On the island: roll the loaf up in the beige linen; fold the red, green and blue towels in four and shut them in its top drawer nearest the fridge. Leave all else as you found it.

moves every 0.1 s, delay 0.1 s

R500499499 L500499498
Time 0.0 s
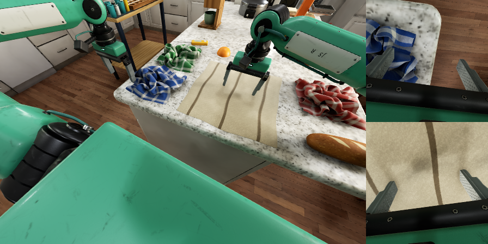C555 R560585351500600500413500549110e623542283 L439580362499600500413499549110e364525308 E529555

E509490
E532464
E561431
E587402
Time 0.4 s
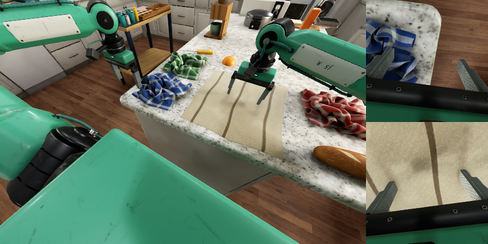C552 R565586348501600500415500552110e625543278 L445581364499600500415500552110e367526313 E532553

E600387
L500499499 E596392
R500499498 E575415
hold
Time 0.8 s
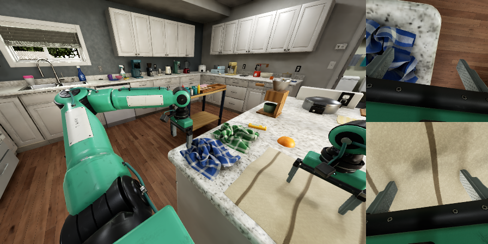C524 R608596307500600500444501583110e633553218 L505591372499600500445500583110e413536357 E557524

hold
hold
hold
hold
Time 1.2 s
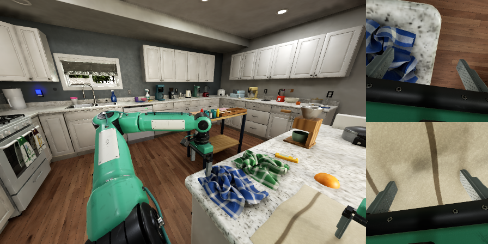C517 R616598295500600500453500588110e631555204 L520593370499600500454500589110e427539366 E563517

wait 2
E497500
E480500
E451500
E417500
E387500
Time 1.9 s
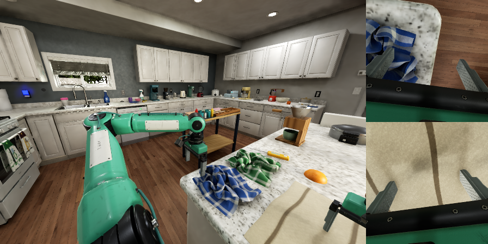C517 R610598304500600500447501585110e632555214 L509593371499600500447500585110e417539359 E558517

E366500
E358500
E363500
E380500
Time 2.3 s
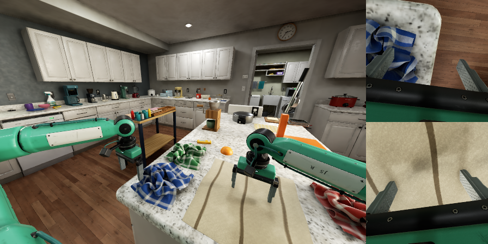C517 R557598347501600500411501546110e621555282 L435593354499600500411500546110e362539297 E528517

E408500
E444500
hold
hold
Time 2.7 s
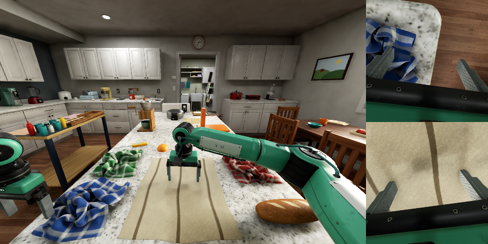C517 R499598359500600500400500502110e586555328 L387593312500600499400500503110e346539229 E502517

hold
hold
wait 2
E498501
E483515
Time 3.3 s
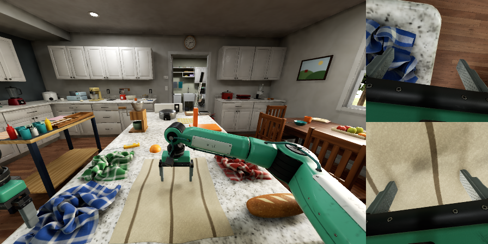C517 R495598359500600500400500499110e583555331 L384593308500600499400500499110e346539223 E500517

E455540
E424568
E406584
E409582
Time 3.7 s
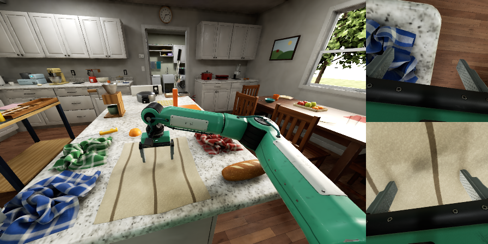C527 R468594355500600500402501478110e560551345 L370589282500600499402500479110e350535192 E488528

E433561
hold
hold
hold
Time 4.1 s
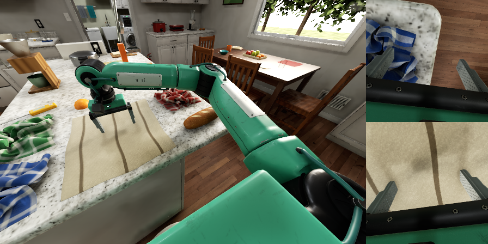C541 R436589343500600500412500453110e527546358 L361584247500600499411500454110e365530155 E472542

hold
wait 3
R501498500 L501497499
R501495500e499496500 L501494499e499496501
R501489499e499491500 L502489499e499491501
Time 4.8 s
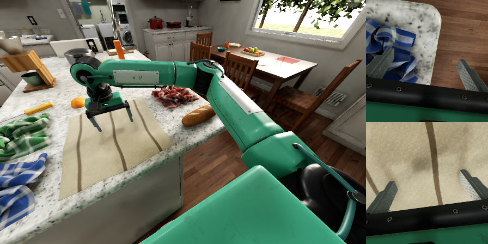C542 R434589342500600500412501452110e524546359 L360583245500600499412500452110e366529152 E471543

R502485499e499486500 L502485499e499486502
R502481499e499483500 L501481499e499483502
R501477500e499480500 L501477500e499481502
R501475500e498479499 L501474500e499481502
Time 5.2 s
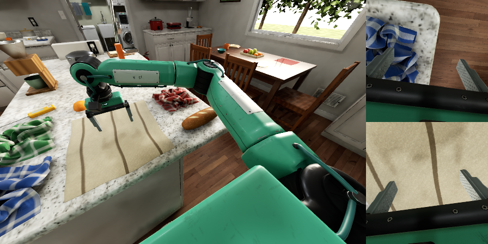C542 R434588342500600500412500452110e525545359 L360583245500600499412500452110e367529152 E471543

R502479500e499482500 L501479499e499483502
R501481499e499483500 L502482499e498483501
R501479499e498481500 L502479499e498481501
R501478499e499479500 L501477499e499479501
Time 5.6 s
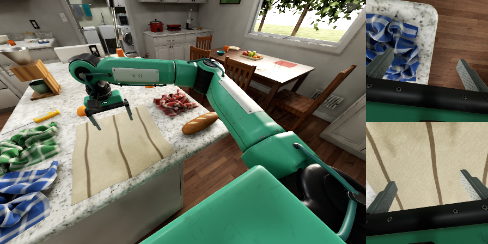C542 R434587342500600500412501452110e524545359 L360582245500600499412500452110e367529152 E471543

R502478500e499479500 L501478499e499479502
R502478500e499480500 L502478499e499480502
R501479500e499481500 L502479499e499481502
R501481499e498482500 L501481499e499482502
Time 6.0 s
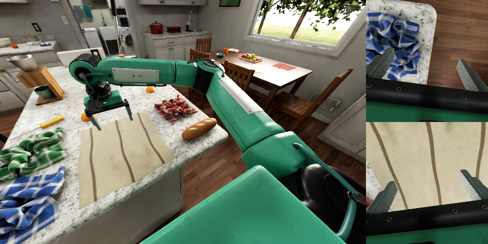C542 R434587342500600500412500452110e525545359 L360582245500600499412500452110e367529152 E471543

R501481499e499482500 L501481499e498482502
R502478499e499480500 L502477499e498480502
R502476500e499478500 L502476500e499479502
R502478500e499480499 L501479499e499481502
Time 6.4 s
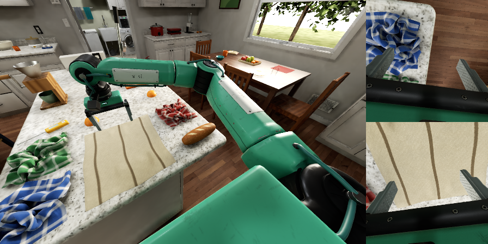C542 R434587342500600500412501452110e525545359 L360582245500600499412500452110e367529152 E471543

R501481500e498483500 L501481499e499483501
R501481499e498483500 L501481499e498482502
R501479499e499480500 L502479499e498480502
R502477500e499478500 L502477499e499479502
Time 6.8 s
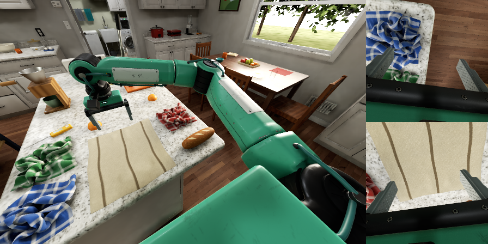C542 R434587342500600500412500452110e524544359 L360582245500600499412500452110e367528152 E471543

R502479500e499480500 L502478499e499480502
R502480499e498481500 L502479499e498481502
R501479499e498480500 L501479500e498480502
R501477499e498479499 L501477500e499479502
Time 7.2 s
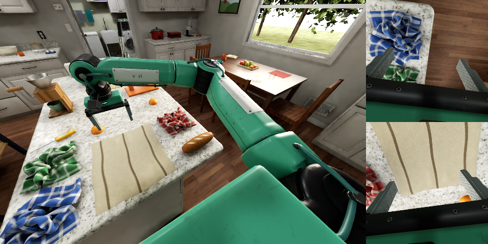C542 R434587342500600500412500452110e525545359 L360582245500600499412500452110e367529152 E471543

R502480500e499482500 L502479499e499482502
R502483500e499483500 L502483499e498483501
R502487499e499485500 L502487499e498484501
R502492499 L501492499e498491501
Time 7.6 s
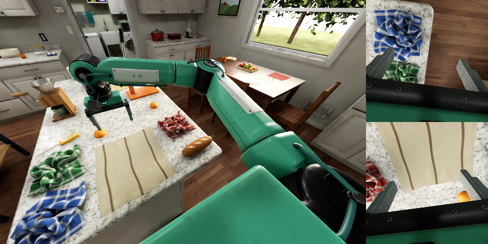C542 R434588342500600500412500452110e525545359 L360582245500600499412500452110e367529152 E471543

L501496499
R501498500
hold
hold
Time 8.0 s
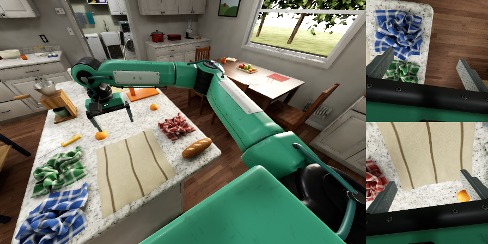C542 R434589342500600500412501452110e525546359 L360584245500600499412500452110e366530152 E471543

hold
E497499
E481492
E453479
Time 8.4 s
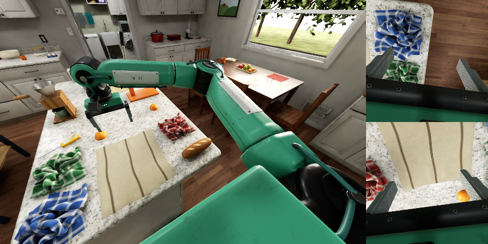C542 R433589341500600500413500451110e524546359 L360584244500600499413500451110e367529151 E471543

E419463
E389450
E369441
R502499500 E364439
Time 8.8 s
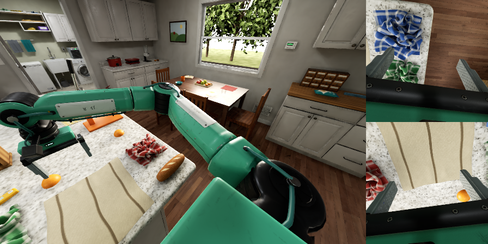C533 R399592308500600500436501424110e477549356 L365587191500600499435500424110e404533107 E450534

E372442
E393452
E425466
hold
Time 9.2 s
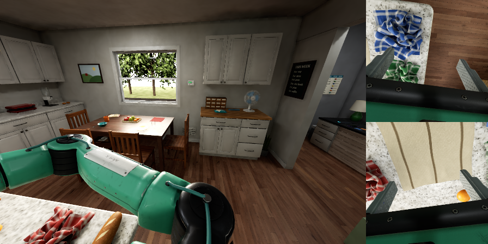C519 R373597241500600501484500401110e415554323 L404592124501600499484500401110e482538072 E420520

hold
hold
hold
hold
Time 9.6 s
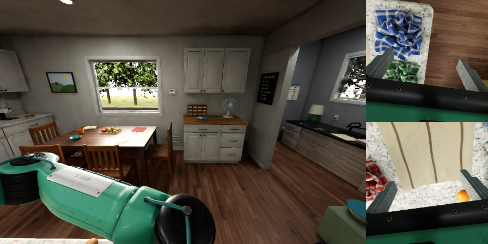C516 R372598229500600501494500400110e407555314 L415593115501600500494500400110e497539070 E414517

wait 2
E503500
E514500
E533500
E555500
E577500
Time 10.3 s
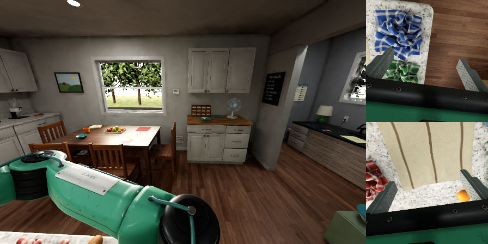C516 R373598236500600501489500401110e411555319 L409593120501600500488500401110e488539071 E417517

E598500
E618500
E636500
E652500
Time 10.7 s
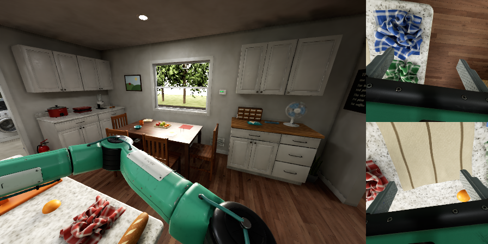C516 R386598285500600501451500413110e453555348 L375593164500600499451500413110e429539089 E440517

E664500
E674500
E680500
E682500
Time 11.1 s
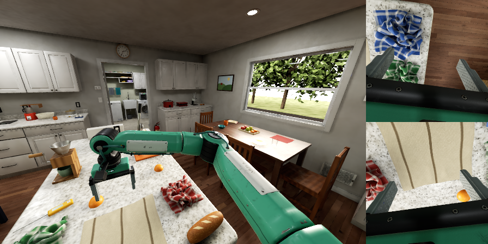C516 R450598348500600500406500465110e543555351 L364593262500600499406500465110e357539169 E480517

E682500
E678500
E670500
E660500
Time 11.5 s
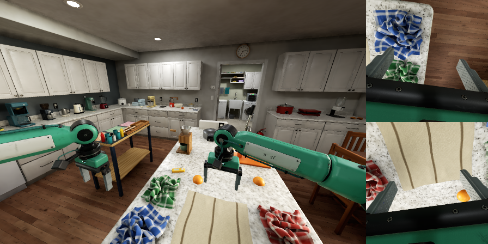C517 R552598349501600500409500542110e619555286 L431593351499600500410500543110e359539292 E526517

E646500
E630500
E612500
E591500
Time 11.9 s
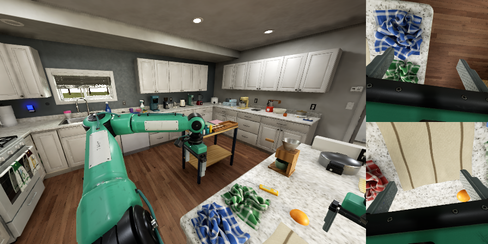C517 R617598292500600500455500589110e630555201 L523593370499600500456500590110e430539367 E564517

E569500
E545500
hold
hold
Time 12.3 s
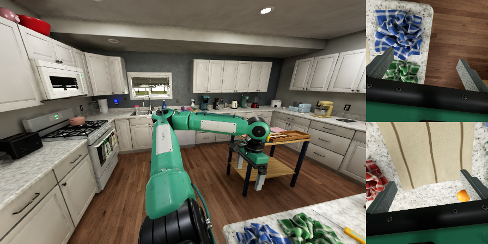C516 R632598250500600500488500599110e614555160 L570593355499600500488500599110e482539384 E584517

hold
hold
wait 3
E495503
E478510
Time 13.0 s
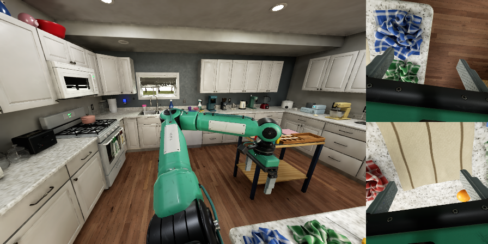C516 R633598246500600500492500600110e611555156 L574593352499600500492500600110e487539384 E586517

E451522
E419535
E390547
E366558
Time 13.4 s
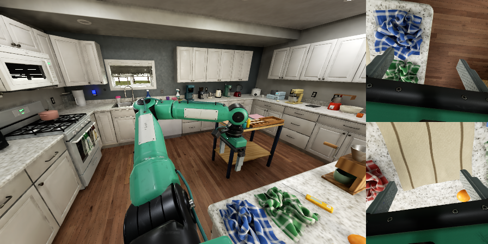C522 R625596275500600500469500595110e625553183 L544591366499600500469500595110e451537377 E572523

E351564
E343568
E345567
E356563
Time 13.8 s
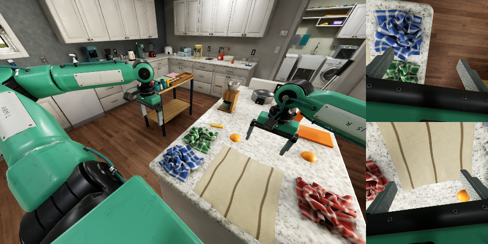C538 R572590341501600500418501557110e628547267 L453585364499600500418500558110e373531318 E535539

E374554
E401543
E434529
hold
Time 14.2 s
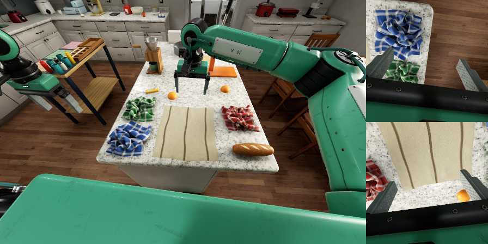C552 R507586364501600500400500508110e592543328 L392581323500600499400500508110e346526242 E505552

hold
hold
hold
hold
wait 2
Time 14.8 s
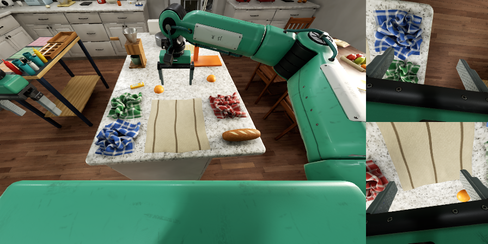C554 R496585364500600500400500500110e584542335 L385580315500600499400500500110e346526230 E500554

R515505493500507500500
R529510488500514500500
R536512486500517501500
R535511486500517501500
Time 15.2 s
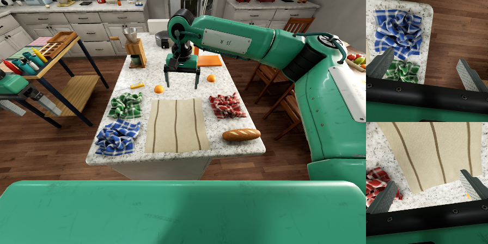C554 R504588361501600500401500514110e590543334 L385580315500600499400500500110e346526230 E500554

R533512486500516500500
R532512486500516499500
R532512486500517500500
R533512486500517500500
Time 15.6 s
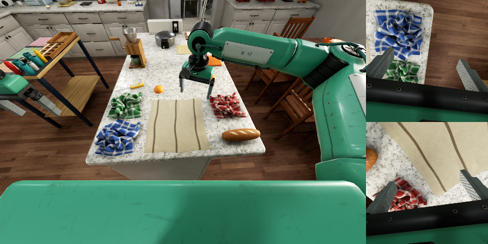C554 R518594355500600501408500539110e605547329 L385580315500600499400500500110e345526230 E500554

R535512486499516500500
R534511486499516500500
R533512486500516500500
R533512486500516500500
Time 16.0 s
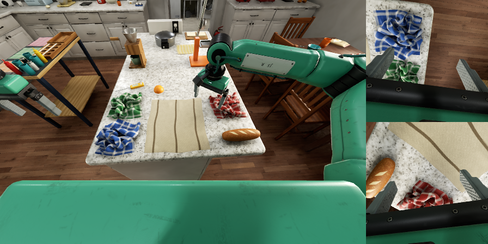C554 R533600350500600500421500561110e619550322 L385580315500600499400500500110e345526230 E500554

R533511486500516500500e527502479
R533512487500516500500
R533512487500517500500
R533512486499517500500
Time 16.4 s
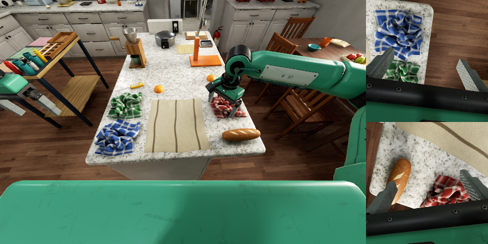C554 R547605344500600501438499579110e632552312 L385580315500600499400500500110e345526230 E500554

R533512486499516500500
R533512486500516500500
R533512486500516500500
R534512486500516500500
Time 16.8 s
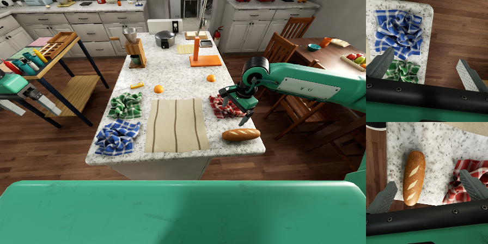C554 R559610339500600500457500590110e644555300 L384580315500600499400500500110e345526230 E500554

R534512486500517500500
R533512486500517500500
R533512486500516499500
R531511488500515499500e515499470
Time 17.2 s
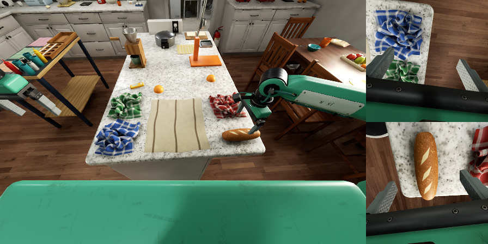C554 R575616333499600500485500599110e653557285 L384580315500600499400500500110e345526231 E500554

R519507492500509500500
R506502497500503500500
hold
hold
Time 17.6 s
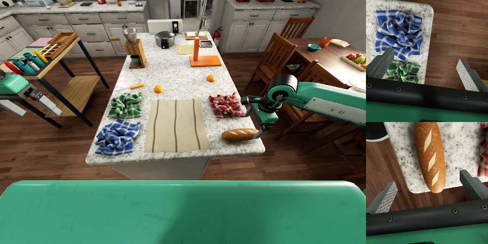C554 R582619331500600500496500600110e657557277 L384580315499600499400499500110e345526231 E500554

hold
hold
R501498498
R501498498
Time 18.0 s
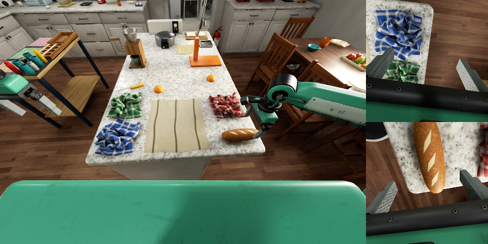C554 R582619331500600500496500600110e658557277 L384580315500600499400500500110e345526231 E500554

hold
hold
R499516501500500500497
R497533504
R497540505500499500497
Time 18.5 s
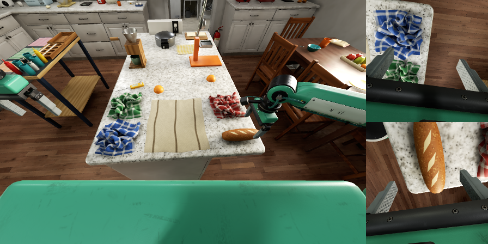C554 R582622331500600500496500600107e658558277 L384580315500600499400500500110e345526231 E500554

R498538505
R498534502500500500497
R499529499
R500526499501500501497
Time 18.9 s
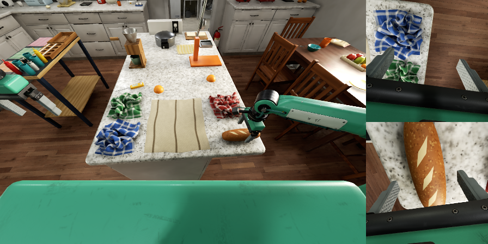C554 R581639333500600500495500600101e655564281 L384580315500600499400500500110e345526231 E500554

R500524499e497505504
R501515499500500500497e498502504
hold
hold
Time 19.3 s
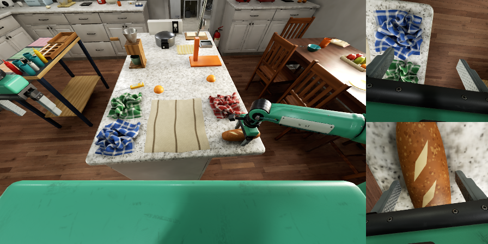C554 R581649333500600500495500600095e654567283 L384580315499600499400499500110e345526231 E500554

R500499499501499500497
hold
R500499498500500500497
R501499499
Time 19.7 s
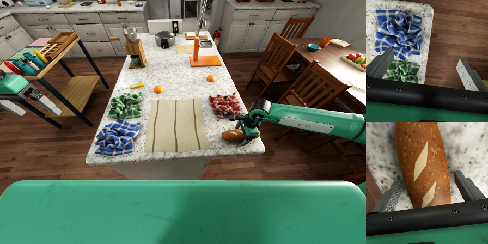C554 R581649333500600500495500600092e654567283 L384580315500600499400500500110e345526231 E500554

R501499499500500500497
hold
R500500499500500500497
hold
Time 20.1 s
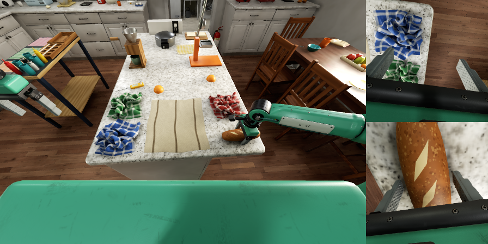C554 R581649333500600500495500600086e654567282 L384580315500600499400500500110e345526231 E500554

R500499499500500500497
R500499499
R500499499500500500497
hold
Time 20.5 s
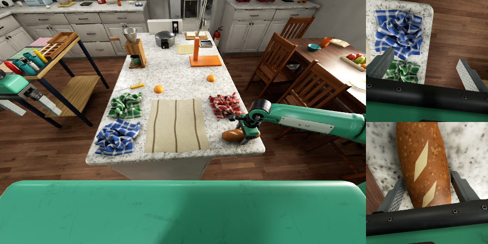C554 R581649333500600500495500600080e654567283 L384580315500600499400500500110e345526231 E500554

R501499499500500500497
hold
R500500499500500500497
hold
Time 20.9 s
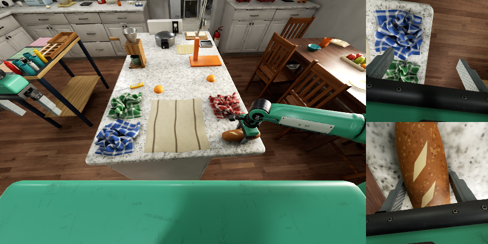C554 R581649333500600500495500600074e654567283 L384580315500600499400500500110e345526231 E500554

R500500499501500500497
hold
R500500499500500500497
R500500499500500500497
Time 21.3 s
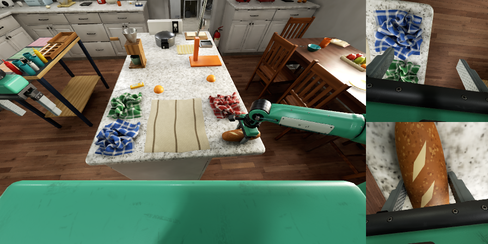C554 R581649333500600501495499600070e654567283 L384580315500600499400500500110e345526231 E500554

hold
R500500499500500501497
hold
hold
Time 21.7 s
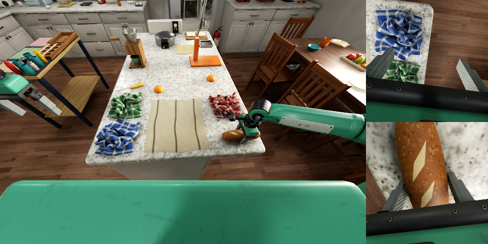C554 R581649333499600500495500600069e654567283 L384580315500600499400500500110e345526231 E500554

R498488500500500500497
R494477502
R485477504
R478482506
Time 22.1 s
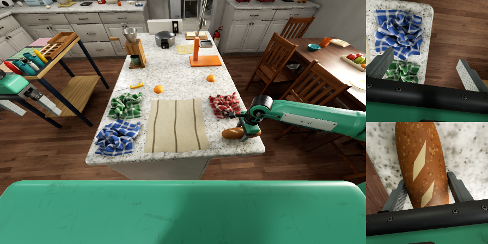C554 R579644333499600500495500600069e654566283 L384580315499600499400499500110e345526231 E500554

R475484506
R473485507
R468491508
R462497509e474503535
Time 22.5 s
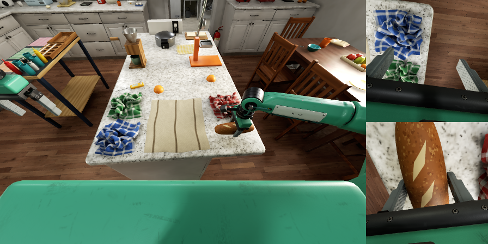C554 R569637337500600500495500600069e649566292 L384580315499600499400499500110e345526231 E500554

R459499511e470502537
R459498511
R460498510
R459499510
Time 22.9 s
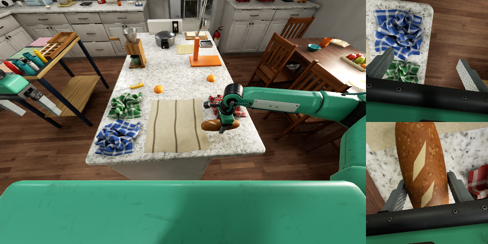C554 R549636342500600500495500600069e637567307 L384580315499600499400499500110e345526230 E500554

R460499510
R459499510
R460498510
R460498511
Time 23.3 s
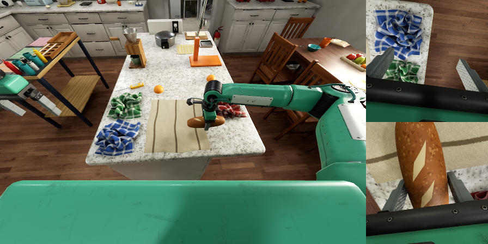C554 R531636347500600500495500600069e621570319 L385580315499600499400499500110e345526230 E500554

R460499511e460501521
R460499510e460500519
R460498510
R462499510
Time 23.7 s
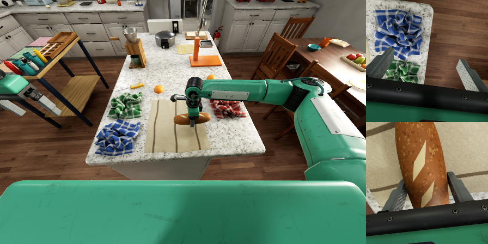C554 R515636351500600500495500600069e604571328 L385580315500600499400500500110e345526230 E500554

R469503508
R476506505
R480508505
R481509505
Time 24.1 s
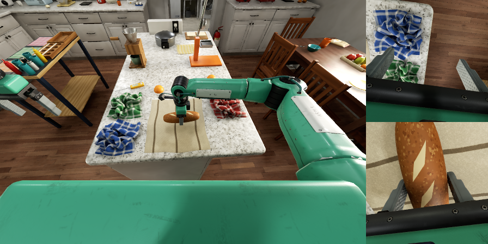C554 R499638356500600500495500600069e590572333 L385580315500600499400500500110e346526230 E500554

R485513503
R490516501
R497513500
R500507499
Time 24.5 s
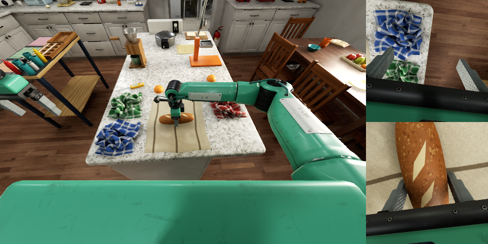C554 R493645357500600500495500600069e583576334 L385580315500600499400500500110e346526230 E500554

R501504499
R501504499
hold
R501500499
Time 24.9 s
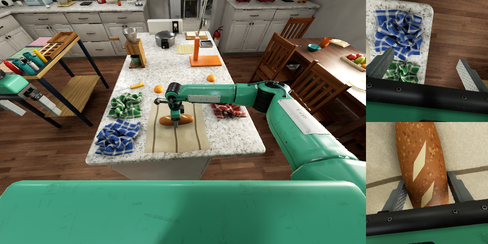C554 R493647357500600500495500600069e582577333 L385580315500600499400500500110e346526230 E500554

hold
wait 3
R501499499500500500527
hold
hold
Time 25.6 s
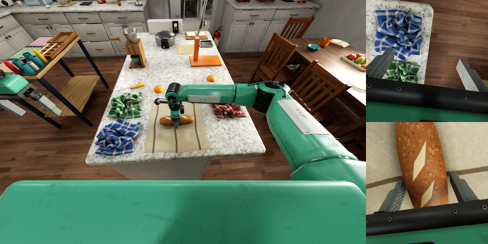C554 R493648357500600500495500600088e582578333 L385580315500600499400500500110e346526230 E500554

hold
R501490499
R501473499
R503463497
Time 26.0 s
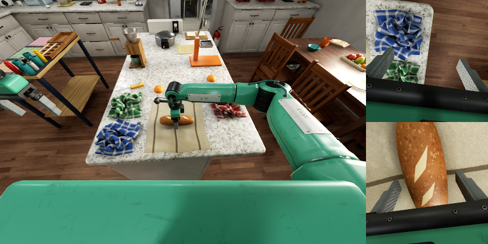C554 R493644357500600500495500600096e582577334 L385580315500600499400500500110e346526230 E500554

R506462493
R507474492
R505487496
hold
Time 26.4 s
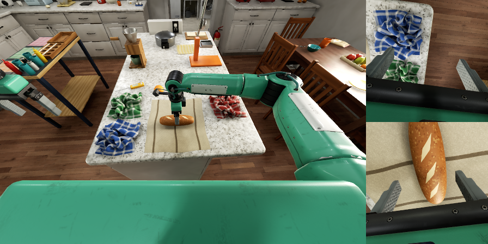C554 R495632356500600500495500600096e585570334 L385580315500600499400500500110e346526230 E500554

L501499499
R500499499
R507498492500500500497
R520495479
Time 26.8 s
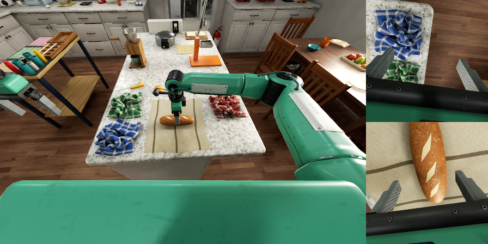C554 R495631355500600500495500600096e586569334 L385580315500600499400500500110e346526230 E500554

R530494470500500500497
R533493468
R530497469500500500497
R527504472
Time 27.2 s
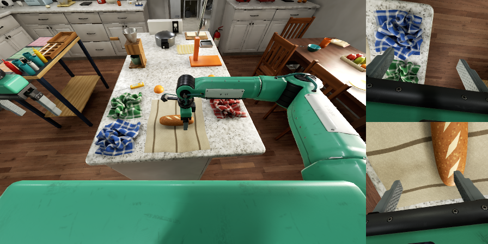C554 R507629343500600501495499600087e597568331 L385580315500600499400500500110e345526230 E500554

R525509475499500500497
R525509475
R526509474500500500497
R526509475
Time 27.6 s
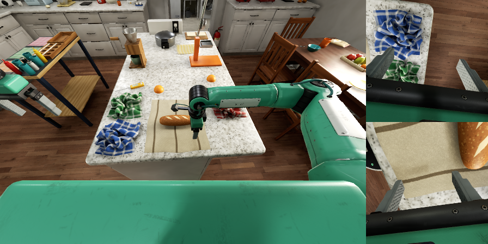C554 R517632333499600500494500600084e609570326 L385580315500600499400500500110e346526230 E500554

R526509475500500500497
R525509475e521500486
R519507481499500500497e516500489
R509503491
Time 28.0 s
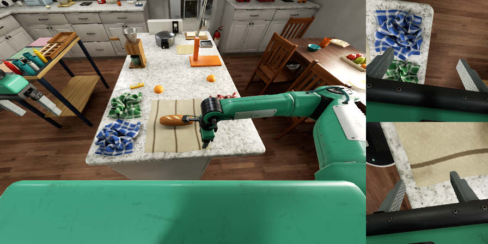C554 R529637322499600501494499600075e620572320 L385580315500600499400500500110e345526231 E500554

R503501497500500500497
hold
R501499499500500500497
hold
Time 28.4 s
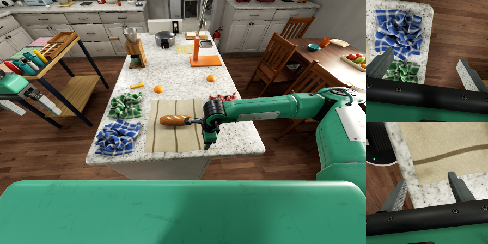C554 R530638320499600500494500600072e622572318 L385580315500600499400500500110e345526231 E500554

R501499499500500500497 L502502498
L502507498500502499500
R500499499500500500497 L503513498500503497500e495517503
L506519499500504496500e493526505
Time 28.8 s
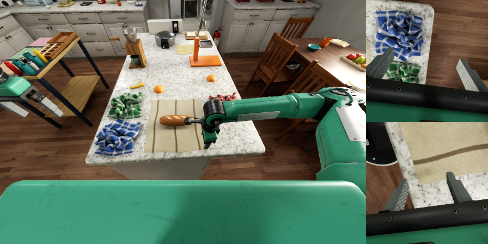C554 R530637320499600500495500600066e622572318 L385582315500600499400500502110e345527231 E500554

R501500499500500500497 L509525500500506495500e493531508
L514530501499509494500e492537511
R501499499500500500497 L521533502500511494500e493541515
L528536503500513494500e495543521
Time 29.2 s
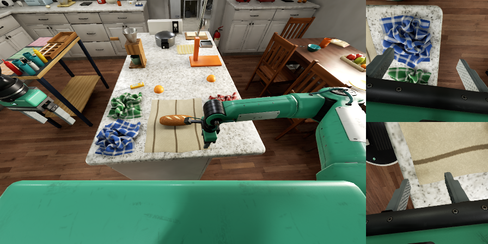C554 R530637321499600500494500600060e622572318 L389592315508600498401508511110e342539233 E500554

R501500499500500500497 L535535505500515494500
L542535507501518494500e500546534
R501499499500500500497 L549533507502521494500e505542539
R501499499 L554528506502523496500e509535546
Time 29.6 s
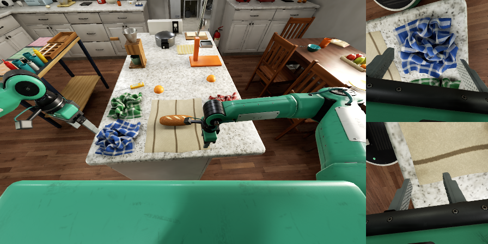C554 R530638320500600500495500600051e622572318 L407611319518598495409518538110e341558244 E500554

R501499499500500500497 L558525505503525497500e513533550
L559521503504526498500e517526552
R501500499500500500497 L557518500504526500500e520517554
L553514498505526501500e522509553
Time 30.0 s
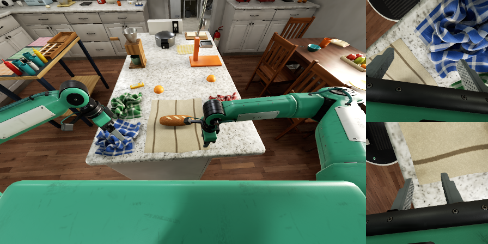C554 R530638320500600500494500600045e622572318 L432621321518598492432518571110e346572265 E500554

R501499499500500500497 L548511496505526502500e523503550
L542509494505525503500e526497548
L535508493505523504500e526493543
R501500498 L528506493505521505500e523491537
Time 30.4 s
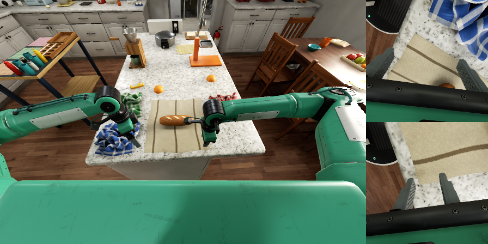C554 R530637320500600500494500600042e622572318 L449626320512599493460511591110e356573287 E500554

L522505493504518505500e521489532
L517504494504515504500e518490525
R500499499501500500497 L511502496503511503500e514490518
L507501497502508502500e510493512
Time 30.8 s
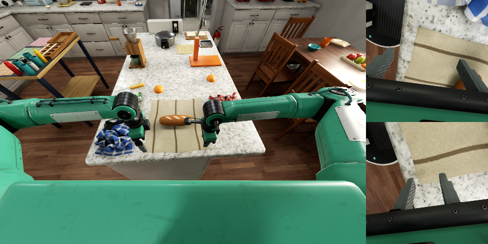C554 R530638320500600500494500600041e621572318 L460629317502600499489502599110e365569301 E500554

L504501497501505502500e506497508
L501500498
hold
hold
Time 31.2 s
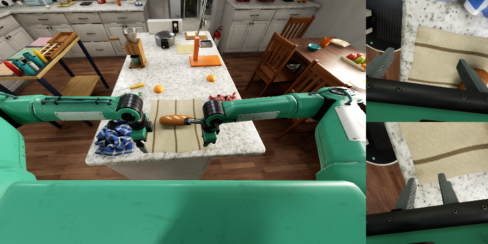C554 R530637320500600500494500600039e621572318 L461629317500600500495500600110e369567305 E500554

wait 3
L501499498
hold
hold
L500499499
hold
R501500499 L500501499500500500477
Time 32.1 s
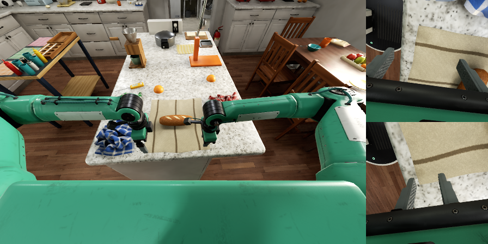C554 R530637320500600500494500600039e622572318 L461629317500600500495500600110e369567305 E500554

R501505499 L500510499
R502510499 L499520498500500500464
R502512500 L498525498
R502511500 L498525499501500500474
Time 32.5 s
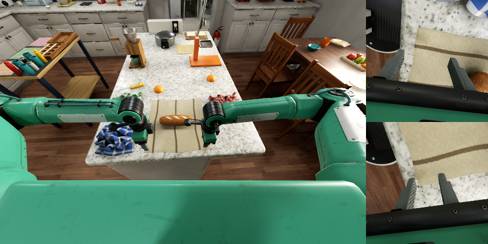C554 R530640320500600500494500600039e622573318 L461634317500600499495501600066e369569305 E500554

R502511499 L498525499
R502511499 L499523498
R501511499 L500518498
R500510499 L500512499
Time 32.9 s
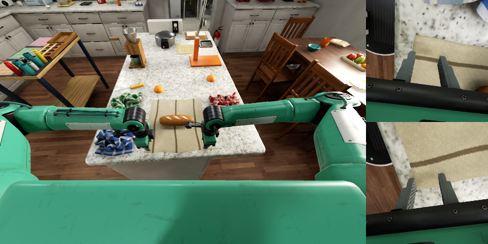C554 R531645320500600500494500600039e622576317 L460645316500600500495500600040e369575303 E500554

R500509499 L500509499
R500508499 L500508499
hold
L500501499
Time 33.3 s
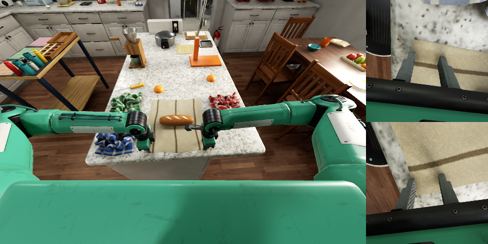C554 R531650320500600500494500600039e622579316 L460650316500600500495500600040e369578303 E500554

hold
hold
R501501500500500500492 L500501499499500500490
L500501499499500500490
L500501499500500500497
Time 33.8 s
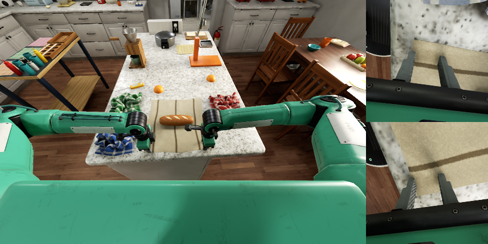C554 R531650321500600500494500600031e622579317 L460650317500600500495500600036e369578303 E500554

R500501499
R500501499500500500494 L500501499499500500490
L500501499499500500490
L500501498500500500490
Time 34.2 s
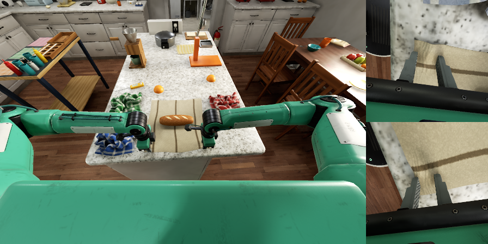C554 R531650321500600500494500600026e622579317 L460650317500600501495499600033e369578303 E500554

L500501498500500500504
hold
R501501499500500500492 L500501498499500500496
hold
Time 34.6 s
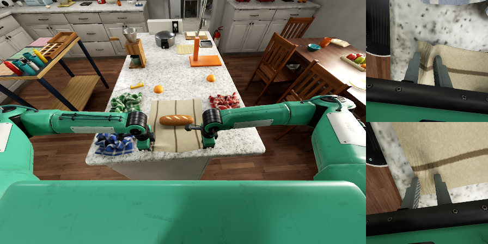C554 R531650321500600500494500600026e622579317 L460650317500600501495499600027e369578303 E500554

hold
hold
R501501499500500500493 L500501499500499500492
hold
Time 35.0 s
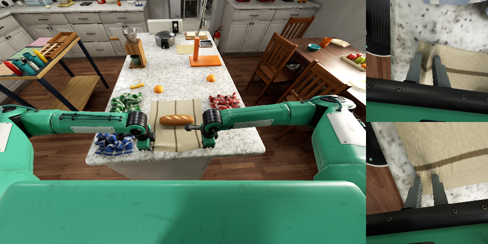C554 R531650321500600500494500600018e622579317 L460650317500600500495500600019e369578303 E500554

hold
R500501500500500500496 L500501498499500500496
hold
R501501499500501500503 L500501499500500500503
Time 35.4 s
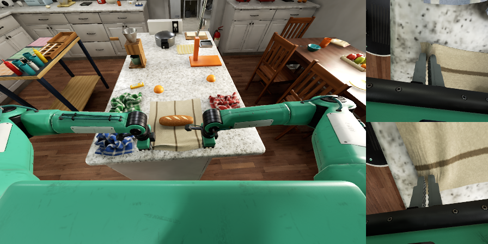C554 R531650321500600500494500600006e622579317 L460650317500600500494500600005e369578303 E500554

R501501499500501500495 L500501499500500500495
hold
hold
hold
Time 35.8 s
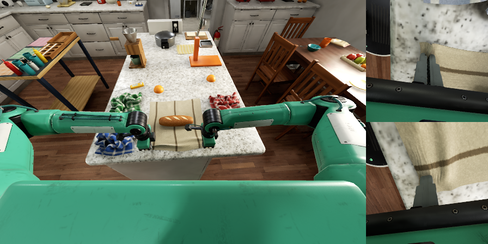C554 R531650321500600500495500600000e622579317 L460650317500600500494500600002e369578303 E500554

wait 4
R500491499
R500483500500500500517
R500486502
R500494505500500500524
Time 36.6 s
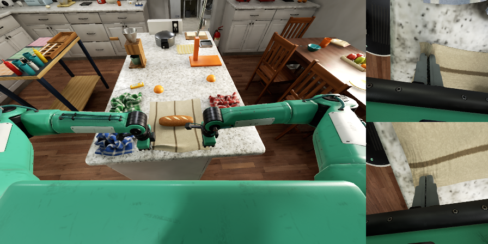C554 R531646321500600500495500600011e622577317 L460650317500600500494500600002e369578303 E500554

R501499506
R500499506500500500518
R500499506
R500499506
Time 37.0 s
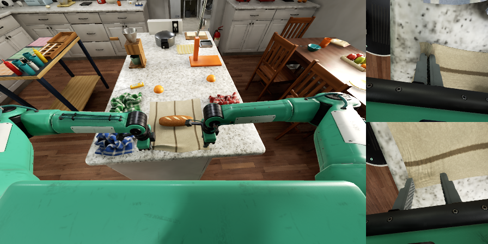C554 R531645323500600500495500600053e622576317 L460650317500600500494500600002e369578303 E500554

R500499504
hold
hold
hold
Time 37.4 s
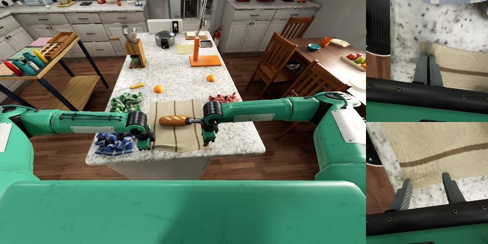C554 R531645325500600500495500600053e622576317 L460650317500600500494500600002e369578303 E500554

R499506495
R499512491
R499511493
R500507498
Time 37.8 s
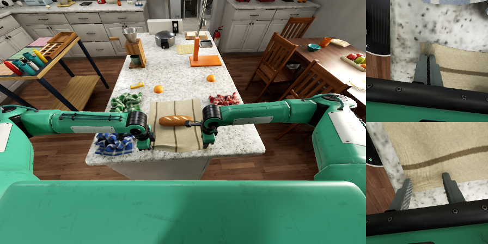C554 R531647324500600500495500600053e622577317 L460650317500600500494500600002e369578303 E500554

R500505499
R500504499
hold
R501503499500500500490
R501503499500500500490
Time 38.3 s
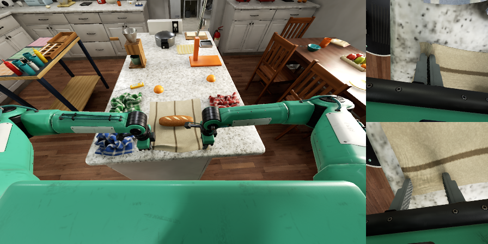C554 R530650323500600500495500600053e621579317 L460650317500600500494500600002e369578303 E500554

hold
R501503499499500500503
R500503499499500500495e499499501
R500503499500500500500e499499501
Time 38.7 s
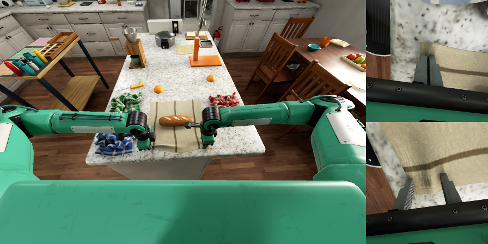C554 R530650324500600500494500600045e621579317 L460650317500600500494500600002e369578303 E500554

hold
R501503498
R501503498500500500492
hold
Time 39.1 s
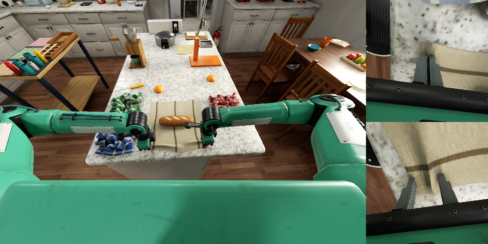C554 R530650324500600500494500600038e621578317 L460650317500600500494500600002e369578303 E500554

hold
hold
R501503499499500500494
hold
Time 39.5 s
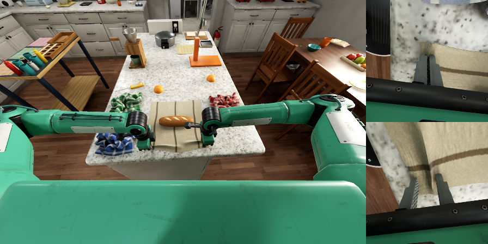C554 R530650323500600500494500600025e621578317 L460650317500600500494500600002e369578303 E500554

hold
hold
R501503499500500500493
hold
hold
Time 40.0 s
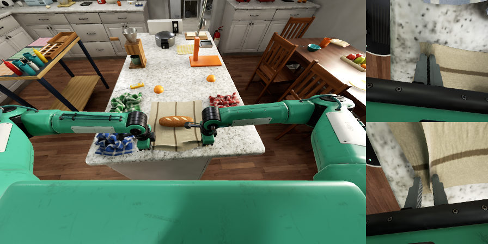C554 R530650324500600500494500600018e621578317 L460650317500600500494500600002e369578303 E500554

hold
R501503499500500500493
hold
hold
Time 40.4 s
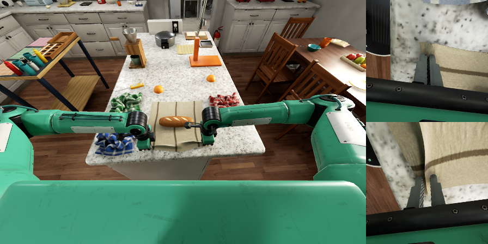C554 R530650324500600500494500600012e621578317 L460650317500600500494500600002e369578303 E500554

hold
R501503498499501500495
hold
R501503498500500500500
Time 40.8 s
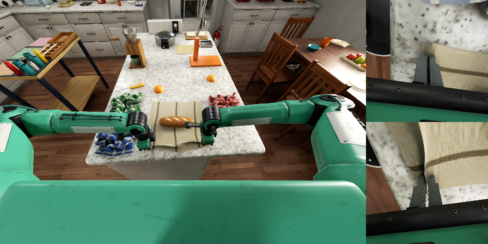C554 R530650324500600500495500600006e621578317 L460650317500600500494500600002e369578303 E500554

hold
hold
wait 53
R501497498 L500496499
R501492497 L500490500
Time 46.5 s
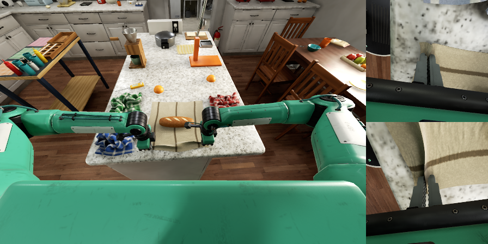C554 R530650324500600500494500600006e621578317 L460650317500600500494500600002e369578303 E500554

R500488498500500500495 L500487501
R500486499 L500485502e500490503
R500484501 L501482504e500488504
R500482504 L501480506e501488504
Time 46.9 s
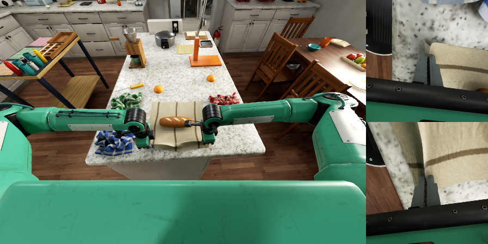C554 R530645323500600500494500600002e622576317 L460645317500600500494500600002e369575303 E500554

R500481506 L501479507
R501481507 L500479507
R500480510499500500500 L501477512499500500500
R500479514498500500500 L501477516497500500500
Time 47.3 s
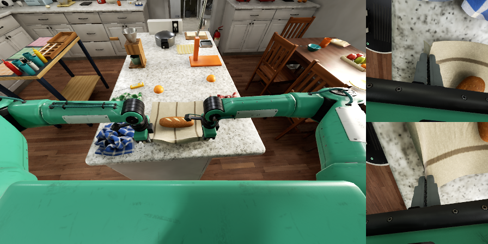C554 R530637326500600500494500600002e622572318 L460636321500600500494500600002e369570305 E500554

R500479516497500500500 L501477518497501499500
R500480518496500500500 L500478519496500499500
R500483519495500500500 L500481522495500500500
R500486522493500500500 L500484525493500500500
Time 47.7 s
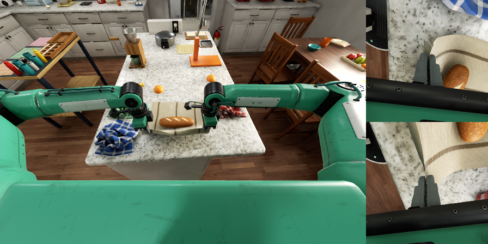C554 R530628333500600495494505600002e621567319 L460626329500600495494505600002e370565307 E500554

R500488523492500500500 L501486526493500500500
R500489523492500500500 L501488526493500500500
R500495522493500500500e488496508 L500494525493500500500e514497512
R500501521493500499500 L500500524492500499500e514498512
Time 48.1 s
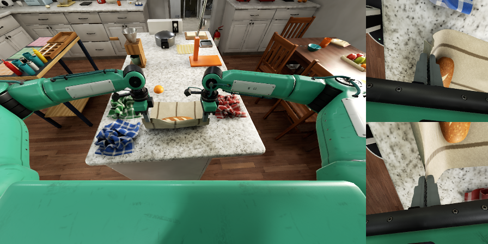C554 R530623343499599483494517598002e618565322 L461620340500599484494516598002e374563311 E500554

R500504521493500500500 L500504523492500499500e515502512
R500505521492500500500 L500506524493500500500e516506512
R500508520492500500500 L500509522493500500500
R500511519493500500500 L500512520493500500500
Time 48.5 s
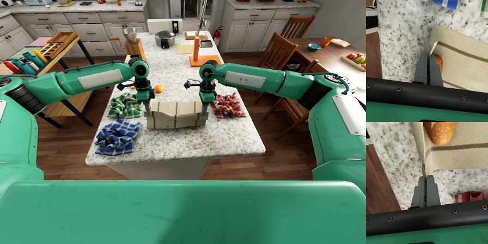C554 R530624353500596471494528596002e612565325 L460621351500596471494529596002e380563316 E500554

R500513519493500500500 L500515519493500500500
R500513518493500500500 L501516518493500500500
R500512515493500500500 L500516514493500500500
R500512511493500500500 L500516511493500500500
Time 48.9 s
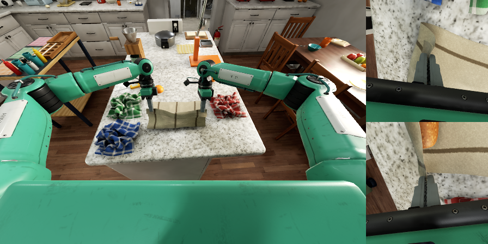C554 R530630362500592460494540592002e604569328 L461628360500592460494540592002e388567321 E500554

R500512509494500499500 L500517509494500500500
R500512508494500499500 L501517509494500500500
R500511506494500500500 L500514506494500500500
R500510503494500500500 L500510503495500500500
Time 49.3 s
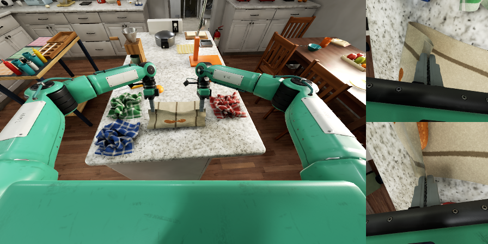C554 R529635367500587451495549587002e596573330 L461635365501587450494550587002e396573324 E500554

R500509502495500500500 L500509502495500500500
R500508502495500500500 L501508501495500500500e516503506
L501505500e512501505
hold
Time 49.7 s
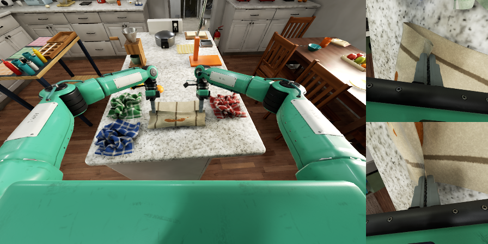C554 R529640369500582443495556582002e590576331 L461640367501582443494557582002e401575326 E500554

hold
R501499498 L500498499
hold
hold
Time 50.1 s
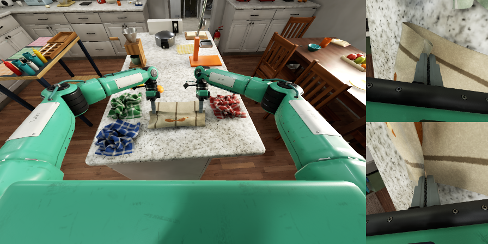C554 R529640369500582443495557582002e590577331 L461641367501582443494557582002e402576326 E500554

hold
L500499500499501500500
hold
hold
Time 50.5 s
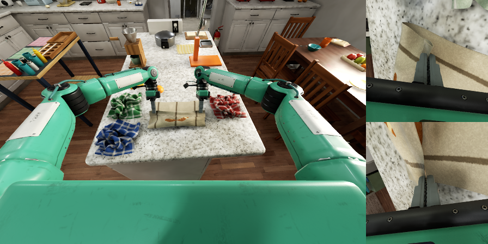C554 R529640369500582443495557582002e590577331 L461641367500582443495557582002e402576326 E500554

hold
hold
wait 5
R500500499500500500515 L500500499500500500515
R500501500500500500533 L500501500500500500533
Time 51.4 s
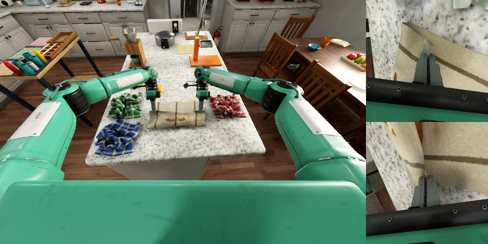C554 R529640369500582443495557582002e590577331 L461641368500582442495558582002e403576326 E500554

R500502500 L501502500
R500501501 L500501500
R501498505 L500498505
R500494509 L500494510
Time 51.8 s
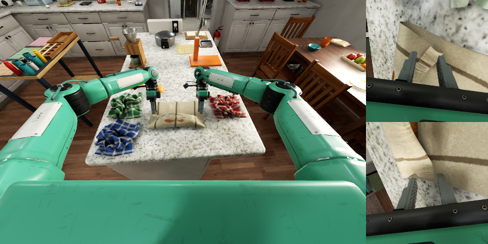C554 R529641370500582443495557582035e589577331 L460642368500582442495558581035e403576327 E500554

R500493511 L501493512
R500493511 L501493511502500500500
R501486512505500500500 L500486511506500500500
R500479512510500500500 L500479512509500500500
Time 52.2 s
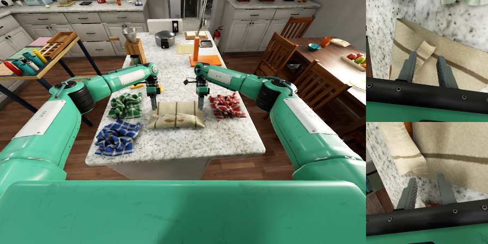C554 R529639375500583443495556582035e585576332 L461639374500583444495556583035e407575328 E500554

R500475512512500500500 L500475512511499501500
R501477511510500500500 L500476511511499501500
R501485507506500500500 L500485507507500500500
R500495502 L500495502
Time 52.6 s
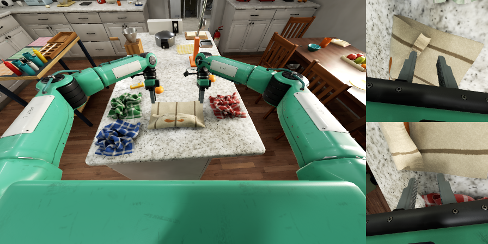C554 R529629381500590457495543590035e588569333 L461629380500590457494543590035e403569328 E500554

hold
hold
hold
hold
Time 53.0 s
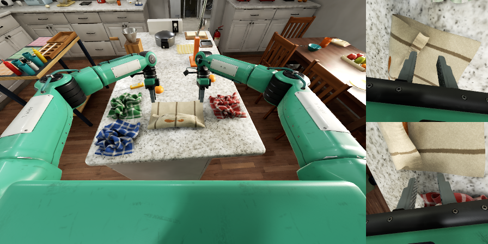C554 R529629381500590457495543590035e589568333 L461629380500591458494542590035e403568328 E500554

L500499497
R500499498 L500499497
hold
hold
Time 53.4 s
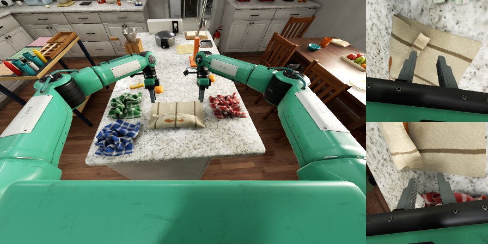C554 R529629381500590457495543590035e589568333 L460629379500591458494542590035e403568328 E500554

hold
R493498490507500500511 L491496492504500496509e483496494
R485497481513501500522 L482494487508499493517
R481495477515502500500 L477492484509498492500
R480495478514502500511 L478492484509499492509
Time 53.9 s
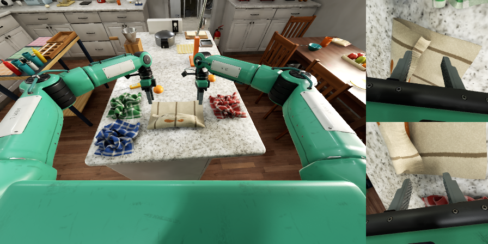C554 R526628377500594467495533594057e593566331 L456628376505593463496537593052e393566323 E500554

R481497479514502500500 L479493485508499491500
R483497481514502500512 L480493486508498491509
R483496480513502500500 L480493486508498492500
R482497478513502500504 L480493485509499492513
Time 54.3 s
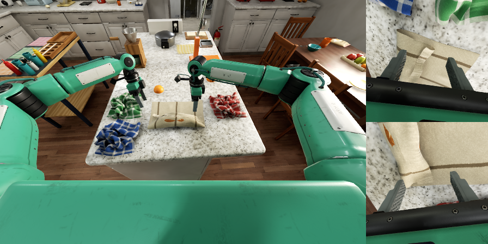C554 R518627369500599488498512599080e599564331 L447625371518595475498525597070e376567312 E500554

R478501477514501500500 L484494485509499492500
R474505477515500500504 L489497486508499493513
R473507477515500500500 L491498487507500493500
R473507477515500501504 L491498487508500492514
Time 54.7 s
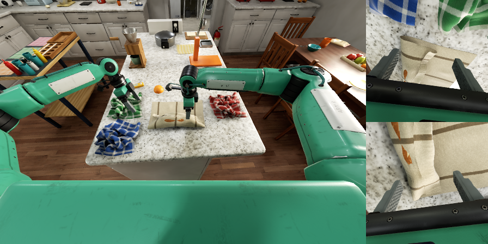C554 R509627361500600507500493600088e597563332 L441623365529595487499514599094e363567298 E500554

R473507476515500501500e475499507 L491498486508499492500
R475507477514500500500e473501507 L492498487507499493500e484498475
R485511489508500500500 L496498491504500496500
R497518503 L500498497
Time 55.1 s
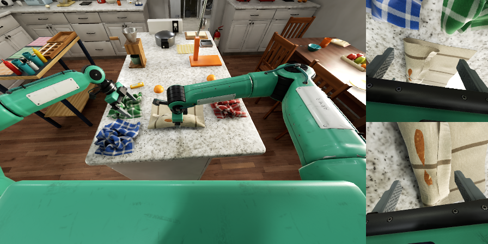C554 R496631350500595532500468595092e587563335 L436623359541591499500501600110e355567286 E500554

R503521510500500500500 L503499500500500500500
R502520509500500500497
R500514505
R500510501
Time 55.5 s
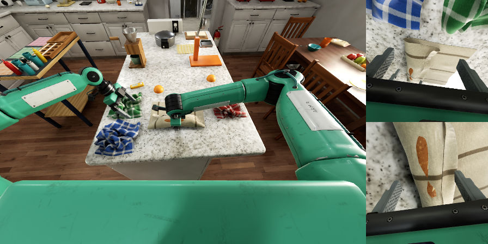C554 R495639352500594534500466594092e585568334 L436623359542591500500500600110e354567284 E500554

R501509501 L500499498
R501508502
R502505501
hold
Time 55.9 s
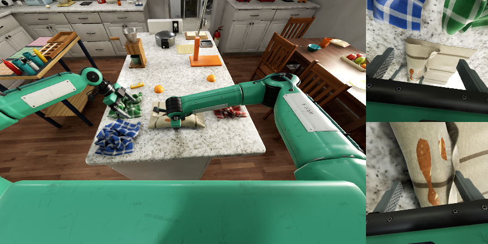C554 R495644354500594534500466594089e585570334 L436623359542591500500500600110e354567285 E500554

hold
hold
hold
hold
R501500500 L502499500
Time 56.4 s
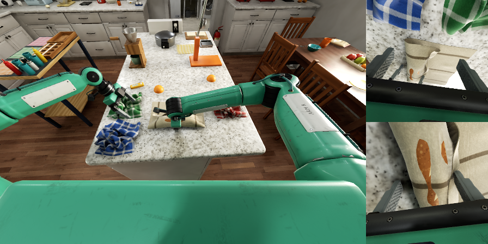C554 R495645354500594534500466594089e585571334 L436623359542591500500500600110e354567284 E500554

hold
L502499500
hold
L501499499
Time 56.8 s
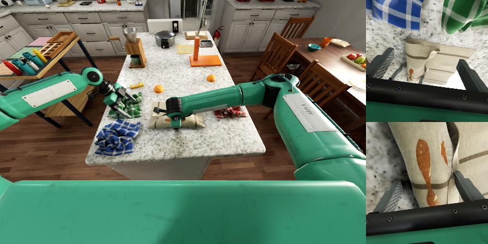C554 R495645354500594534500466594089e585571334 L436623359542591500500500600110e354567285 E500554

R501499500500500500496
R501500504
R501501507
R501501505500500500497
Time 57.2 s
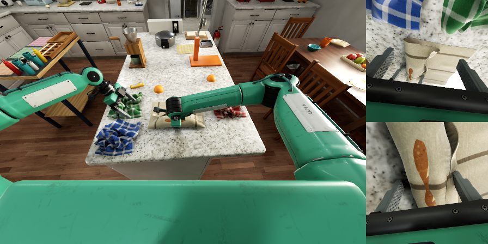C554 R495645355500594534500466594085e585571334 L436623359542591500500500600110e354567285 E500554

hold
hold
R501499499500500501496
hold
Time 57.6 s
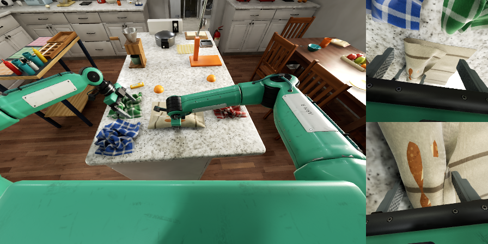C554 R495645357500594534500466594082e584571334 L436623359542591500500500600110e354567285 E500554

R502499499500500500496
hold
R501499499500500500496
hold
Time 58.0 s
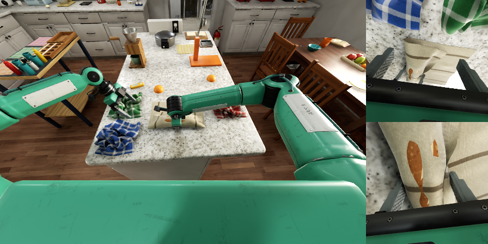C554 R495645357500594534500466594074e585571334 L436623359542591500500500600110e354567285 E500554

R501499499501500500496
hold
R501500499500500500496
hold
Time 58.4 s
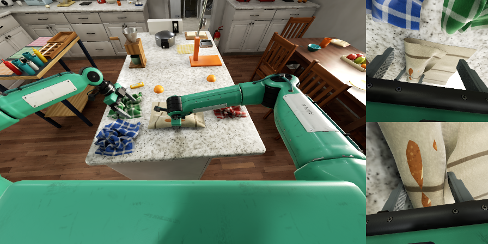C554 R495645357500594535500465594069e585571334 L436623359542591500500500600110e354567285 E500554

hold
R501497498492500500500
R501494497485500500500
R501494498485500500496
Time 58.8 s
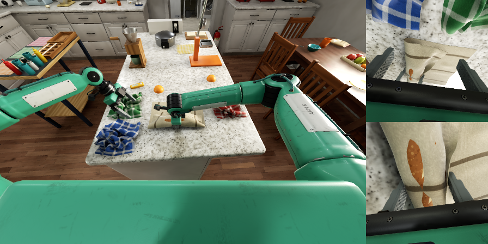C554 R495644356500596527500473596067e585571334 L436623359542591500500500600110e354567285 E500554

R500496498488500500506
R500497497490500500506
R501496497490500500500
R502497498490500500506
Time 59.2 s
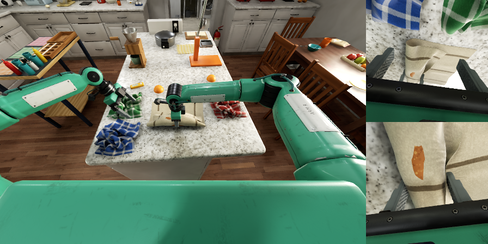C554 R495643356500600509500491600065e584571334 L436623359542591500500500600110e354567285 E500554

R501497498490500501500
R501497498490500501500
R501497498490500500500
R501497498490500500500
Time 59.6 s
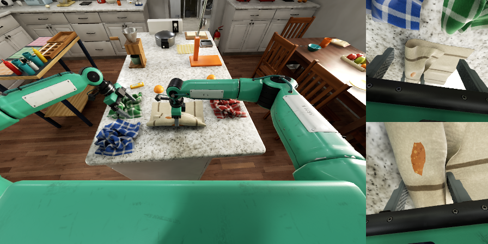C554 R495642355500600493500507600065e584572334 L436623359542591500500500600110e354567285 E500554

R501497498490500500500
R501497498490500500500
R501497498490500500500
R501497498490500500500
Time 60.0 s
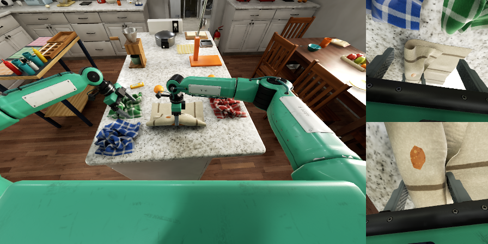C554 R495641355500597477500523597065e581574334 L436623359542591500500500600110e354567285 E500554

R501498498490500500500
R501498498490500500500
R501498497490500500500
R501498497490499500500
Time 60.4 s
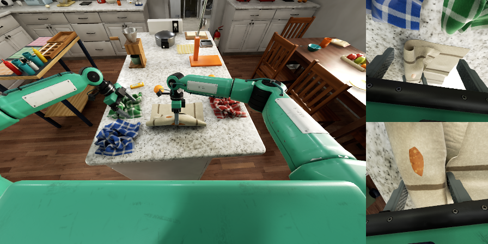C554 R495641354500593462500538593065e578576334 L436623359542591500500500600110e354567285 E500554

R501498498490499500500
R501498498490500500500
R501498498490500500500
R501498497488500500500
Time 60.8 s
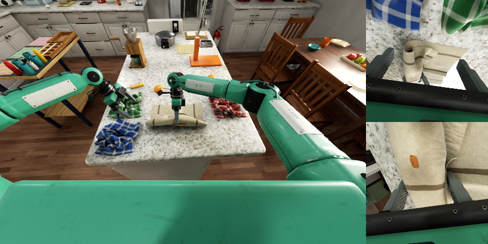C554 R495640354500586450499550586065e574579334 L436623359542591500500500600110e354567285 E500554

R501499497485500500506
R501499497485500500500
R501498497486500500500
R501499497491500500500
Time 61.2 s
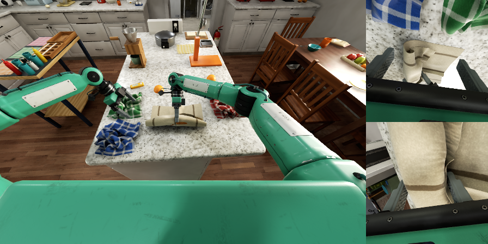C554 R495640353500574433499567574066e567583333 L436623359542591500500500600110e354567285 E500554

hold
hold
hold
hold
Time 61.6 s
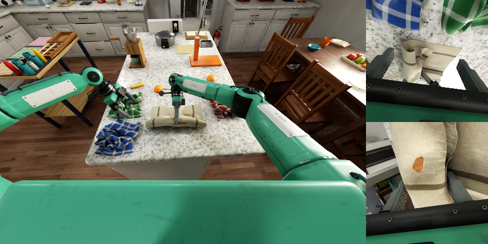C554 R495640353500568427499573568066e564584333 L436623359542591500500500600110e354567285 E500554

R501499501504500500510
R501500503508500500515
R502500505512500500500
R502500507514500500507
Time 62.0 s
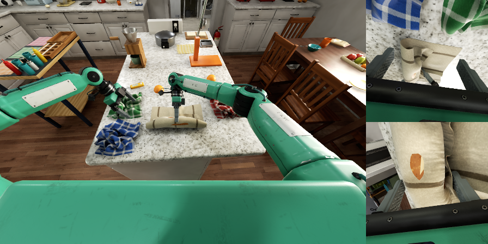C554 R495640354500574433500567574081e565583333 L436623359542591500500500600110e354567285 E500554

R501497511514500500500
R501495515513500500500
R501494516511500501500
R501493515509500501500
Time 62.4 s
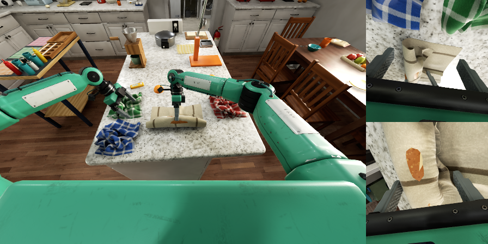C554 R495639359501585447500553585088e570578334 L436623359542591500500500600110e354567285 E500554

R501494513508500500500
R501495513508500500500
R501496513507500500500
R501496513507500500500
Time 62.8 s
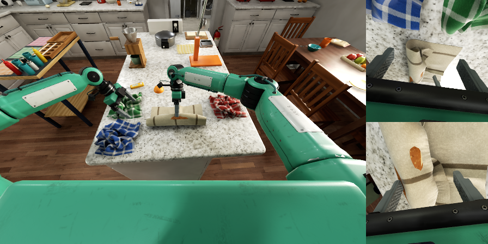C554 R495637366500591459499541591088e570574335 L436623359542591500500500600110e354567285 E500554

R501497513506500500500
R501498513505500500500
R501498512505500500500
R501498512505500500500
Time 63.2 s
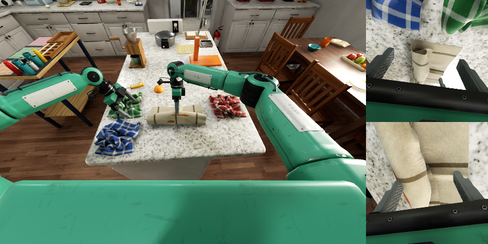C554 R495636373500595468499533595088e569572335 L436623359542591500500500600110e354567285 E500554

R501499512505500500500
R501500511505500500500
R501500507
hold
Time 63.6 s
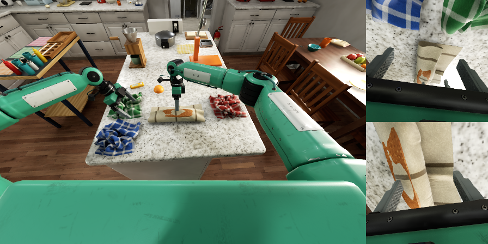C554 R495636378500596474499526596088e568571336 L436623359542591500500500600110e354567285 E500554

hold
hold
hold
hold
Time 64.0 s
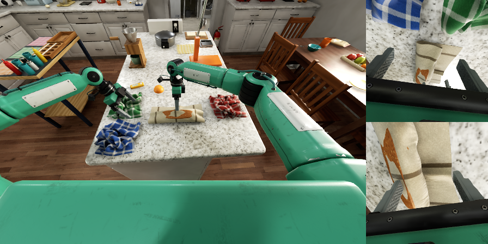C554 R495636379500597474499526597088e568570336 L436623359542591500500500600110e354567285 E500554

hold
hold
R501493489507501500503
R501487480515501501507
R501483476517500501500
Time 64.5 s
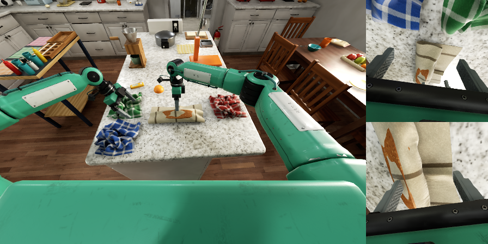C554 R495635377500598478500522598091e571569335 L436623359542591500500500600110e354567284 E500554

R501485476517500500500
R500494481516500500500
R500502485515500500500e510491499
R500506487515500500500
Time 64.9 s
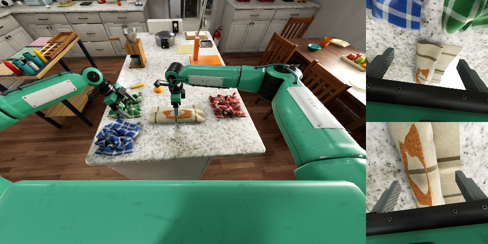C554 R494630368500600505500495600095e582563336 L436623359542591500500500600110e354567285 E500554

R500506487515500500500
R501506485515500500500
R501507487514500500497
R501516497508500500500
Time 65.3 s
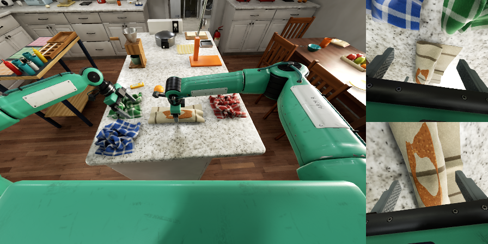C554 R494634362500596527500473596095e584561335 L436623359542591500500500600110e354567285 E500554

R501524507502500500497
R501520508
R501511504500500501497
R501507501
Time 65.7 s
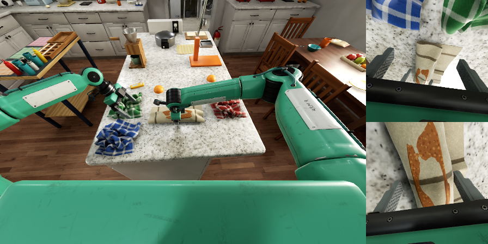C554 R494641363500594534500466594089e583566335 L436623359542591500500500600110e354567285 E500554

R501506501
hold
hold
R501500499
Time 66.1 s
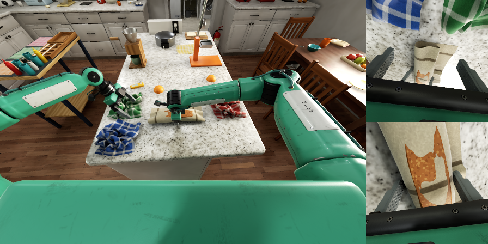C554 R494645365499594534500466594086e583567335 L436623359542591500500500600110e354567285 E500554

hold
hold
R501499498
R501499498500500500496
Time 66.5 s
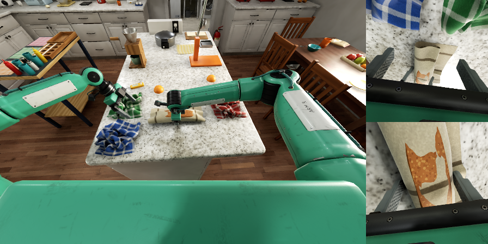C554 R494645365499594534500466594086e583567335 L436623359542591500500500600110e354567285 E500554

R501500499
R501502499500500500496
hold
R501500499500500500496
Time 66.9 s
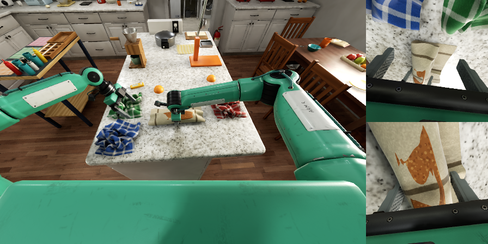C554 R494645365500594534500466594078e583568335 L436623359542591500500500600110e354567285 E500554

hold
R501499499500500500496
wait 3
R500499499500500500496
R501498499498500500500
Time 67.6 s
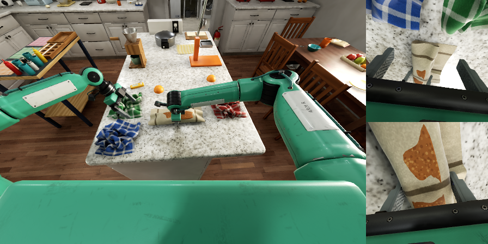C554 R494646365500594534500466594073e583568335 L436623359542591500500500600110e354567285 E500554

R501497499491500500500
R501496498485500500500
R501496498483500500500
R501497498482500500500
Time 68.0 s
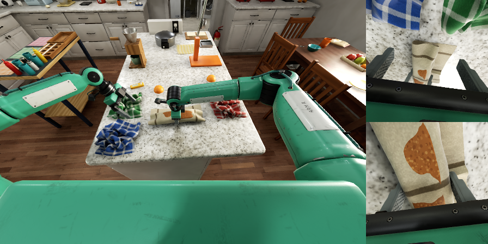C554 R494645364500598522500478598073e583568335 L436623359542591500500500600110e354567285 E500554

R501497498482500500500
R501496498482500500500
R501495498482500500500
R501496498482500500500
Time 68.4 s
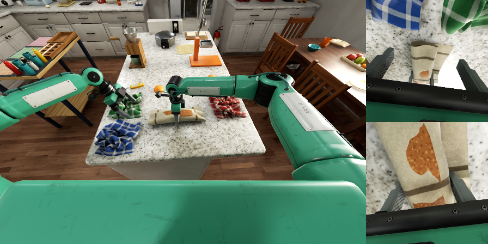C554 R494644364500600494500506600073e579570335 L436623359542591500500500600110e354567285 E500554

R501497498483500500506
R501496498483500501500
R501496498482500500500
R501497498482499500500
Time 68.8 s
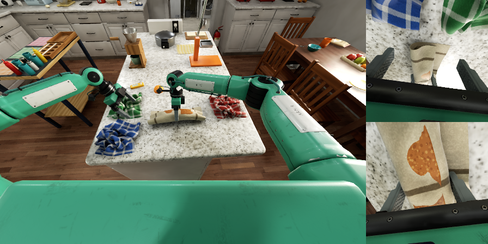C554 R494643364500596470500530596072e573574335 L436623359542591500500500600110e354567285 E500554

R501496498482499500500
R501496497482500500500
R501496497482500500500
R501496498485500500500
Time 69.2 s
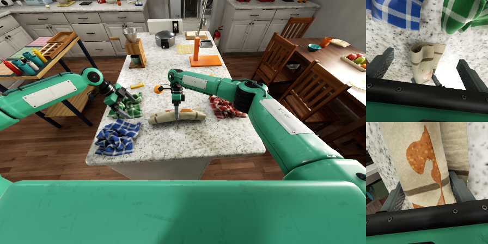C554 R494641363500581442499558581072e563579334 L436623359542591500500500600110e354567285 E500554

R501497498492500500500
R502499499499500500510
R502499501504500500507
R502499504509500500515
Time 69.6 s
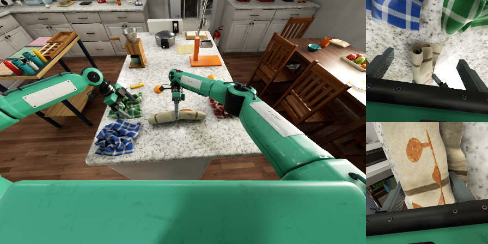C554 R494641363500572431499569572072e556581333 L436623359542591500500500600110e354567285 E500554

R501499507514500500500
R501498510516500500518
R501495513515500500500
R501493514513500500500
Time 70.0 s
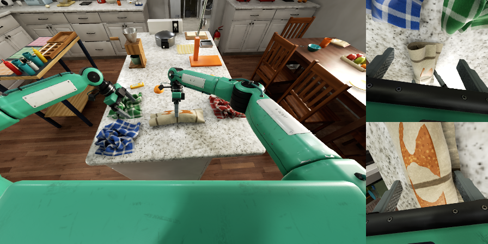C554 R494641367500584445499555584090e562577334 L436623359542591500500500600110e354567285 E500554

R501492514510500500500
R501492514509500500500
R501493513508500500500
R502494512507500500500
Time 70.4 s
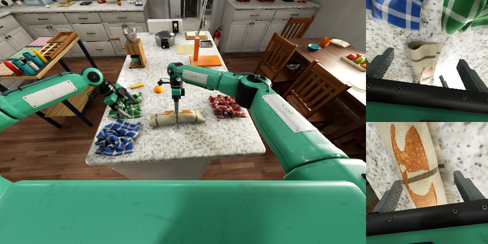C554 R494638374500592460499540592090e564572335 L436623359542591500500500600110e354567285 E500554

R501495512507500501500
R501495513507500500500
R501496513506501500500
R501497513505500500500
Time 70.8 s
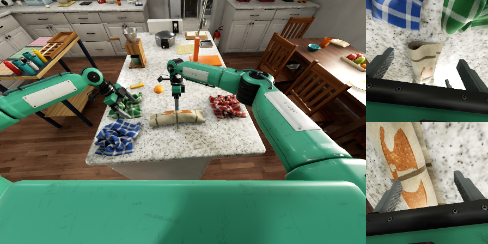C554 R494636379500595469499531595090e565569336 L436623359542591500500500600110e354567285 E500554

R501497513505500500500
R501498513505500500500
R501499512505500500500
R501499512504500500500
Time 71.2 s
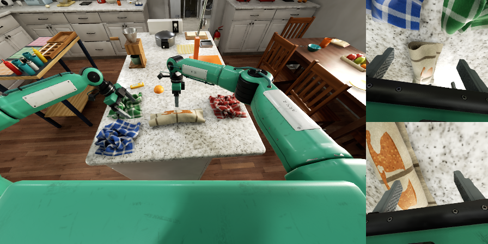C554 R494635386500597477500523597090e563568336 L436623359542591500500500600110e354567285 E500554

R501500512503500501500
R501501510503500501500
R501500505502500500500
hold
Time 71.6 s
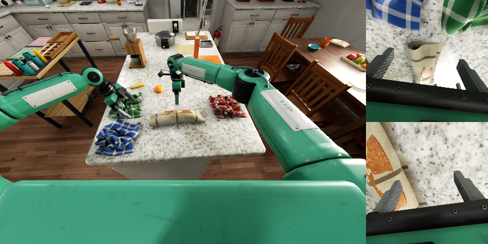C554 R494636392499598482499518598090e560568336 L436623359542591500500500600110e354567285 E500554

hold
R502493490503500500505
R502486482507499500510
R502482479508499500500
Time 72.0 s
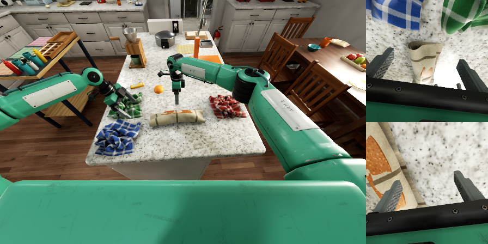C554 R494635391500599484499516599095e562567336 L436623359542591500500500600110e354567284 E500554

R502483477509499500500
R501490473513499500500e527485499
R501496468517499500500e527486498
R502498464518499500500e525486497
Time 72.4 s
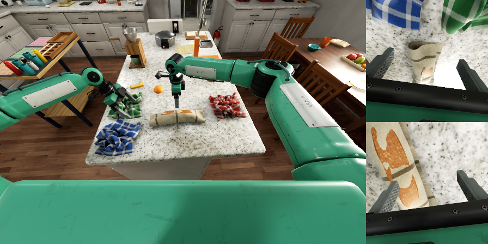C554 R494629381500600501498499600100e575560336 L436623359542591500500500600110e354567285 E500554

R502499464518499501500
R501505473515499501500
R500511482512498501500
R501514486511498501500
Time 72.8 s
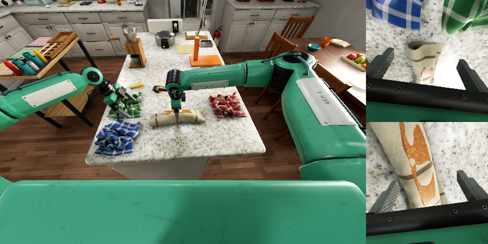C554 R495629367499596528496472596100e584555336 L436623359542591500500500600110e354567285 E500554

R501515487510499501497
R500519497506500501500
R500522507502500500496
R501517508
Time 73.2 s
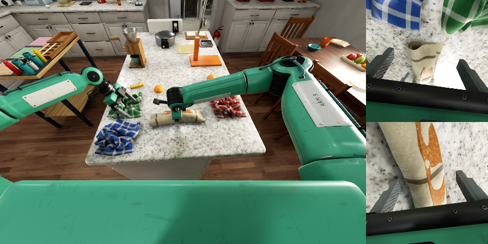C554 R495637363497591541495459591097e584558335 L436623359542591500500500600110e354567285 E500554

R501510504500500500496
R500506502
R501505501
hold
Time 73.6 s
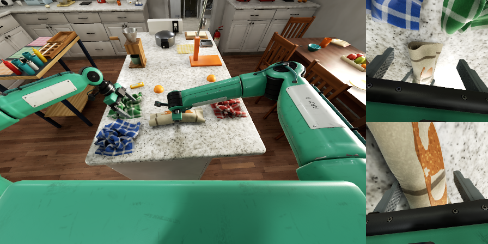C554 R494642366498591541495459591089e583562335 L436623359542591500500500600110e354567285 E500554

R501500499
hold
hold
R501501498500500500496
R501502498
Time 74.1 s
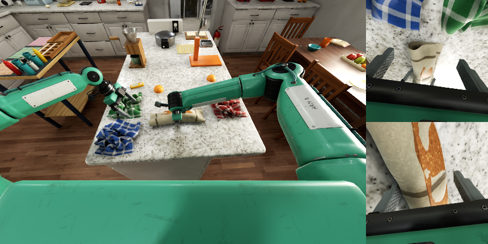C554 R494644367498591541495459591089e583562335 L436623359542591500500500600110e354567285 E500554

R501501498500500500496
hold
R500500499500500500496
hold
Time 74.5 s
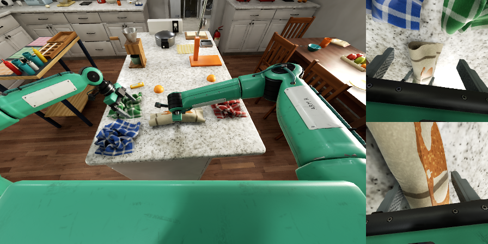C554 R495644366498591541495459591081e583563335 L436623359542591500500500600110e354567285 E500554

R501499499500500501496
hold
R501499499500500500496
R501499499
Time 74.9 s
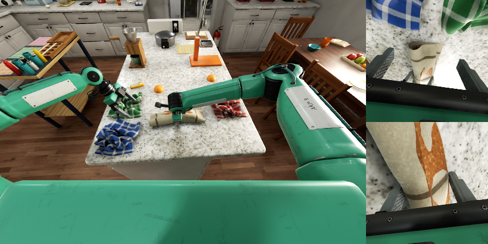C554 R494644366497591541495459591073e583563335 L436623359542591500500500600110e354567285 E500554

R501499499500500500496
hold
R501499499500500500496
hold
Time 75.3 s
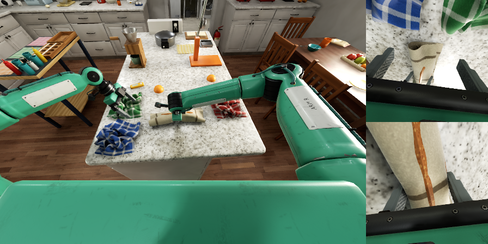C554 R494644366498591540495460591066e583563335 L436623359542591500500500600110e354567285 E500554

R501499499501500500496
hold
hold
hold
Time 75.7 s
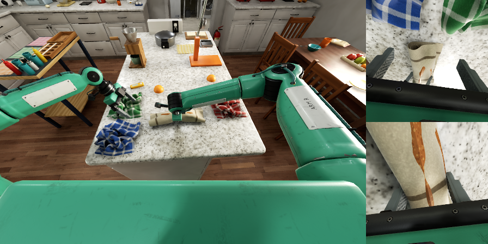C554 R494644366498591541495459591062e583563335 L436623359542591500500500600110e354567285 E500554

hold
R501498498492500500500
R501497497484500499500
R501496497482500499500
R501496496482500499500
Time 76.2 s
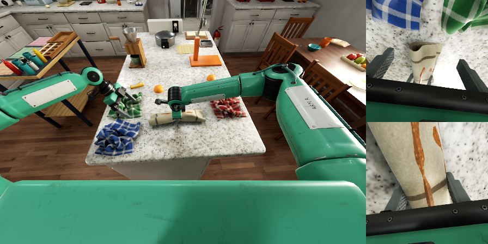C554 R494644366499596526495474596063e582563335 L436623359542591500500500600110e354567285 E500554

R501497496482500499500
R501497496482500499500
R502496496482500499500
R501496496483500500500
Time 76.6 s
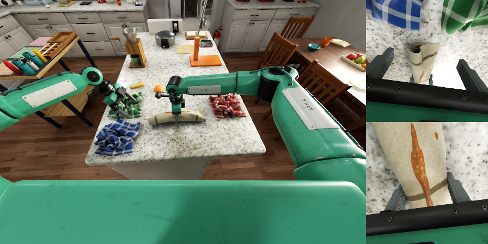C554 R495643364500600499495501600063e580565335 L436623359542591500500500600110e354567285 E500554

R501497496483500500500
R501497496482500499500
R501497496482500499500
R501497496482500499500
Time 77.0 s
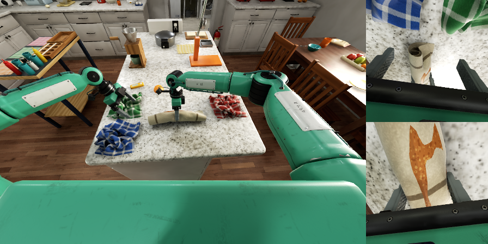C554 R494642363501596471495529596064e575569335 L436623359542591500500500600110e354567285 E500554

R501496496482499499500
R502496496483499499500
R501496496483500499506
R501497496482500499500
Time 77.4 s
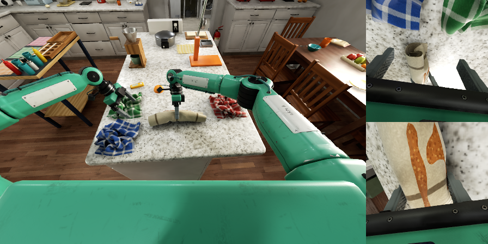C554 R495641362503584447495554584064e567574335 L436623359542591500500500600110e354567285 E500554

R501497496483500499500
R501496497485500499500
R502497497491500499500
hold
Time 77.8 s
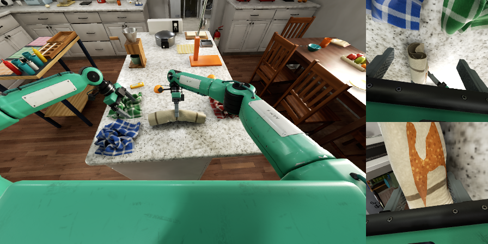C554 R494640361503569428496573569065e554579333 L436623359542591500500500600110e354567284 E500554

hold
hold
hold
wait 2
R500498500505501502510
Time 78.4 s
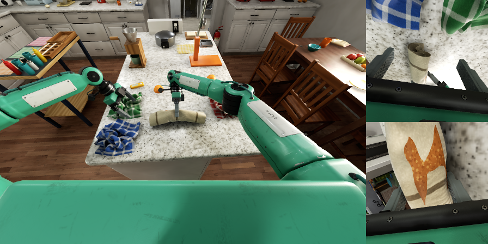C554 R495640361504568427496573568065e553580333 L436623359542591500500500600110e354567285 E500554

R500499503510502503517
R501499506514502502500
R501500509517501501510
R501500512516500500500
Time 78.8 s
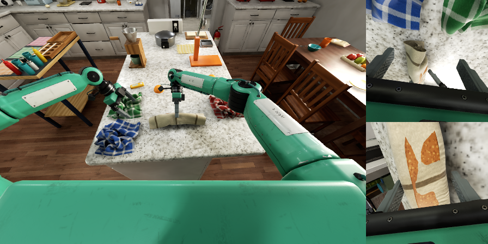C554 R494640363501577437496563577082e560577334 L436623359542591500500500600110e354567285 E500554

R500499514514500500506
R500497516513501501500e502488503
R501496516512500501500
R502495516511500500500
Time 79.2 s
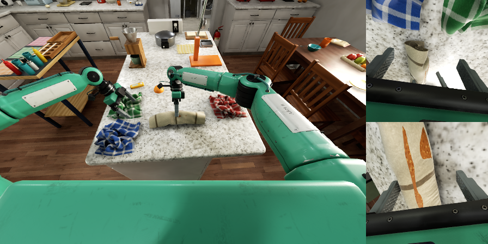C554 R494640369500589455496545589098e565572336 L436623359542591500500500600110e354567285 E500554

R501495515510500500500
R501494515510500500500
R501495514509500500503
R501497513508500500500
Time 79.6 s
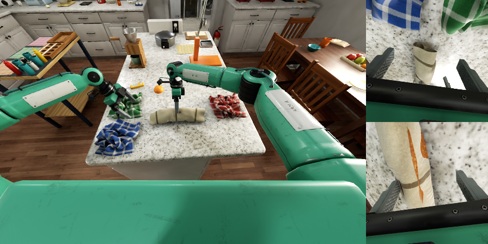C554 R494638377500595470496530595098e566567336 L436623359542591500500500600110e354567285 E500554

R501499513508500500500
R501500514508500500500
R501502514508500501500
R501504513507500500500
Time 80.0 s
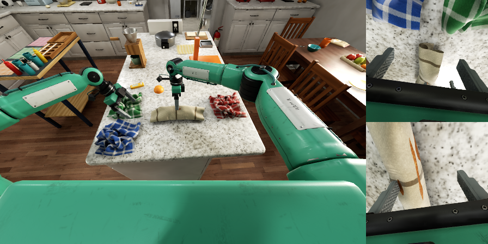C554 R494636383500598480496520598101e565565337 L436623359542591500500500600110e354567285 E500554

R502505511506501500500
R501506506
R500506500503500500500
hold
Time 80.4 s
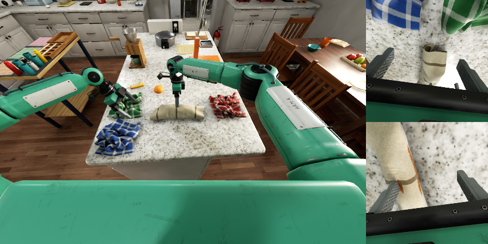C554 R494635388500599486496514599101e565564337 L436623359542591500500500600110e354567285 E500554

hold
R501505498
hold
hold
R501491495506500500504
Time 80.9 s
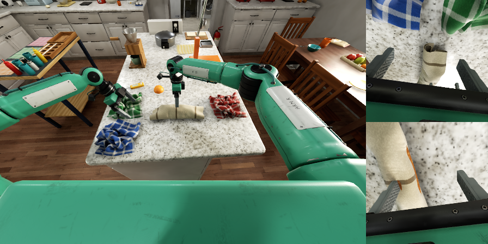C554 R494636388500599487496513599101e565564337 L436623359542591500500500600110e354567285 E500554

R502480492512500500507
R502481485515501500500
R501489476516501500500
R500495473516501500500
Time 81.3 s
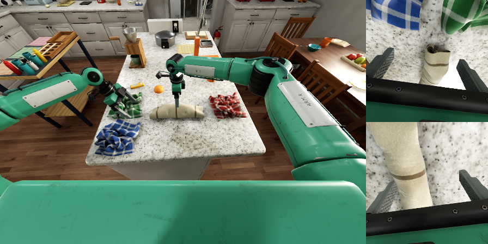C554 R494630385500600501497499600108e573558336 L436623359542591500500500600110e354567284 E500554

R500497475515501500500
R500503480513501501500
R500509486512501501500
R500512489511501500500
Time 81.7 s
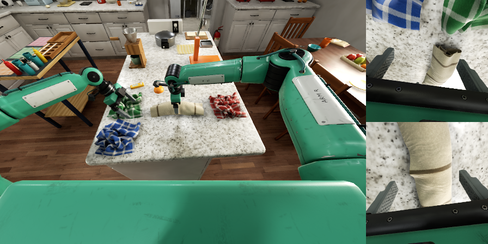C554 R494630375499597524498476597108e580552336 L436623359542591500500500600110e354567285 E500554

R500513491510501500500
R501518497506501500500
R502522504502501500497e493510501
R501517506e493508501
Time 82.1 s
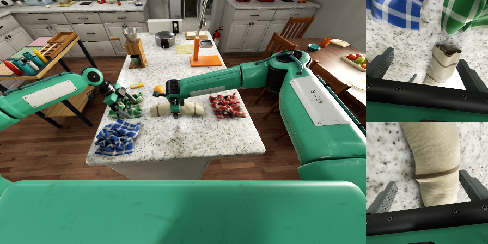C554 R494636372500593537500463593108e580555336 L436623359542591500500500600110e354567285 E500554

R501509504500500500496e497508500 Le501503501
R501506502e498508500
R501506501e498507500
R501505499e498506500
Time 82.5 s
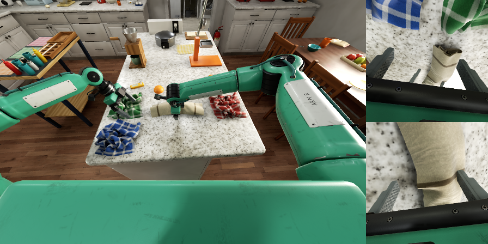C554 R494642374500593538500462593101e579557336 L436623359542591500500500600110e354568285 E500554

Re499503500
hold
hold
R501496500500499500505
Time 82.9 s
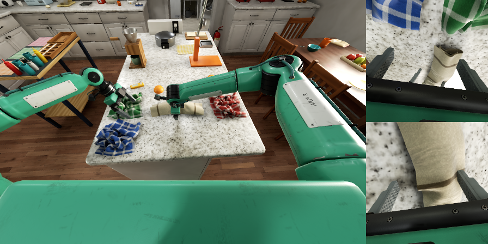C554 R494642375500592539500461592101e578557337 L436623359542591500500500600110e354568285 E500554

R501490504501499500509
R501491510499500500500
R501497513496500500500
R501502513493500501500
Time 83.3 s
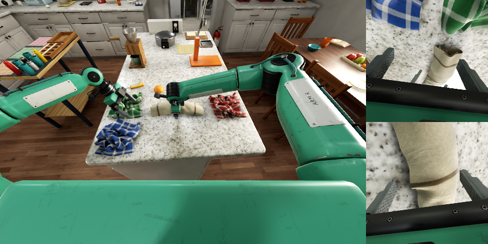C554 R494640377500592540500460592110e578556336 L436623359542591500500500600110e354568285 E500554

R501505512490500501500
R502508510486500500500
R501509506483500499500
R501509502482500500500
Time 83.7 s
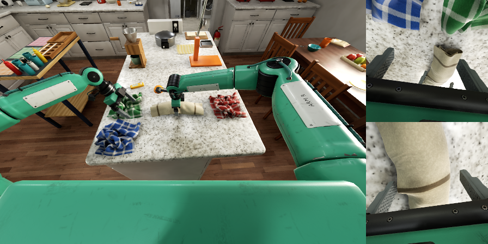C554 R494642383500597525500475597110e576560336 L436623359542591500500500600110e354568285 E500554

R501507501482500500500
R501507500483500500500
R501505500485500500500
R501503499491500500500
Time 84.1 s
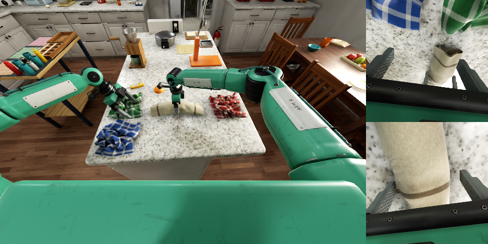C554 R494646384500600501500499600110e569566336 L436623359542591500500500600110e354568285 E500554

hold
hold
hold
hold
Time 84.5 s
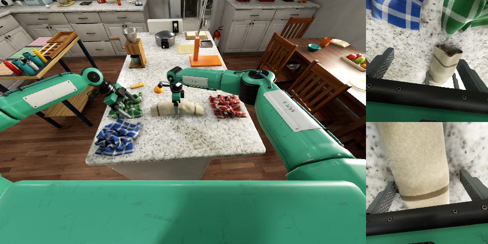C554 R494647384500599489500511599110e566569336 L436623359542591500500500600110e354568285 E500554

R501500498501500500496
R501500497
R501500497501500501496
R501500497502500501500
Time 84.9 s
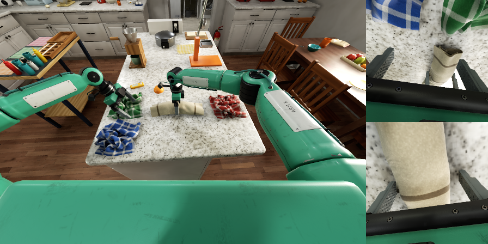C554 R494647384500600490500510600106e566569336 L436623359542591500500500600110e354568285 E500554

R501500498501500500496
R501499498
R501499498500500500496
R501499499
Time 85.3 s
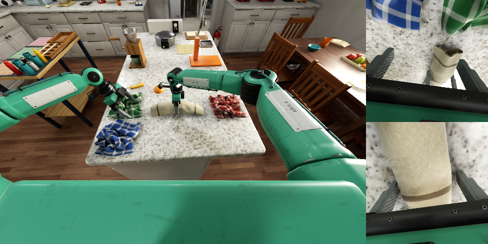C554 R494648384500600491500509600098e567568336 L436623359542591500500500600110e354568285 E500554

R501499499500500500496
hold
R501499499500500500496
hold
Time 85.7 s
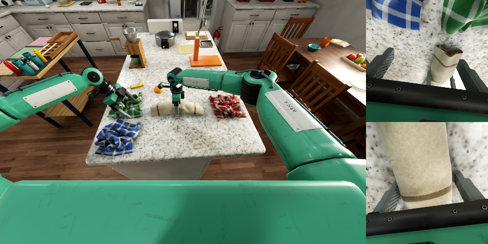C554 R494648384500600491500509600090e567568336 L436623359542591500500500600110e354568285 E500554

R501499499500500500496
hold
R501499498500500500496
hold
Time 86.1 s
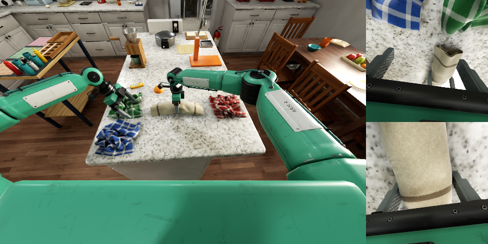C554 R494648384500600491500509600082e567568336 L436623359542591500500500600110e354568285 E500554

R501499499501500500496
hold
R501499499500500500496
hold
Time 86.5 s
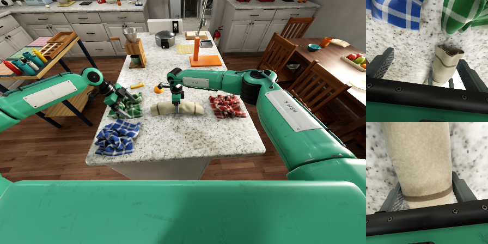C554 R494648384500600492500508600075e567568336 L436623359542591500500500600110e354568285 E500554

hold
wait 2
R501494499
R501489499501500501500
R501487499502500501500
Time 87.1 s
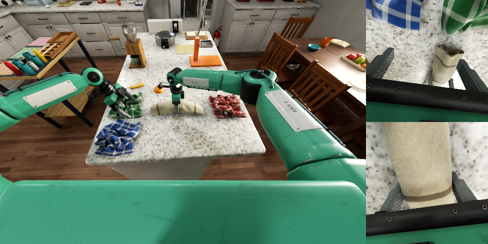C554 R494647384500600491500509600074e567568336 L436623359542591500500500600110e354568285 E500554

R502486500502500500500
R503482505502500500500
R503479509504499500500
R504479511505499500500
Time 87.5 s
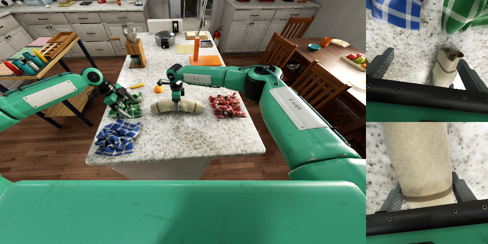C554 R494641385500600494500506600074e569564336 L436623359542591500500500600110e354568285 E500554

R504480510504500500500
R502487505502500500500
R501494501
hold
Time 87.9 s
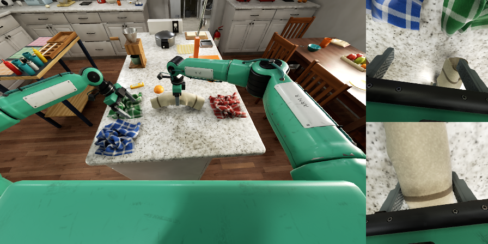C554 R495634389500600500499500600075e570560337 L436623359542591500500500600110e354568285 E500554

hold
hold
hold
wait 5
R508490506503500500500
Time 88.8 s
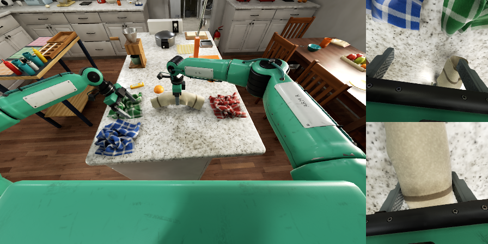C554 R495634389500600500499500600075e570560337 L436623359542591500500500600110e354568284 E500554

R515482514505499500500
R518478516506499501500
R517480517506500500500
R516486522506500500500
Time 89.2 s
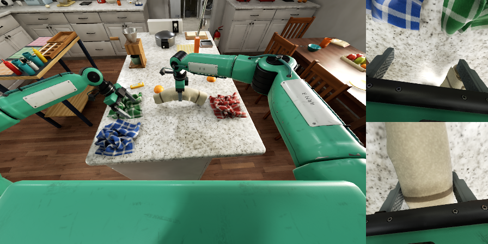C554 R499629393500600505498495600075e574556336 L436623359542591500500500600110e354568284 E500554

R516494527507499500500
R516497530507499500500
R516497530507499500500
R516496530507499500500
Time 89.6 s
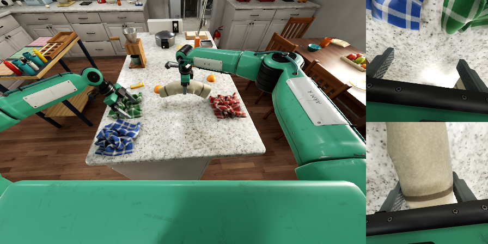C554 R505625404499599514497486599075e576555336 L436623359542591500500500600110e354568284 E500554

R516497530507500500500
R513502531508500501500
R511507532509499501500
R510510533509499500500
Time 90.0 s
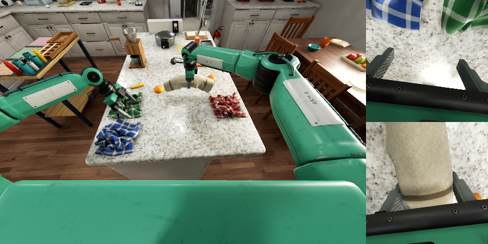C554 R512624418499597524496476597075e574557337 L436623359542591500500500600110e354568284 E500554

R508510532508500500500
R505514522506500500500
R502516512504500500500
R501518507503500500500
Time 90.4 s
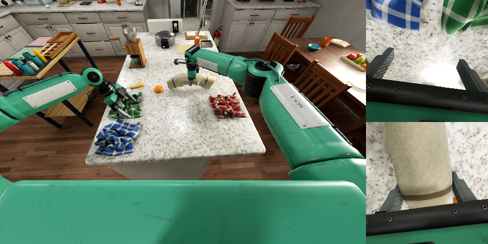C554 R515630434498593536496464593075e567562336 L436623359542591500500500600110e354568284 E500554

R501517505503500501500
R501515500
R501512496500500500500
R501511494499500500500
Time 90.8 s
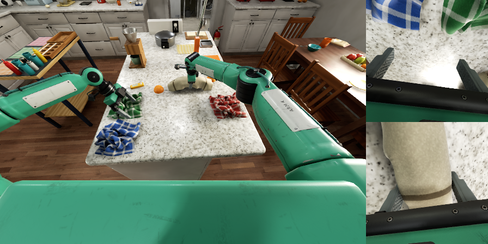C554 R515637437498592539496461592075e563568336 L436623359542591500500500600110e354568284 E500554

R501510493499500500500
R501508492498500500500
R501506491498500500500
R501505491498500500500
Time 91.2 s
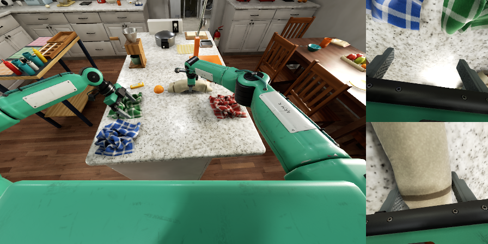C554 R515643435498593537496463593075e562570335 L436623359542591500500500600110e354568284 E500554

R502504491498500500500
hold
R501500496
hold
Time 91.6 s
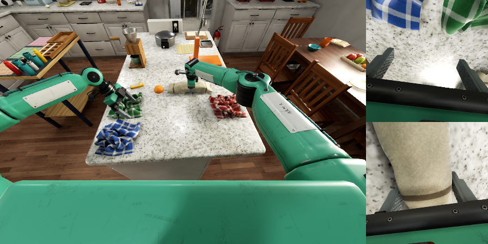C554 R515645432498594535496465594075e564571335 L436623359542591500500500600110e354568284 E500554

hold
R501498496
R501498496500500500515
R501497497
R501495496499500500516
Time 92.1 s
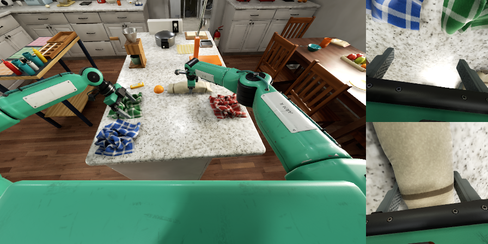C554 R515645432498594535496465594089e564571336 L436623359542591500500500600110e354568284 E500554

R501487493
R502477490
R503471489
R502472489
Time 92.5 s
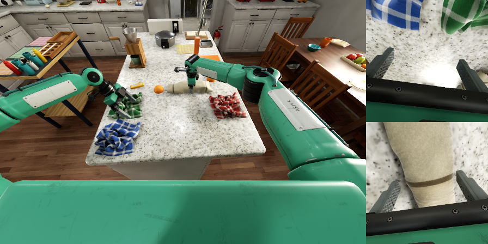C554 R516638429498594534496466594099e569567336 L436623359542591500500500600110e354568284 E500554

R501472489
R501474490
R501484493
hold
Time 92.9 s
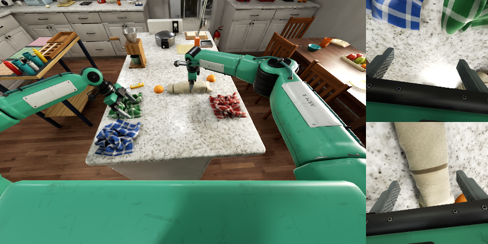C554 R516628426498594534496466594099e576559336 L436623359542591500500500600110e354568284 E500554

hold
hold
R513494491499500500496e511493499 L517498498500500503495
R525490482497500500500 L533496497500499505490
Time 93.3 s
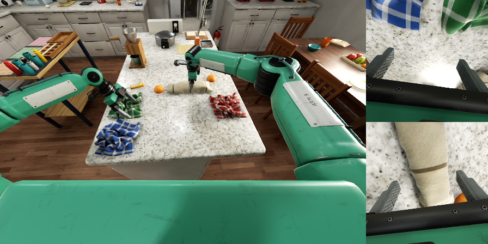C554 R516627425498594534496466594099e576558336 L437623359542591500499500600109e354568284 E500554

R532488480496500500496 L540495496500499506500
R531490480495500500500 L539495497499500506495e520499529
R529488480495500500496 L538496497499500505500e522497530
R528489480495500500500 L536496497500499505495
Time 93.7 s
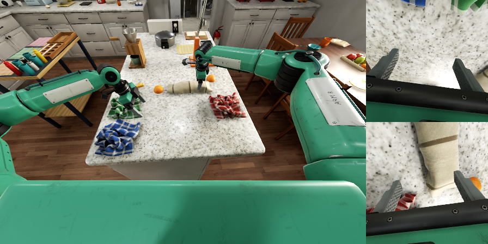C554 R528623417499596528496472596087e590553334 L453622358534594500499500600095e361568295 E500554

R528489480495500500496 L536496496499499506500
R529488479495500500500 L538495497499500506495
R530490480495501499496 L538496497500500506500
R530490480495501499500 L537496497500499505495
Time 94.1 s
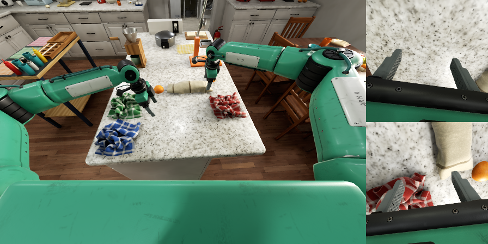C554 R541618408499598521496479598079e603549329 L469620357525597500497501600085e372567308 E500554

R529489480495500500496 L537496497499499505500e533493527
R528490480495500500500 L537496498499500505495e537493527
R530495478496500500496 L538498500500500505500
R532500476497500499500 L540500503500500504495
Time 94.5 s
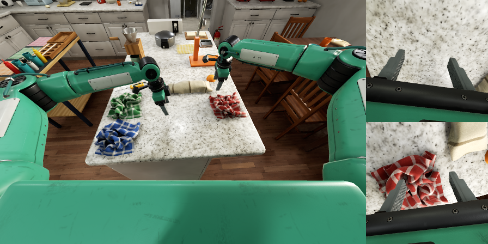C554 R553614400499599514496486599071e614547324 L485619357517598500496501600075e386564320 E500554

R533503475496500499496 L541501504500500504500
R532503476496500500500 L541501505500499504495
R531503476497499500496e524500481 L539501505500499504500
R531503476497499500500e523498480 L539501504500500503495
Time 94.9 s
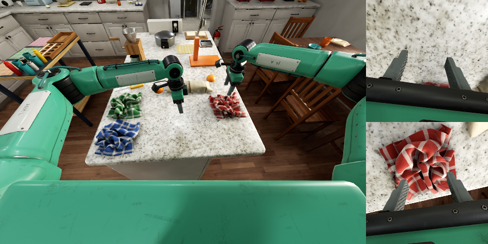C554 R568616389500600509496491599063e627547315 L503620359511599499495501600065e404564329 E500554

R531502475497500500496e522501480 L539501504501500503500
R531503475496500500500 L539501504501500503495
R531503476496500500496 L540501505500500503500
R531503476497499499500 L540502505500500504495e550496505
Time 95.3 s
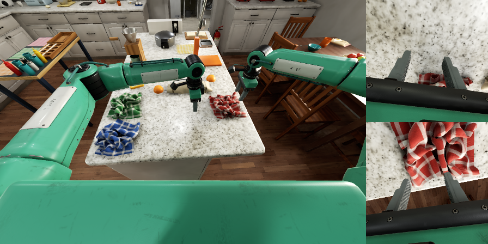C554 R582617379499600505495495600055e638547305 L520620362506600500495500600055e424563335 E500554

R531502476497499499495 L539502505500499504500
R529501478497500500500 L536501504500499503500
R517500486 L521500501
R504500494 L506499500
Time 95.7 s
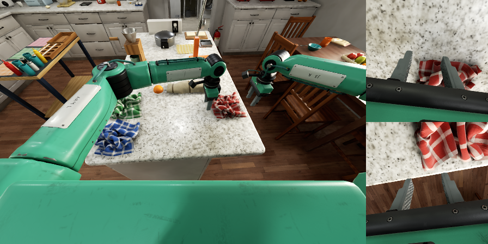C554 R595619370499600501495499600050e646548294 L537621364500600499494501600050e445562336 E500554

hold
hold
hold
hold
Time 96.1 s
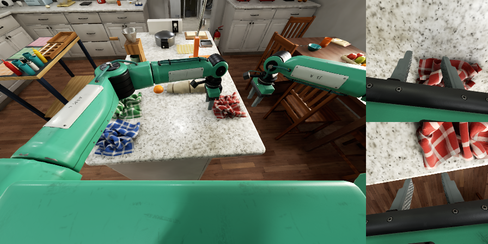C554 R595619369500600500494500600050e648549293 L537621364500600499494501600050e447562336 E500554

L499498498
hold
hold
hold
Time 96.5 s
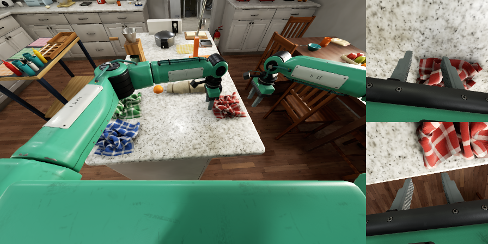C554 R595619369499600500494500600050e647549293 L537621364500600500494500600050e447562336 E500554

hold
hold
R501508500500499500500 L508508499
R502518500500497500500 L517516499501501499497
R503522501500497500500 L520520499
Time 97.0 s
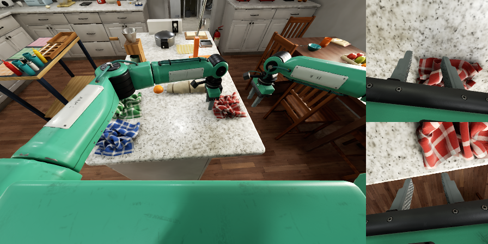C554 R595620369499600500494500600050e647549294 L539622364500600500494500600050e449563336 E500554

R503521501500497500500 L520520499500500499500
R502521500500497500500e496505506 L519519499500500498500
R502521500500497499500 L518519499501501498497
R502521500 L518519500
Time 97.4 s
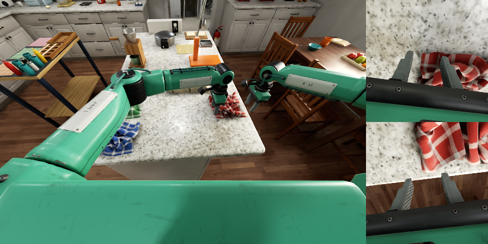C554 R597631370499600500489500599050e646552294 L548632364502600499495501600047e457569334 E500554

R502520500501498500500 L518517500500500499500
R502511500 L511510499500500499500
R500503499500499500500
hold
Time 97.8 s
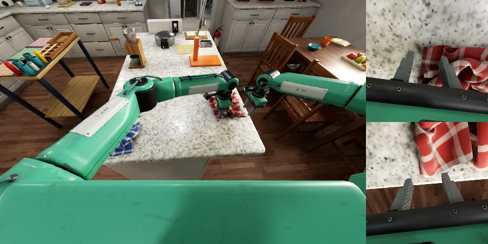C554 R598639371500600500486500599050e646555295 L555638365503600499496501600044e465573331 E500554

L498498499
hold
hold
R499498499
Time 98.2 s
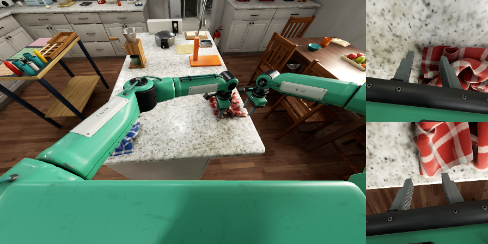C554 R598639371500600500485500599050e646555296 L555639365503600500496500600044e465573331 E500554

L498499499
hold
R498498499
hold
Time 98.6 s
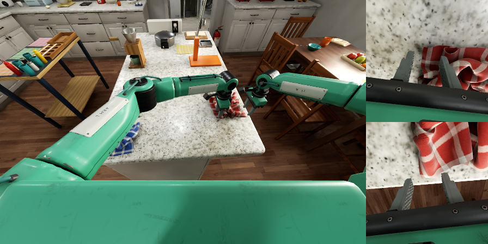C554 R598639371500600500485500599050e645555296 L555639365503600500496500600044e465573331 E500554

hold
R497513501500500500503 L504514498500500502500e516503495
R496526502 L508527498500500504500
R497524501 L506523498
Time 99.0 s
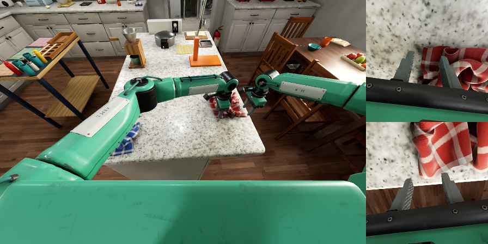C554 R597641371500600500485500599053e645556297 L556641365502600500496500600044e467574331 E500554

R498513500 L501512499
R498508498 L498508498
R498506498 L498507498
hold
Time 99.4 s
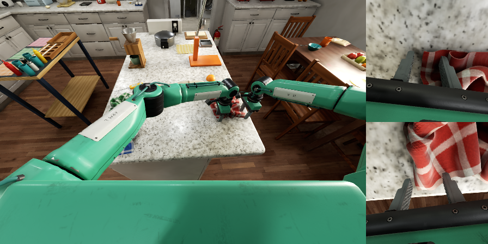C554 R597649372500600500485500599053e643560299 L558649364500600500496500600044e472577328 E500554

R500503499 L498505499
hold
hold
R500503499499500500492 L498505499499500500494
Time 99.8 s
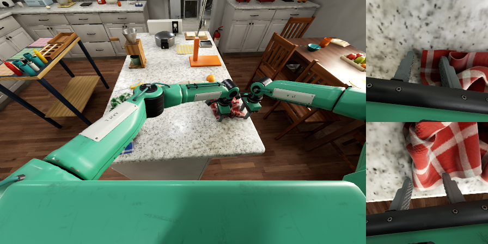C554 R597649372500600501485499599053e643560300 L558649365500600501496499600044e472577329 E500554

hold
hold
hold
R500503498499500500490 L498505498498500500493
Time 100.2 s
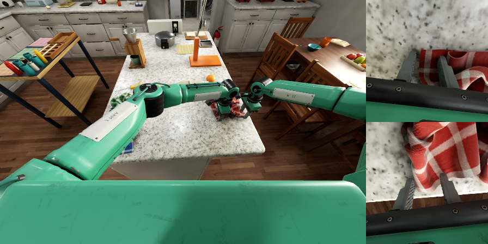C554 R597649373499600501485499599045e643560299 L558649365500600502496498600038e472577329 E500554

R500503498499500500490
hold
hold
R500503497499500499493 L499505497498499500490
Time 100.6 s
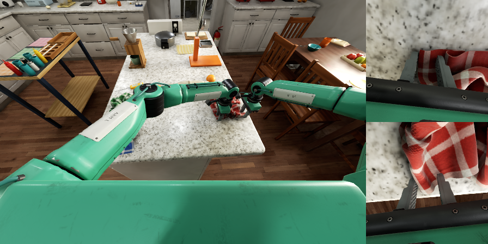C554 R597649373499600501485499599035e644560299 L558649365500600501497499600031e472577329 E500554

L499505497498499500490
L499505497499500500503
hold
R499503498499500500492 L499505498498500499490
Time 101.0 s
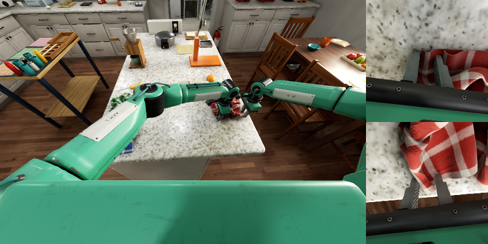C554 R597649372500600501485499599028e644560299 L558649365499600502496498600025e472577329 E500554

hold
L499505498499500500504
L499505498499500500500
R500503498499500500493 L499505498499500500492
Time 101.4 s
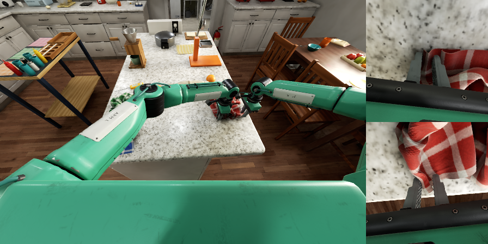C554 R597649373500600501486499599020e644560299 L558649365500600501496499600019e472577329 E500554

L498505499499500499490
hold
L499505498499500500504
R500503498499500500494 L499505498499500500497
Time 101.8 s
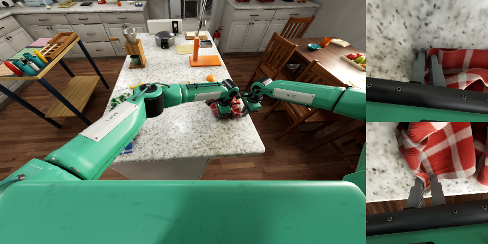C554 R597649373499600501486499599013e644560299 L558649365500600501496499600009e472577329 E500554

hold
R500503498499500500503 L498505498499500500505
hold
R500503498500500499495 L498505499499500500495
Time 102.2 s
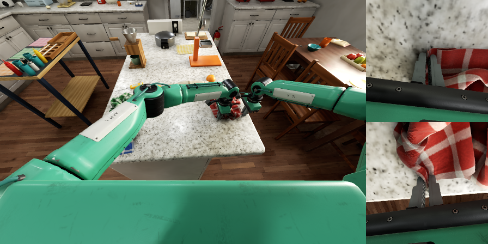C554 R597649372499600501486499599008e644560299 L558649365500600501496499600006e472578329 E500554

hold
R499503498499500500500
hold
hold
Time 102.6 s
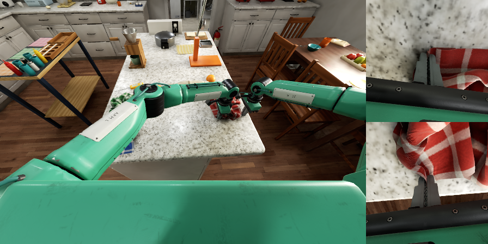C554 R597649372500600501486499599003e643560299 L558649365500600501496499600002e472578329 E500554

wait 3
R500492496 L497493498
R500481494 L495482496
R500472494 L494473495
R497470492e504486496 L492470494
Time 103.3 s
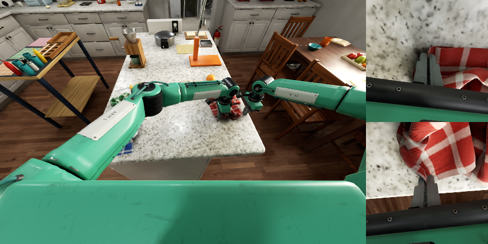C554 R597646371499600500486500599003e644558297 L557646364500600500496500600002e470576329 E500554

R492467490500501500500 L486466492
R487465488 L479464490e475480509
R483463487500502500500 L476463489e473478509
R483463487 L475463489
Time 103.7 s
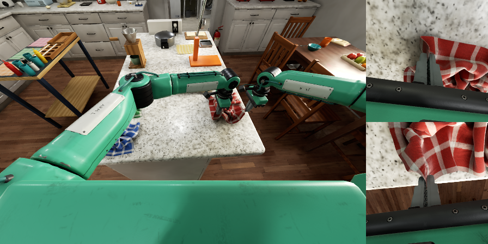C554 R594632367499600501486499599003e647553294 L551632361500600501496499600002e461568333 E500554

R484463486499502500500 L476462489
R484463486499502500500 L476462488499500500500
R484464486500502500500 L475462488
R483464487500502499500 L475463488
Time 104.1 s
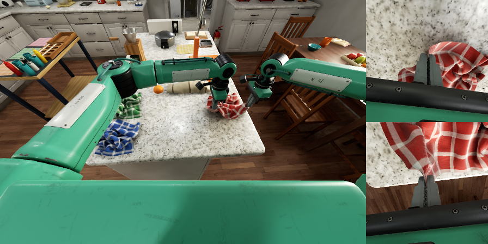C554 R588618362499600500489500599003e648547292 L542618357500600501496499600002e448560336 E500554

R483463487e497494503 L475463489e477480501
R482463487499502500500e496484503 L475464489
R480466487 L472465489
R476467488 L469466489500501500500
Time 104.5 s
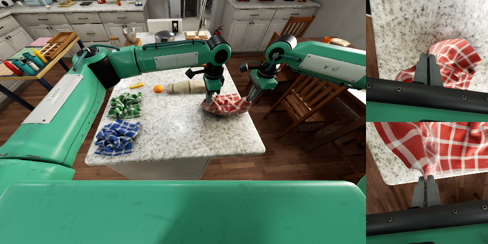C554 R580600356500600500492500600003e648542292 L530600352500600500496500600002e437551336 E500554

R473469488500500500500 L467468489
R473469489 L467469489
R474469488500501500500 L468469489
R475468488e487482510 L468468489
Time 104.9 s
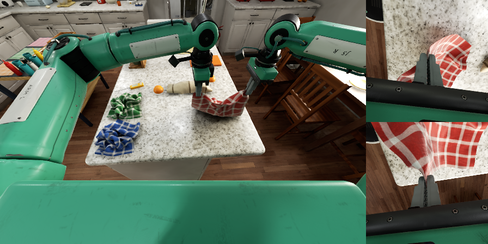C554 R570587351500600500493500600003e644536295 L517587348500600501496499600002e424545335 E500554

R475469489e486481510 L468469489
R474469489e485482511 L468468488e471476488
R473468488e484482511 L467468488e470469485
R474468488500501500500e483482511 L467468489e472477485
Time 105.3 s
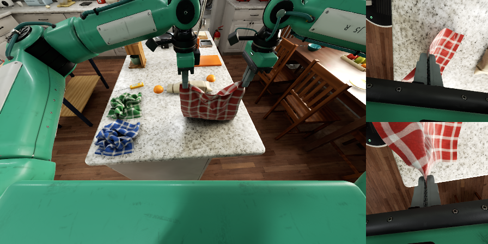C554 R559573346500600500494499600003e638527299 L503573343500600500496500600002e411537330 E500554

R474469488e482482510 L468468489e472477483
R474469489e481481510 L468468489e472474480
R474468488e480481509 L468469489500500500500e473480480
R476471488e481482508 L470471489e476483481
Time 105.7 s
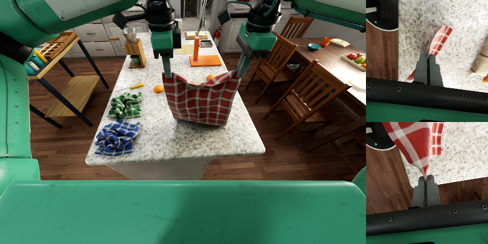C554 R548559342500600501495499600003e631519303 L489559339500600500496500600002e399525322 E500554

R485482493500501500500 L482482493e486489488
L494493497e496495496
hold
hold
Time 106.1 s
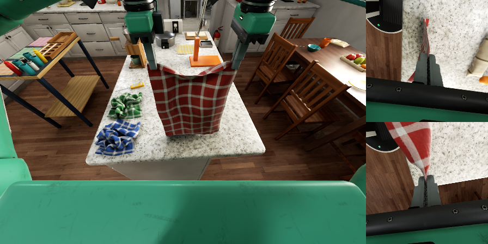C554 R542551339500600501495499600003e627513305 L481551337500600500496500600002e393520317 E500554

hold
hold
R498499497500500500500
R498499497 L499499498
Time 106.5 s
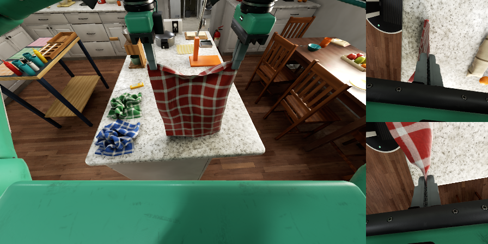C554 R542552339500600500495500600003e626513305 L481552337500600500496500600002e392520317 E500554

L499499498
hold
hold
hold
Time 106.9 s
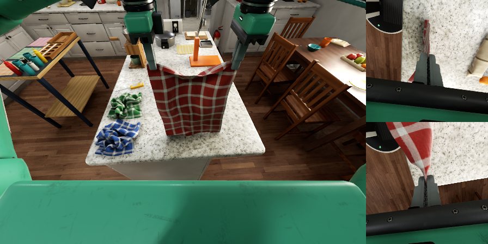C554 R541551339500600500495500600003e626513305 L481551336500600500496500600002e392520317 E500554

hold
hold
hold
L500500499
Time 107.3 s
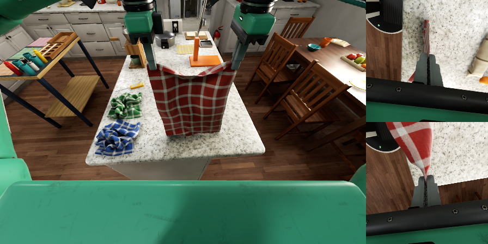C554 R541551339500600500495500600003e626513305 L481551336500600500496500600002e392520317 E500554

hold
hold
hold
hold
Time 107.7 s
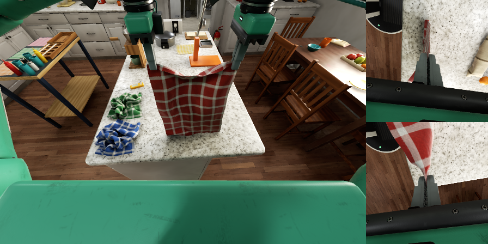C554 R541551339500600500495500600003e626513305 L481552337500600500496500600002e392520317 E500554

R503489494 L497489493
R505480489 L494479488e496485490
R506476486 L494475486e494477485
R506477485 L494477484e495482487
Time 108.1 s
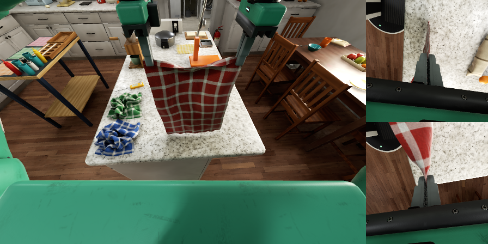C554 R543546336500600500495500600003e627512303 L479546333500600500495500600002e391516314 E500554

R504484482 L496485481e495491492
R502493478 L497493478e495496494
R502496476 L498495476e495496494
R502496475 L498495474
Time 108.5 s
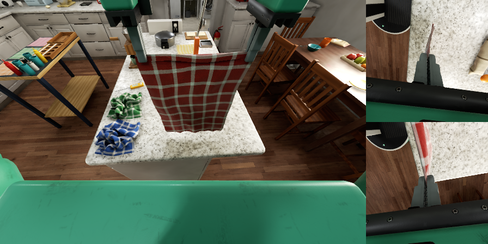C554 R545540328500600501495499600003e629509299 L478540326500600500495500600002e389510310 E500554

R502495474 L497495473
R502495475 L497496475
R502497484 L498498484
L498499494
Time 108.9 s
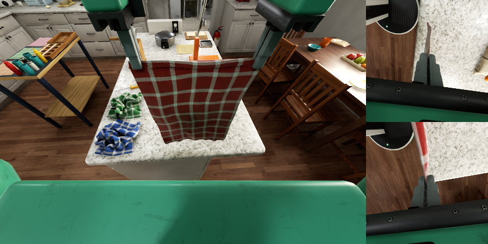C554 R545539318499600501495499600003e632508296 L478539316500600501495500600002e387508307 E500554

hold
hold
hold
hold
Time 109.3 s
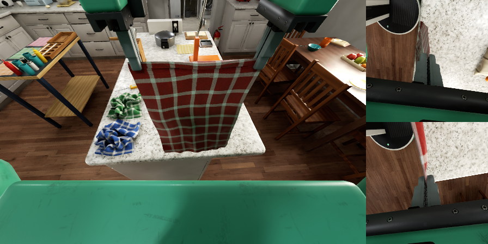C554 R545539318499600500495500600003e632508295 L478539315500600500495500600002e387508307 E500554

hold
hold
hold
hold
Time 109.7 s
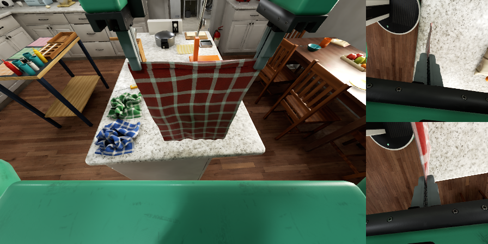C554 R545539318499600500495500600003e632508295 L478539315500600500495500600002e387508307 E500554

hold
hold
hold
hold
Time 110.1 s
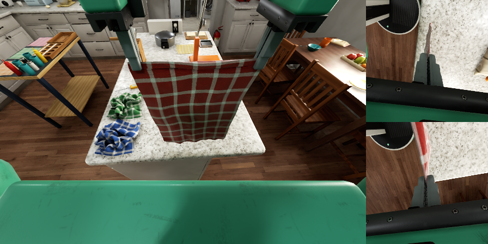C554 R545539318499600500495500600003e632508295 L478539315500600500495500600002e387508307 E500554

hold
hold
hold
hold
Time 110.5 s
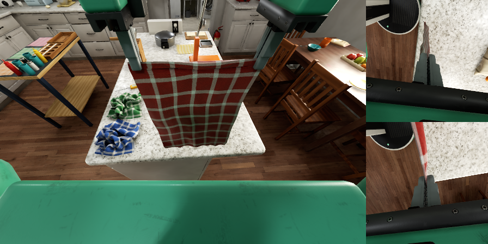C554 R545539318499600500495500600003e632508295 L478539315500600500495500600002e387508307 E500554

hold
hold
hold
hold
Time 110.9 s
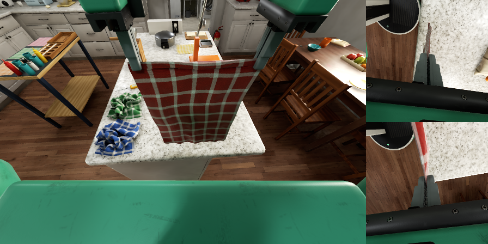C554 R545539318499600500495500600003e632508295 L478539315500600500495500600002e387508307 E500554

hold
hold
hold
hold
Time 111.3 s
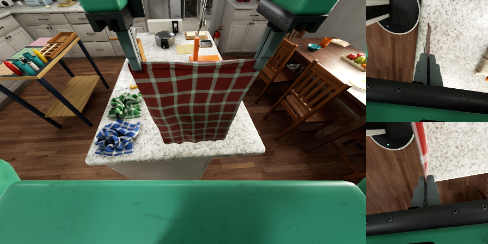C554 R545539318499600500495500600003e632508295 L478539315500600500495500600002e387508307 E500554

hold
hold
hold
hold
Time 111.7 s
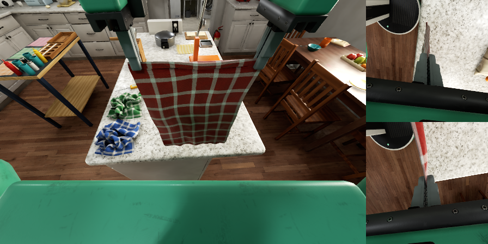C554 R545539318499600500495500600003e632508295 L478539315500600500495500600002e387508307 E500554

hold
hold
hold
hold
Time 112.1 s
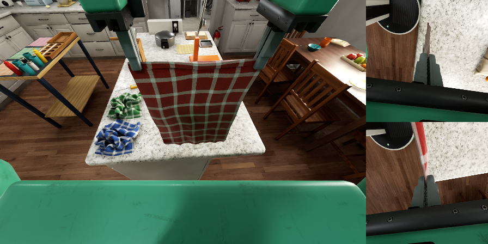C554 R545539318499600500495500600003e632508295 L478539315500600500495500600002e387508307 E500554

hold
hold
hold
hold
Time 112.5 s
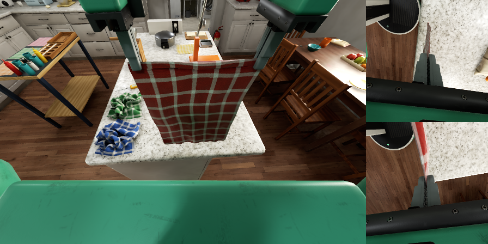C554 R545539318499600500495500600003e632508295 L478539315500600500495500600002e387508307 E500554

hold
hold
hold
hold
R501507511e499503504 L497507511
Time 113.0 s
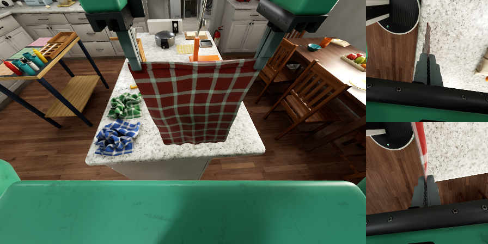C554 R545539318499600500495500600003e632508295 L478539315500600500495500600002e387508307 E500554

R502515523e498507508 L497515524
R502517529e497510511 L497518530
R501517530e496510512 L497517530
R501516528e495509512 L497516528
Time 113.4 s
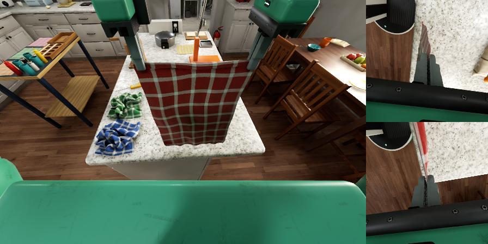C554 R545544326499600500495500600003e631511298 L477544323500600499496501600002e387512310 E500554

R502516527e495510512 L497517527
R502519529e494511513 L498520529
R502522531 L498523531
R502523529 L497523529
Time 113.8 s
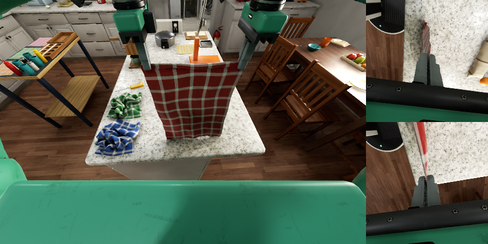C554 R545550337499600500495500600003e629515303 L477550334501600499496501600002e388517313 E500554

R501522524 L497522524e502511506
R501520520 L497521521501499501500
R502519519 L497519519
R502520520 L498520519
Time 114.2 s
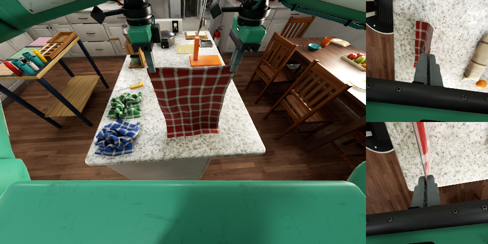C554 R545561350499600500495500600003e627519307 L477561347500600500495500600002e389522316 E500554

R502522522 L498522522
R502525524 L497526525
R501528527e491511512 L497529527
R501530528 L497531528
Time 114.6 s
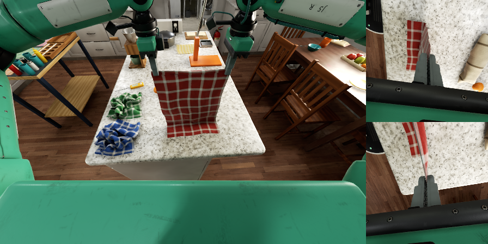C554 R545570360499600500495500600003e625525312 L477570357501600500495500600002e391528319 E500554

R502530527 L497530527
R502530525 L497529525e507514507
R502528523 L497528523e508513507
R502527522 L497528522e510514508
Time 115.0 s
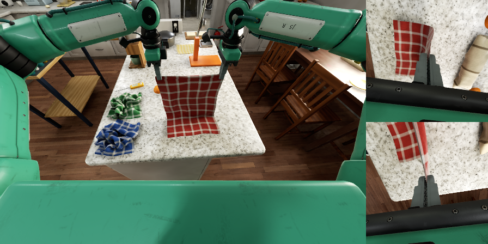C554 R545582370499600500495500600003e620530316 L477582367501600499496501600002e394535323 E500554

R502528522 L497529522
R502528522 L497528523
R502526521 L497526521
R502515513 L497516512501499501500
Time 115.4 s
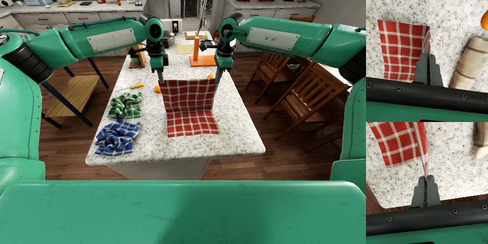C554 R545595381499600500495500600003e616536321 L477595379501600499496501600002e398541326 E500554

R502505503 L497506503
hold
hold
hold
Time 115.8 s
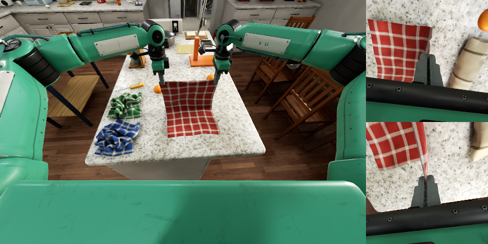C554 R545599385499600500495500600003e615539322 L477600382501600500495500600002e399543327 E500554

R503501501
hold
hold
hold
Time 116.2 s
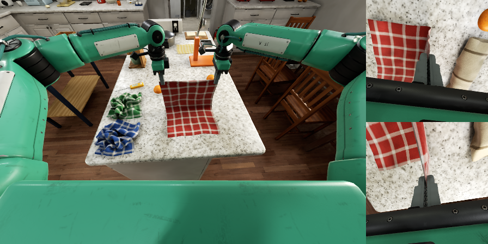C554 R545600385499600500495500600003e614539322 L477600382501600500495500600002e399544327 E500554

hold
hold
hold
hold
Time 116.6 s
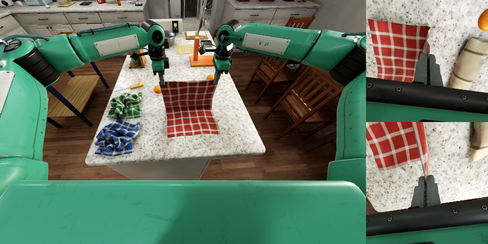C554 R545599385499600500495500600003e614539322 L477600382501600500495500600002e399544327 E500554

hold
hold
hold
hold
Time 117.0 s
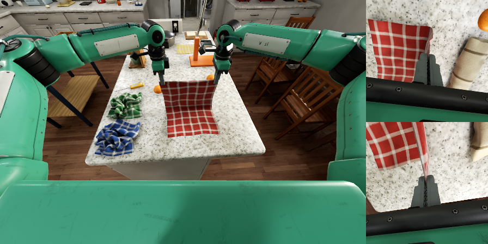C554 R545599385499600500495500600003e614539322 L477600382501600500495500600002e399544327 E500554

hold
hold
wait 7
R501509503 L500510503
R501519503 L503519504
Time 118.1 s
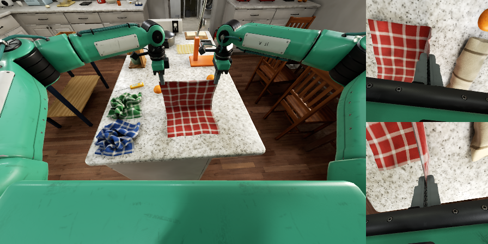C554 R545600385499600500495500600003e614539322 L477600382501600500495500600002e399544327 E500554

R503521493 L504521493e503508502
R504518481 L504517479
R504515474500499500500 L504515472
R504515472e512504493 L504515471500499500500
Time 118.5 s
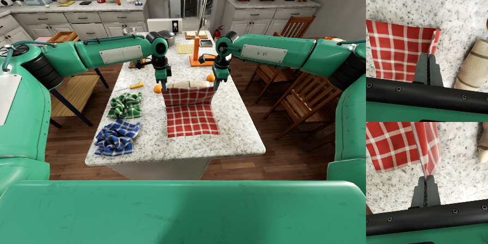C554 R546609380500600500495500600003e616542321 L479609377500600500495500600002e400546327 E500554

R504519473 L504519472
R504522475 L503523474
R504524475 L504525474
R504524474500499500500 L504524473499499500500e497510499
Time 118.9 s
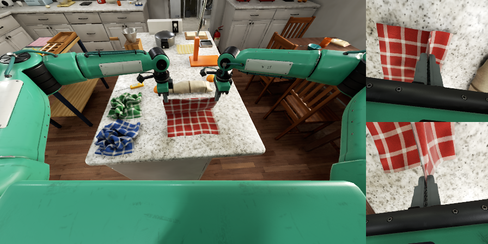C554 R548616371500600500494500600003e622545318 L481616368500600500494500600002e396551326 E500554

R504523475 L504522473
R504523475 L503523474
R503523476 L503523475500500501500
R503524477 L503524476500499501500
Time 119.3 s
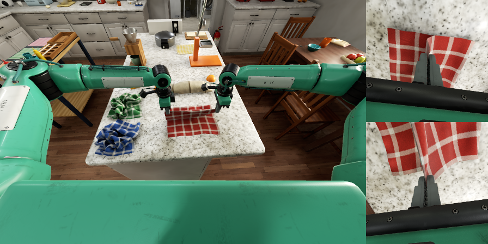C554 R549627361500600501494499600003e627549315 L483628356501600500494500600002e395556326 E500554

R503522479500499500500 L503522478
R503520480 L503520480
R502518482 L502519481
R502518483 L502519482e504510501
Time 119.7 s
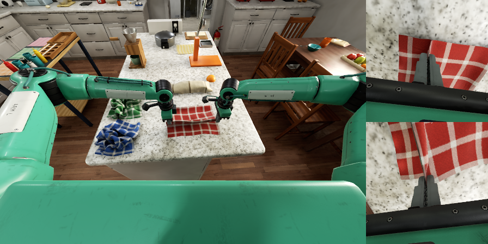C554 R551639351500600500493500600003e630554313 L484639346500600500493500600002e395561325 E500554

R502516487e501505499 L502516486e503507501
R501512491 L501512490
R500510492 L500510491
R500510492 L500509492
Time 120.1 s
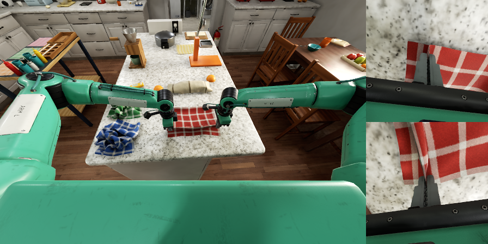C554 R552645346500600500493500600003e631557312 L485645341500600500493500600002e396564326 E500554

R500505495 L500505495500499500500
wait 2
R500499499
hold
R500499500 L500500500
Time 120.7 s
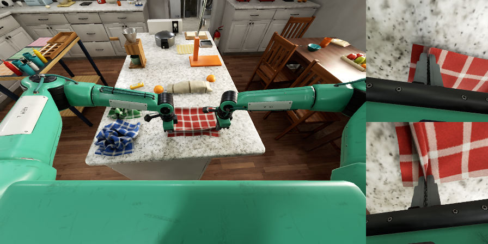C554 R552648344500600500493500600003e632558312 L485648339500600500492500600002e396566325 E500554

R501499500
L500499500
hold
hold
hold
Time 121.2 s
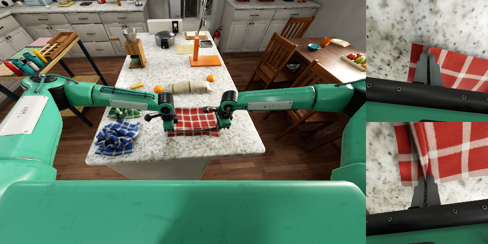C554 R552648345500600500493500600003e632558312 L485648340500600500492500600002e396566326 E500554

R499500496500500500510 L499500496500500500510
R499500493500500500522 L499500493500500500523
R500499492 L500500492
R500499492500500500514 L500500493500500500512
R500500492 L500500493
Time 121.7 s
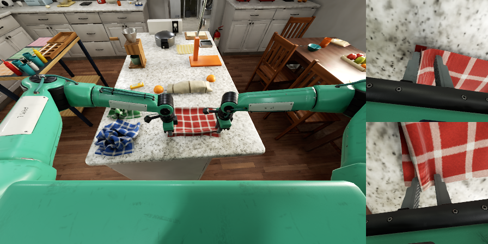C554 R552648343500600500493500600025e633559311 L485648338500600500492500600025e396567325 E500554

R499500493500500500512 L499500493500500500513
R499500493 L499500493
R500500493 L500500493
R500500495 L500499495
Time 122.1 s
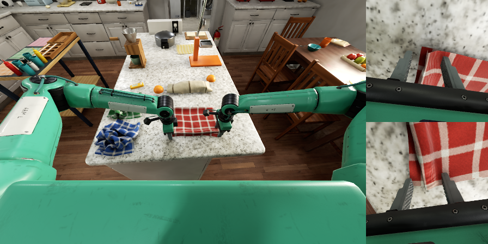C554 R552648340500600500493500600050e633559310 L485648335500600500492500600050e395567325 E500554

R500499497
hold
hold
R499482499 L500483499
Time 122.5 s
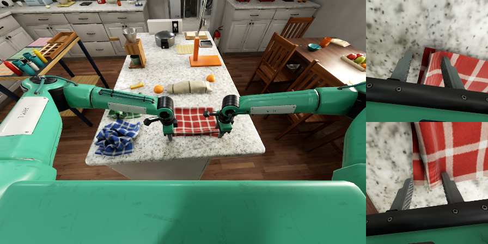C554 R552648339500600500493500600050e634559310 L485648334500600500492500600050e395567325 E500554

R499465499 L500465499e498480501
R500459499 L500458498e498474501
R500463498e502481497 L499462498
R500477499 L499477500
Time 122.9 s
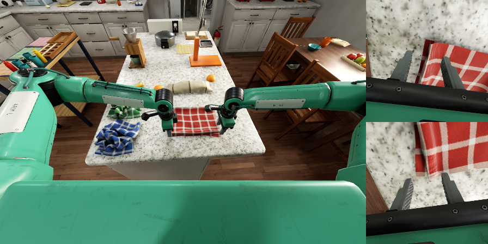C554 R552636339499600500493500600050e636553308 L486636334500600500492500600050e394560325 E500554

R499492500
R499499500
L500500499
L500499498
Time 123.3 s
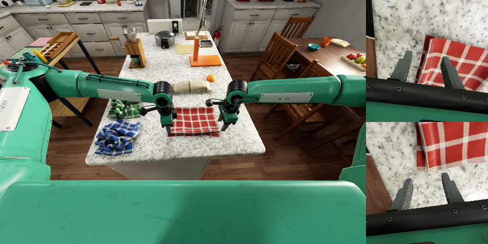C554 R552630339499600500493500600050e636550308 L485630334500600500492500600050e394556325 E500554

hold
L500499498
L500499498
hold
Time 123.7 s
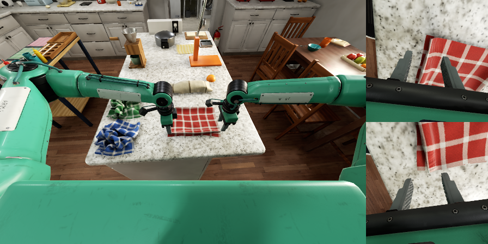C554 R552630339499600500493500600050e636550308 L485630334500600500492500600050e394556325 E500554

R499499498
hold
hold
R496498511500492500500 L503498499500493500500
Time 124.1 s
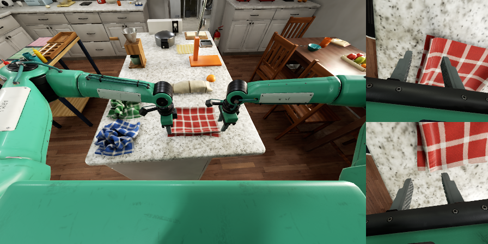C554 R552630338499600500493500600050e636550308 L486630334500600500492500600050e394556325 E500554

R492497523500484500503 L507498500500485500503
R491497527500481500500 L508498501500482500500
R491497527501481500500 L508498501499481500500
R491496526501482500500 L508497500499481501500
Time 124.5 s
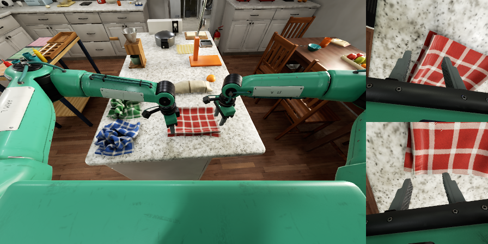C554 R549630348500600500470500595053e632550311 L489630334500600500470500596053e396557326 E500554

R491496526500482500500 L508497499500482501500
R491496526500481500500e482498514 L508498499500482500500
R491496527501481500503e481498514 L508498500500481500503
R491496527501482500500 L508498501500481500500
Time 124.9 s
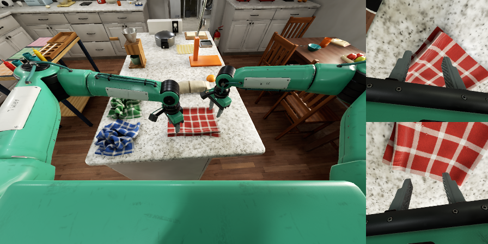C554 R545629360500600499444500583053e625550317 L492629335500600500445500583055e399558328 E500554

R490498525501482500500 L509499500500482500500
R486501518501482500500 L512502500500483500500
R481505511500482500500 L515505501499482500500
R480507508500482500500 L516506501499482500500
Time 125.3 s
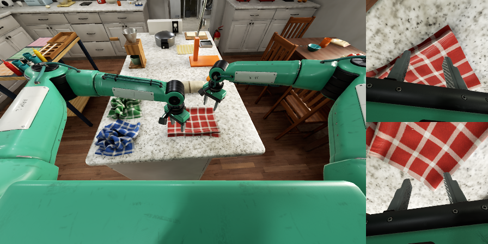C554 R540629370500600500424500564056e618550322 L497630335500600500424500565056e404559329 E500554

R480508508501482500500 L516506501500482501500
R479507508501482500500 L516507502500482501500
R479507508501482500500 L516507501500483500500
R479507508500483500500 L516507501500483500500
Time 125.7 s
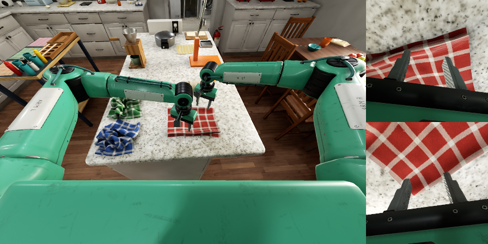C554 R531633374500600500409500541056e609553327 L505634336500600500409500541056e411563332 E500554

R479507508500483500500 L517507501500482500500e517506504
R480507508501482500500 L517507502500482500500e518504504
R480508508501482501500 L516506502500482500500e517507503
R480508508500482501500 L516506501500482500500
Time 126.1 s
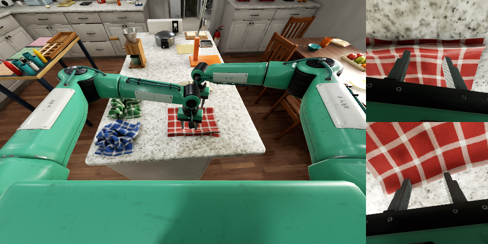C554 R522636378500600500401500514056e600556331 L512636338500600500401500514056e419565334 E500554

R481507507500484500500e477506507 L515506501500484500500
R488503504501490500500e484502505 L509503500500490500500
L503501499
R500498499
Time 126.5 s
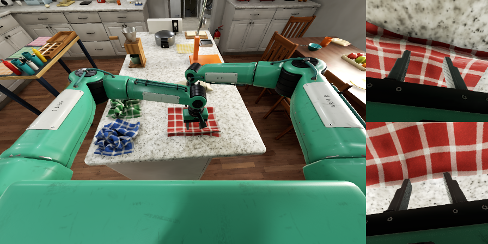C554 R516638381500600500400500495056e592557333 L517638338500600500400500495056e425567334 E500554

hold
hold
hold
R500499500 L499499500
R500499500 L499499500
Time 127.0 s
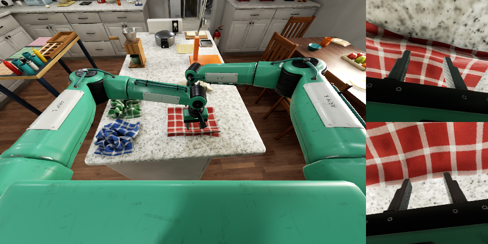C554 R516638381499600500400499495056e592557333 L518638338500600500400500495056e425567334 E500554

hold
hold
R499512497 L500513499
R499525495 L500525498
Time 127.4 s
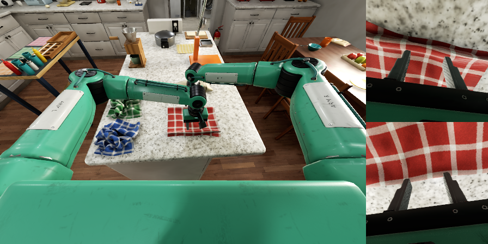C554 R516638381499600500400499495056e592557333 L517638339500600500400500495056e425567334 E500554

R499523496 L500522498
R500513498 L500512499
R500508499 L500508499
R500508498 L500507498e501503499
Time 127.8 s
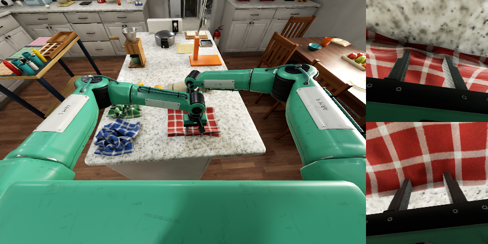C554 R516647380499600500400499495056e591562333 L518647338500600500400500495056e425572333 E500554

Le503499500
R499502499 L500501500
hold
hold
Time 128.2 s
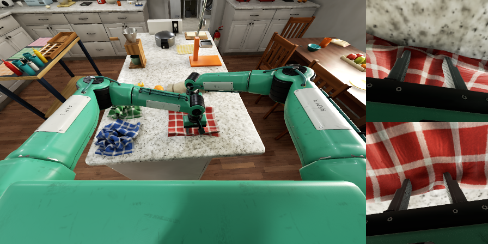C554 R515649381500600501400500495056e590564334 L518649339500600500400500496056e426573334 E500554

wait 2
R500502499500500500490 L499501499500500500490
R500502499500500500490 L499501499500500500490
R500502499500500501496
R500502499500500501503
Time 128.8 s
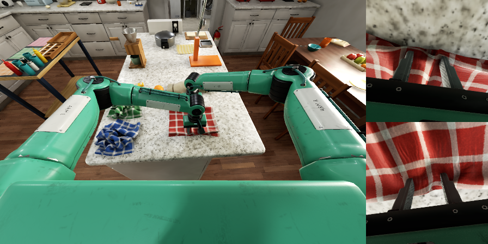C554 R516649381500600501400500495047e590564334 L518649339500600500400500496046e426573334 E500554

hold
R500502499499500500490 L500500500500500500494
R500502499499500500490
R500502499500500500503
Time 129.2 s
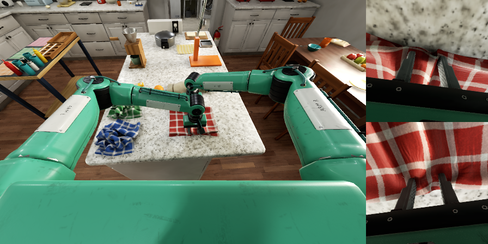C554 R515649381500600500400500495039e590564334 L518649339500600500400500496041e426573334 E500554

hold
R501502499500500500490 L499501499500500500492
R501502499500500500490
R501502499500500500490
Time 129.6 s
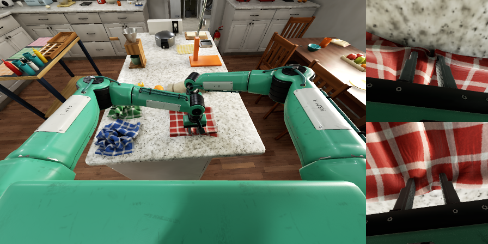C554 R515649381500600500400500495033e590564334 L518649339500600500400500496033e426573334 E500554

hold
R501502499500500500494 L500500499500499500494
hold
hold
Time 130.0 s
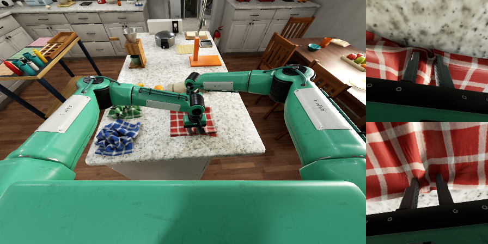C554 R515649381499600500400499495027e590564334 L518649339500600500400500495027e426573334 E500554

hold
R501502499500501500491 L499501499500500500492
hold
R500502499500500499503
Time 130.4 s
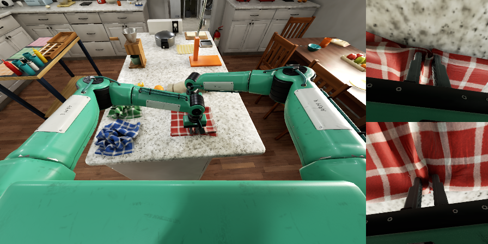C554 R515649381499600501400499495018e590564334 L518649339500600500400500495019e426573334 E500554

hold
hold
R501502499500500500490 L500501499500500500493
R501502499500500500490
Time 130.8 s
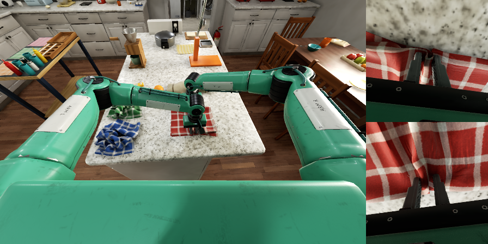C554 R515649381500600501400500495021e590564334 L518649339500600500400500495013e426573334 E500554

R501502499500500500490
hold
R500502500500500500496 L499501499500500500493
L499501499500500500493
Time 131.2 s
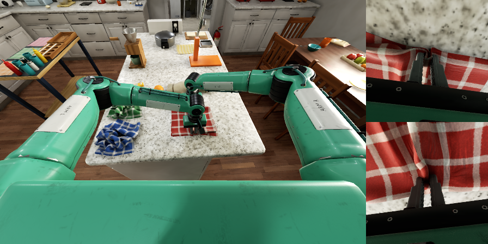C554 R515649381500600501400500495012e590564334 L518649339500600500400500495010e426573334 E500554

L500501499
R500502499
L500501499500501500495
hold
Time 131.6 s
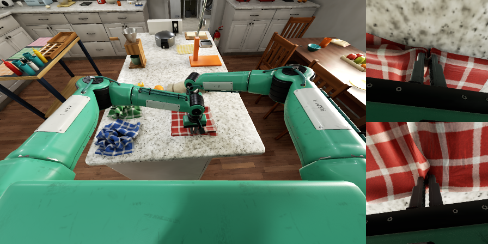C554 R515649381500600501400500495007e590564334 L518649339500600500400500495005e426573334 E500554

hold
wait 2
L499501498500500501490
hold
hold
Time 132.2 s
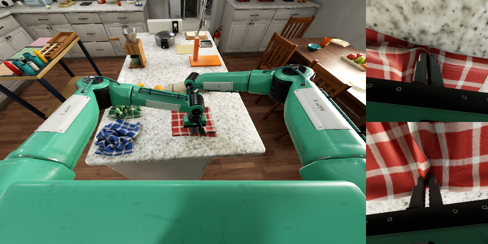C554 R515649381500600501400500495007e590564334 L518649339500600500400500495004e426573334 E500554

hold
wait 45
R500489499 L500488498
R500475500 L500475498
R500467500500500501495 L500469499
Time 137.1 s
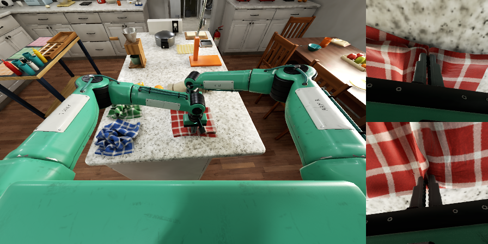C554 R516646380500600501400500495006e590563333 L518646338500600500400500495004e426572334 E500554

R500468498 L500470498
R500471499 L500471499
R501475499 L500475499
R501477499 L501477499499500499500e500488501
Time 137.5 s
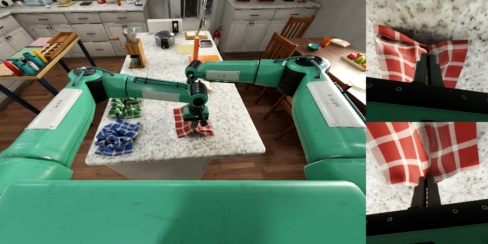C554 R516633380499600500400499495003e593556333 L518633338500600500400500495004e425566335 E500554

R501477500 L500477499e500486501
R501476500 L500476499
R501477499 L501477499
R502479499 L503479499
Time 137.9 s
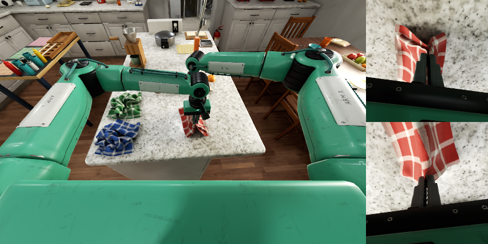C554 R516623381499600500400499495003e594551332 L518623338500600500400500495004e424560335 E500554

R504482499 L504481499
R506482499 L505482499
R506484499 L505484499
R503490499 L504490499
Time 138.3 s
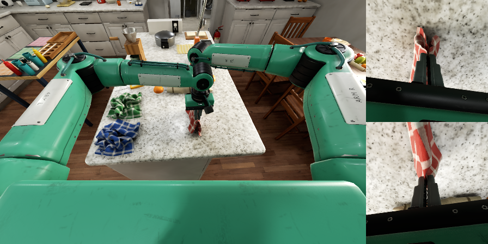C554 R518616381499600500400499495003e596547332 L520616338500600500400500495004e426556335 E500554

R500496499500500499500
R499499499
hold
L499499499
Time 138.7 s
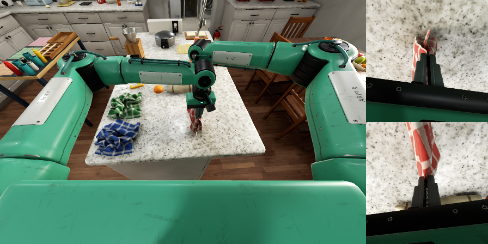C554 R519614381500600500400500495003e597546331 L521614338500600500400500495004e427555335 E500554

hold
hold
hold
hold
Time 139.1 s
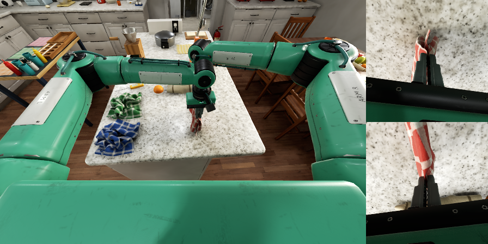C554 R519614381500600500400500495003e597546331 L521614338500600500400500495004e426555335 E500554

hold
hold
hold
hold
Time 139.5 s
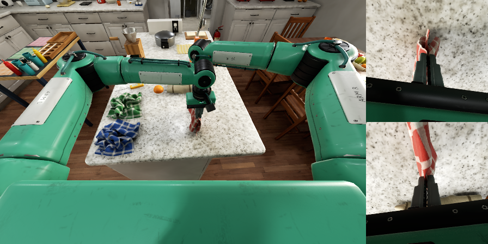C554 R519614381500600500400500495003e597546331 L521614338500600500400500495004e427554335 E500554

hold
hold
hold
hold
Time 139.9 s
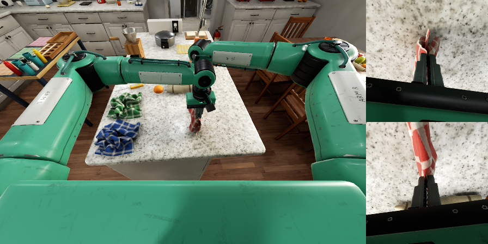C554 R519614381500600500400500495003e597546331 L521614338500600500400500495004e427555335 E500554

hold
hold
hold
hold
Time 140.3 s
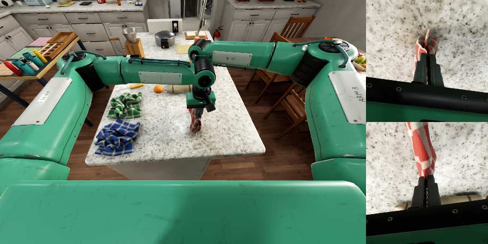C554 R519614381500600500400500495003e597546331 L521614338500600500400500495004e427555335 E500554

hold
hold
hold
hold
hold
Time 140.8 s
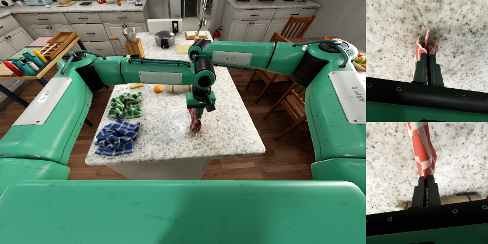C554 R519614381500600500400500495003e597546331 L521614338500600500400500495004e427555335 E500554

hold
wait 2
R509507499 L509507499
R519515500 L519515499
R527517500e517507494 L526517500
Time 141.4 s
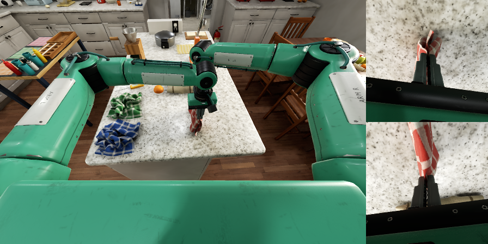C554 R522616381500600500400500495003e598546331 L524616339500600499400500495004e429555336 E500554

R529515500 L528515501
R528515500 L528516500
R527517500 L527517500e528510499
R526519500 L527519500e528510498
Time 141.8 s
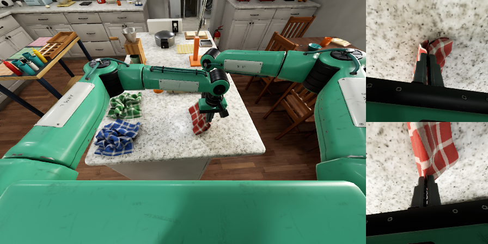C554 R532622381500600500400500495003e606549328 L534622339500600499400500495004e440560336 E500554

R526520500 L526520500e527513497
R522518500 L522518500e525511497
R518514500 L518515500e521508497
R516513499 L515514499e517511496
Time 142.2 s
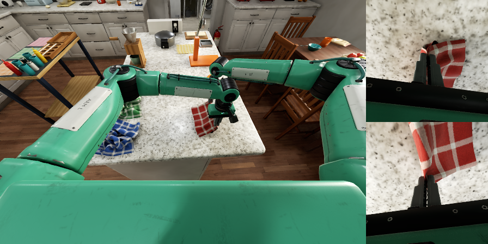C554 R544632382499600500400499495003e613553324 L547632340500600500400500495004e452564335 E500554

R515513499 L514513499
R515513500 L515513500
R516513500 L516513500
R517513500 L516513500
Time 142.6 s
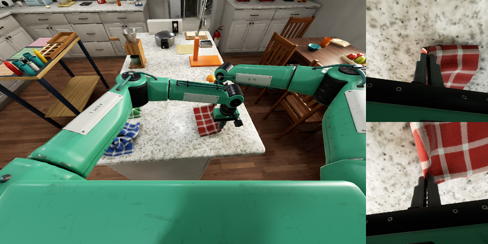C554 R552639382500600500400500495003e617557322 L554639340500600500400500495004e460569333 E500554

R516512500 L516512499
R514510500 L514510499
R512508499 L512509500
R512508499 L511509500
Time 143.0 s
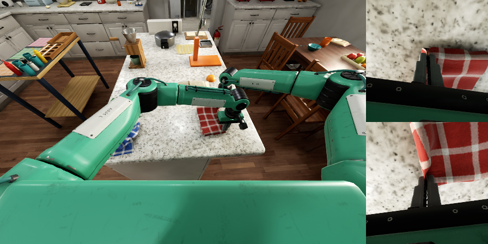C554 R559644383500600500400500495003e620559320 L561644340500600500400500496004e467573331 E500554

R511507500 L511507499
R507504499 L507504499
hold
hold
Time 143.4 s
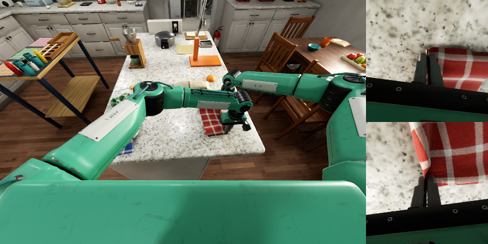C554 R563647383499600500400499495003e623561319 L565647341500600500400500496004e472575329 E500554

hold
R501501499500500500510 L501500499500500500510
R503500499500500500521 L503500499500500500520
R504498499 L504499499
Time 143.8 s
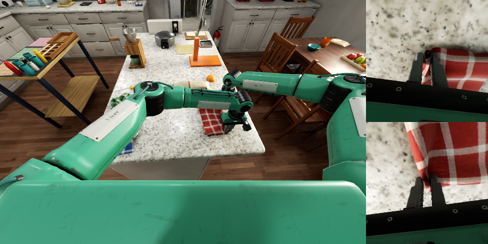C554 R563647383499600500400499495013e623561318 L565647341500600500400500496014e473575329 E500554

R504496499500500499512 L503497499500500500512
R503496498 L502496498
R502497499 L502497498
R501498499 L502498499
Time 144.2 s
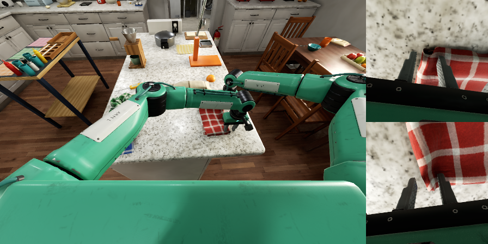C554 R565646383500600500400500495036e624560317 L567646341500600500400500496036e475575328 E500554

hold
hold
hold
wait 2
L498499499
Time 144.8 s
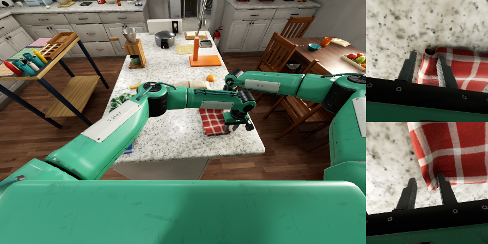C554 R566646383500600500400500495036e624560317 L568646341500600500400500496036e476575328 E500554

R499498499
hold
hold
hold
R499480499 L499479499e500486503
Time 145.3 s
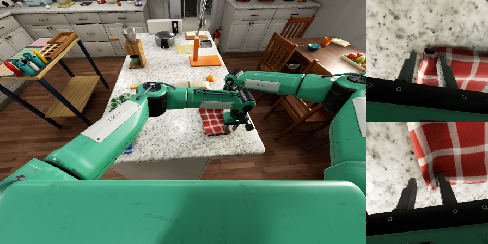C554 R566646383500600500400500495036e624560317 L568646341500600500400500496036e475575328 E500554

R498461499 L498460499
R496459498 L492458498
R495468498e498484501 L485467498
R494471499 L482471500
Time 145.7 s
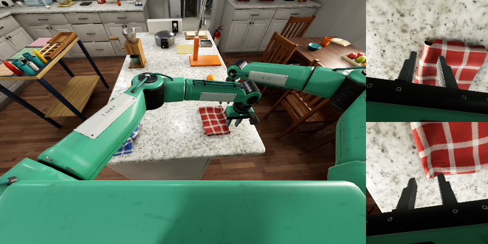C554 R565633383500600501400500495036e626555316 L566633340500600500400500496036e473567330 E500554

R494473500 L483473500
R496484499 L490483499
L496494498
hold
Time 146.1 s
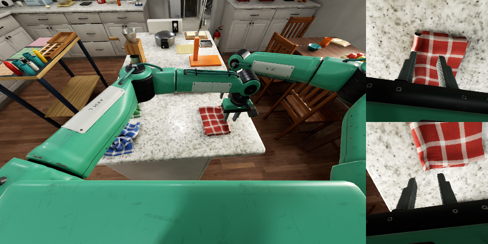C554 R563623383500600500400500495036e626549316 L560623341500600500400500495036e466562333 E500554

R500499499
L499499499 B500501500
R498498499 B500508500
B499520500
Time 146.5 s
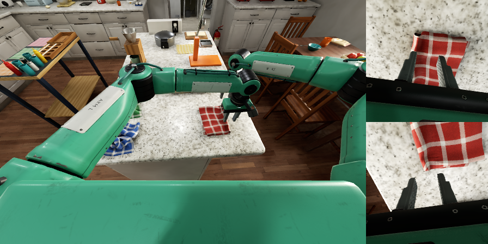C554 R563623383500600500400500495036e625549316 L560623340500600500400500495036e466562333 E500554

B498534500
B498546500
B498555500
B497558500
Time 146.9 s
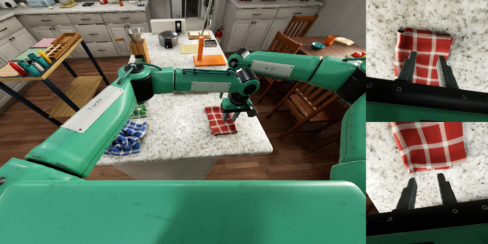C554 R562623383500600500400500495036e623549317 L559623340499600500400499495036e463562333 E500554

B497558499
B498554499
B498548500
B498538500
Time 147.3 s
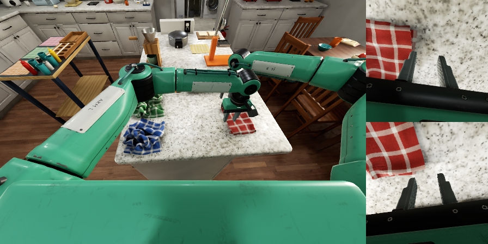C554 R563623383500600500400500495036e626549316 L560623340500600500400500495036e467562333 E500554

B499524500
B500510501
hold
hold
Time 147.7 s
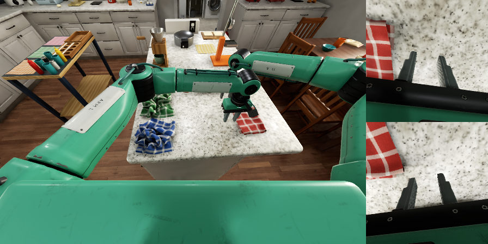C554 R564623383500600500400500495036e628549316 L561623340500600500400500495036e468562333 E500554

hold
hold
hold
hold
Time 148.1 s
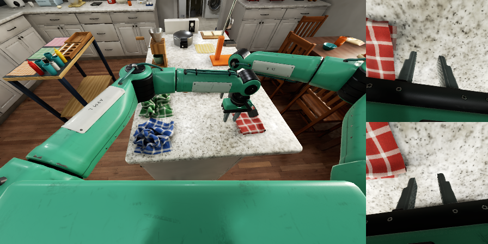C554 R563623383500600500400500495036e625549316 L560623340500600500400500495036e466562333 E500554

hold
hold
R489497498500506500500 L480497502500506500500
R478495497500512500503 L459495506501512499503
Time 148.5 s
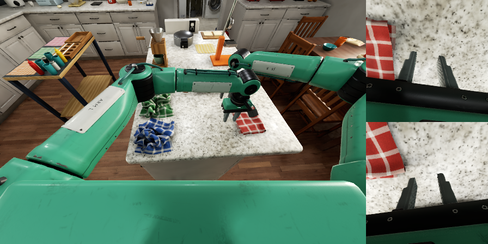C554 R563623383500600500400500495036e625549316 L560623340500600500400500495036e466562333 E500554

R473494497500513499500 L450494509501513499500
R474494497500514500500 L451494508500514500500e458494506
R476494497500514500500 L454494507500514500500
R478495497500514500500 L456494506500514500500
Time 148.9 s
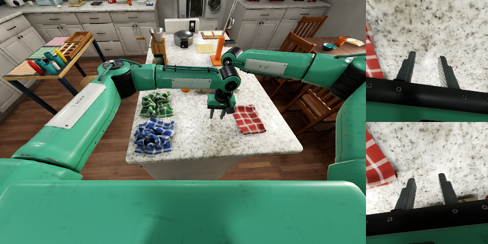C554 R554621382500600500401500514039e621548320 L542621344500600500401500515039e448560336 E500554

R477494497500514500500e482495511 L455494507500514500500
R476495497500514500503 L453495508500513500503
R475494497500513500500 L452495508500513500500
R476495497500513500500 L453495507500514500500e458495493
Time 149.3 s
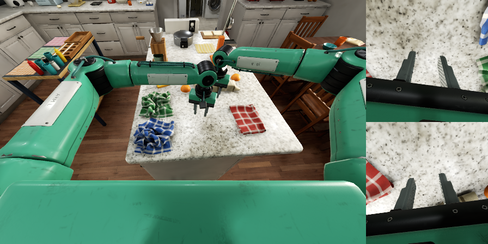C554 R545619381500600500406500533041e614546323 L524619347500600500406500533039e428558336 E500554

R477494497500514500500 L454495507501514500500
R476494497500514500500 L455495507501514500500
R476495497500514500500 L455495507500514500500
R476496497500514500500 L455496508500514500503
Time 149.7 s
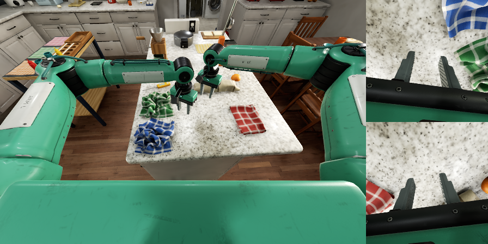C554 R534617380500600500416500554042e607545327 L502617351500600500416500554042e409557331 E500554

R472500495500515500500 L455500509501515500500e465499485
R469504493501517500500 L456505509501516500500e467498484
R467506492501517500500 L457507510501517500500
R467507492500517501500 L458507510500518500500
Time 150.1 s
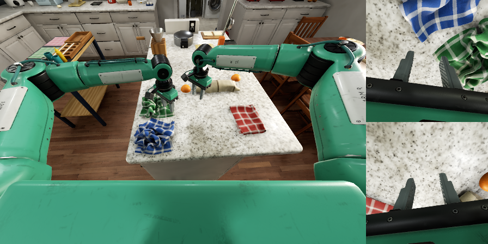C554 R521618379500600500431500573042e599545331 L482618356500600500431500572045e393557324 E500554

R467507492500518501500 L458507510500518500500
R467507492500518500500 L458507510501518500500
R468506492500517500500 L458506509501517500500
R468506492500517500500 L458506509501517500500e479500483
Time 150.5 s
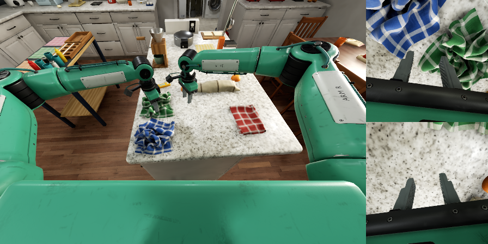C554 R507622376500600500453500588042e588547334 L464622361501600500453500588045e380559316 E500554

R468506492500518500500 L458507510501518500500e480499483
R468507492501518500500 L458507510501518501500e481501483
R468507492501518501500e470504503 L458506510501518501500e484502484
R470505493500516501500 L461505510501516500500e486503485
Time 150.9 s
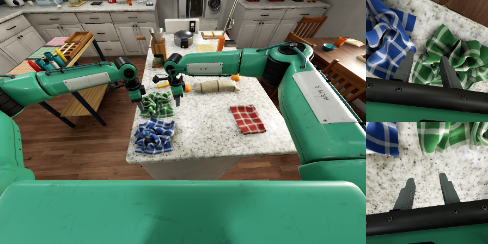C554 R494624373501600500476500597042e575549336 L447624365501600500475500597045e371558308 E500554

R482503495500510500500 L476503505501510500500e493502492
Le499502499
R503499499
hold
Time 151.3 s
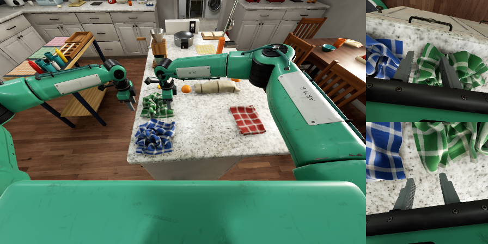C554 R484627371501600500495500600042e568550337 L434627368501600500494500600045e367559303 E500554

hold
hold
hold
R501500498 L502499499
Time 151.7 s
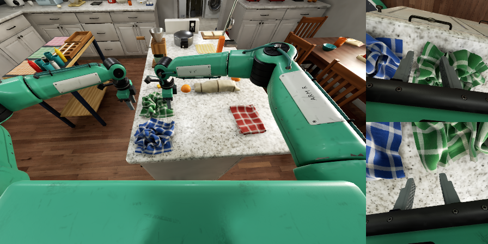C554 R484626371500600500495500600042e568549337 L434626368500600500494500600045e366559303 E500554

hold
hold
hold
hold
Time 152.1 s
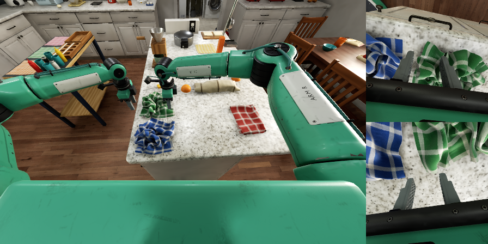C554 R484626371500600500494500600042e568549337 L434626368500600500494500600045e366559303 E500554

R503513497 L505515499500500500497
R505528495 L509531499
R506534495 L511537500
R505531496 L509534501e510512509
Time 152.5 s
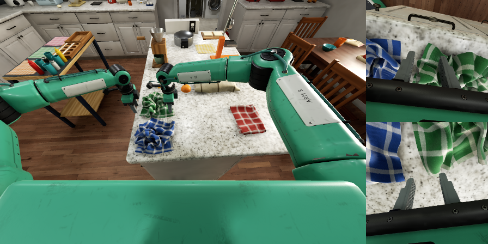C554 R485635370500600500494500600042e568553337 L437635368500600500494500600042e368562305 E500554

R503524496 L506525499e508508507
R501516497 L502514499e504506503
R501512498 L501510499e503506502
R501512499 L501510498e503506502
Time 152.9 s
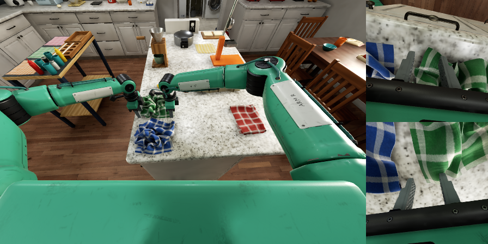C554 R486644369500600500494500600042e568559337 L439645369500600500494500600042e371566307 E500554

R501513499 L501510499e504508502
R501512499 L501510499e504508502
R501507499 L501506499
R501504498
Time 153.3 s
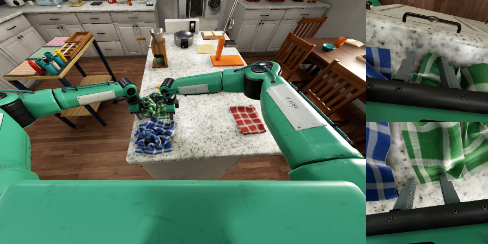C554 R486650370500600501495499600042e567562337 L439650369500600500494500600042e371569307 E500554

hold
hold
R501504498500500500495 L500502499499500501494
R501504498501500500488 L500502499499500501488
R501504499501500500500 L501502498499500500500
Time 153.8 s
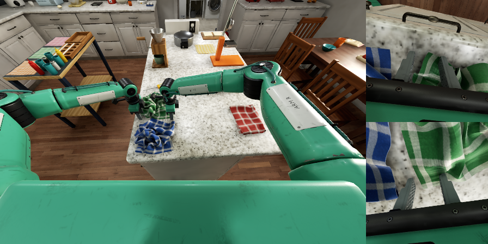C554 R486650370500600502495498600041e567562337 L439650369500600501494499600037e371569308 E500554

R501504498500500500491 L501502498499500500494
L500502498
hold
R502504497498500500495 L500502498499500500492
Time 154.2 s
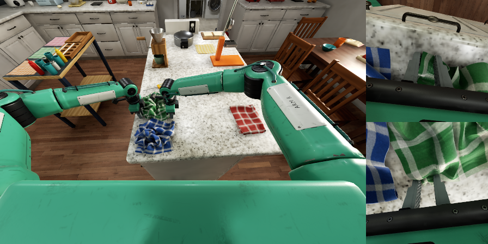C554 R486650370500600504495496600022e567562337 L439650369500600501495499600024e372569308 E500554

hold
hold
R502504497499500500493 L500502498499500500494
hold
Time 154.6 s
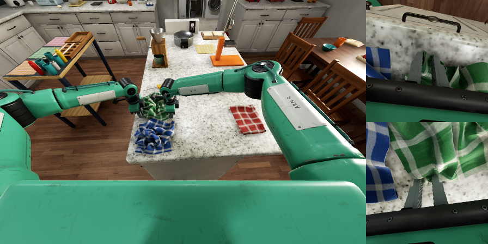C554 R486650370499600503495497600017e567562337 L439650369500600501495499600016e372569308 E500554

hold
R501504497499500499496 L500502498500500500497
L500502498500500500497
R501504498499499500503
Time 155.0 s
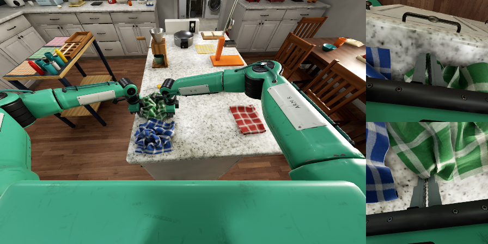C554 R486650370500600504495496600005e567562337 L439650369500600501495499600006e371569307 E500554

R501504498499499500495 L500502498499500501495
hold
hold
hold
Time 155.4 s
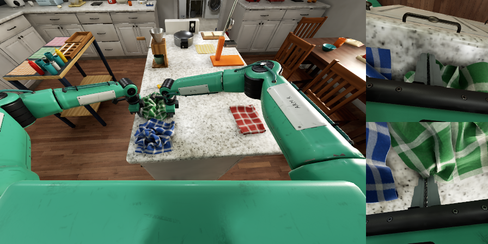C554 R486650370500600504494496600003e567562337 L439650369500600500495500600002e371569308 E500554

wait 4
R502493499498501500500 L500491498
R502482500 L500480497
R502473502498500500500 L501472497
R502471501498500500500 L502471497500501500500
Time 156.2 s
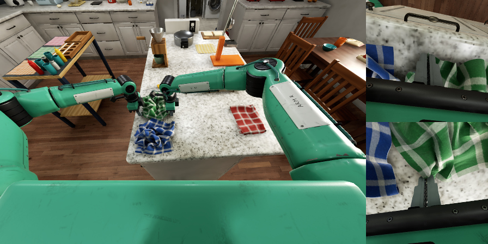C554 R486645370500600502495498600003e568560336 L438645368500600500495500600002e371567306 E500554

R504467500 L502467498e498486500
R506463500 L502463499e499483501
R507461501 L502461500e500485501
R507462501 L502462500500500499500e500485501
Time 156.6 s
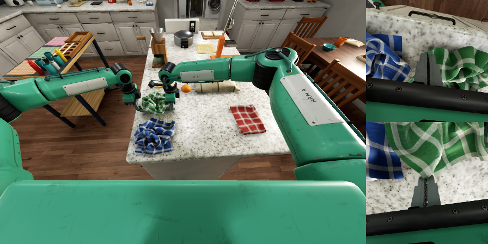C554 R488630371500600500495500600003e571553337 L439630368500600500495500600002e369561306 E500554

R506462501 L503462500
R506463500 L502462500
R507461500 L502461501
R507462500e503479497 L503462501
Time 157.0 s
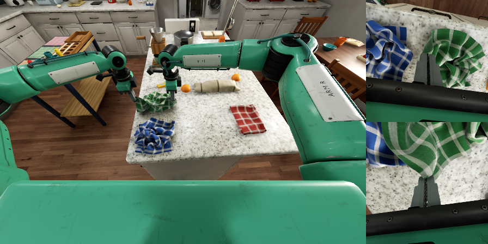C554 R490613371500600500495500600003e575543336 L439613369500600500495500600002e368554305 E500554

R507463500 L503462500
R507462500 L503461500
R506462500 L503462500
R508462501 L504462500e506483504
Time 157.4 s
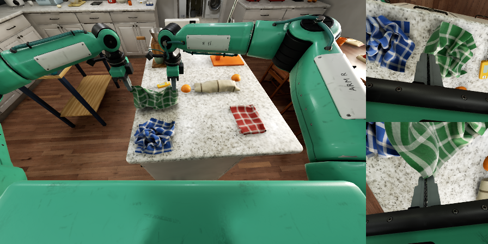C554 R493596372500600500495500600003e577534334 L440596369500600500495500600002e369548306 E500554

R516465499 L511465499
R524468498 L519467497500501500500
R527470497 L524470497
R527469497 L524469497
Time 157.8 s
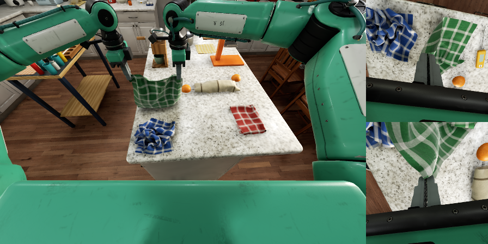C554 R500582372499600500495500600003e583527331 L445582369500600500495500600002e373541308 E500554

R526469497 L523469497
R526469497 L522468497e519483511
R526470497500500499500 L522470496499500500500e519483510
R526469497 L522469497e520484510
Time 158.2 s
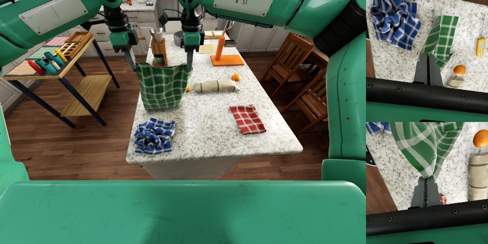C554 R511568371500600500495500600003e592521327 L455568368500600500495500600002e379534313 E500554

R526469497 L523469497e520483509
R527469497 L523469497e521483509
R526470497 L523469497e521476505
R526471496 L523470495e521473502
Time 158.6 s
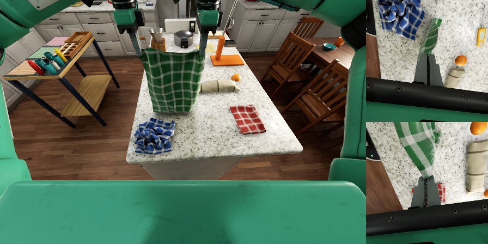C554 R522555370500600500495500600003e599516322 L464555367500600500495500600002e388527316 E500554

R528477490 L524476490e519481503
R529482485 L526483485e518488505
R529486482 L528486482e517491505
R529487482 L528486482500501499500e518491505
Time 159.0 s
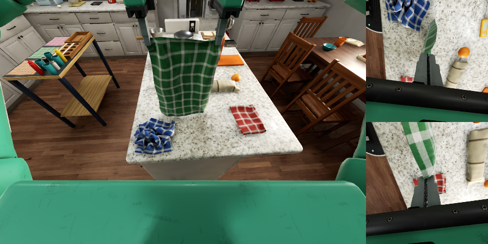C554 R534546366500600500495500600003e608513317 L475546363499600500495500600002e396517317 E500554

R529487482 L528486481e519491505
R529487482e522497483 L528486482e520490504
R529486482e521489477 L527486482
R528487480e520490477 L526487480
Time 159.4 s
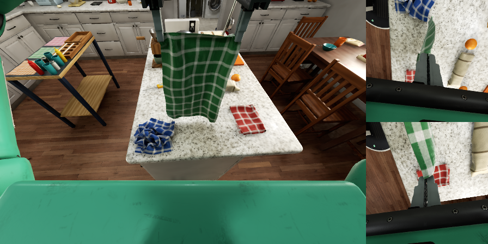C554 R545541359500600500495500600003e619512309 L486541356500600500496500600002e403512319 E500554

R522490472e521497479 L520491471
R517494463e522501479 L515494463499500500500
R514495459 L512496459
R513496462 L510496461
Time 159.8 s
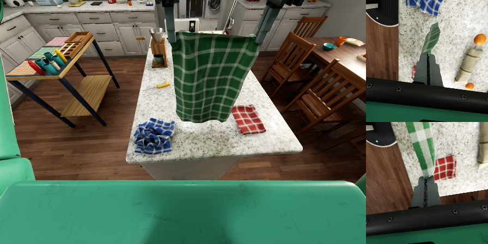C554 R557537346500600501495499600003e630509298 L496537343500600500495500600002e408507318 E500554

R508498477 L505497476
R502499492 L501499493
hold
hold
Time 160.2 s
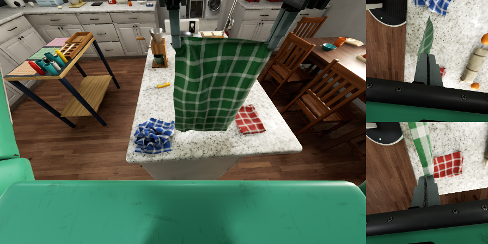C554 R560536338500600500495500600003e635510293 L499536335500600500495500600002e409506318 E500554

hold
hold
R499498496 L499498496
R499498497 L499498496
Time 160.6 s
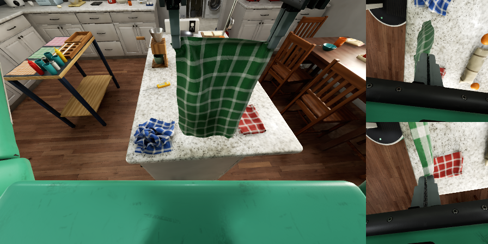C554 R560536338500600500495500600003e635510293 L499536335500600500495500600002e409506318 E500554

hold
hold
hold
hold
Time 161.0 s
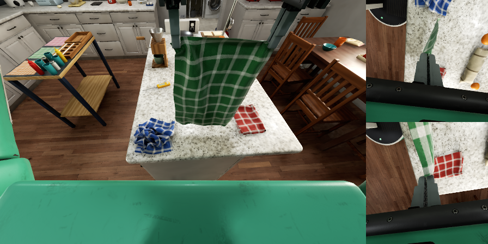C554 R560536338500600500495500600003e635510292 L499536334500600500495500600002e409505318 E500554

hold
hold
hold
hold
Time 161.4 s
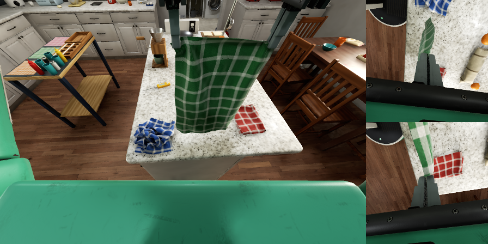C554 R560536337500600500495500600003e635510293 L499536334500600500495500600002e409505318 E500554

hold
hold
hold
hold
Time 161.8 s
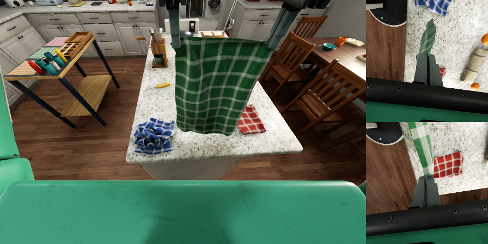C554 R560536337500600500495500600003e635510293 L499536334500600500495500600002e409505318 E500554

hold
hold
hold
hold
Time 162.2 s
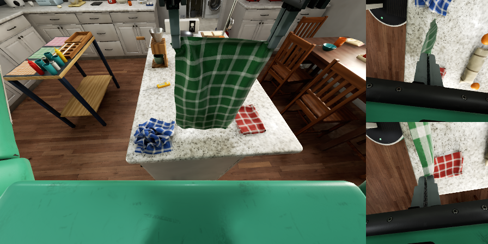C554 R560536337500600500495500600003e635510293 L499536334500600500495500600002e409505318 E500554

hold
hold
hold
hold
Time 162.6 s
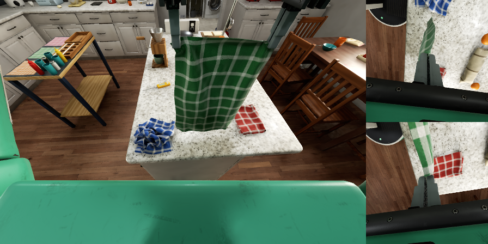C554 R560536337500600500495500600003e635510293 L499536334500600500495500600002e409505318 E500554

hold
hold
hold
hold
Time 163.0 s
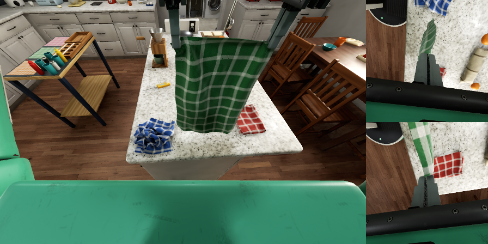C554 R560536337500600500495500600003e635510293 L499536334500600500495500600002e409505318 E500554

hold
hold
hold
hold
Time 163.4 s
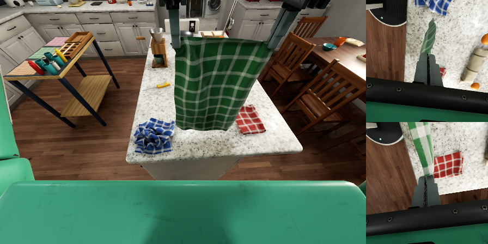C554 R560536337500600500495500600003e635510293 L499536334500600500495500600002e409505318 E500554

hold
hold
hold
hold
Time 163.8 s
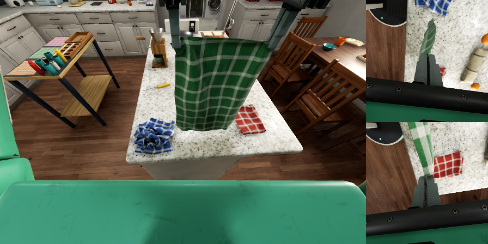C554 R560536337500600500495500600003e635510293 L499536334500600500495500600002e409505318 E500554

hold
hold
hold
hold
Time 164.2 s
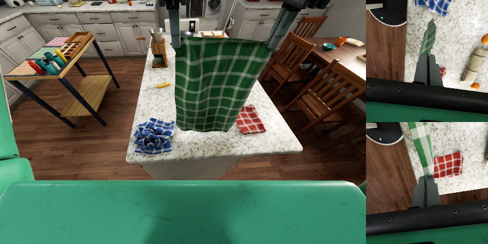C554 R560536337500600500495500600003e635510293 L499536334500600500495500600002e409505318 E500554

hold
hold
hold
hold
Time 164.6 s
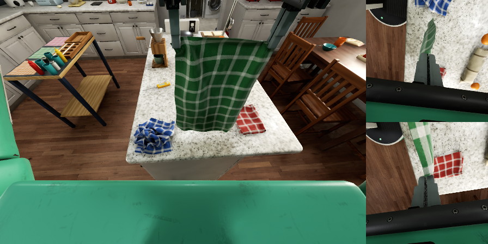C554 R560536337500600500495500600003e635510293 L499536334500600500495500600002e409505318 E500554

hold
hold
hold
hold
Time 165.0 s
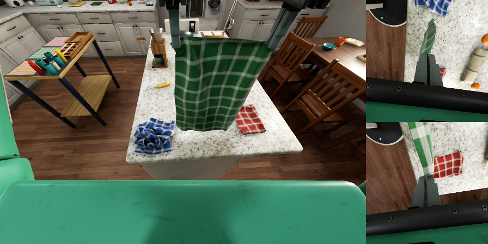C554 R560536337500600500495500600003e635510293 L499536334500600500495500600002e409505318 E500554

R500508486 L499508487
R501517474 L499518474e493502499
R503521469 L499521468
R503520470 L500519469
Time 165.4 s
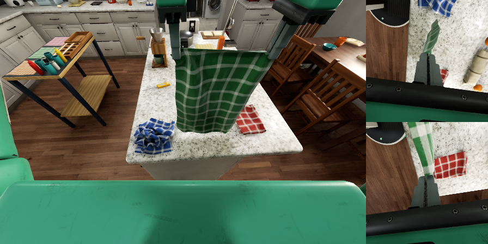C554 R560542331500600500495500600003e638512290 L499542328500600500495500600002e407506317 E500554

R501516478 L499516478
R500512485e505504494 L498513485
R499511489e504502494 L498511488
R499510490 L498510489
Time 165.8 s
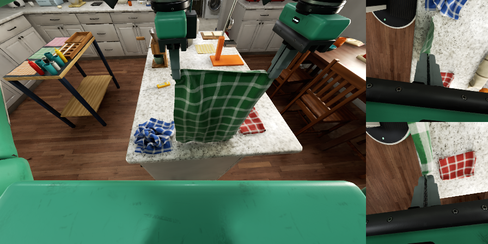C554 R561549322500600500495500600003e643516286 L498549319500600500496500600002e405507317 E500554

R500509496 L498510497
R500509506 L499510506
R499510515 L499510515
R499510521 L498510521e502508505
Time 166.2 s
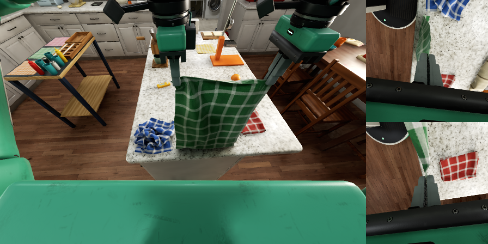C554 R562553323500600500495500600003e644517286 L498553320501600500496500600002e404510319 E500554

R499511524 L498511525e501508505
R499512525 L499512526501499500500e502510506
R498513526 L499514526e503512507
R499515527 L499515527e503513507
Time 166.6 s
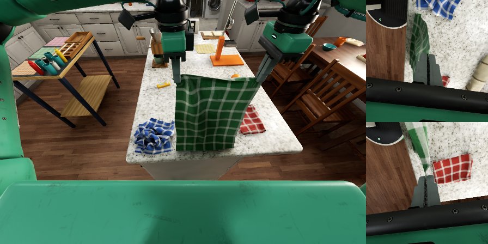C554 R562559334500600500495500600003e642519290 L498559331500600500495500600002e405514320 E500554

R499519529 L498519530e503515508
R499522531 L498523531e503516508
R499521527 L499523527
R499520521 L499520522
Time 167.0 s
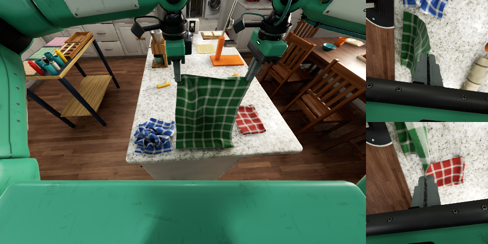C554 R562568348500600499495501600003e639522296 L498568345500600500495500600002e406519324 E500554

R499518518 L499518519
R499518518 L499519518
R499519519 L499519519
R499520520 L498520520
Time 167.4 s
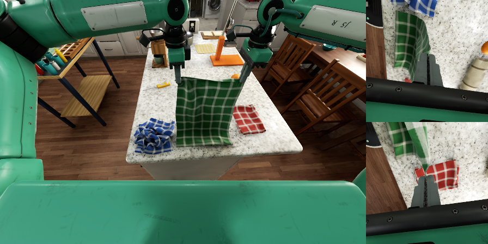C554 R561577357500600500495500600003e636526301 L498577354500600500495500600002e407526326 E500554

R499521522 L498522522
R499524523e489508514 L499525523e508513506
R499525524e488507514 L499525524
R499524523 L499524523
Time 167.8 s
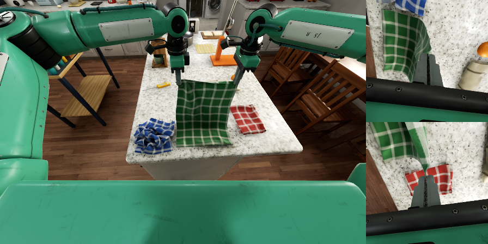C554 R562587367500600499495501600003e633530306 L498587364500600499495501600002e410531329 E500554

R499522519 L499522520
R499520517 L498521517
R499519515 L499519516501499500500
R499518515 L499519515
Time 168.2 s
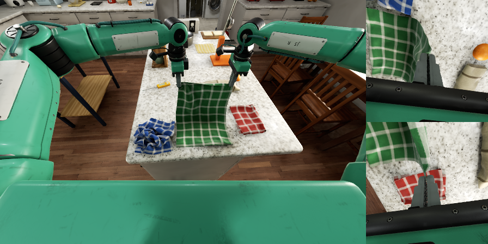C554 R561596375500600500495500600003e628534311 L498596372500600499496501600002e413537331 E500554

R499518515 L499519515
R499517514 L499518514
R499510509 L499511509
R499502502
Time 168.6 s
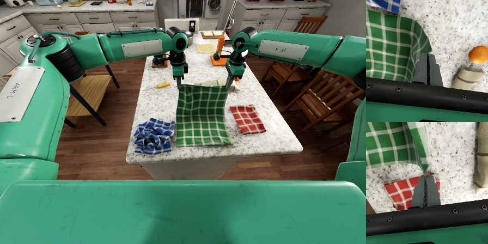C554 R561605383500600500495500600003e625539315 L498605380500600500495500600002e416543332 E500554

L499498498
hold
hold
hold
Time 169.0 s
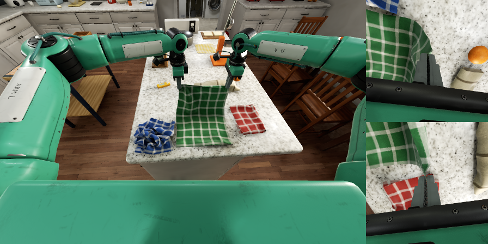C554 R561605383500600500495500600003e625539316 L498605380500600500495500600002e416544333 E500554

R499500500 L499500500
R499500501 L499500501e504499501
hold
hold
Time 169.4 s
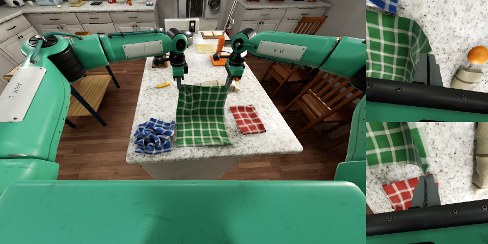C554 R561606384500600500495500600003e624539316 L498606381500600500495500600002e416543333 E500554

R499499499
L499499499
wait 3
R500498505 L499499505
R500498511 L499499511
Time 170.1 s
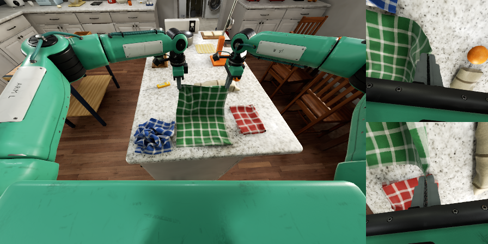C554 R561606384500600500495500600003e624539316 L498606381500600500495500600002e416543333 E500554

R500499514 L500499514
R500499514 L500499515
R500498513 L499498514
R500498513 L499498512
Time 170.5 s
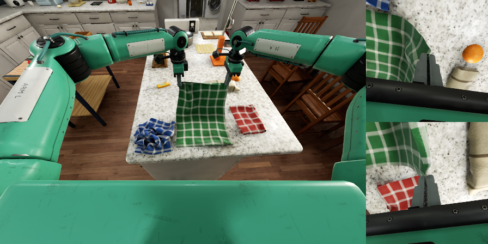C554 R562606390500600500495500600003e621540318 L498606387500600500495500600002e420544333 E500554

R500498513 L499498512
R500498513 L499499513
R500499513 L500499514
R499499512 L499499513
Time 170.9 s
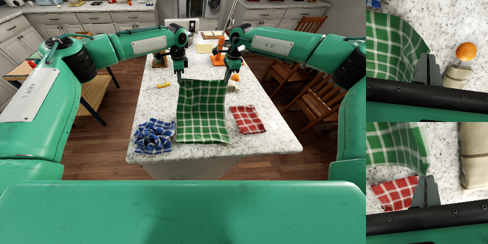C554 R562605397500600500495500600003e617541321 L498605393500600500495500600002e424545334 E500554

R499498507 L499499507
R499498501
hold
hold
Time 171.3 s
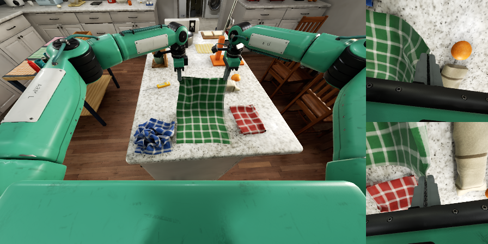C554 R562605400500600500495500600003e614541323 L498605397500600500495500600002e427546335 E500554

hold
hold
hold
hold
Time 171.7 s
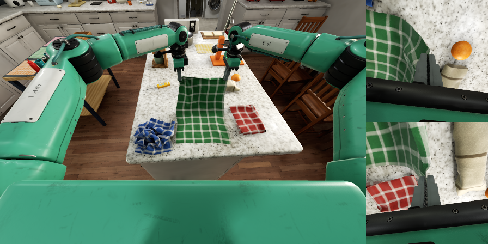C554 R562605400500600500495500600003e614541323 L498605397500600500495500600002e427546335 E500554

hold
R500498487 L499498487e494496498
R500497477 L499497477
R500496472e514494490 L499496472
R500497472 L499497472
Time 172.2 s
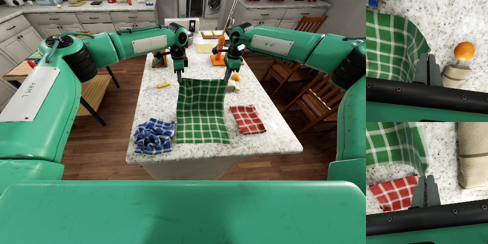C554 R562605397500600500495500600003e618540320 L498605394500600500495500600002e423544334 E500554

R500500473 L499499474
R500501474499501500500 L499501475499501500500
R500502474 L499501475
R501502473 L499502473e490497497
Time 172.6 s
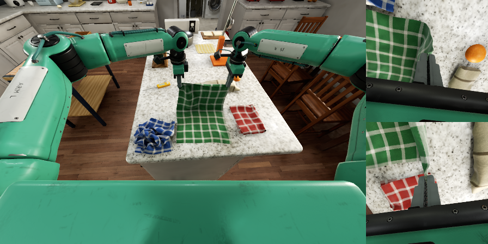C554 R562605384500600500496500600003e625539316 L498605382500600500496500600002e417543333 E500554

R500505472 L499505472
R500509471 L499509472
R500512472 L499512472
R500513473500500500500 L498514472
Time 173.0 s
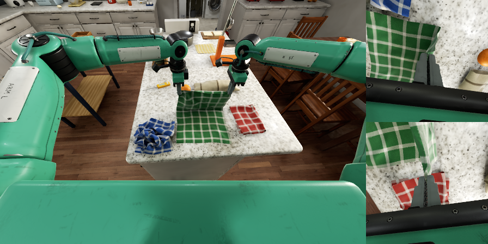C554 R563608373500600500496500600003e631539311 L498608370500600500496500600002e412543332 E500554

R500517473501500500500 L498517472501500500500
R500521472502501500500e510506491 L499521472
R500522472502500500500 L499522473502500500500e498508500
R500522473502500500500 L499522473502500501500e498506500
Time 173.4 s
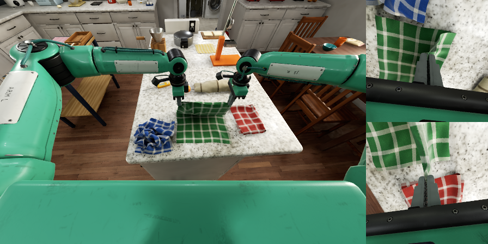C554 R563616361500600502496498600003e637542306 L498616358500600502496499600002e408546331 E500554

R500524472502500500500 L499524472502500501500e498508500
R500525472503500500500 L499525472503500500500
R500524472503500500500 L499525472503500500500
R499523473503500500500 L499524473503500500500
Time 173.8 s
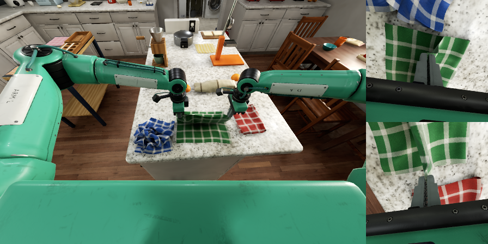C554 R563626349499600506496494600003e641546301 L498626347500600506496494600002e407549331 E500554

R499523475504500500500 L499523474504500501500
R499521478504500500500 L499521477504500501500
R500520479503500500500 L499521478503500500500
R500519479503500500500e502509497 L498520480503500500500
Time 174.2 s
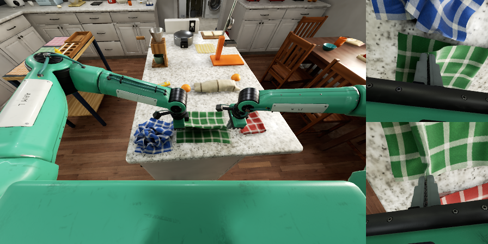C554 R563636339499599511496489599003e644551298 L498636336499599511496489599002e408554332 E500554

R499515483503500500500e501506499 L498516484503500500500
R499512488503500500500 L498512488502500500500
R500510491 L499510490502500500500
R500509492502500499500 L499510491502500501500
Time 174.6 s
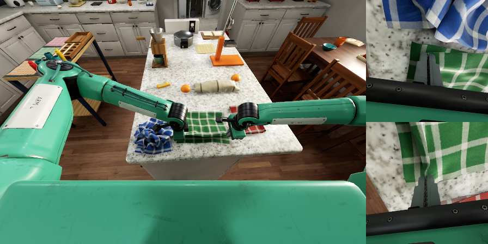C554 R563644332499599515496485599003e645555297 L498644330500599515496485599002e410559332 E500554

R499505495 L499505495
R499501497 L499500498501500500500
hold
hold
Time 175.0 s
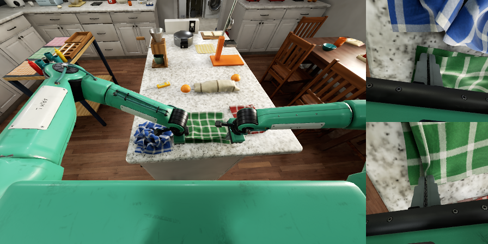C554 R563647330499598517496483598003e645557297 L498647327499599517496483598002e411561332 E500554

hold
hold
R500499495499500500514 L499499495499500500515
R500499491497500500531 L498499492497500500531
R499498490496500500500 L498499490496500499500
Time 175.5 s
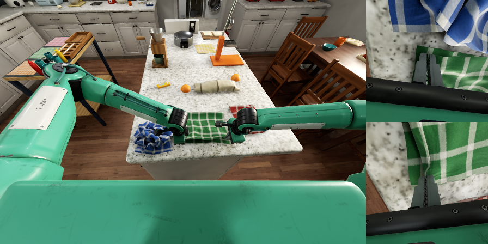C554 R563647329499599516496484599009e646557296 L498647327499599517496483599013e411561332 E500554

R499498490496501499519 L499499490496500499517
R499498491497500499500 L499499490496500500500
R499496491497500500500 L499496491497500500500
R500486493498500500500 L499485493
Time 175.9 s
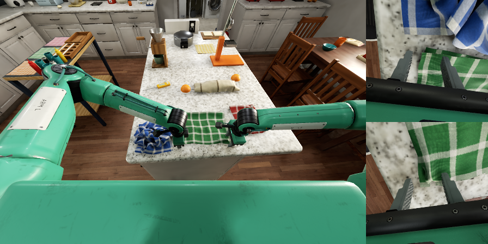C554 R563647325500599511496489599050e646557296 L497647323500599510496490599050e410562332 E500554

R499474496 L499474496499500499500e496481500
R499470499497498500500e501483498 L499470498497499499500e495481499
R499472502495497500500 L499472499495498500500
R498473505494497499500 L499473501494497500500
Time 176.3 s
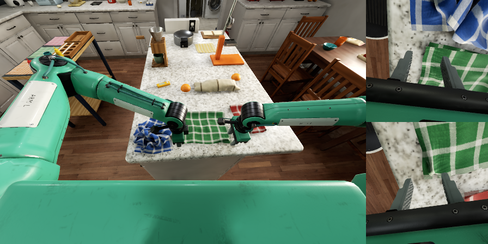C554 R563637324500600507495493600050e647552294 L497637321500600507495493600050e408555332 E500554

R499477504494497499500 L499477500495497500500
R499485502 L500484500497498500500
hold
hold
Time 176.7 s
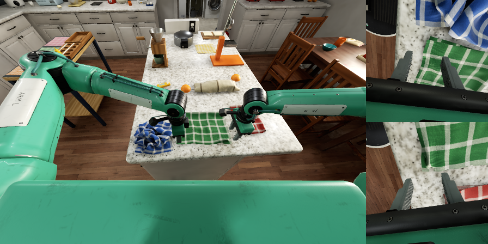C554 R564629325500600500491500600050e647548294 L497629321500600500491500600050e407552331 E500554

R499499499
hold
hold
R497499509500493500500 L503499499500493500500
R496498519500486500503 L507499500500486500503
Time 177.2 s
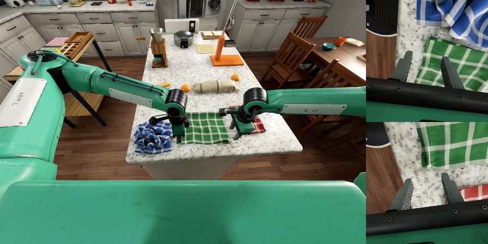C554 R563629326500600500490500599050e647548295 L498629321500600500490500599050e407552331 E500554

R495498523500484500500 L509499501500484500500
R495498523500484500500 L509499501500483500500
R495497522500484500500e489495513 L509498500500483500500
R495497523501483500500 L509498499500484500500
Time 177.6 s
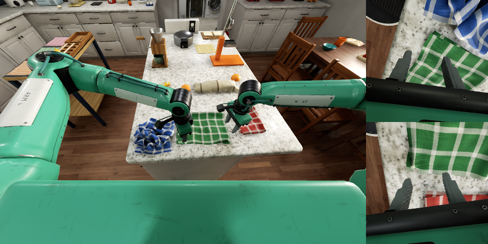C554 R561628336500600500466500594053e643547299 L502628322500600500465500594053e410553332 E500554

R494497523501484500500 L509499499500484500500
R494497522500484500503 L509499500499484500503e509501503
R495497523500484500500e492496510 L509498501499484500500e509499502
R495498522501484500500e489501511 L508499500500484500500
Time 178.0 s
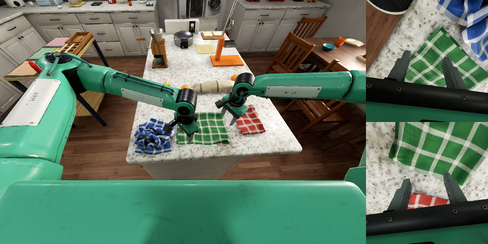C554 R559628347500600500443500582056e638547305 L506629322500600500443500582056e415555333 E500554

R495498522500484500500 L508499500500484500500
R493497522500484500500 L509498501500484500500
R486503518501482499500 L512503501500482500500
R478508513501481500500 L516507502500481500500
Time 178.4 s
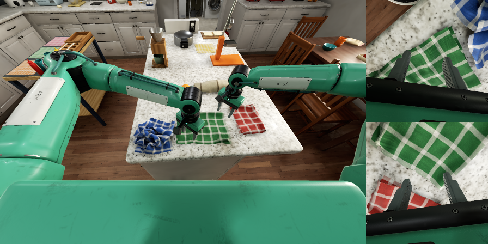C554 R557626357500600500425500566056e633545309 L511628323500600500424500565056e418553334 E500554

R474510512500481500500 L517510503500482500500
R474510512500481500500 L517510504499482501500
R473510512501481500500 L517509503499481500500
R474510512501482500500 L517509503500481500500
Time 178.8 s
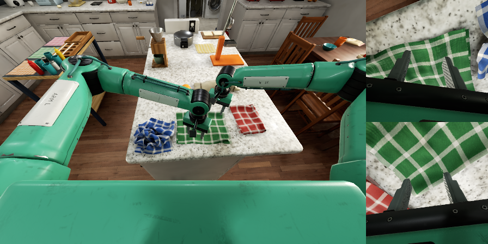C554 R548631362500600499410500544056e624548318 L518632325499600500410500545056e426557335 E500554

R474511511500482500500 L517510503500481500500
R474510511500481500500e473506516 L517510503500481500500
R475510512501481500500 L517509503500481500500e519508500
R476509511501482500500 L516508503500482500500e517505500
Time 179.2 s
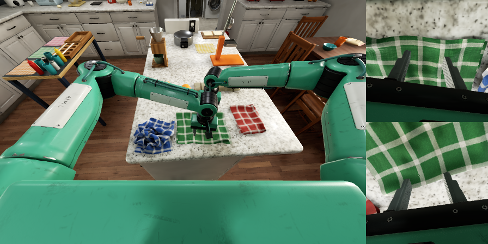C554 R535636368500600500401500513056e613551325 L527636326500600500401500513056e434562336 E500554

R485505506500489501500 L509505501501490500500e509503500
L502501499501497500500
R499498499501500500500 L500498499
R499499498
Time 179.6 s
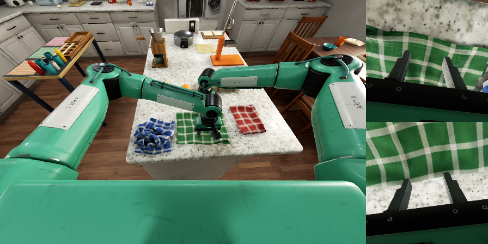C554 R530639371500600499400500499056e606553328 L530639327500600500400500499056e439563336 E500554

hold
R499502499 L499502499
R499513499 L499513498
R498523498 L500523498
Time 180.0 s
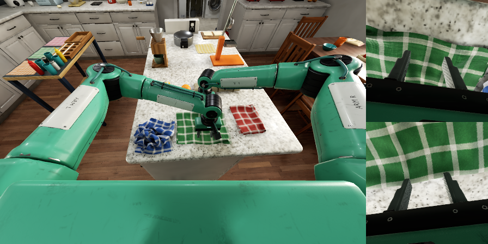C554 R530639371500600500400500500056e606553328 L530639327500600500400500500056e439564336 E500554

R498521498 L500521498
R499512499 L499513499500500500500
R500508498 L499509498
R500508498 L499508498
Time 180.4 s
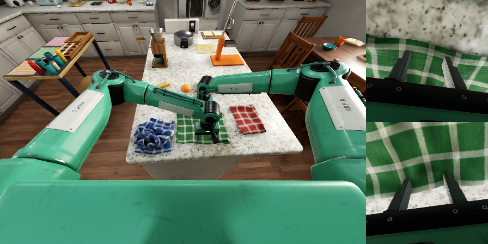C554 R530648371500600500400500500056e605558329 L530648327500600500400500500056e440569335 E500554

R499505499
hold
hold
R500503499500500500490 L499502500500500500490
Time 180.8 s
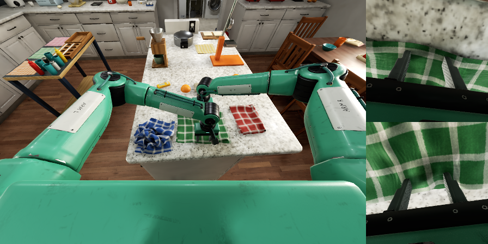C554 R530649371500600501400500500056e604559329 L531650327500600500400500500056e440570336 E500554

R500503499500500500490 L499502500500500500490
R500503499499500500496
R500503499499500500503 L500501499500500499503
R500503499500500500493 L500501499500500499495
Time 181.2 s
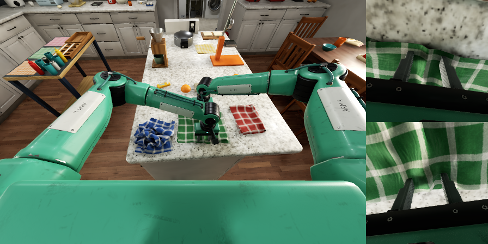C554 R530649371500600500400500499049e604559329 L531649327499600500400499500047e441570336 E500554

R500503499500500500490
R500503499500500500490
hold
R500503499500500500494 L499501499500500500491
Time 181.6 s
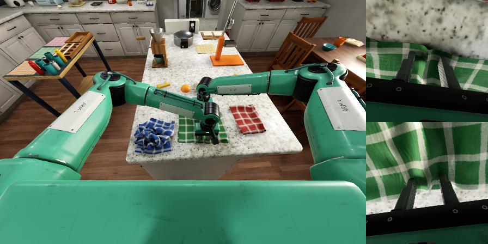C554 R530649371500600500400500499039e604559329 L531649327500600500400500500041e440570336 E500554

hold
L500501499500500499503
hold
hold
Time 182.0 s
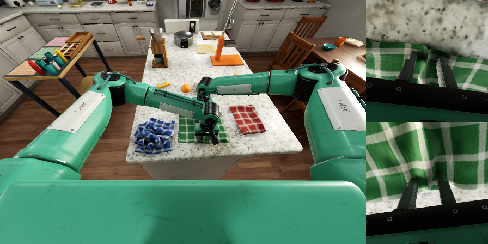C554 R530649371500600500400500499034e604559329 L531649327500600501400500500035e440570336 E500554

R500503498500501500491 L499502499499500500490
L499502499499500500490
hold
hold
R500503499499500500493 L500501499500500500494
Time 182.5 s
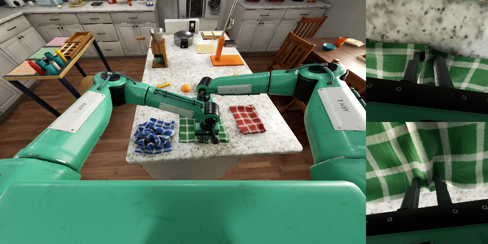C554 R530649371500600501400500500026e604559329 L531649327500600500400500500026e440570336 E500554

hold
hold
R500503499500500500492 L499501499500500499491
hold
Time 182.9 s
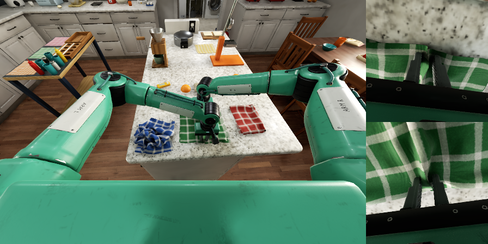C554 R530649371500600500400500500019e604559329 L531649327499600500400499500020e441570336 E500554

hold
R500503499500500500495 L499502499500500500496
hold
L499501499500500500495
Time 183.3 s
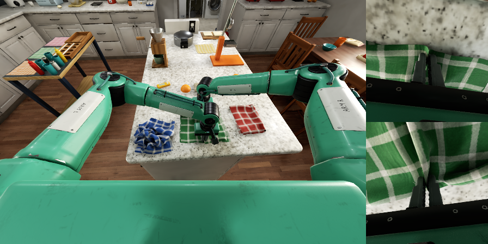C554 R530649371500600500400500500007e604559329 L531649327500600500400500500006e440570336 E500554

hold
hold
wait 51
R499502499 L499501499500500500510
R499500499 L499501499500500500521
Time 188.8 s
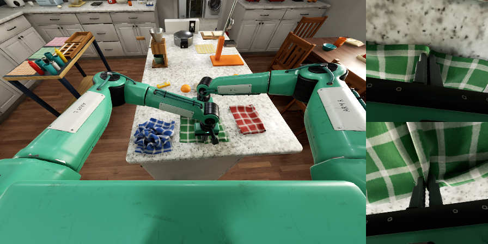C554 R530649371500600500400500500007e604559329 L531649327500600500400500500002e440570336 E500554

R499498499 L499500499
R499497498 L499500499500500500512
R499496498500500500495
R500495499 L499499499500500500510
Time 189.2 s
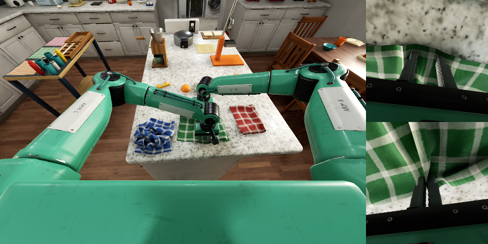C554 R530649371500600500400500500006e604559329 L531649327500600500400500500033e440570335 E500554

R500493499 L499496499
R499492499 L499493500500500500510
R499493499 L500491501
R499493499 L500491500500500500510
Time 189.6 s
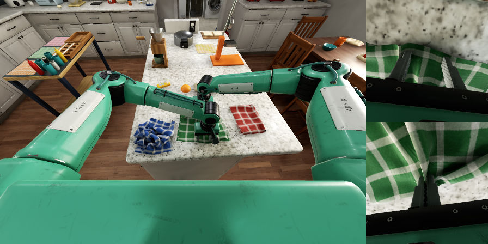C554 R530646371500600500400500500003e605557328 L530648327500600500400500500055e440569335 E500554

R499493499 L500492500
R499493499 L499493500
R499495499 L499495500
Le501498500
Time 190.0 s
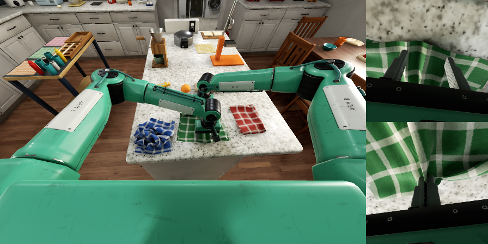C554 R530644371500600500400500500003e606556328 L531645328500600500400500500065e440568336 E500554

hold
hold
hold
hold
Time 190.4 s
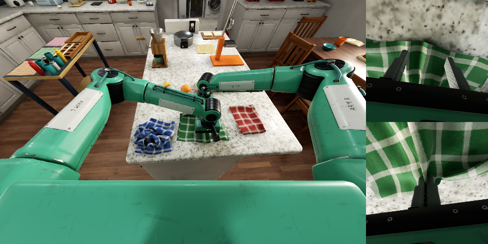C554 R530644371500600500400500500003e606556328 L531645328500600500400500500065e440567336 E500554

hold
R499499498
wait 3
R500501500 L500506499
R499503500 L500512500
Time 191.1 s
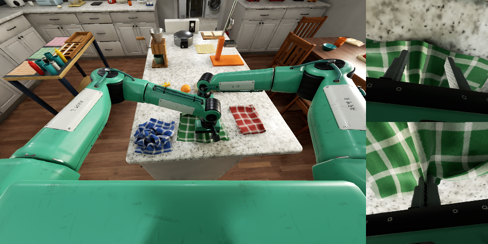C554 R530644371500600500400500500003e606556328 L531645328500600500400500500065e440567336 E500554

R499504499 L500511500
R499503499 L499507499
R499502499 L499506498
R499502499 L499506498
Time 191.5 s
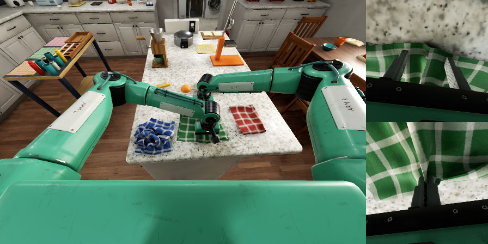C554 R530646371500600500400500500003e605557328 L531649328500600500400500500065e441570335 E500554

L499504499500500500497
L499504499500500499490
hold
L500504499500500499509
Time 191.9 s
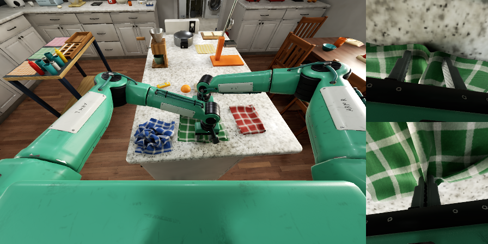C554 R530646371500600500400500500003e605558329 L531650328499600500400499500055e441571336 E500554

hold
hold
hold
hold
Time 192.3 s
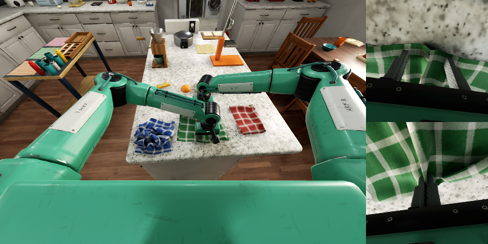C554 R529646371500600500400500500003e605558329 L531650328499600501400499500064e441571335 E500554

L499504498500500499491
hold
L499504499499500499503
R500499499
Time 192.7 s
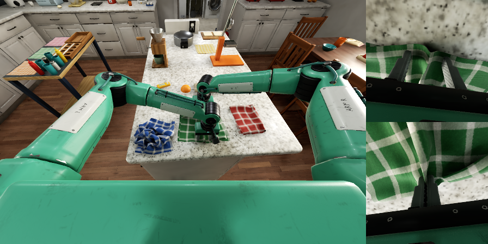C554 R530646371500600500400500500003e605558329 L531650328499600501400499500056e441571335 E500554

L499504499500499499490
L499504499500499499490
L499504498500500499503
hold
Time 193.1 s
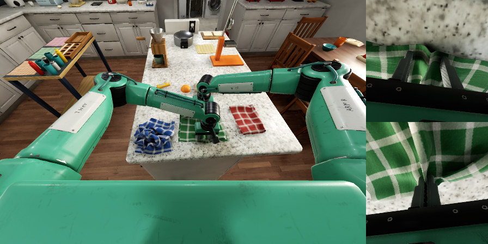C554 R530646371500600500400500500003e605558329 L531650328499600500400499499048e441571335 E500554

L499504498500500499491
L499504498500500499490
L499504499500500499493
L499504499500500499504
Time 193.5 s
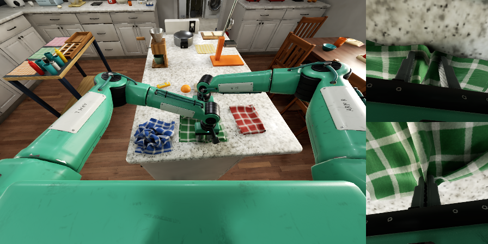C554 R530646371500600500400500500003e605558329 L531650328499600500400499499041e441571335 E500554

L499504499500500499495
hold
hold
hold
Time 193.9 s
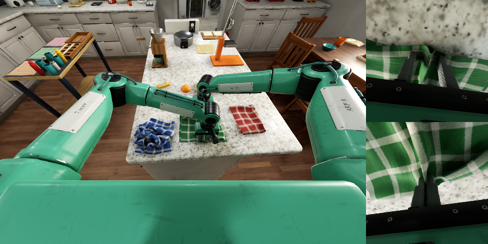C554 R530646371500600500400500500003e605558329 L531650328500600501400500499037e441571335 E500554

L499504498499500500493
hold
L500504499500500499500
hold
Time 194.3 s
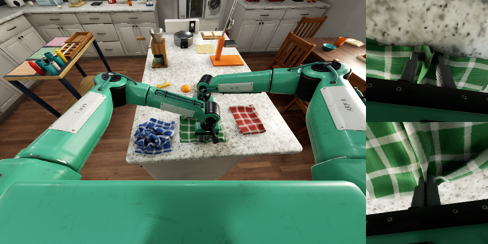C554 R530646371500600500400500500003e605558329 L531650328499600500400499500031e441571335 E500554

L500504498500500499493
hold
hold
hold
L499504499500500500493
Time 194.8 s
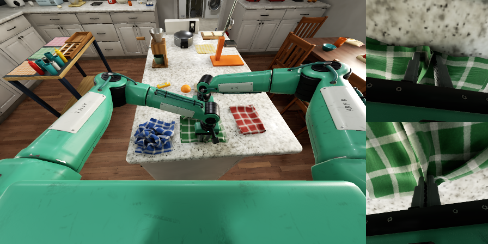C554 R530646371500600500400500500003e605558329 L531650328500600500400500499024e441571335 E500554

hold
hold
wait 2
L499499499
hold
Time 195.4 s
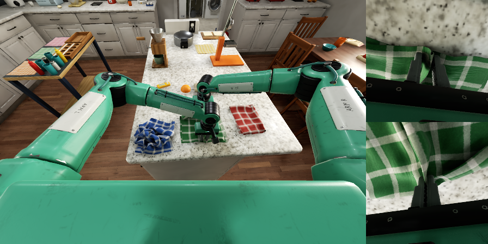C554 R530646371500600500400500500003e605558329 L531650328499600500400499499018e441571335 E500554

L500500499500500500503
hold
hold
L499500499500500500497
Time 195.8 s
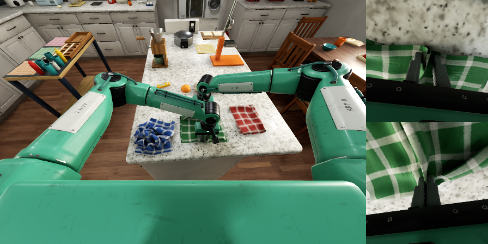C554 R530646371500600500400500500003e605558329 L531650328499600500400499499020e441571335 E500554

L499500499500500500490
L499500499500500499495
L499501499500500499497
hold
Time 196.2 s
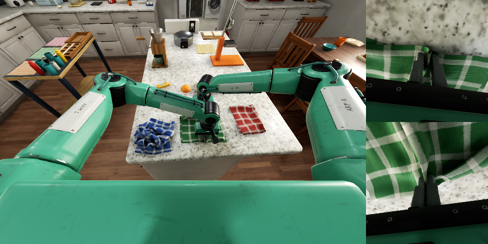C554 R530646371500600500400500500003e605558329 L531650328500600500400500499012e440571335 E500554

L499502499500500500495
hold
hold
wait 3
R499490499 L499489499
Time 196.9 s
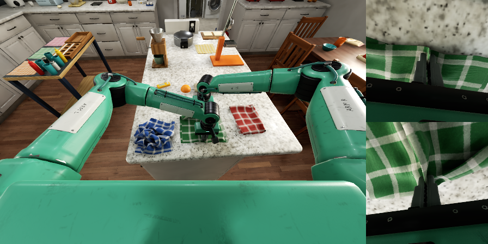C554 R530646371500600500400500500003e605558329 L531650328500600500400500500004e440571335 E500554

R499480499 L499475499
R500476499 L498468499
R500477498 L498468499
R498477499500499500500 L498472498e495482502
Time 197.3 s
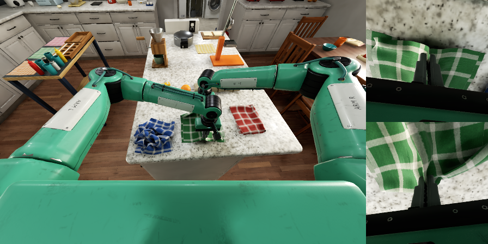C554 R530640371500600500400500500003e606554328 L531641328500600500400500499004e439567336 E500554

R497477500 L498474499
R498477499 L498476499
R498477499 L498477499500501499500
R497477499e496486501 L497477499
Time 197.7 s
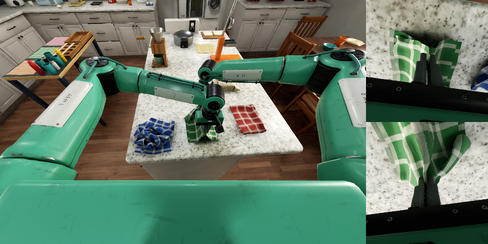C554 R529628371500600500400500499003e607549327 L530628328500600500400500499004e438559336 E500554

R497477499e496487501 L496477499500500500500
R496479499 L496479499
R496481500 L496482499
R495482500 L495482499
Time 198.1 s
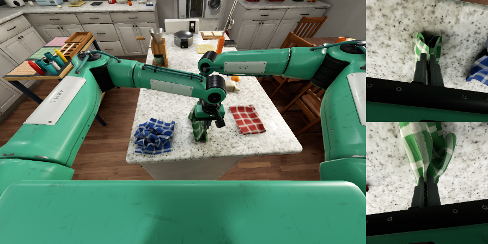C554 R528619371500600500400500499003e607544327 L529620328500600500400500500004e436554336 E500554

R495484500 L495483499
R497489499 L496489499
hold
hold
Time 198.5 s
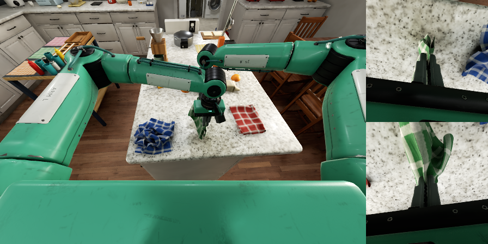C554 R527614371500600500400500499003e607541327 L527614328500600500400500500004e434551336 E500554

L500500499
hold
hold
L499499498
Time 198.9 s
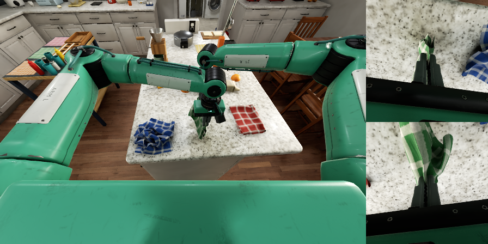C554 R527614371500600500400500499003e606541327 L527614328500600500400500500004e434551336 E500554

hold
L500499498
hold
hold
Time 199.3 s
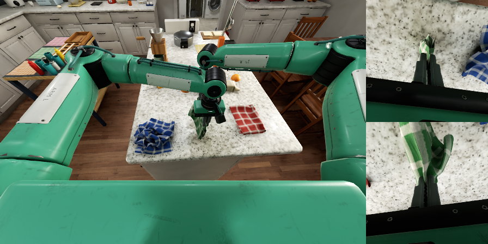C554 R527614371500600500400500499003e607541327 L528614328500600500400500500004e434551336 E500554

hold
hold
hold
hold
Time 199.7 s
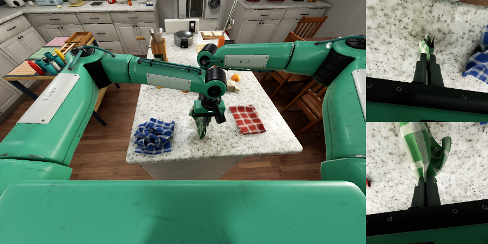C554 R527614371500600500400500499003e607541327 L528614328500600500400500500004e434551336 E500554

hold
hold
hold
hold
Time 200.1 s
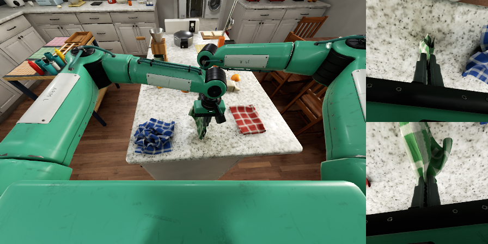C554 R527614371500600500400500499003e607541327 L528614328500600500400500500004e434551336 E500554

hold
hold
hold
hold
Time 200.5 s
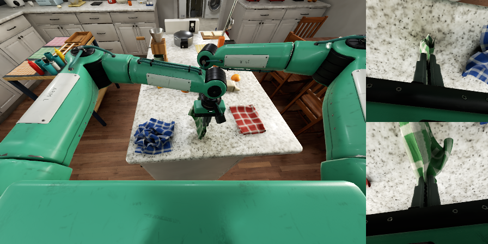C554 R527614371500600500400500499003e607541327 L528614328500600500400500500004e434551336 E500554

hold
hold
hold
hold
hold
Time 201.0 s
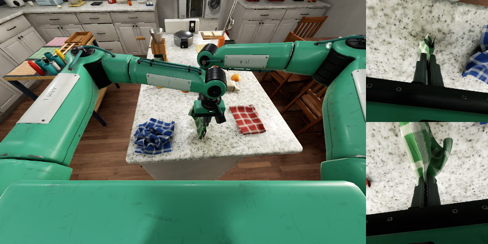C554 R527614371500600500400500499003e607541327 L528614328500600500400500500004e434551336 E500554

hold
R500500499 L500500499
R506504499 L506504499
R514509499 L514509499
R521512499 L521512499
R525513499 L525513499
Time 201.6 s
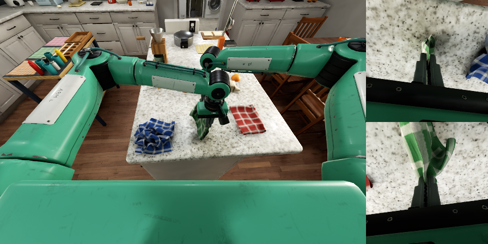C554 R531617371500600500400500499003e609543326 L532617328500600500400500500004e438553336 E500554

R526515499 L526515499
R526517498 L526518499
R526520498500500499500 L526521499e528511497
R525521499 L524521499
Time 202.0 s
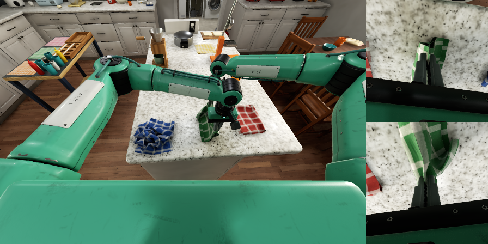C554 R541623371499600500400499499003e617546322 L542624328500600500400500500004e449558336 E500554

R521519499 L520519499
R516516499e508507495 L517516499
R515514500e506504496 L515514499
R514513499 L514514499
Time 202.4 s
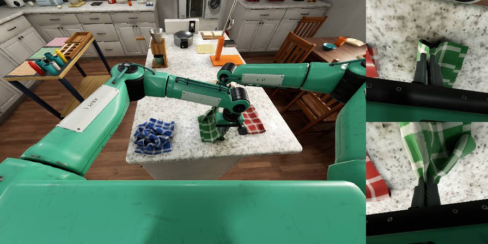C554 R552633371500600500400500499003e622551319 L553634328500600500400500500004e459562334 E500554

R514513499 L514514498
R515513499 L514513498
R514513499 L514513499
R514512499 L514513500
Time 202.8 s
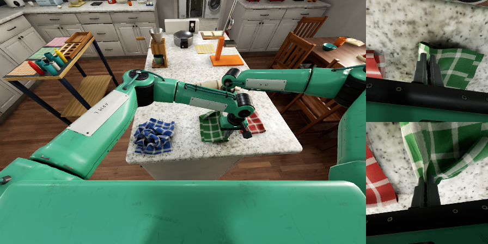C554 R559640372500600500400500499003e625553316 L559640328500600500400500500004e466567332 E500554

R513511499 L512511499
R512510499 L512509499
R511508499 L511509499
R510507499 L510508498
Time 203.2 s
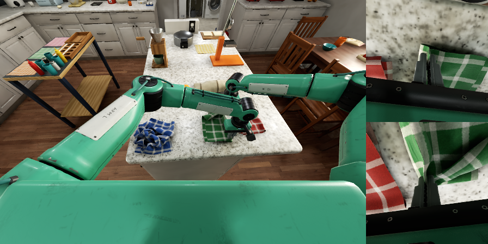C554 R565645372500600500400500499003e628556314 L565645328500600500400500500004e472571330 E500554

R506504499 L506504499
R502501498
hold
hold
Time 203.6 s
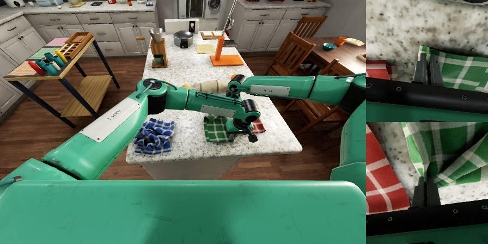C554 R567647372500600500400500499003e630557313 L568647328500600500400500500004e475572328 E500554

hold
R501499499500500500510 L501499499500500500510
R503498499500500500521 L503498499500500500520
R504497499 L504497499
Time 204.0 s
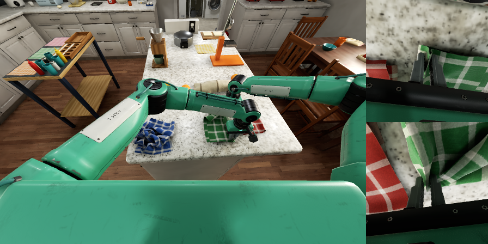C554 R568647372500600500400500499022e630557313 L568647328500600500400500500021e476572328 E500554

R503497499501500500512 L504497499500500500512
R503497499 L503497499
R503496499 L503496499
R502487499 L502487499e503492500
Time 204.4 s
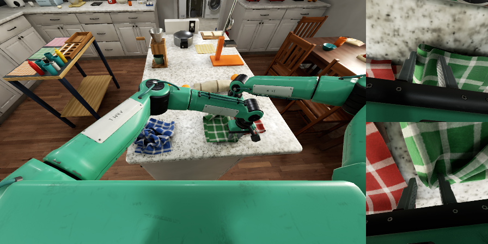C554 R570646372500600500400500499036e631556312 L570646328500600500400500500036e478572327 E500554

R500477499 L500477499e500486502
R499472499 L499472499e499487502
R499475499 L498475498e498487502
R499484500 L499484499
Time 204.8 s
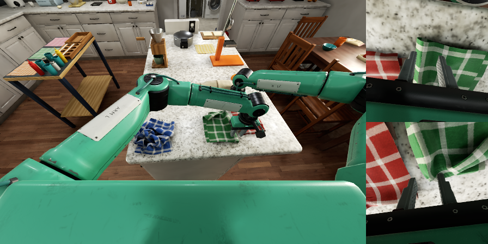C554 R570637371500600501400500499036e633553310 L571637328500600500400500500036e478568328 E500554

R499494499
hold
hold
R496497498500500500497 L480493496500507499503
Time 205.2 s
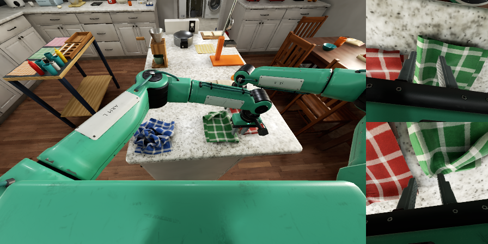C554 R570634372500600500400500499036e633551309 L571634328500600500400500500036e477565328 E500554

R492495496500499500500 L461487495500513499500
R490494495500498500497 L452484496500515499500
R490494495500499500494 L453485495500516500500e460489511
R492494496500499500500 L455485495501516500500e459488509
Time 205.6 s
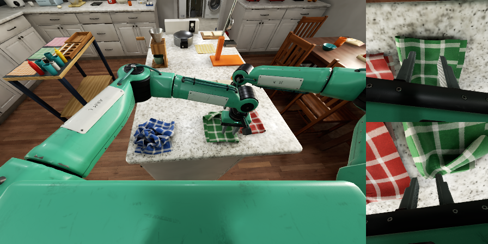C554 R568633371500600500400500498030e633550310 L558630327501600500401501515039e464563333 E500554

R493495496500498500497 L456486494501516500504e458488507
R493495495 L455485494500516500500
R491494495500499500497 L455485495500516500500
R491494495e494494505 L454485495500517500500
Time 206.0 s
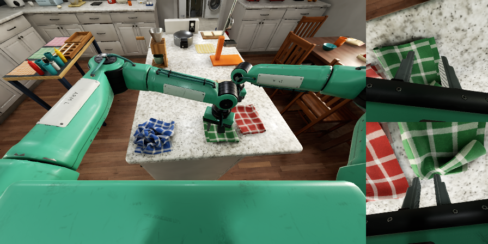C554 R564630369500600500400500496021e632549311 L536623325501600501409500542043e445556336 E500554

R491495495500498499495e494494505 L453486495500516500500
R489498492500496500500e496501504 L453492494500516500500
R486501488500495500496e496504504 L452497494500516500500
R485502486500495500500e494500505 L452499494500516500500
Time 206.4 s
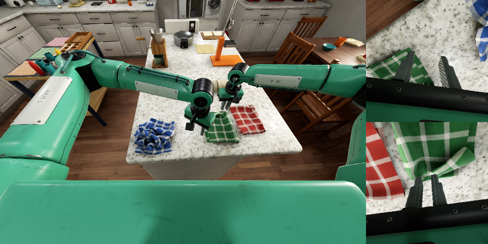C554 R560630366500600500400500491012e631549312 L516620323501600500422501563043e426554335 E500554

R484503486500495500500e494500505 L451500493501516501500
R484501487500495500500e493502506 L451500493501516501500
R485502487500495500495 L452500493500516500500
R484503486500494500500 L452499493500515500500e453497479
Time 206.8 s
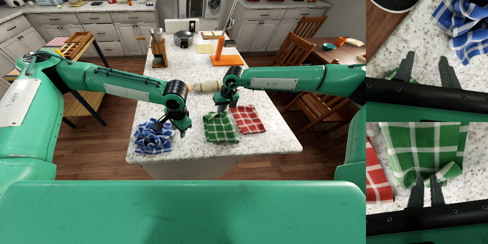C554 R554631361500600500401500484003e629548313 L495619320500600501440500580043e405552330 E500554

R485503486500494500495 L452500493500515500500e453496475
R485502486500495500500 L452500493501516500500e452497471
R486503487500495500500 L453501493501516500500e454500468
R489502489500496500500 L456502494500514500500
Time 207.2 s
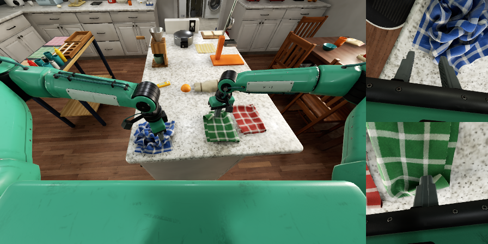C554 R547631355500600500403500475000e627548315 L474618318501600501461500592043e384550319 E500554

R494506490500497500500 L459509493500513501500
R497508491 L460511493501513501500
R497507492500498500500 L461511493501513500500
R496506492500497500500 L461511493500512500500e469502462
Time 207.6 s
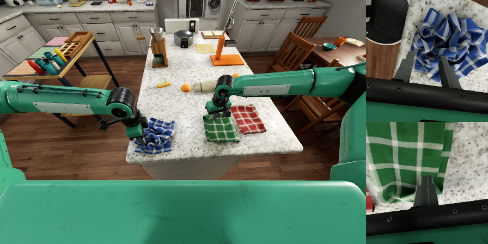C554 R545635351500600500404500471000e626550317 L456622315501600500481500598043e366552303 E500554

R497506492 L463510494500511501500
R498504494500499500500 L478506496501507501500
hold
L501499500
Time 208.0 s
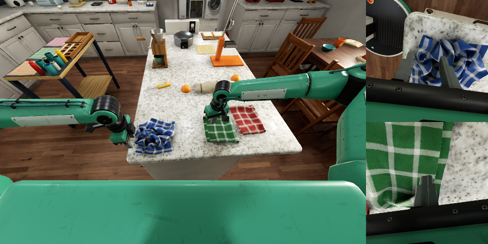C554 R544638349500600500405500469000e625552318 L444628314501600500494500600043e356555289 E500554

hold
L500499499500500500500
L500499498
R501499499
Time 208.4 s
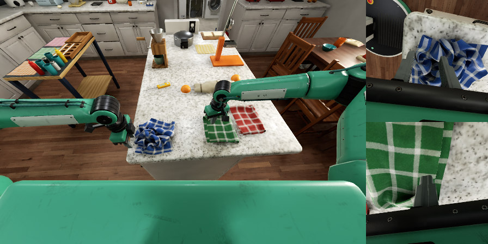C554 R544638349500600500405500469000e625552318 L444628314500600500494500600043e355555289 E500554

R502499499
hold
hold
hold
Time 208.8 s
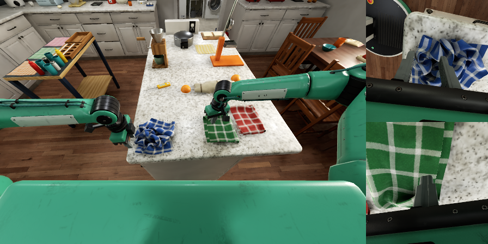C554 R544638349500600500405500469000e625552317 L444628314500600500494500600043e355555289 E500554

R500513502
R499526507
R498523510
R496512513
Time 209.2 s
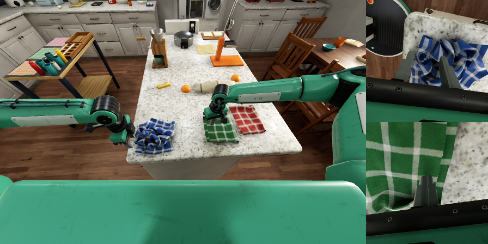C554 R544646351500600500405500469000e624555319 L444628314500600500494500600043e355555289 E500554

R495503514
R496500514
R496499515
R495499516
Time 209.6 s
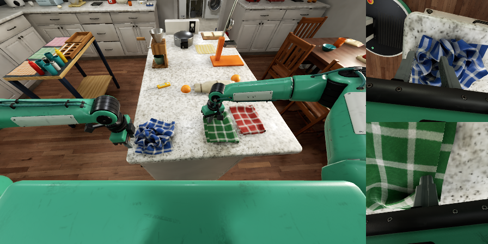C554 R542648358500600500405500469000e620557321 L444628314500600500494500600043e355555289 E500554

R495499516
R496499516
R496498515
R496498514
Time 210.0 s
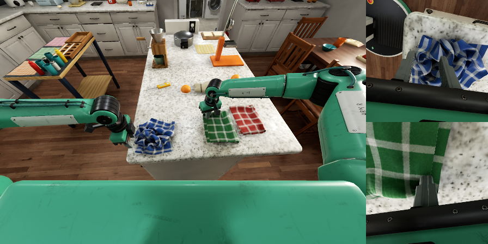C554 R540647366500600500405500469000e616558324 L444628313500600500494500600043e355555289 E500554

R496498514
R496498514
R496498514
R496497513
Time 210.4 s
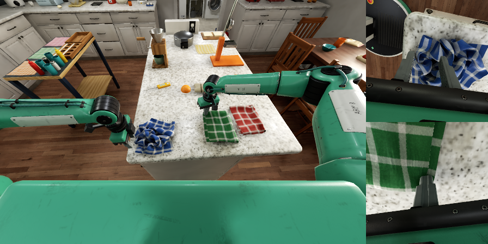C554 R537647372500600500405500469000e612559326 L444628313500600500494500600043e355555289 E500554

R496492514
R495486514500501500510
R492480506500504500500e492489504
R490476498501507500512
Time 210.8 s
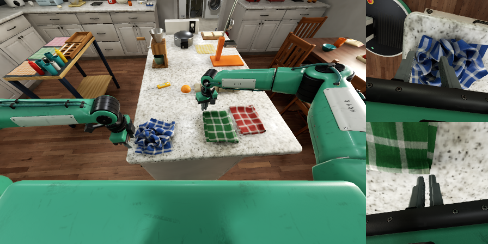C554 R535643378500600499405500470010e607558328 L444628313500600500494500600043e355555289 E500554

R489473494501508500500
R490475493500508500500
R494486495500505500500
hold
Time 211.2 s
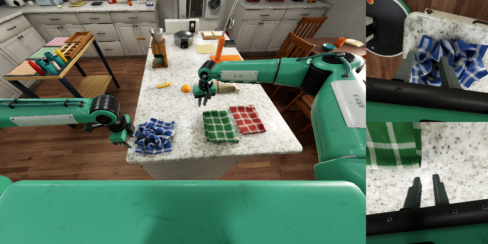C554 R530632376500600500402500481020e606552329 L444627313500600500494500600043e355554289 E500554

R501499499
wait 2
R501499499
hold
R502500500
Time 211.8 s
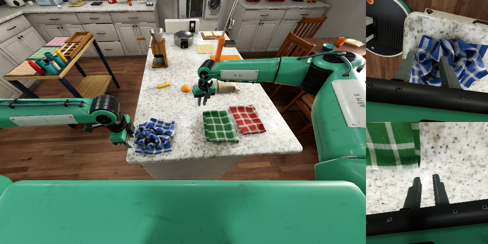C554 R530631376500600500402500482020e606551329 L444627313500600500494500600043e355554289 E500554

hold
R501499499
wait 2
R495497490500508500503
R489496481500515500506
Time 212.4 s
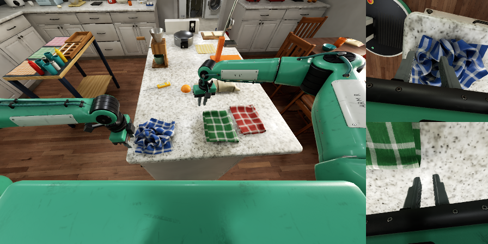C554 R531631377500600500402500482020e606551329 L444627313500600500494500600043e355554289 E500554

R486495477500517500500
R486495477500517500503
R487494478500517501500
R487494478500517501503e494493502
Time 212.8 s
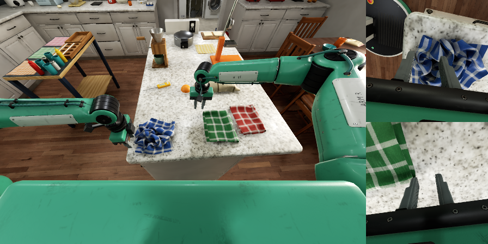C554 R525630368501600500400501506029e605549329 L444627313500600500494500600043e355554289 E500554

R487495478500517500500e492495503
R487495478500517500503e492497503
R487495478499516500500
R487495478499516500503
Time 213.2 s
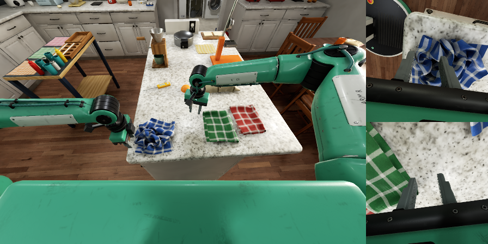C554 R519628359500600501405500532035e603547330 L444627313500600500494500600043e355554289 E500554

R487495478500517500500
R487495478500517500503
R487495477500517500500
R487495478500517501503
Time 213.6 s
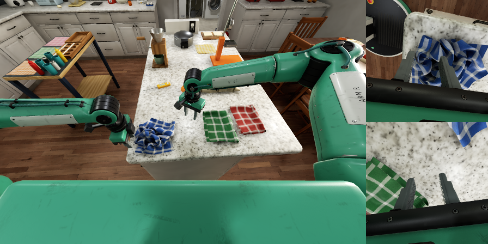C554 R512626349501600500417500555041e599545331 L444627313500600500494500600043e355554289 E500554

R486495478500517501500
R486496477500517500500
R486499477500517500500e486496504
R486504477500516500500
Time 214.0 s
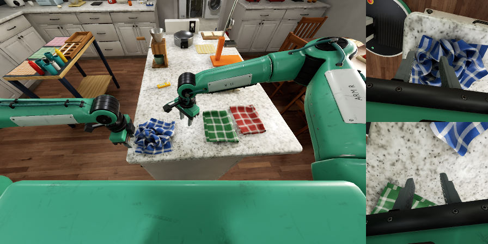C554 R506624340500600500434500575044e595544332 L444627314500600500494500600043e355554289 E500554

R485506476500516500500
R485506476499517500500
R485506476499517501500
R485506476500516501500
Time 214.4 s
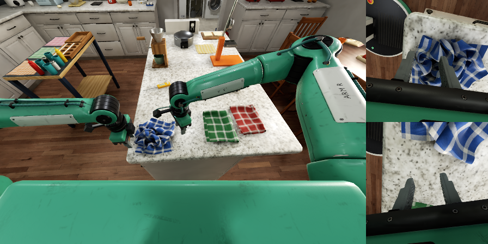C554 R499627330501600500455500589044e587544334 L444627314500600500494500600043e355554289 E500554

R485506476500517500500
R486505477500517500500
R486505476500517500500
R486505477500515500500
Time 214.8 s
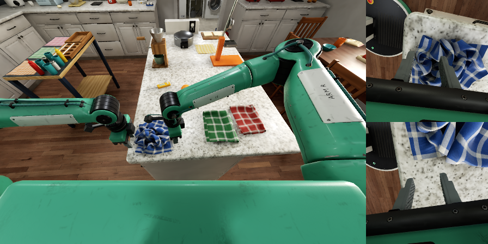C554 R493630320500600500479500598044e579547336 L444627314500600500494500600043e355554289 E500554

R492503486500509500500
R498501495
hold
hold
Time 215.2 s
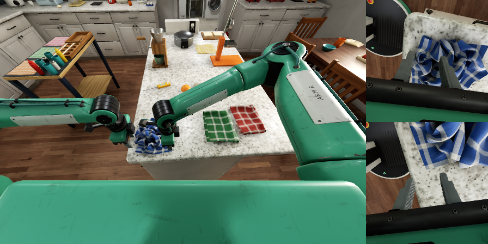C554 R489632314501600500494500600044e574549337 L444627314500600500494500600043e356554289 E500554

R501503499500498501500 L501508503500500500487
R499507499500496500500 L500517507500500500472
R499509499500495500500 L500520509
R499509499500496500497 L501520509500500500460
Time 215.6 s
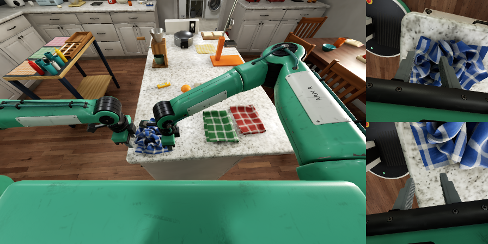C554 R488633314500600500492500600044e573550337 L444630315500600500494500600043e356556290 E500554

R500509499500496500500 L502519508500500500460
R500508499501495500500 L502519507501500500461e505506507
R500508499501496500500e497501500 L501519504e505504506
R500508499500497500500 L500519501e504508504
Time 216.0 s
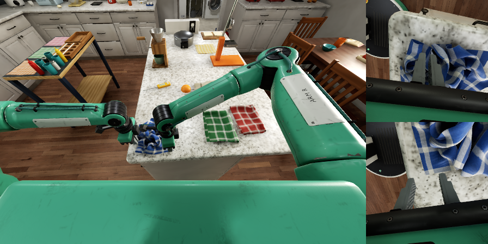C554 R488637314500600500484500599041e571552337 L445640319501600500495500600000e358560293 E500554

R499507499500496501500 L500519499
R499507499500496501500 L501517498500500500508
R500508499 L502510494
R501508498 L501503490500500501506
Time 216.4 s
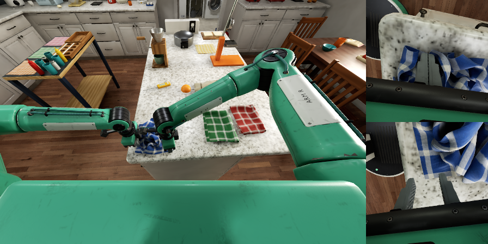C554 R487641314500600500479500598041e570554337 L444649320501600500495500600006e359563294 E500554

R501507498 L500500487
R501507499 L501500486500500500509
R501507499 L501500486
R501507499 L501500486500500500509
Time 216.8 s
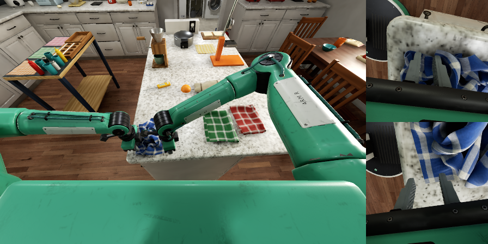C554 R487645314500600500478500598041e570556337 L445649315500600500495500600021e359564293 E500554

R501506499 L501499486
R501506499 L501499486499500500507
R501505499 L500499487
R501505499 L500499488500500501508
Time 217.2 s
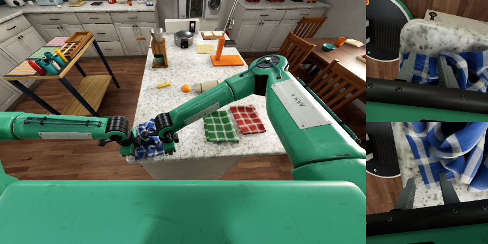C554 R487648314500600500478500598041e569558337 L445649310501600500495500600037e357565291 E500554

R501504499 L501499488
R501504499 L502498489500500500500
hold
R501502499
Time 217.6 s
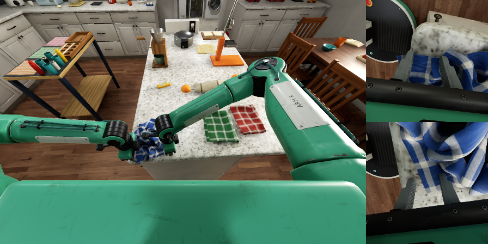C554 R487650314500600500479500598041e569559337 L445649305500600500495500600045e357566290 E500554

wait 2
L501499499
hold
L502499499
hold
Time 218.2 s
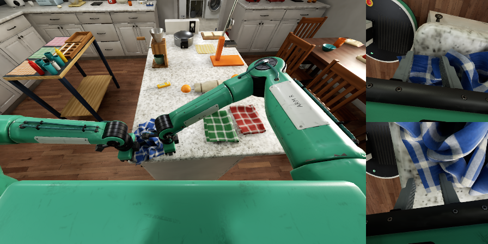C554 R487650314500600501479499598041e569559337 L445649305500600500494500600045e357566290 E500554

hold
hold
L502490497498500500500
L504482494496500500500e500489503
L505487488496500500500
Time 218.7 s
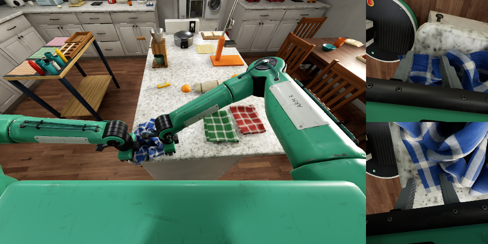C554 R487650314500600501479499598041e569559337 L445647304500600499494501600045e357565290 E500554

L505496481
L504500478498500500500
L504501480498500500500
L503506487
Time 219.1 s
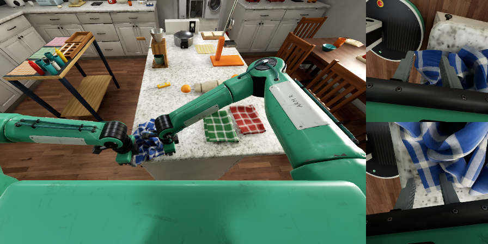C554 R487650314500600500479499598041e569560337 L446645299501600495494505600045e357564291 E500554

L501510495499500500500
L500513499
L501512500
L501507504502500501500
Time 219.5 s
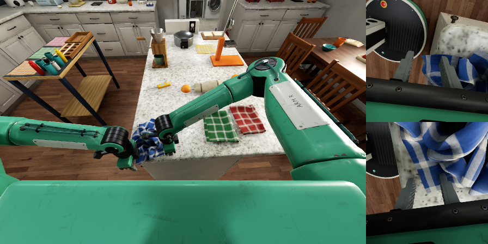C554 R487650314500600501479499598041e569560337 L447649295501600493494507600045e357567291 E500554

L500504509503500500500
L500504511502500500500
L499504512503500500500
L500504511503500500500
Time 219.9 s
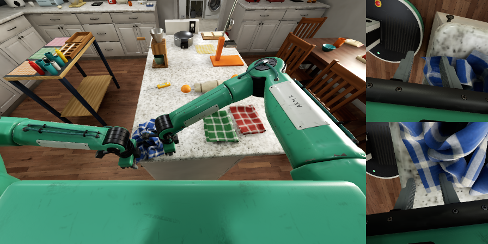C554 R487650314500600501479499598041e569560338 L447650298500600497494503600045e358568292 E500554

L500504510502500500500
L500504510502500500500e501497503
L499504509502500500500
L499503505
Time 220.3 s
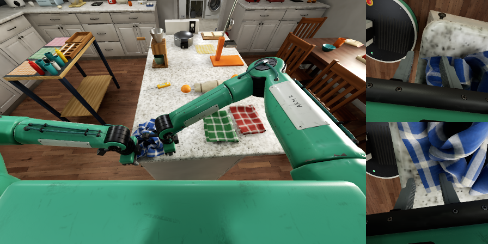C554 R487650314500600501479499598041e569560338 L447650303500600502495498600045e358567292 E500554

L500503502
hold
hold
R501502499501500500495 L500503500499500500494
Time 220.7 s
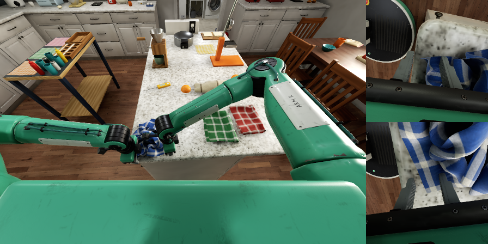C554 R487650314500600501479499598041e569560338 L446650304500600503495497600045e358567292 E500554

R501502499502500500489 L500503501499500500487
L500503502
R501502498500500500490 L501503501499500500490
R501502498500500500490 L501503502
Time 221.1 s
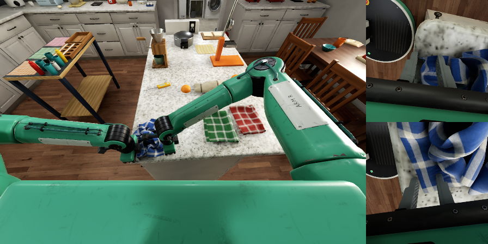C554 R487651314500600503478497598030e568559337 L446650305500600503495497600032e358567292 E500554

R501502499500500500496 L501503501499500500496
R501502499499500500500 L501503501
R501502498499500500491 L500503501500500500493
L500503502
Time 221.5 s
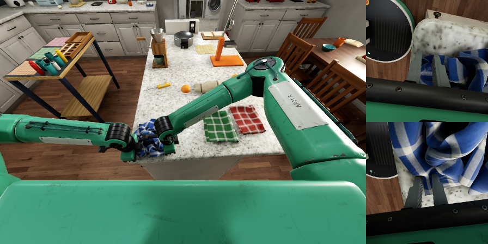C554 R487651315500600503479497598018e568559338 L446650305500600503495497600018e358567293 E500554

R502502498500500500497 L500503502499500500496
L500504503
R501502499 L500504502500500500495
R501502499499500500500 L500504502
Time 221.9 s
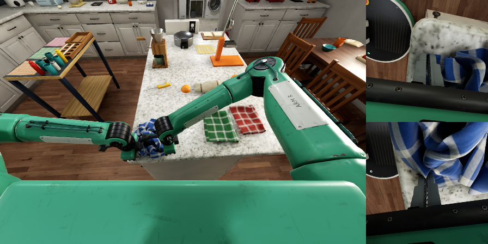C554 R487650314500600503479497598003e568559338 L446650306500600503495497600004e358566293 E500554

L500504502
hold
hold
hold
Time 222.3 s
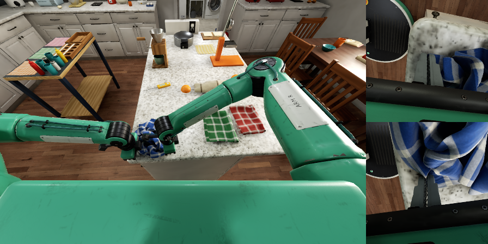C554 R487650314500600503479497598003e568559338 L446650307500600503495497600003e358566293 E500554

R502492499499502500500 L500494501499500500500
R503482498498503500500 L500483501
R504476498498503500500 L501476500499500500500
R505474497499503500500 L501474500498500500500
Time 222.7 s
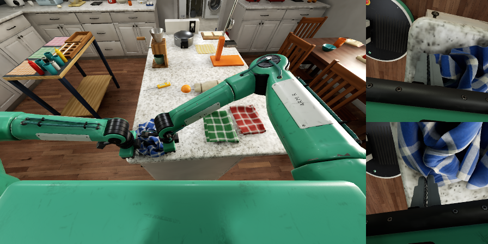C554 R488645314500600501481499598003e570557337 L446646307500600502495498600003e358565291 E500554

R507468500499503500500 L502468502
R509461504500503500500e515474498 L502461505e497480499
R510459505500502500500e517472497 L501458507500499500500e498478498
R510458505500502500500e518474496 L501457507e497479497
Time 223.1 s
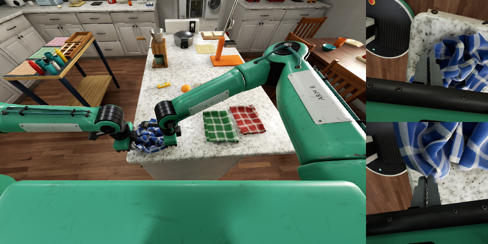C554 R490630315500600500486500599003e575548337 L446631309500600500494500600003e357558290 E500554

R510459504500502500500e517476495 L501458506e498481497
R511459505500502500500 L502458506500500500500e499482498
R511458505500502500500 L502458506e499481498
R511458504500503499500 L501458506
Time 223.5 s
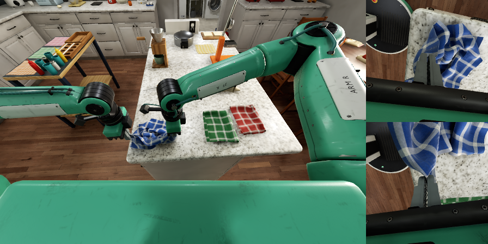C554 R494614317500600500488500599003e582537334 L446614312500600500493500600003e356549289 E500554

R510458504 L501457507500500500500
R510459505500502500500 L502458506
R511461506 L503461507
R511463506500501500500 L504463507
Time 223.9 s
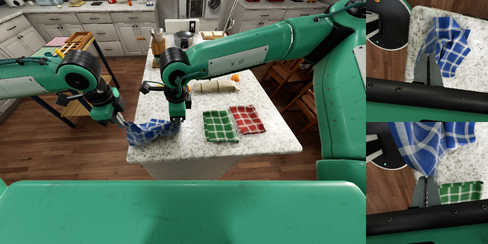C554 R499593320500600500492500600003e589527331 L446594316500600501493499600003e356541288 E500554

R511463507 L504463508500501499500e505483502
R511464507 L504464507
R512464506500501500500e512483489 L504464507
R512464506 L504464507
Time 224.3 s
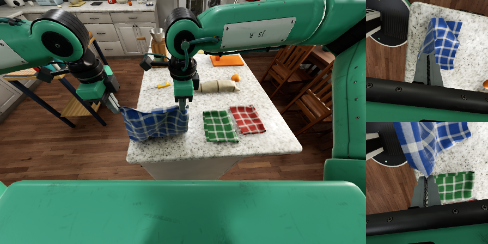C554 R503577323500600500493500600003e595521326 L447578319501600500494500600003e358534289 E500554

R512464507500501500500 L504463507500501500500
R512464506 L504463507
R511463506500501499500 L504463508500501500500e510484506
R511464506 L504464507e510483505
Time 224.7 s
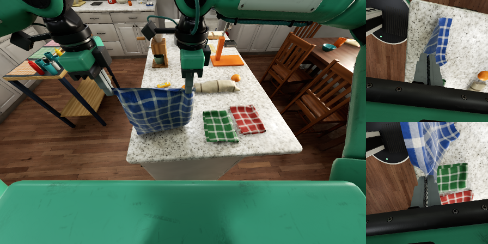C554 R507563326499600500494500600003e600514322 L448564323501600500494500600003e361528291 E500554

R509464503 L503464503e509483503
R507464500 L502463499
R505463499 L501462498
R505466499 L501466498500501500500
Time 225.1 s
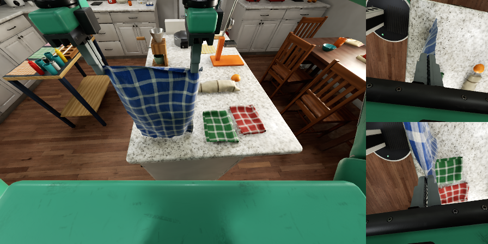C554 R511547328500600500495500600003e601508318 L449547325501600500495500600003e365520292 E500554

R504479499500500500500 L501479499
R503493499
L500500499500500501500
hold
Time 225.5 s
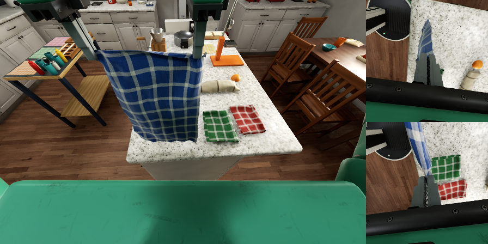C554 R512538328500600500495500600003e601504316 L450538325501600500496500600003e367516293 E500554

hold
hold
hold
L500500499
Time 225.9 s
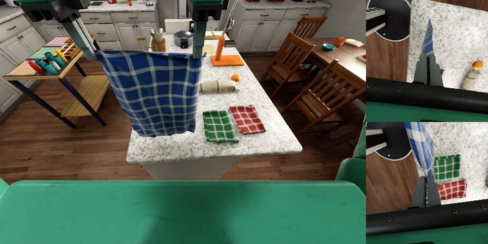C554 R512538328500600500495500600003e601504316 L450538325500600500496500600003e367516293 E500554

hold
hold
hold
hold
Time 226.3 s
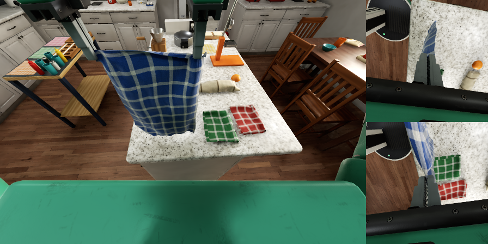C554 R512538328500600500495500600003e601504316 L450538325500600500496500600003e367516293 E500554

hold
hold
hold
hold
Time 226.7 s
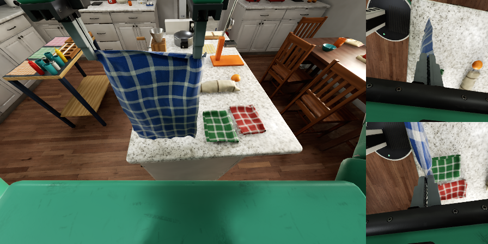C554 R512538328500600500495500600003e601504316 L450538325500600500496500600003e367516293 E500554

hold
hold
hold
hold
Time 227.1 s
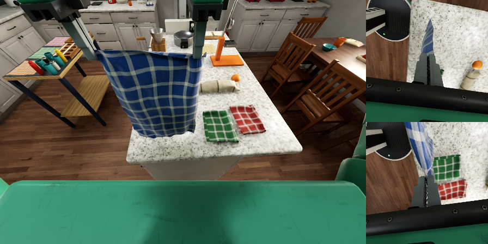C554 R512538328500600500495500600003e601504316 L450538325500600500496500600003e367516293 E500554

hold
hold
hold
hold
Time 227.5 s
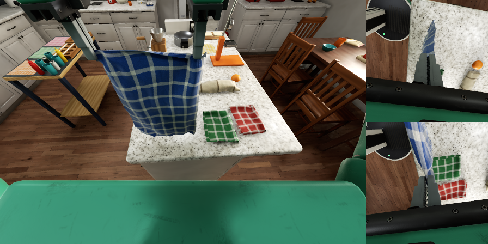C554 R512538328500600500495500600003e601504316 L450538325500600500496500600003e367516293 E500554

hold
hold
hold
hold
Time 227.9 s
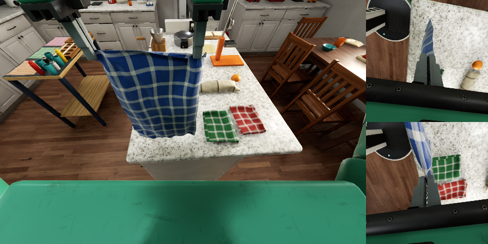C554 R512538328500600500495500600003e601504316 L450538325500600500496500600003e367516293 E500554

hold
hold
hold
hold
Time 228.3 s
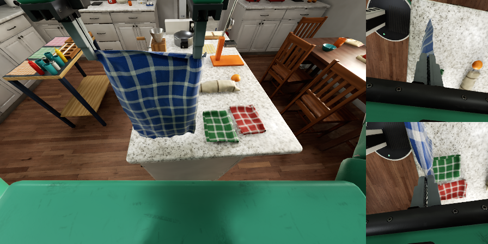C554 R512538328500600500495500600003e601504316 L450538325500600500496500600003e367516293 E500554

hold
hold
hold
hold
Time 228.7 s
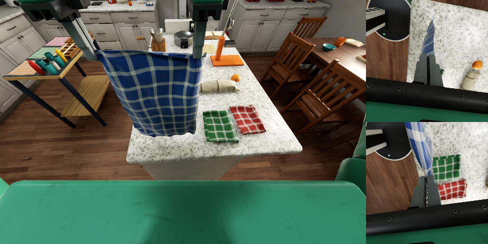C554 R512538328500600500495500600003e601504316 L450538325500600500496500600003e367516293 E500554

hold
R503507492 L498507491
R504514484 L497514484
R505517481e508503498 L497517481e490507491
R506517483 L497517483
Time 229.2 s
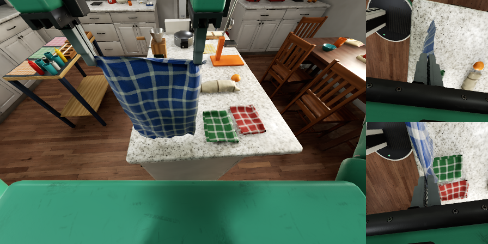C554 R512541325500600500495500600003e602505316 L449541321501600500496500600003e366518291 E500554

R505518493 L497517493
R504519507 L497518506
R504518519 L498517519
R503516526 L499516526
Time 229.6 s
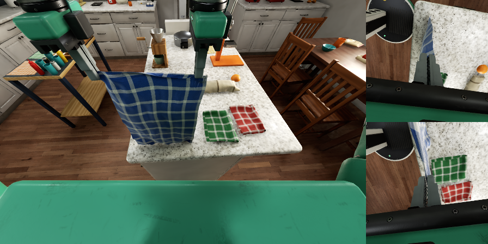C554 R513548323499600500495500600003e605508317 L448548320501600500496500600003e363521290 E500554

R503516530 L500516530
R503517531 L499516531e506506511
R502517532 L499517532501499501500
R502518532e495512508 L499518532
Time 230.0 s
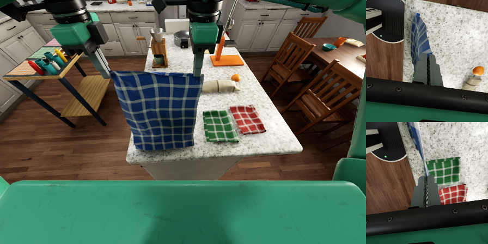C554 R513555335499600500495500600003e604513319 L448555332501600499496501600003e365524294 E500554

R502517527 L499517527
R502515522 L499514522
R503514519 L499513519501500500500
R503514519 L500513519
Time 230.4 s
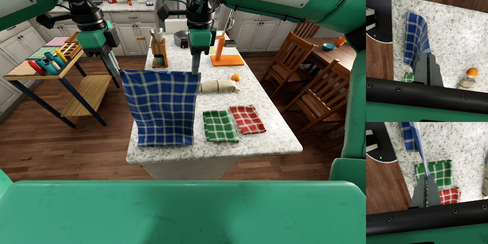C554 R513561348500600500495500600003e602518322 L448562344500600500495500600003e368527299 E500554

R502516521 L499516521
R502520523 L499519523e507506510
R502522524 L499521524
R502521524 L499521524
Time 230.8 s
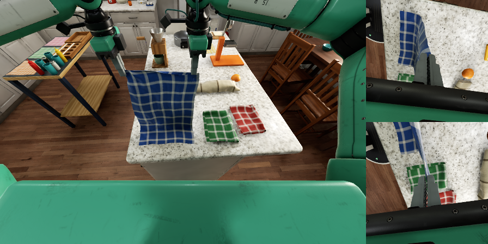C554 R513568357500600500495500600003e600523325 L448569354501600500496500600003e370530303 E500554

R502521524 L499521523
R503521523 L499520523
R503521522 L499521523
R502521522 L499521522
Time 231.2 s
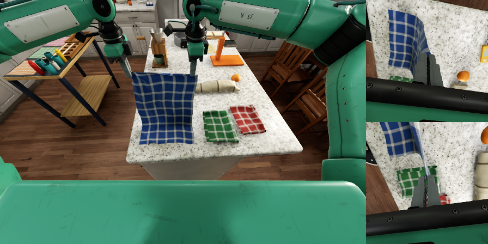C554 R513577368500600500495500600003e597528328 L448577365501600500496500600003e373534307 E500554

R502522522 L499521522e510507511
R502521522 L499520522
R502521521 L499520521501499501500
R502521521 L498521521
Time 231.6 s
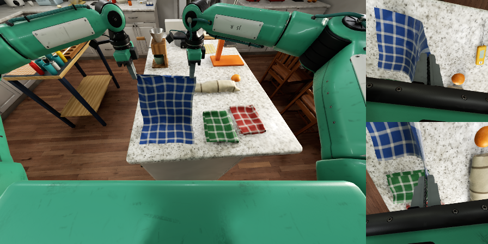C554 R513586378500600500495500600003e593534330 L448586375501600499496501600003e377537312 E500554

R503520523 L499521522
R503520524 L499520523
R502521523 L498520524
R502520523 L498519524
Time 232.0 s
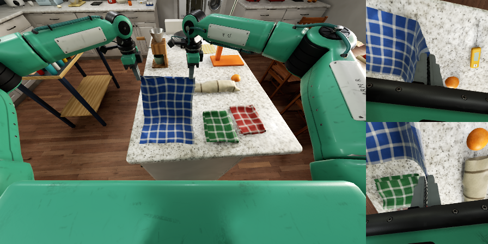C554 R513595388499600500495500600003e588539333 L448595385500600500495500600003e382542316 E500554

R502520524 L498520523e518509513
R502518522 L498519522e518507512
R503512512 L498511513
R503505503 L499504503
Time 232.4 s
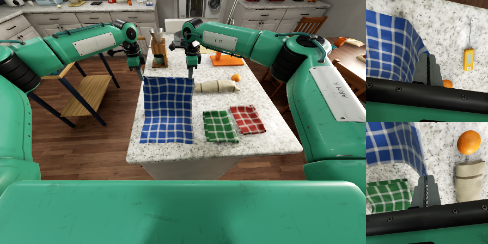C554 R513602399499600499495500600003e581544335 L448603396501600500495500600003e389545321 E500554

hold
hold
hold
R502501489 L499501489
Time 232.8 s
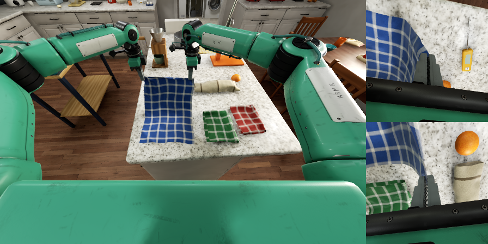C554 R513603400499600500495500600003e581545335 L448604397500600500495500600003e390545322 E500554

R502502477500501499500e511496498 L500502478
R502501472 L500501473
R501501471 L500501472500501500500
R502503472500501500500 L500502473
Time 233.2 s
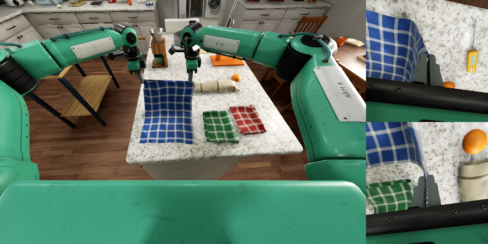C554 R513604394500600500496500600003e586543334 L448604391500600500495500600003e385545318 E500554

R502503473 L500503474499501500500
R502503472500501500500 L501503474
R502503471 L501503474500501501500e490499492
R502507471 L500507472500501501500e489500491
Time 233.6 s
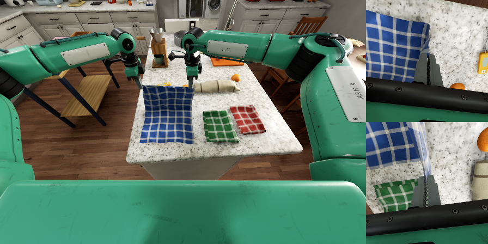C554 R513605382500600500497500600003e592542332 L448605380501600500497500600003e379546314 E500554

R502511471 L500511471
R501514470 L500513471
R501515471 L500514471
R502519471500501500500 L500518471500500500500
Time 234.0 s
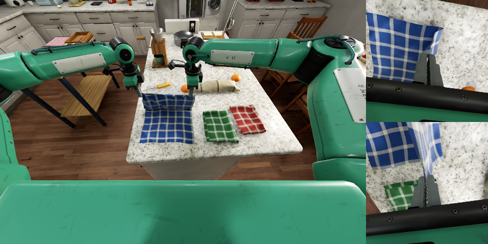C554 R513609369500600501497499600003e598543331 L449609368500600501498499600003e373547310 E500554

R502522471501501500500 L500523471501500500500
R501524471502500500500 L500525470502500500500
R501525471503500500500e503507499 L500525470502500501500e490509492
R501526471503500500500 L500525471503500501500e492508492
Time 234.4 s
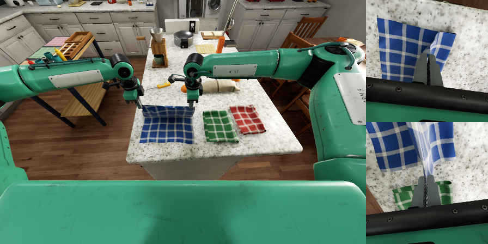C554 R513618357500600502498498600003e601547330 L448618356501600503498497600003e368551305 E500554

R502526471503500500500e501507500 L500526471503500500500e493510492
R502527471503500500500e502513500 L500527471503500500500
R501525472503500500500 L500526472503500501500
R501523475503500500500 L500524474503500501500
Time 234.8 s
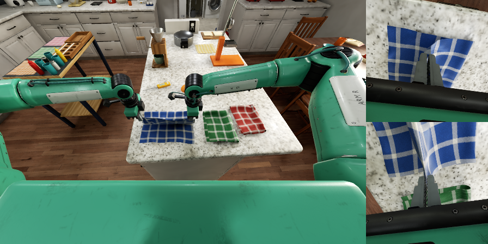C554 R513627347500600507498493600003e602550330 L449628346500600507498493600003e365555302 E500554

R501520478503500500500 L501520478503500500500
R501519479503500500500 L500519479503500500500
R501517481503500500500 L500517480503500500500
R501510488 L500510487
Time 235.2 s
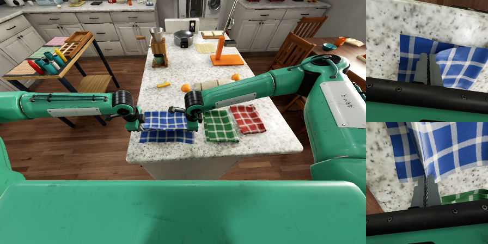C554 R513638336500599512498488599003e602555330 L449638335500599512498488599002e363559299 E500554

hold
hold
hold
hold
R501506494501500500500 L500506494502500501500
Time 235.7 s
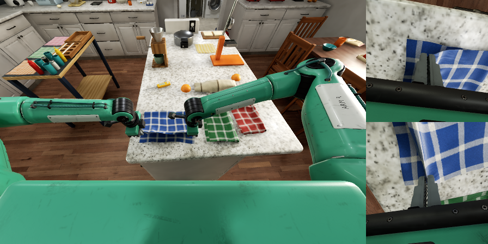C554 R513640334499599514498486599003e601556331 L449641332500599513498487599002e362561298 E500554

R500511490502500500500 L499512490
R500511490502499500500 L500511490502500500500
R501507493502499500500 L500508492
R501506493 L500506492501500500500
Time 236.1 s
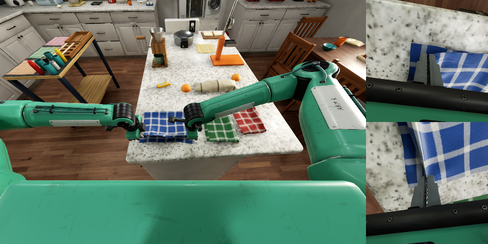C554 R513644331499599516498484599003e600559331 L448644330500599516498484599002e362563298 E500554

R501506493501500499514 L500505492501500500514
R502503492499500499500 L501503491499500500500
R501500491497500500519 L501501490497500500524
R501499490496499500500 L501499490497500500500
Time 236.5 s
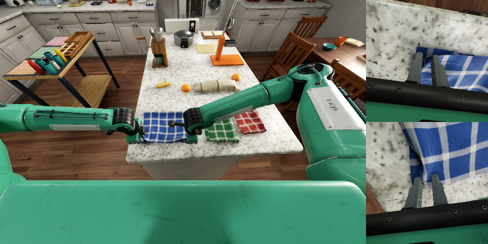C554 R513646329500599516497484599017e599561331 L448647327500599516497484599016e361564297 E500554

R501499490496499500517 L501499490497499500517
R500498491497499500500 L501498491496499500500
R500498491497499500500 L501498492496499500500
R501499494498500500500 L501499494
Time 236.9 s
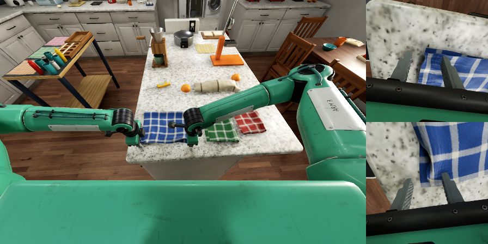C554 R513646325500599511496489599050e600561331 L448646323500599511496489599050e361565297 E500554

hold
hold
hold
R500492499 L501492499
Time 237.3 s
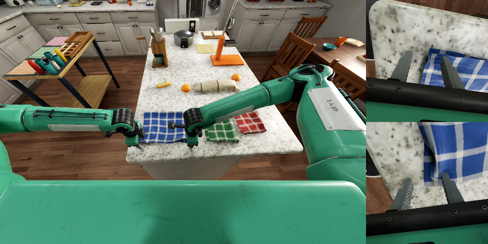C554 R513646324500600509496491600050e600561331 L448646322500600509496491600050e361565296 E500554

R500485499 L501484499
R501482499 L501481499
R501480499 L501480499
R501473501e503479499 L501473502e497485499
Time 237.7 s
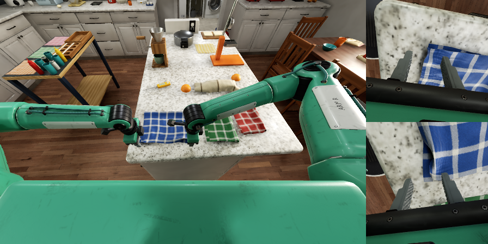C554 R513640324500600509496491600050e601558331 L448640322500600509496491599050e360562296 E500554

R501465504e504475498 L501464504e498481499
R501460505e505475497 L501460504500501500500e498481499
R501462504e503486497 L501463504e499483498
R501477502e503488498 L501477502e501489499
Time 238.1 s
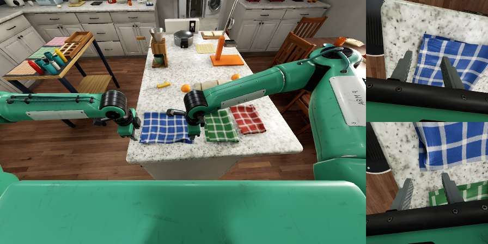C554 R513625326500600509496491599050e602549330 L448626324500600509497491600050e359556295 E500554

hold
L501499499
hold
hold
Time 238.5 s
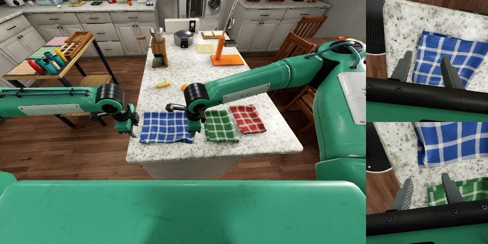C554 R513621326500600509496491600050e603545329 L448621325500600509496491600050e359552294 E500554

hold
R498500510499493500503 L504500499499493499503
R495501521498487499504 L507501500498487499504
R494502525498485499500 L507501500497485500500
R494502525498485500500 L507501500497485500500
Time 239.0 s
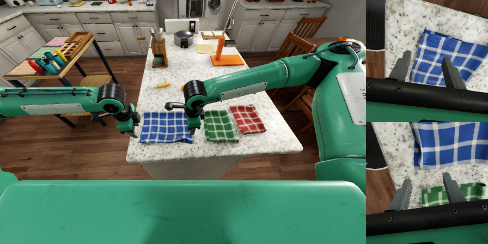C554 R512621331500600507486493599054e602546330 L450622325500600508487492599054e360553296 E500554

R494501524498485500500 L508501499498485499500
R494500523498485500504 L508501498498485499504
R494501523498486499500 L507501498498486499500
R494502523498486499500 L507501499497486500500
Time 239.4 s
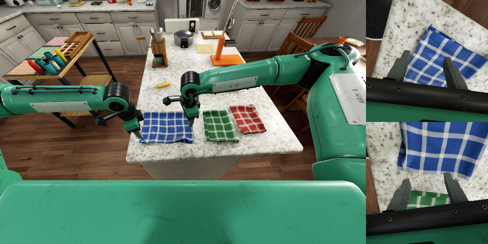C554 R509622341499600504466496594058e599547331 L452623325500600505467496594058e363554299 E500554

R494501524499485500500 L508501500497485500500
R494501523499485500500 L509501500498485499500
R492503519499485500500 L510503500499485500500e508502510
R488505515500484500503 L513505500499484500503e510500512
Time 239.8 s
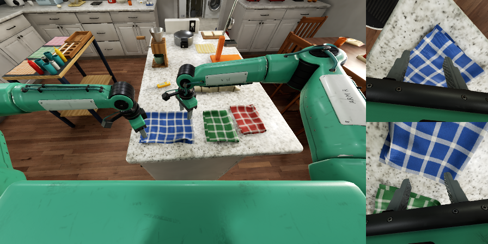C554 R506623351500600501446499584058e595549333 L455623325500600501446499584058e365555302 E500554

R487506514501484500500 L515506500500484500500e512502514
R487506514501484500500e482504505 L514506500500484500500e512506513
R487506513500484500500 L514506500500484500500
R487506513500485500500 L514505501500485500500
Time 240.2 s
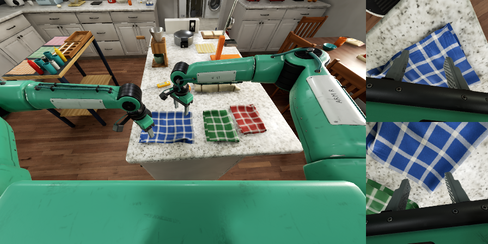C554 R501625359500600500427500569061e587551335 L461626325500600500427500569061e370556308 E500554

R487506513501485501500 L514506501499485500500
R488506513501485501500 L514506500499484500500
R488506513500484500500 L515506500500484501500
R488506512500484500500 L515506501500485501500
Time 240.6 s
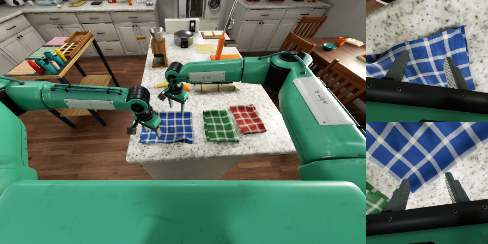C554 R494629366500600500412500547061e580554336 L467629326501600500411501546061e375559312 E500554

R487510508501485500500 L515510501500485500500
R487514503501485500500 L515514500500485500500
R487516500500485501500 L516516500500485500500
R488516499500485501500 L516516500500485500500
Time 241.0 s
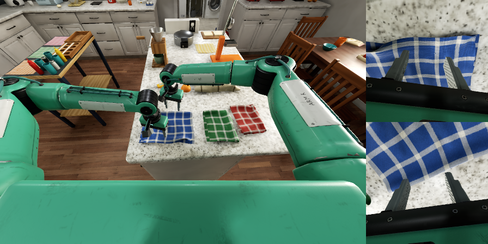C554 R488634370501600500403501524061e572558337 L474634327500600500403500524061e382563317 E500554

R489516499501485500500 L516516500500485500500
R489516500501486500500 L515517500500486500500
R493519500500492500500 L510520500500492500500e511511505
R498521499500497500500 L504521499500497500500
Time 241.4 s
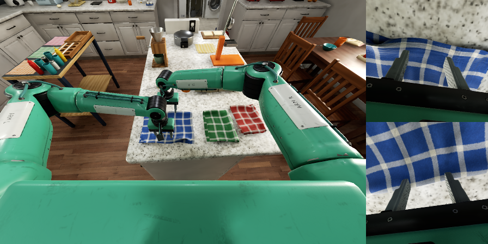C554 R483641371500600500400500502061e566563337 L480642327500600500400500502061e388569320 E500554

R501515499 L501515500
R501509498 L500508499
R501505499501500500497 L500505498
R501504499 L500504499500500500497
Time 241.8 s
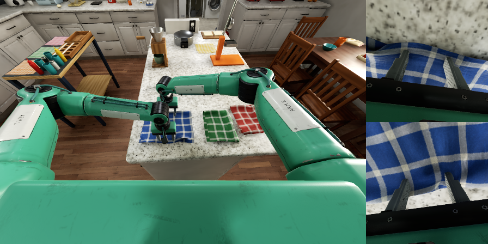C554 R482649371500600500400500499061e564567336 L481649328500600500400500499061e390573321 E500554

R501505499 L500505499
hold
hold
hold
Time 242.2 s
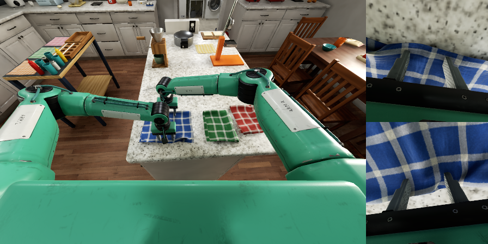C554 R482649371500600501400500499058e564568337 L481649328499600500400499499058e390573322 E500554

hold
R501504499499500500492 L501504499500500499492
hold
hold
hold
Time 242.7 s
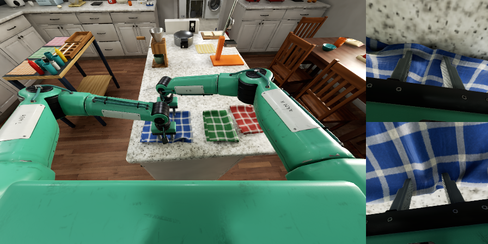C554 R482649371500600500400500499051e564568337 L481649328499600500400499499051e390573322 E500554

R501504499500501500492 L501504499500501499492
hold
hold
hold
R501504499500500500492 L501504499500500499493
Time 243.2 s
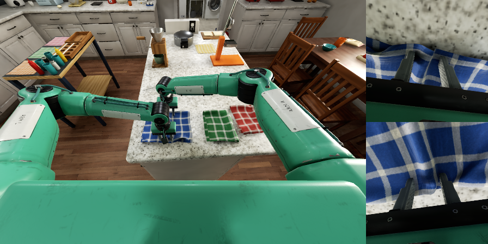C554 R482649371500600500400500500043e564568337 L481649328499600501400499500043e390573322 E500554

hold
hold
hold
R501504499499500501492 L501504499500500499490
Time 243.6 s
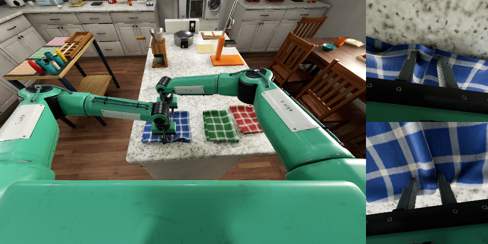C554 R482649371500600501400500499035e564568337 L481649328499600501400499500036e390573322 E500554

L501504499500500499490
R501504499500500500500 L501504499499500499503
hold
R501504499500500500493 L500504499500500500490
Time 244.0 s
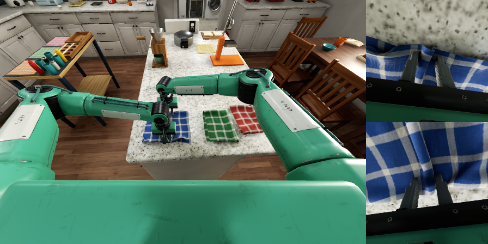C554 R482649371500600500400500499028e564568337 L481649328500600500400500500030e390573321 E500554

L500504499500500500490
hold
hold
R501504498499500500490 L501504499500500499493
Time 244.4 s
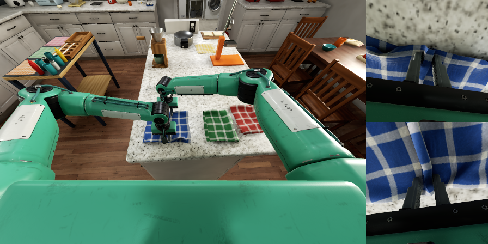C554 R482649371500600501400500499022e564568337 L481649328499600500400499499020e390573322 E500554

R501504498499500500490
hold
hold
R501504499500500500495 L501504498500500500493
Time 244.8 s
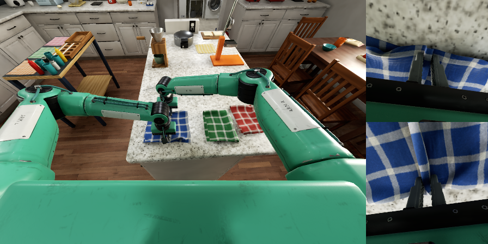C554 R482649371500600500400500499013e564568337 L481649328500600500400500499014e390573321 E500554

L501504498500500500493
hold
hold
L500504499499501499494
hold
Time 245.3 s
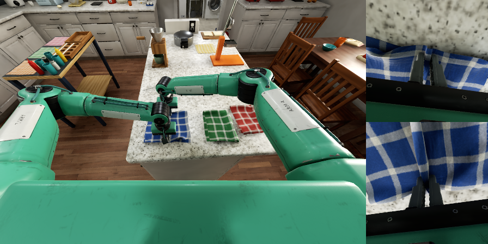C554 R482649371500600500400500499008e564567337 L481649328500600501400500499011e390573321 E500554

L500504498500500500495
L500505498500500500495
L500504498499500500495
hold
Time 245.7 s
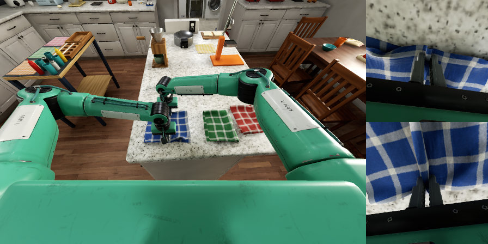C554 R482649371500600500400500499008e563567337 L481649328501600501400501500010e390573321 E500554

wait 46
R501503499
R501502499 L500502499
R501501499 L500501499
R501499499 L500499498
R501494499 L499495498
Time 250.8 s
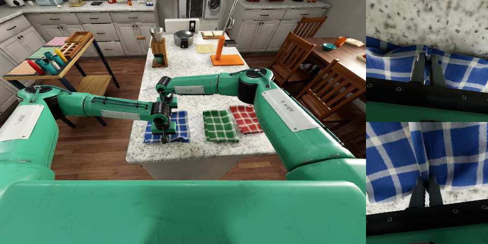C554 R482648371500600500400500499007e564567337 L481649328501600500400501500009e390573321 E500554

R501489499500500500495 L499490499
R500487498 L500486499
R500486498 L501485498
R500481499 L500481499500500500490
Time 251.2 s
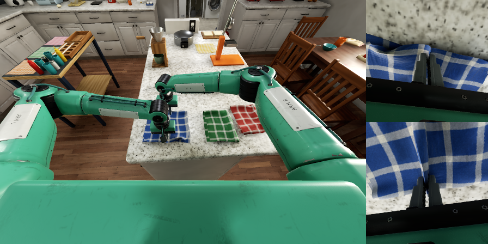C554 R482645370501600500400501499006e564565336 L481645328501600500400501500004e389571320 E500554

R499475500 L499476499e499485501
R498472499 L499473499
R499473498 L499473499
R499473499 L499473499
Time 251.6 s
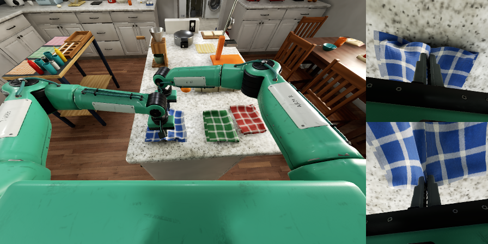C554 R481635370500600500400500499003e565560337 L480635327501600500400501500004e388565320 E500554

R499474499 L498473499
R498476499 L498476499
R498479499 L498480499
R497481499 L498481498
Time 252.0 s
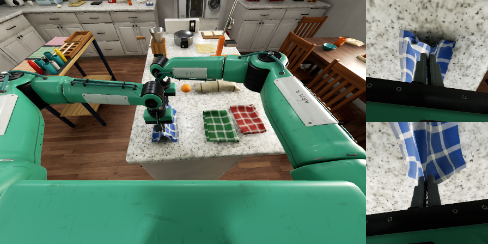C554 R480624371500600500400500499003e565554337 L479624328501600500400501500004e386560320 E500554

R498481499 L498481499
R498481499 L498481499e496488499
R498482499 L498482499
R499488499 L499488498
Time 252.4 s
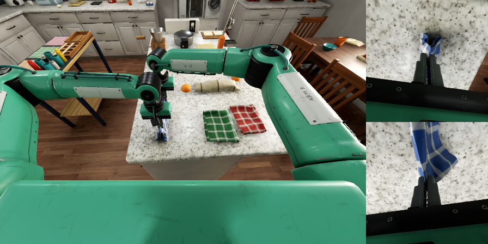C554 R478616370500600500400500499003e564550337 L478616327500600500400500499004e384555319 E500554

hold
hold
hold
L501499499
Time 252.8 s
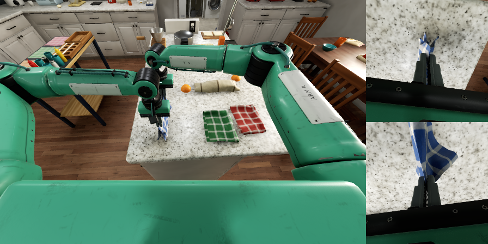C554 R478613371500600500400500499003e564549337 L477614327500600500400500499004e384554319 E500554

hold
R503500498 L503501499
R509505499 L510505499
R517510499 L517509499
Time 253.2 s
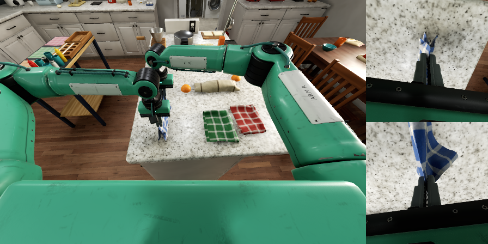C554 R478614370500600500400500499003e564549337 L477614327500600500400500499004e384554319 E500554

R524512499 L523513499
R527513499 L526515499
R528516499 L528516499
R527518499 L528518499
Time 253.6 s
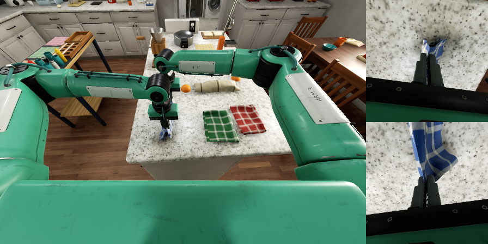C554 R486618371500600500400500499003e573551337 L485619327500600500400500499004e393557324 E500554

R528521499 L528521499
R526521499e520509498 L526521499e526512510
R522518499e516507497 L522518499e523509508
R518515499e513506497 L518515499
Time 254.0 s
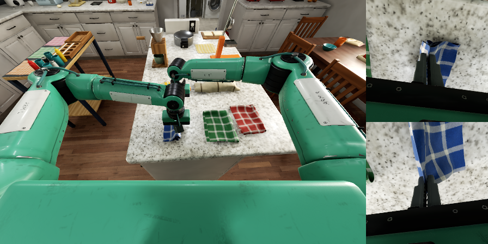C554 R499628371500600500400500499003e582555335 L498629327500600500400500500004e405563329 E500554

R516514498 L515515498
R515514498 L515514498
R515514499 L515514499
R515513500 L515513500
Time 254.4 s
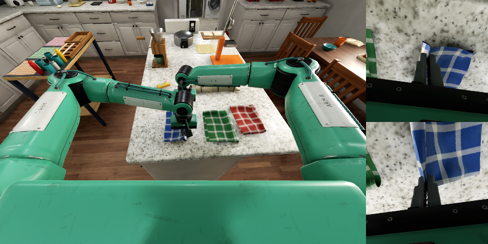C554 R505635370500600500400500499003e588558334 L504635327500600500400500500004e412567332 E500554

R516513499 L515513499
R515513499 L515513499
R513511499 L514511499
R513509499 L512509499
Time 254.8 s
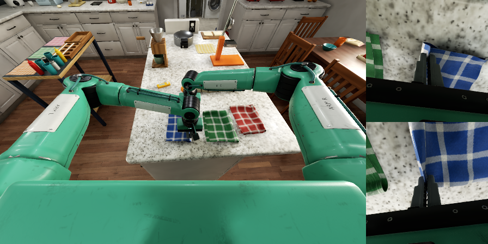C554 R513642371500600500400500499003e593561333 L512642328500600500400500500004e419571333 E500554

R512508499 L512508499
R511508499 L510508499
R507506499 L506504499
L501501499
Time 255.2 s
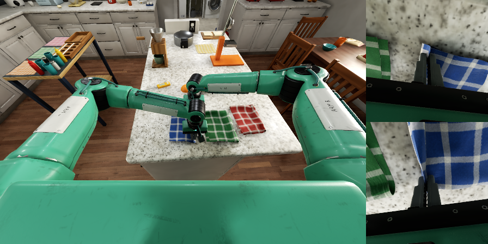C554 R517645371500600500400500499003e597563332 L517646328500600500400500500004e425575333 E500554

hold
hold
hold
L500499499
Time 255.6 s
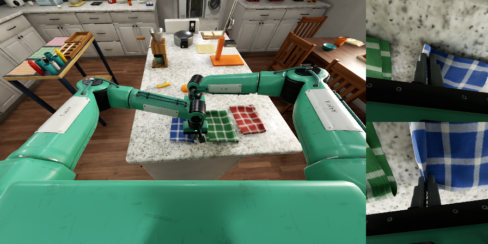C554 R518646371500600500400500499003e597563331 L518646328501600500400501500004e425575333 E500554

L499499499
hold
L499500499
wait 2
R501499499500500500510 L501499499500500500510
R503498499500500500521 L503498499500500500520
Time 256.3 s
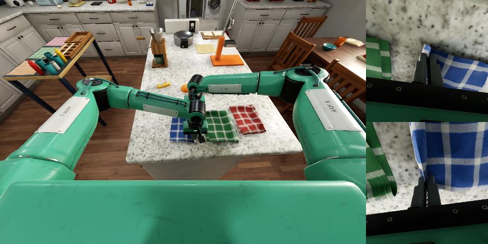C554 R518646371500600500400500499003e597563331 L517647328501600500400501500004e425575333 E500554

R505498499 L505497499
R505497499501500500512 L505497499500500500512
R504497499 L504498499
R504497499 L504497499
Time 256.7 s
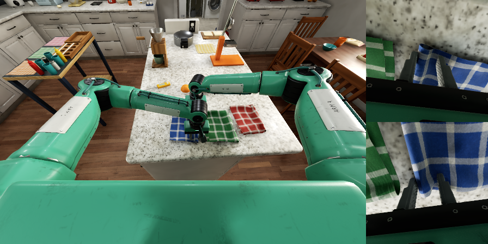C554 R520646371500600500400500499036e599562331 L519646328501600500400501500036e426575333 E500554

R503491499 L502491499
R501484499 L501484499
R500481499 L501481499
R501480499 L500480499e500489502
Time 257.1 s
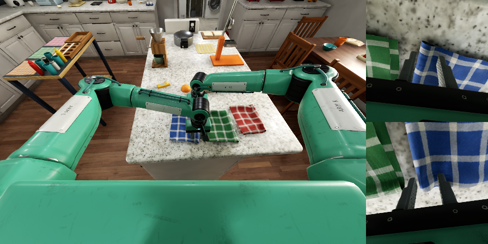C554 R522642371500600500400500499036e601560330 L520642328501600500400501500036e427573334 E500554

R505476499 L495475499e495484502
R508471499 L489470499e489482501
R509467499 L486467499
R509466499 L486467498
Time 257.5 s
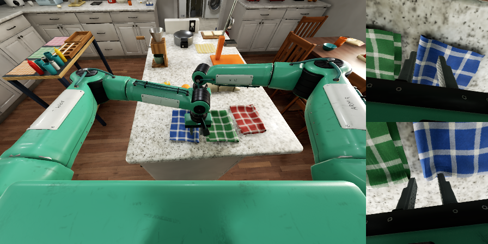C554 R524631371500600501400500499036e604555329 L518631328500600500400500500036e425566335 E500554

R510467499 L487467499
R509470499e506483496 L488470499
R505481499 L492482499
hold
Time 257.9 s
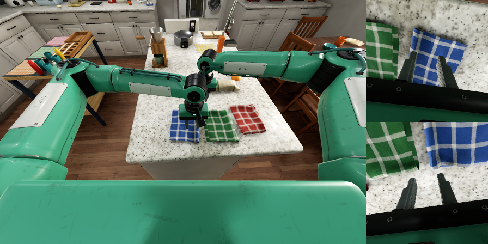C554 R528617371500600501400500499036e608547327 L513617328500600500400500499036e419558334 E500554

hold
hold
hold
hold
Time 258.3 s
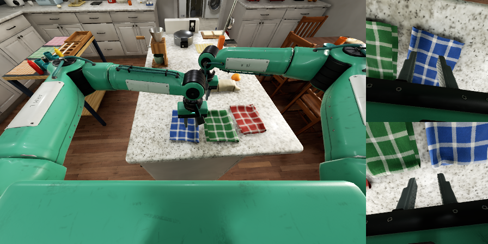C554 R528615371500600500400500499036e609546326 L512616328500600500400500499036e418557334 E500554

hold
R498499499
hold
L499499499
hold
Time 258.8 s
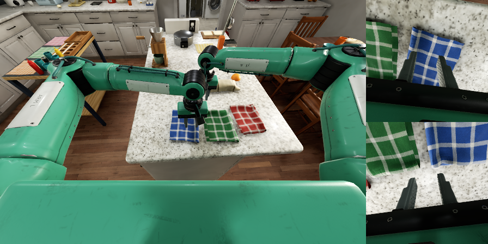C554 R528615371500600500400500499036e608546327 L512616328500600500400500499036e418557334 E500554

R500499498
B500502500
B500507500
L499499499 B500515500
B501523500
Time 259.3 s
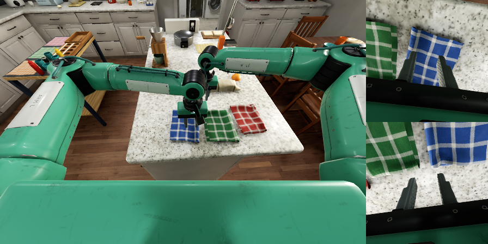C554 R528615371500600500400500499036e607546327 L512616328500600500400500499036e417557334 E500554

B501530500
B501537500
B501544500
B501550500
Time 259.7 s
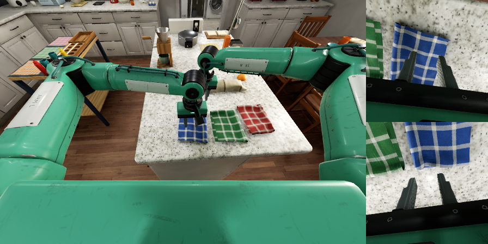C554 R527615371500600500400500499036e608546327 L512616328500600500400500499036e417557334 E500554

B501555500
B501559500
B501564500
B501568500
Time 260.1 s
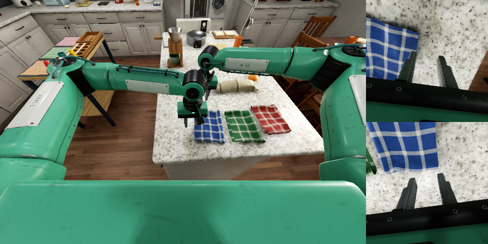C554 R528615371500600500400500499036e608546327 L512616328500600500400500499036e418557334 E500554

B501568500
B501570500
B501569500
B501570501
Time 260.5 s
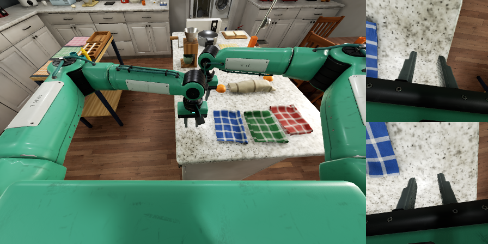C554 R528615371500600500400500499036e609546327 L512616328500600500400500499036e419557334 E500554

R500499499 B501569500
B501566500
B501561500
B501558500
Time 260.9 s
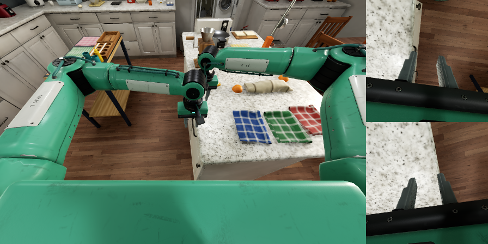C554 R528615371500600500400500499036e605546327 L512616328500600500400500499036e415557334 E500554

B501553500
B501548500
B501541500
B501534501
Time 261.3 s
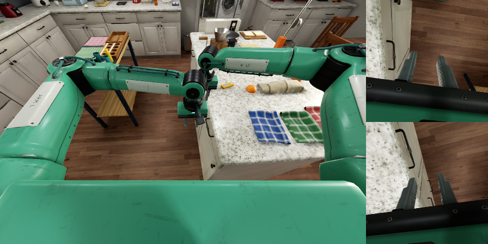C554 R528615371500600500400500499036e609546327 L512616328500600500400500499036e419557334 E500554

B501528501
B500520500
B500511500
hold
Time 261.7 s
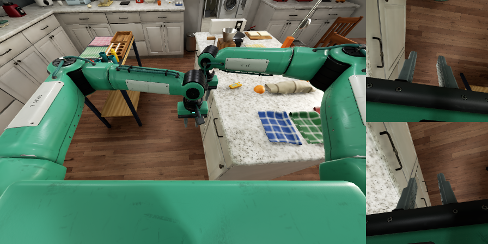C554 R528615371500600500400500499036e609546326 L512616328501600500400501499036e418557334 E500554

hold
hold
hold
hold
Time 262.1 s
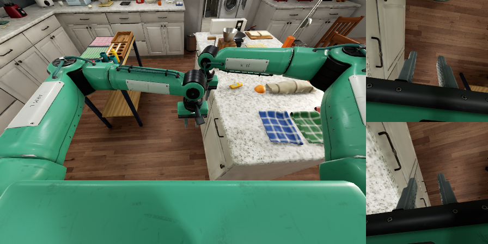C554 R528615371500600500400500499036e608546327 L512616328500600500400500500036e418557334 E500554

hold
hold
hold
R506498501 L502510505500499494500
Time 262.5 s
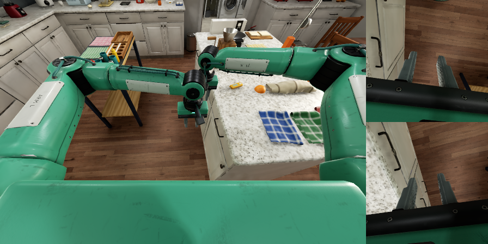C554 R528615371500600500400500499036e609546327 L512616328500600500400500499036e418557334 E500554

R512497504 L503521512501499487503
R513497506 L503525515501499484500
R513497506 L503524515501499484500
R513497505 L503524514501499485500
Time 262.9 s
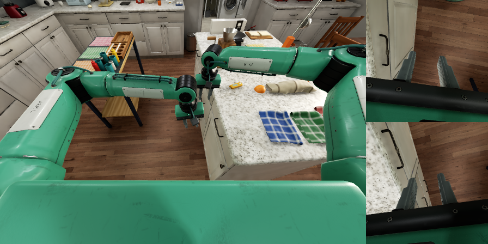C554 R531615372500600500400500499036e611546325 L513622331513599500401513499039e411566331 E500554

R514497504 L504524514501499485500
R514497504 L504523514501499484500
R513497505 L504523514501498484500e481526485
R513497505 L503523514501498484500
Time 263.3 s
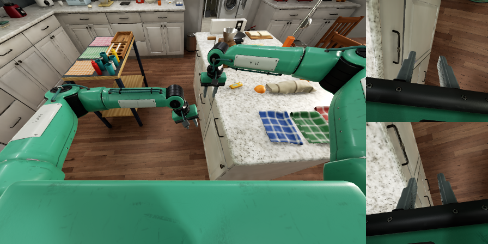C554 R538614375500600500400500499036e615546323 L516634338538592501408538498039e401579325 E500554

R513497505 L504523515501499485500
R510497503 L511523516501499485500
R507498502 L519524516502498485500
R506500502 L522524517502499485500
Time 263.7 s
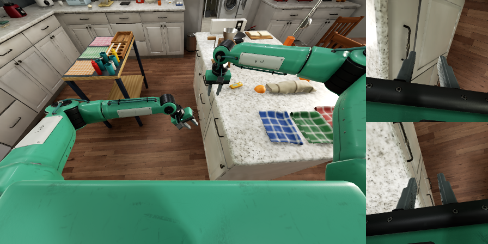C554 R544613378500600500400500499036e618546322 L519644345559581502419559497039e397591319 E500554

R506500502 L522523517501499486500
R506499502 L522523517501498486500
R505499501 L522522517502498485500e519530490
R505499501 L521522516502499485500e522532488
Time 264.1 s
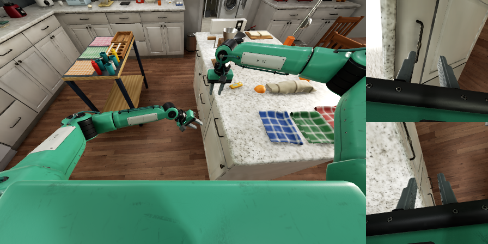C554 R546613379500600500400500499036e618546321 L528654352573568503432573497039e402604315 E500554

R506499502 L521523516502499486500
R506499502 L521523516501499486500
R505499501 L521523516501499486500
R505499501 L521524516501499486500
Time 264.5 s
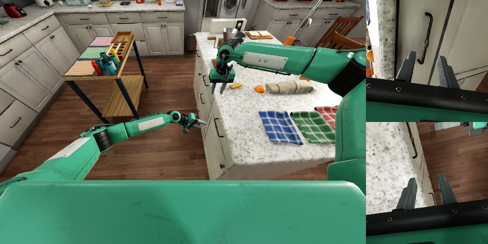C554 R549613380500600500400500499036e620546320 L539665360588548504452588498039e413619308 E500554

R504499501 L520522514501499486500
R502499501 L512512507501499491500
L504502501
hold
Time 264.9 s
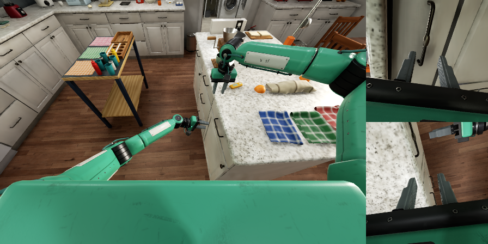C554 R551613381500600500400500499036e620546320 L547674366595532505468595498039e430633299 E500554

hold
hold
R500499498 L500499499
L506500498
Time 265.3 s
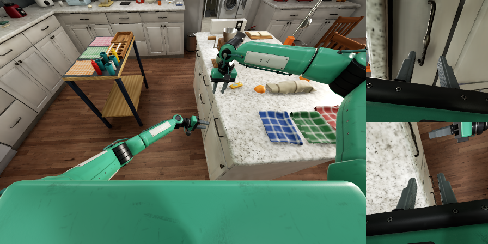C554 R551613381500600500400500499036e620547320 L547674367595531506469595498039e430633299 E500554

L516503498
L522505497
L524505497
L522504498e524497504
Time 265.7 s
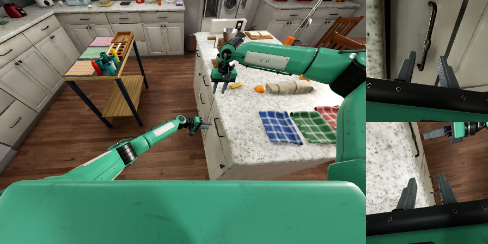C554 R551613381500600500400500499036e620547320 L553675366595531505469595499039e436633299 E500554

L518504499
L515504500500500500497
L514504499
L511502499
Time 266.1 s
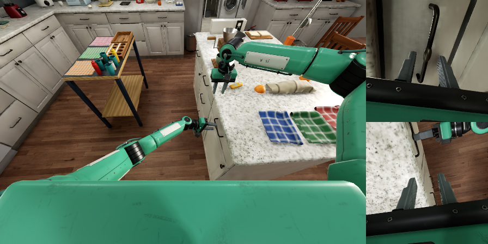C554 R551613381500600500400500499036e620546320 L562678366595531505469595499036e445632300 E500554

hold
hold
L498499499
hold
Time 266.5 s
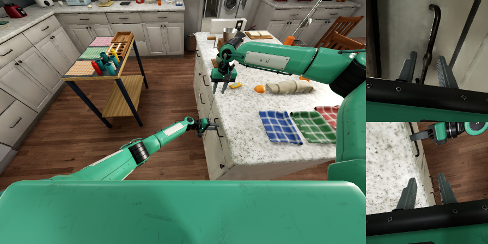C554 R551613381500600500400500499036e620546320 L565678366595531505469595499036e449632300 E500554

hold
hold
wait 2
L498498499
hold
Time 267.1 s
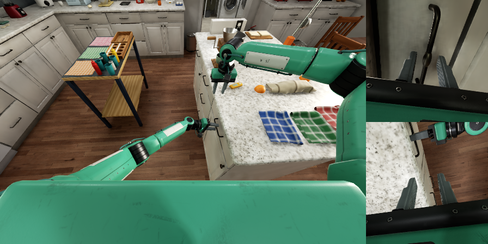C554 R551613381500600500400500499036e620546320 L565679366595531505469595499036e449632300 E500554

hold
L499498499
hold
L499498499500500500493
L500499499
L502500499500500500493
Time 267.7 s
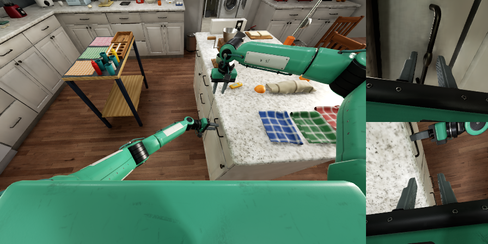C554 R551613381500600500400500499036e620546320 L565678366595531505469595498029e448632300 E500554

L503500499
L503499499
L502499499
hold
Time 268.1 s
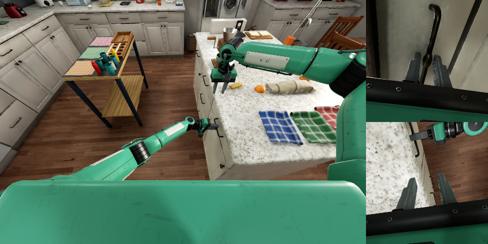C554 R551613381500600500400500499036e620546320 L566679366595531505469595498022e450632300 E500554

hold
L499498499500500500493
hold
hold
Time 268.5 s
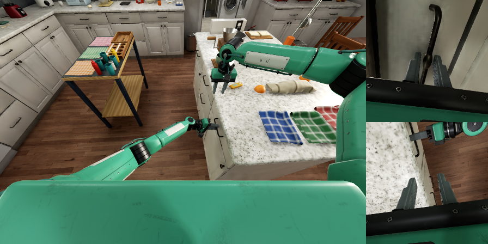C554 R551613381500600500400500499036e620546320 L567679366595531505469595498018e451632300 E500554

hold
L499499499500499500494
hold
hold
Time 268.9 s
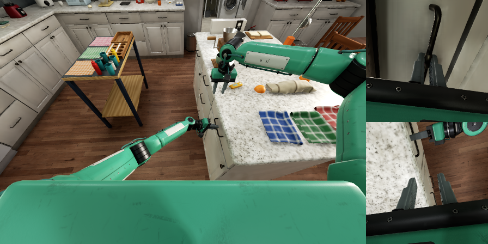C554 R551613381500600500400500499036e620546320 L566679366595531505469595498009e450632300 E500554

L499498499500500500495
L499498499500500500495
L499498499499500499495
hold
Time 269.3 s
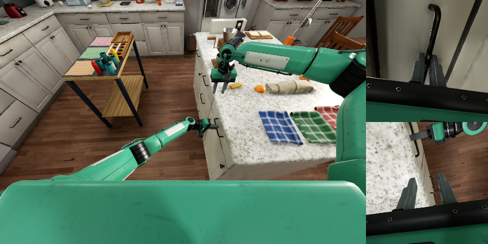C554 R551613381500600500400500499036e620546320 L566679366595531506469595500009e450632300 E500554

hold
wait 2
L496498498
L494498498
L492498498
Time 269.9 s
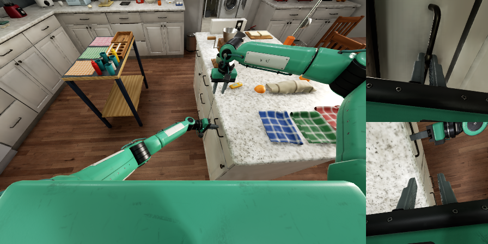C554 R551613381500600500400500499036e620546320 L566679366595531506469595500009e450632299 E500554

L491498498
L487498498
L483498498
L481498498
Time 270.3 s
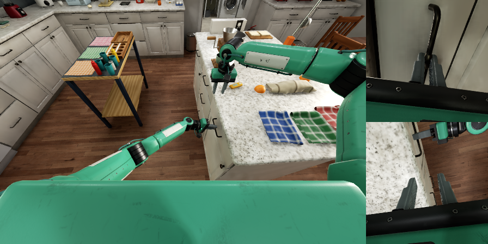C554 R551613381500600500400500499036e620546320 L563679366595531506469595500009e447633299 E500554

L480497498e483499501
L475497497
R499499499 L469497497
L466497497
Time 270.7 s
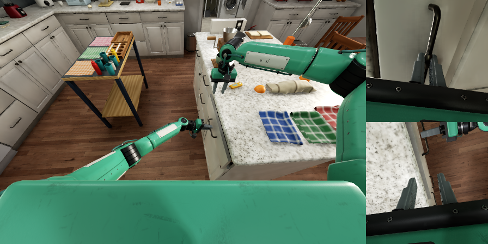C554 R551613381500600500400500499036e620546320 L554679365595531506469595500009e438634298 E500554

L467497497
L468496497499500500500
L468496497e475498497
L467496497e475497497
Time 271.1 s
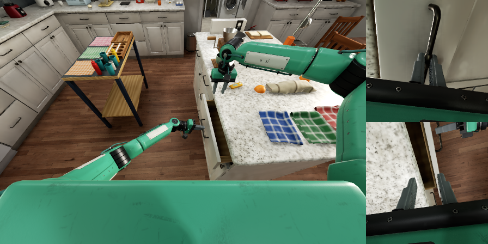C554 R551613381500600500400500499036e620546320 L540679365595531506469595500009e426635294 E500554

L467496497e477497496
L467495497
L467495497
L471495497
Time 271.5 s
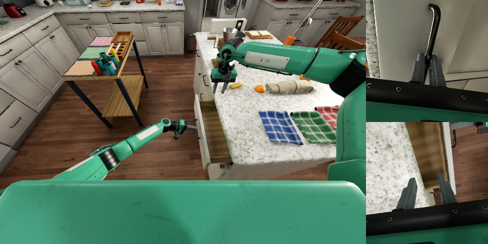C554 R551613381500600500400500499036e620546320 L528680364595531506469595500009e414634291 E500554

L476495498
L486495498
hold
hold
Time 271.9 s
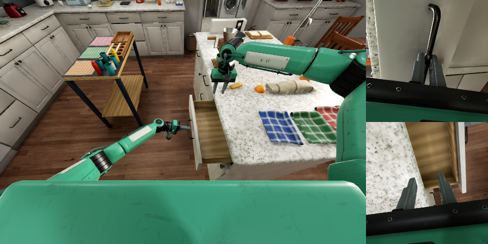C554 R551613381500600500400500499036e620546320 L517680363595532506468595499009e408634288 E500554

hold
L490496499
L480496498
L471497497
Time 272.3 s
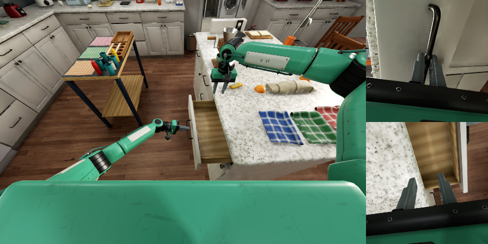C554 R551613381500600500400500499036e620546319 L514680363595532506468595499009e407634288 E500554

L469496497e483495496
L469496497e483494496
L469496497e484495495
L469496497
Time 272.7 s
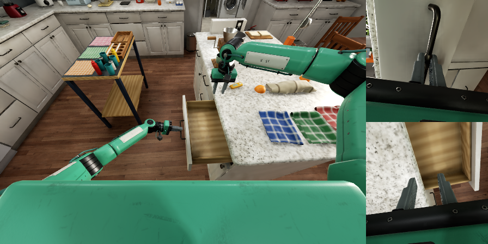C554 R551613381500600500400500499036e620546320 L504680362595531506469595499009e400632285 E500554

L470496497
L470496497
L471496497
L475496497
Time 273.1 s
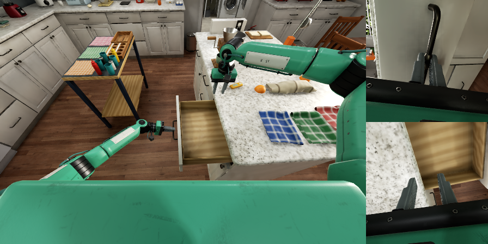C554 R551613381500600500400500499036e620546319 L490680361595531506469595499009e393631281 E500554

L480496498
L482496498
L482496498e492494500
L484496498
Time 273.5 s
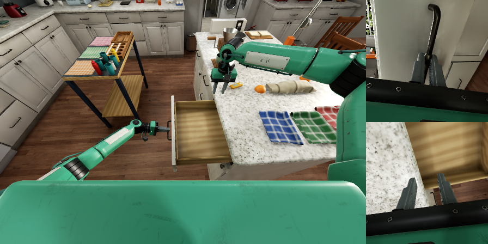C554 R551613381500600500400500499036e621546320 L481680361595531506469595499009e389630278 E500554

L486495498
L488495498
L489495498
L492495499
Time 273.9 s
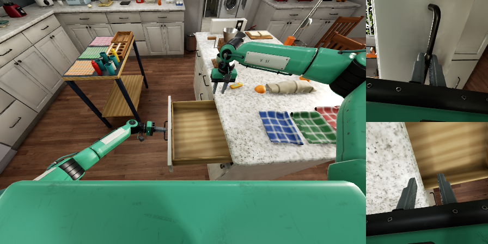C554 R551613381500600500400500499036e621546319 L476680361595531506469595499009e386628277 E500554

L496495499
hold
hold
L499495499499500499510
L499495499499500499508
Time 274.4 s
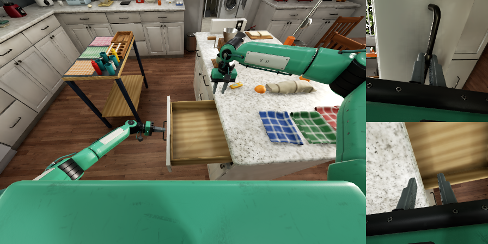C554 R551613381500600500400500499036e621546320 L475680361595532506468595499009e385628277 E500554

hold
hold
L500500498500500500517
hold
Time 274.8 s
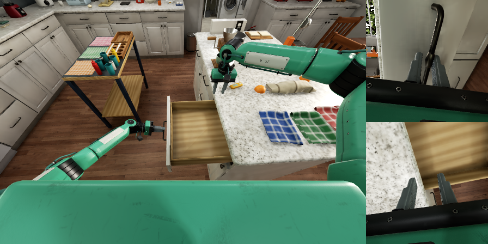C554 R551613381500600500400500499036e621547320 L474679361595531506469595498017e385628278 E500554

hold
hold
L494498498
L483493497
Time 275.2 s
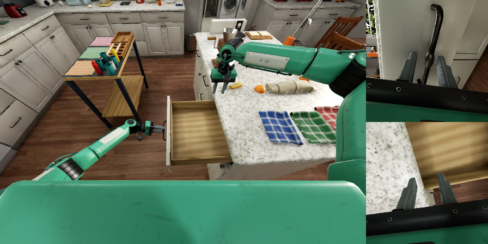C554 R551613381500600500400500499036e620547320 L474679361595531506469595499034e385628278 E500554

L476490497500500500506
L473490497
L480484496500501503500
L493472494500501508500e476477502
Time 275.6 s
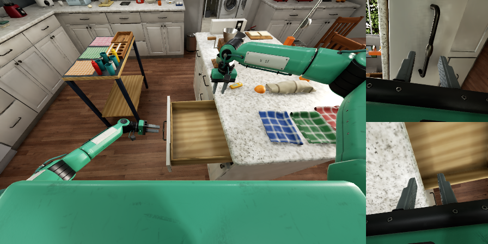C554 R551613381500600500400500499036e621547320 L464676360595532506468595498040e380625275 E500554

L503464493499501511500e474470506
L505463491499501512500
L505463491499501513500
L504463491499501513500
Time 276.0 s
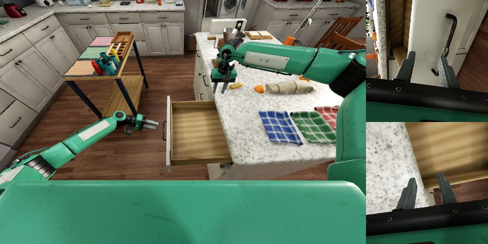C554 R551613381500600500400500499036e621547320 L464661357588548504452588498040e369613276 E500554

L508466491499502512500
L515472490499502512500
L521475490499502513500
L522476490499501513500
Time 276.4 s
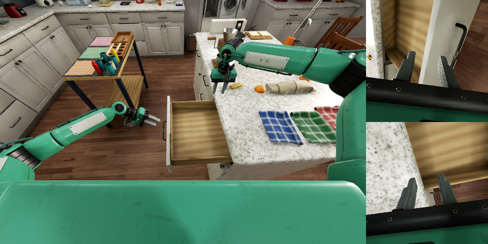C554 R551613381500600500400500499036e621547320 L468648353577564503436577498040e363601281 E500554

L522477489499501513500
L522477489499502513500
L521476490499502514500
L521476490499501514500
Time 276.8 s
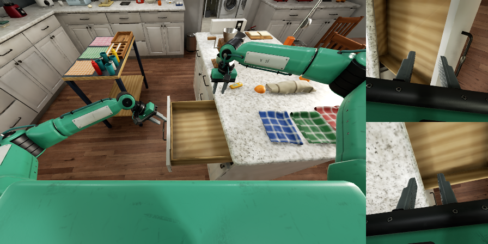C554 R551613381500600500400500499036e620547320 L476639350564577501423564499040e366595291 E500554

L521477489499501513500
L521476489499502513500
R499499499 L525479490499502512500e529486534
R497499499 L532485492500501510500e534489534
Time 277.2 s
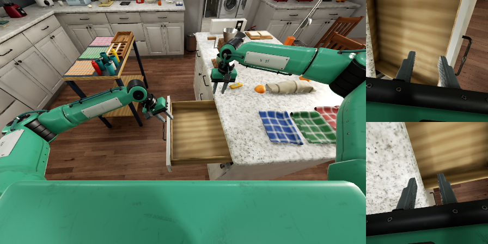C554 R551613381500600500400500499036e620547320 L486628345544590500410544500040e375590304 E500554

R496499499 L536490494500500509500
R495499499 L537491494499500508500
R495499499 L537490494499500508500
R495499499 L537490494500500508500
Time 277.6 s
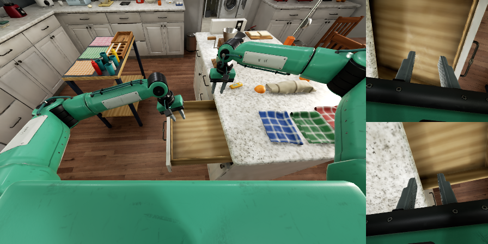C554 R549613381500600500400500499036e619547321 L501623343532595500405532500040e391586318 E500554

R495498499 L538490494500501508500
R495498499 L537490495500501508500
R495499500500501500503 L537489495500500508500
R495499500 L536490494500500507500
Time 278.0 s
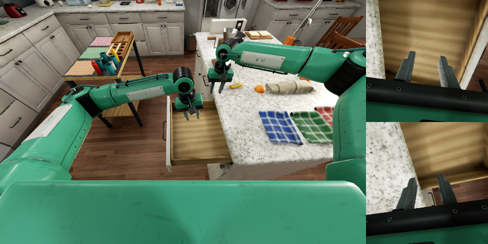C554 R547613382500600500400500499037e618547322 L518619341519598500402519500040e412581329 E500554

R494499499 L536490494500500507500e548485512
R494499498 L535489494500500508500
R494499499 L536489494500500508500
R494499499 L536490495500501508500
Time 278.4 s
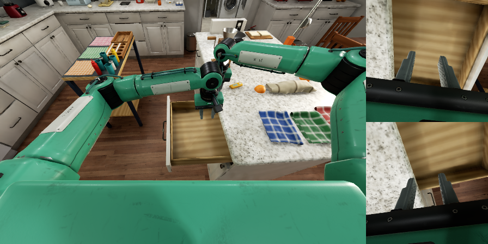C554 R545613382500600500400500500039e616547323 L532616339508600500400508500040e434575334 E500554

R495499499 L527492496500501506500
L512496497
hold
hold
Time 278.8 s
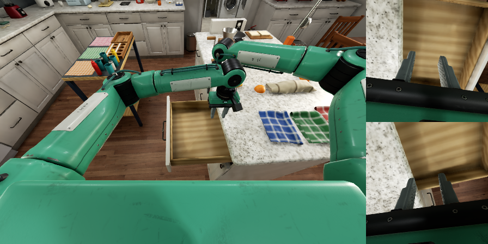C554 R543613382500600500400500500039e614547323 L543613338499600500400499500040e449570335 E500554

hold
hold
hold
L500499499
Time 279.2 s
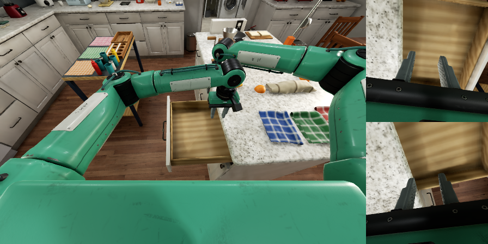C554 R543613382500600500400500500039e615547323 L543613338500600500400500500040e450570335 E500554

hold
hold
hold
B500497500
B500493500
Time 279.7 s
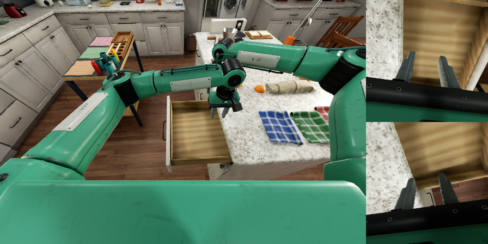C554 R543613382500600500400500500039e615547323 L543613338500600500400500500040e450570335 E500554

B500487500
B500481500
B500476500
B500472500
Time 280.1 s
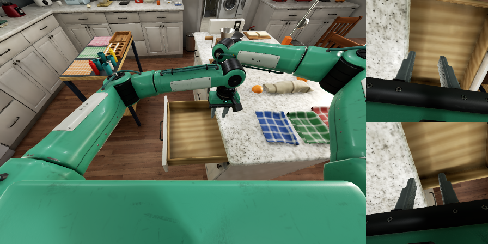C554 R544613382500600500400500500039e614547323 L544613338500600500400500500040e449570335 E500554

B500467500
B500461500
B500457500
B500453500
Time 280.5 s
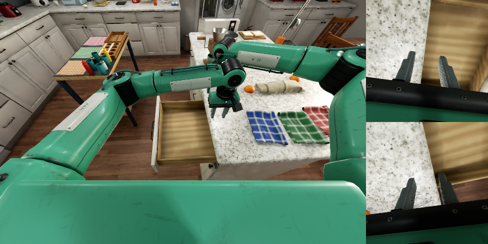C554 R544613382500600500400500500039e613547323 L544613338500600500400500500040e448570335 E500554

B500448500
B500445501
B500442500
B500439500
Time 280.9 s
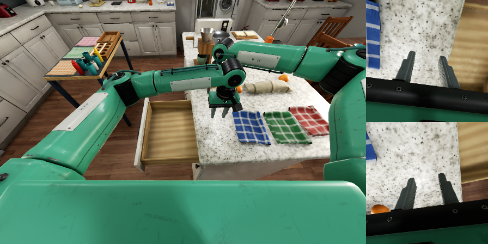C554 R543613382500600500400500500039e612547323 L543613338500600500400500500040e447570335 E500554

B500436500
B500434500
B500432500
B500430500
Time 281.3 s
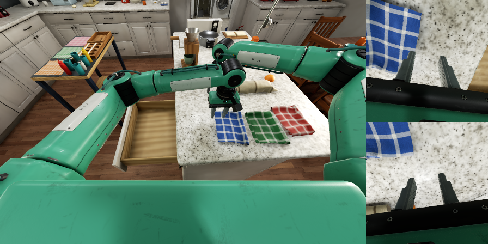C554 R543613382500600500400500500039e611547323 L543613338500600500400500500040e446570335 E500554

B500429500
B500428500
B500429500
B500428500
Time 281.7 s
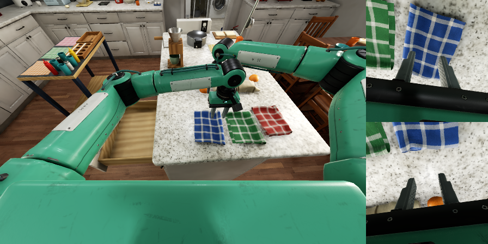C554 R543613382500600500400500500039e614547323 L543613338500600500400500500040e450570335 E500554

B500429500
B500431500
B500432500
B500433500
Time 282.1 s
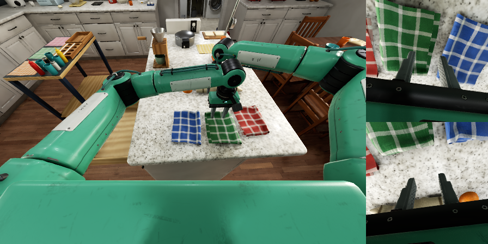C554 R543613382500600500400500500039e610547323 L543613338500600500400500500040e445570335 E500554

B500436500
B500438500
B500441500
B500445500
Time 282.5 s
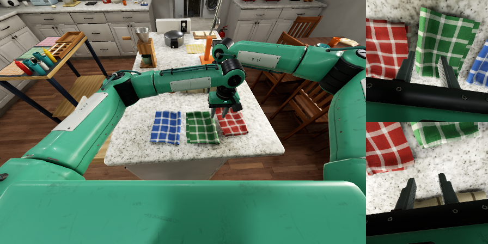C554 R543613382500600500400500500039e611547323 L543613338500600500400500500040e446570335 E500554

B500448500
B500451500
B500456500
B500460500
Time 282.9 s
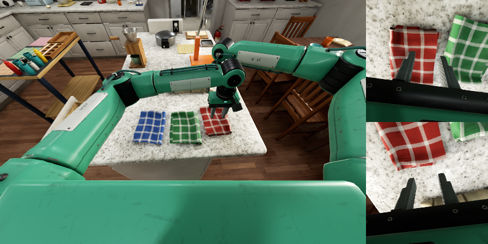C554 R543613382500600500400500500039e611547323 L543613338500600500400500500040e447570335 E500554

B500465500
B500470500
B500475500
B500480500
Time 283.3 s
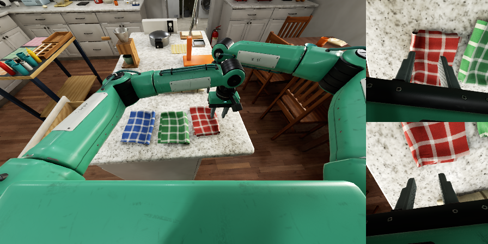C554 R543613382500600500400500500039e612547323 L543613338500600500400500500040e447570335 E500554

B500485500
B500491501
hold
hold
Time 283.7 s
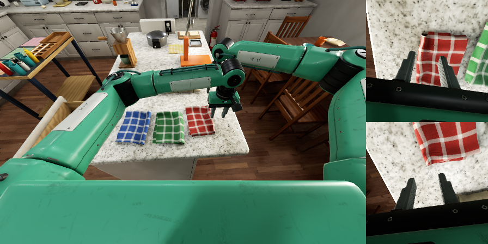C554 R543613382500600500400500500039e613547323 L543613338500600500400500500040e448570335 E500554

hold
hold
hold
R500514499500499502500 L501514501500499502500
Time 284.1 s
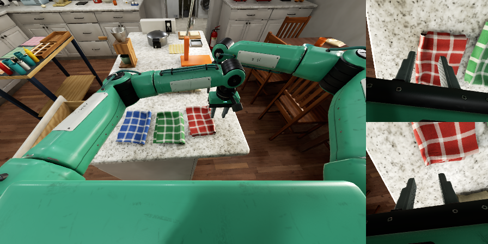C554 R543613382500600500400500500039e615547323 L543613338500600500400500500040e450570335 E500554

R499528498500498504500 L501529503500498504500
R500534499500498505500 L502536503500498504500
R501533499500498505500 L503535503500498504497
R500533498500498504500 L502534503500497505500
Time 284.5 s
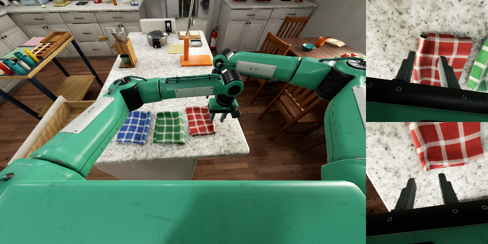C554 R543623382495600500400495498039e616553323 L544623340495600500400495498040e453575334 E500554

R499531498500498504500 L502532503500498504500
R499526498 L500527501500499502500e508508497
R499521499 L499522500e504506498
R498518499 L499518499e502510497
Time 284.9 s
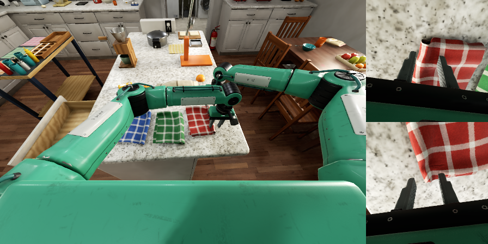C554 R544638382490599499401490495039e617561322 L545638341489599499401489495037e457580332 E500554

R499518498 L499518499
R499513499 L499514499
R499510499 L499509499
R499507499 L499507498
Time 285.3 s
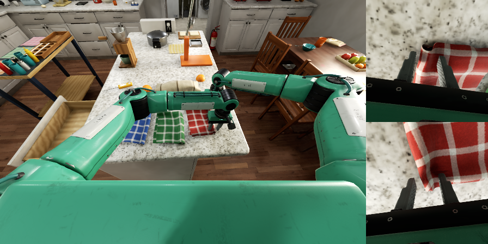C554 R543645382490599499401490495039e616565322 L545646341490599499401490495037e457584330 E500554

R500506499 L499507498
R499503499 L499504499
hold
hold
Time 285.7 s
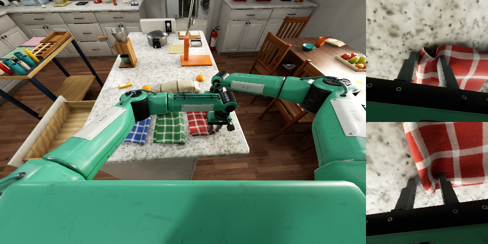C554 R544648382490599499401490495039e615566323 L545648341490599499401490495038e457586330 E500554

hold
R499499499500500500492 L498501499500500500494
R499499499500500500486 L498500499500500500488
R498500499 L497501499
L498501499500500500497
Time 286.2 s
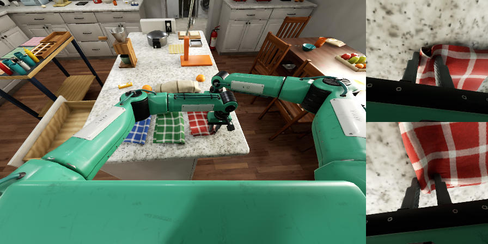C554 R543648382490599499401490495025e615566323 L545648341489599499401489495026e458586330 E500554

R498499499500500500490 L498501499500500500490
R498499499500500500490 L498501499
R498500499500500500503
hold
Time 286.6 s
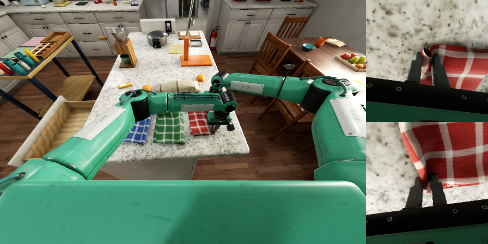C554 R543648382489599499401489495016e615567323 L545648342489599499401489495017e457586330 E500554

R499499499500500500492 L497501499500499500494
R498499499
R498500499500500500496 L497502499500500500493
R498500499 L497502499500500500493
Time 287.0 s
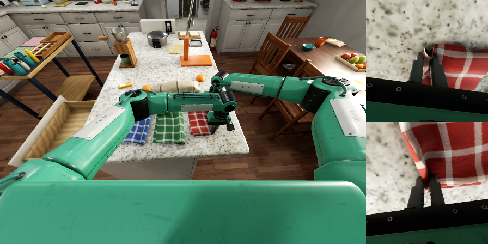C554 R543648382489599499401489495011e615567323 L545647342489599499401489495013e457586330 E500554

R498500499 L496502500500500500495
L497502499500500500495
R498500499 L497502499500500500495
hold
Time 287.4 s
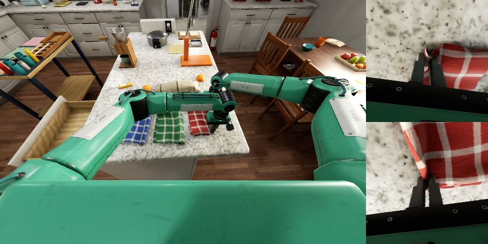C554 R542648382489599499401489495007e615567323 L544647342489599499401489495010e456586330 E500554

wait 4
R498497499 L497499499
R498493499 L497495499
R498490500e499493501 L497492499
R497488499 L497490499
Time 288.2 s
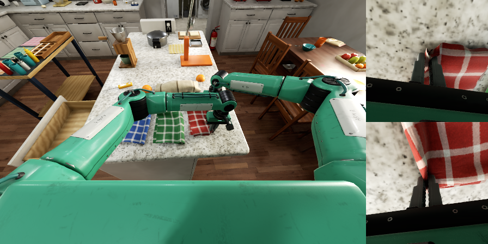C554 R542647382489599499401489495006e615566323 L544647341489599499401489495009e456585331 E500554

R496484499501499498495 L496485499501500498500
R494481499501499496500 L494480499501500496500
R493479499500500495500 L493477499500500495500
R493479499500500495500 L493478499500499495500
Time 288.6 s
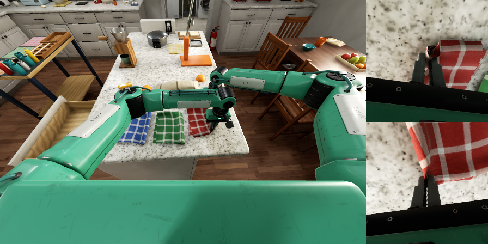C554 R541640382492600500400492494003e614562324 L542641341492600500400492495008e452583332 E500554

R494479499500499495500 L494478499500499495500e487491504
R495480499500500495500 L494480499500500496500
R496487499 L496487499
hold
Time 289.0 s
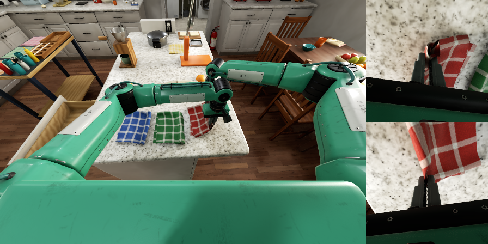C554 R538632382499600500400499494003e610556326 L540631341499600500400499494008e446580333 E500554

hold
hold
hold
R497484499 L497485500
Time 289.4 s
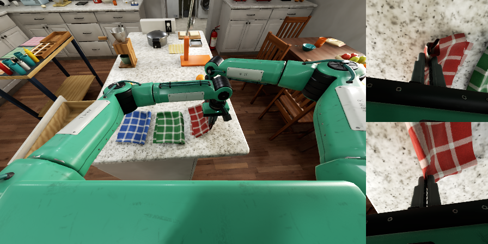C554 R538631382500600499400500494003e610556326 L540631341499600500400499494008e446579333 E500554

R495470500 L495470500
R494463501 L494463500
R495466500 L495466500
R497470501 L497470501500500499500
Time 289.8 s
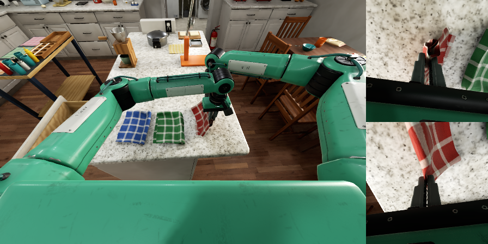C554 R537621382500600500400500494003e610551326 L538621342500600500400500494008e445575334 E500554

R498476502 L499476502
R498478502e494488502 L500478502
R499479502 L500478502
R499478502 L499477501
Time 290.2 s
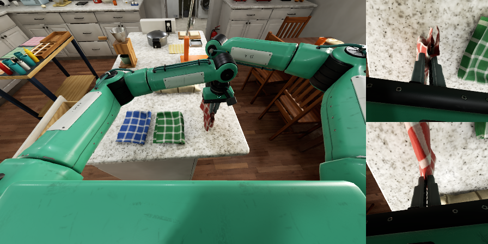C554 R536609383500600499400500495003e609545326 L538609343500600500400500494008e445569335 E500554

R498480501 L499479501e501487501
R498487500 L499487501e501490501
R499495499 L499496499
hold
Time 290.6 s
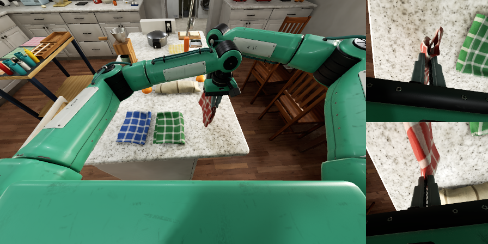C554 R536602384500600500400500494003e608542326 L538602344500600500400500494008e445564336 E500554

hold
hold
B500501500
B500505500
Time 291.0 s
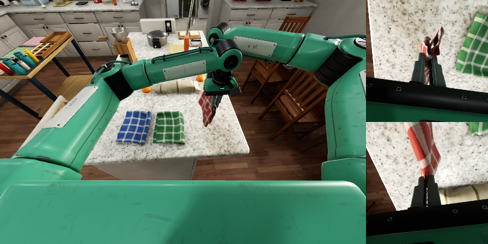C554 R536602384500600499400500494003e608542326 L538602344500600500400500494008e445564336 E500554

B500510500
B500516500
B500522500
B500528500
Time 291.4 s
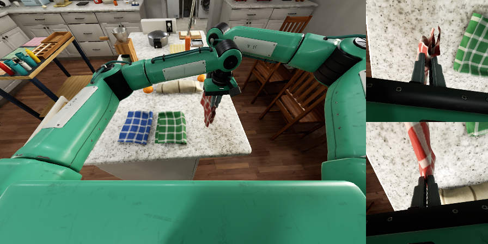C554 R535602384499600499400499494003e607542326 L537602344500600500400500494008e444564336 E500554

B500533500
B500538500
B500542500
B500547500
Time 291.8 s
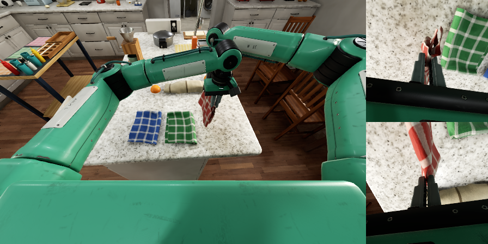C554 R536602384500600500400500494003e605542326 L538602344500600500400500494008e442564336 E500554

B500552499
B500557499
B500559500
B500563500
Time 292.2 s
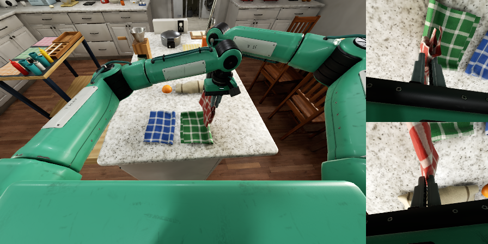C554 R536602384500600500400500494003e608542326 L538602344500600500400500494008e445564336 E500554

B500565500
B500569500
B500569500
B500571500
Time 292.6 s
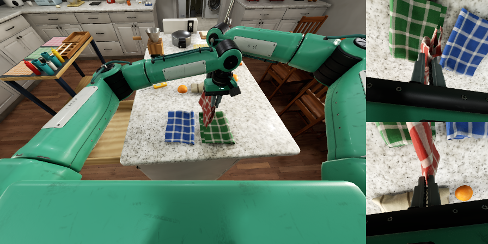C554 R536602384500600500400500494003e608542326 L538602344500600500400500494008e445564336 E500554

B500572500
B500573500
B500573500
B500572500
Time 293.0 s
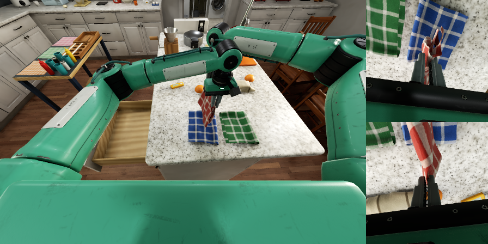C554 R536602384500600500400500494003e608542326 L538602344500600500400500494008e445564336 E500554

B500572500
B500570500
B500569499
B500566499
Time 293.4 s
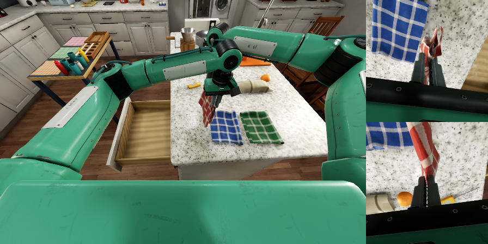C554 R536602384500600500400500494003e608542326 L538602344500600500400500494008e445564336 E500554

B500563500
B500560500
B500556500
B500553500
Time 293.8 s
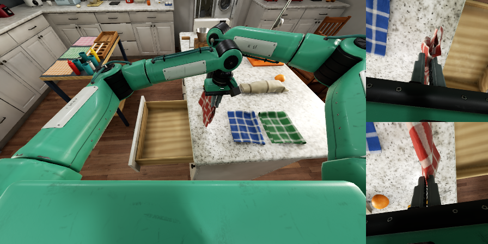C554 R536602384500600500400500494003e609542326 L538602344500600500400500494008e446564336 E500554

B500548500
B500545500
B500539500
B500535500
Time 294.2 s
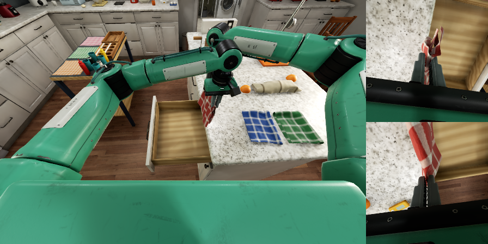C554 R536602384500600500400500494003e609542326 L538602344500600500400500494008e446564336 E500554

B500529500
B500524500
B500518500
B500512500
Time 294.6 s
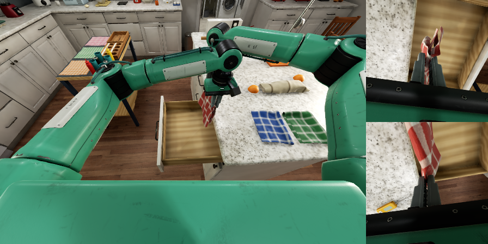C554 R536602384500600500400500494003e609542326 L538602344500600500400500494008e446564336 E500554

B500506500
hold
hold
hold
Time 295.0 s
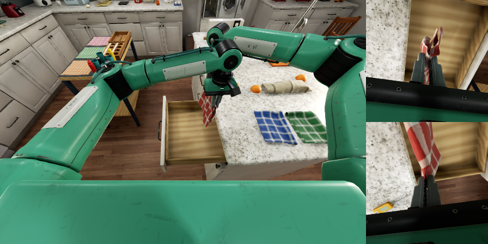C554 R536602384500600500400500494003e609542326 L538602344500600500400500494008e446564336 E500554

hold
hold
hold
hold
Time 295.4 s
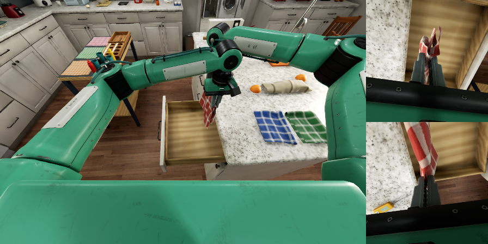C554 R536602384500600500400500494003e608542326 L538602344500600500400500494008e445564336 E500554

hold
hold
hold
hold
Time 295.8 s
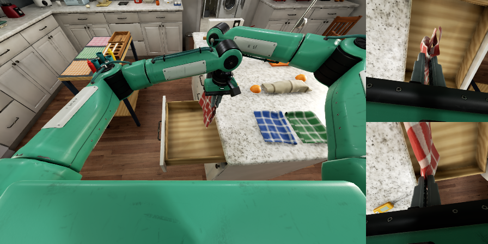C554 R536602384500600500400500494003e608542326 L538602344500600500400500494008e445564336 E500554

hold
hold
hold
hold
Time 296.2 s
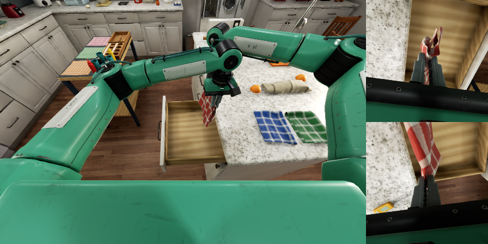C554 R536602384500600500400500494003e608542326 L538602344500600500400500494008e445564336 E500554

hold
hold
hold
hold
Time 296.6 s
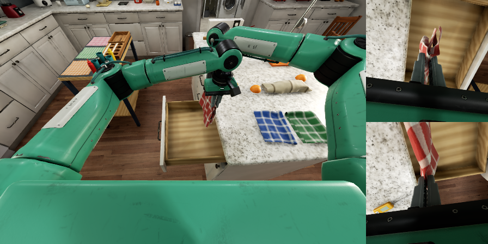C554 R536602384500600500400500494003e608542326 L538602344500600500400500494008e445564336 E500554

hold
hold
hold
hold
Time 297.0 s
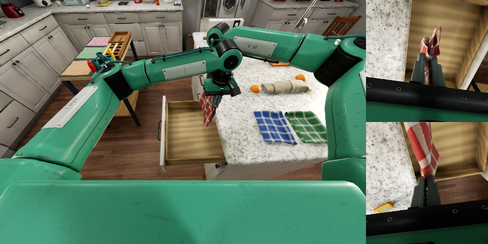C554 R536602384500600500400500494003e608542326 L538602344500600500400500494008e445564336 E500554

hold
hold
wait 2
R491501500 L491501500
R482503502 L483504502
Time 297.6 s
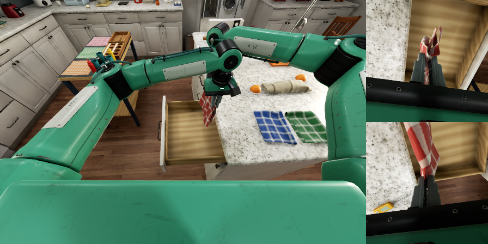C554 R536602384500600500400500495003e608542326 L538602344500600500400500494008e445564336 E500554

R478505503501499499500 L479505503
R478505503 L478505503
R476509501 L477510500
R473514498 L474515497
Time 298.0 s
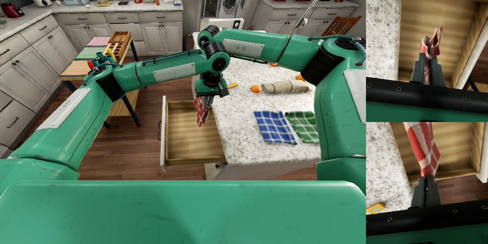C554 R528604386501600500400501494003e602543329 L530604345500600500400500494008e438566336 E500554

R471518496 L471517497
R471518497 L470518497
R471517497 L471518497
R472517497 L472517497e473506494
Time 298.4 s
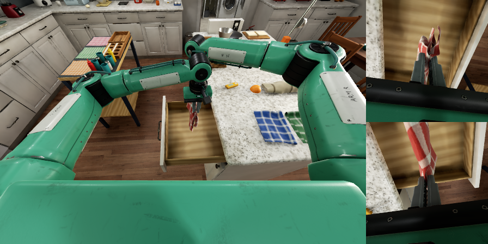C554 R514612385501600500400501494003e592547333 L517612345501600500400500494008e426571334 E500554

R472517497 L471518497500499501500e473506493
R472518497 L472518497
R476523497 L477522497
R481527498 L481527497
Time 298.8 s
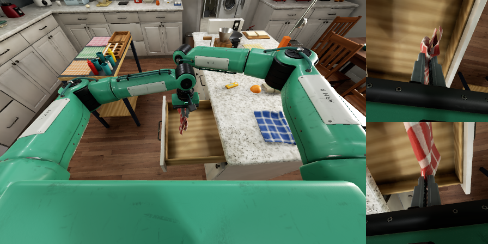C554 R502621384501600500400501494003e582552335 L505621344500600500400500493008e413575331 E500554

R484529498 L483529498
R484528498 L484530498
R484529497 L484529498
R485529497 L484528498501500500500
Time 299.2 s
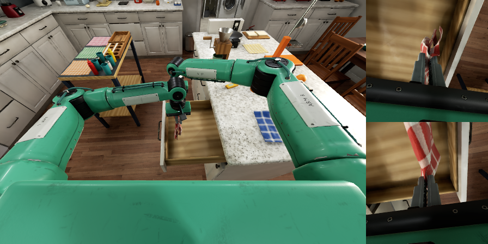C554 R495634384501600500400501494003e573559336 L497634344500600499400500493008e406582326 E500554

R489527498 L489528497
R494526498 L493527498e495510494
R497526499 L497527498
R499526499 L498525499
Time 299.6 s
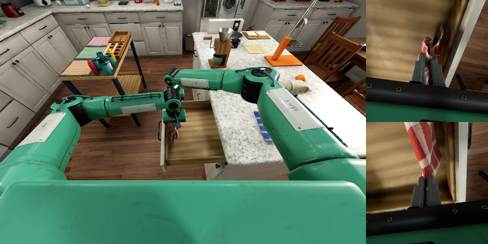C554 R491647384501600500400501494003e567567336 L493647343500600500400500494008e401587322 E500554

R503522499 L503522499
R510518500 L509519500
R518516500 L517517500
R522516500 L522516500
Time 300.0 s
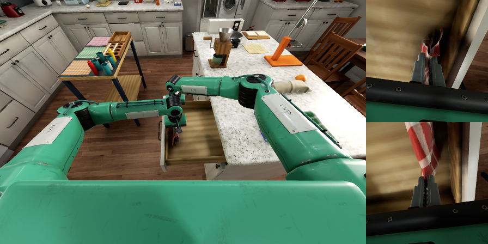C554 R493657384501600500400501494003e566572335 L495657344500600500400500494008e403592321 E500554

R525516500 L525517500
R526518500 L526518500
R526520500 L526520500e528510504
R526521501e512509497 L525522501e528509503
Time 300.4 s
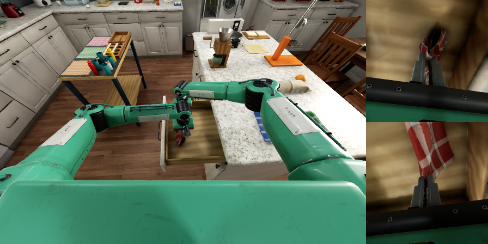C554 R502664384500600500400501494003e573576334 L504664344500600500400500494008e413598323 E500554

R522518501 L521519501
R517516500 L517516499500500500500
R516514499 L515514500
R516513500 L515514500
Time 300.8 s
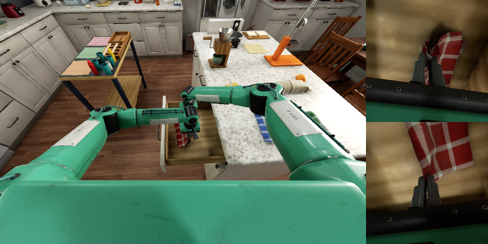C554 R511673385500600500400500494003e578580333 L514673345500600500400500494008e423601323 E500554

R515514500 L515514500
R515514500 L515513500
R515513500 L515513500
R514512500 L514513499
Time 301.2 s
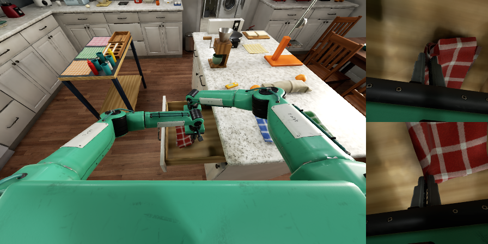C554 R519680386500600500400500494003e582583331 L522680345500600500400500494008e431605322 E500554

R513511499 L513511499
R512509500 L511509500
R511507500 L510508500
R510506500 L510508500
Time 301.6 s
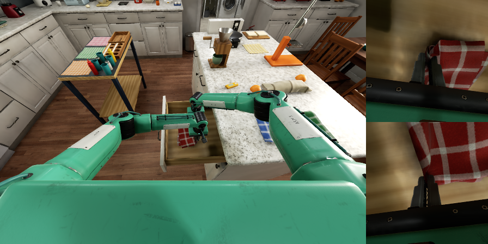C554 R525685386500600500400500494003e585586330 L527685346500600500400500494008e438608321 E500554

R505504499 L506504499
hold
hold
hold
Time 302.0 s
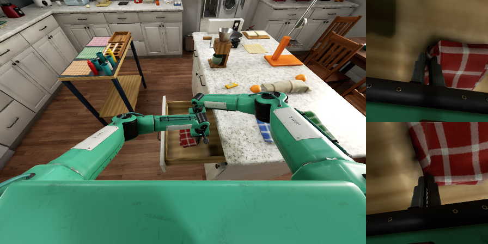C554 R527687386500600500400500494003e586587329 L529687346500600500400500494008e441609321 E500554

L500499499
R501498499500500500510 L501499499500500500505
R503498499 L503498499
R504497499500500500513 L504498499500500500513
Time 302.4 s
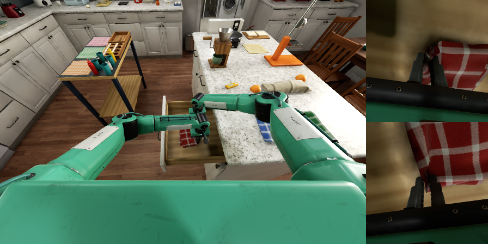C554 R527686386500600500400500494013e586587329 L530686346500600500400500494013e441609321 E500554

R504497499 L504497499
R504497499500500500513 L504497499500499500512
R504498499 L503498500
R504494499 L503495499
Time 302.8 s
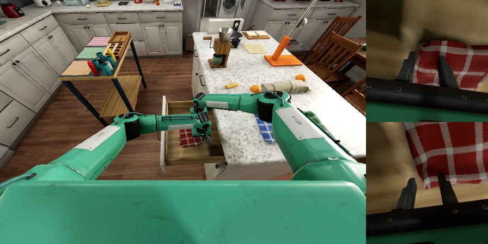C554 R529686386500600500400500494038e588586329 L532686346500600500400500493038e443609321 E500554

R502488499 L502488499e501493505
R501483499 L501482499
R501481499 L500481499
R500478498 L500478498
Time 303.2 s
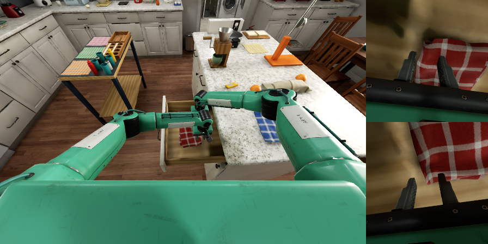C554 R530680386500600500400500494038e590583329 L533680346500600500400500493038e443606322 E500554

R499471497 L500472497500501500500
R499466496 L500466495
R499465495 L500465494e494485507
R499466495 L499466494e496484508
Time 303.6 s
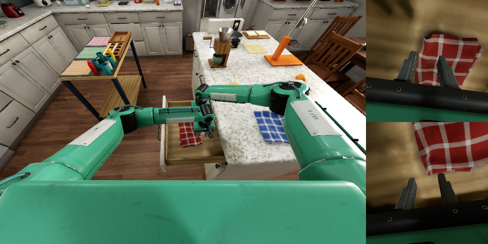C554 R530668385500600500400500494038e595576330 L533668344500600500400500494038e441602325 E500554

R499465496 L499464495
R498465495 L499465494
R499465495 L499465494
R501464493e508479499 L501464492500500500503
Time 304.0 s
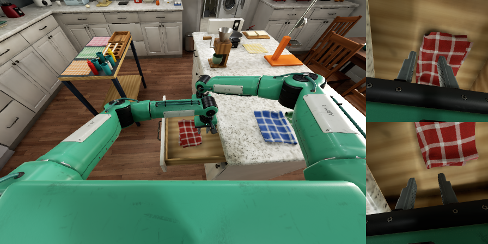C554 R530653383500600500400500494038e599568330 L532653342500600500400500494038e439595328 E500554

R503463489500501500500e510478498 L504464488500501500500
R506463486500502500503 L506463484500502500500
R507463486500502500500 L507462483500502500500
R506463486499502500504 L507462484499502500500
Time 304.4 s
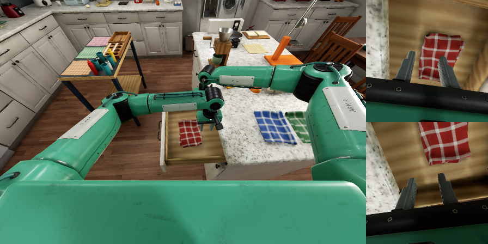C554 R532637379500600501400500496038e605558328 L534637337500600501400500495041e440589330 E500554

R505462486499502500500 L507462484499502500500e509481506
R506463486500502499506 L506462484500502500503
R507462485500502500500 L506462483500502500500
R505469487 L505469486500502500500e508478505
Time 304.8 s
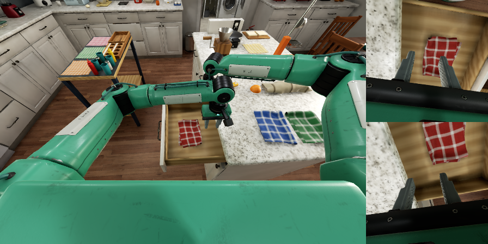C554 R535623373500600501400500498044e612550325 L537623331500600500400500498042e444581333 E500554

R502484493 L503484492
hold
hold
L498500500
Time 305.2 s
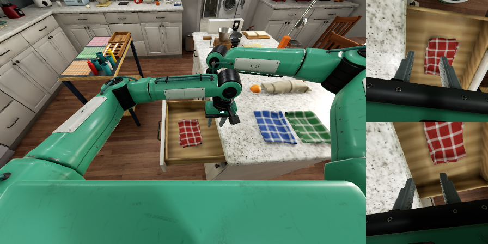C554 R536615371500600500400500499044e615546323 L539615328500600500400500500044e446575334 E500554

hold
hold
hold
hold
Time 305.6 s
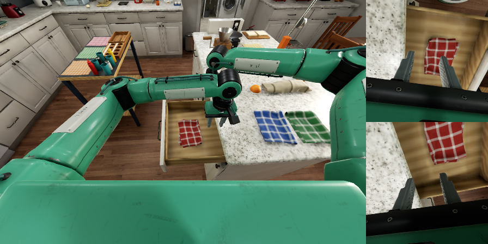C554 R536615370500600500400500499044e615546323 L539615327500600500400500500044e446575334 E500554

hold
R498499500
hold
R499499499
hold
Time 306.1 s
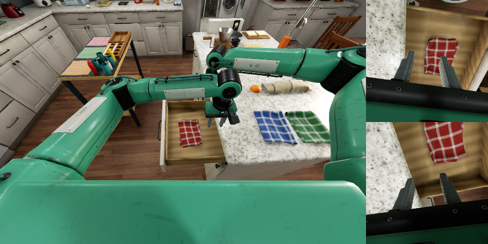C554 R536615371500600500400500499044e615546323 L539615327500600500400500500044e446576334 E500554

hold
B500497500
B500491500
B500484500
R502499499500501500500 B500478500
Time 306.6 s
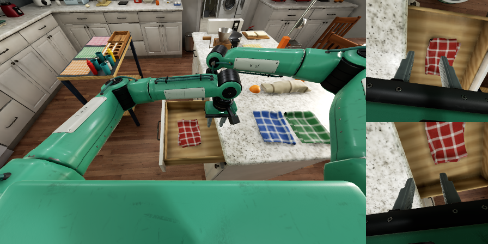C554 R536615371500600500400500499044e616546323 L539615327500600500400500500044e447576334 E500554

B500471500
R501499499500500500500 B500465500
B500459500
B500454500
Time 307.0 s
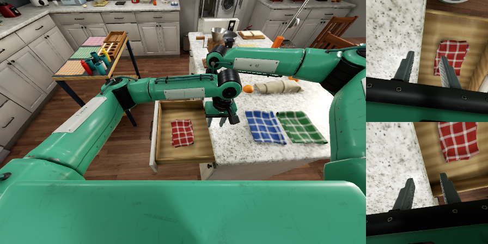C554 R536615371500600500400500500044e613546323 L539615327500600500400500500044e444576334 E500554

B500449501
B500445500
B500440500
B500436500
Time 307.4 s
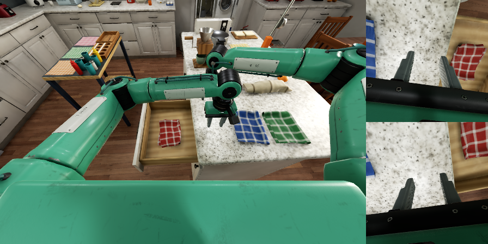C554 R536615371500600500400500500044e615546323 L539615327500600500400500500044e446576334 E500554

B500434500
B500432500
B500431501
B500429500
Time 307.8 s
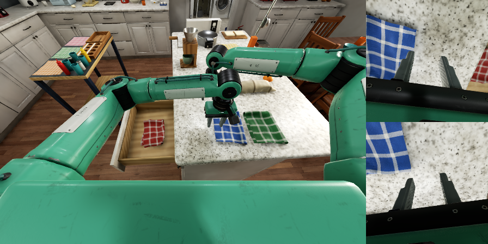C554 R536615371500600500400500500044e610546323 L539615327500600500400500500044e442576334 E500554

B500429500
B500429500
B500431500
B500432500
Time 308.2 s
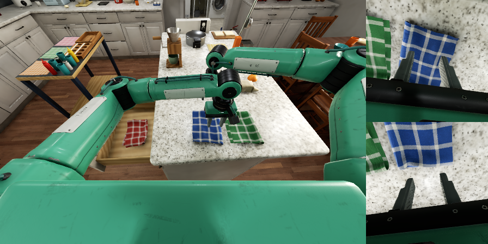C554 R536615371500600500400500500044e614546323 L539615327500600500400500500044e446576334 E500554

B500434500
B500437500
B500442501
B500446500
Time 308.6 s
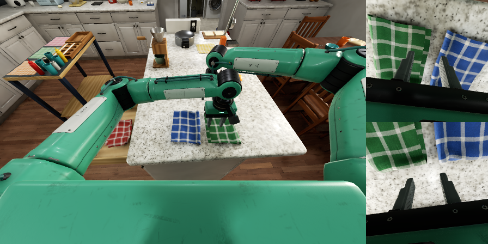C554 R536615371500600500400500500044e610546323 L538615327500600500400500500044e442576334 E500554

B500451500
R498499498 B500455500
B500461500
B500467500
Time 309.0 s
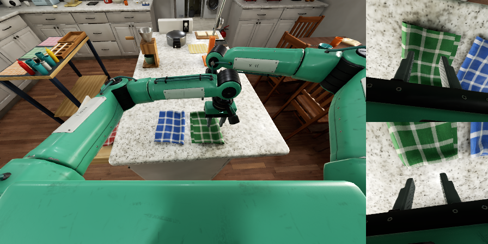C554 R535615371500600500400500500044e611546323 L538615327500600500400500500044e443576334 E500554

B500474500
B500480500
B500486500
B500493500
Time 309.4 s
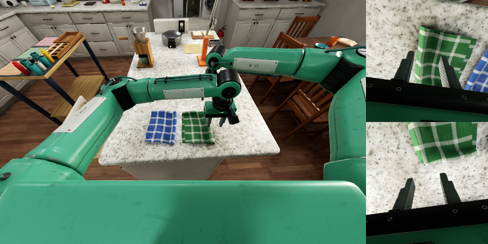C554 R535615371500600500400500500044e613546324 L538615328500600500400500500044e444576334 E500554

hold
hold
hold
hold
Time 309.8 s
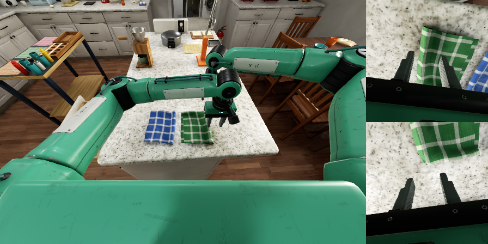C554 R536615371500600500400500500044e614546323 L538615328500600500400500500044e446576334 E500554

hold
hold
hold
hold
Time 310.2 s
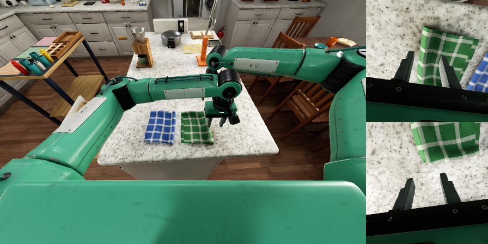C554 R536615371500600500400500500044e614546323 L539615327500600500400500500044e446576334 E500554

R500512497500499502497 L499512498500499502500
R501525496500498504500 L501526497500498504496
R503530496500498505500 L502531497500498504500
R502530496500497505497 L502531497500498504500
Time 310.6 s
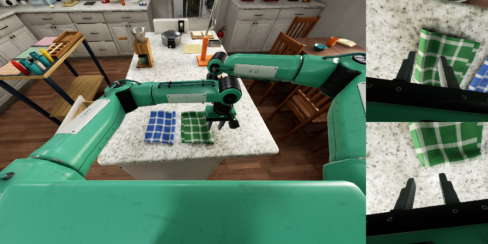C554 R537622370496600500400496498041e616549323 L539622327496600500400496498040e448578334 E500554

R501530495500497504500 L501530496500497504500
R501529495500498504500 L499528497500497504500
R500524497 L499525497500499503500
R499520498 L499521498
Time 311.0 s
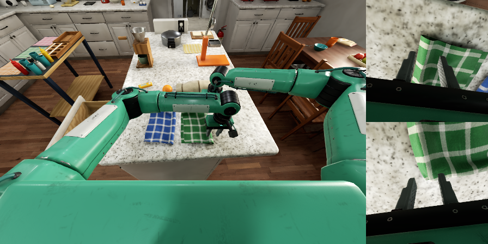C554 R537636369490599499401490494038e619558321 L540636326490599500401490494040e451584332 E500554

R499519499 L499519499e500507498
R499518499e496507502 L499518499e499506498
R499513499 L499513499
R499509499 L499509499
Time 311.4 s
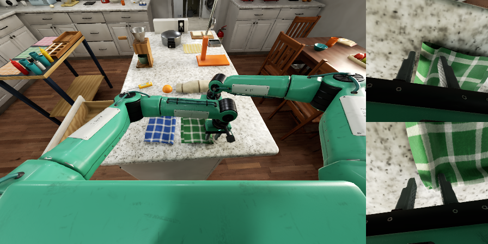C554 R537644368490599499401490494038e618562321 L540644326489599500401489494040e451588330 E500554

R499508498 L499508499
R499507499 L499507499
L499504499
hold
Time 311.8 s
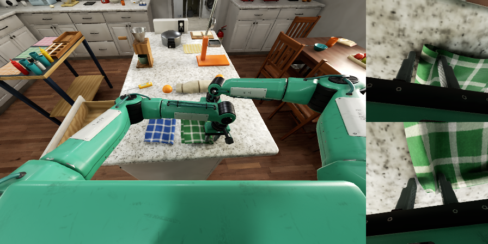C554 R537648369490599499401490494038e617564322 L540647326490599500401490494040e451590330 E500554

hold
hold
R499499499500500500494 L499500499500500500492
L498500499
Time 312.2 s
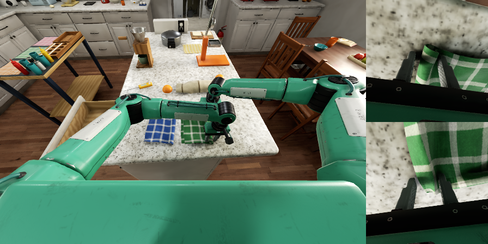C554 R537648369490599499401490494038e617564322 L540648326489599500401489494040e451590330 E500554

R499500499500500500493 L498500499500499499493
R498500499 L498500499
R498499499500500500490 L498500498500500500490
R498499499500500500490 L498500498500500500490
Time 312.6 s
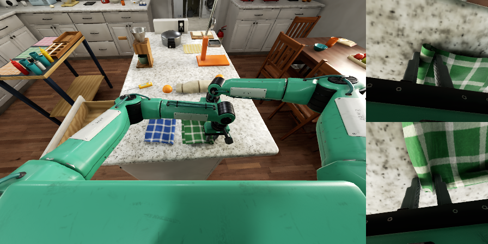C554 R537648369489599499401489494017e617564322 L539648326490599500401490494017e451590330 E500554

R498501499500500500495 L498501499500500500496
L497501499
R498501499500500499493 L497501499500500500494
R497501499501500499493 L497501499
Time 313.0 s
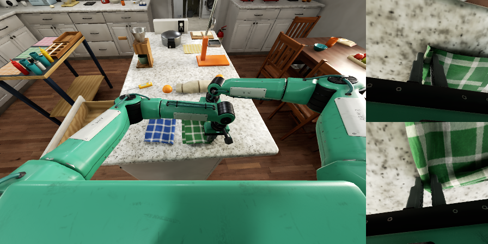C554 R537647369489599499401489494011e617564322 L539647326490599500401490494006e451590330 E500554

R498502498500500500495 L497501499500500500495
R498502498500500500495
R498503498500500499495 L498500499
hold
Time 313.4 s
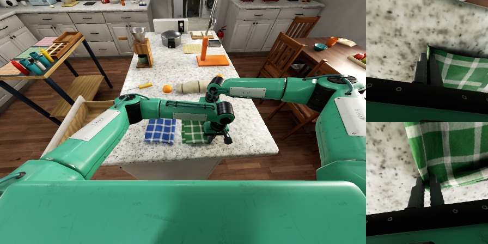C554 R536647369489599500401489495010e617564322 L539648326490599500401490494003e450590330 E500554

hold
R499503499500499500500
hold
hold
R499499498 L498497500
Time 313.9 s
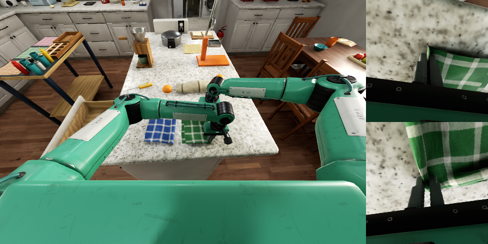C554 R536647369489599499401489494010e617564322 L538647326490599500401490494003e450590330 E500554

R498495498 L497493500
R498492499 L497490499
R498490499 L498489499500500499500
R496485499500500498500 L497485499500500498500
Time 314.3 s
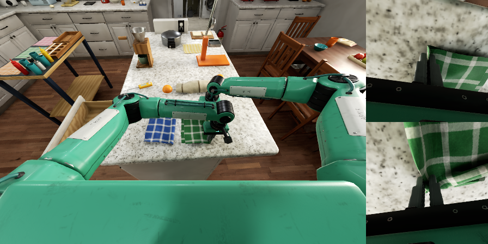C554 R536645368489599499401489494009e617563322 L538645326490599500401490494003e449589330 E500554

R494480499500500496500 L494480499500500496500
R493478499501500495500 L493478499500500495500
R493479499501500495500 L493479499500500495500
R493479499500500495500 L494479499500500496500e488492503
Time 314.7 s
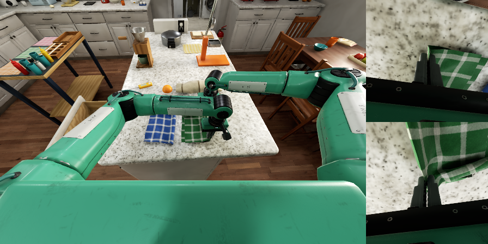C554 R534638368494600500400494494004e614559324 L536638326495600500400495494003e445587331 E500554

R494480499500500496500 L495480499501500496500e490491503
R497487499 L496487499e492494502
R498495499500500499500 L498495498500500499500
hold
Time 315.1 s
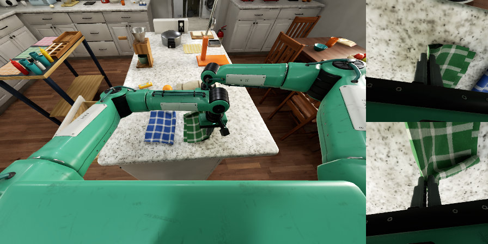C554 R532631368500600500400500494004e612554325 L534630326500600501400500494003e441584332 E500554

hold
R498489499 L498489500
R496477500 L496477500
R496473500 L495473500
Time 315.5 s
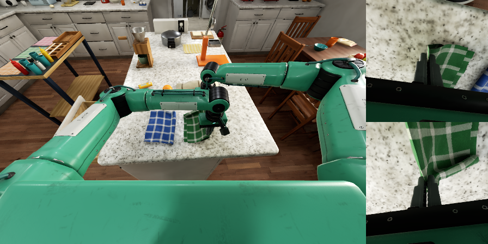C554 R532629368500600500400500494004e611553325 L534629326500600500400500494003e440583332 E500554

R496474500 L495474500
R497475504 L497475504
R498477508e494488502 L499478508
R499478509 L500478509
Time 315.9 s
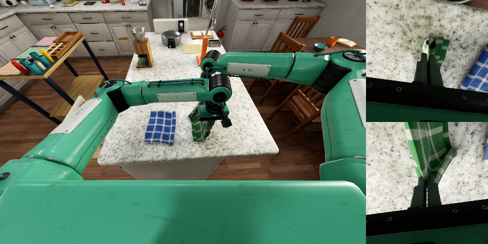C554 R530618370500600500400500494004e611548326 L533617328500600500400500494003e440577334 E500554

R500479509 L500478509e500485503
R500478509 L500478509500500499500e498476504
R499479510 L500479510e497471504
R499483514 L500483514
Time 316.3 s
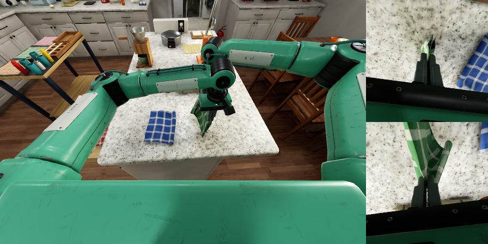C554 R531608374500600500400500494004e609543326 L533608332500600500400500494003e440569335 E500554

R500488518 L500488518
R500491520 L500491520
R500492518 L500491519
R500495510 L499494510
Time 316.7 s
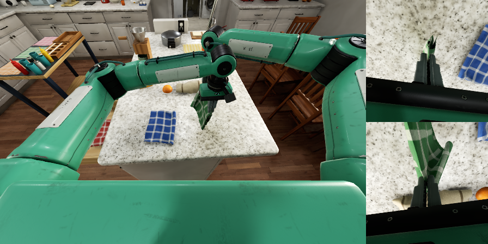C554 R531602382500600500400500494004e606541327 L533603340500600500400500494003e440563336 E500554

L499498501
R499498498
hold
hold
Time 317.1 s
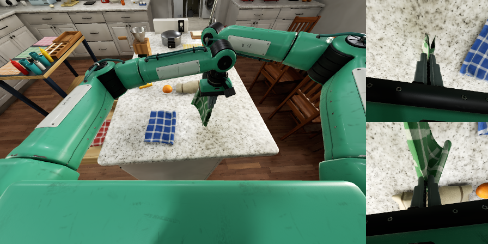C554 R531601385500600500400500494004e604541328 L533601343500600500400500494003e441562336 E500554

B500501500
L499499499 B500505500
B500511500
B500518500
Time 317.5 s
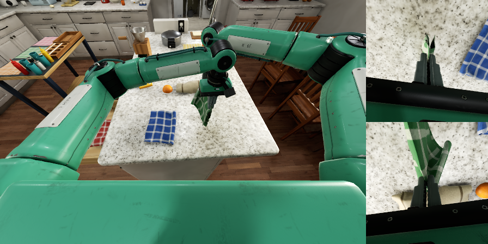C554 R531601385500600500400500494004e603541328 L533601343500600500400500494003e440562336 E500554

B500525500
B500532500
B500538500
B500543499
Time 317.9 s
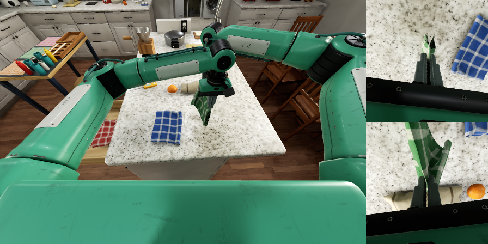C554 R530601385500600500400500494004e603541328 L533601343500600500400500494003e439562336 E500554

R500499499 B500549499
B500553500
B500557500
B500561500
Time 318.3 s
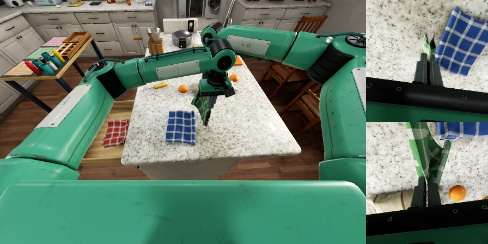C554 R530601385500600500400500494004e603541328 L533601343500600500400500494003e440562336 E500554

B500566500
B500567500
B500570500
B500570500
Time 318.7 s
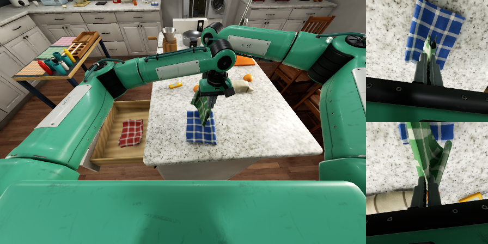C554 R531601385500600500400500494004e600541328 L533601343500600500400500494003e436562336 E500554

B500572499
B500571499
B500572500
B500569500
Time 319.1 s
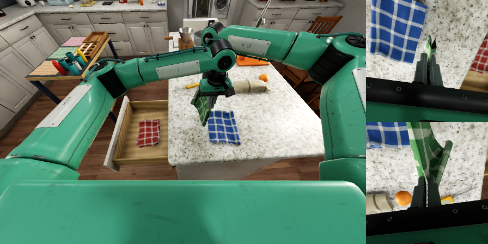C554 R531601385500600500400500494004e604541328 L533601343500600500400500494003e440562336 E500554

B500567500
B500566500
B500563500
B500559500
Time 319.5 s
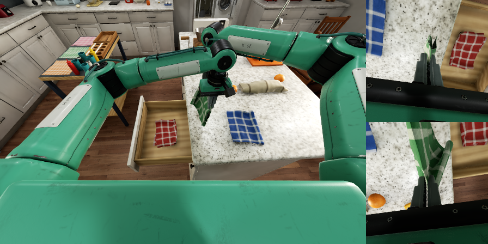C554 R531601385500600500400500494004e604541328 L533601343500600500400500494003e441562336 E500554

B500554500
B500550499
B500544499
B500538500
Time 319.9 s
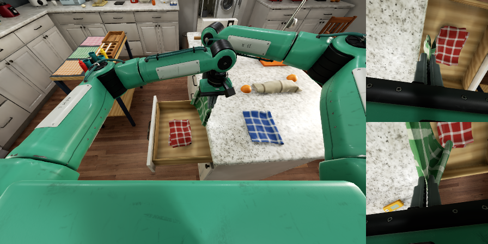C554 R531601385500600500400500494004e605541328 L534601343500600500400500494003e441562336 E500554

B500532500
B500527500
B500520500
B500513500
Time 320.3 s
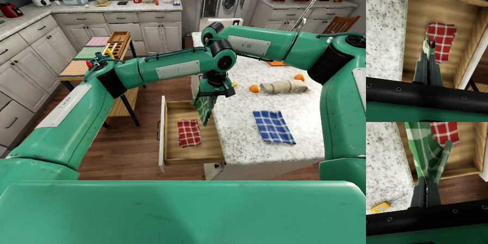C554 R531601385500600500400500494004e604541328 L534601343500600500400500494003e440562336 E500554

hold
hold
hold
hold
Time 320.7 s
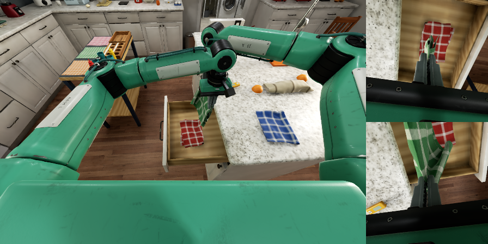C554 R531601385500600500400500494004e605541328 L534601343500600500400500494003e441562336 E500554

hold
hold
hold
hold
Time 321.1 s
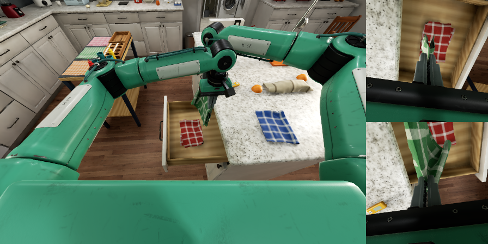C554 R531601385500600500400500494004e604541328 L533601343500600500400500494003e441562336 E500554

hold
hold
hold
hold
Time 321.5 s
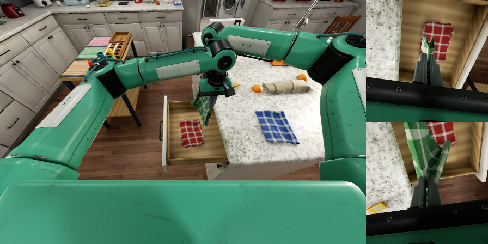C554 R531601385500600500400500494004e604541328 L533601343500600500400500494003e440562336 E500554

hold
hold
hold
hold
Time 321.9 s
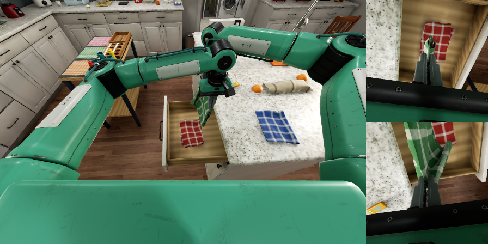C554 R531601385500600500400500494004e604541328 L533601343500600500400500494003e441562336 E500554

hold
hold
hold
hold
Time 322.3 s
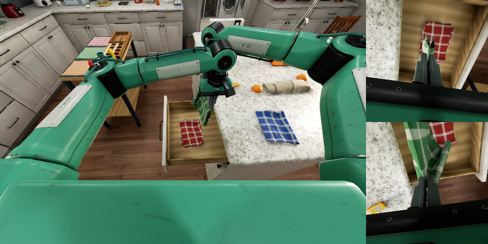C554 R531601385500600500400500494004e604541328 L533601343500600500400500494003e441562336 E500554

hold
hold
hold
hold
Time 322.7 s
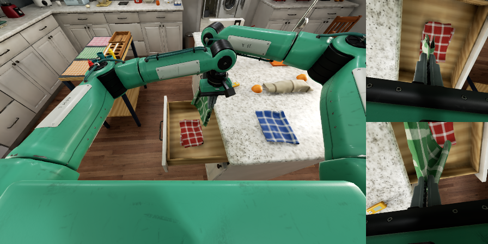C554 R531601385500600500400500494004e604541328 L533601343500600500400500494003e441562336 E500554

R491503499 L491503499
R483506499 L484506499
R479508499 L480508499
R479508499 L479509499
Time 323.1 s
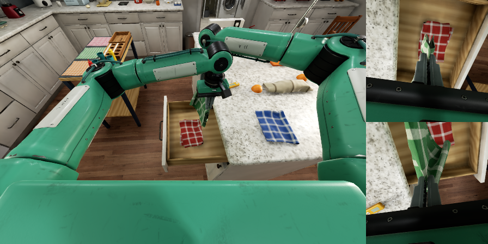C554 R527603385500600500400500494004e601542329 L530603343500600500400500494003e437564336 E500554

R477513498 L477513498
R473519496 L474519496
R471522496 L471522496
R471521496 L470522496
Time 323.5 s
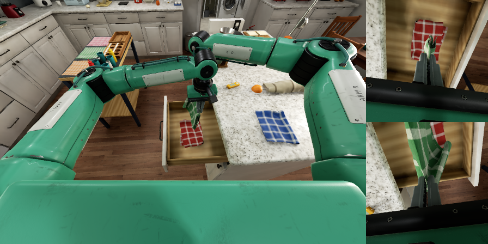C554 R517609384500600500400500494004e594545332 L520609342500600500400500494003e427568335 E500554

R471521496 L471522496
R473522496 L473522496e473509492
R479523496 L479522497
R485523498 L485523498
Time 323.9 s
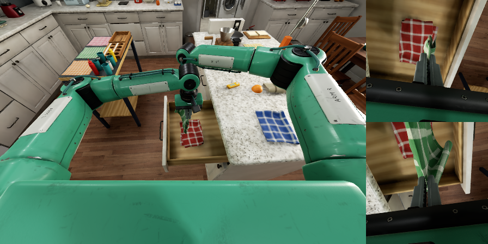C554 R507618383500600500400500494004e584551335 L510618341501600500400500494003e415573331 E500554

R488523498 L488524498
R488523498 L488524498
R487523498 L487523497501499501500
R489523498 L488523498
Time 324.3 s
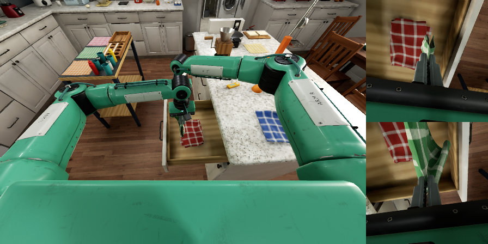C554 R499630383500600500400500494004e577557336 L502630341500600499400500494003e408579328 E500554

R492524498 L493524498500500500500
R497524499 L496525498
R499525499 L498525499
R499524499 L499525499e500509497
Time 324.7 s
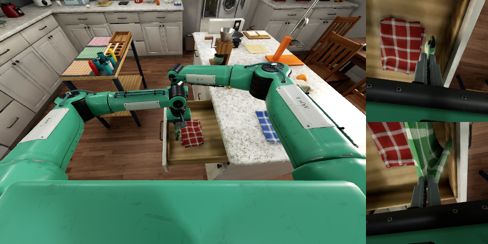C554 R496641383500600500400500494004e573564336 L498641340500600500400500494003e406584325 E500554

R502522498 L502523499
R506519499 L506519499
R513518500 L512518500
R518518500 L517518500
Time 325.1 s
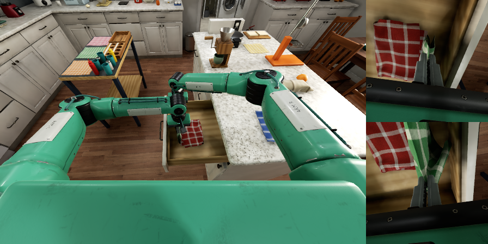C554 R496651383500600500400500494004e572569336 L499651340500600500400500494003e407589324 E500554

R522519500e510508498 L522520500
R524521500 L524521501
R525522500 L525522500
R526523500 L525523500
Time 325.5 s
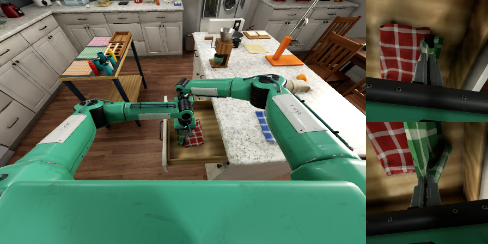C554 R504659383500600500400500494004e577573334 L506659341500600500400500494003e416594325 E500554

R521518501 L521519500
R517515500 L517516500
R515513500 L515514500
R515513500 L514513500
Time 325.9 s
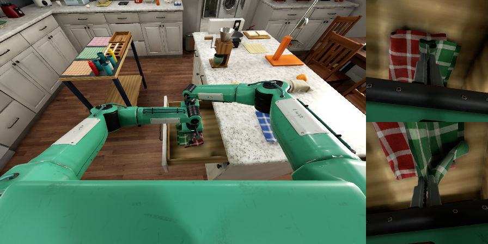C554 R514670384500600500400500494004e583577333 L517670342500600500400500494003e426600325 E500554

R515513500 L514513500
R514513500 L514513500
R513512499 L513512500e516504499
R512511499 L513511499
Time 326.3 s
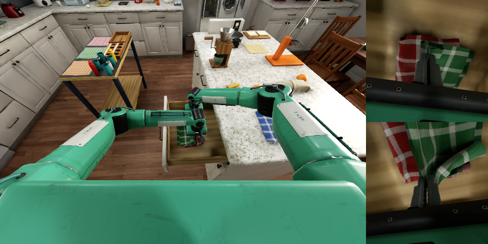C554 R520675384500600500400500494004e586580331 L523675342500600500400500494003e433603324 E500554

R512510500 L511510500
R511508500 L509509499
R510507500 L509508500
R508506499 L509506499
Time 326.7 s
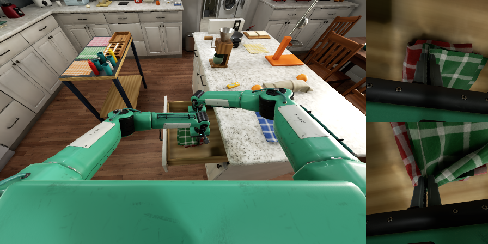C554 R526681385500600500400500494004e588583330 L529681342500600500400500494003e439605323 E500554

R505504499 L505504499
hold
hold
hold
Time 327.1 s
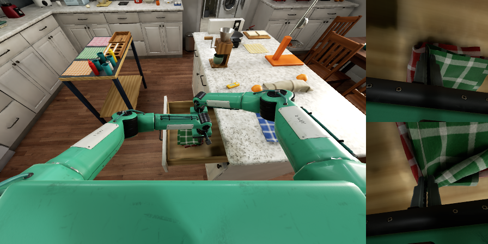C554 R529683385500600500400500494004e589584329 L531683343500600500400500494003e442606322 E500554

hold
R502498499500500500509 L502498499500499500510
R503497499500500500521 L504497499500499500523
R504497499 L505497499500500500500
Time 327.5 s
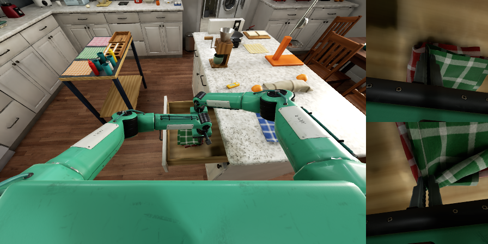C554 R529683385500600500400500494013e590584329 L532683343500600500400500493009e442606322 E500554

R504497499500500500513 L504498500500501500512
R504497499 L503498499
R504496499 L503496499
R503491499 L503490499
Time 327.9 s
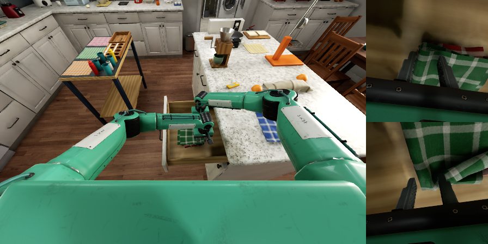C554 R531682385500600500400500494038e591583329 L534682343500600500400500494038e444606322 E500554

R501485499 L502485499
R500481499 L501482499
R500481499 L500480499e498490506
R496480496 L499476496e496488507
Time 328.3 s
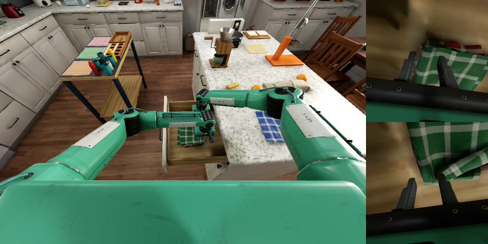C554 R532677385500600500400500494038e594580329 L535677342500600500400500494038e444604324 E500554

R491479493 L497473491
R489478492 L496470490
R489478491 L496470489
R489477491 L497470489
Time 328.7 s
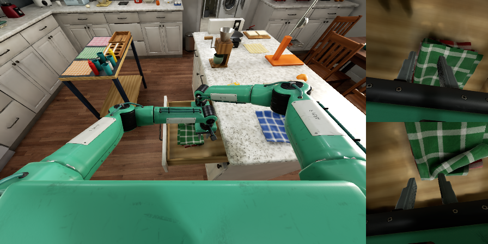C554 R529668383500600500400500494038e596575330 L534665340500600500400500494038e441599326 E500554

R490480492 L497473490
R493487495 L498484494
L499494498
hold
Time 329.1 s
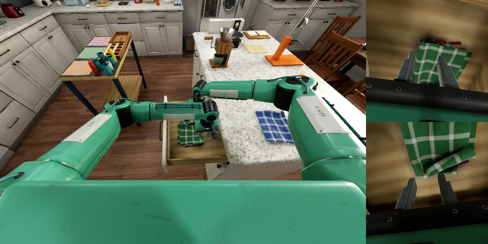C554 R526660380500600500400500494038e596571331 L533655336500600500400500494038e439595328 E500554

hold
R506481498 L485502501500499500500e486498500
R513463496 L470505503500498500500e472499499
R514456496 L465506504500498500500e467501497
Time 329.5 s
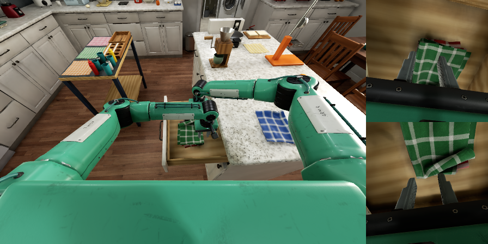C554 R525659379500600500400500494038e598569330 L532655336500600500400500494038e437595328 E500554

R514458495 L465507504500498500500e468502496
R515457496e516475494 L465507505500498500500e468501495
R514459495 L467509507500498500500e471501494
R512464492500501499500 L477515517500497500500
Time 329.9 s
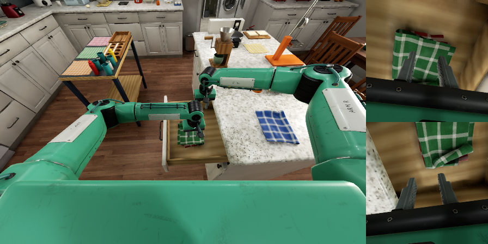C554 R532641378500600500400500494038e607558328 L517658339500600500400500490038e422595326 E500554

R510470489500502499500 L488521527500496500500
R510473489500502500500 L493523532500495500500
R510473489500502500500 L494524533501495500500
R510473489499503500500 L494524533501496500500
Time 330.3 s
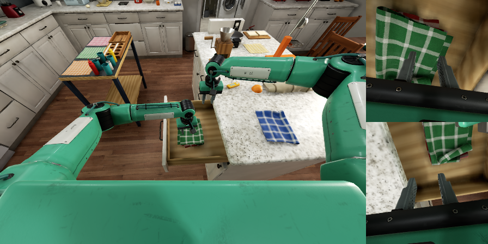C554 R538624374500600501400500496038e614550324 L509667350500600499401500484038e419597325 E500554

R508474489499503500500 L494523531501496500500
R504485492 L495522522e512505500
R501495497 L497521513
L498520509
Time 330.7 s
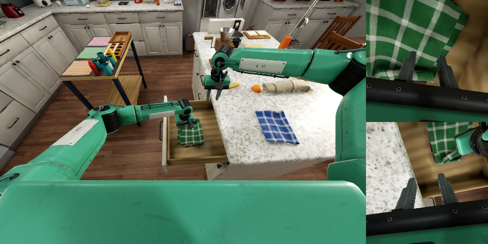C554 R542615370500600500400500499038e619545321 L506678363500600500402500479038e423600324 E500554

L498519508
R499499499 L499511504
L500503500
hold
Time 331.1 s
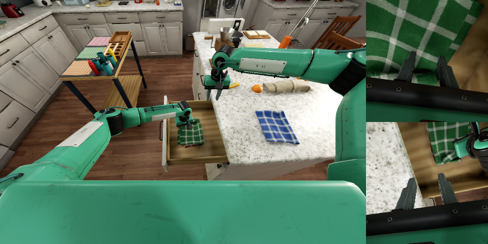C554 R542615370500600500400500499038e619545321 L506686366500600500402500479038e426603323 E500554

hold
hold
L499501506
L499502512
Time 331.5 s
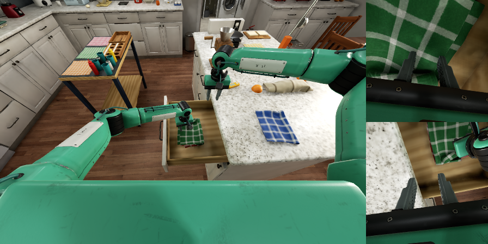C554 R542615370500600500400500499038e619545321 L506686367500600500402500479038e426604323 E500554

L498501515
L497499516
L497498516
L497498516
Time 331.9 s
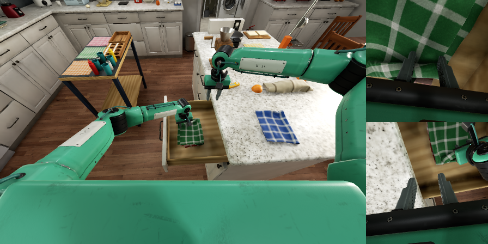C554 R542615370500600500400500499038e619545321 L506687373500600500402500479038e430603323 E500554

L496499516
L496499516
L496498516e513495503
L496498517e514494503
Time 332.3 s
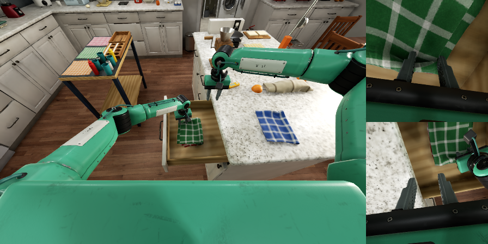C554 R542615370500600500400500499038e619545321 L504686381500600500402500479038e434602324 E500554

L497498517
L496498518
L496497518501499500500
L496497516
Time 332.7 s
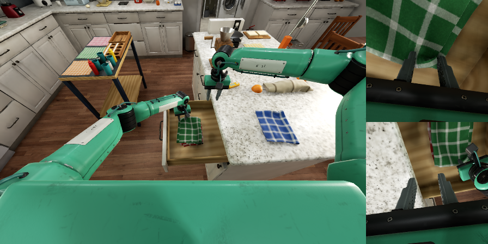C554 R542615370500600500400500499038e619545321 L503686389500600499402500479038e440600325 E500554

L497492512
L498486508
L498483506
L498482503
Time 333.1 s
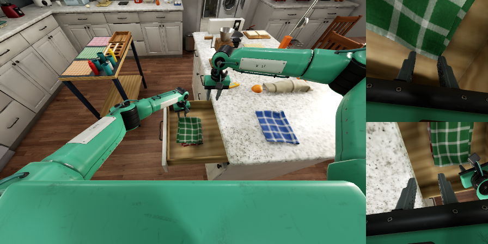C554 R542615370500600500400500499038e619545321 L502682395500600500402500478038e444598326 E500554

L498478494500502499500
L497473484500503500500e475489504
L497470480500503500500
L497470479500503500500
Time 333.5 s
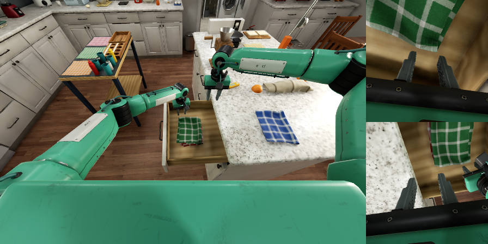C554 R542615370500600500400500499038e619545321 L501672392500600501402500481038e436595328 E500554

L498470479499503500500
L498471481499503500500
L499483488
L499494495
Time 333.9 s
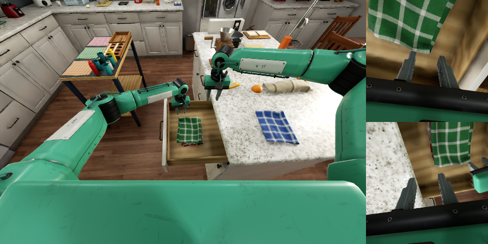C554 R542615370500600500400500499038e619545321 L500660384500600501401500485038e425590329 E500554

hold
hold
L500492483500501499500
L501485468500502500500e483495499
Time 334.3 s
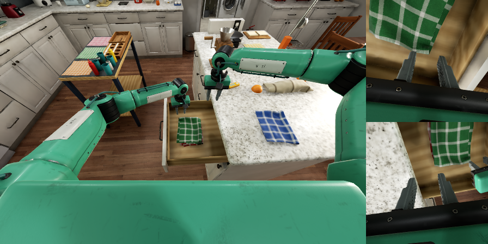C554 R542615370500600500400500499038e619545321 L500660383500600500401500486038e424590329 E500554

L501482462500503500500e482494499
L501482462e485496498
L501483463499502500500
L502484463499503500500
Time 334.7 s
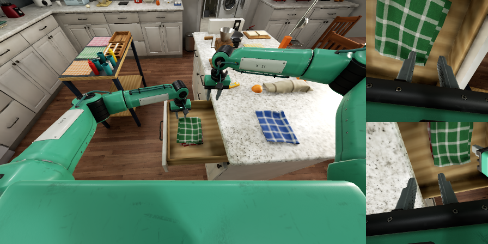C554 R542615370500600500400500499038e619545321 L501653367500600501401500489038e416588328 E500554

L501484462500503500500
L501483462500502500500
L501483463499502500500
L504482464499502500500e497494501
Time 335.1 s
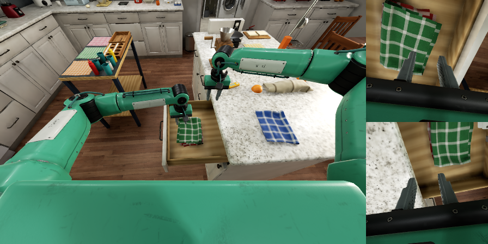C554 R542615370500600500400500499038e619545321 L501646351500600501400501492038e410587326 E500554

L510480470499502501500
L517478478499502501500
L522477481500502500500
L522477481500502500500
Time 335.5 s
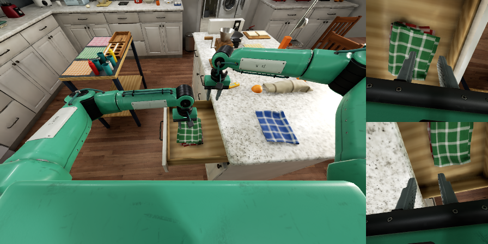C554 R542615371500600500400500499038e619545321 L507637339500600500400500495038e412584328 E500554

L521477480499502500500
L521476480499502500500
L521476481500502500500
L521478483
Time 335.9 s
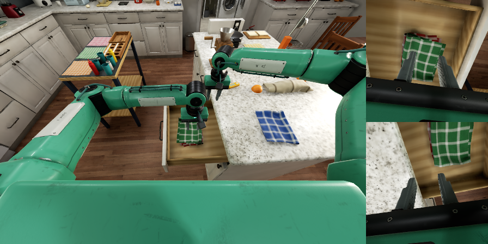C554 R542615370500600500400500499038e619545321 L516627331500600500400500498038e421581331 E500554

L525481488500501499500
L529485494
L530488497
L530489497
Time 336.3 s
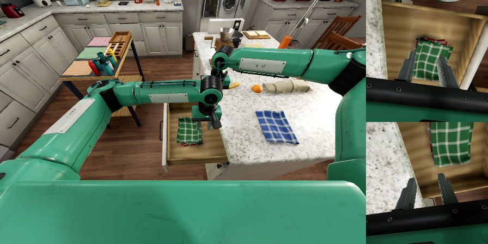C554 R542615371500600500400500499038e619545321 L528620327500600500400500499038e433578334 E500554

L530488497500500500500e531490502
L528488497
L516493498
L504497499
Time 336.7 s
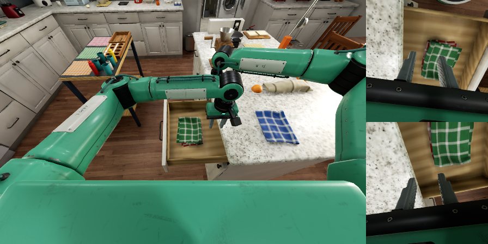C554 R541615370500600500400500499038e618545321 L541615326500600500400500499038e447574334 E500554

hold
hold
hold
hold
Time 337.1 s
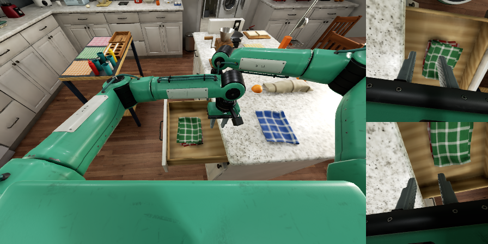C554 R541615370500600500400500499038e618545321 L541615326500600500400500499038e448573334 E500554

B500498500
B500492500
B500483500
B500474500
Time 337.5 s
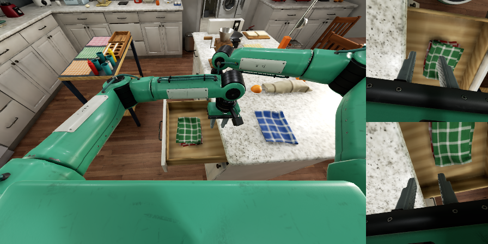C554 R542615370500600500400500499038e619545321 L541615326500600500400500499038e448574334 E500554

B500466500
B500459500
B500451500
B500445500
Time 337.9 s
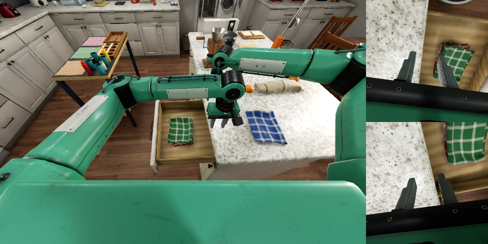C554 R542615370500600500400500499038e616545321 L541615326500600500400500499038e446574334 E500554

B500440500
B500437500
B500434500
B500434499
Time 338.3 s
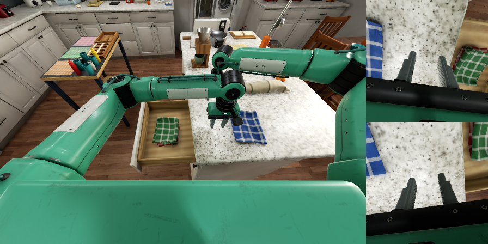C554 R542615370500600500400500499038e619545321 L541615326500600500400500499038e448574334 E500554

B500433499
B500434500
B500435500
B500440500
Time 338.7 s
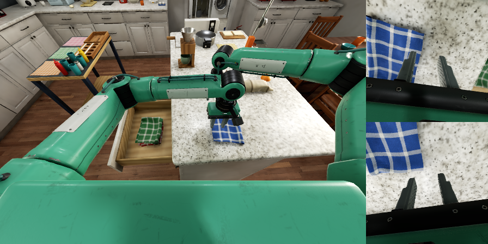C554 R541615370500600500400500499038e615545321 L541615326500600500400500499038e444574334 E500554

B500444500
B500448500
B500456500
B500463500
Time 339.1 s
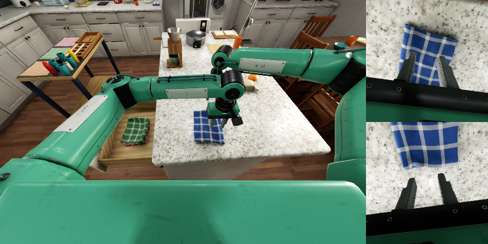C554 R541615370500600500400500499038e615545321 L541615326500600500400500499038e444574334 E500554

B500471500
B500479500
B500488500
hold
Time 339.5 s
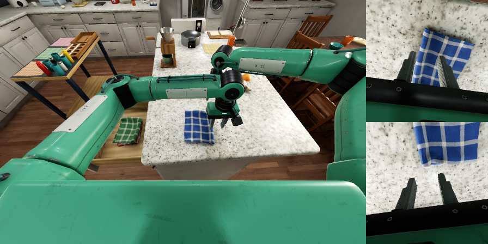C554 R541615370500600500400500499038e617545321 L540615326500600500400500499038e446574334 E500554

hold
R498512498500501502500 L497512499500501502500
R501525498500502504500 L499526499500502504500
R503530498501502504500 L501531499500502504500
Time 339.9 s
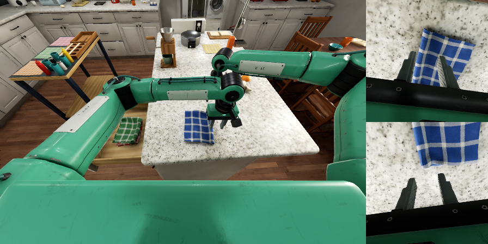C554 R542619370498600499400498500038e619547321 L541619326498600500400498501038e449574334 E500554

R501530498501502505500 L500530499500501504500
R499529497500502505500 L497530499500502504500
R499528497500502504500 L497530499501502504500
R499524498 L498524499
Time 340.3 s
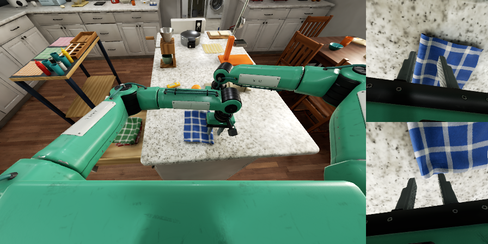C554 R542633370491600500400491504038e621555319 L540633326491600500400491503038e450580333 E500554

R499520499 L499520499500500501500
R498518499 L498519499e501507498
R499518499e496507502 L499518499e500506498
R500514499 L499514499
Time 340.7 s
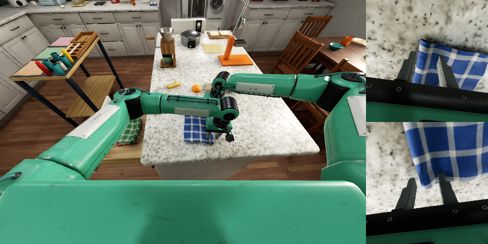C554 R542642370490600500401490504038e621561320 L540642326489599500401489504038e452584331 E500554

R499509498 L499509498
R499507498 L499507498
R499506499 L499507499
R499504500 L499504500
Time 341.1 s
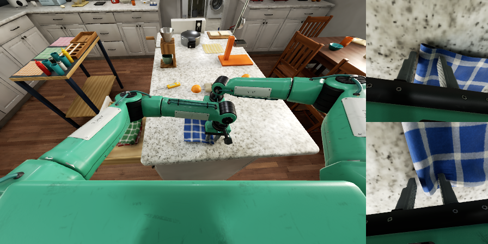C554 R542647370490600500401490504038e620563320 L540647326490599500401490504038e452587331 E500554

hold
hold
L499500499
hold
R500499499
hold
R500499499
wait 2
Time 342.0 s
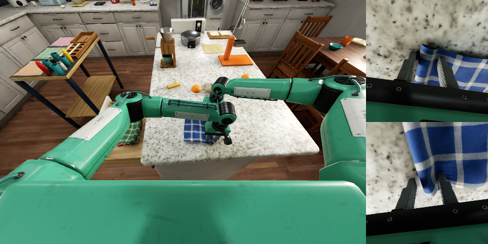C554 R542648370490600500401490504038e620563320 L540648326490599500401490504038e452588330 E500554

R499499499500500500494 L498500499500500500494
R498499499500500500487 L498500499500500500488
L498500499
R498499499501500500492 L498500499500500499490
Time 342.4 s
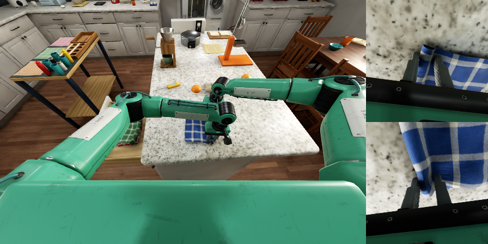C554 R542648370490599500401490504025e620563320 L540648326489599500401489504026e452588330 E500554

R498499499 L498500499500500499490
R498499499500500500494 L498500499500500500495
L498500499
R498500499500500500494 L498500499500500500494
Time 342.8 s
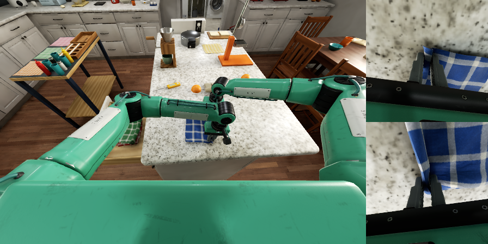C554 R542648370490599501401490504013e620563320 L540648327490599500401490504013e451588331 E500554

hold
R498501499 L498500499500500500495
R498502500 L498500499500500500495
R498502500 L497500499
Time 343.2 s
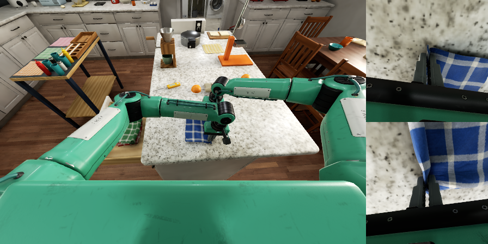C554 R541647370489599501401489504007e620563321 L539648327489599500401489504004e451588331 E500554

hold
hold
L499500499500500500490
hold
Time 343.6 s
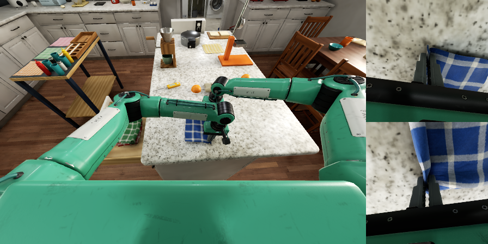C554 R541647370489599501401489504007e620563321 L539648327490599500401490504004e450588331 E500554

hold
R498498499 L499497499
R497494499 L498493499
R498492500500500500490 L498490499
R498490499500500499500 L498489499500500499500
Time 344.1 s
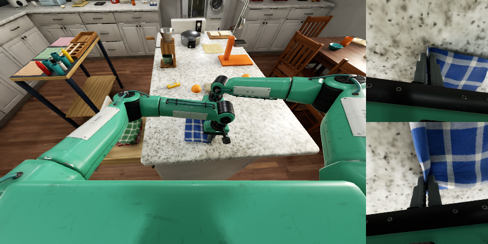C554 R540646370490599501401490504005e620563320 L538646327489599500401489504004e450587331 E500554

R496485499500500498500 L497485499500500498500
R493480499500500496500 L494480498500500496500
R493478498500500495500 L493478498500500495500
R493478498500500495500 L493478499500500495500
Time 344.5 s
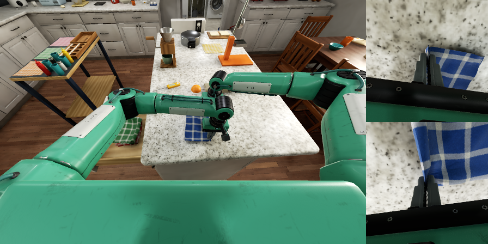C554 R539639370494600500400494504003e618559321 L537639326494600500400494504004e447585332 E500554

R494479499500500495500 L493479499500500496500e487489504
R494480500500500496500 L494480499500500496500e488491503
R496488499 L496487499
R498495499500500499500
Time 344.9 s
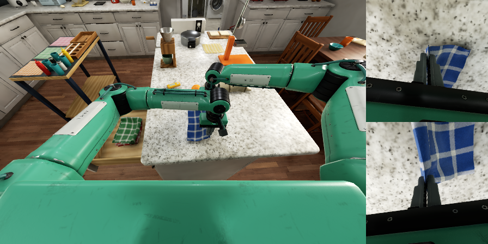C554 R537631370499600500400499504003e615554324 L535631326499600500400499504004e441581333 E500554

L500499499
hold
L499499499500500499500
L499499499
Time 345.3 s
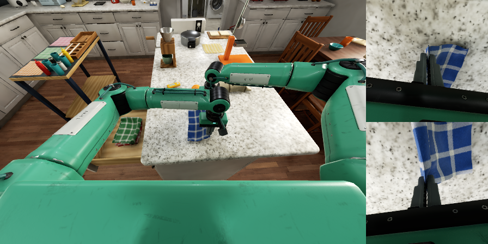C554 R537630370500600500400500504003e614553324 L534630326500600500400500504004e441581333 E500554

hold
R499496499 L499496499
R498486499 L498486499
R496477500 L496477500
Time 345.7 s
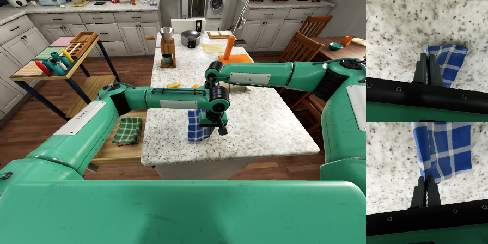C554 R537629370500600500400500504003e614553324 L534629326500600500400500504004e440581333 E500554

R495473500e495485502 L495474500
R495474501 L495474501
R495476505500498500500 L497476505500499500500
R496478509 L499477509500498500500
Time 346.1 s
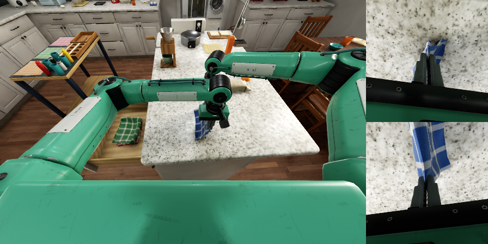C554 R535618371500600501400500504003e614547324 L533618327500600500400500503004e440576334 E500554

R496478511500498499500 L499478510500498500500
R496478510500497499500 L499478510500498500500
R495478509500497500500 L499478509500497500500
R495480511500498500500 L499479511
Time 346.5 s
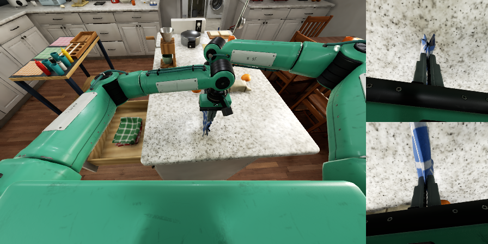C554 R534610375500600500400500500003e611543325 L533610332500600500400500500004e440571335 E500554

R495484515500497500500 L499485515500497500500
R495489518501497500500 L500490518500497500500
R495491520501497500500 L500491520501497499500
R496492517500497499500 L500492517501497499500e501491501
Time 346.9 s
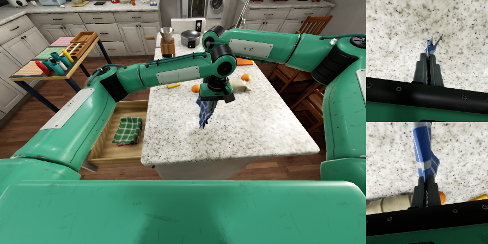C554 R532603383500600500400500496003e607541327 L533603339500600500400500496004e441566336 E500554

R497495508 L499495509
R499498501501499500500
hold
hold
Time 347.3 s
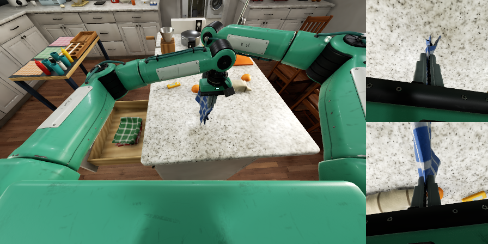C554 R531601386500600500400500493003e603541328 L533601343500600500400501494004e441564336 E500554

hold
B500501500
B500508500
B500517500
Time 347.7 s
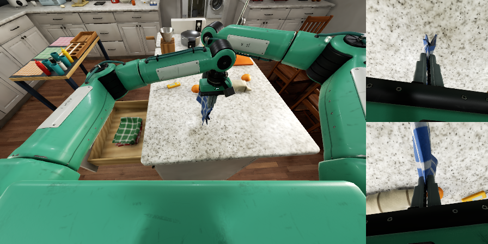C554 R531601386500600500400500493003e603541328 L533601343500600500400500494004e441564336 E500554

B500526500
B500535500
B500543500
B500550500
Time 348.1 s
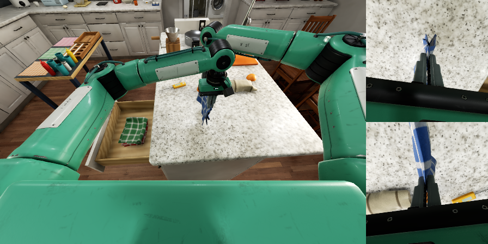C554 R530601386500600500400500493003e604541328 L533601343500600500400500494004e442564336 E500554

B500556500
B500560499
B500564500
B500567500
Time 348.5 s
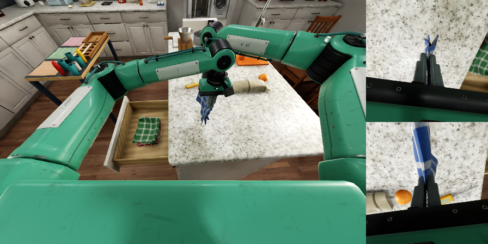C554 R531601386500600500400500493003e606541328 L533601343500600500400500494004e443564336 E500554

B500569500
B500568500
B500566500
B500565500
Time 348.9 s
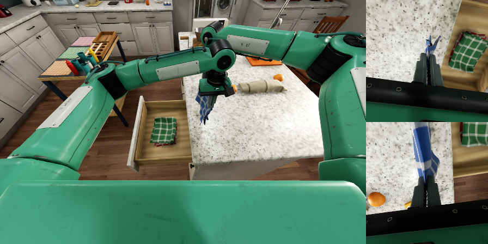C554 R531601386500600500400500493003e608541328 L533601343501600500400501494004e445564336 E500554

B500561500
B500556500
L500499499 B500550500
B500543500
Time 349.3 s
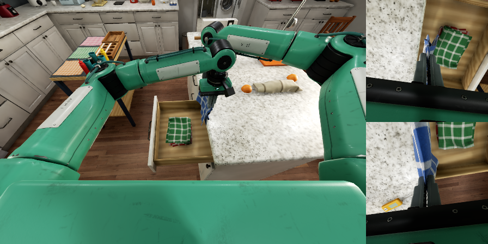C554 R531601386500600500400500493003e607541328 L534601343501600500400501494004e444564336 E500554

B500535500
B500527500
B500519500
B500510500
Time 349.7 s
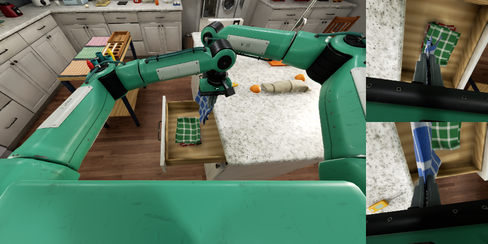C554 R531601386501600500400501493003e604541328 L534601343501600500400501494004e442564336 E500554

hold
hold
hold
hold
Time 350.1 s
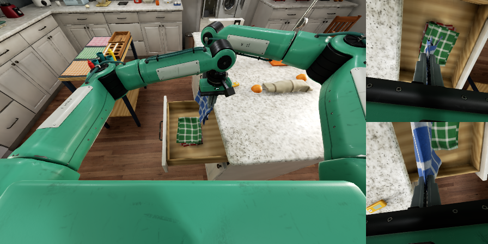C554 R531601386500600500400500493003e603541328 L533601343500600500400500494004e440564336 E500554

hold
hold
hold
hold
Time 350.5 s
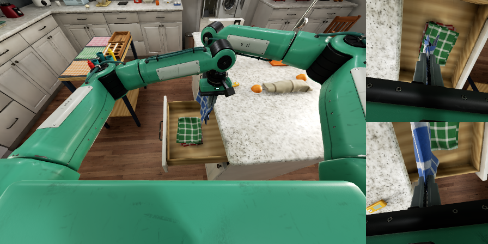C554 R531601386500600500400500493003e604541328 L534601343500600500400500494004e441564336 E500554

hold
hold
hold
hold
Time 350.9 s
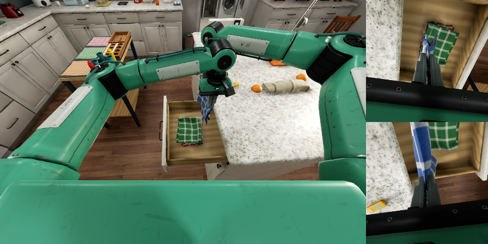C554 R531601386500600500400500493003e603541328 L533601343500600500400500494004e441564336 E500554

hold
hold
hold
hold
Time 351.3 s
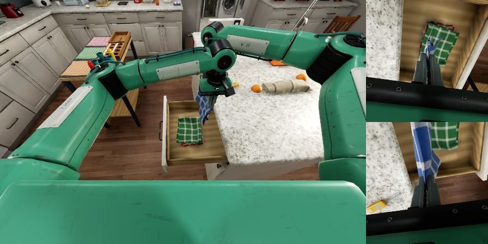C554 R531601386500600500400500493003e603541328 L533601343500600500400500494004e441564336 E500554

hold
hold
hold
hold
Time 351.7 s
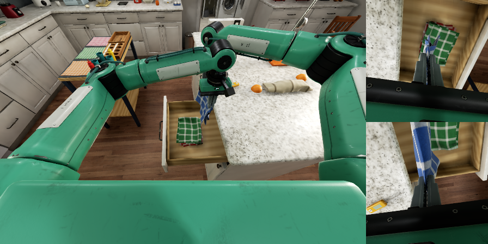C554 R531601386500600500400500493003e603541328 L533601343500600500400500494004e441564336 E500554

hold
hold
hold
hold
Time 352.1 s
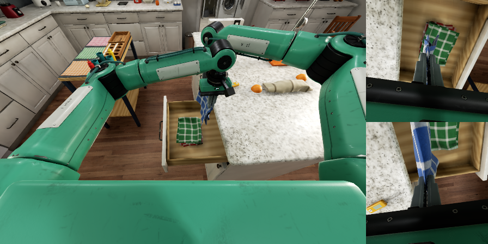C554 R531601386500600500400500493003e603541328 L533601343500600500400500494004e441564336 E500554

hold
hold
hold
R498500499 L498500499
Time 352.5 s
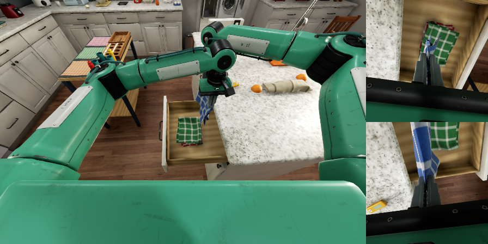C554 R531601386500600500400500493003e603541328 L533601343500600500400500494004e441564336 E500554

R490503499 L491503499
R482506499 L483506499
R478507499 L479507500
R478508500500500500500 L478509499499499501500
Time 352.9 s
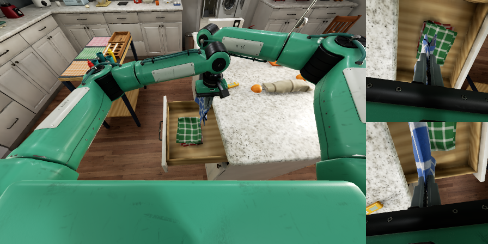C554 R526603386500600500400500493003e600542329 L529603343501600500400501494004e437565336 E500554

R475514499 L475515498
R472520498 L472521497
R470523498 L470523497
R469523497 L469523498
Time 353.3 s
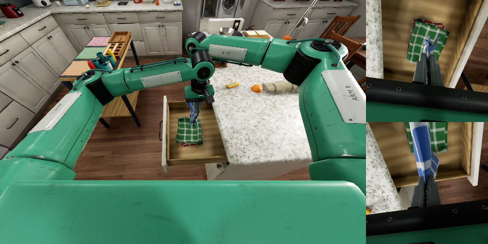C554 R515611387500600500400500493003e592546333 L518611343500600500400500493004e427570334 E500554

R469523497 L469523497
R471523497 L470524497501500500500e471509491
R477524497 L477524497
R483523498 L483523498
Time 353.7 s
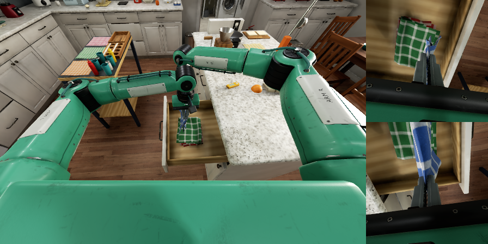C554 R502622386500600500400500493003e581552336 L505622343500600500400500493004e414575330 E500554

R487523498 L487524498
R488523498 L487524497
R487524497 L487523498
R487523498 L486524498
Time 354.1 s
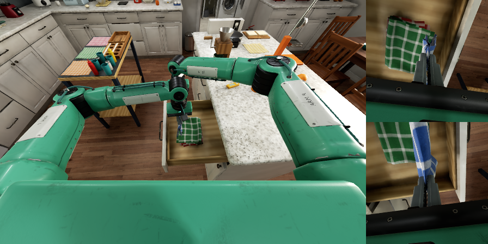C554 R496633385500600500400500493003e574558336 L499632342500600500400500493004e407581327 E500554

R490525498 L490526498
R496526499 L495527499
R498528498 L498528499
R499527499 L499527498
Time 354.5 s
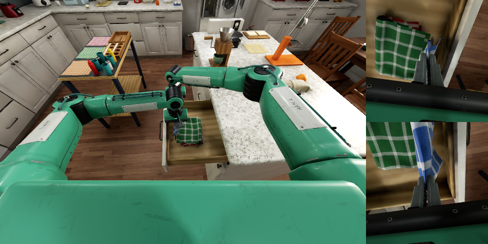C554 R493643385500600500400500493003e569565336 L495643342500600500400500494004e403586324 E500554

R502523499 L502523499e504509498
R506520499 L506520499e508507500
R513517500 L512517500
R518516500 L517517500
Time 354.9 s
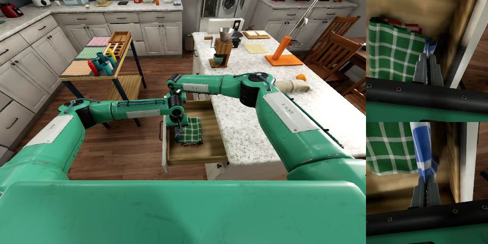C554 R494655385500600500400500493003e567571336 L497655342500600500400500494004e405591322 E500554

R522517500 L521518500
R523518500 L523518500500499500500
R524519500 L524519500
R525520500 L524520501
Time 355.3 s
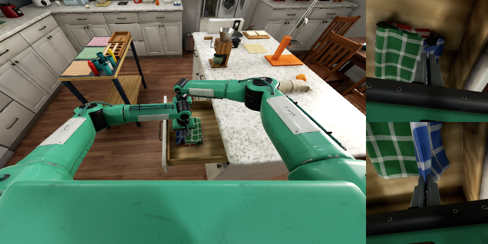C554 R502662386500600500400500493003e573575335 L504662343500600499400500493004e413596323 E500554

R521517501 L521517501501500500500
R516512500 L517513500
R515511499 L514511499
R514510500 L513510500
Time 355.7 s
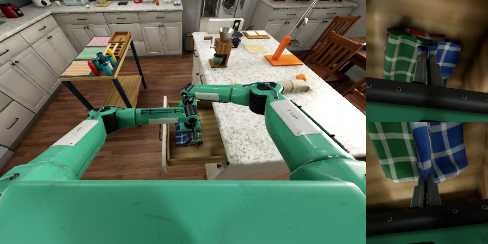C554 R511671386500600500400500493003e578579333 L514671343500600500400500493004e423601323 E500554

R513509500 L514510500e516503501
R513509500 L514509499
R514509500 L513509500
R513508500e503503499 L512509500
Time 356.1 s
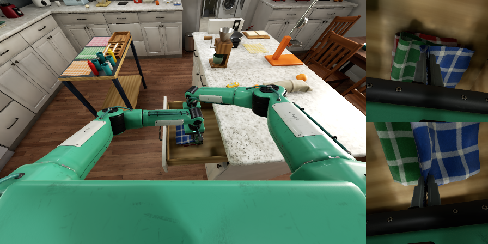C554 R518675387500600500400500493003e581581332 L521675344500600500400500493004e429603324 E500554

R511507500 L511507500
R510505499 L509505499
R509505499 L509505499
R509504500 L509505500
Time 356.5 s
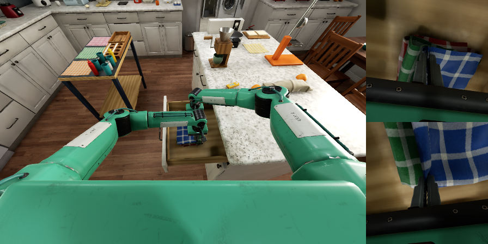C554 R523678387500600500400500493003e584582331 L525678344500600500400500493004e435605323 E500554

R505502500
R501500499 L501500499
hold
hold
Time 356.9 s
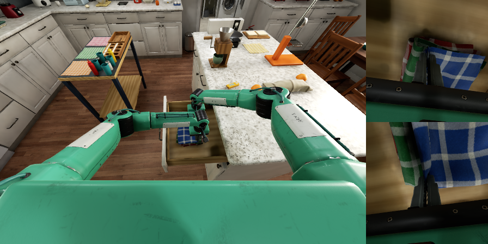C554 R524680387500600500400500493003e585582331 L527680344500600500400500493004e437605323 E500554

hold
hold
R502498499500500500510 L501499499500500500510
R504497499500500500522 L503498499500500500522
R505497499 L504497499
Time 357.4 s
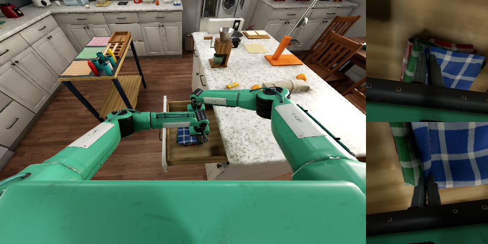C554 R525680387500600500400500493006e586582331 L528680344500600500400500493013e438606323 E500554

R504497499500500500513 L505497499500500500512
R504497499 L505497500
R504495499 L504496500
R503490499 L502490499
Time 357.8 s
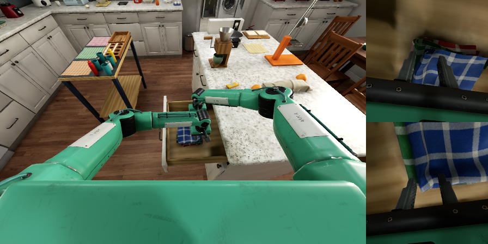C554 R527679387500600500400500493038e587582331 L530679344500600500400500493038e440605323 E500554

R502484499 L502483499
R502480499 L502480500
R502478499 L501478499e499489506
R500471498 L495471497e492486507
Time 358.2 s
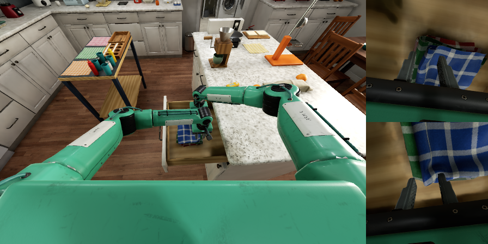C554 R528673387500600500400500493038e591578331 L531673344500600500400500493038e440603324 E500554

R498464496 L488463496e485484507
R497459496 L486459494e483483507
R498459495 L484461495500500499500e481484506
R504462490 L476471497500500496500e468490501
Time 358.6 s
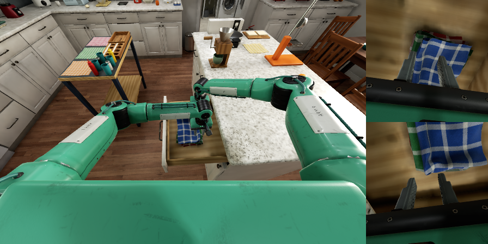C554 R528658386500600500400500493038e595569331 L527658343500600500400500493038e434596327 E500554

R512465486500501500500 L468480500501500492500e454496495
R515465484500502500500 L464485500501500490500e448499490
R515464483 L463485500500500490500e448499486
R515465483499502500500 L463485500500500490500e449498483
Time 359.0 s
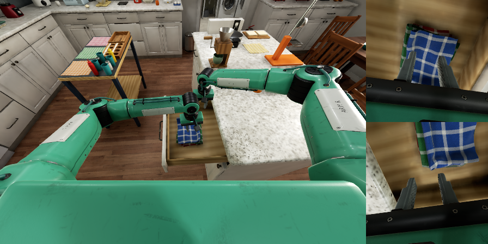C554 R532642381500600501400500495038e604560329 L515648342510599501401510493038e416593326 E500554

R516466483 L464485500501500490500e451496481
R516466484500501500500 L464486500501500491500
R516465484500502499500 L464485501501500491500
R516466483 L464485501501500490500
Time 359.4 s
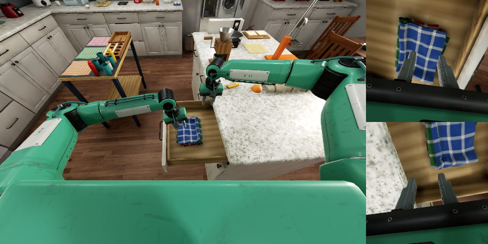C554 R539627374500600501400500497038e615551324 L499642343525597502403525494038e394592317 E500554

R515468485499501500500 L466486500501500491500
R509480490 L479491499500500494500
L493497499500500498500
hold
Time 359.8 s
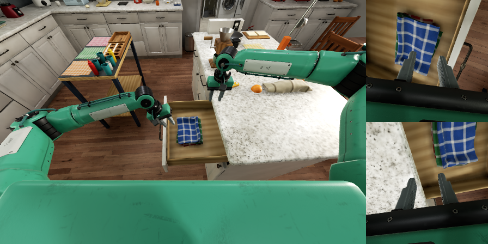C554 R545615369500600500400500499038e623545319 L486637343537593502407537494038e378590307 E500554

hold
hold
hold
R499498498
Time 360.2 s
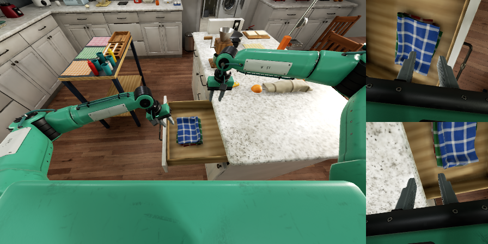C554 R545615369500600500400500499038e622545319 L485637343537593502407537494038e377590306 E500554

R499498498
L500499499
hold
hold
L489505503501500494500
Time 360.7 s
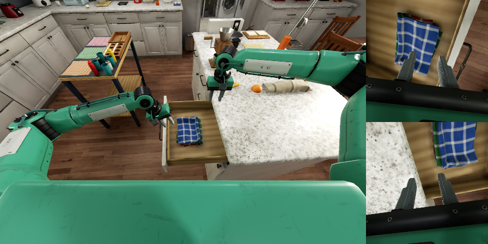C554 R545615368500600500400500499038e622545319 L485637343537593502407537494038e377590306 E500554

L478511507501499488500
L472514508501499487500
L472513508502500487500
L473513509502500486500e479502471
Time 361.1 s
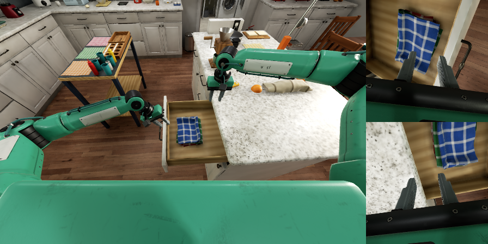C554 R545615368500600500400500499038e622545319 L478641346549587503413550494038e369592296 E500554

L473513509502499486500
L474513509502499487500
L474513509501499487500
L473512508501500487500
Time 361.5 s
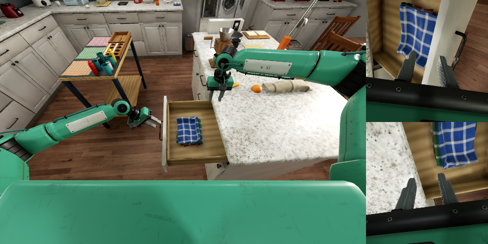C554 R545615369500600500400500499038e622545319 L468647349565576504424565495038e361593284 E500554

L475513508502500487500
L483522509502499486500
L493531508502499485500
L498535508502500485500
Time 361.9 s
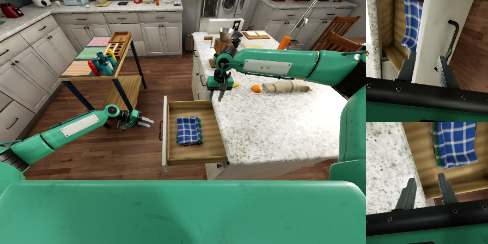C554 R545615369500600500400500499038e622545319 L457653354579561505439579496038e360599276 E500554

L498535508502500486500e523535499
L497535508501500486500e526533502
L497532507501500486500
L499519504501499492500
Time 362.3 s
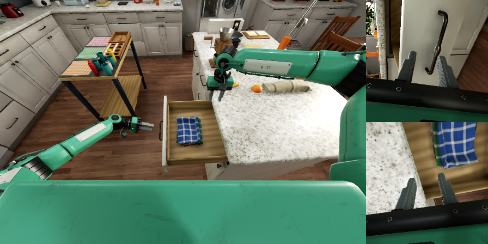C554 R545615369500600500400500499038e622545319 L456668357591541506459591497038e369614274 E500554

L500506500501499498500
L500499499
hold
hold
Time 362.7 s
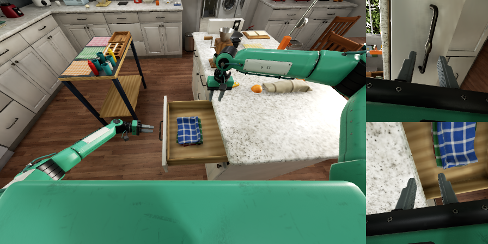C554 R545615369500600500400500499038e622545319 L455675359595531507470595498038e374619274 E500554

hold
L501499500
hold
L501499500
hold
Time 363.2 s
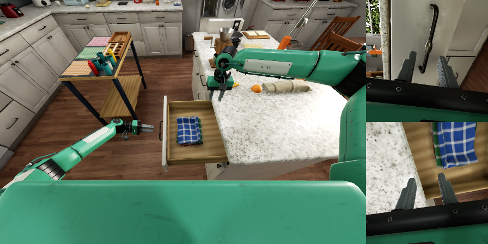C554 R545615369500600500400500499038e622545319 L456675360595531507469595498038e374619274 E500554

hold
hold
L510502500
L519505500
L523506500
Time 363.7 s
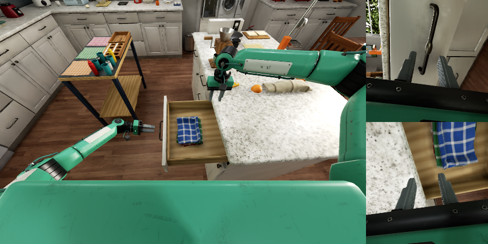C554 R545615369500600500400500499038e622545319 L459676360595531506469595498038e375620275 E500554

L520506501500500500494
L516505500
L511503500500500500494
L508502499
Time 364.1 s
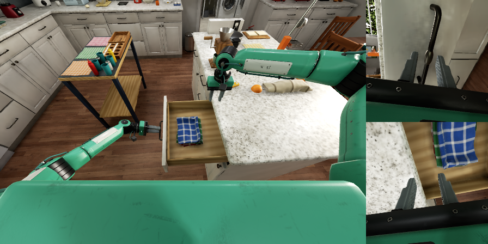C554 R545615369500600500400500499038e622545319 L466679360595531506469595498026e379623277 E500554

L508501499
hold
hold
L500499500500500500492
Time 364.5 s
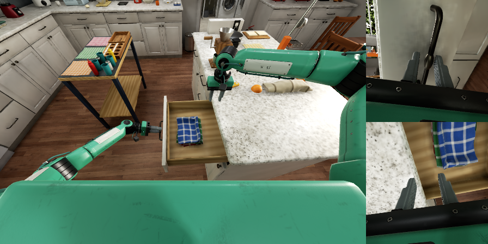C554 R545615369500600500400500499038e622545319 L469679360595531506469595498026e381625277 E500554

hold
hold
L500499499500500501492
hold
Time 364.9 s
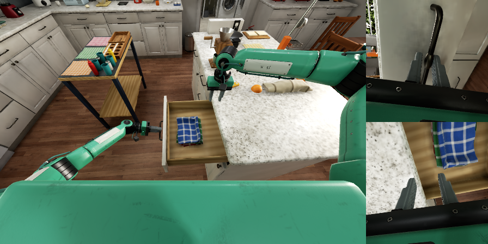C554 R545615369500600500400500499038e622545319 L469680361595531506469595498010e381625277 E500554

L501497499
hold
L501497499500500499490
hold
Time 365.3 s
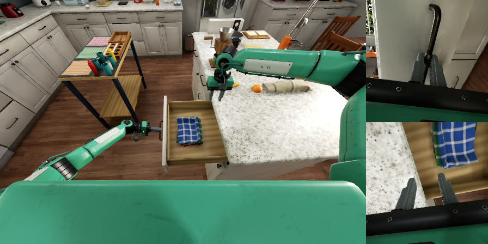C554 R545615368500600500400500499038e622545319 L469680360595532506468595498010e381624277 E500554

hold
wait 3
L506497499
L511497500e505500506
L519497500e508501508
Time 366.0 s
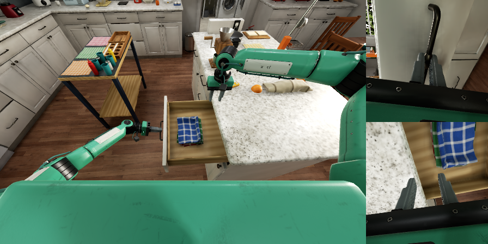C554 R545615368500600500400500499038e622545319 L469680360595531506469595499009e382625277 E500554

L523497501
L525497501
L524497501
L524498501
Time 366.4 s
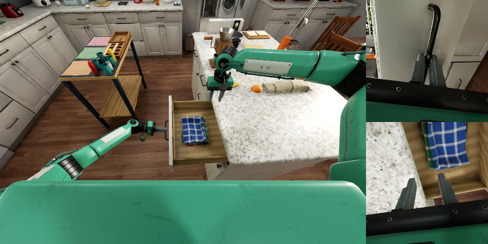C554 R545615368500600500400500499038e622545319 L479680361595532506468595499009e385626280 E500554

L524498501
L528498501
L533498501e517505512
L535498502
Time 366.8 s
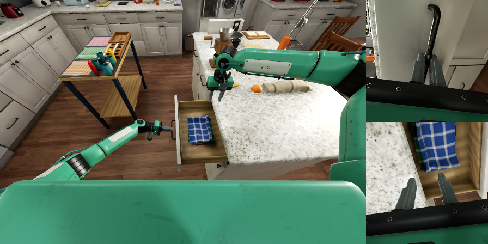C554 R545615369500600500400500499038e622545319 L490680362595532506468595499009e390628283 E500554

L535498502
L534498502
L533498502
L534498502
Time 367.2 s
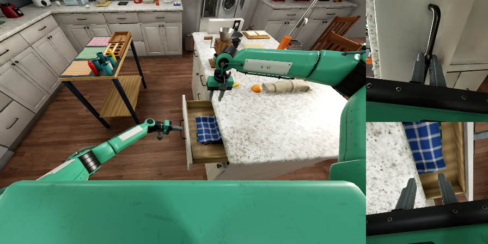C554 R545615369500600500400500499038e622545319 L505679363595532506468595499009e398630288 E500554

L534498502e523502512
L534498502e524501512
L534498502e525502511
L534498502
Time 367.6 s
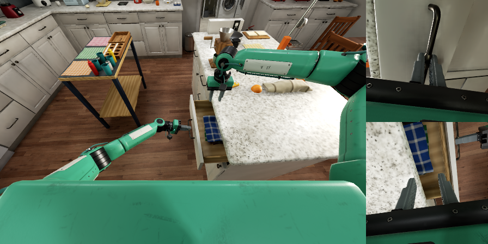C554 R545615369500600500400500499038e622545319 L521679364595532506468595499009e408631292 E500554

L533497502
R500499499 L534497502
L533497502499499499500
L532497502
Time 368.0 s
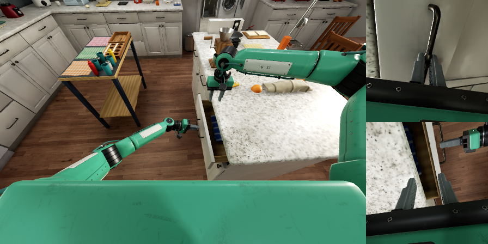C554 R545615369500600500400500499038e622545319 L535679365595532506468595499009e419632296 E500554

L529497502e527499508
L527497502e526498508
L526497502e526498506
L522497501e523499504
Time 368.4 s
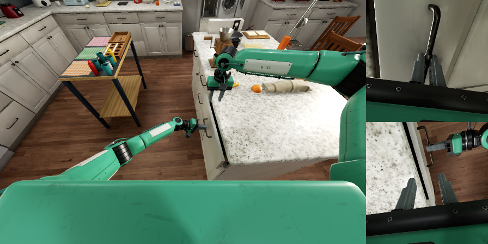C554 R545615369500600500400500499038e622545319 L548679366595532506468595499009e430632300 E500554

L516497501e518499503
L513497501e516500502
L512497501e516500503
L509497500
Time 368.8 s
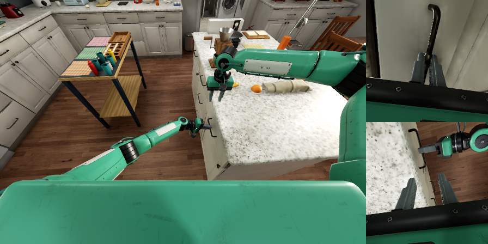C554 R545615368500600500400500499038e622545319 L556679366595532506468595500009e438632301 E500554

L506497500
L505497500
L504498500
hold
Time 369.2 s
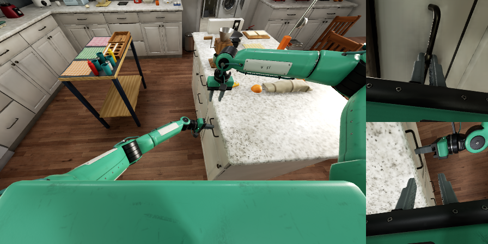C554 R545615368500600500400500499038e622545319 L559679366595532506468595500009e441631301 E500554

hold
hold
L501498500
L503498500
L504498500
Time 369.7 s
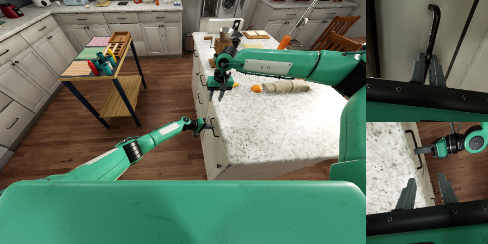C554 R545615368500600500400500499038e622545319 L559679366595531506468595500009e442631302 E500554

L503498500
L503498500
L504498500
hold
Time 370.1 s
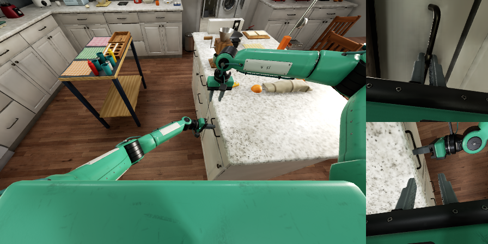C554 R545615369500600500400500499038e622545319 L561679367595531506469595500009e444631302 E500554

hold
hold
L504499500498499499510
L503499500498499499503
L503499500499499500511
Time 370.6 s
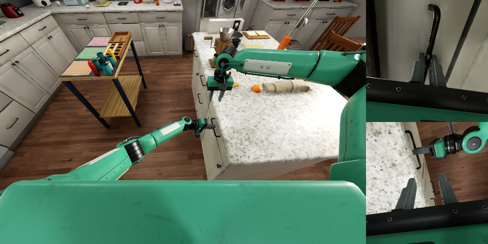C554 R545615369500600500400500499038e622545319 L561678367595531506469595499013e444631302 E500554

L499501498
L498499498
hold
L498499499500500500512
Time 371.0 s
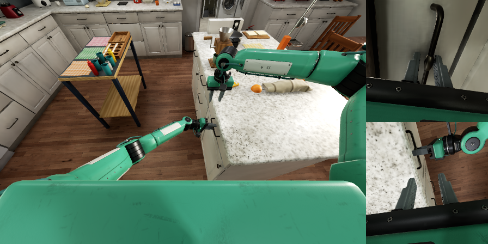C554 R545615368500600500400500499038e622545319 L562679367595531506469595498024e444631302 E500554

L498499498
hold
hold
L492496499
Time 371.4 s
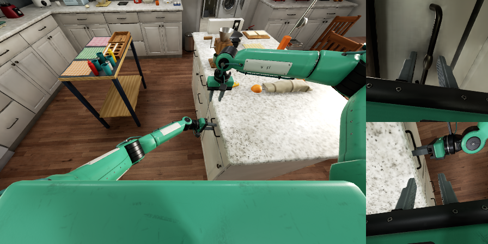C554 R545615368500600500400500499038e622545319 L561679367595531506469595498036e444631301 E500554

L478491498
L467488497500500499504e465499500
L464487497
L466485496500500501505
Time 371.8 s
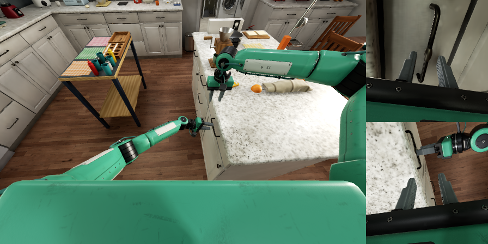C554 R545615368500600500400500499038e621545319 L555677366595532506469595498036e434631301 E500554

L467484492500500505500
L467482489500501507504
L467482488499501507500
L466482489499500507504e460472510
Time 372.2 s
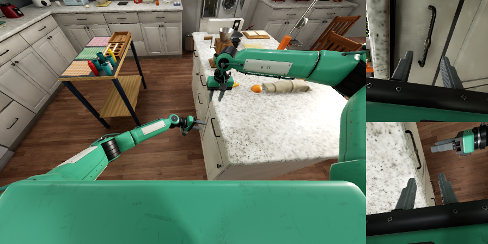C554 R545615368500600500400500499038e622545319 L540671364593536507464593498048e415626303 E500554

L466482489499500507500e462469510
L466482488499501507504
L467482488500501507500
L467482488500501508504
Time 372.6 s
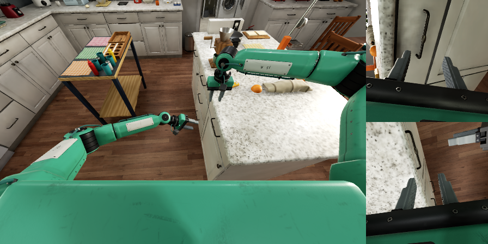C554 R545615368500600500400500499038e622545319 L523663358588548506452588496056e397612306 E500554

L467483488499501508500
L474487491499501506500
L488493495
hold
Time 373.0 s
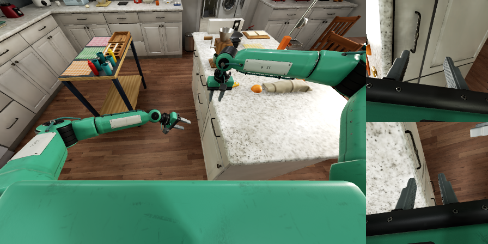C554 R545615368500600500400500499038e622545319 L510657354582556506444583496060e385600306 E500554

hold
hold
hold
hold
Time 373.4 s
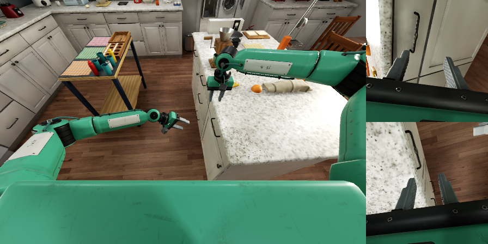C554 R545615368500600500400500499038e622545319 L509657354582557505443582496060e384600306 E500554

hold
hold
hold
hold
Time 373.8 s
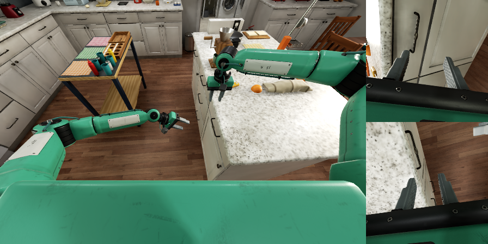C554 R545615368500600500400500499038e622545319 L509657354582557505443582496060e384600306 E500554

hold
hold
hold
hold
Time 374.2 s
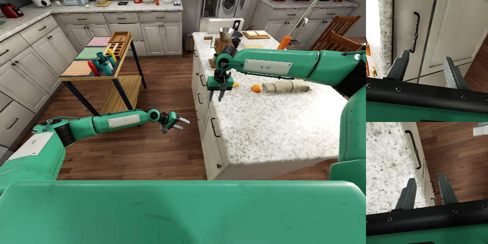C554 R545615368500600500400500499038e622545319 L509657354582557505443582496060e384600306 E500554

done
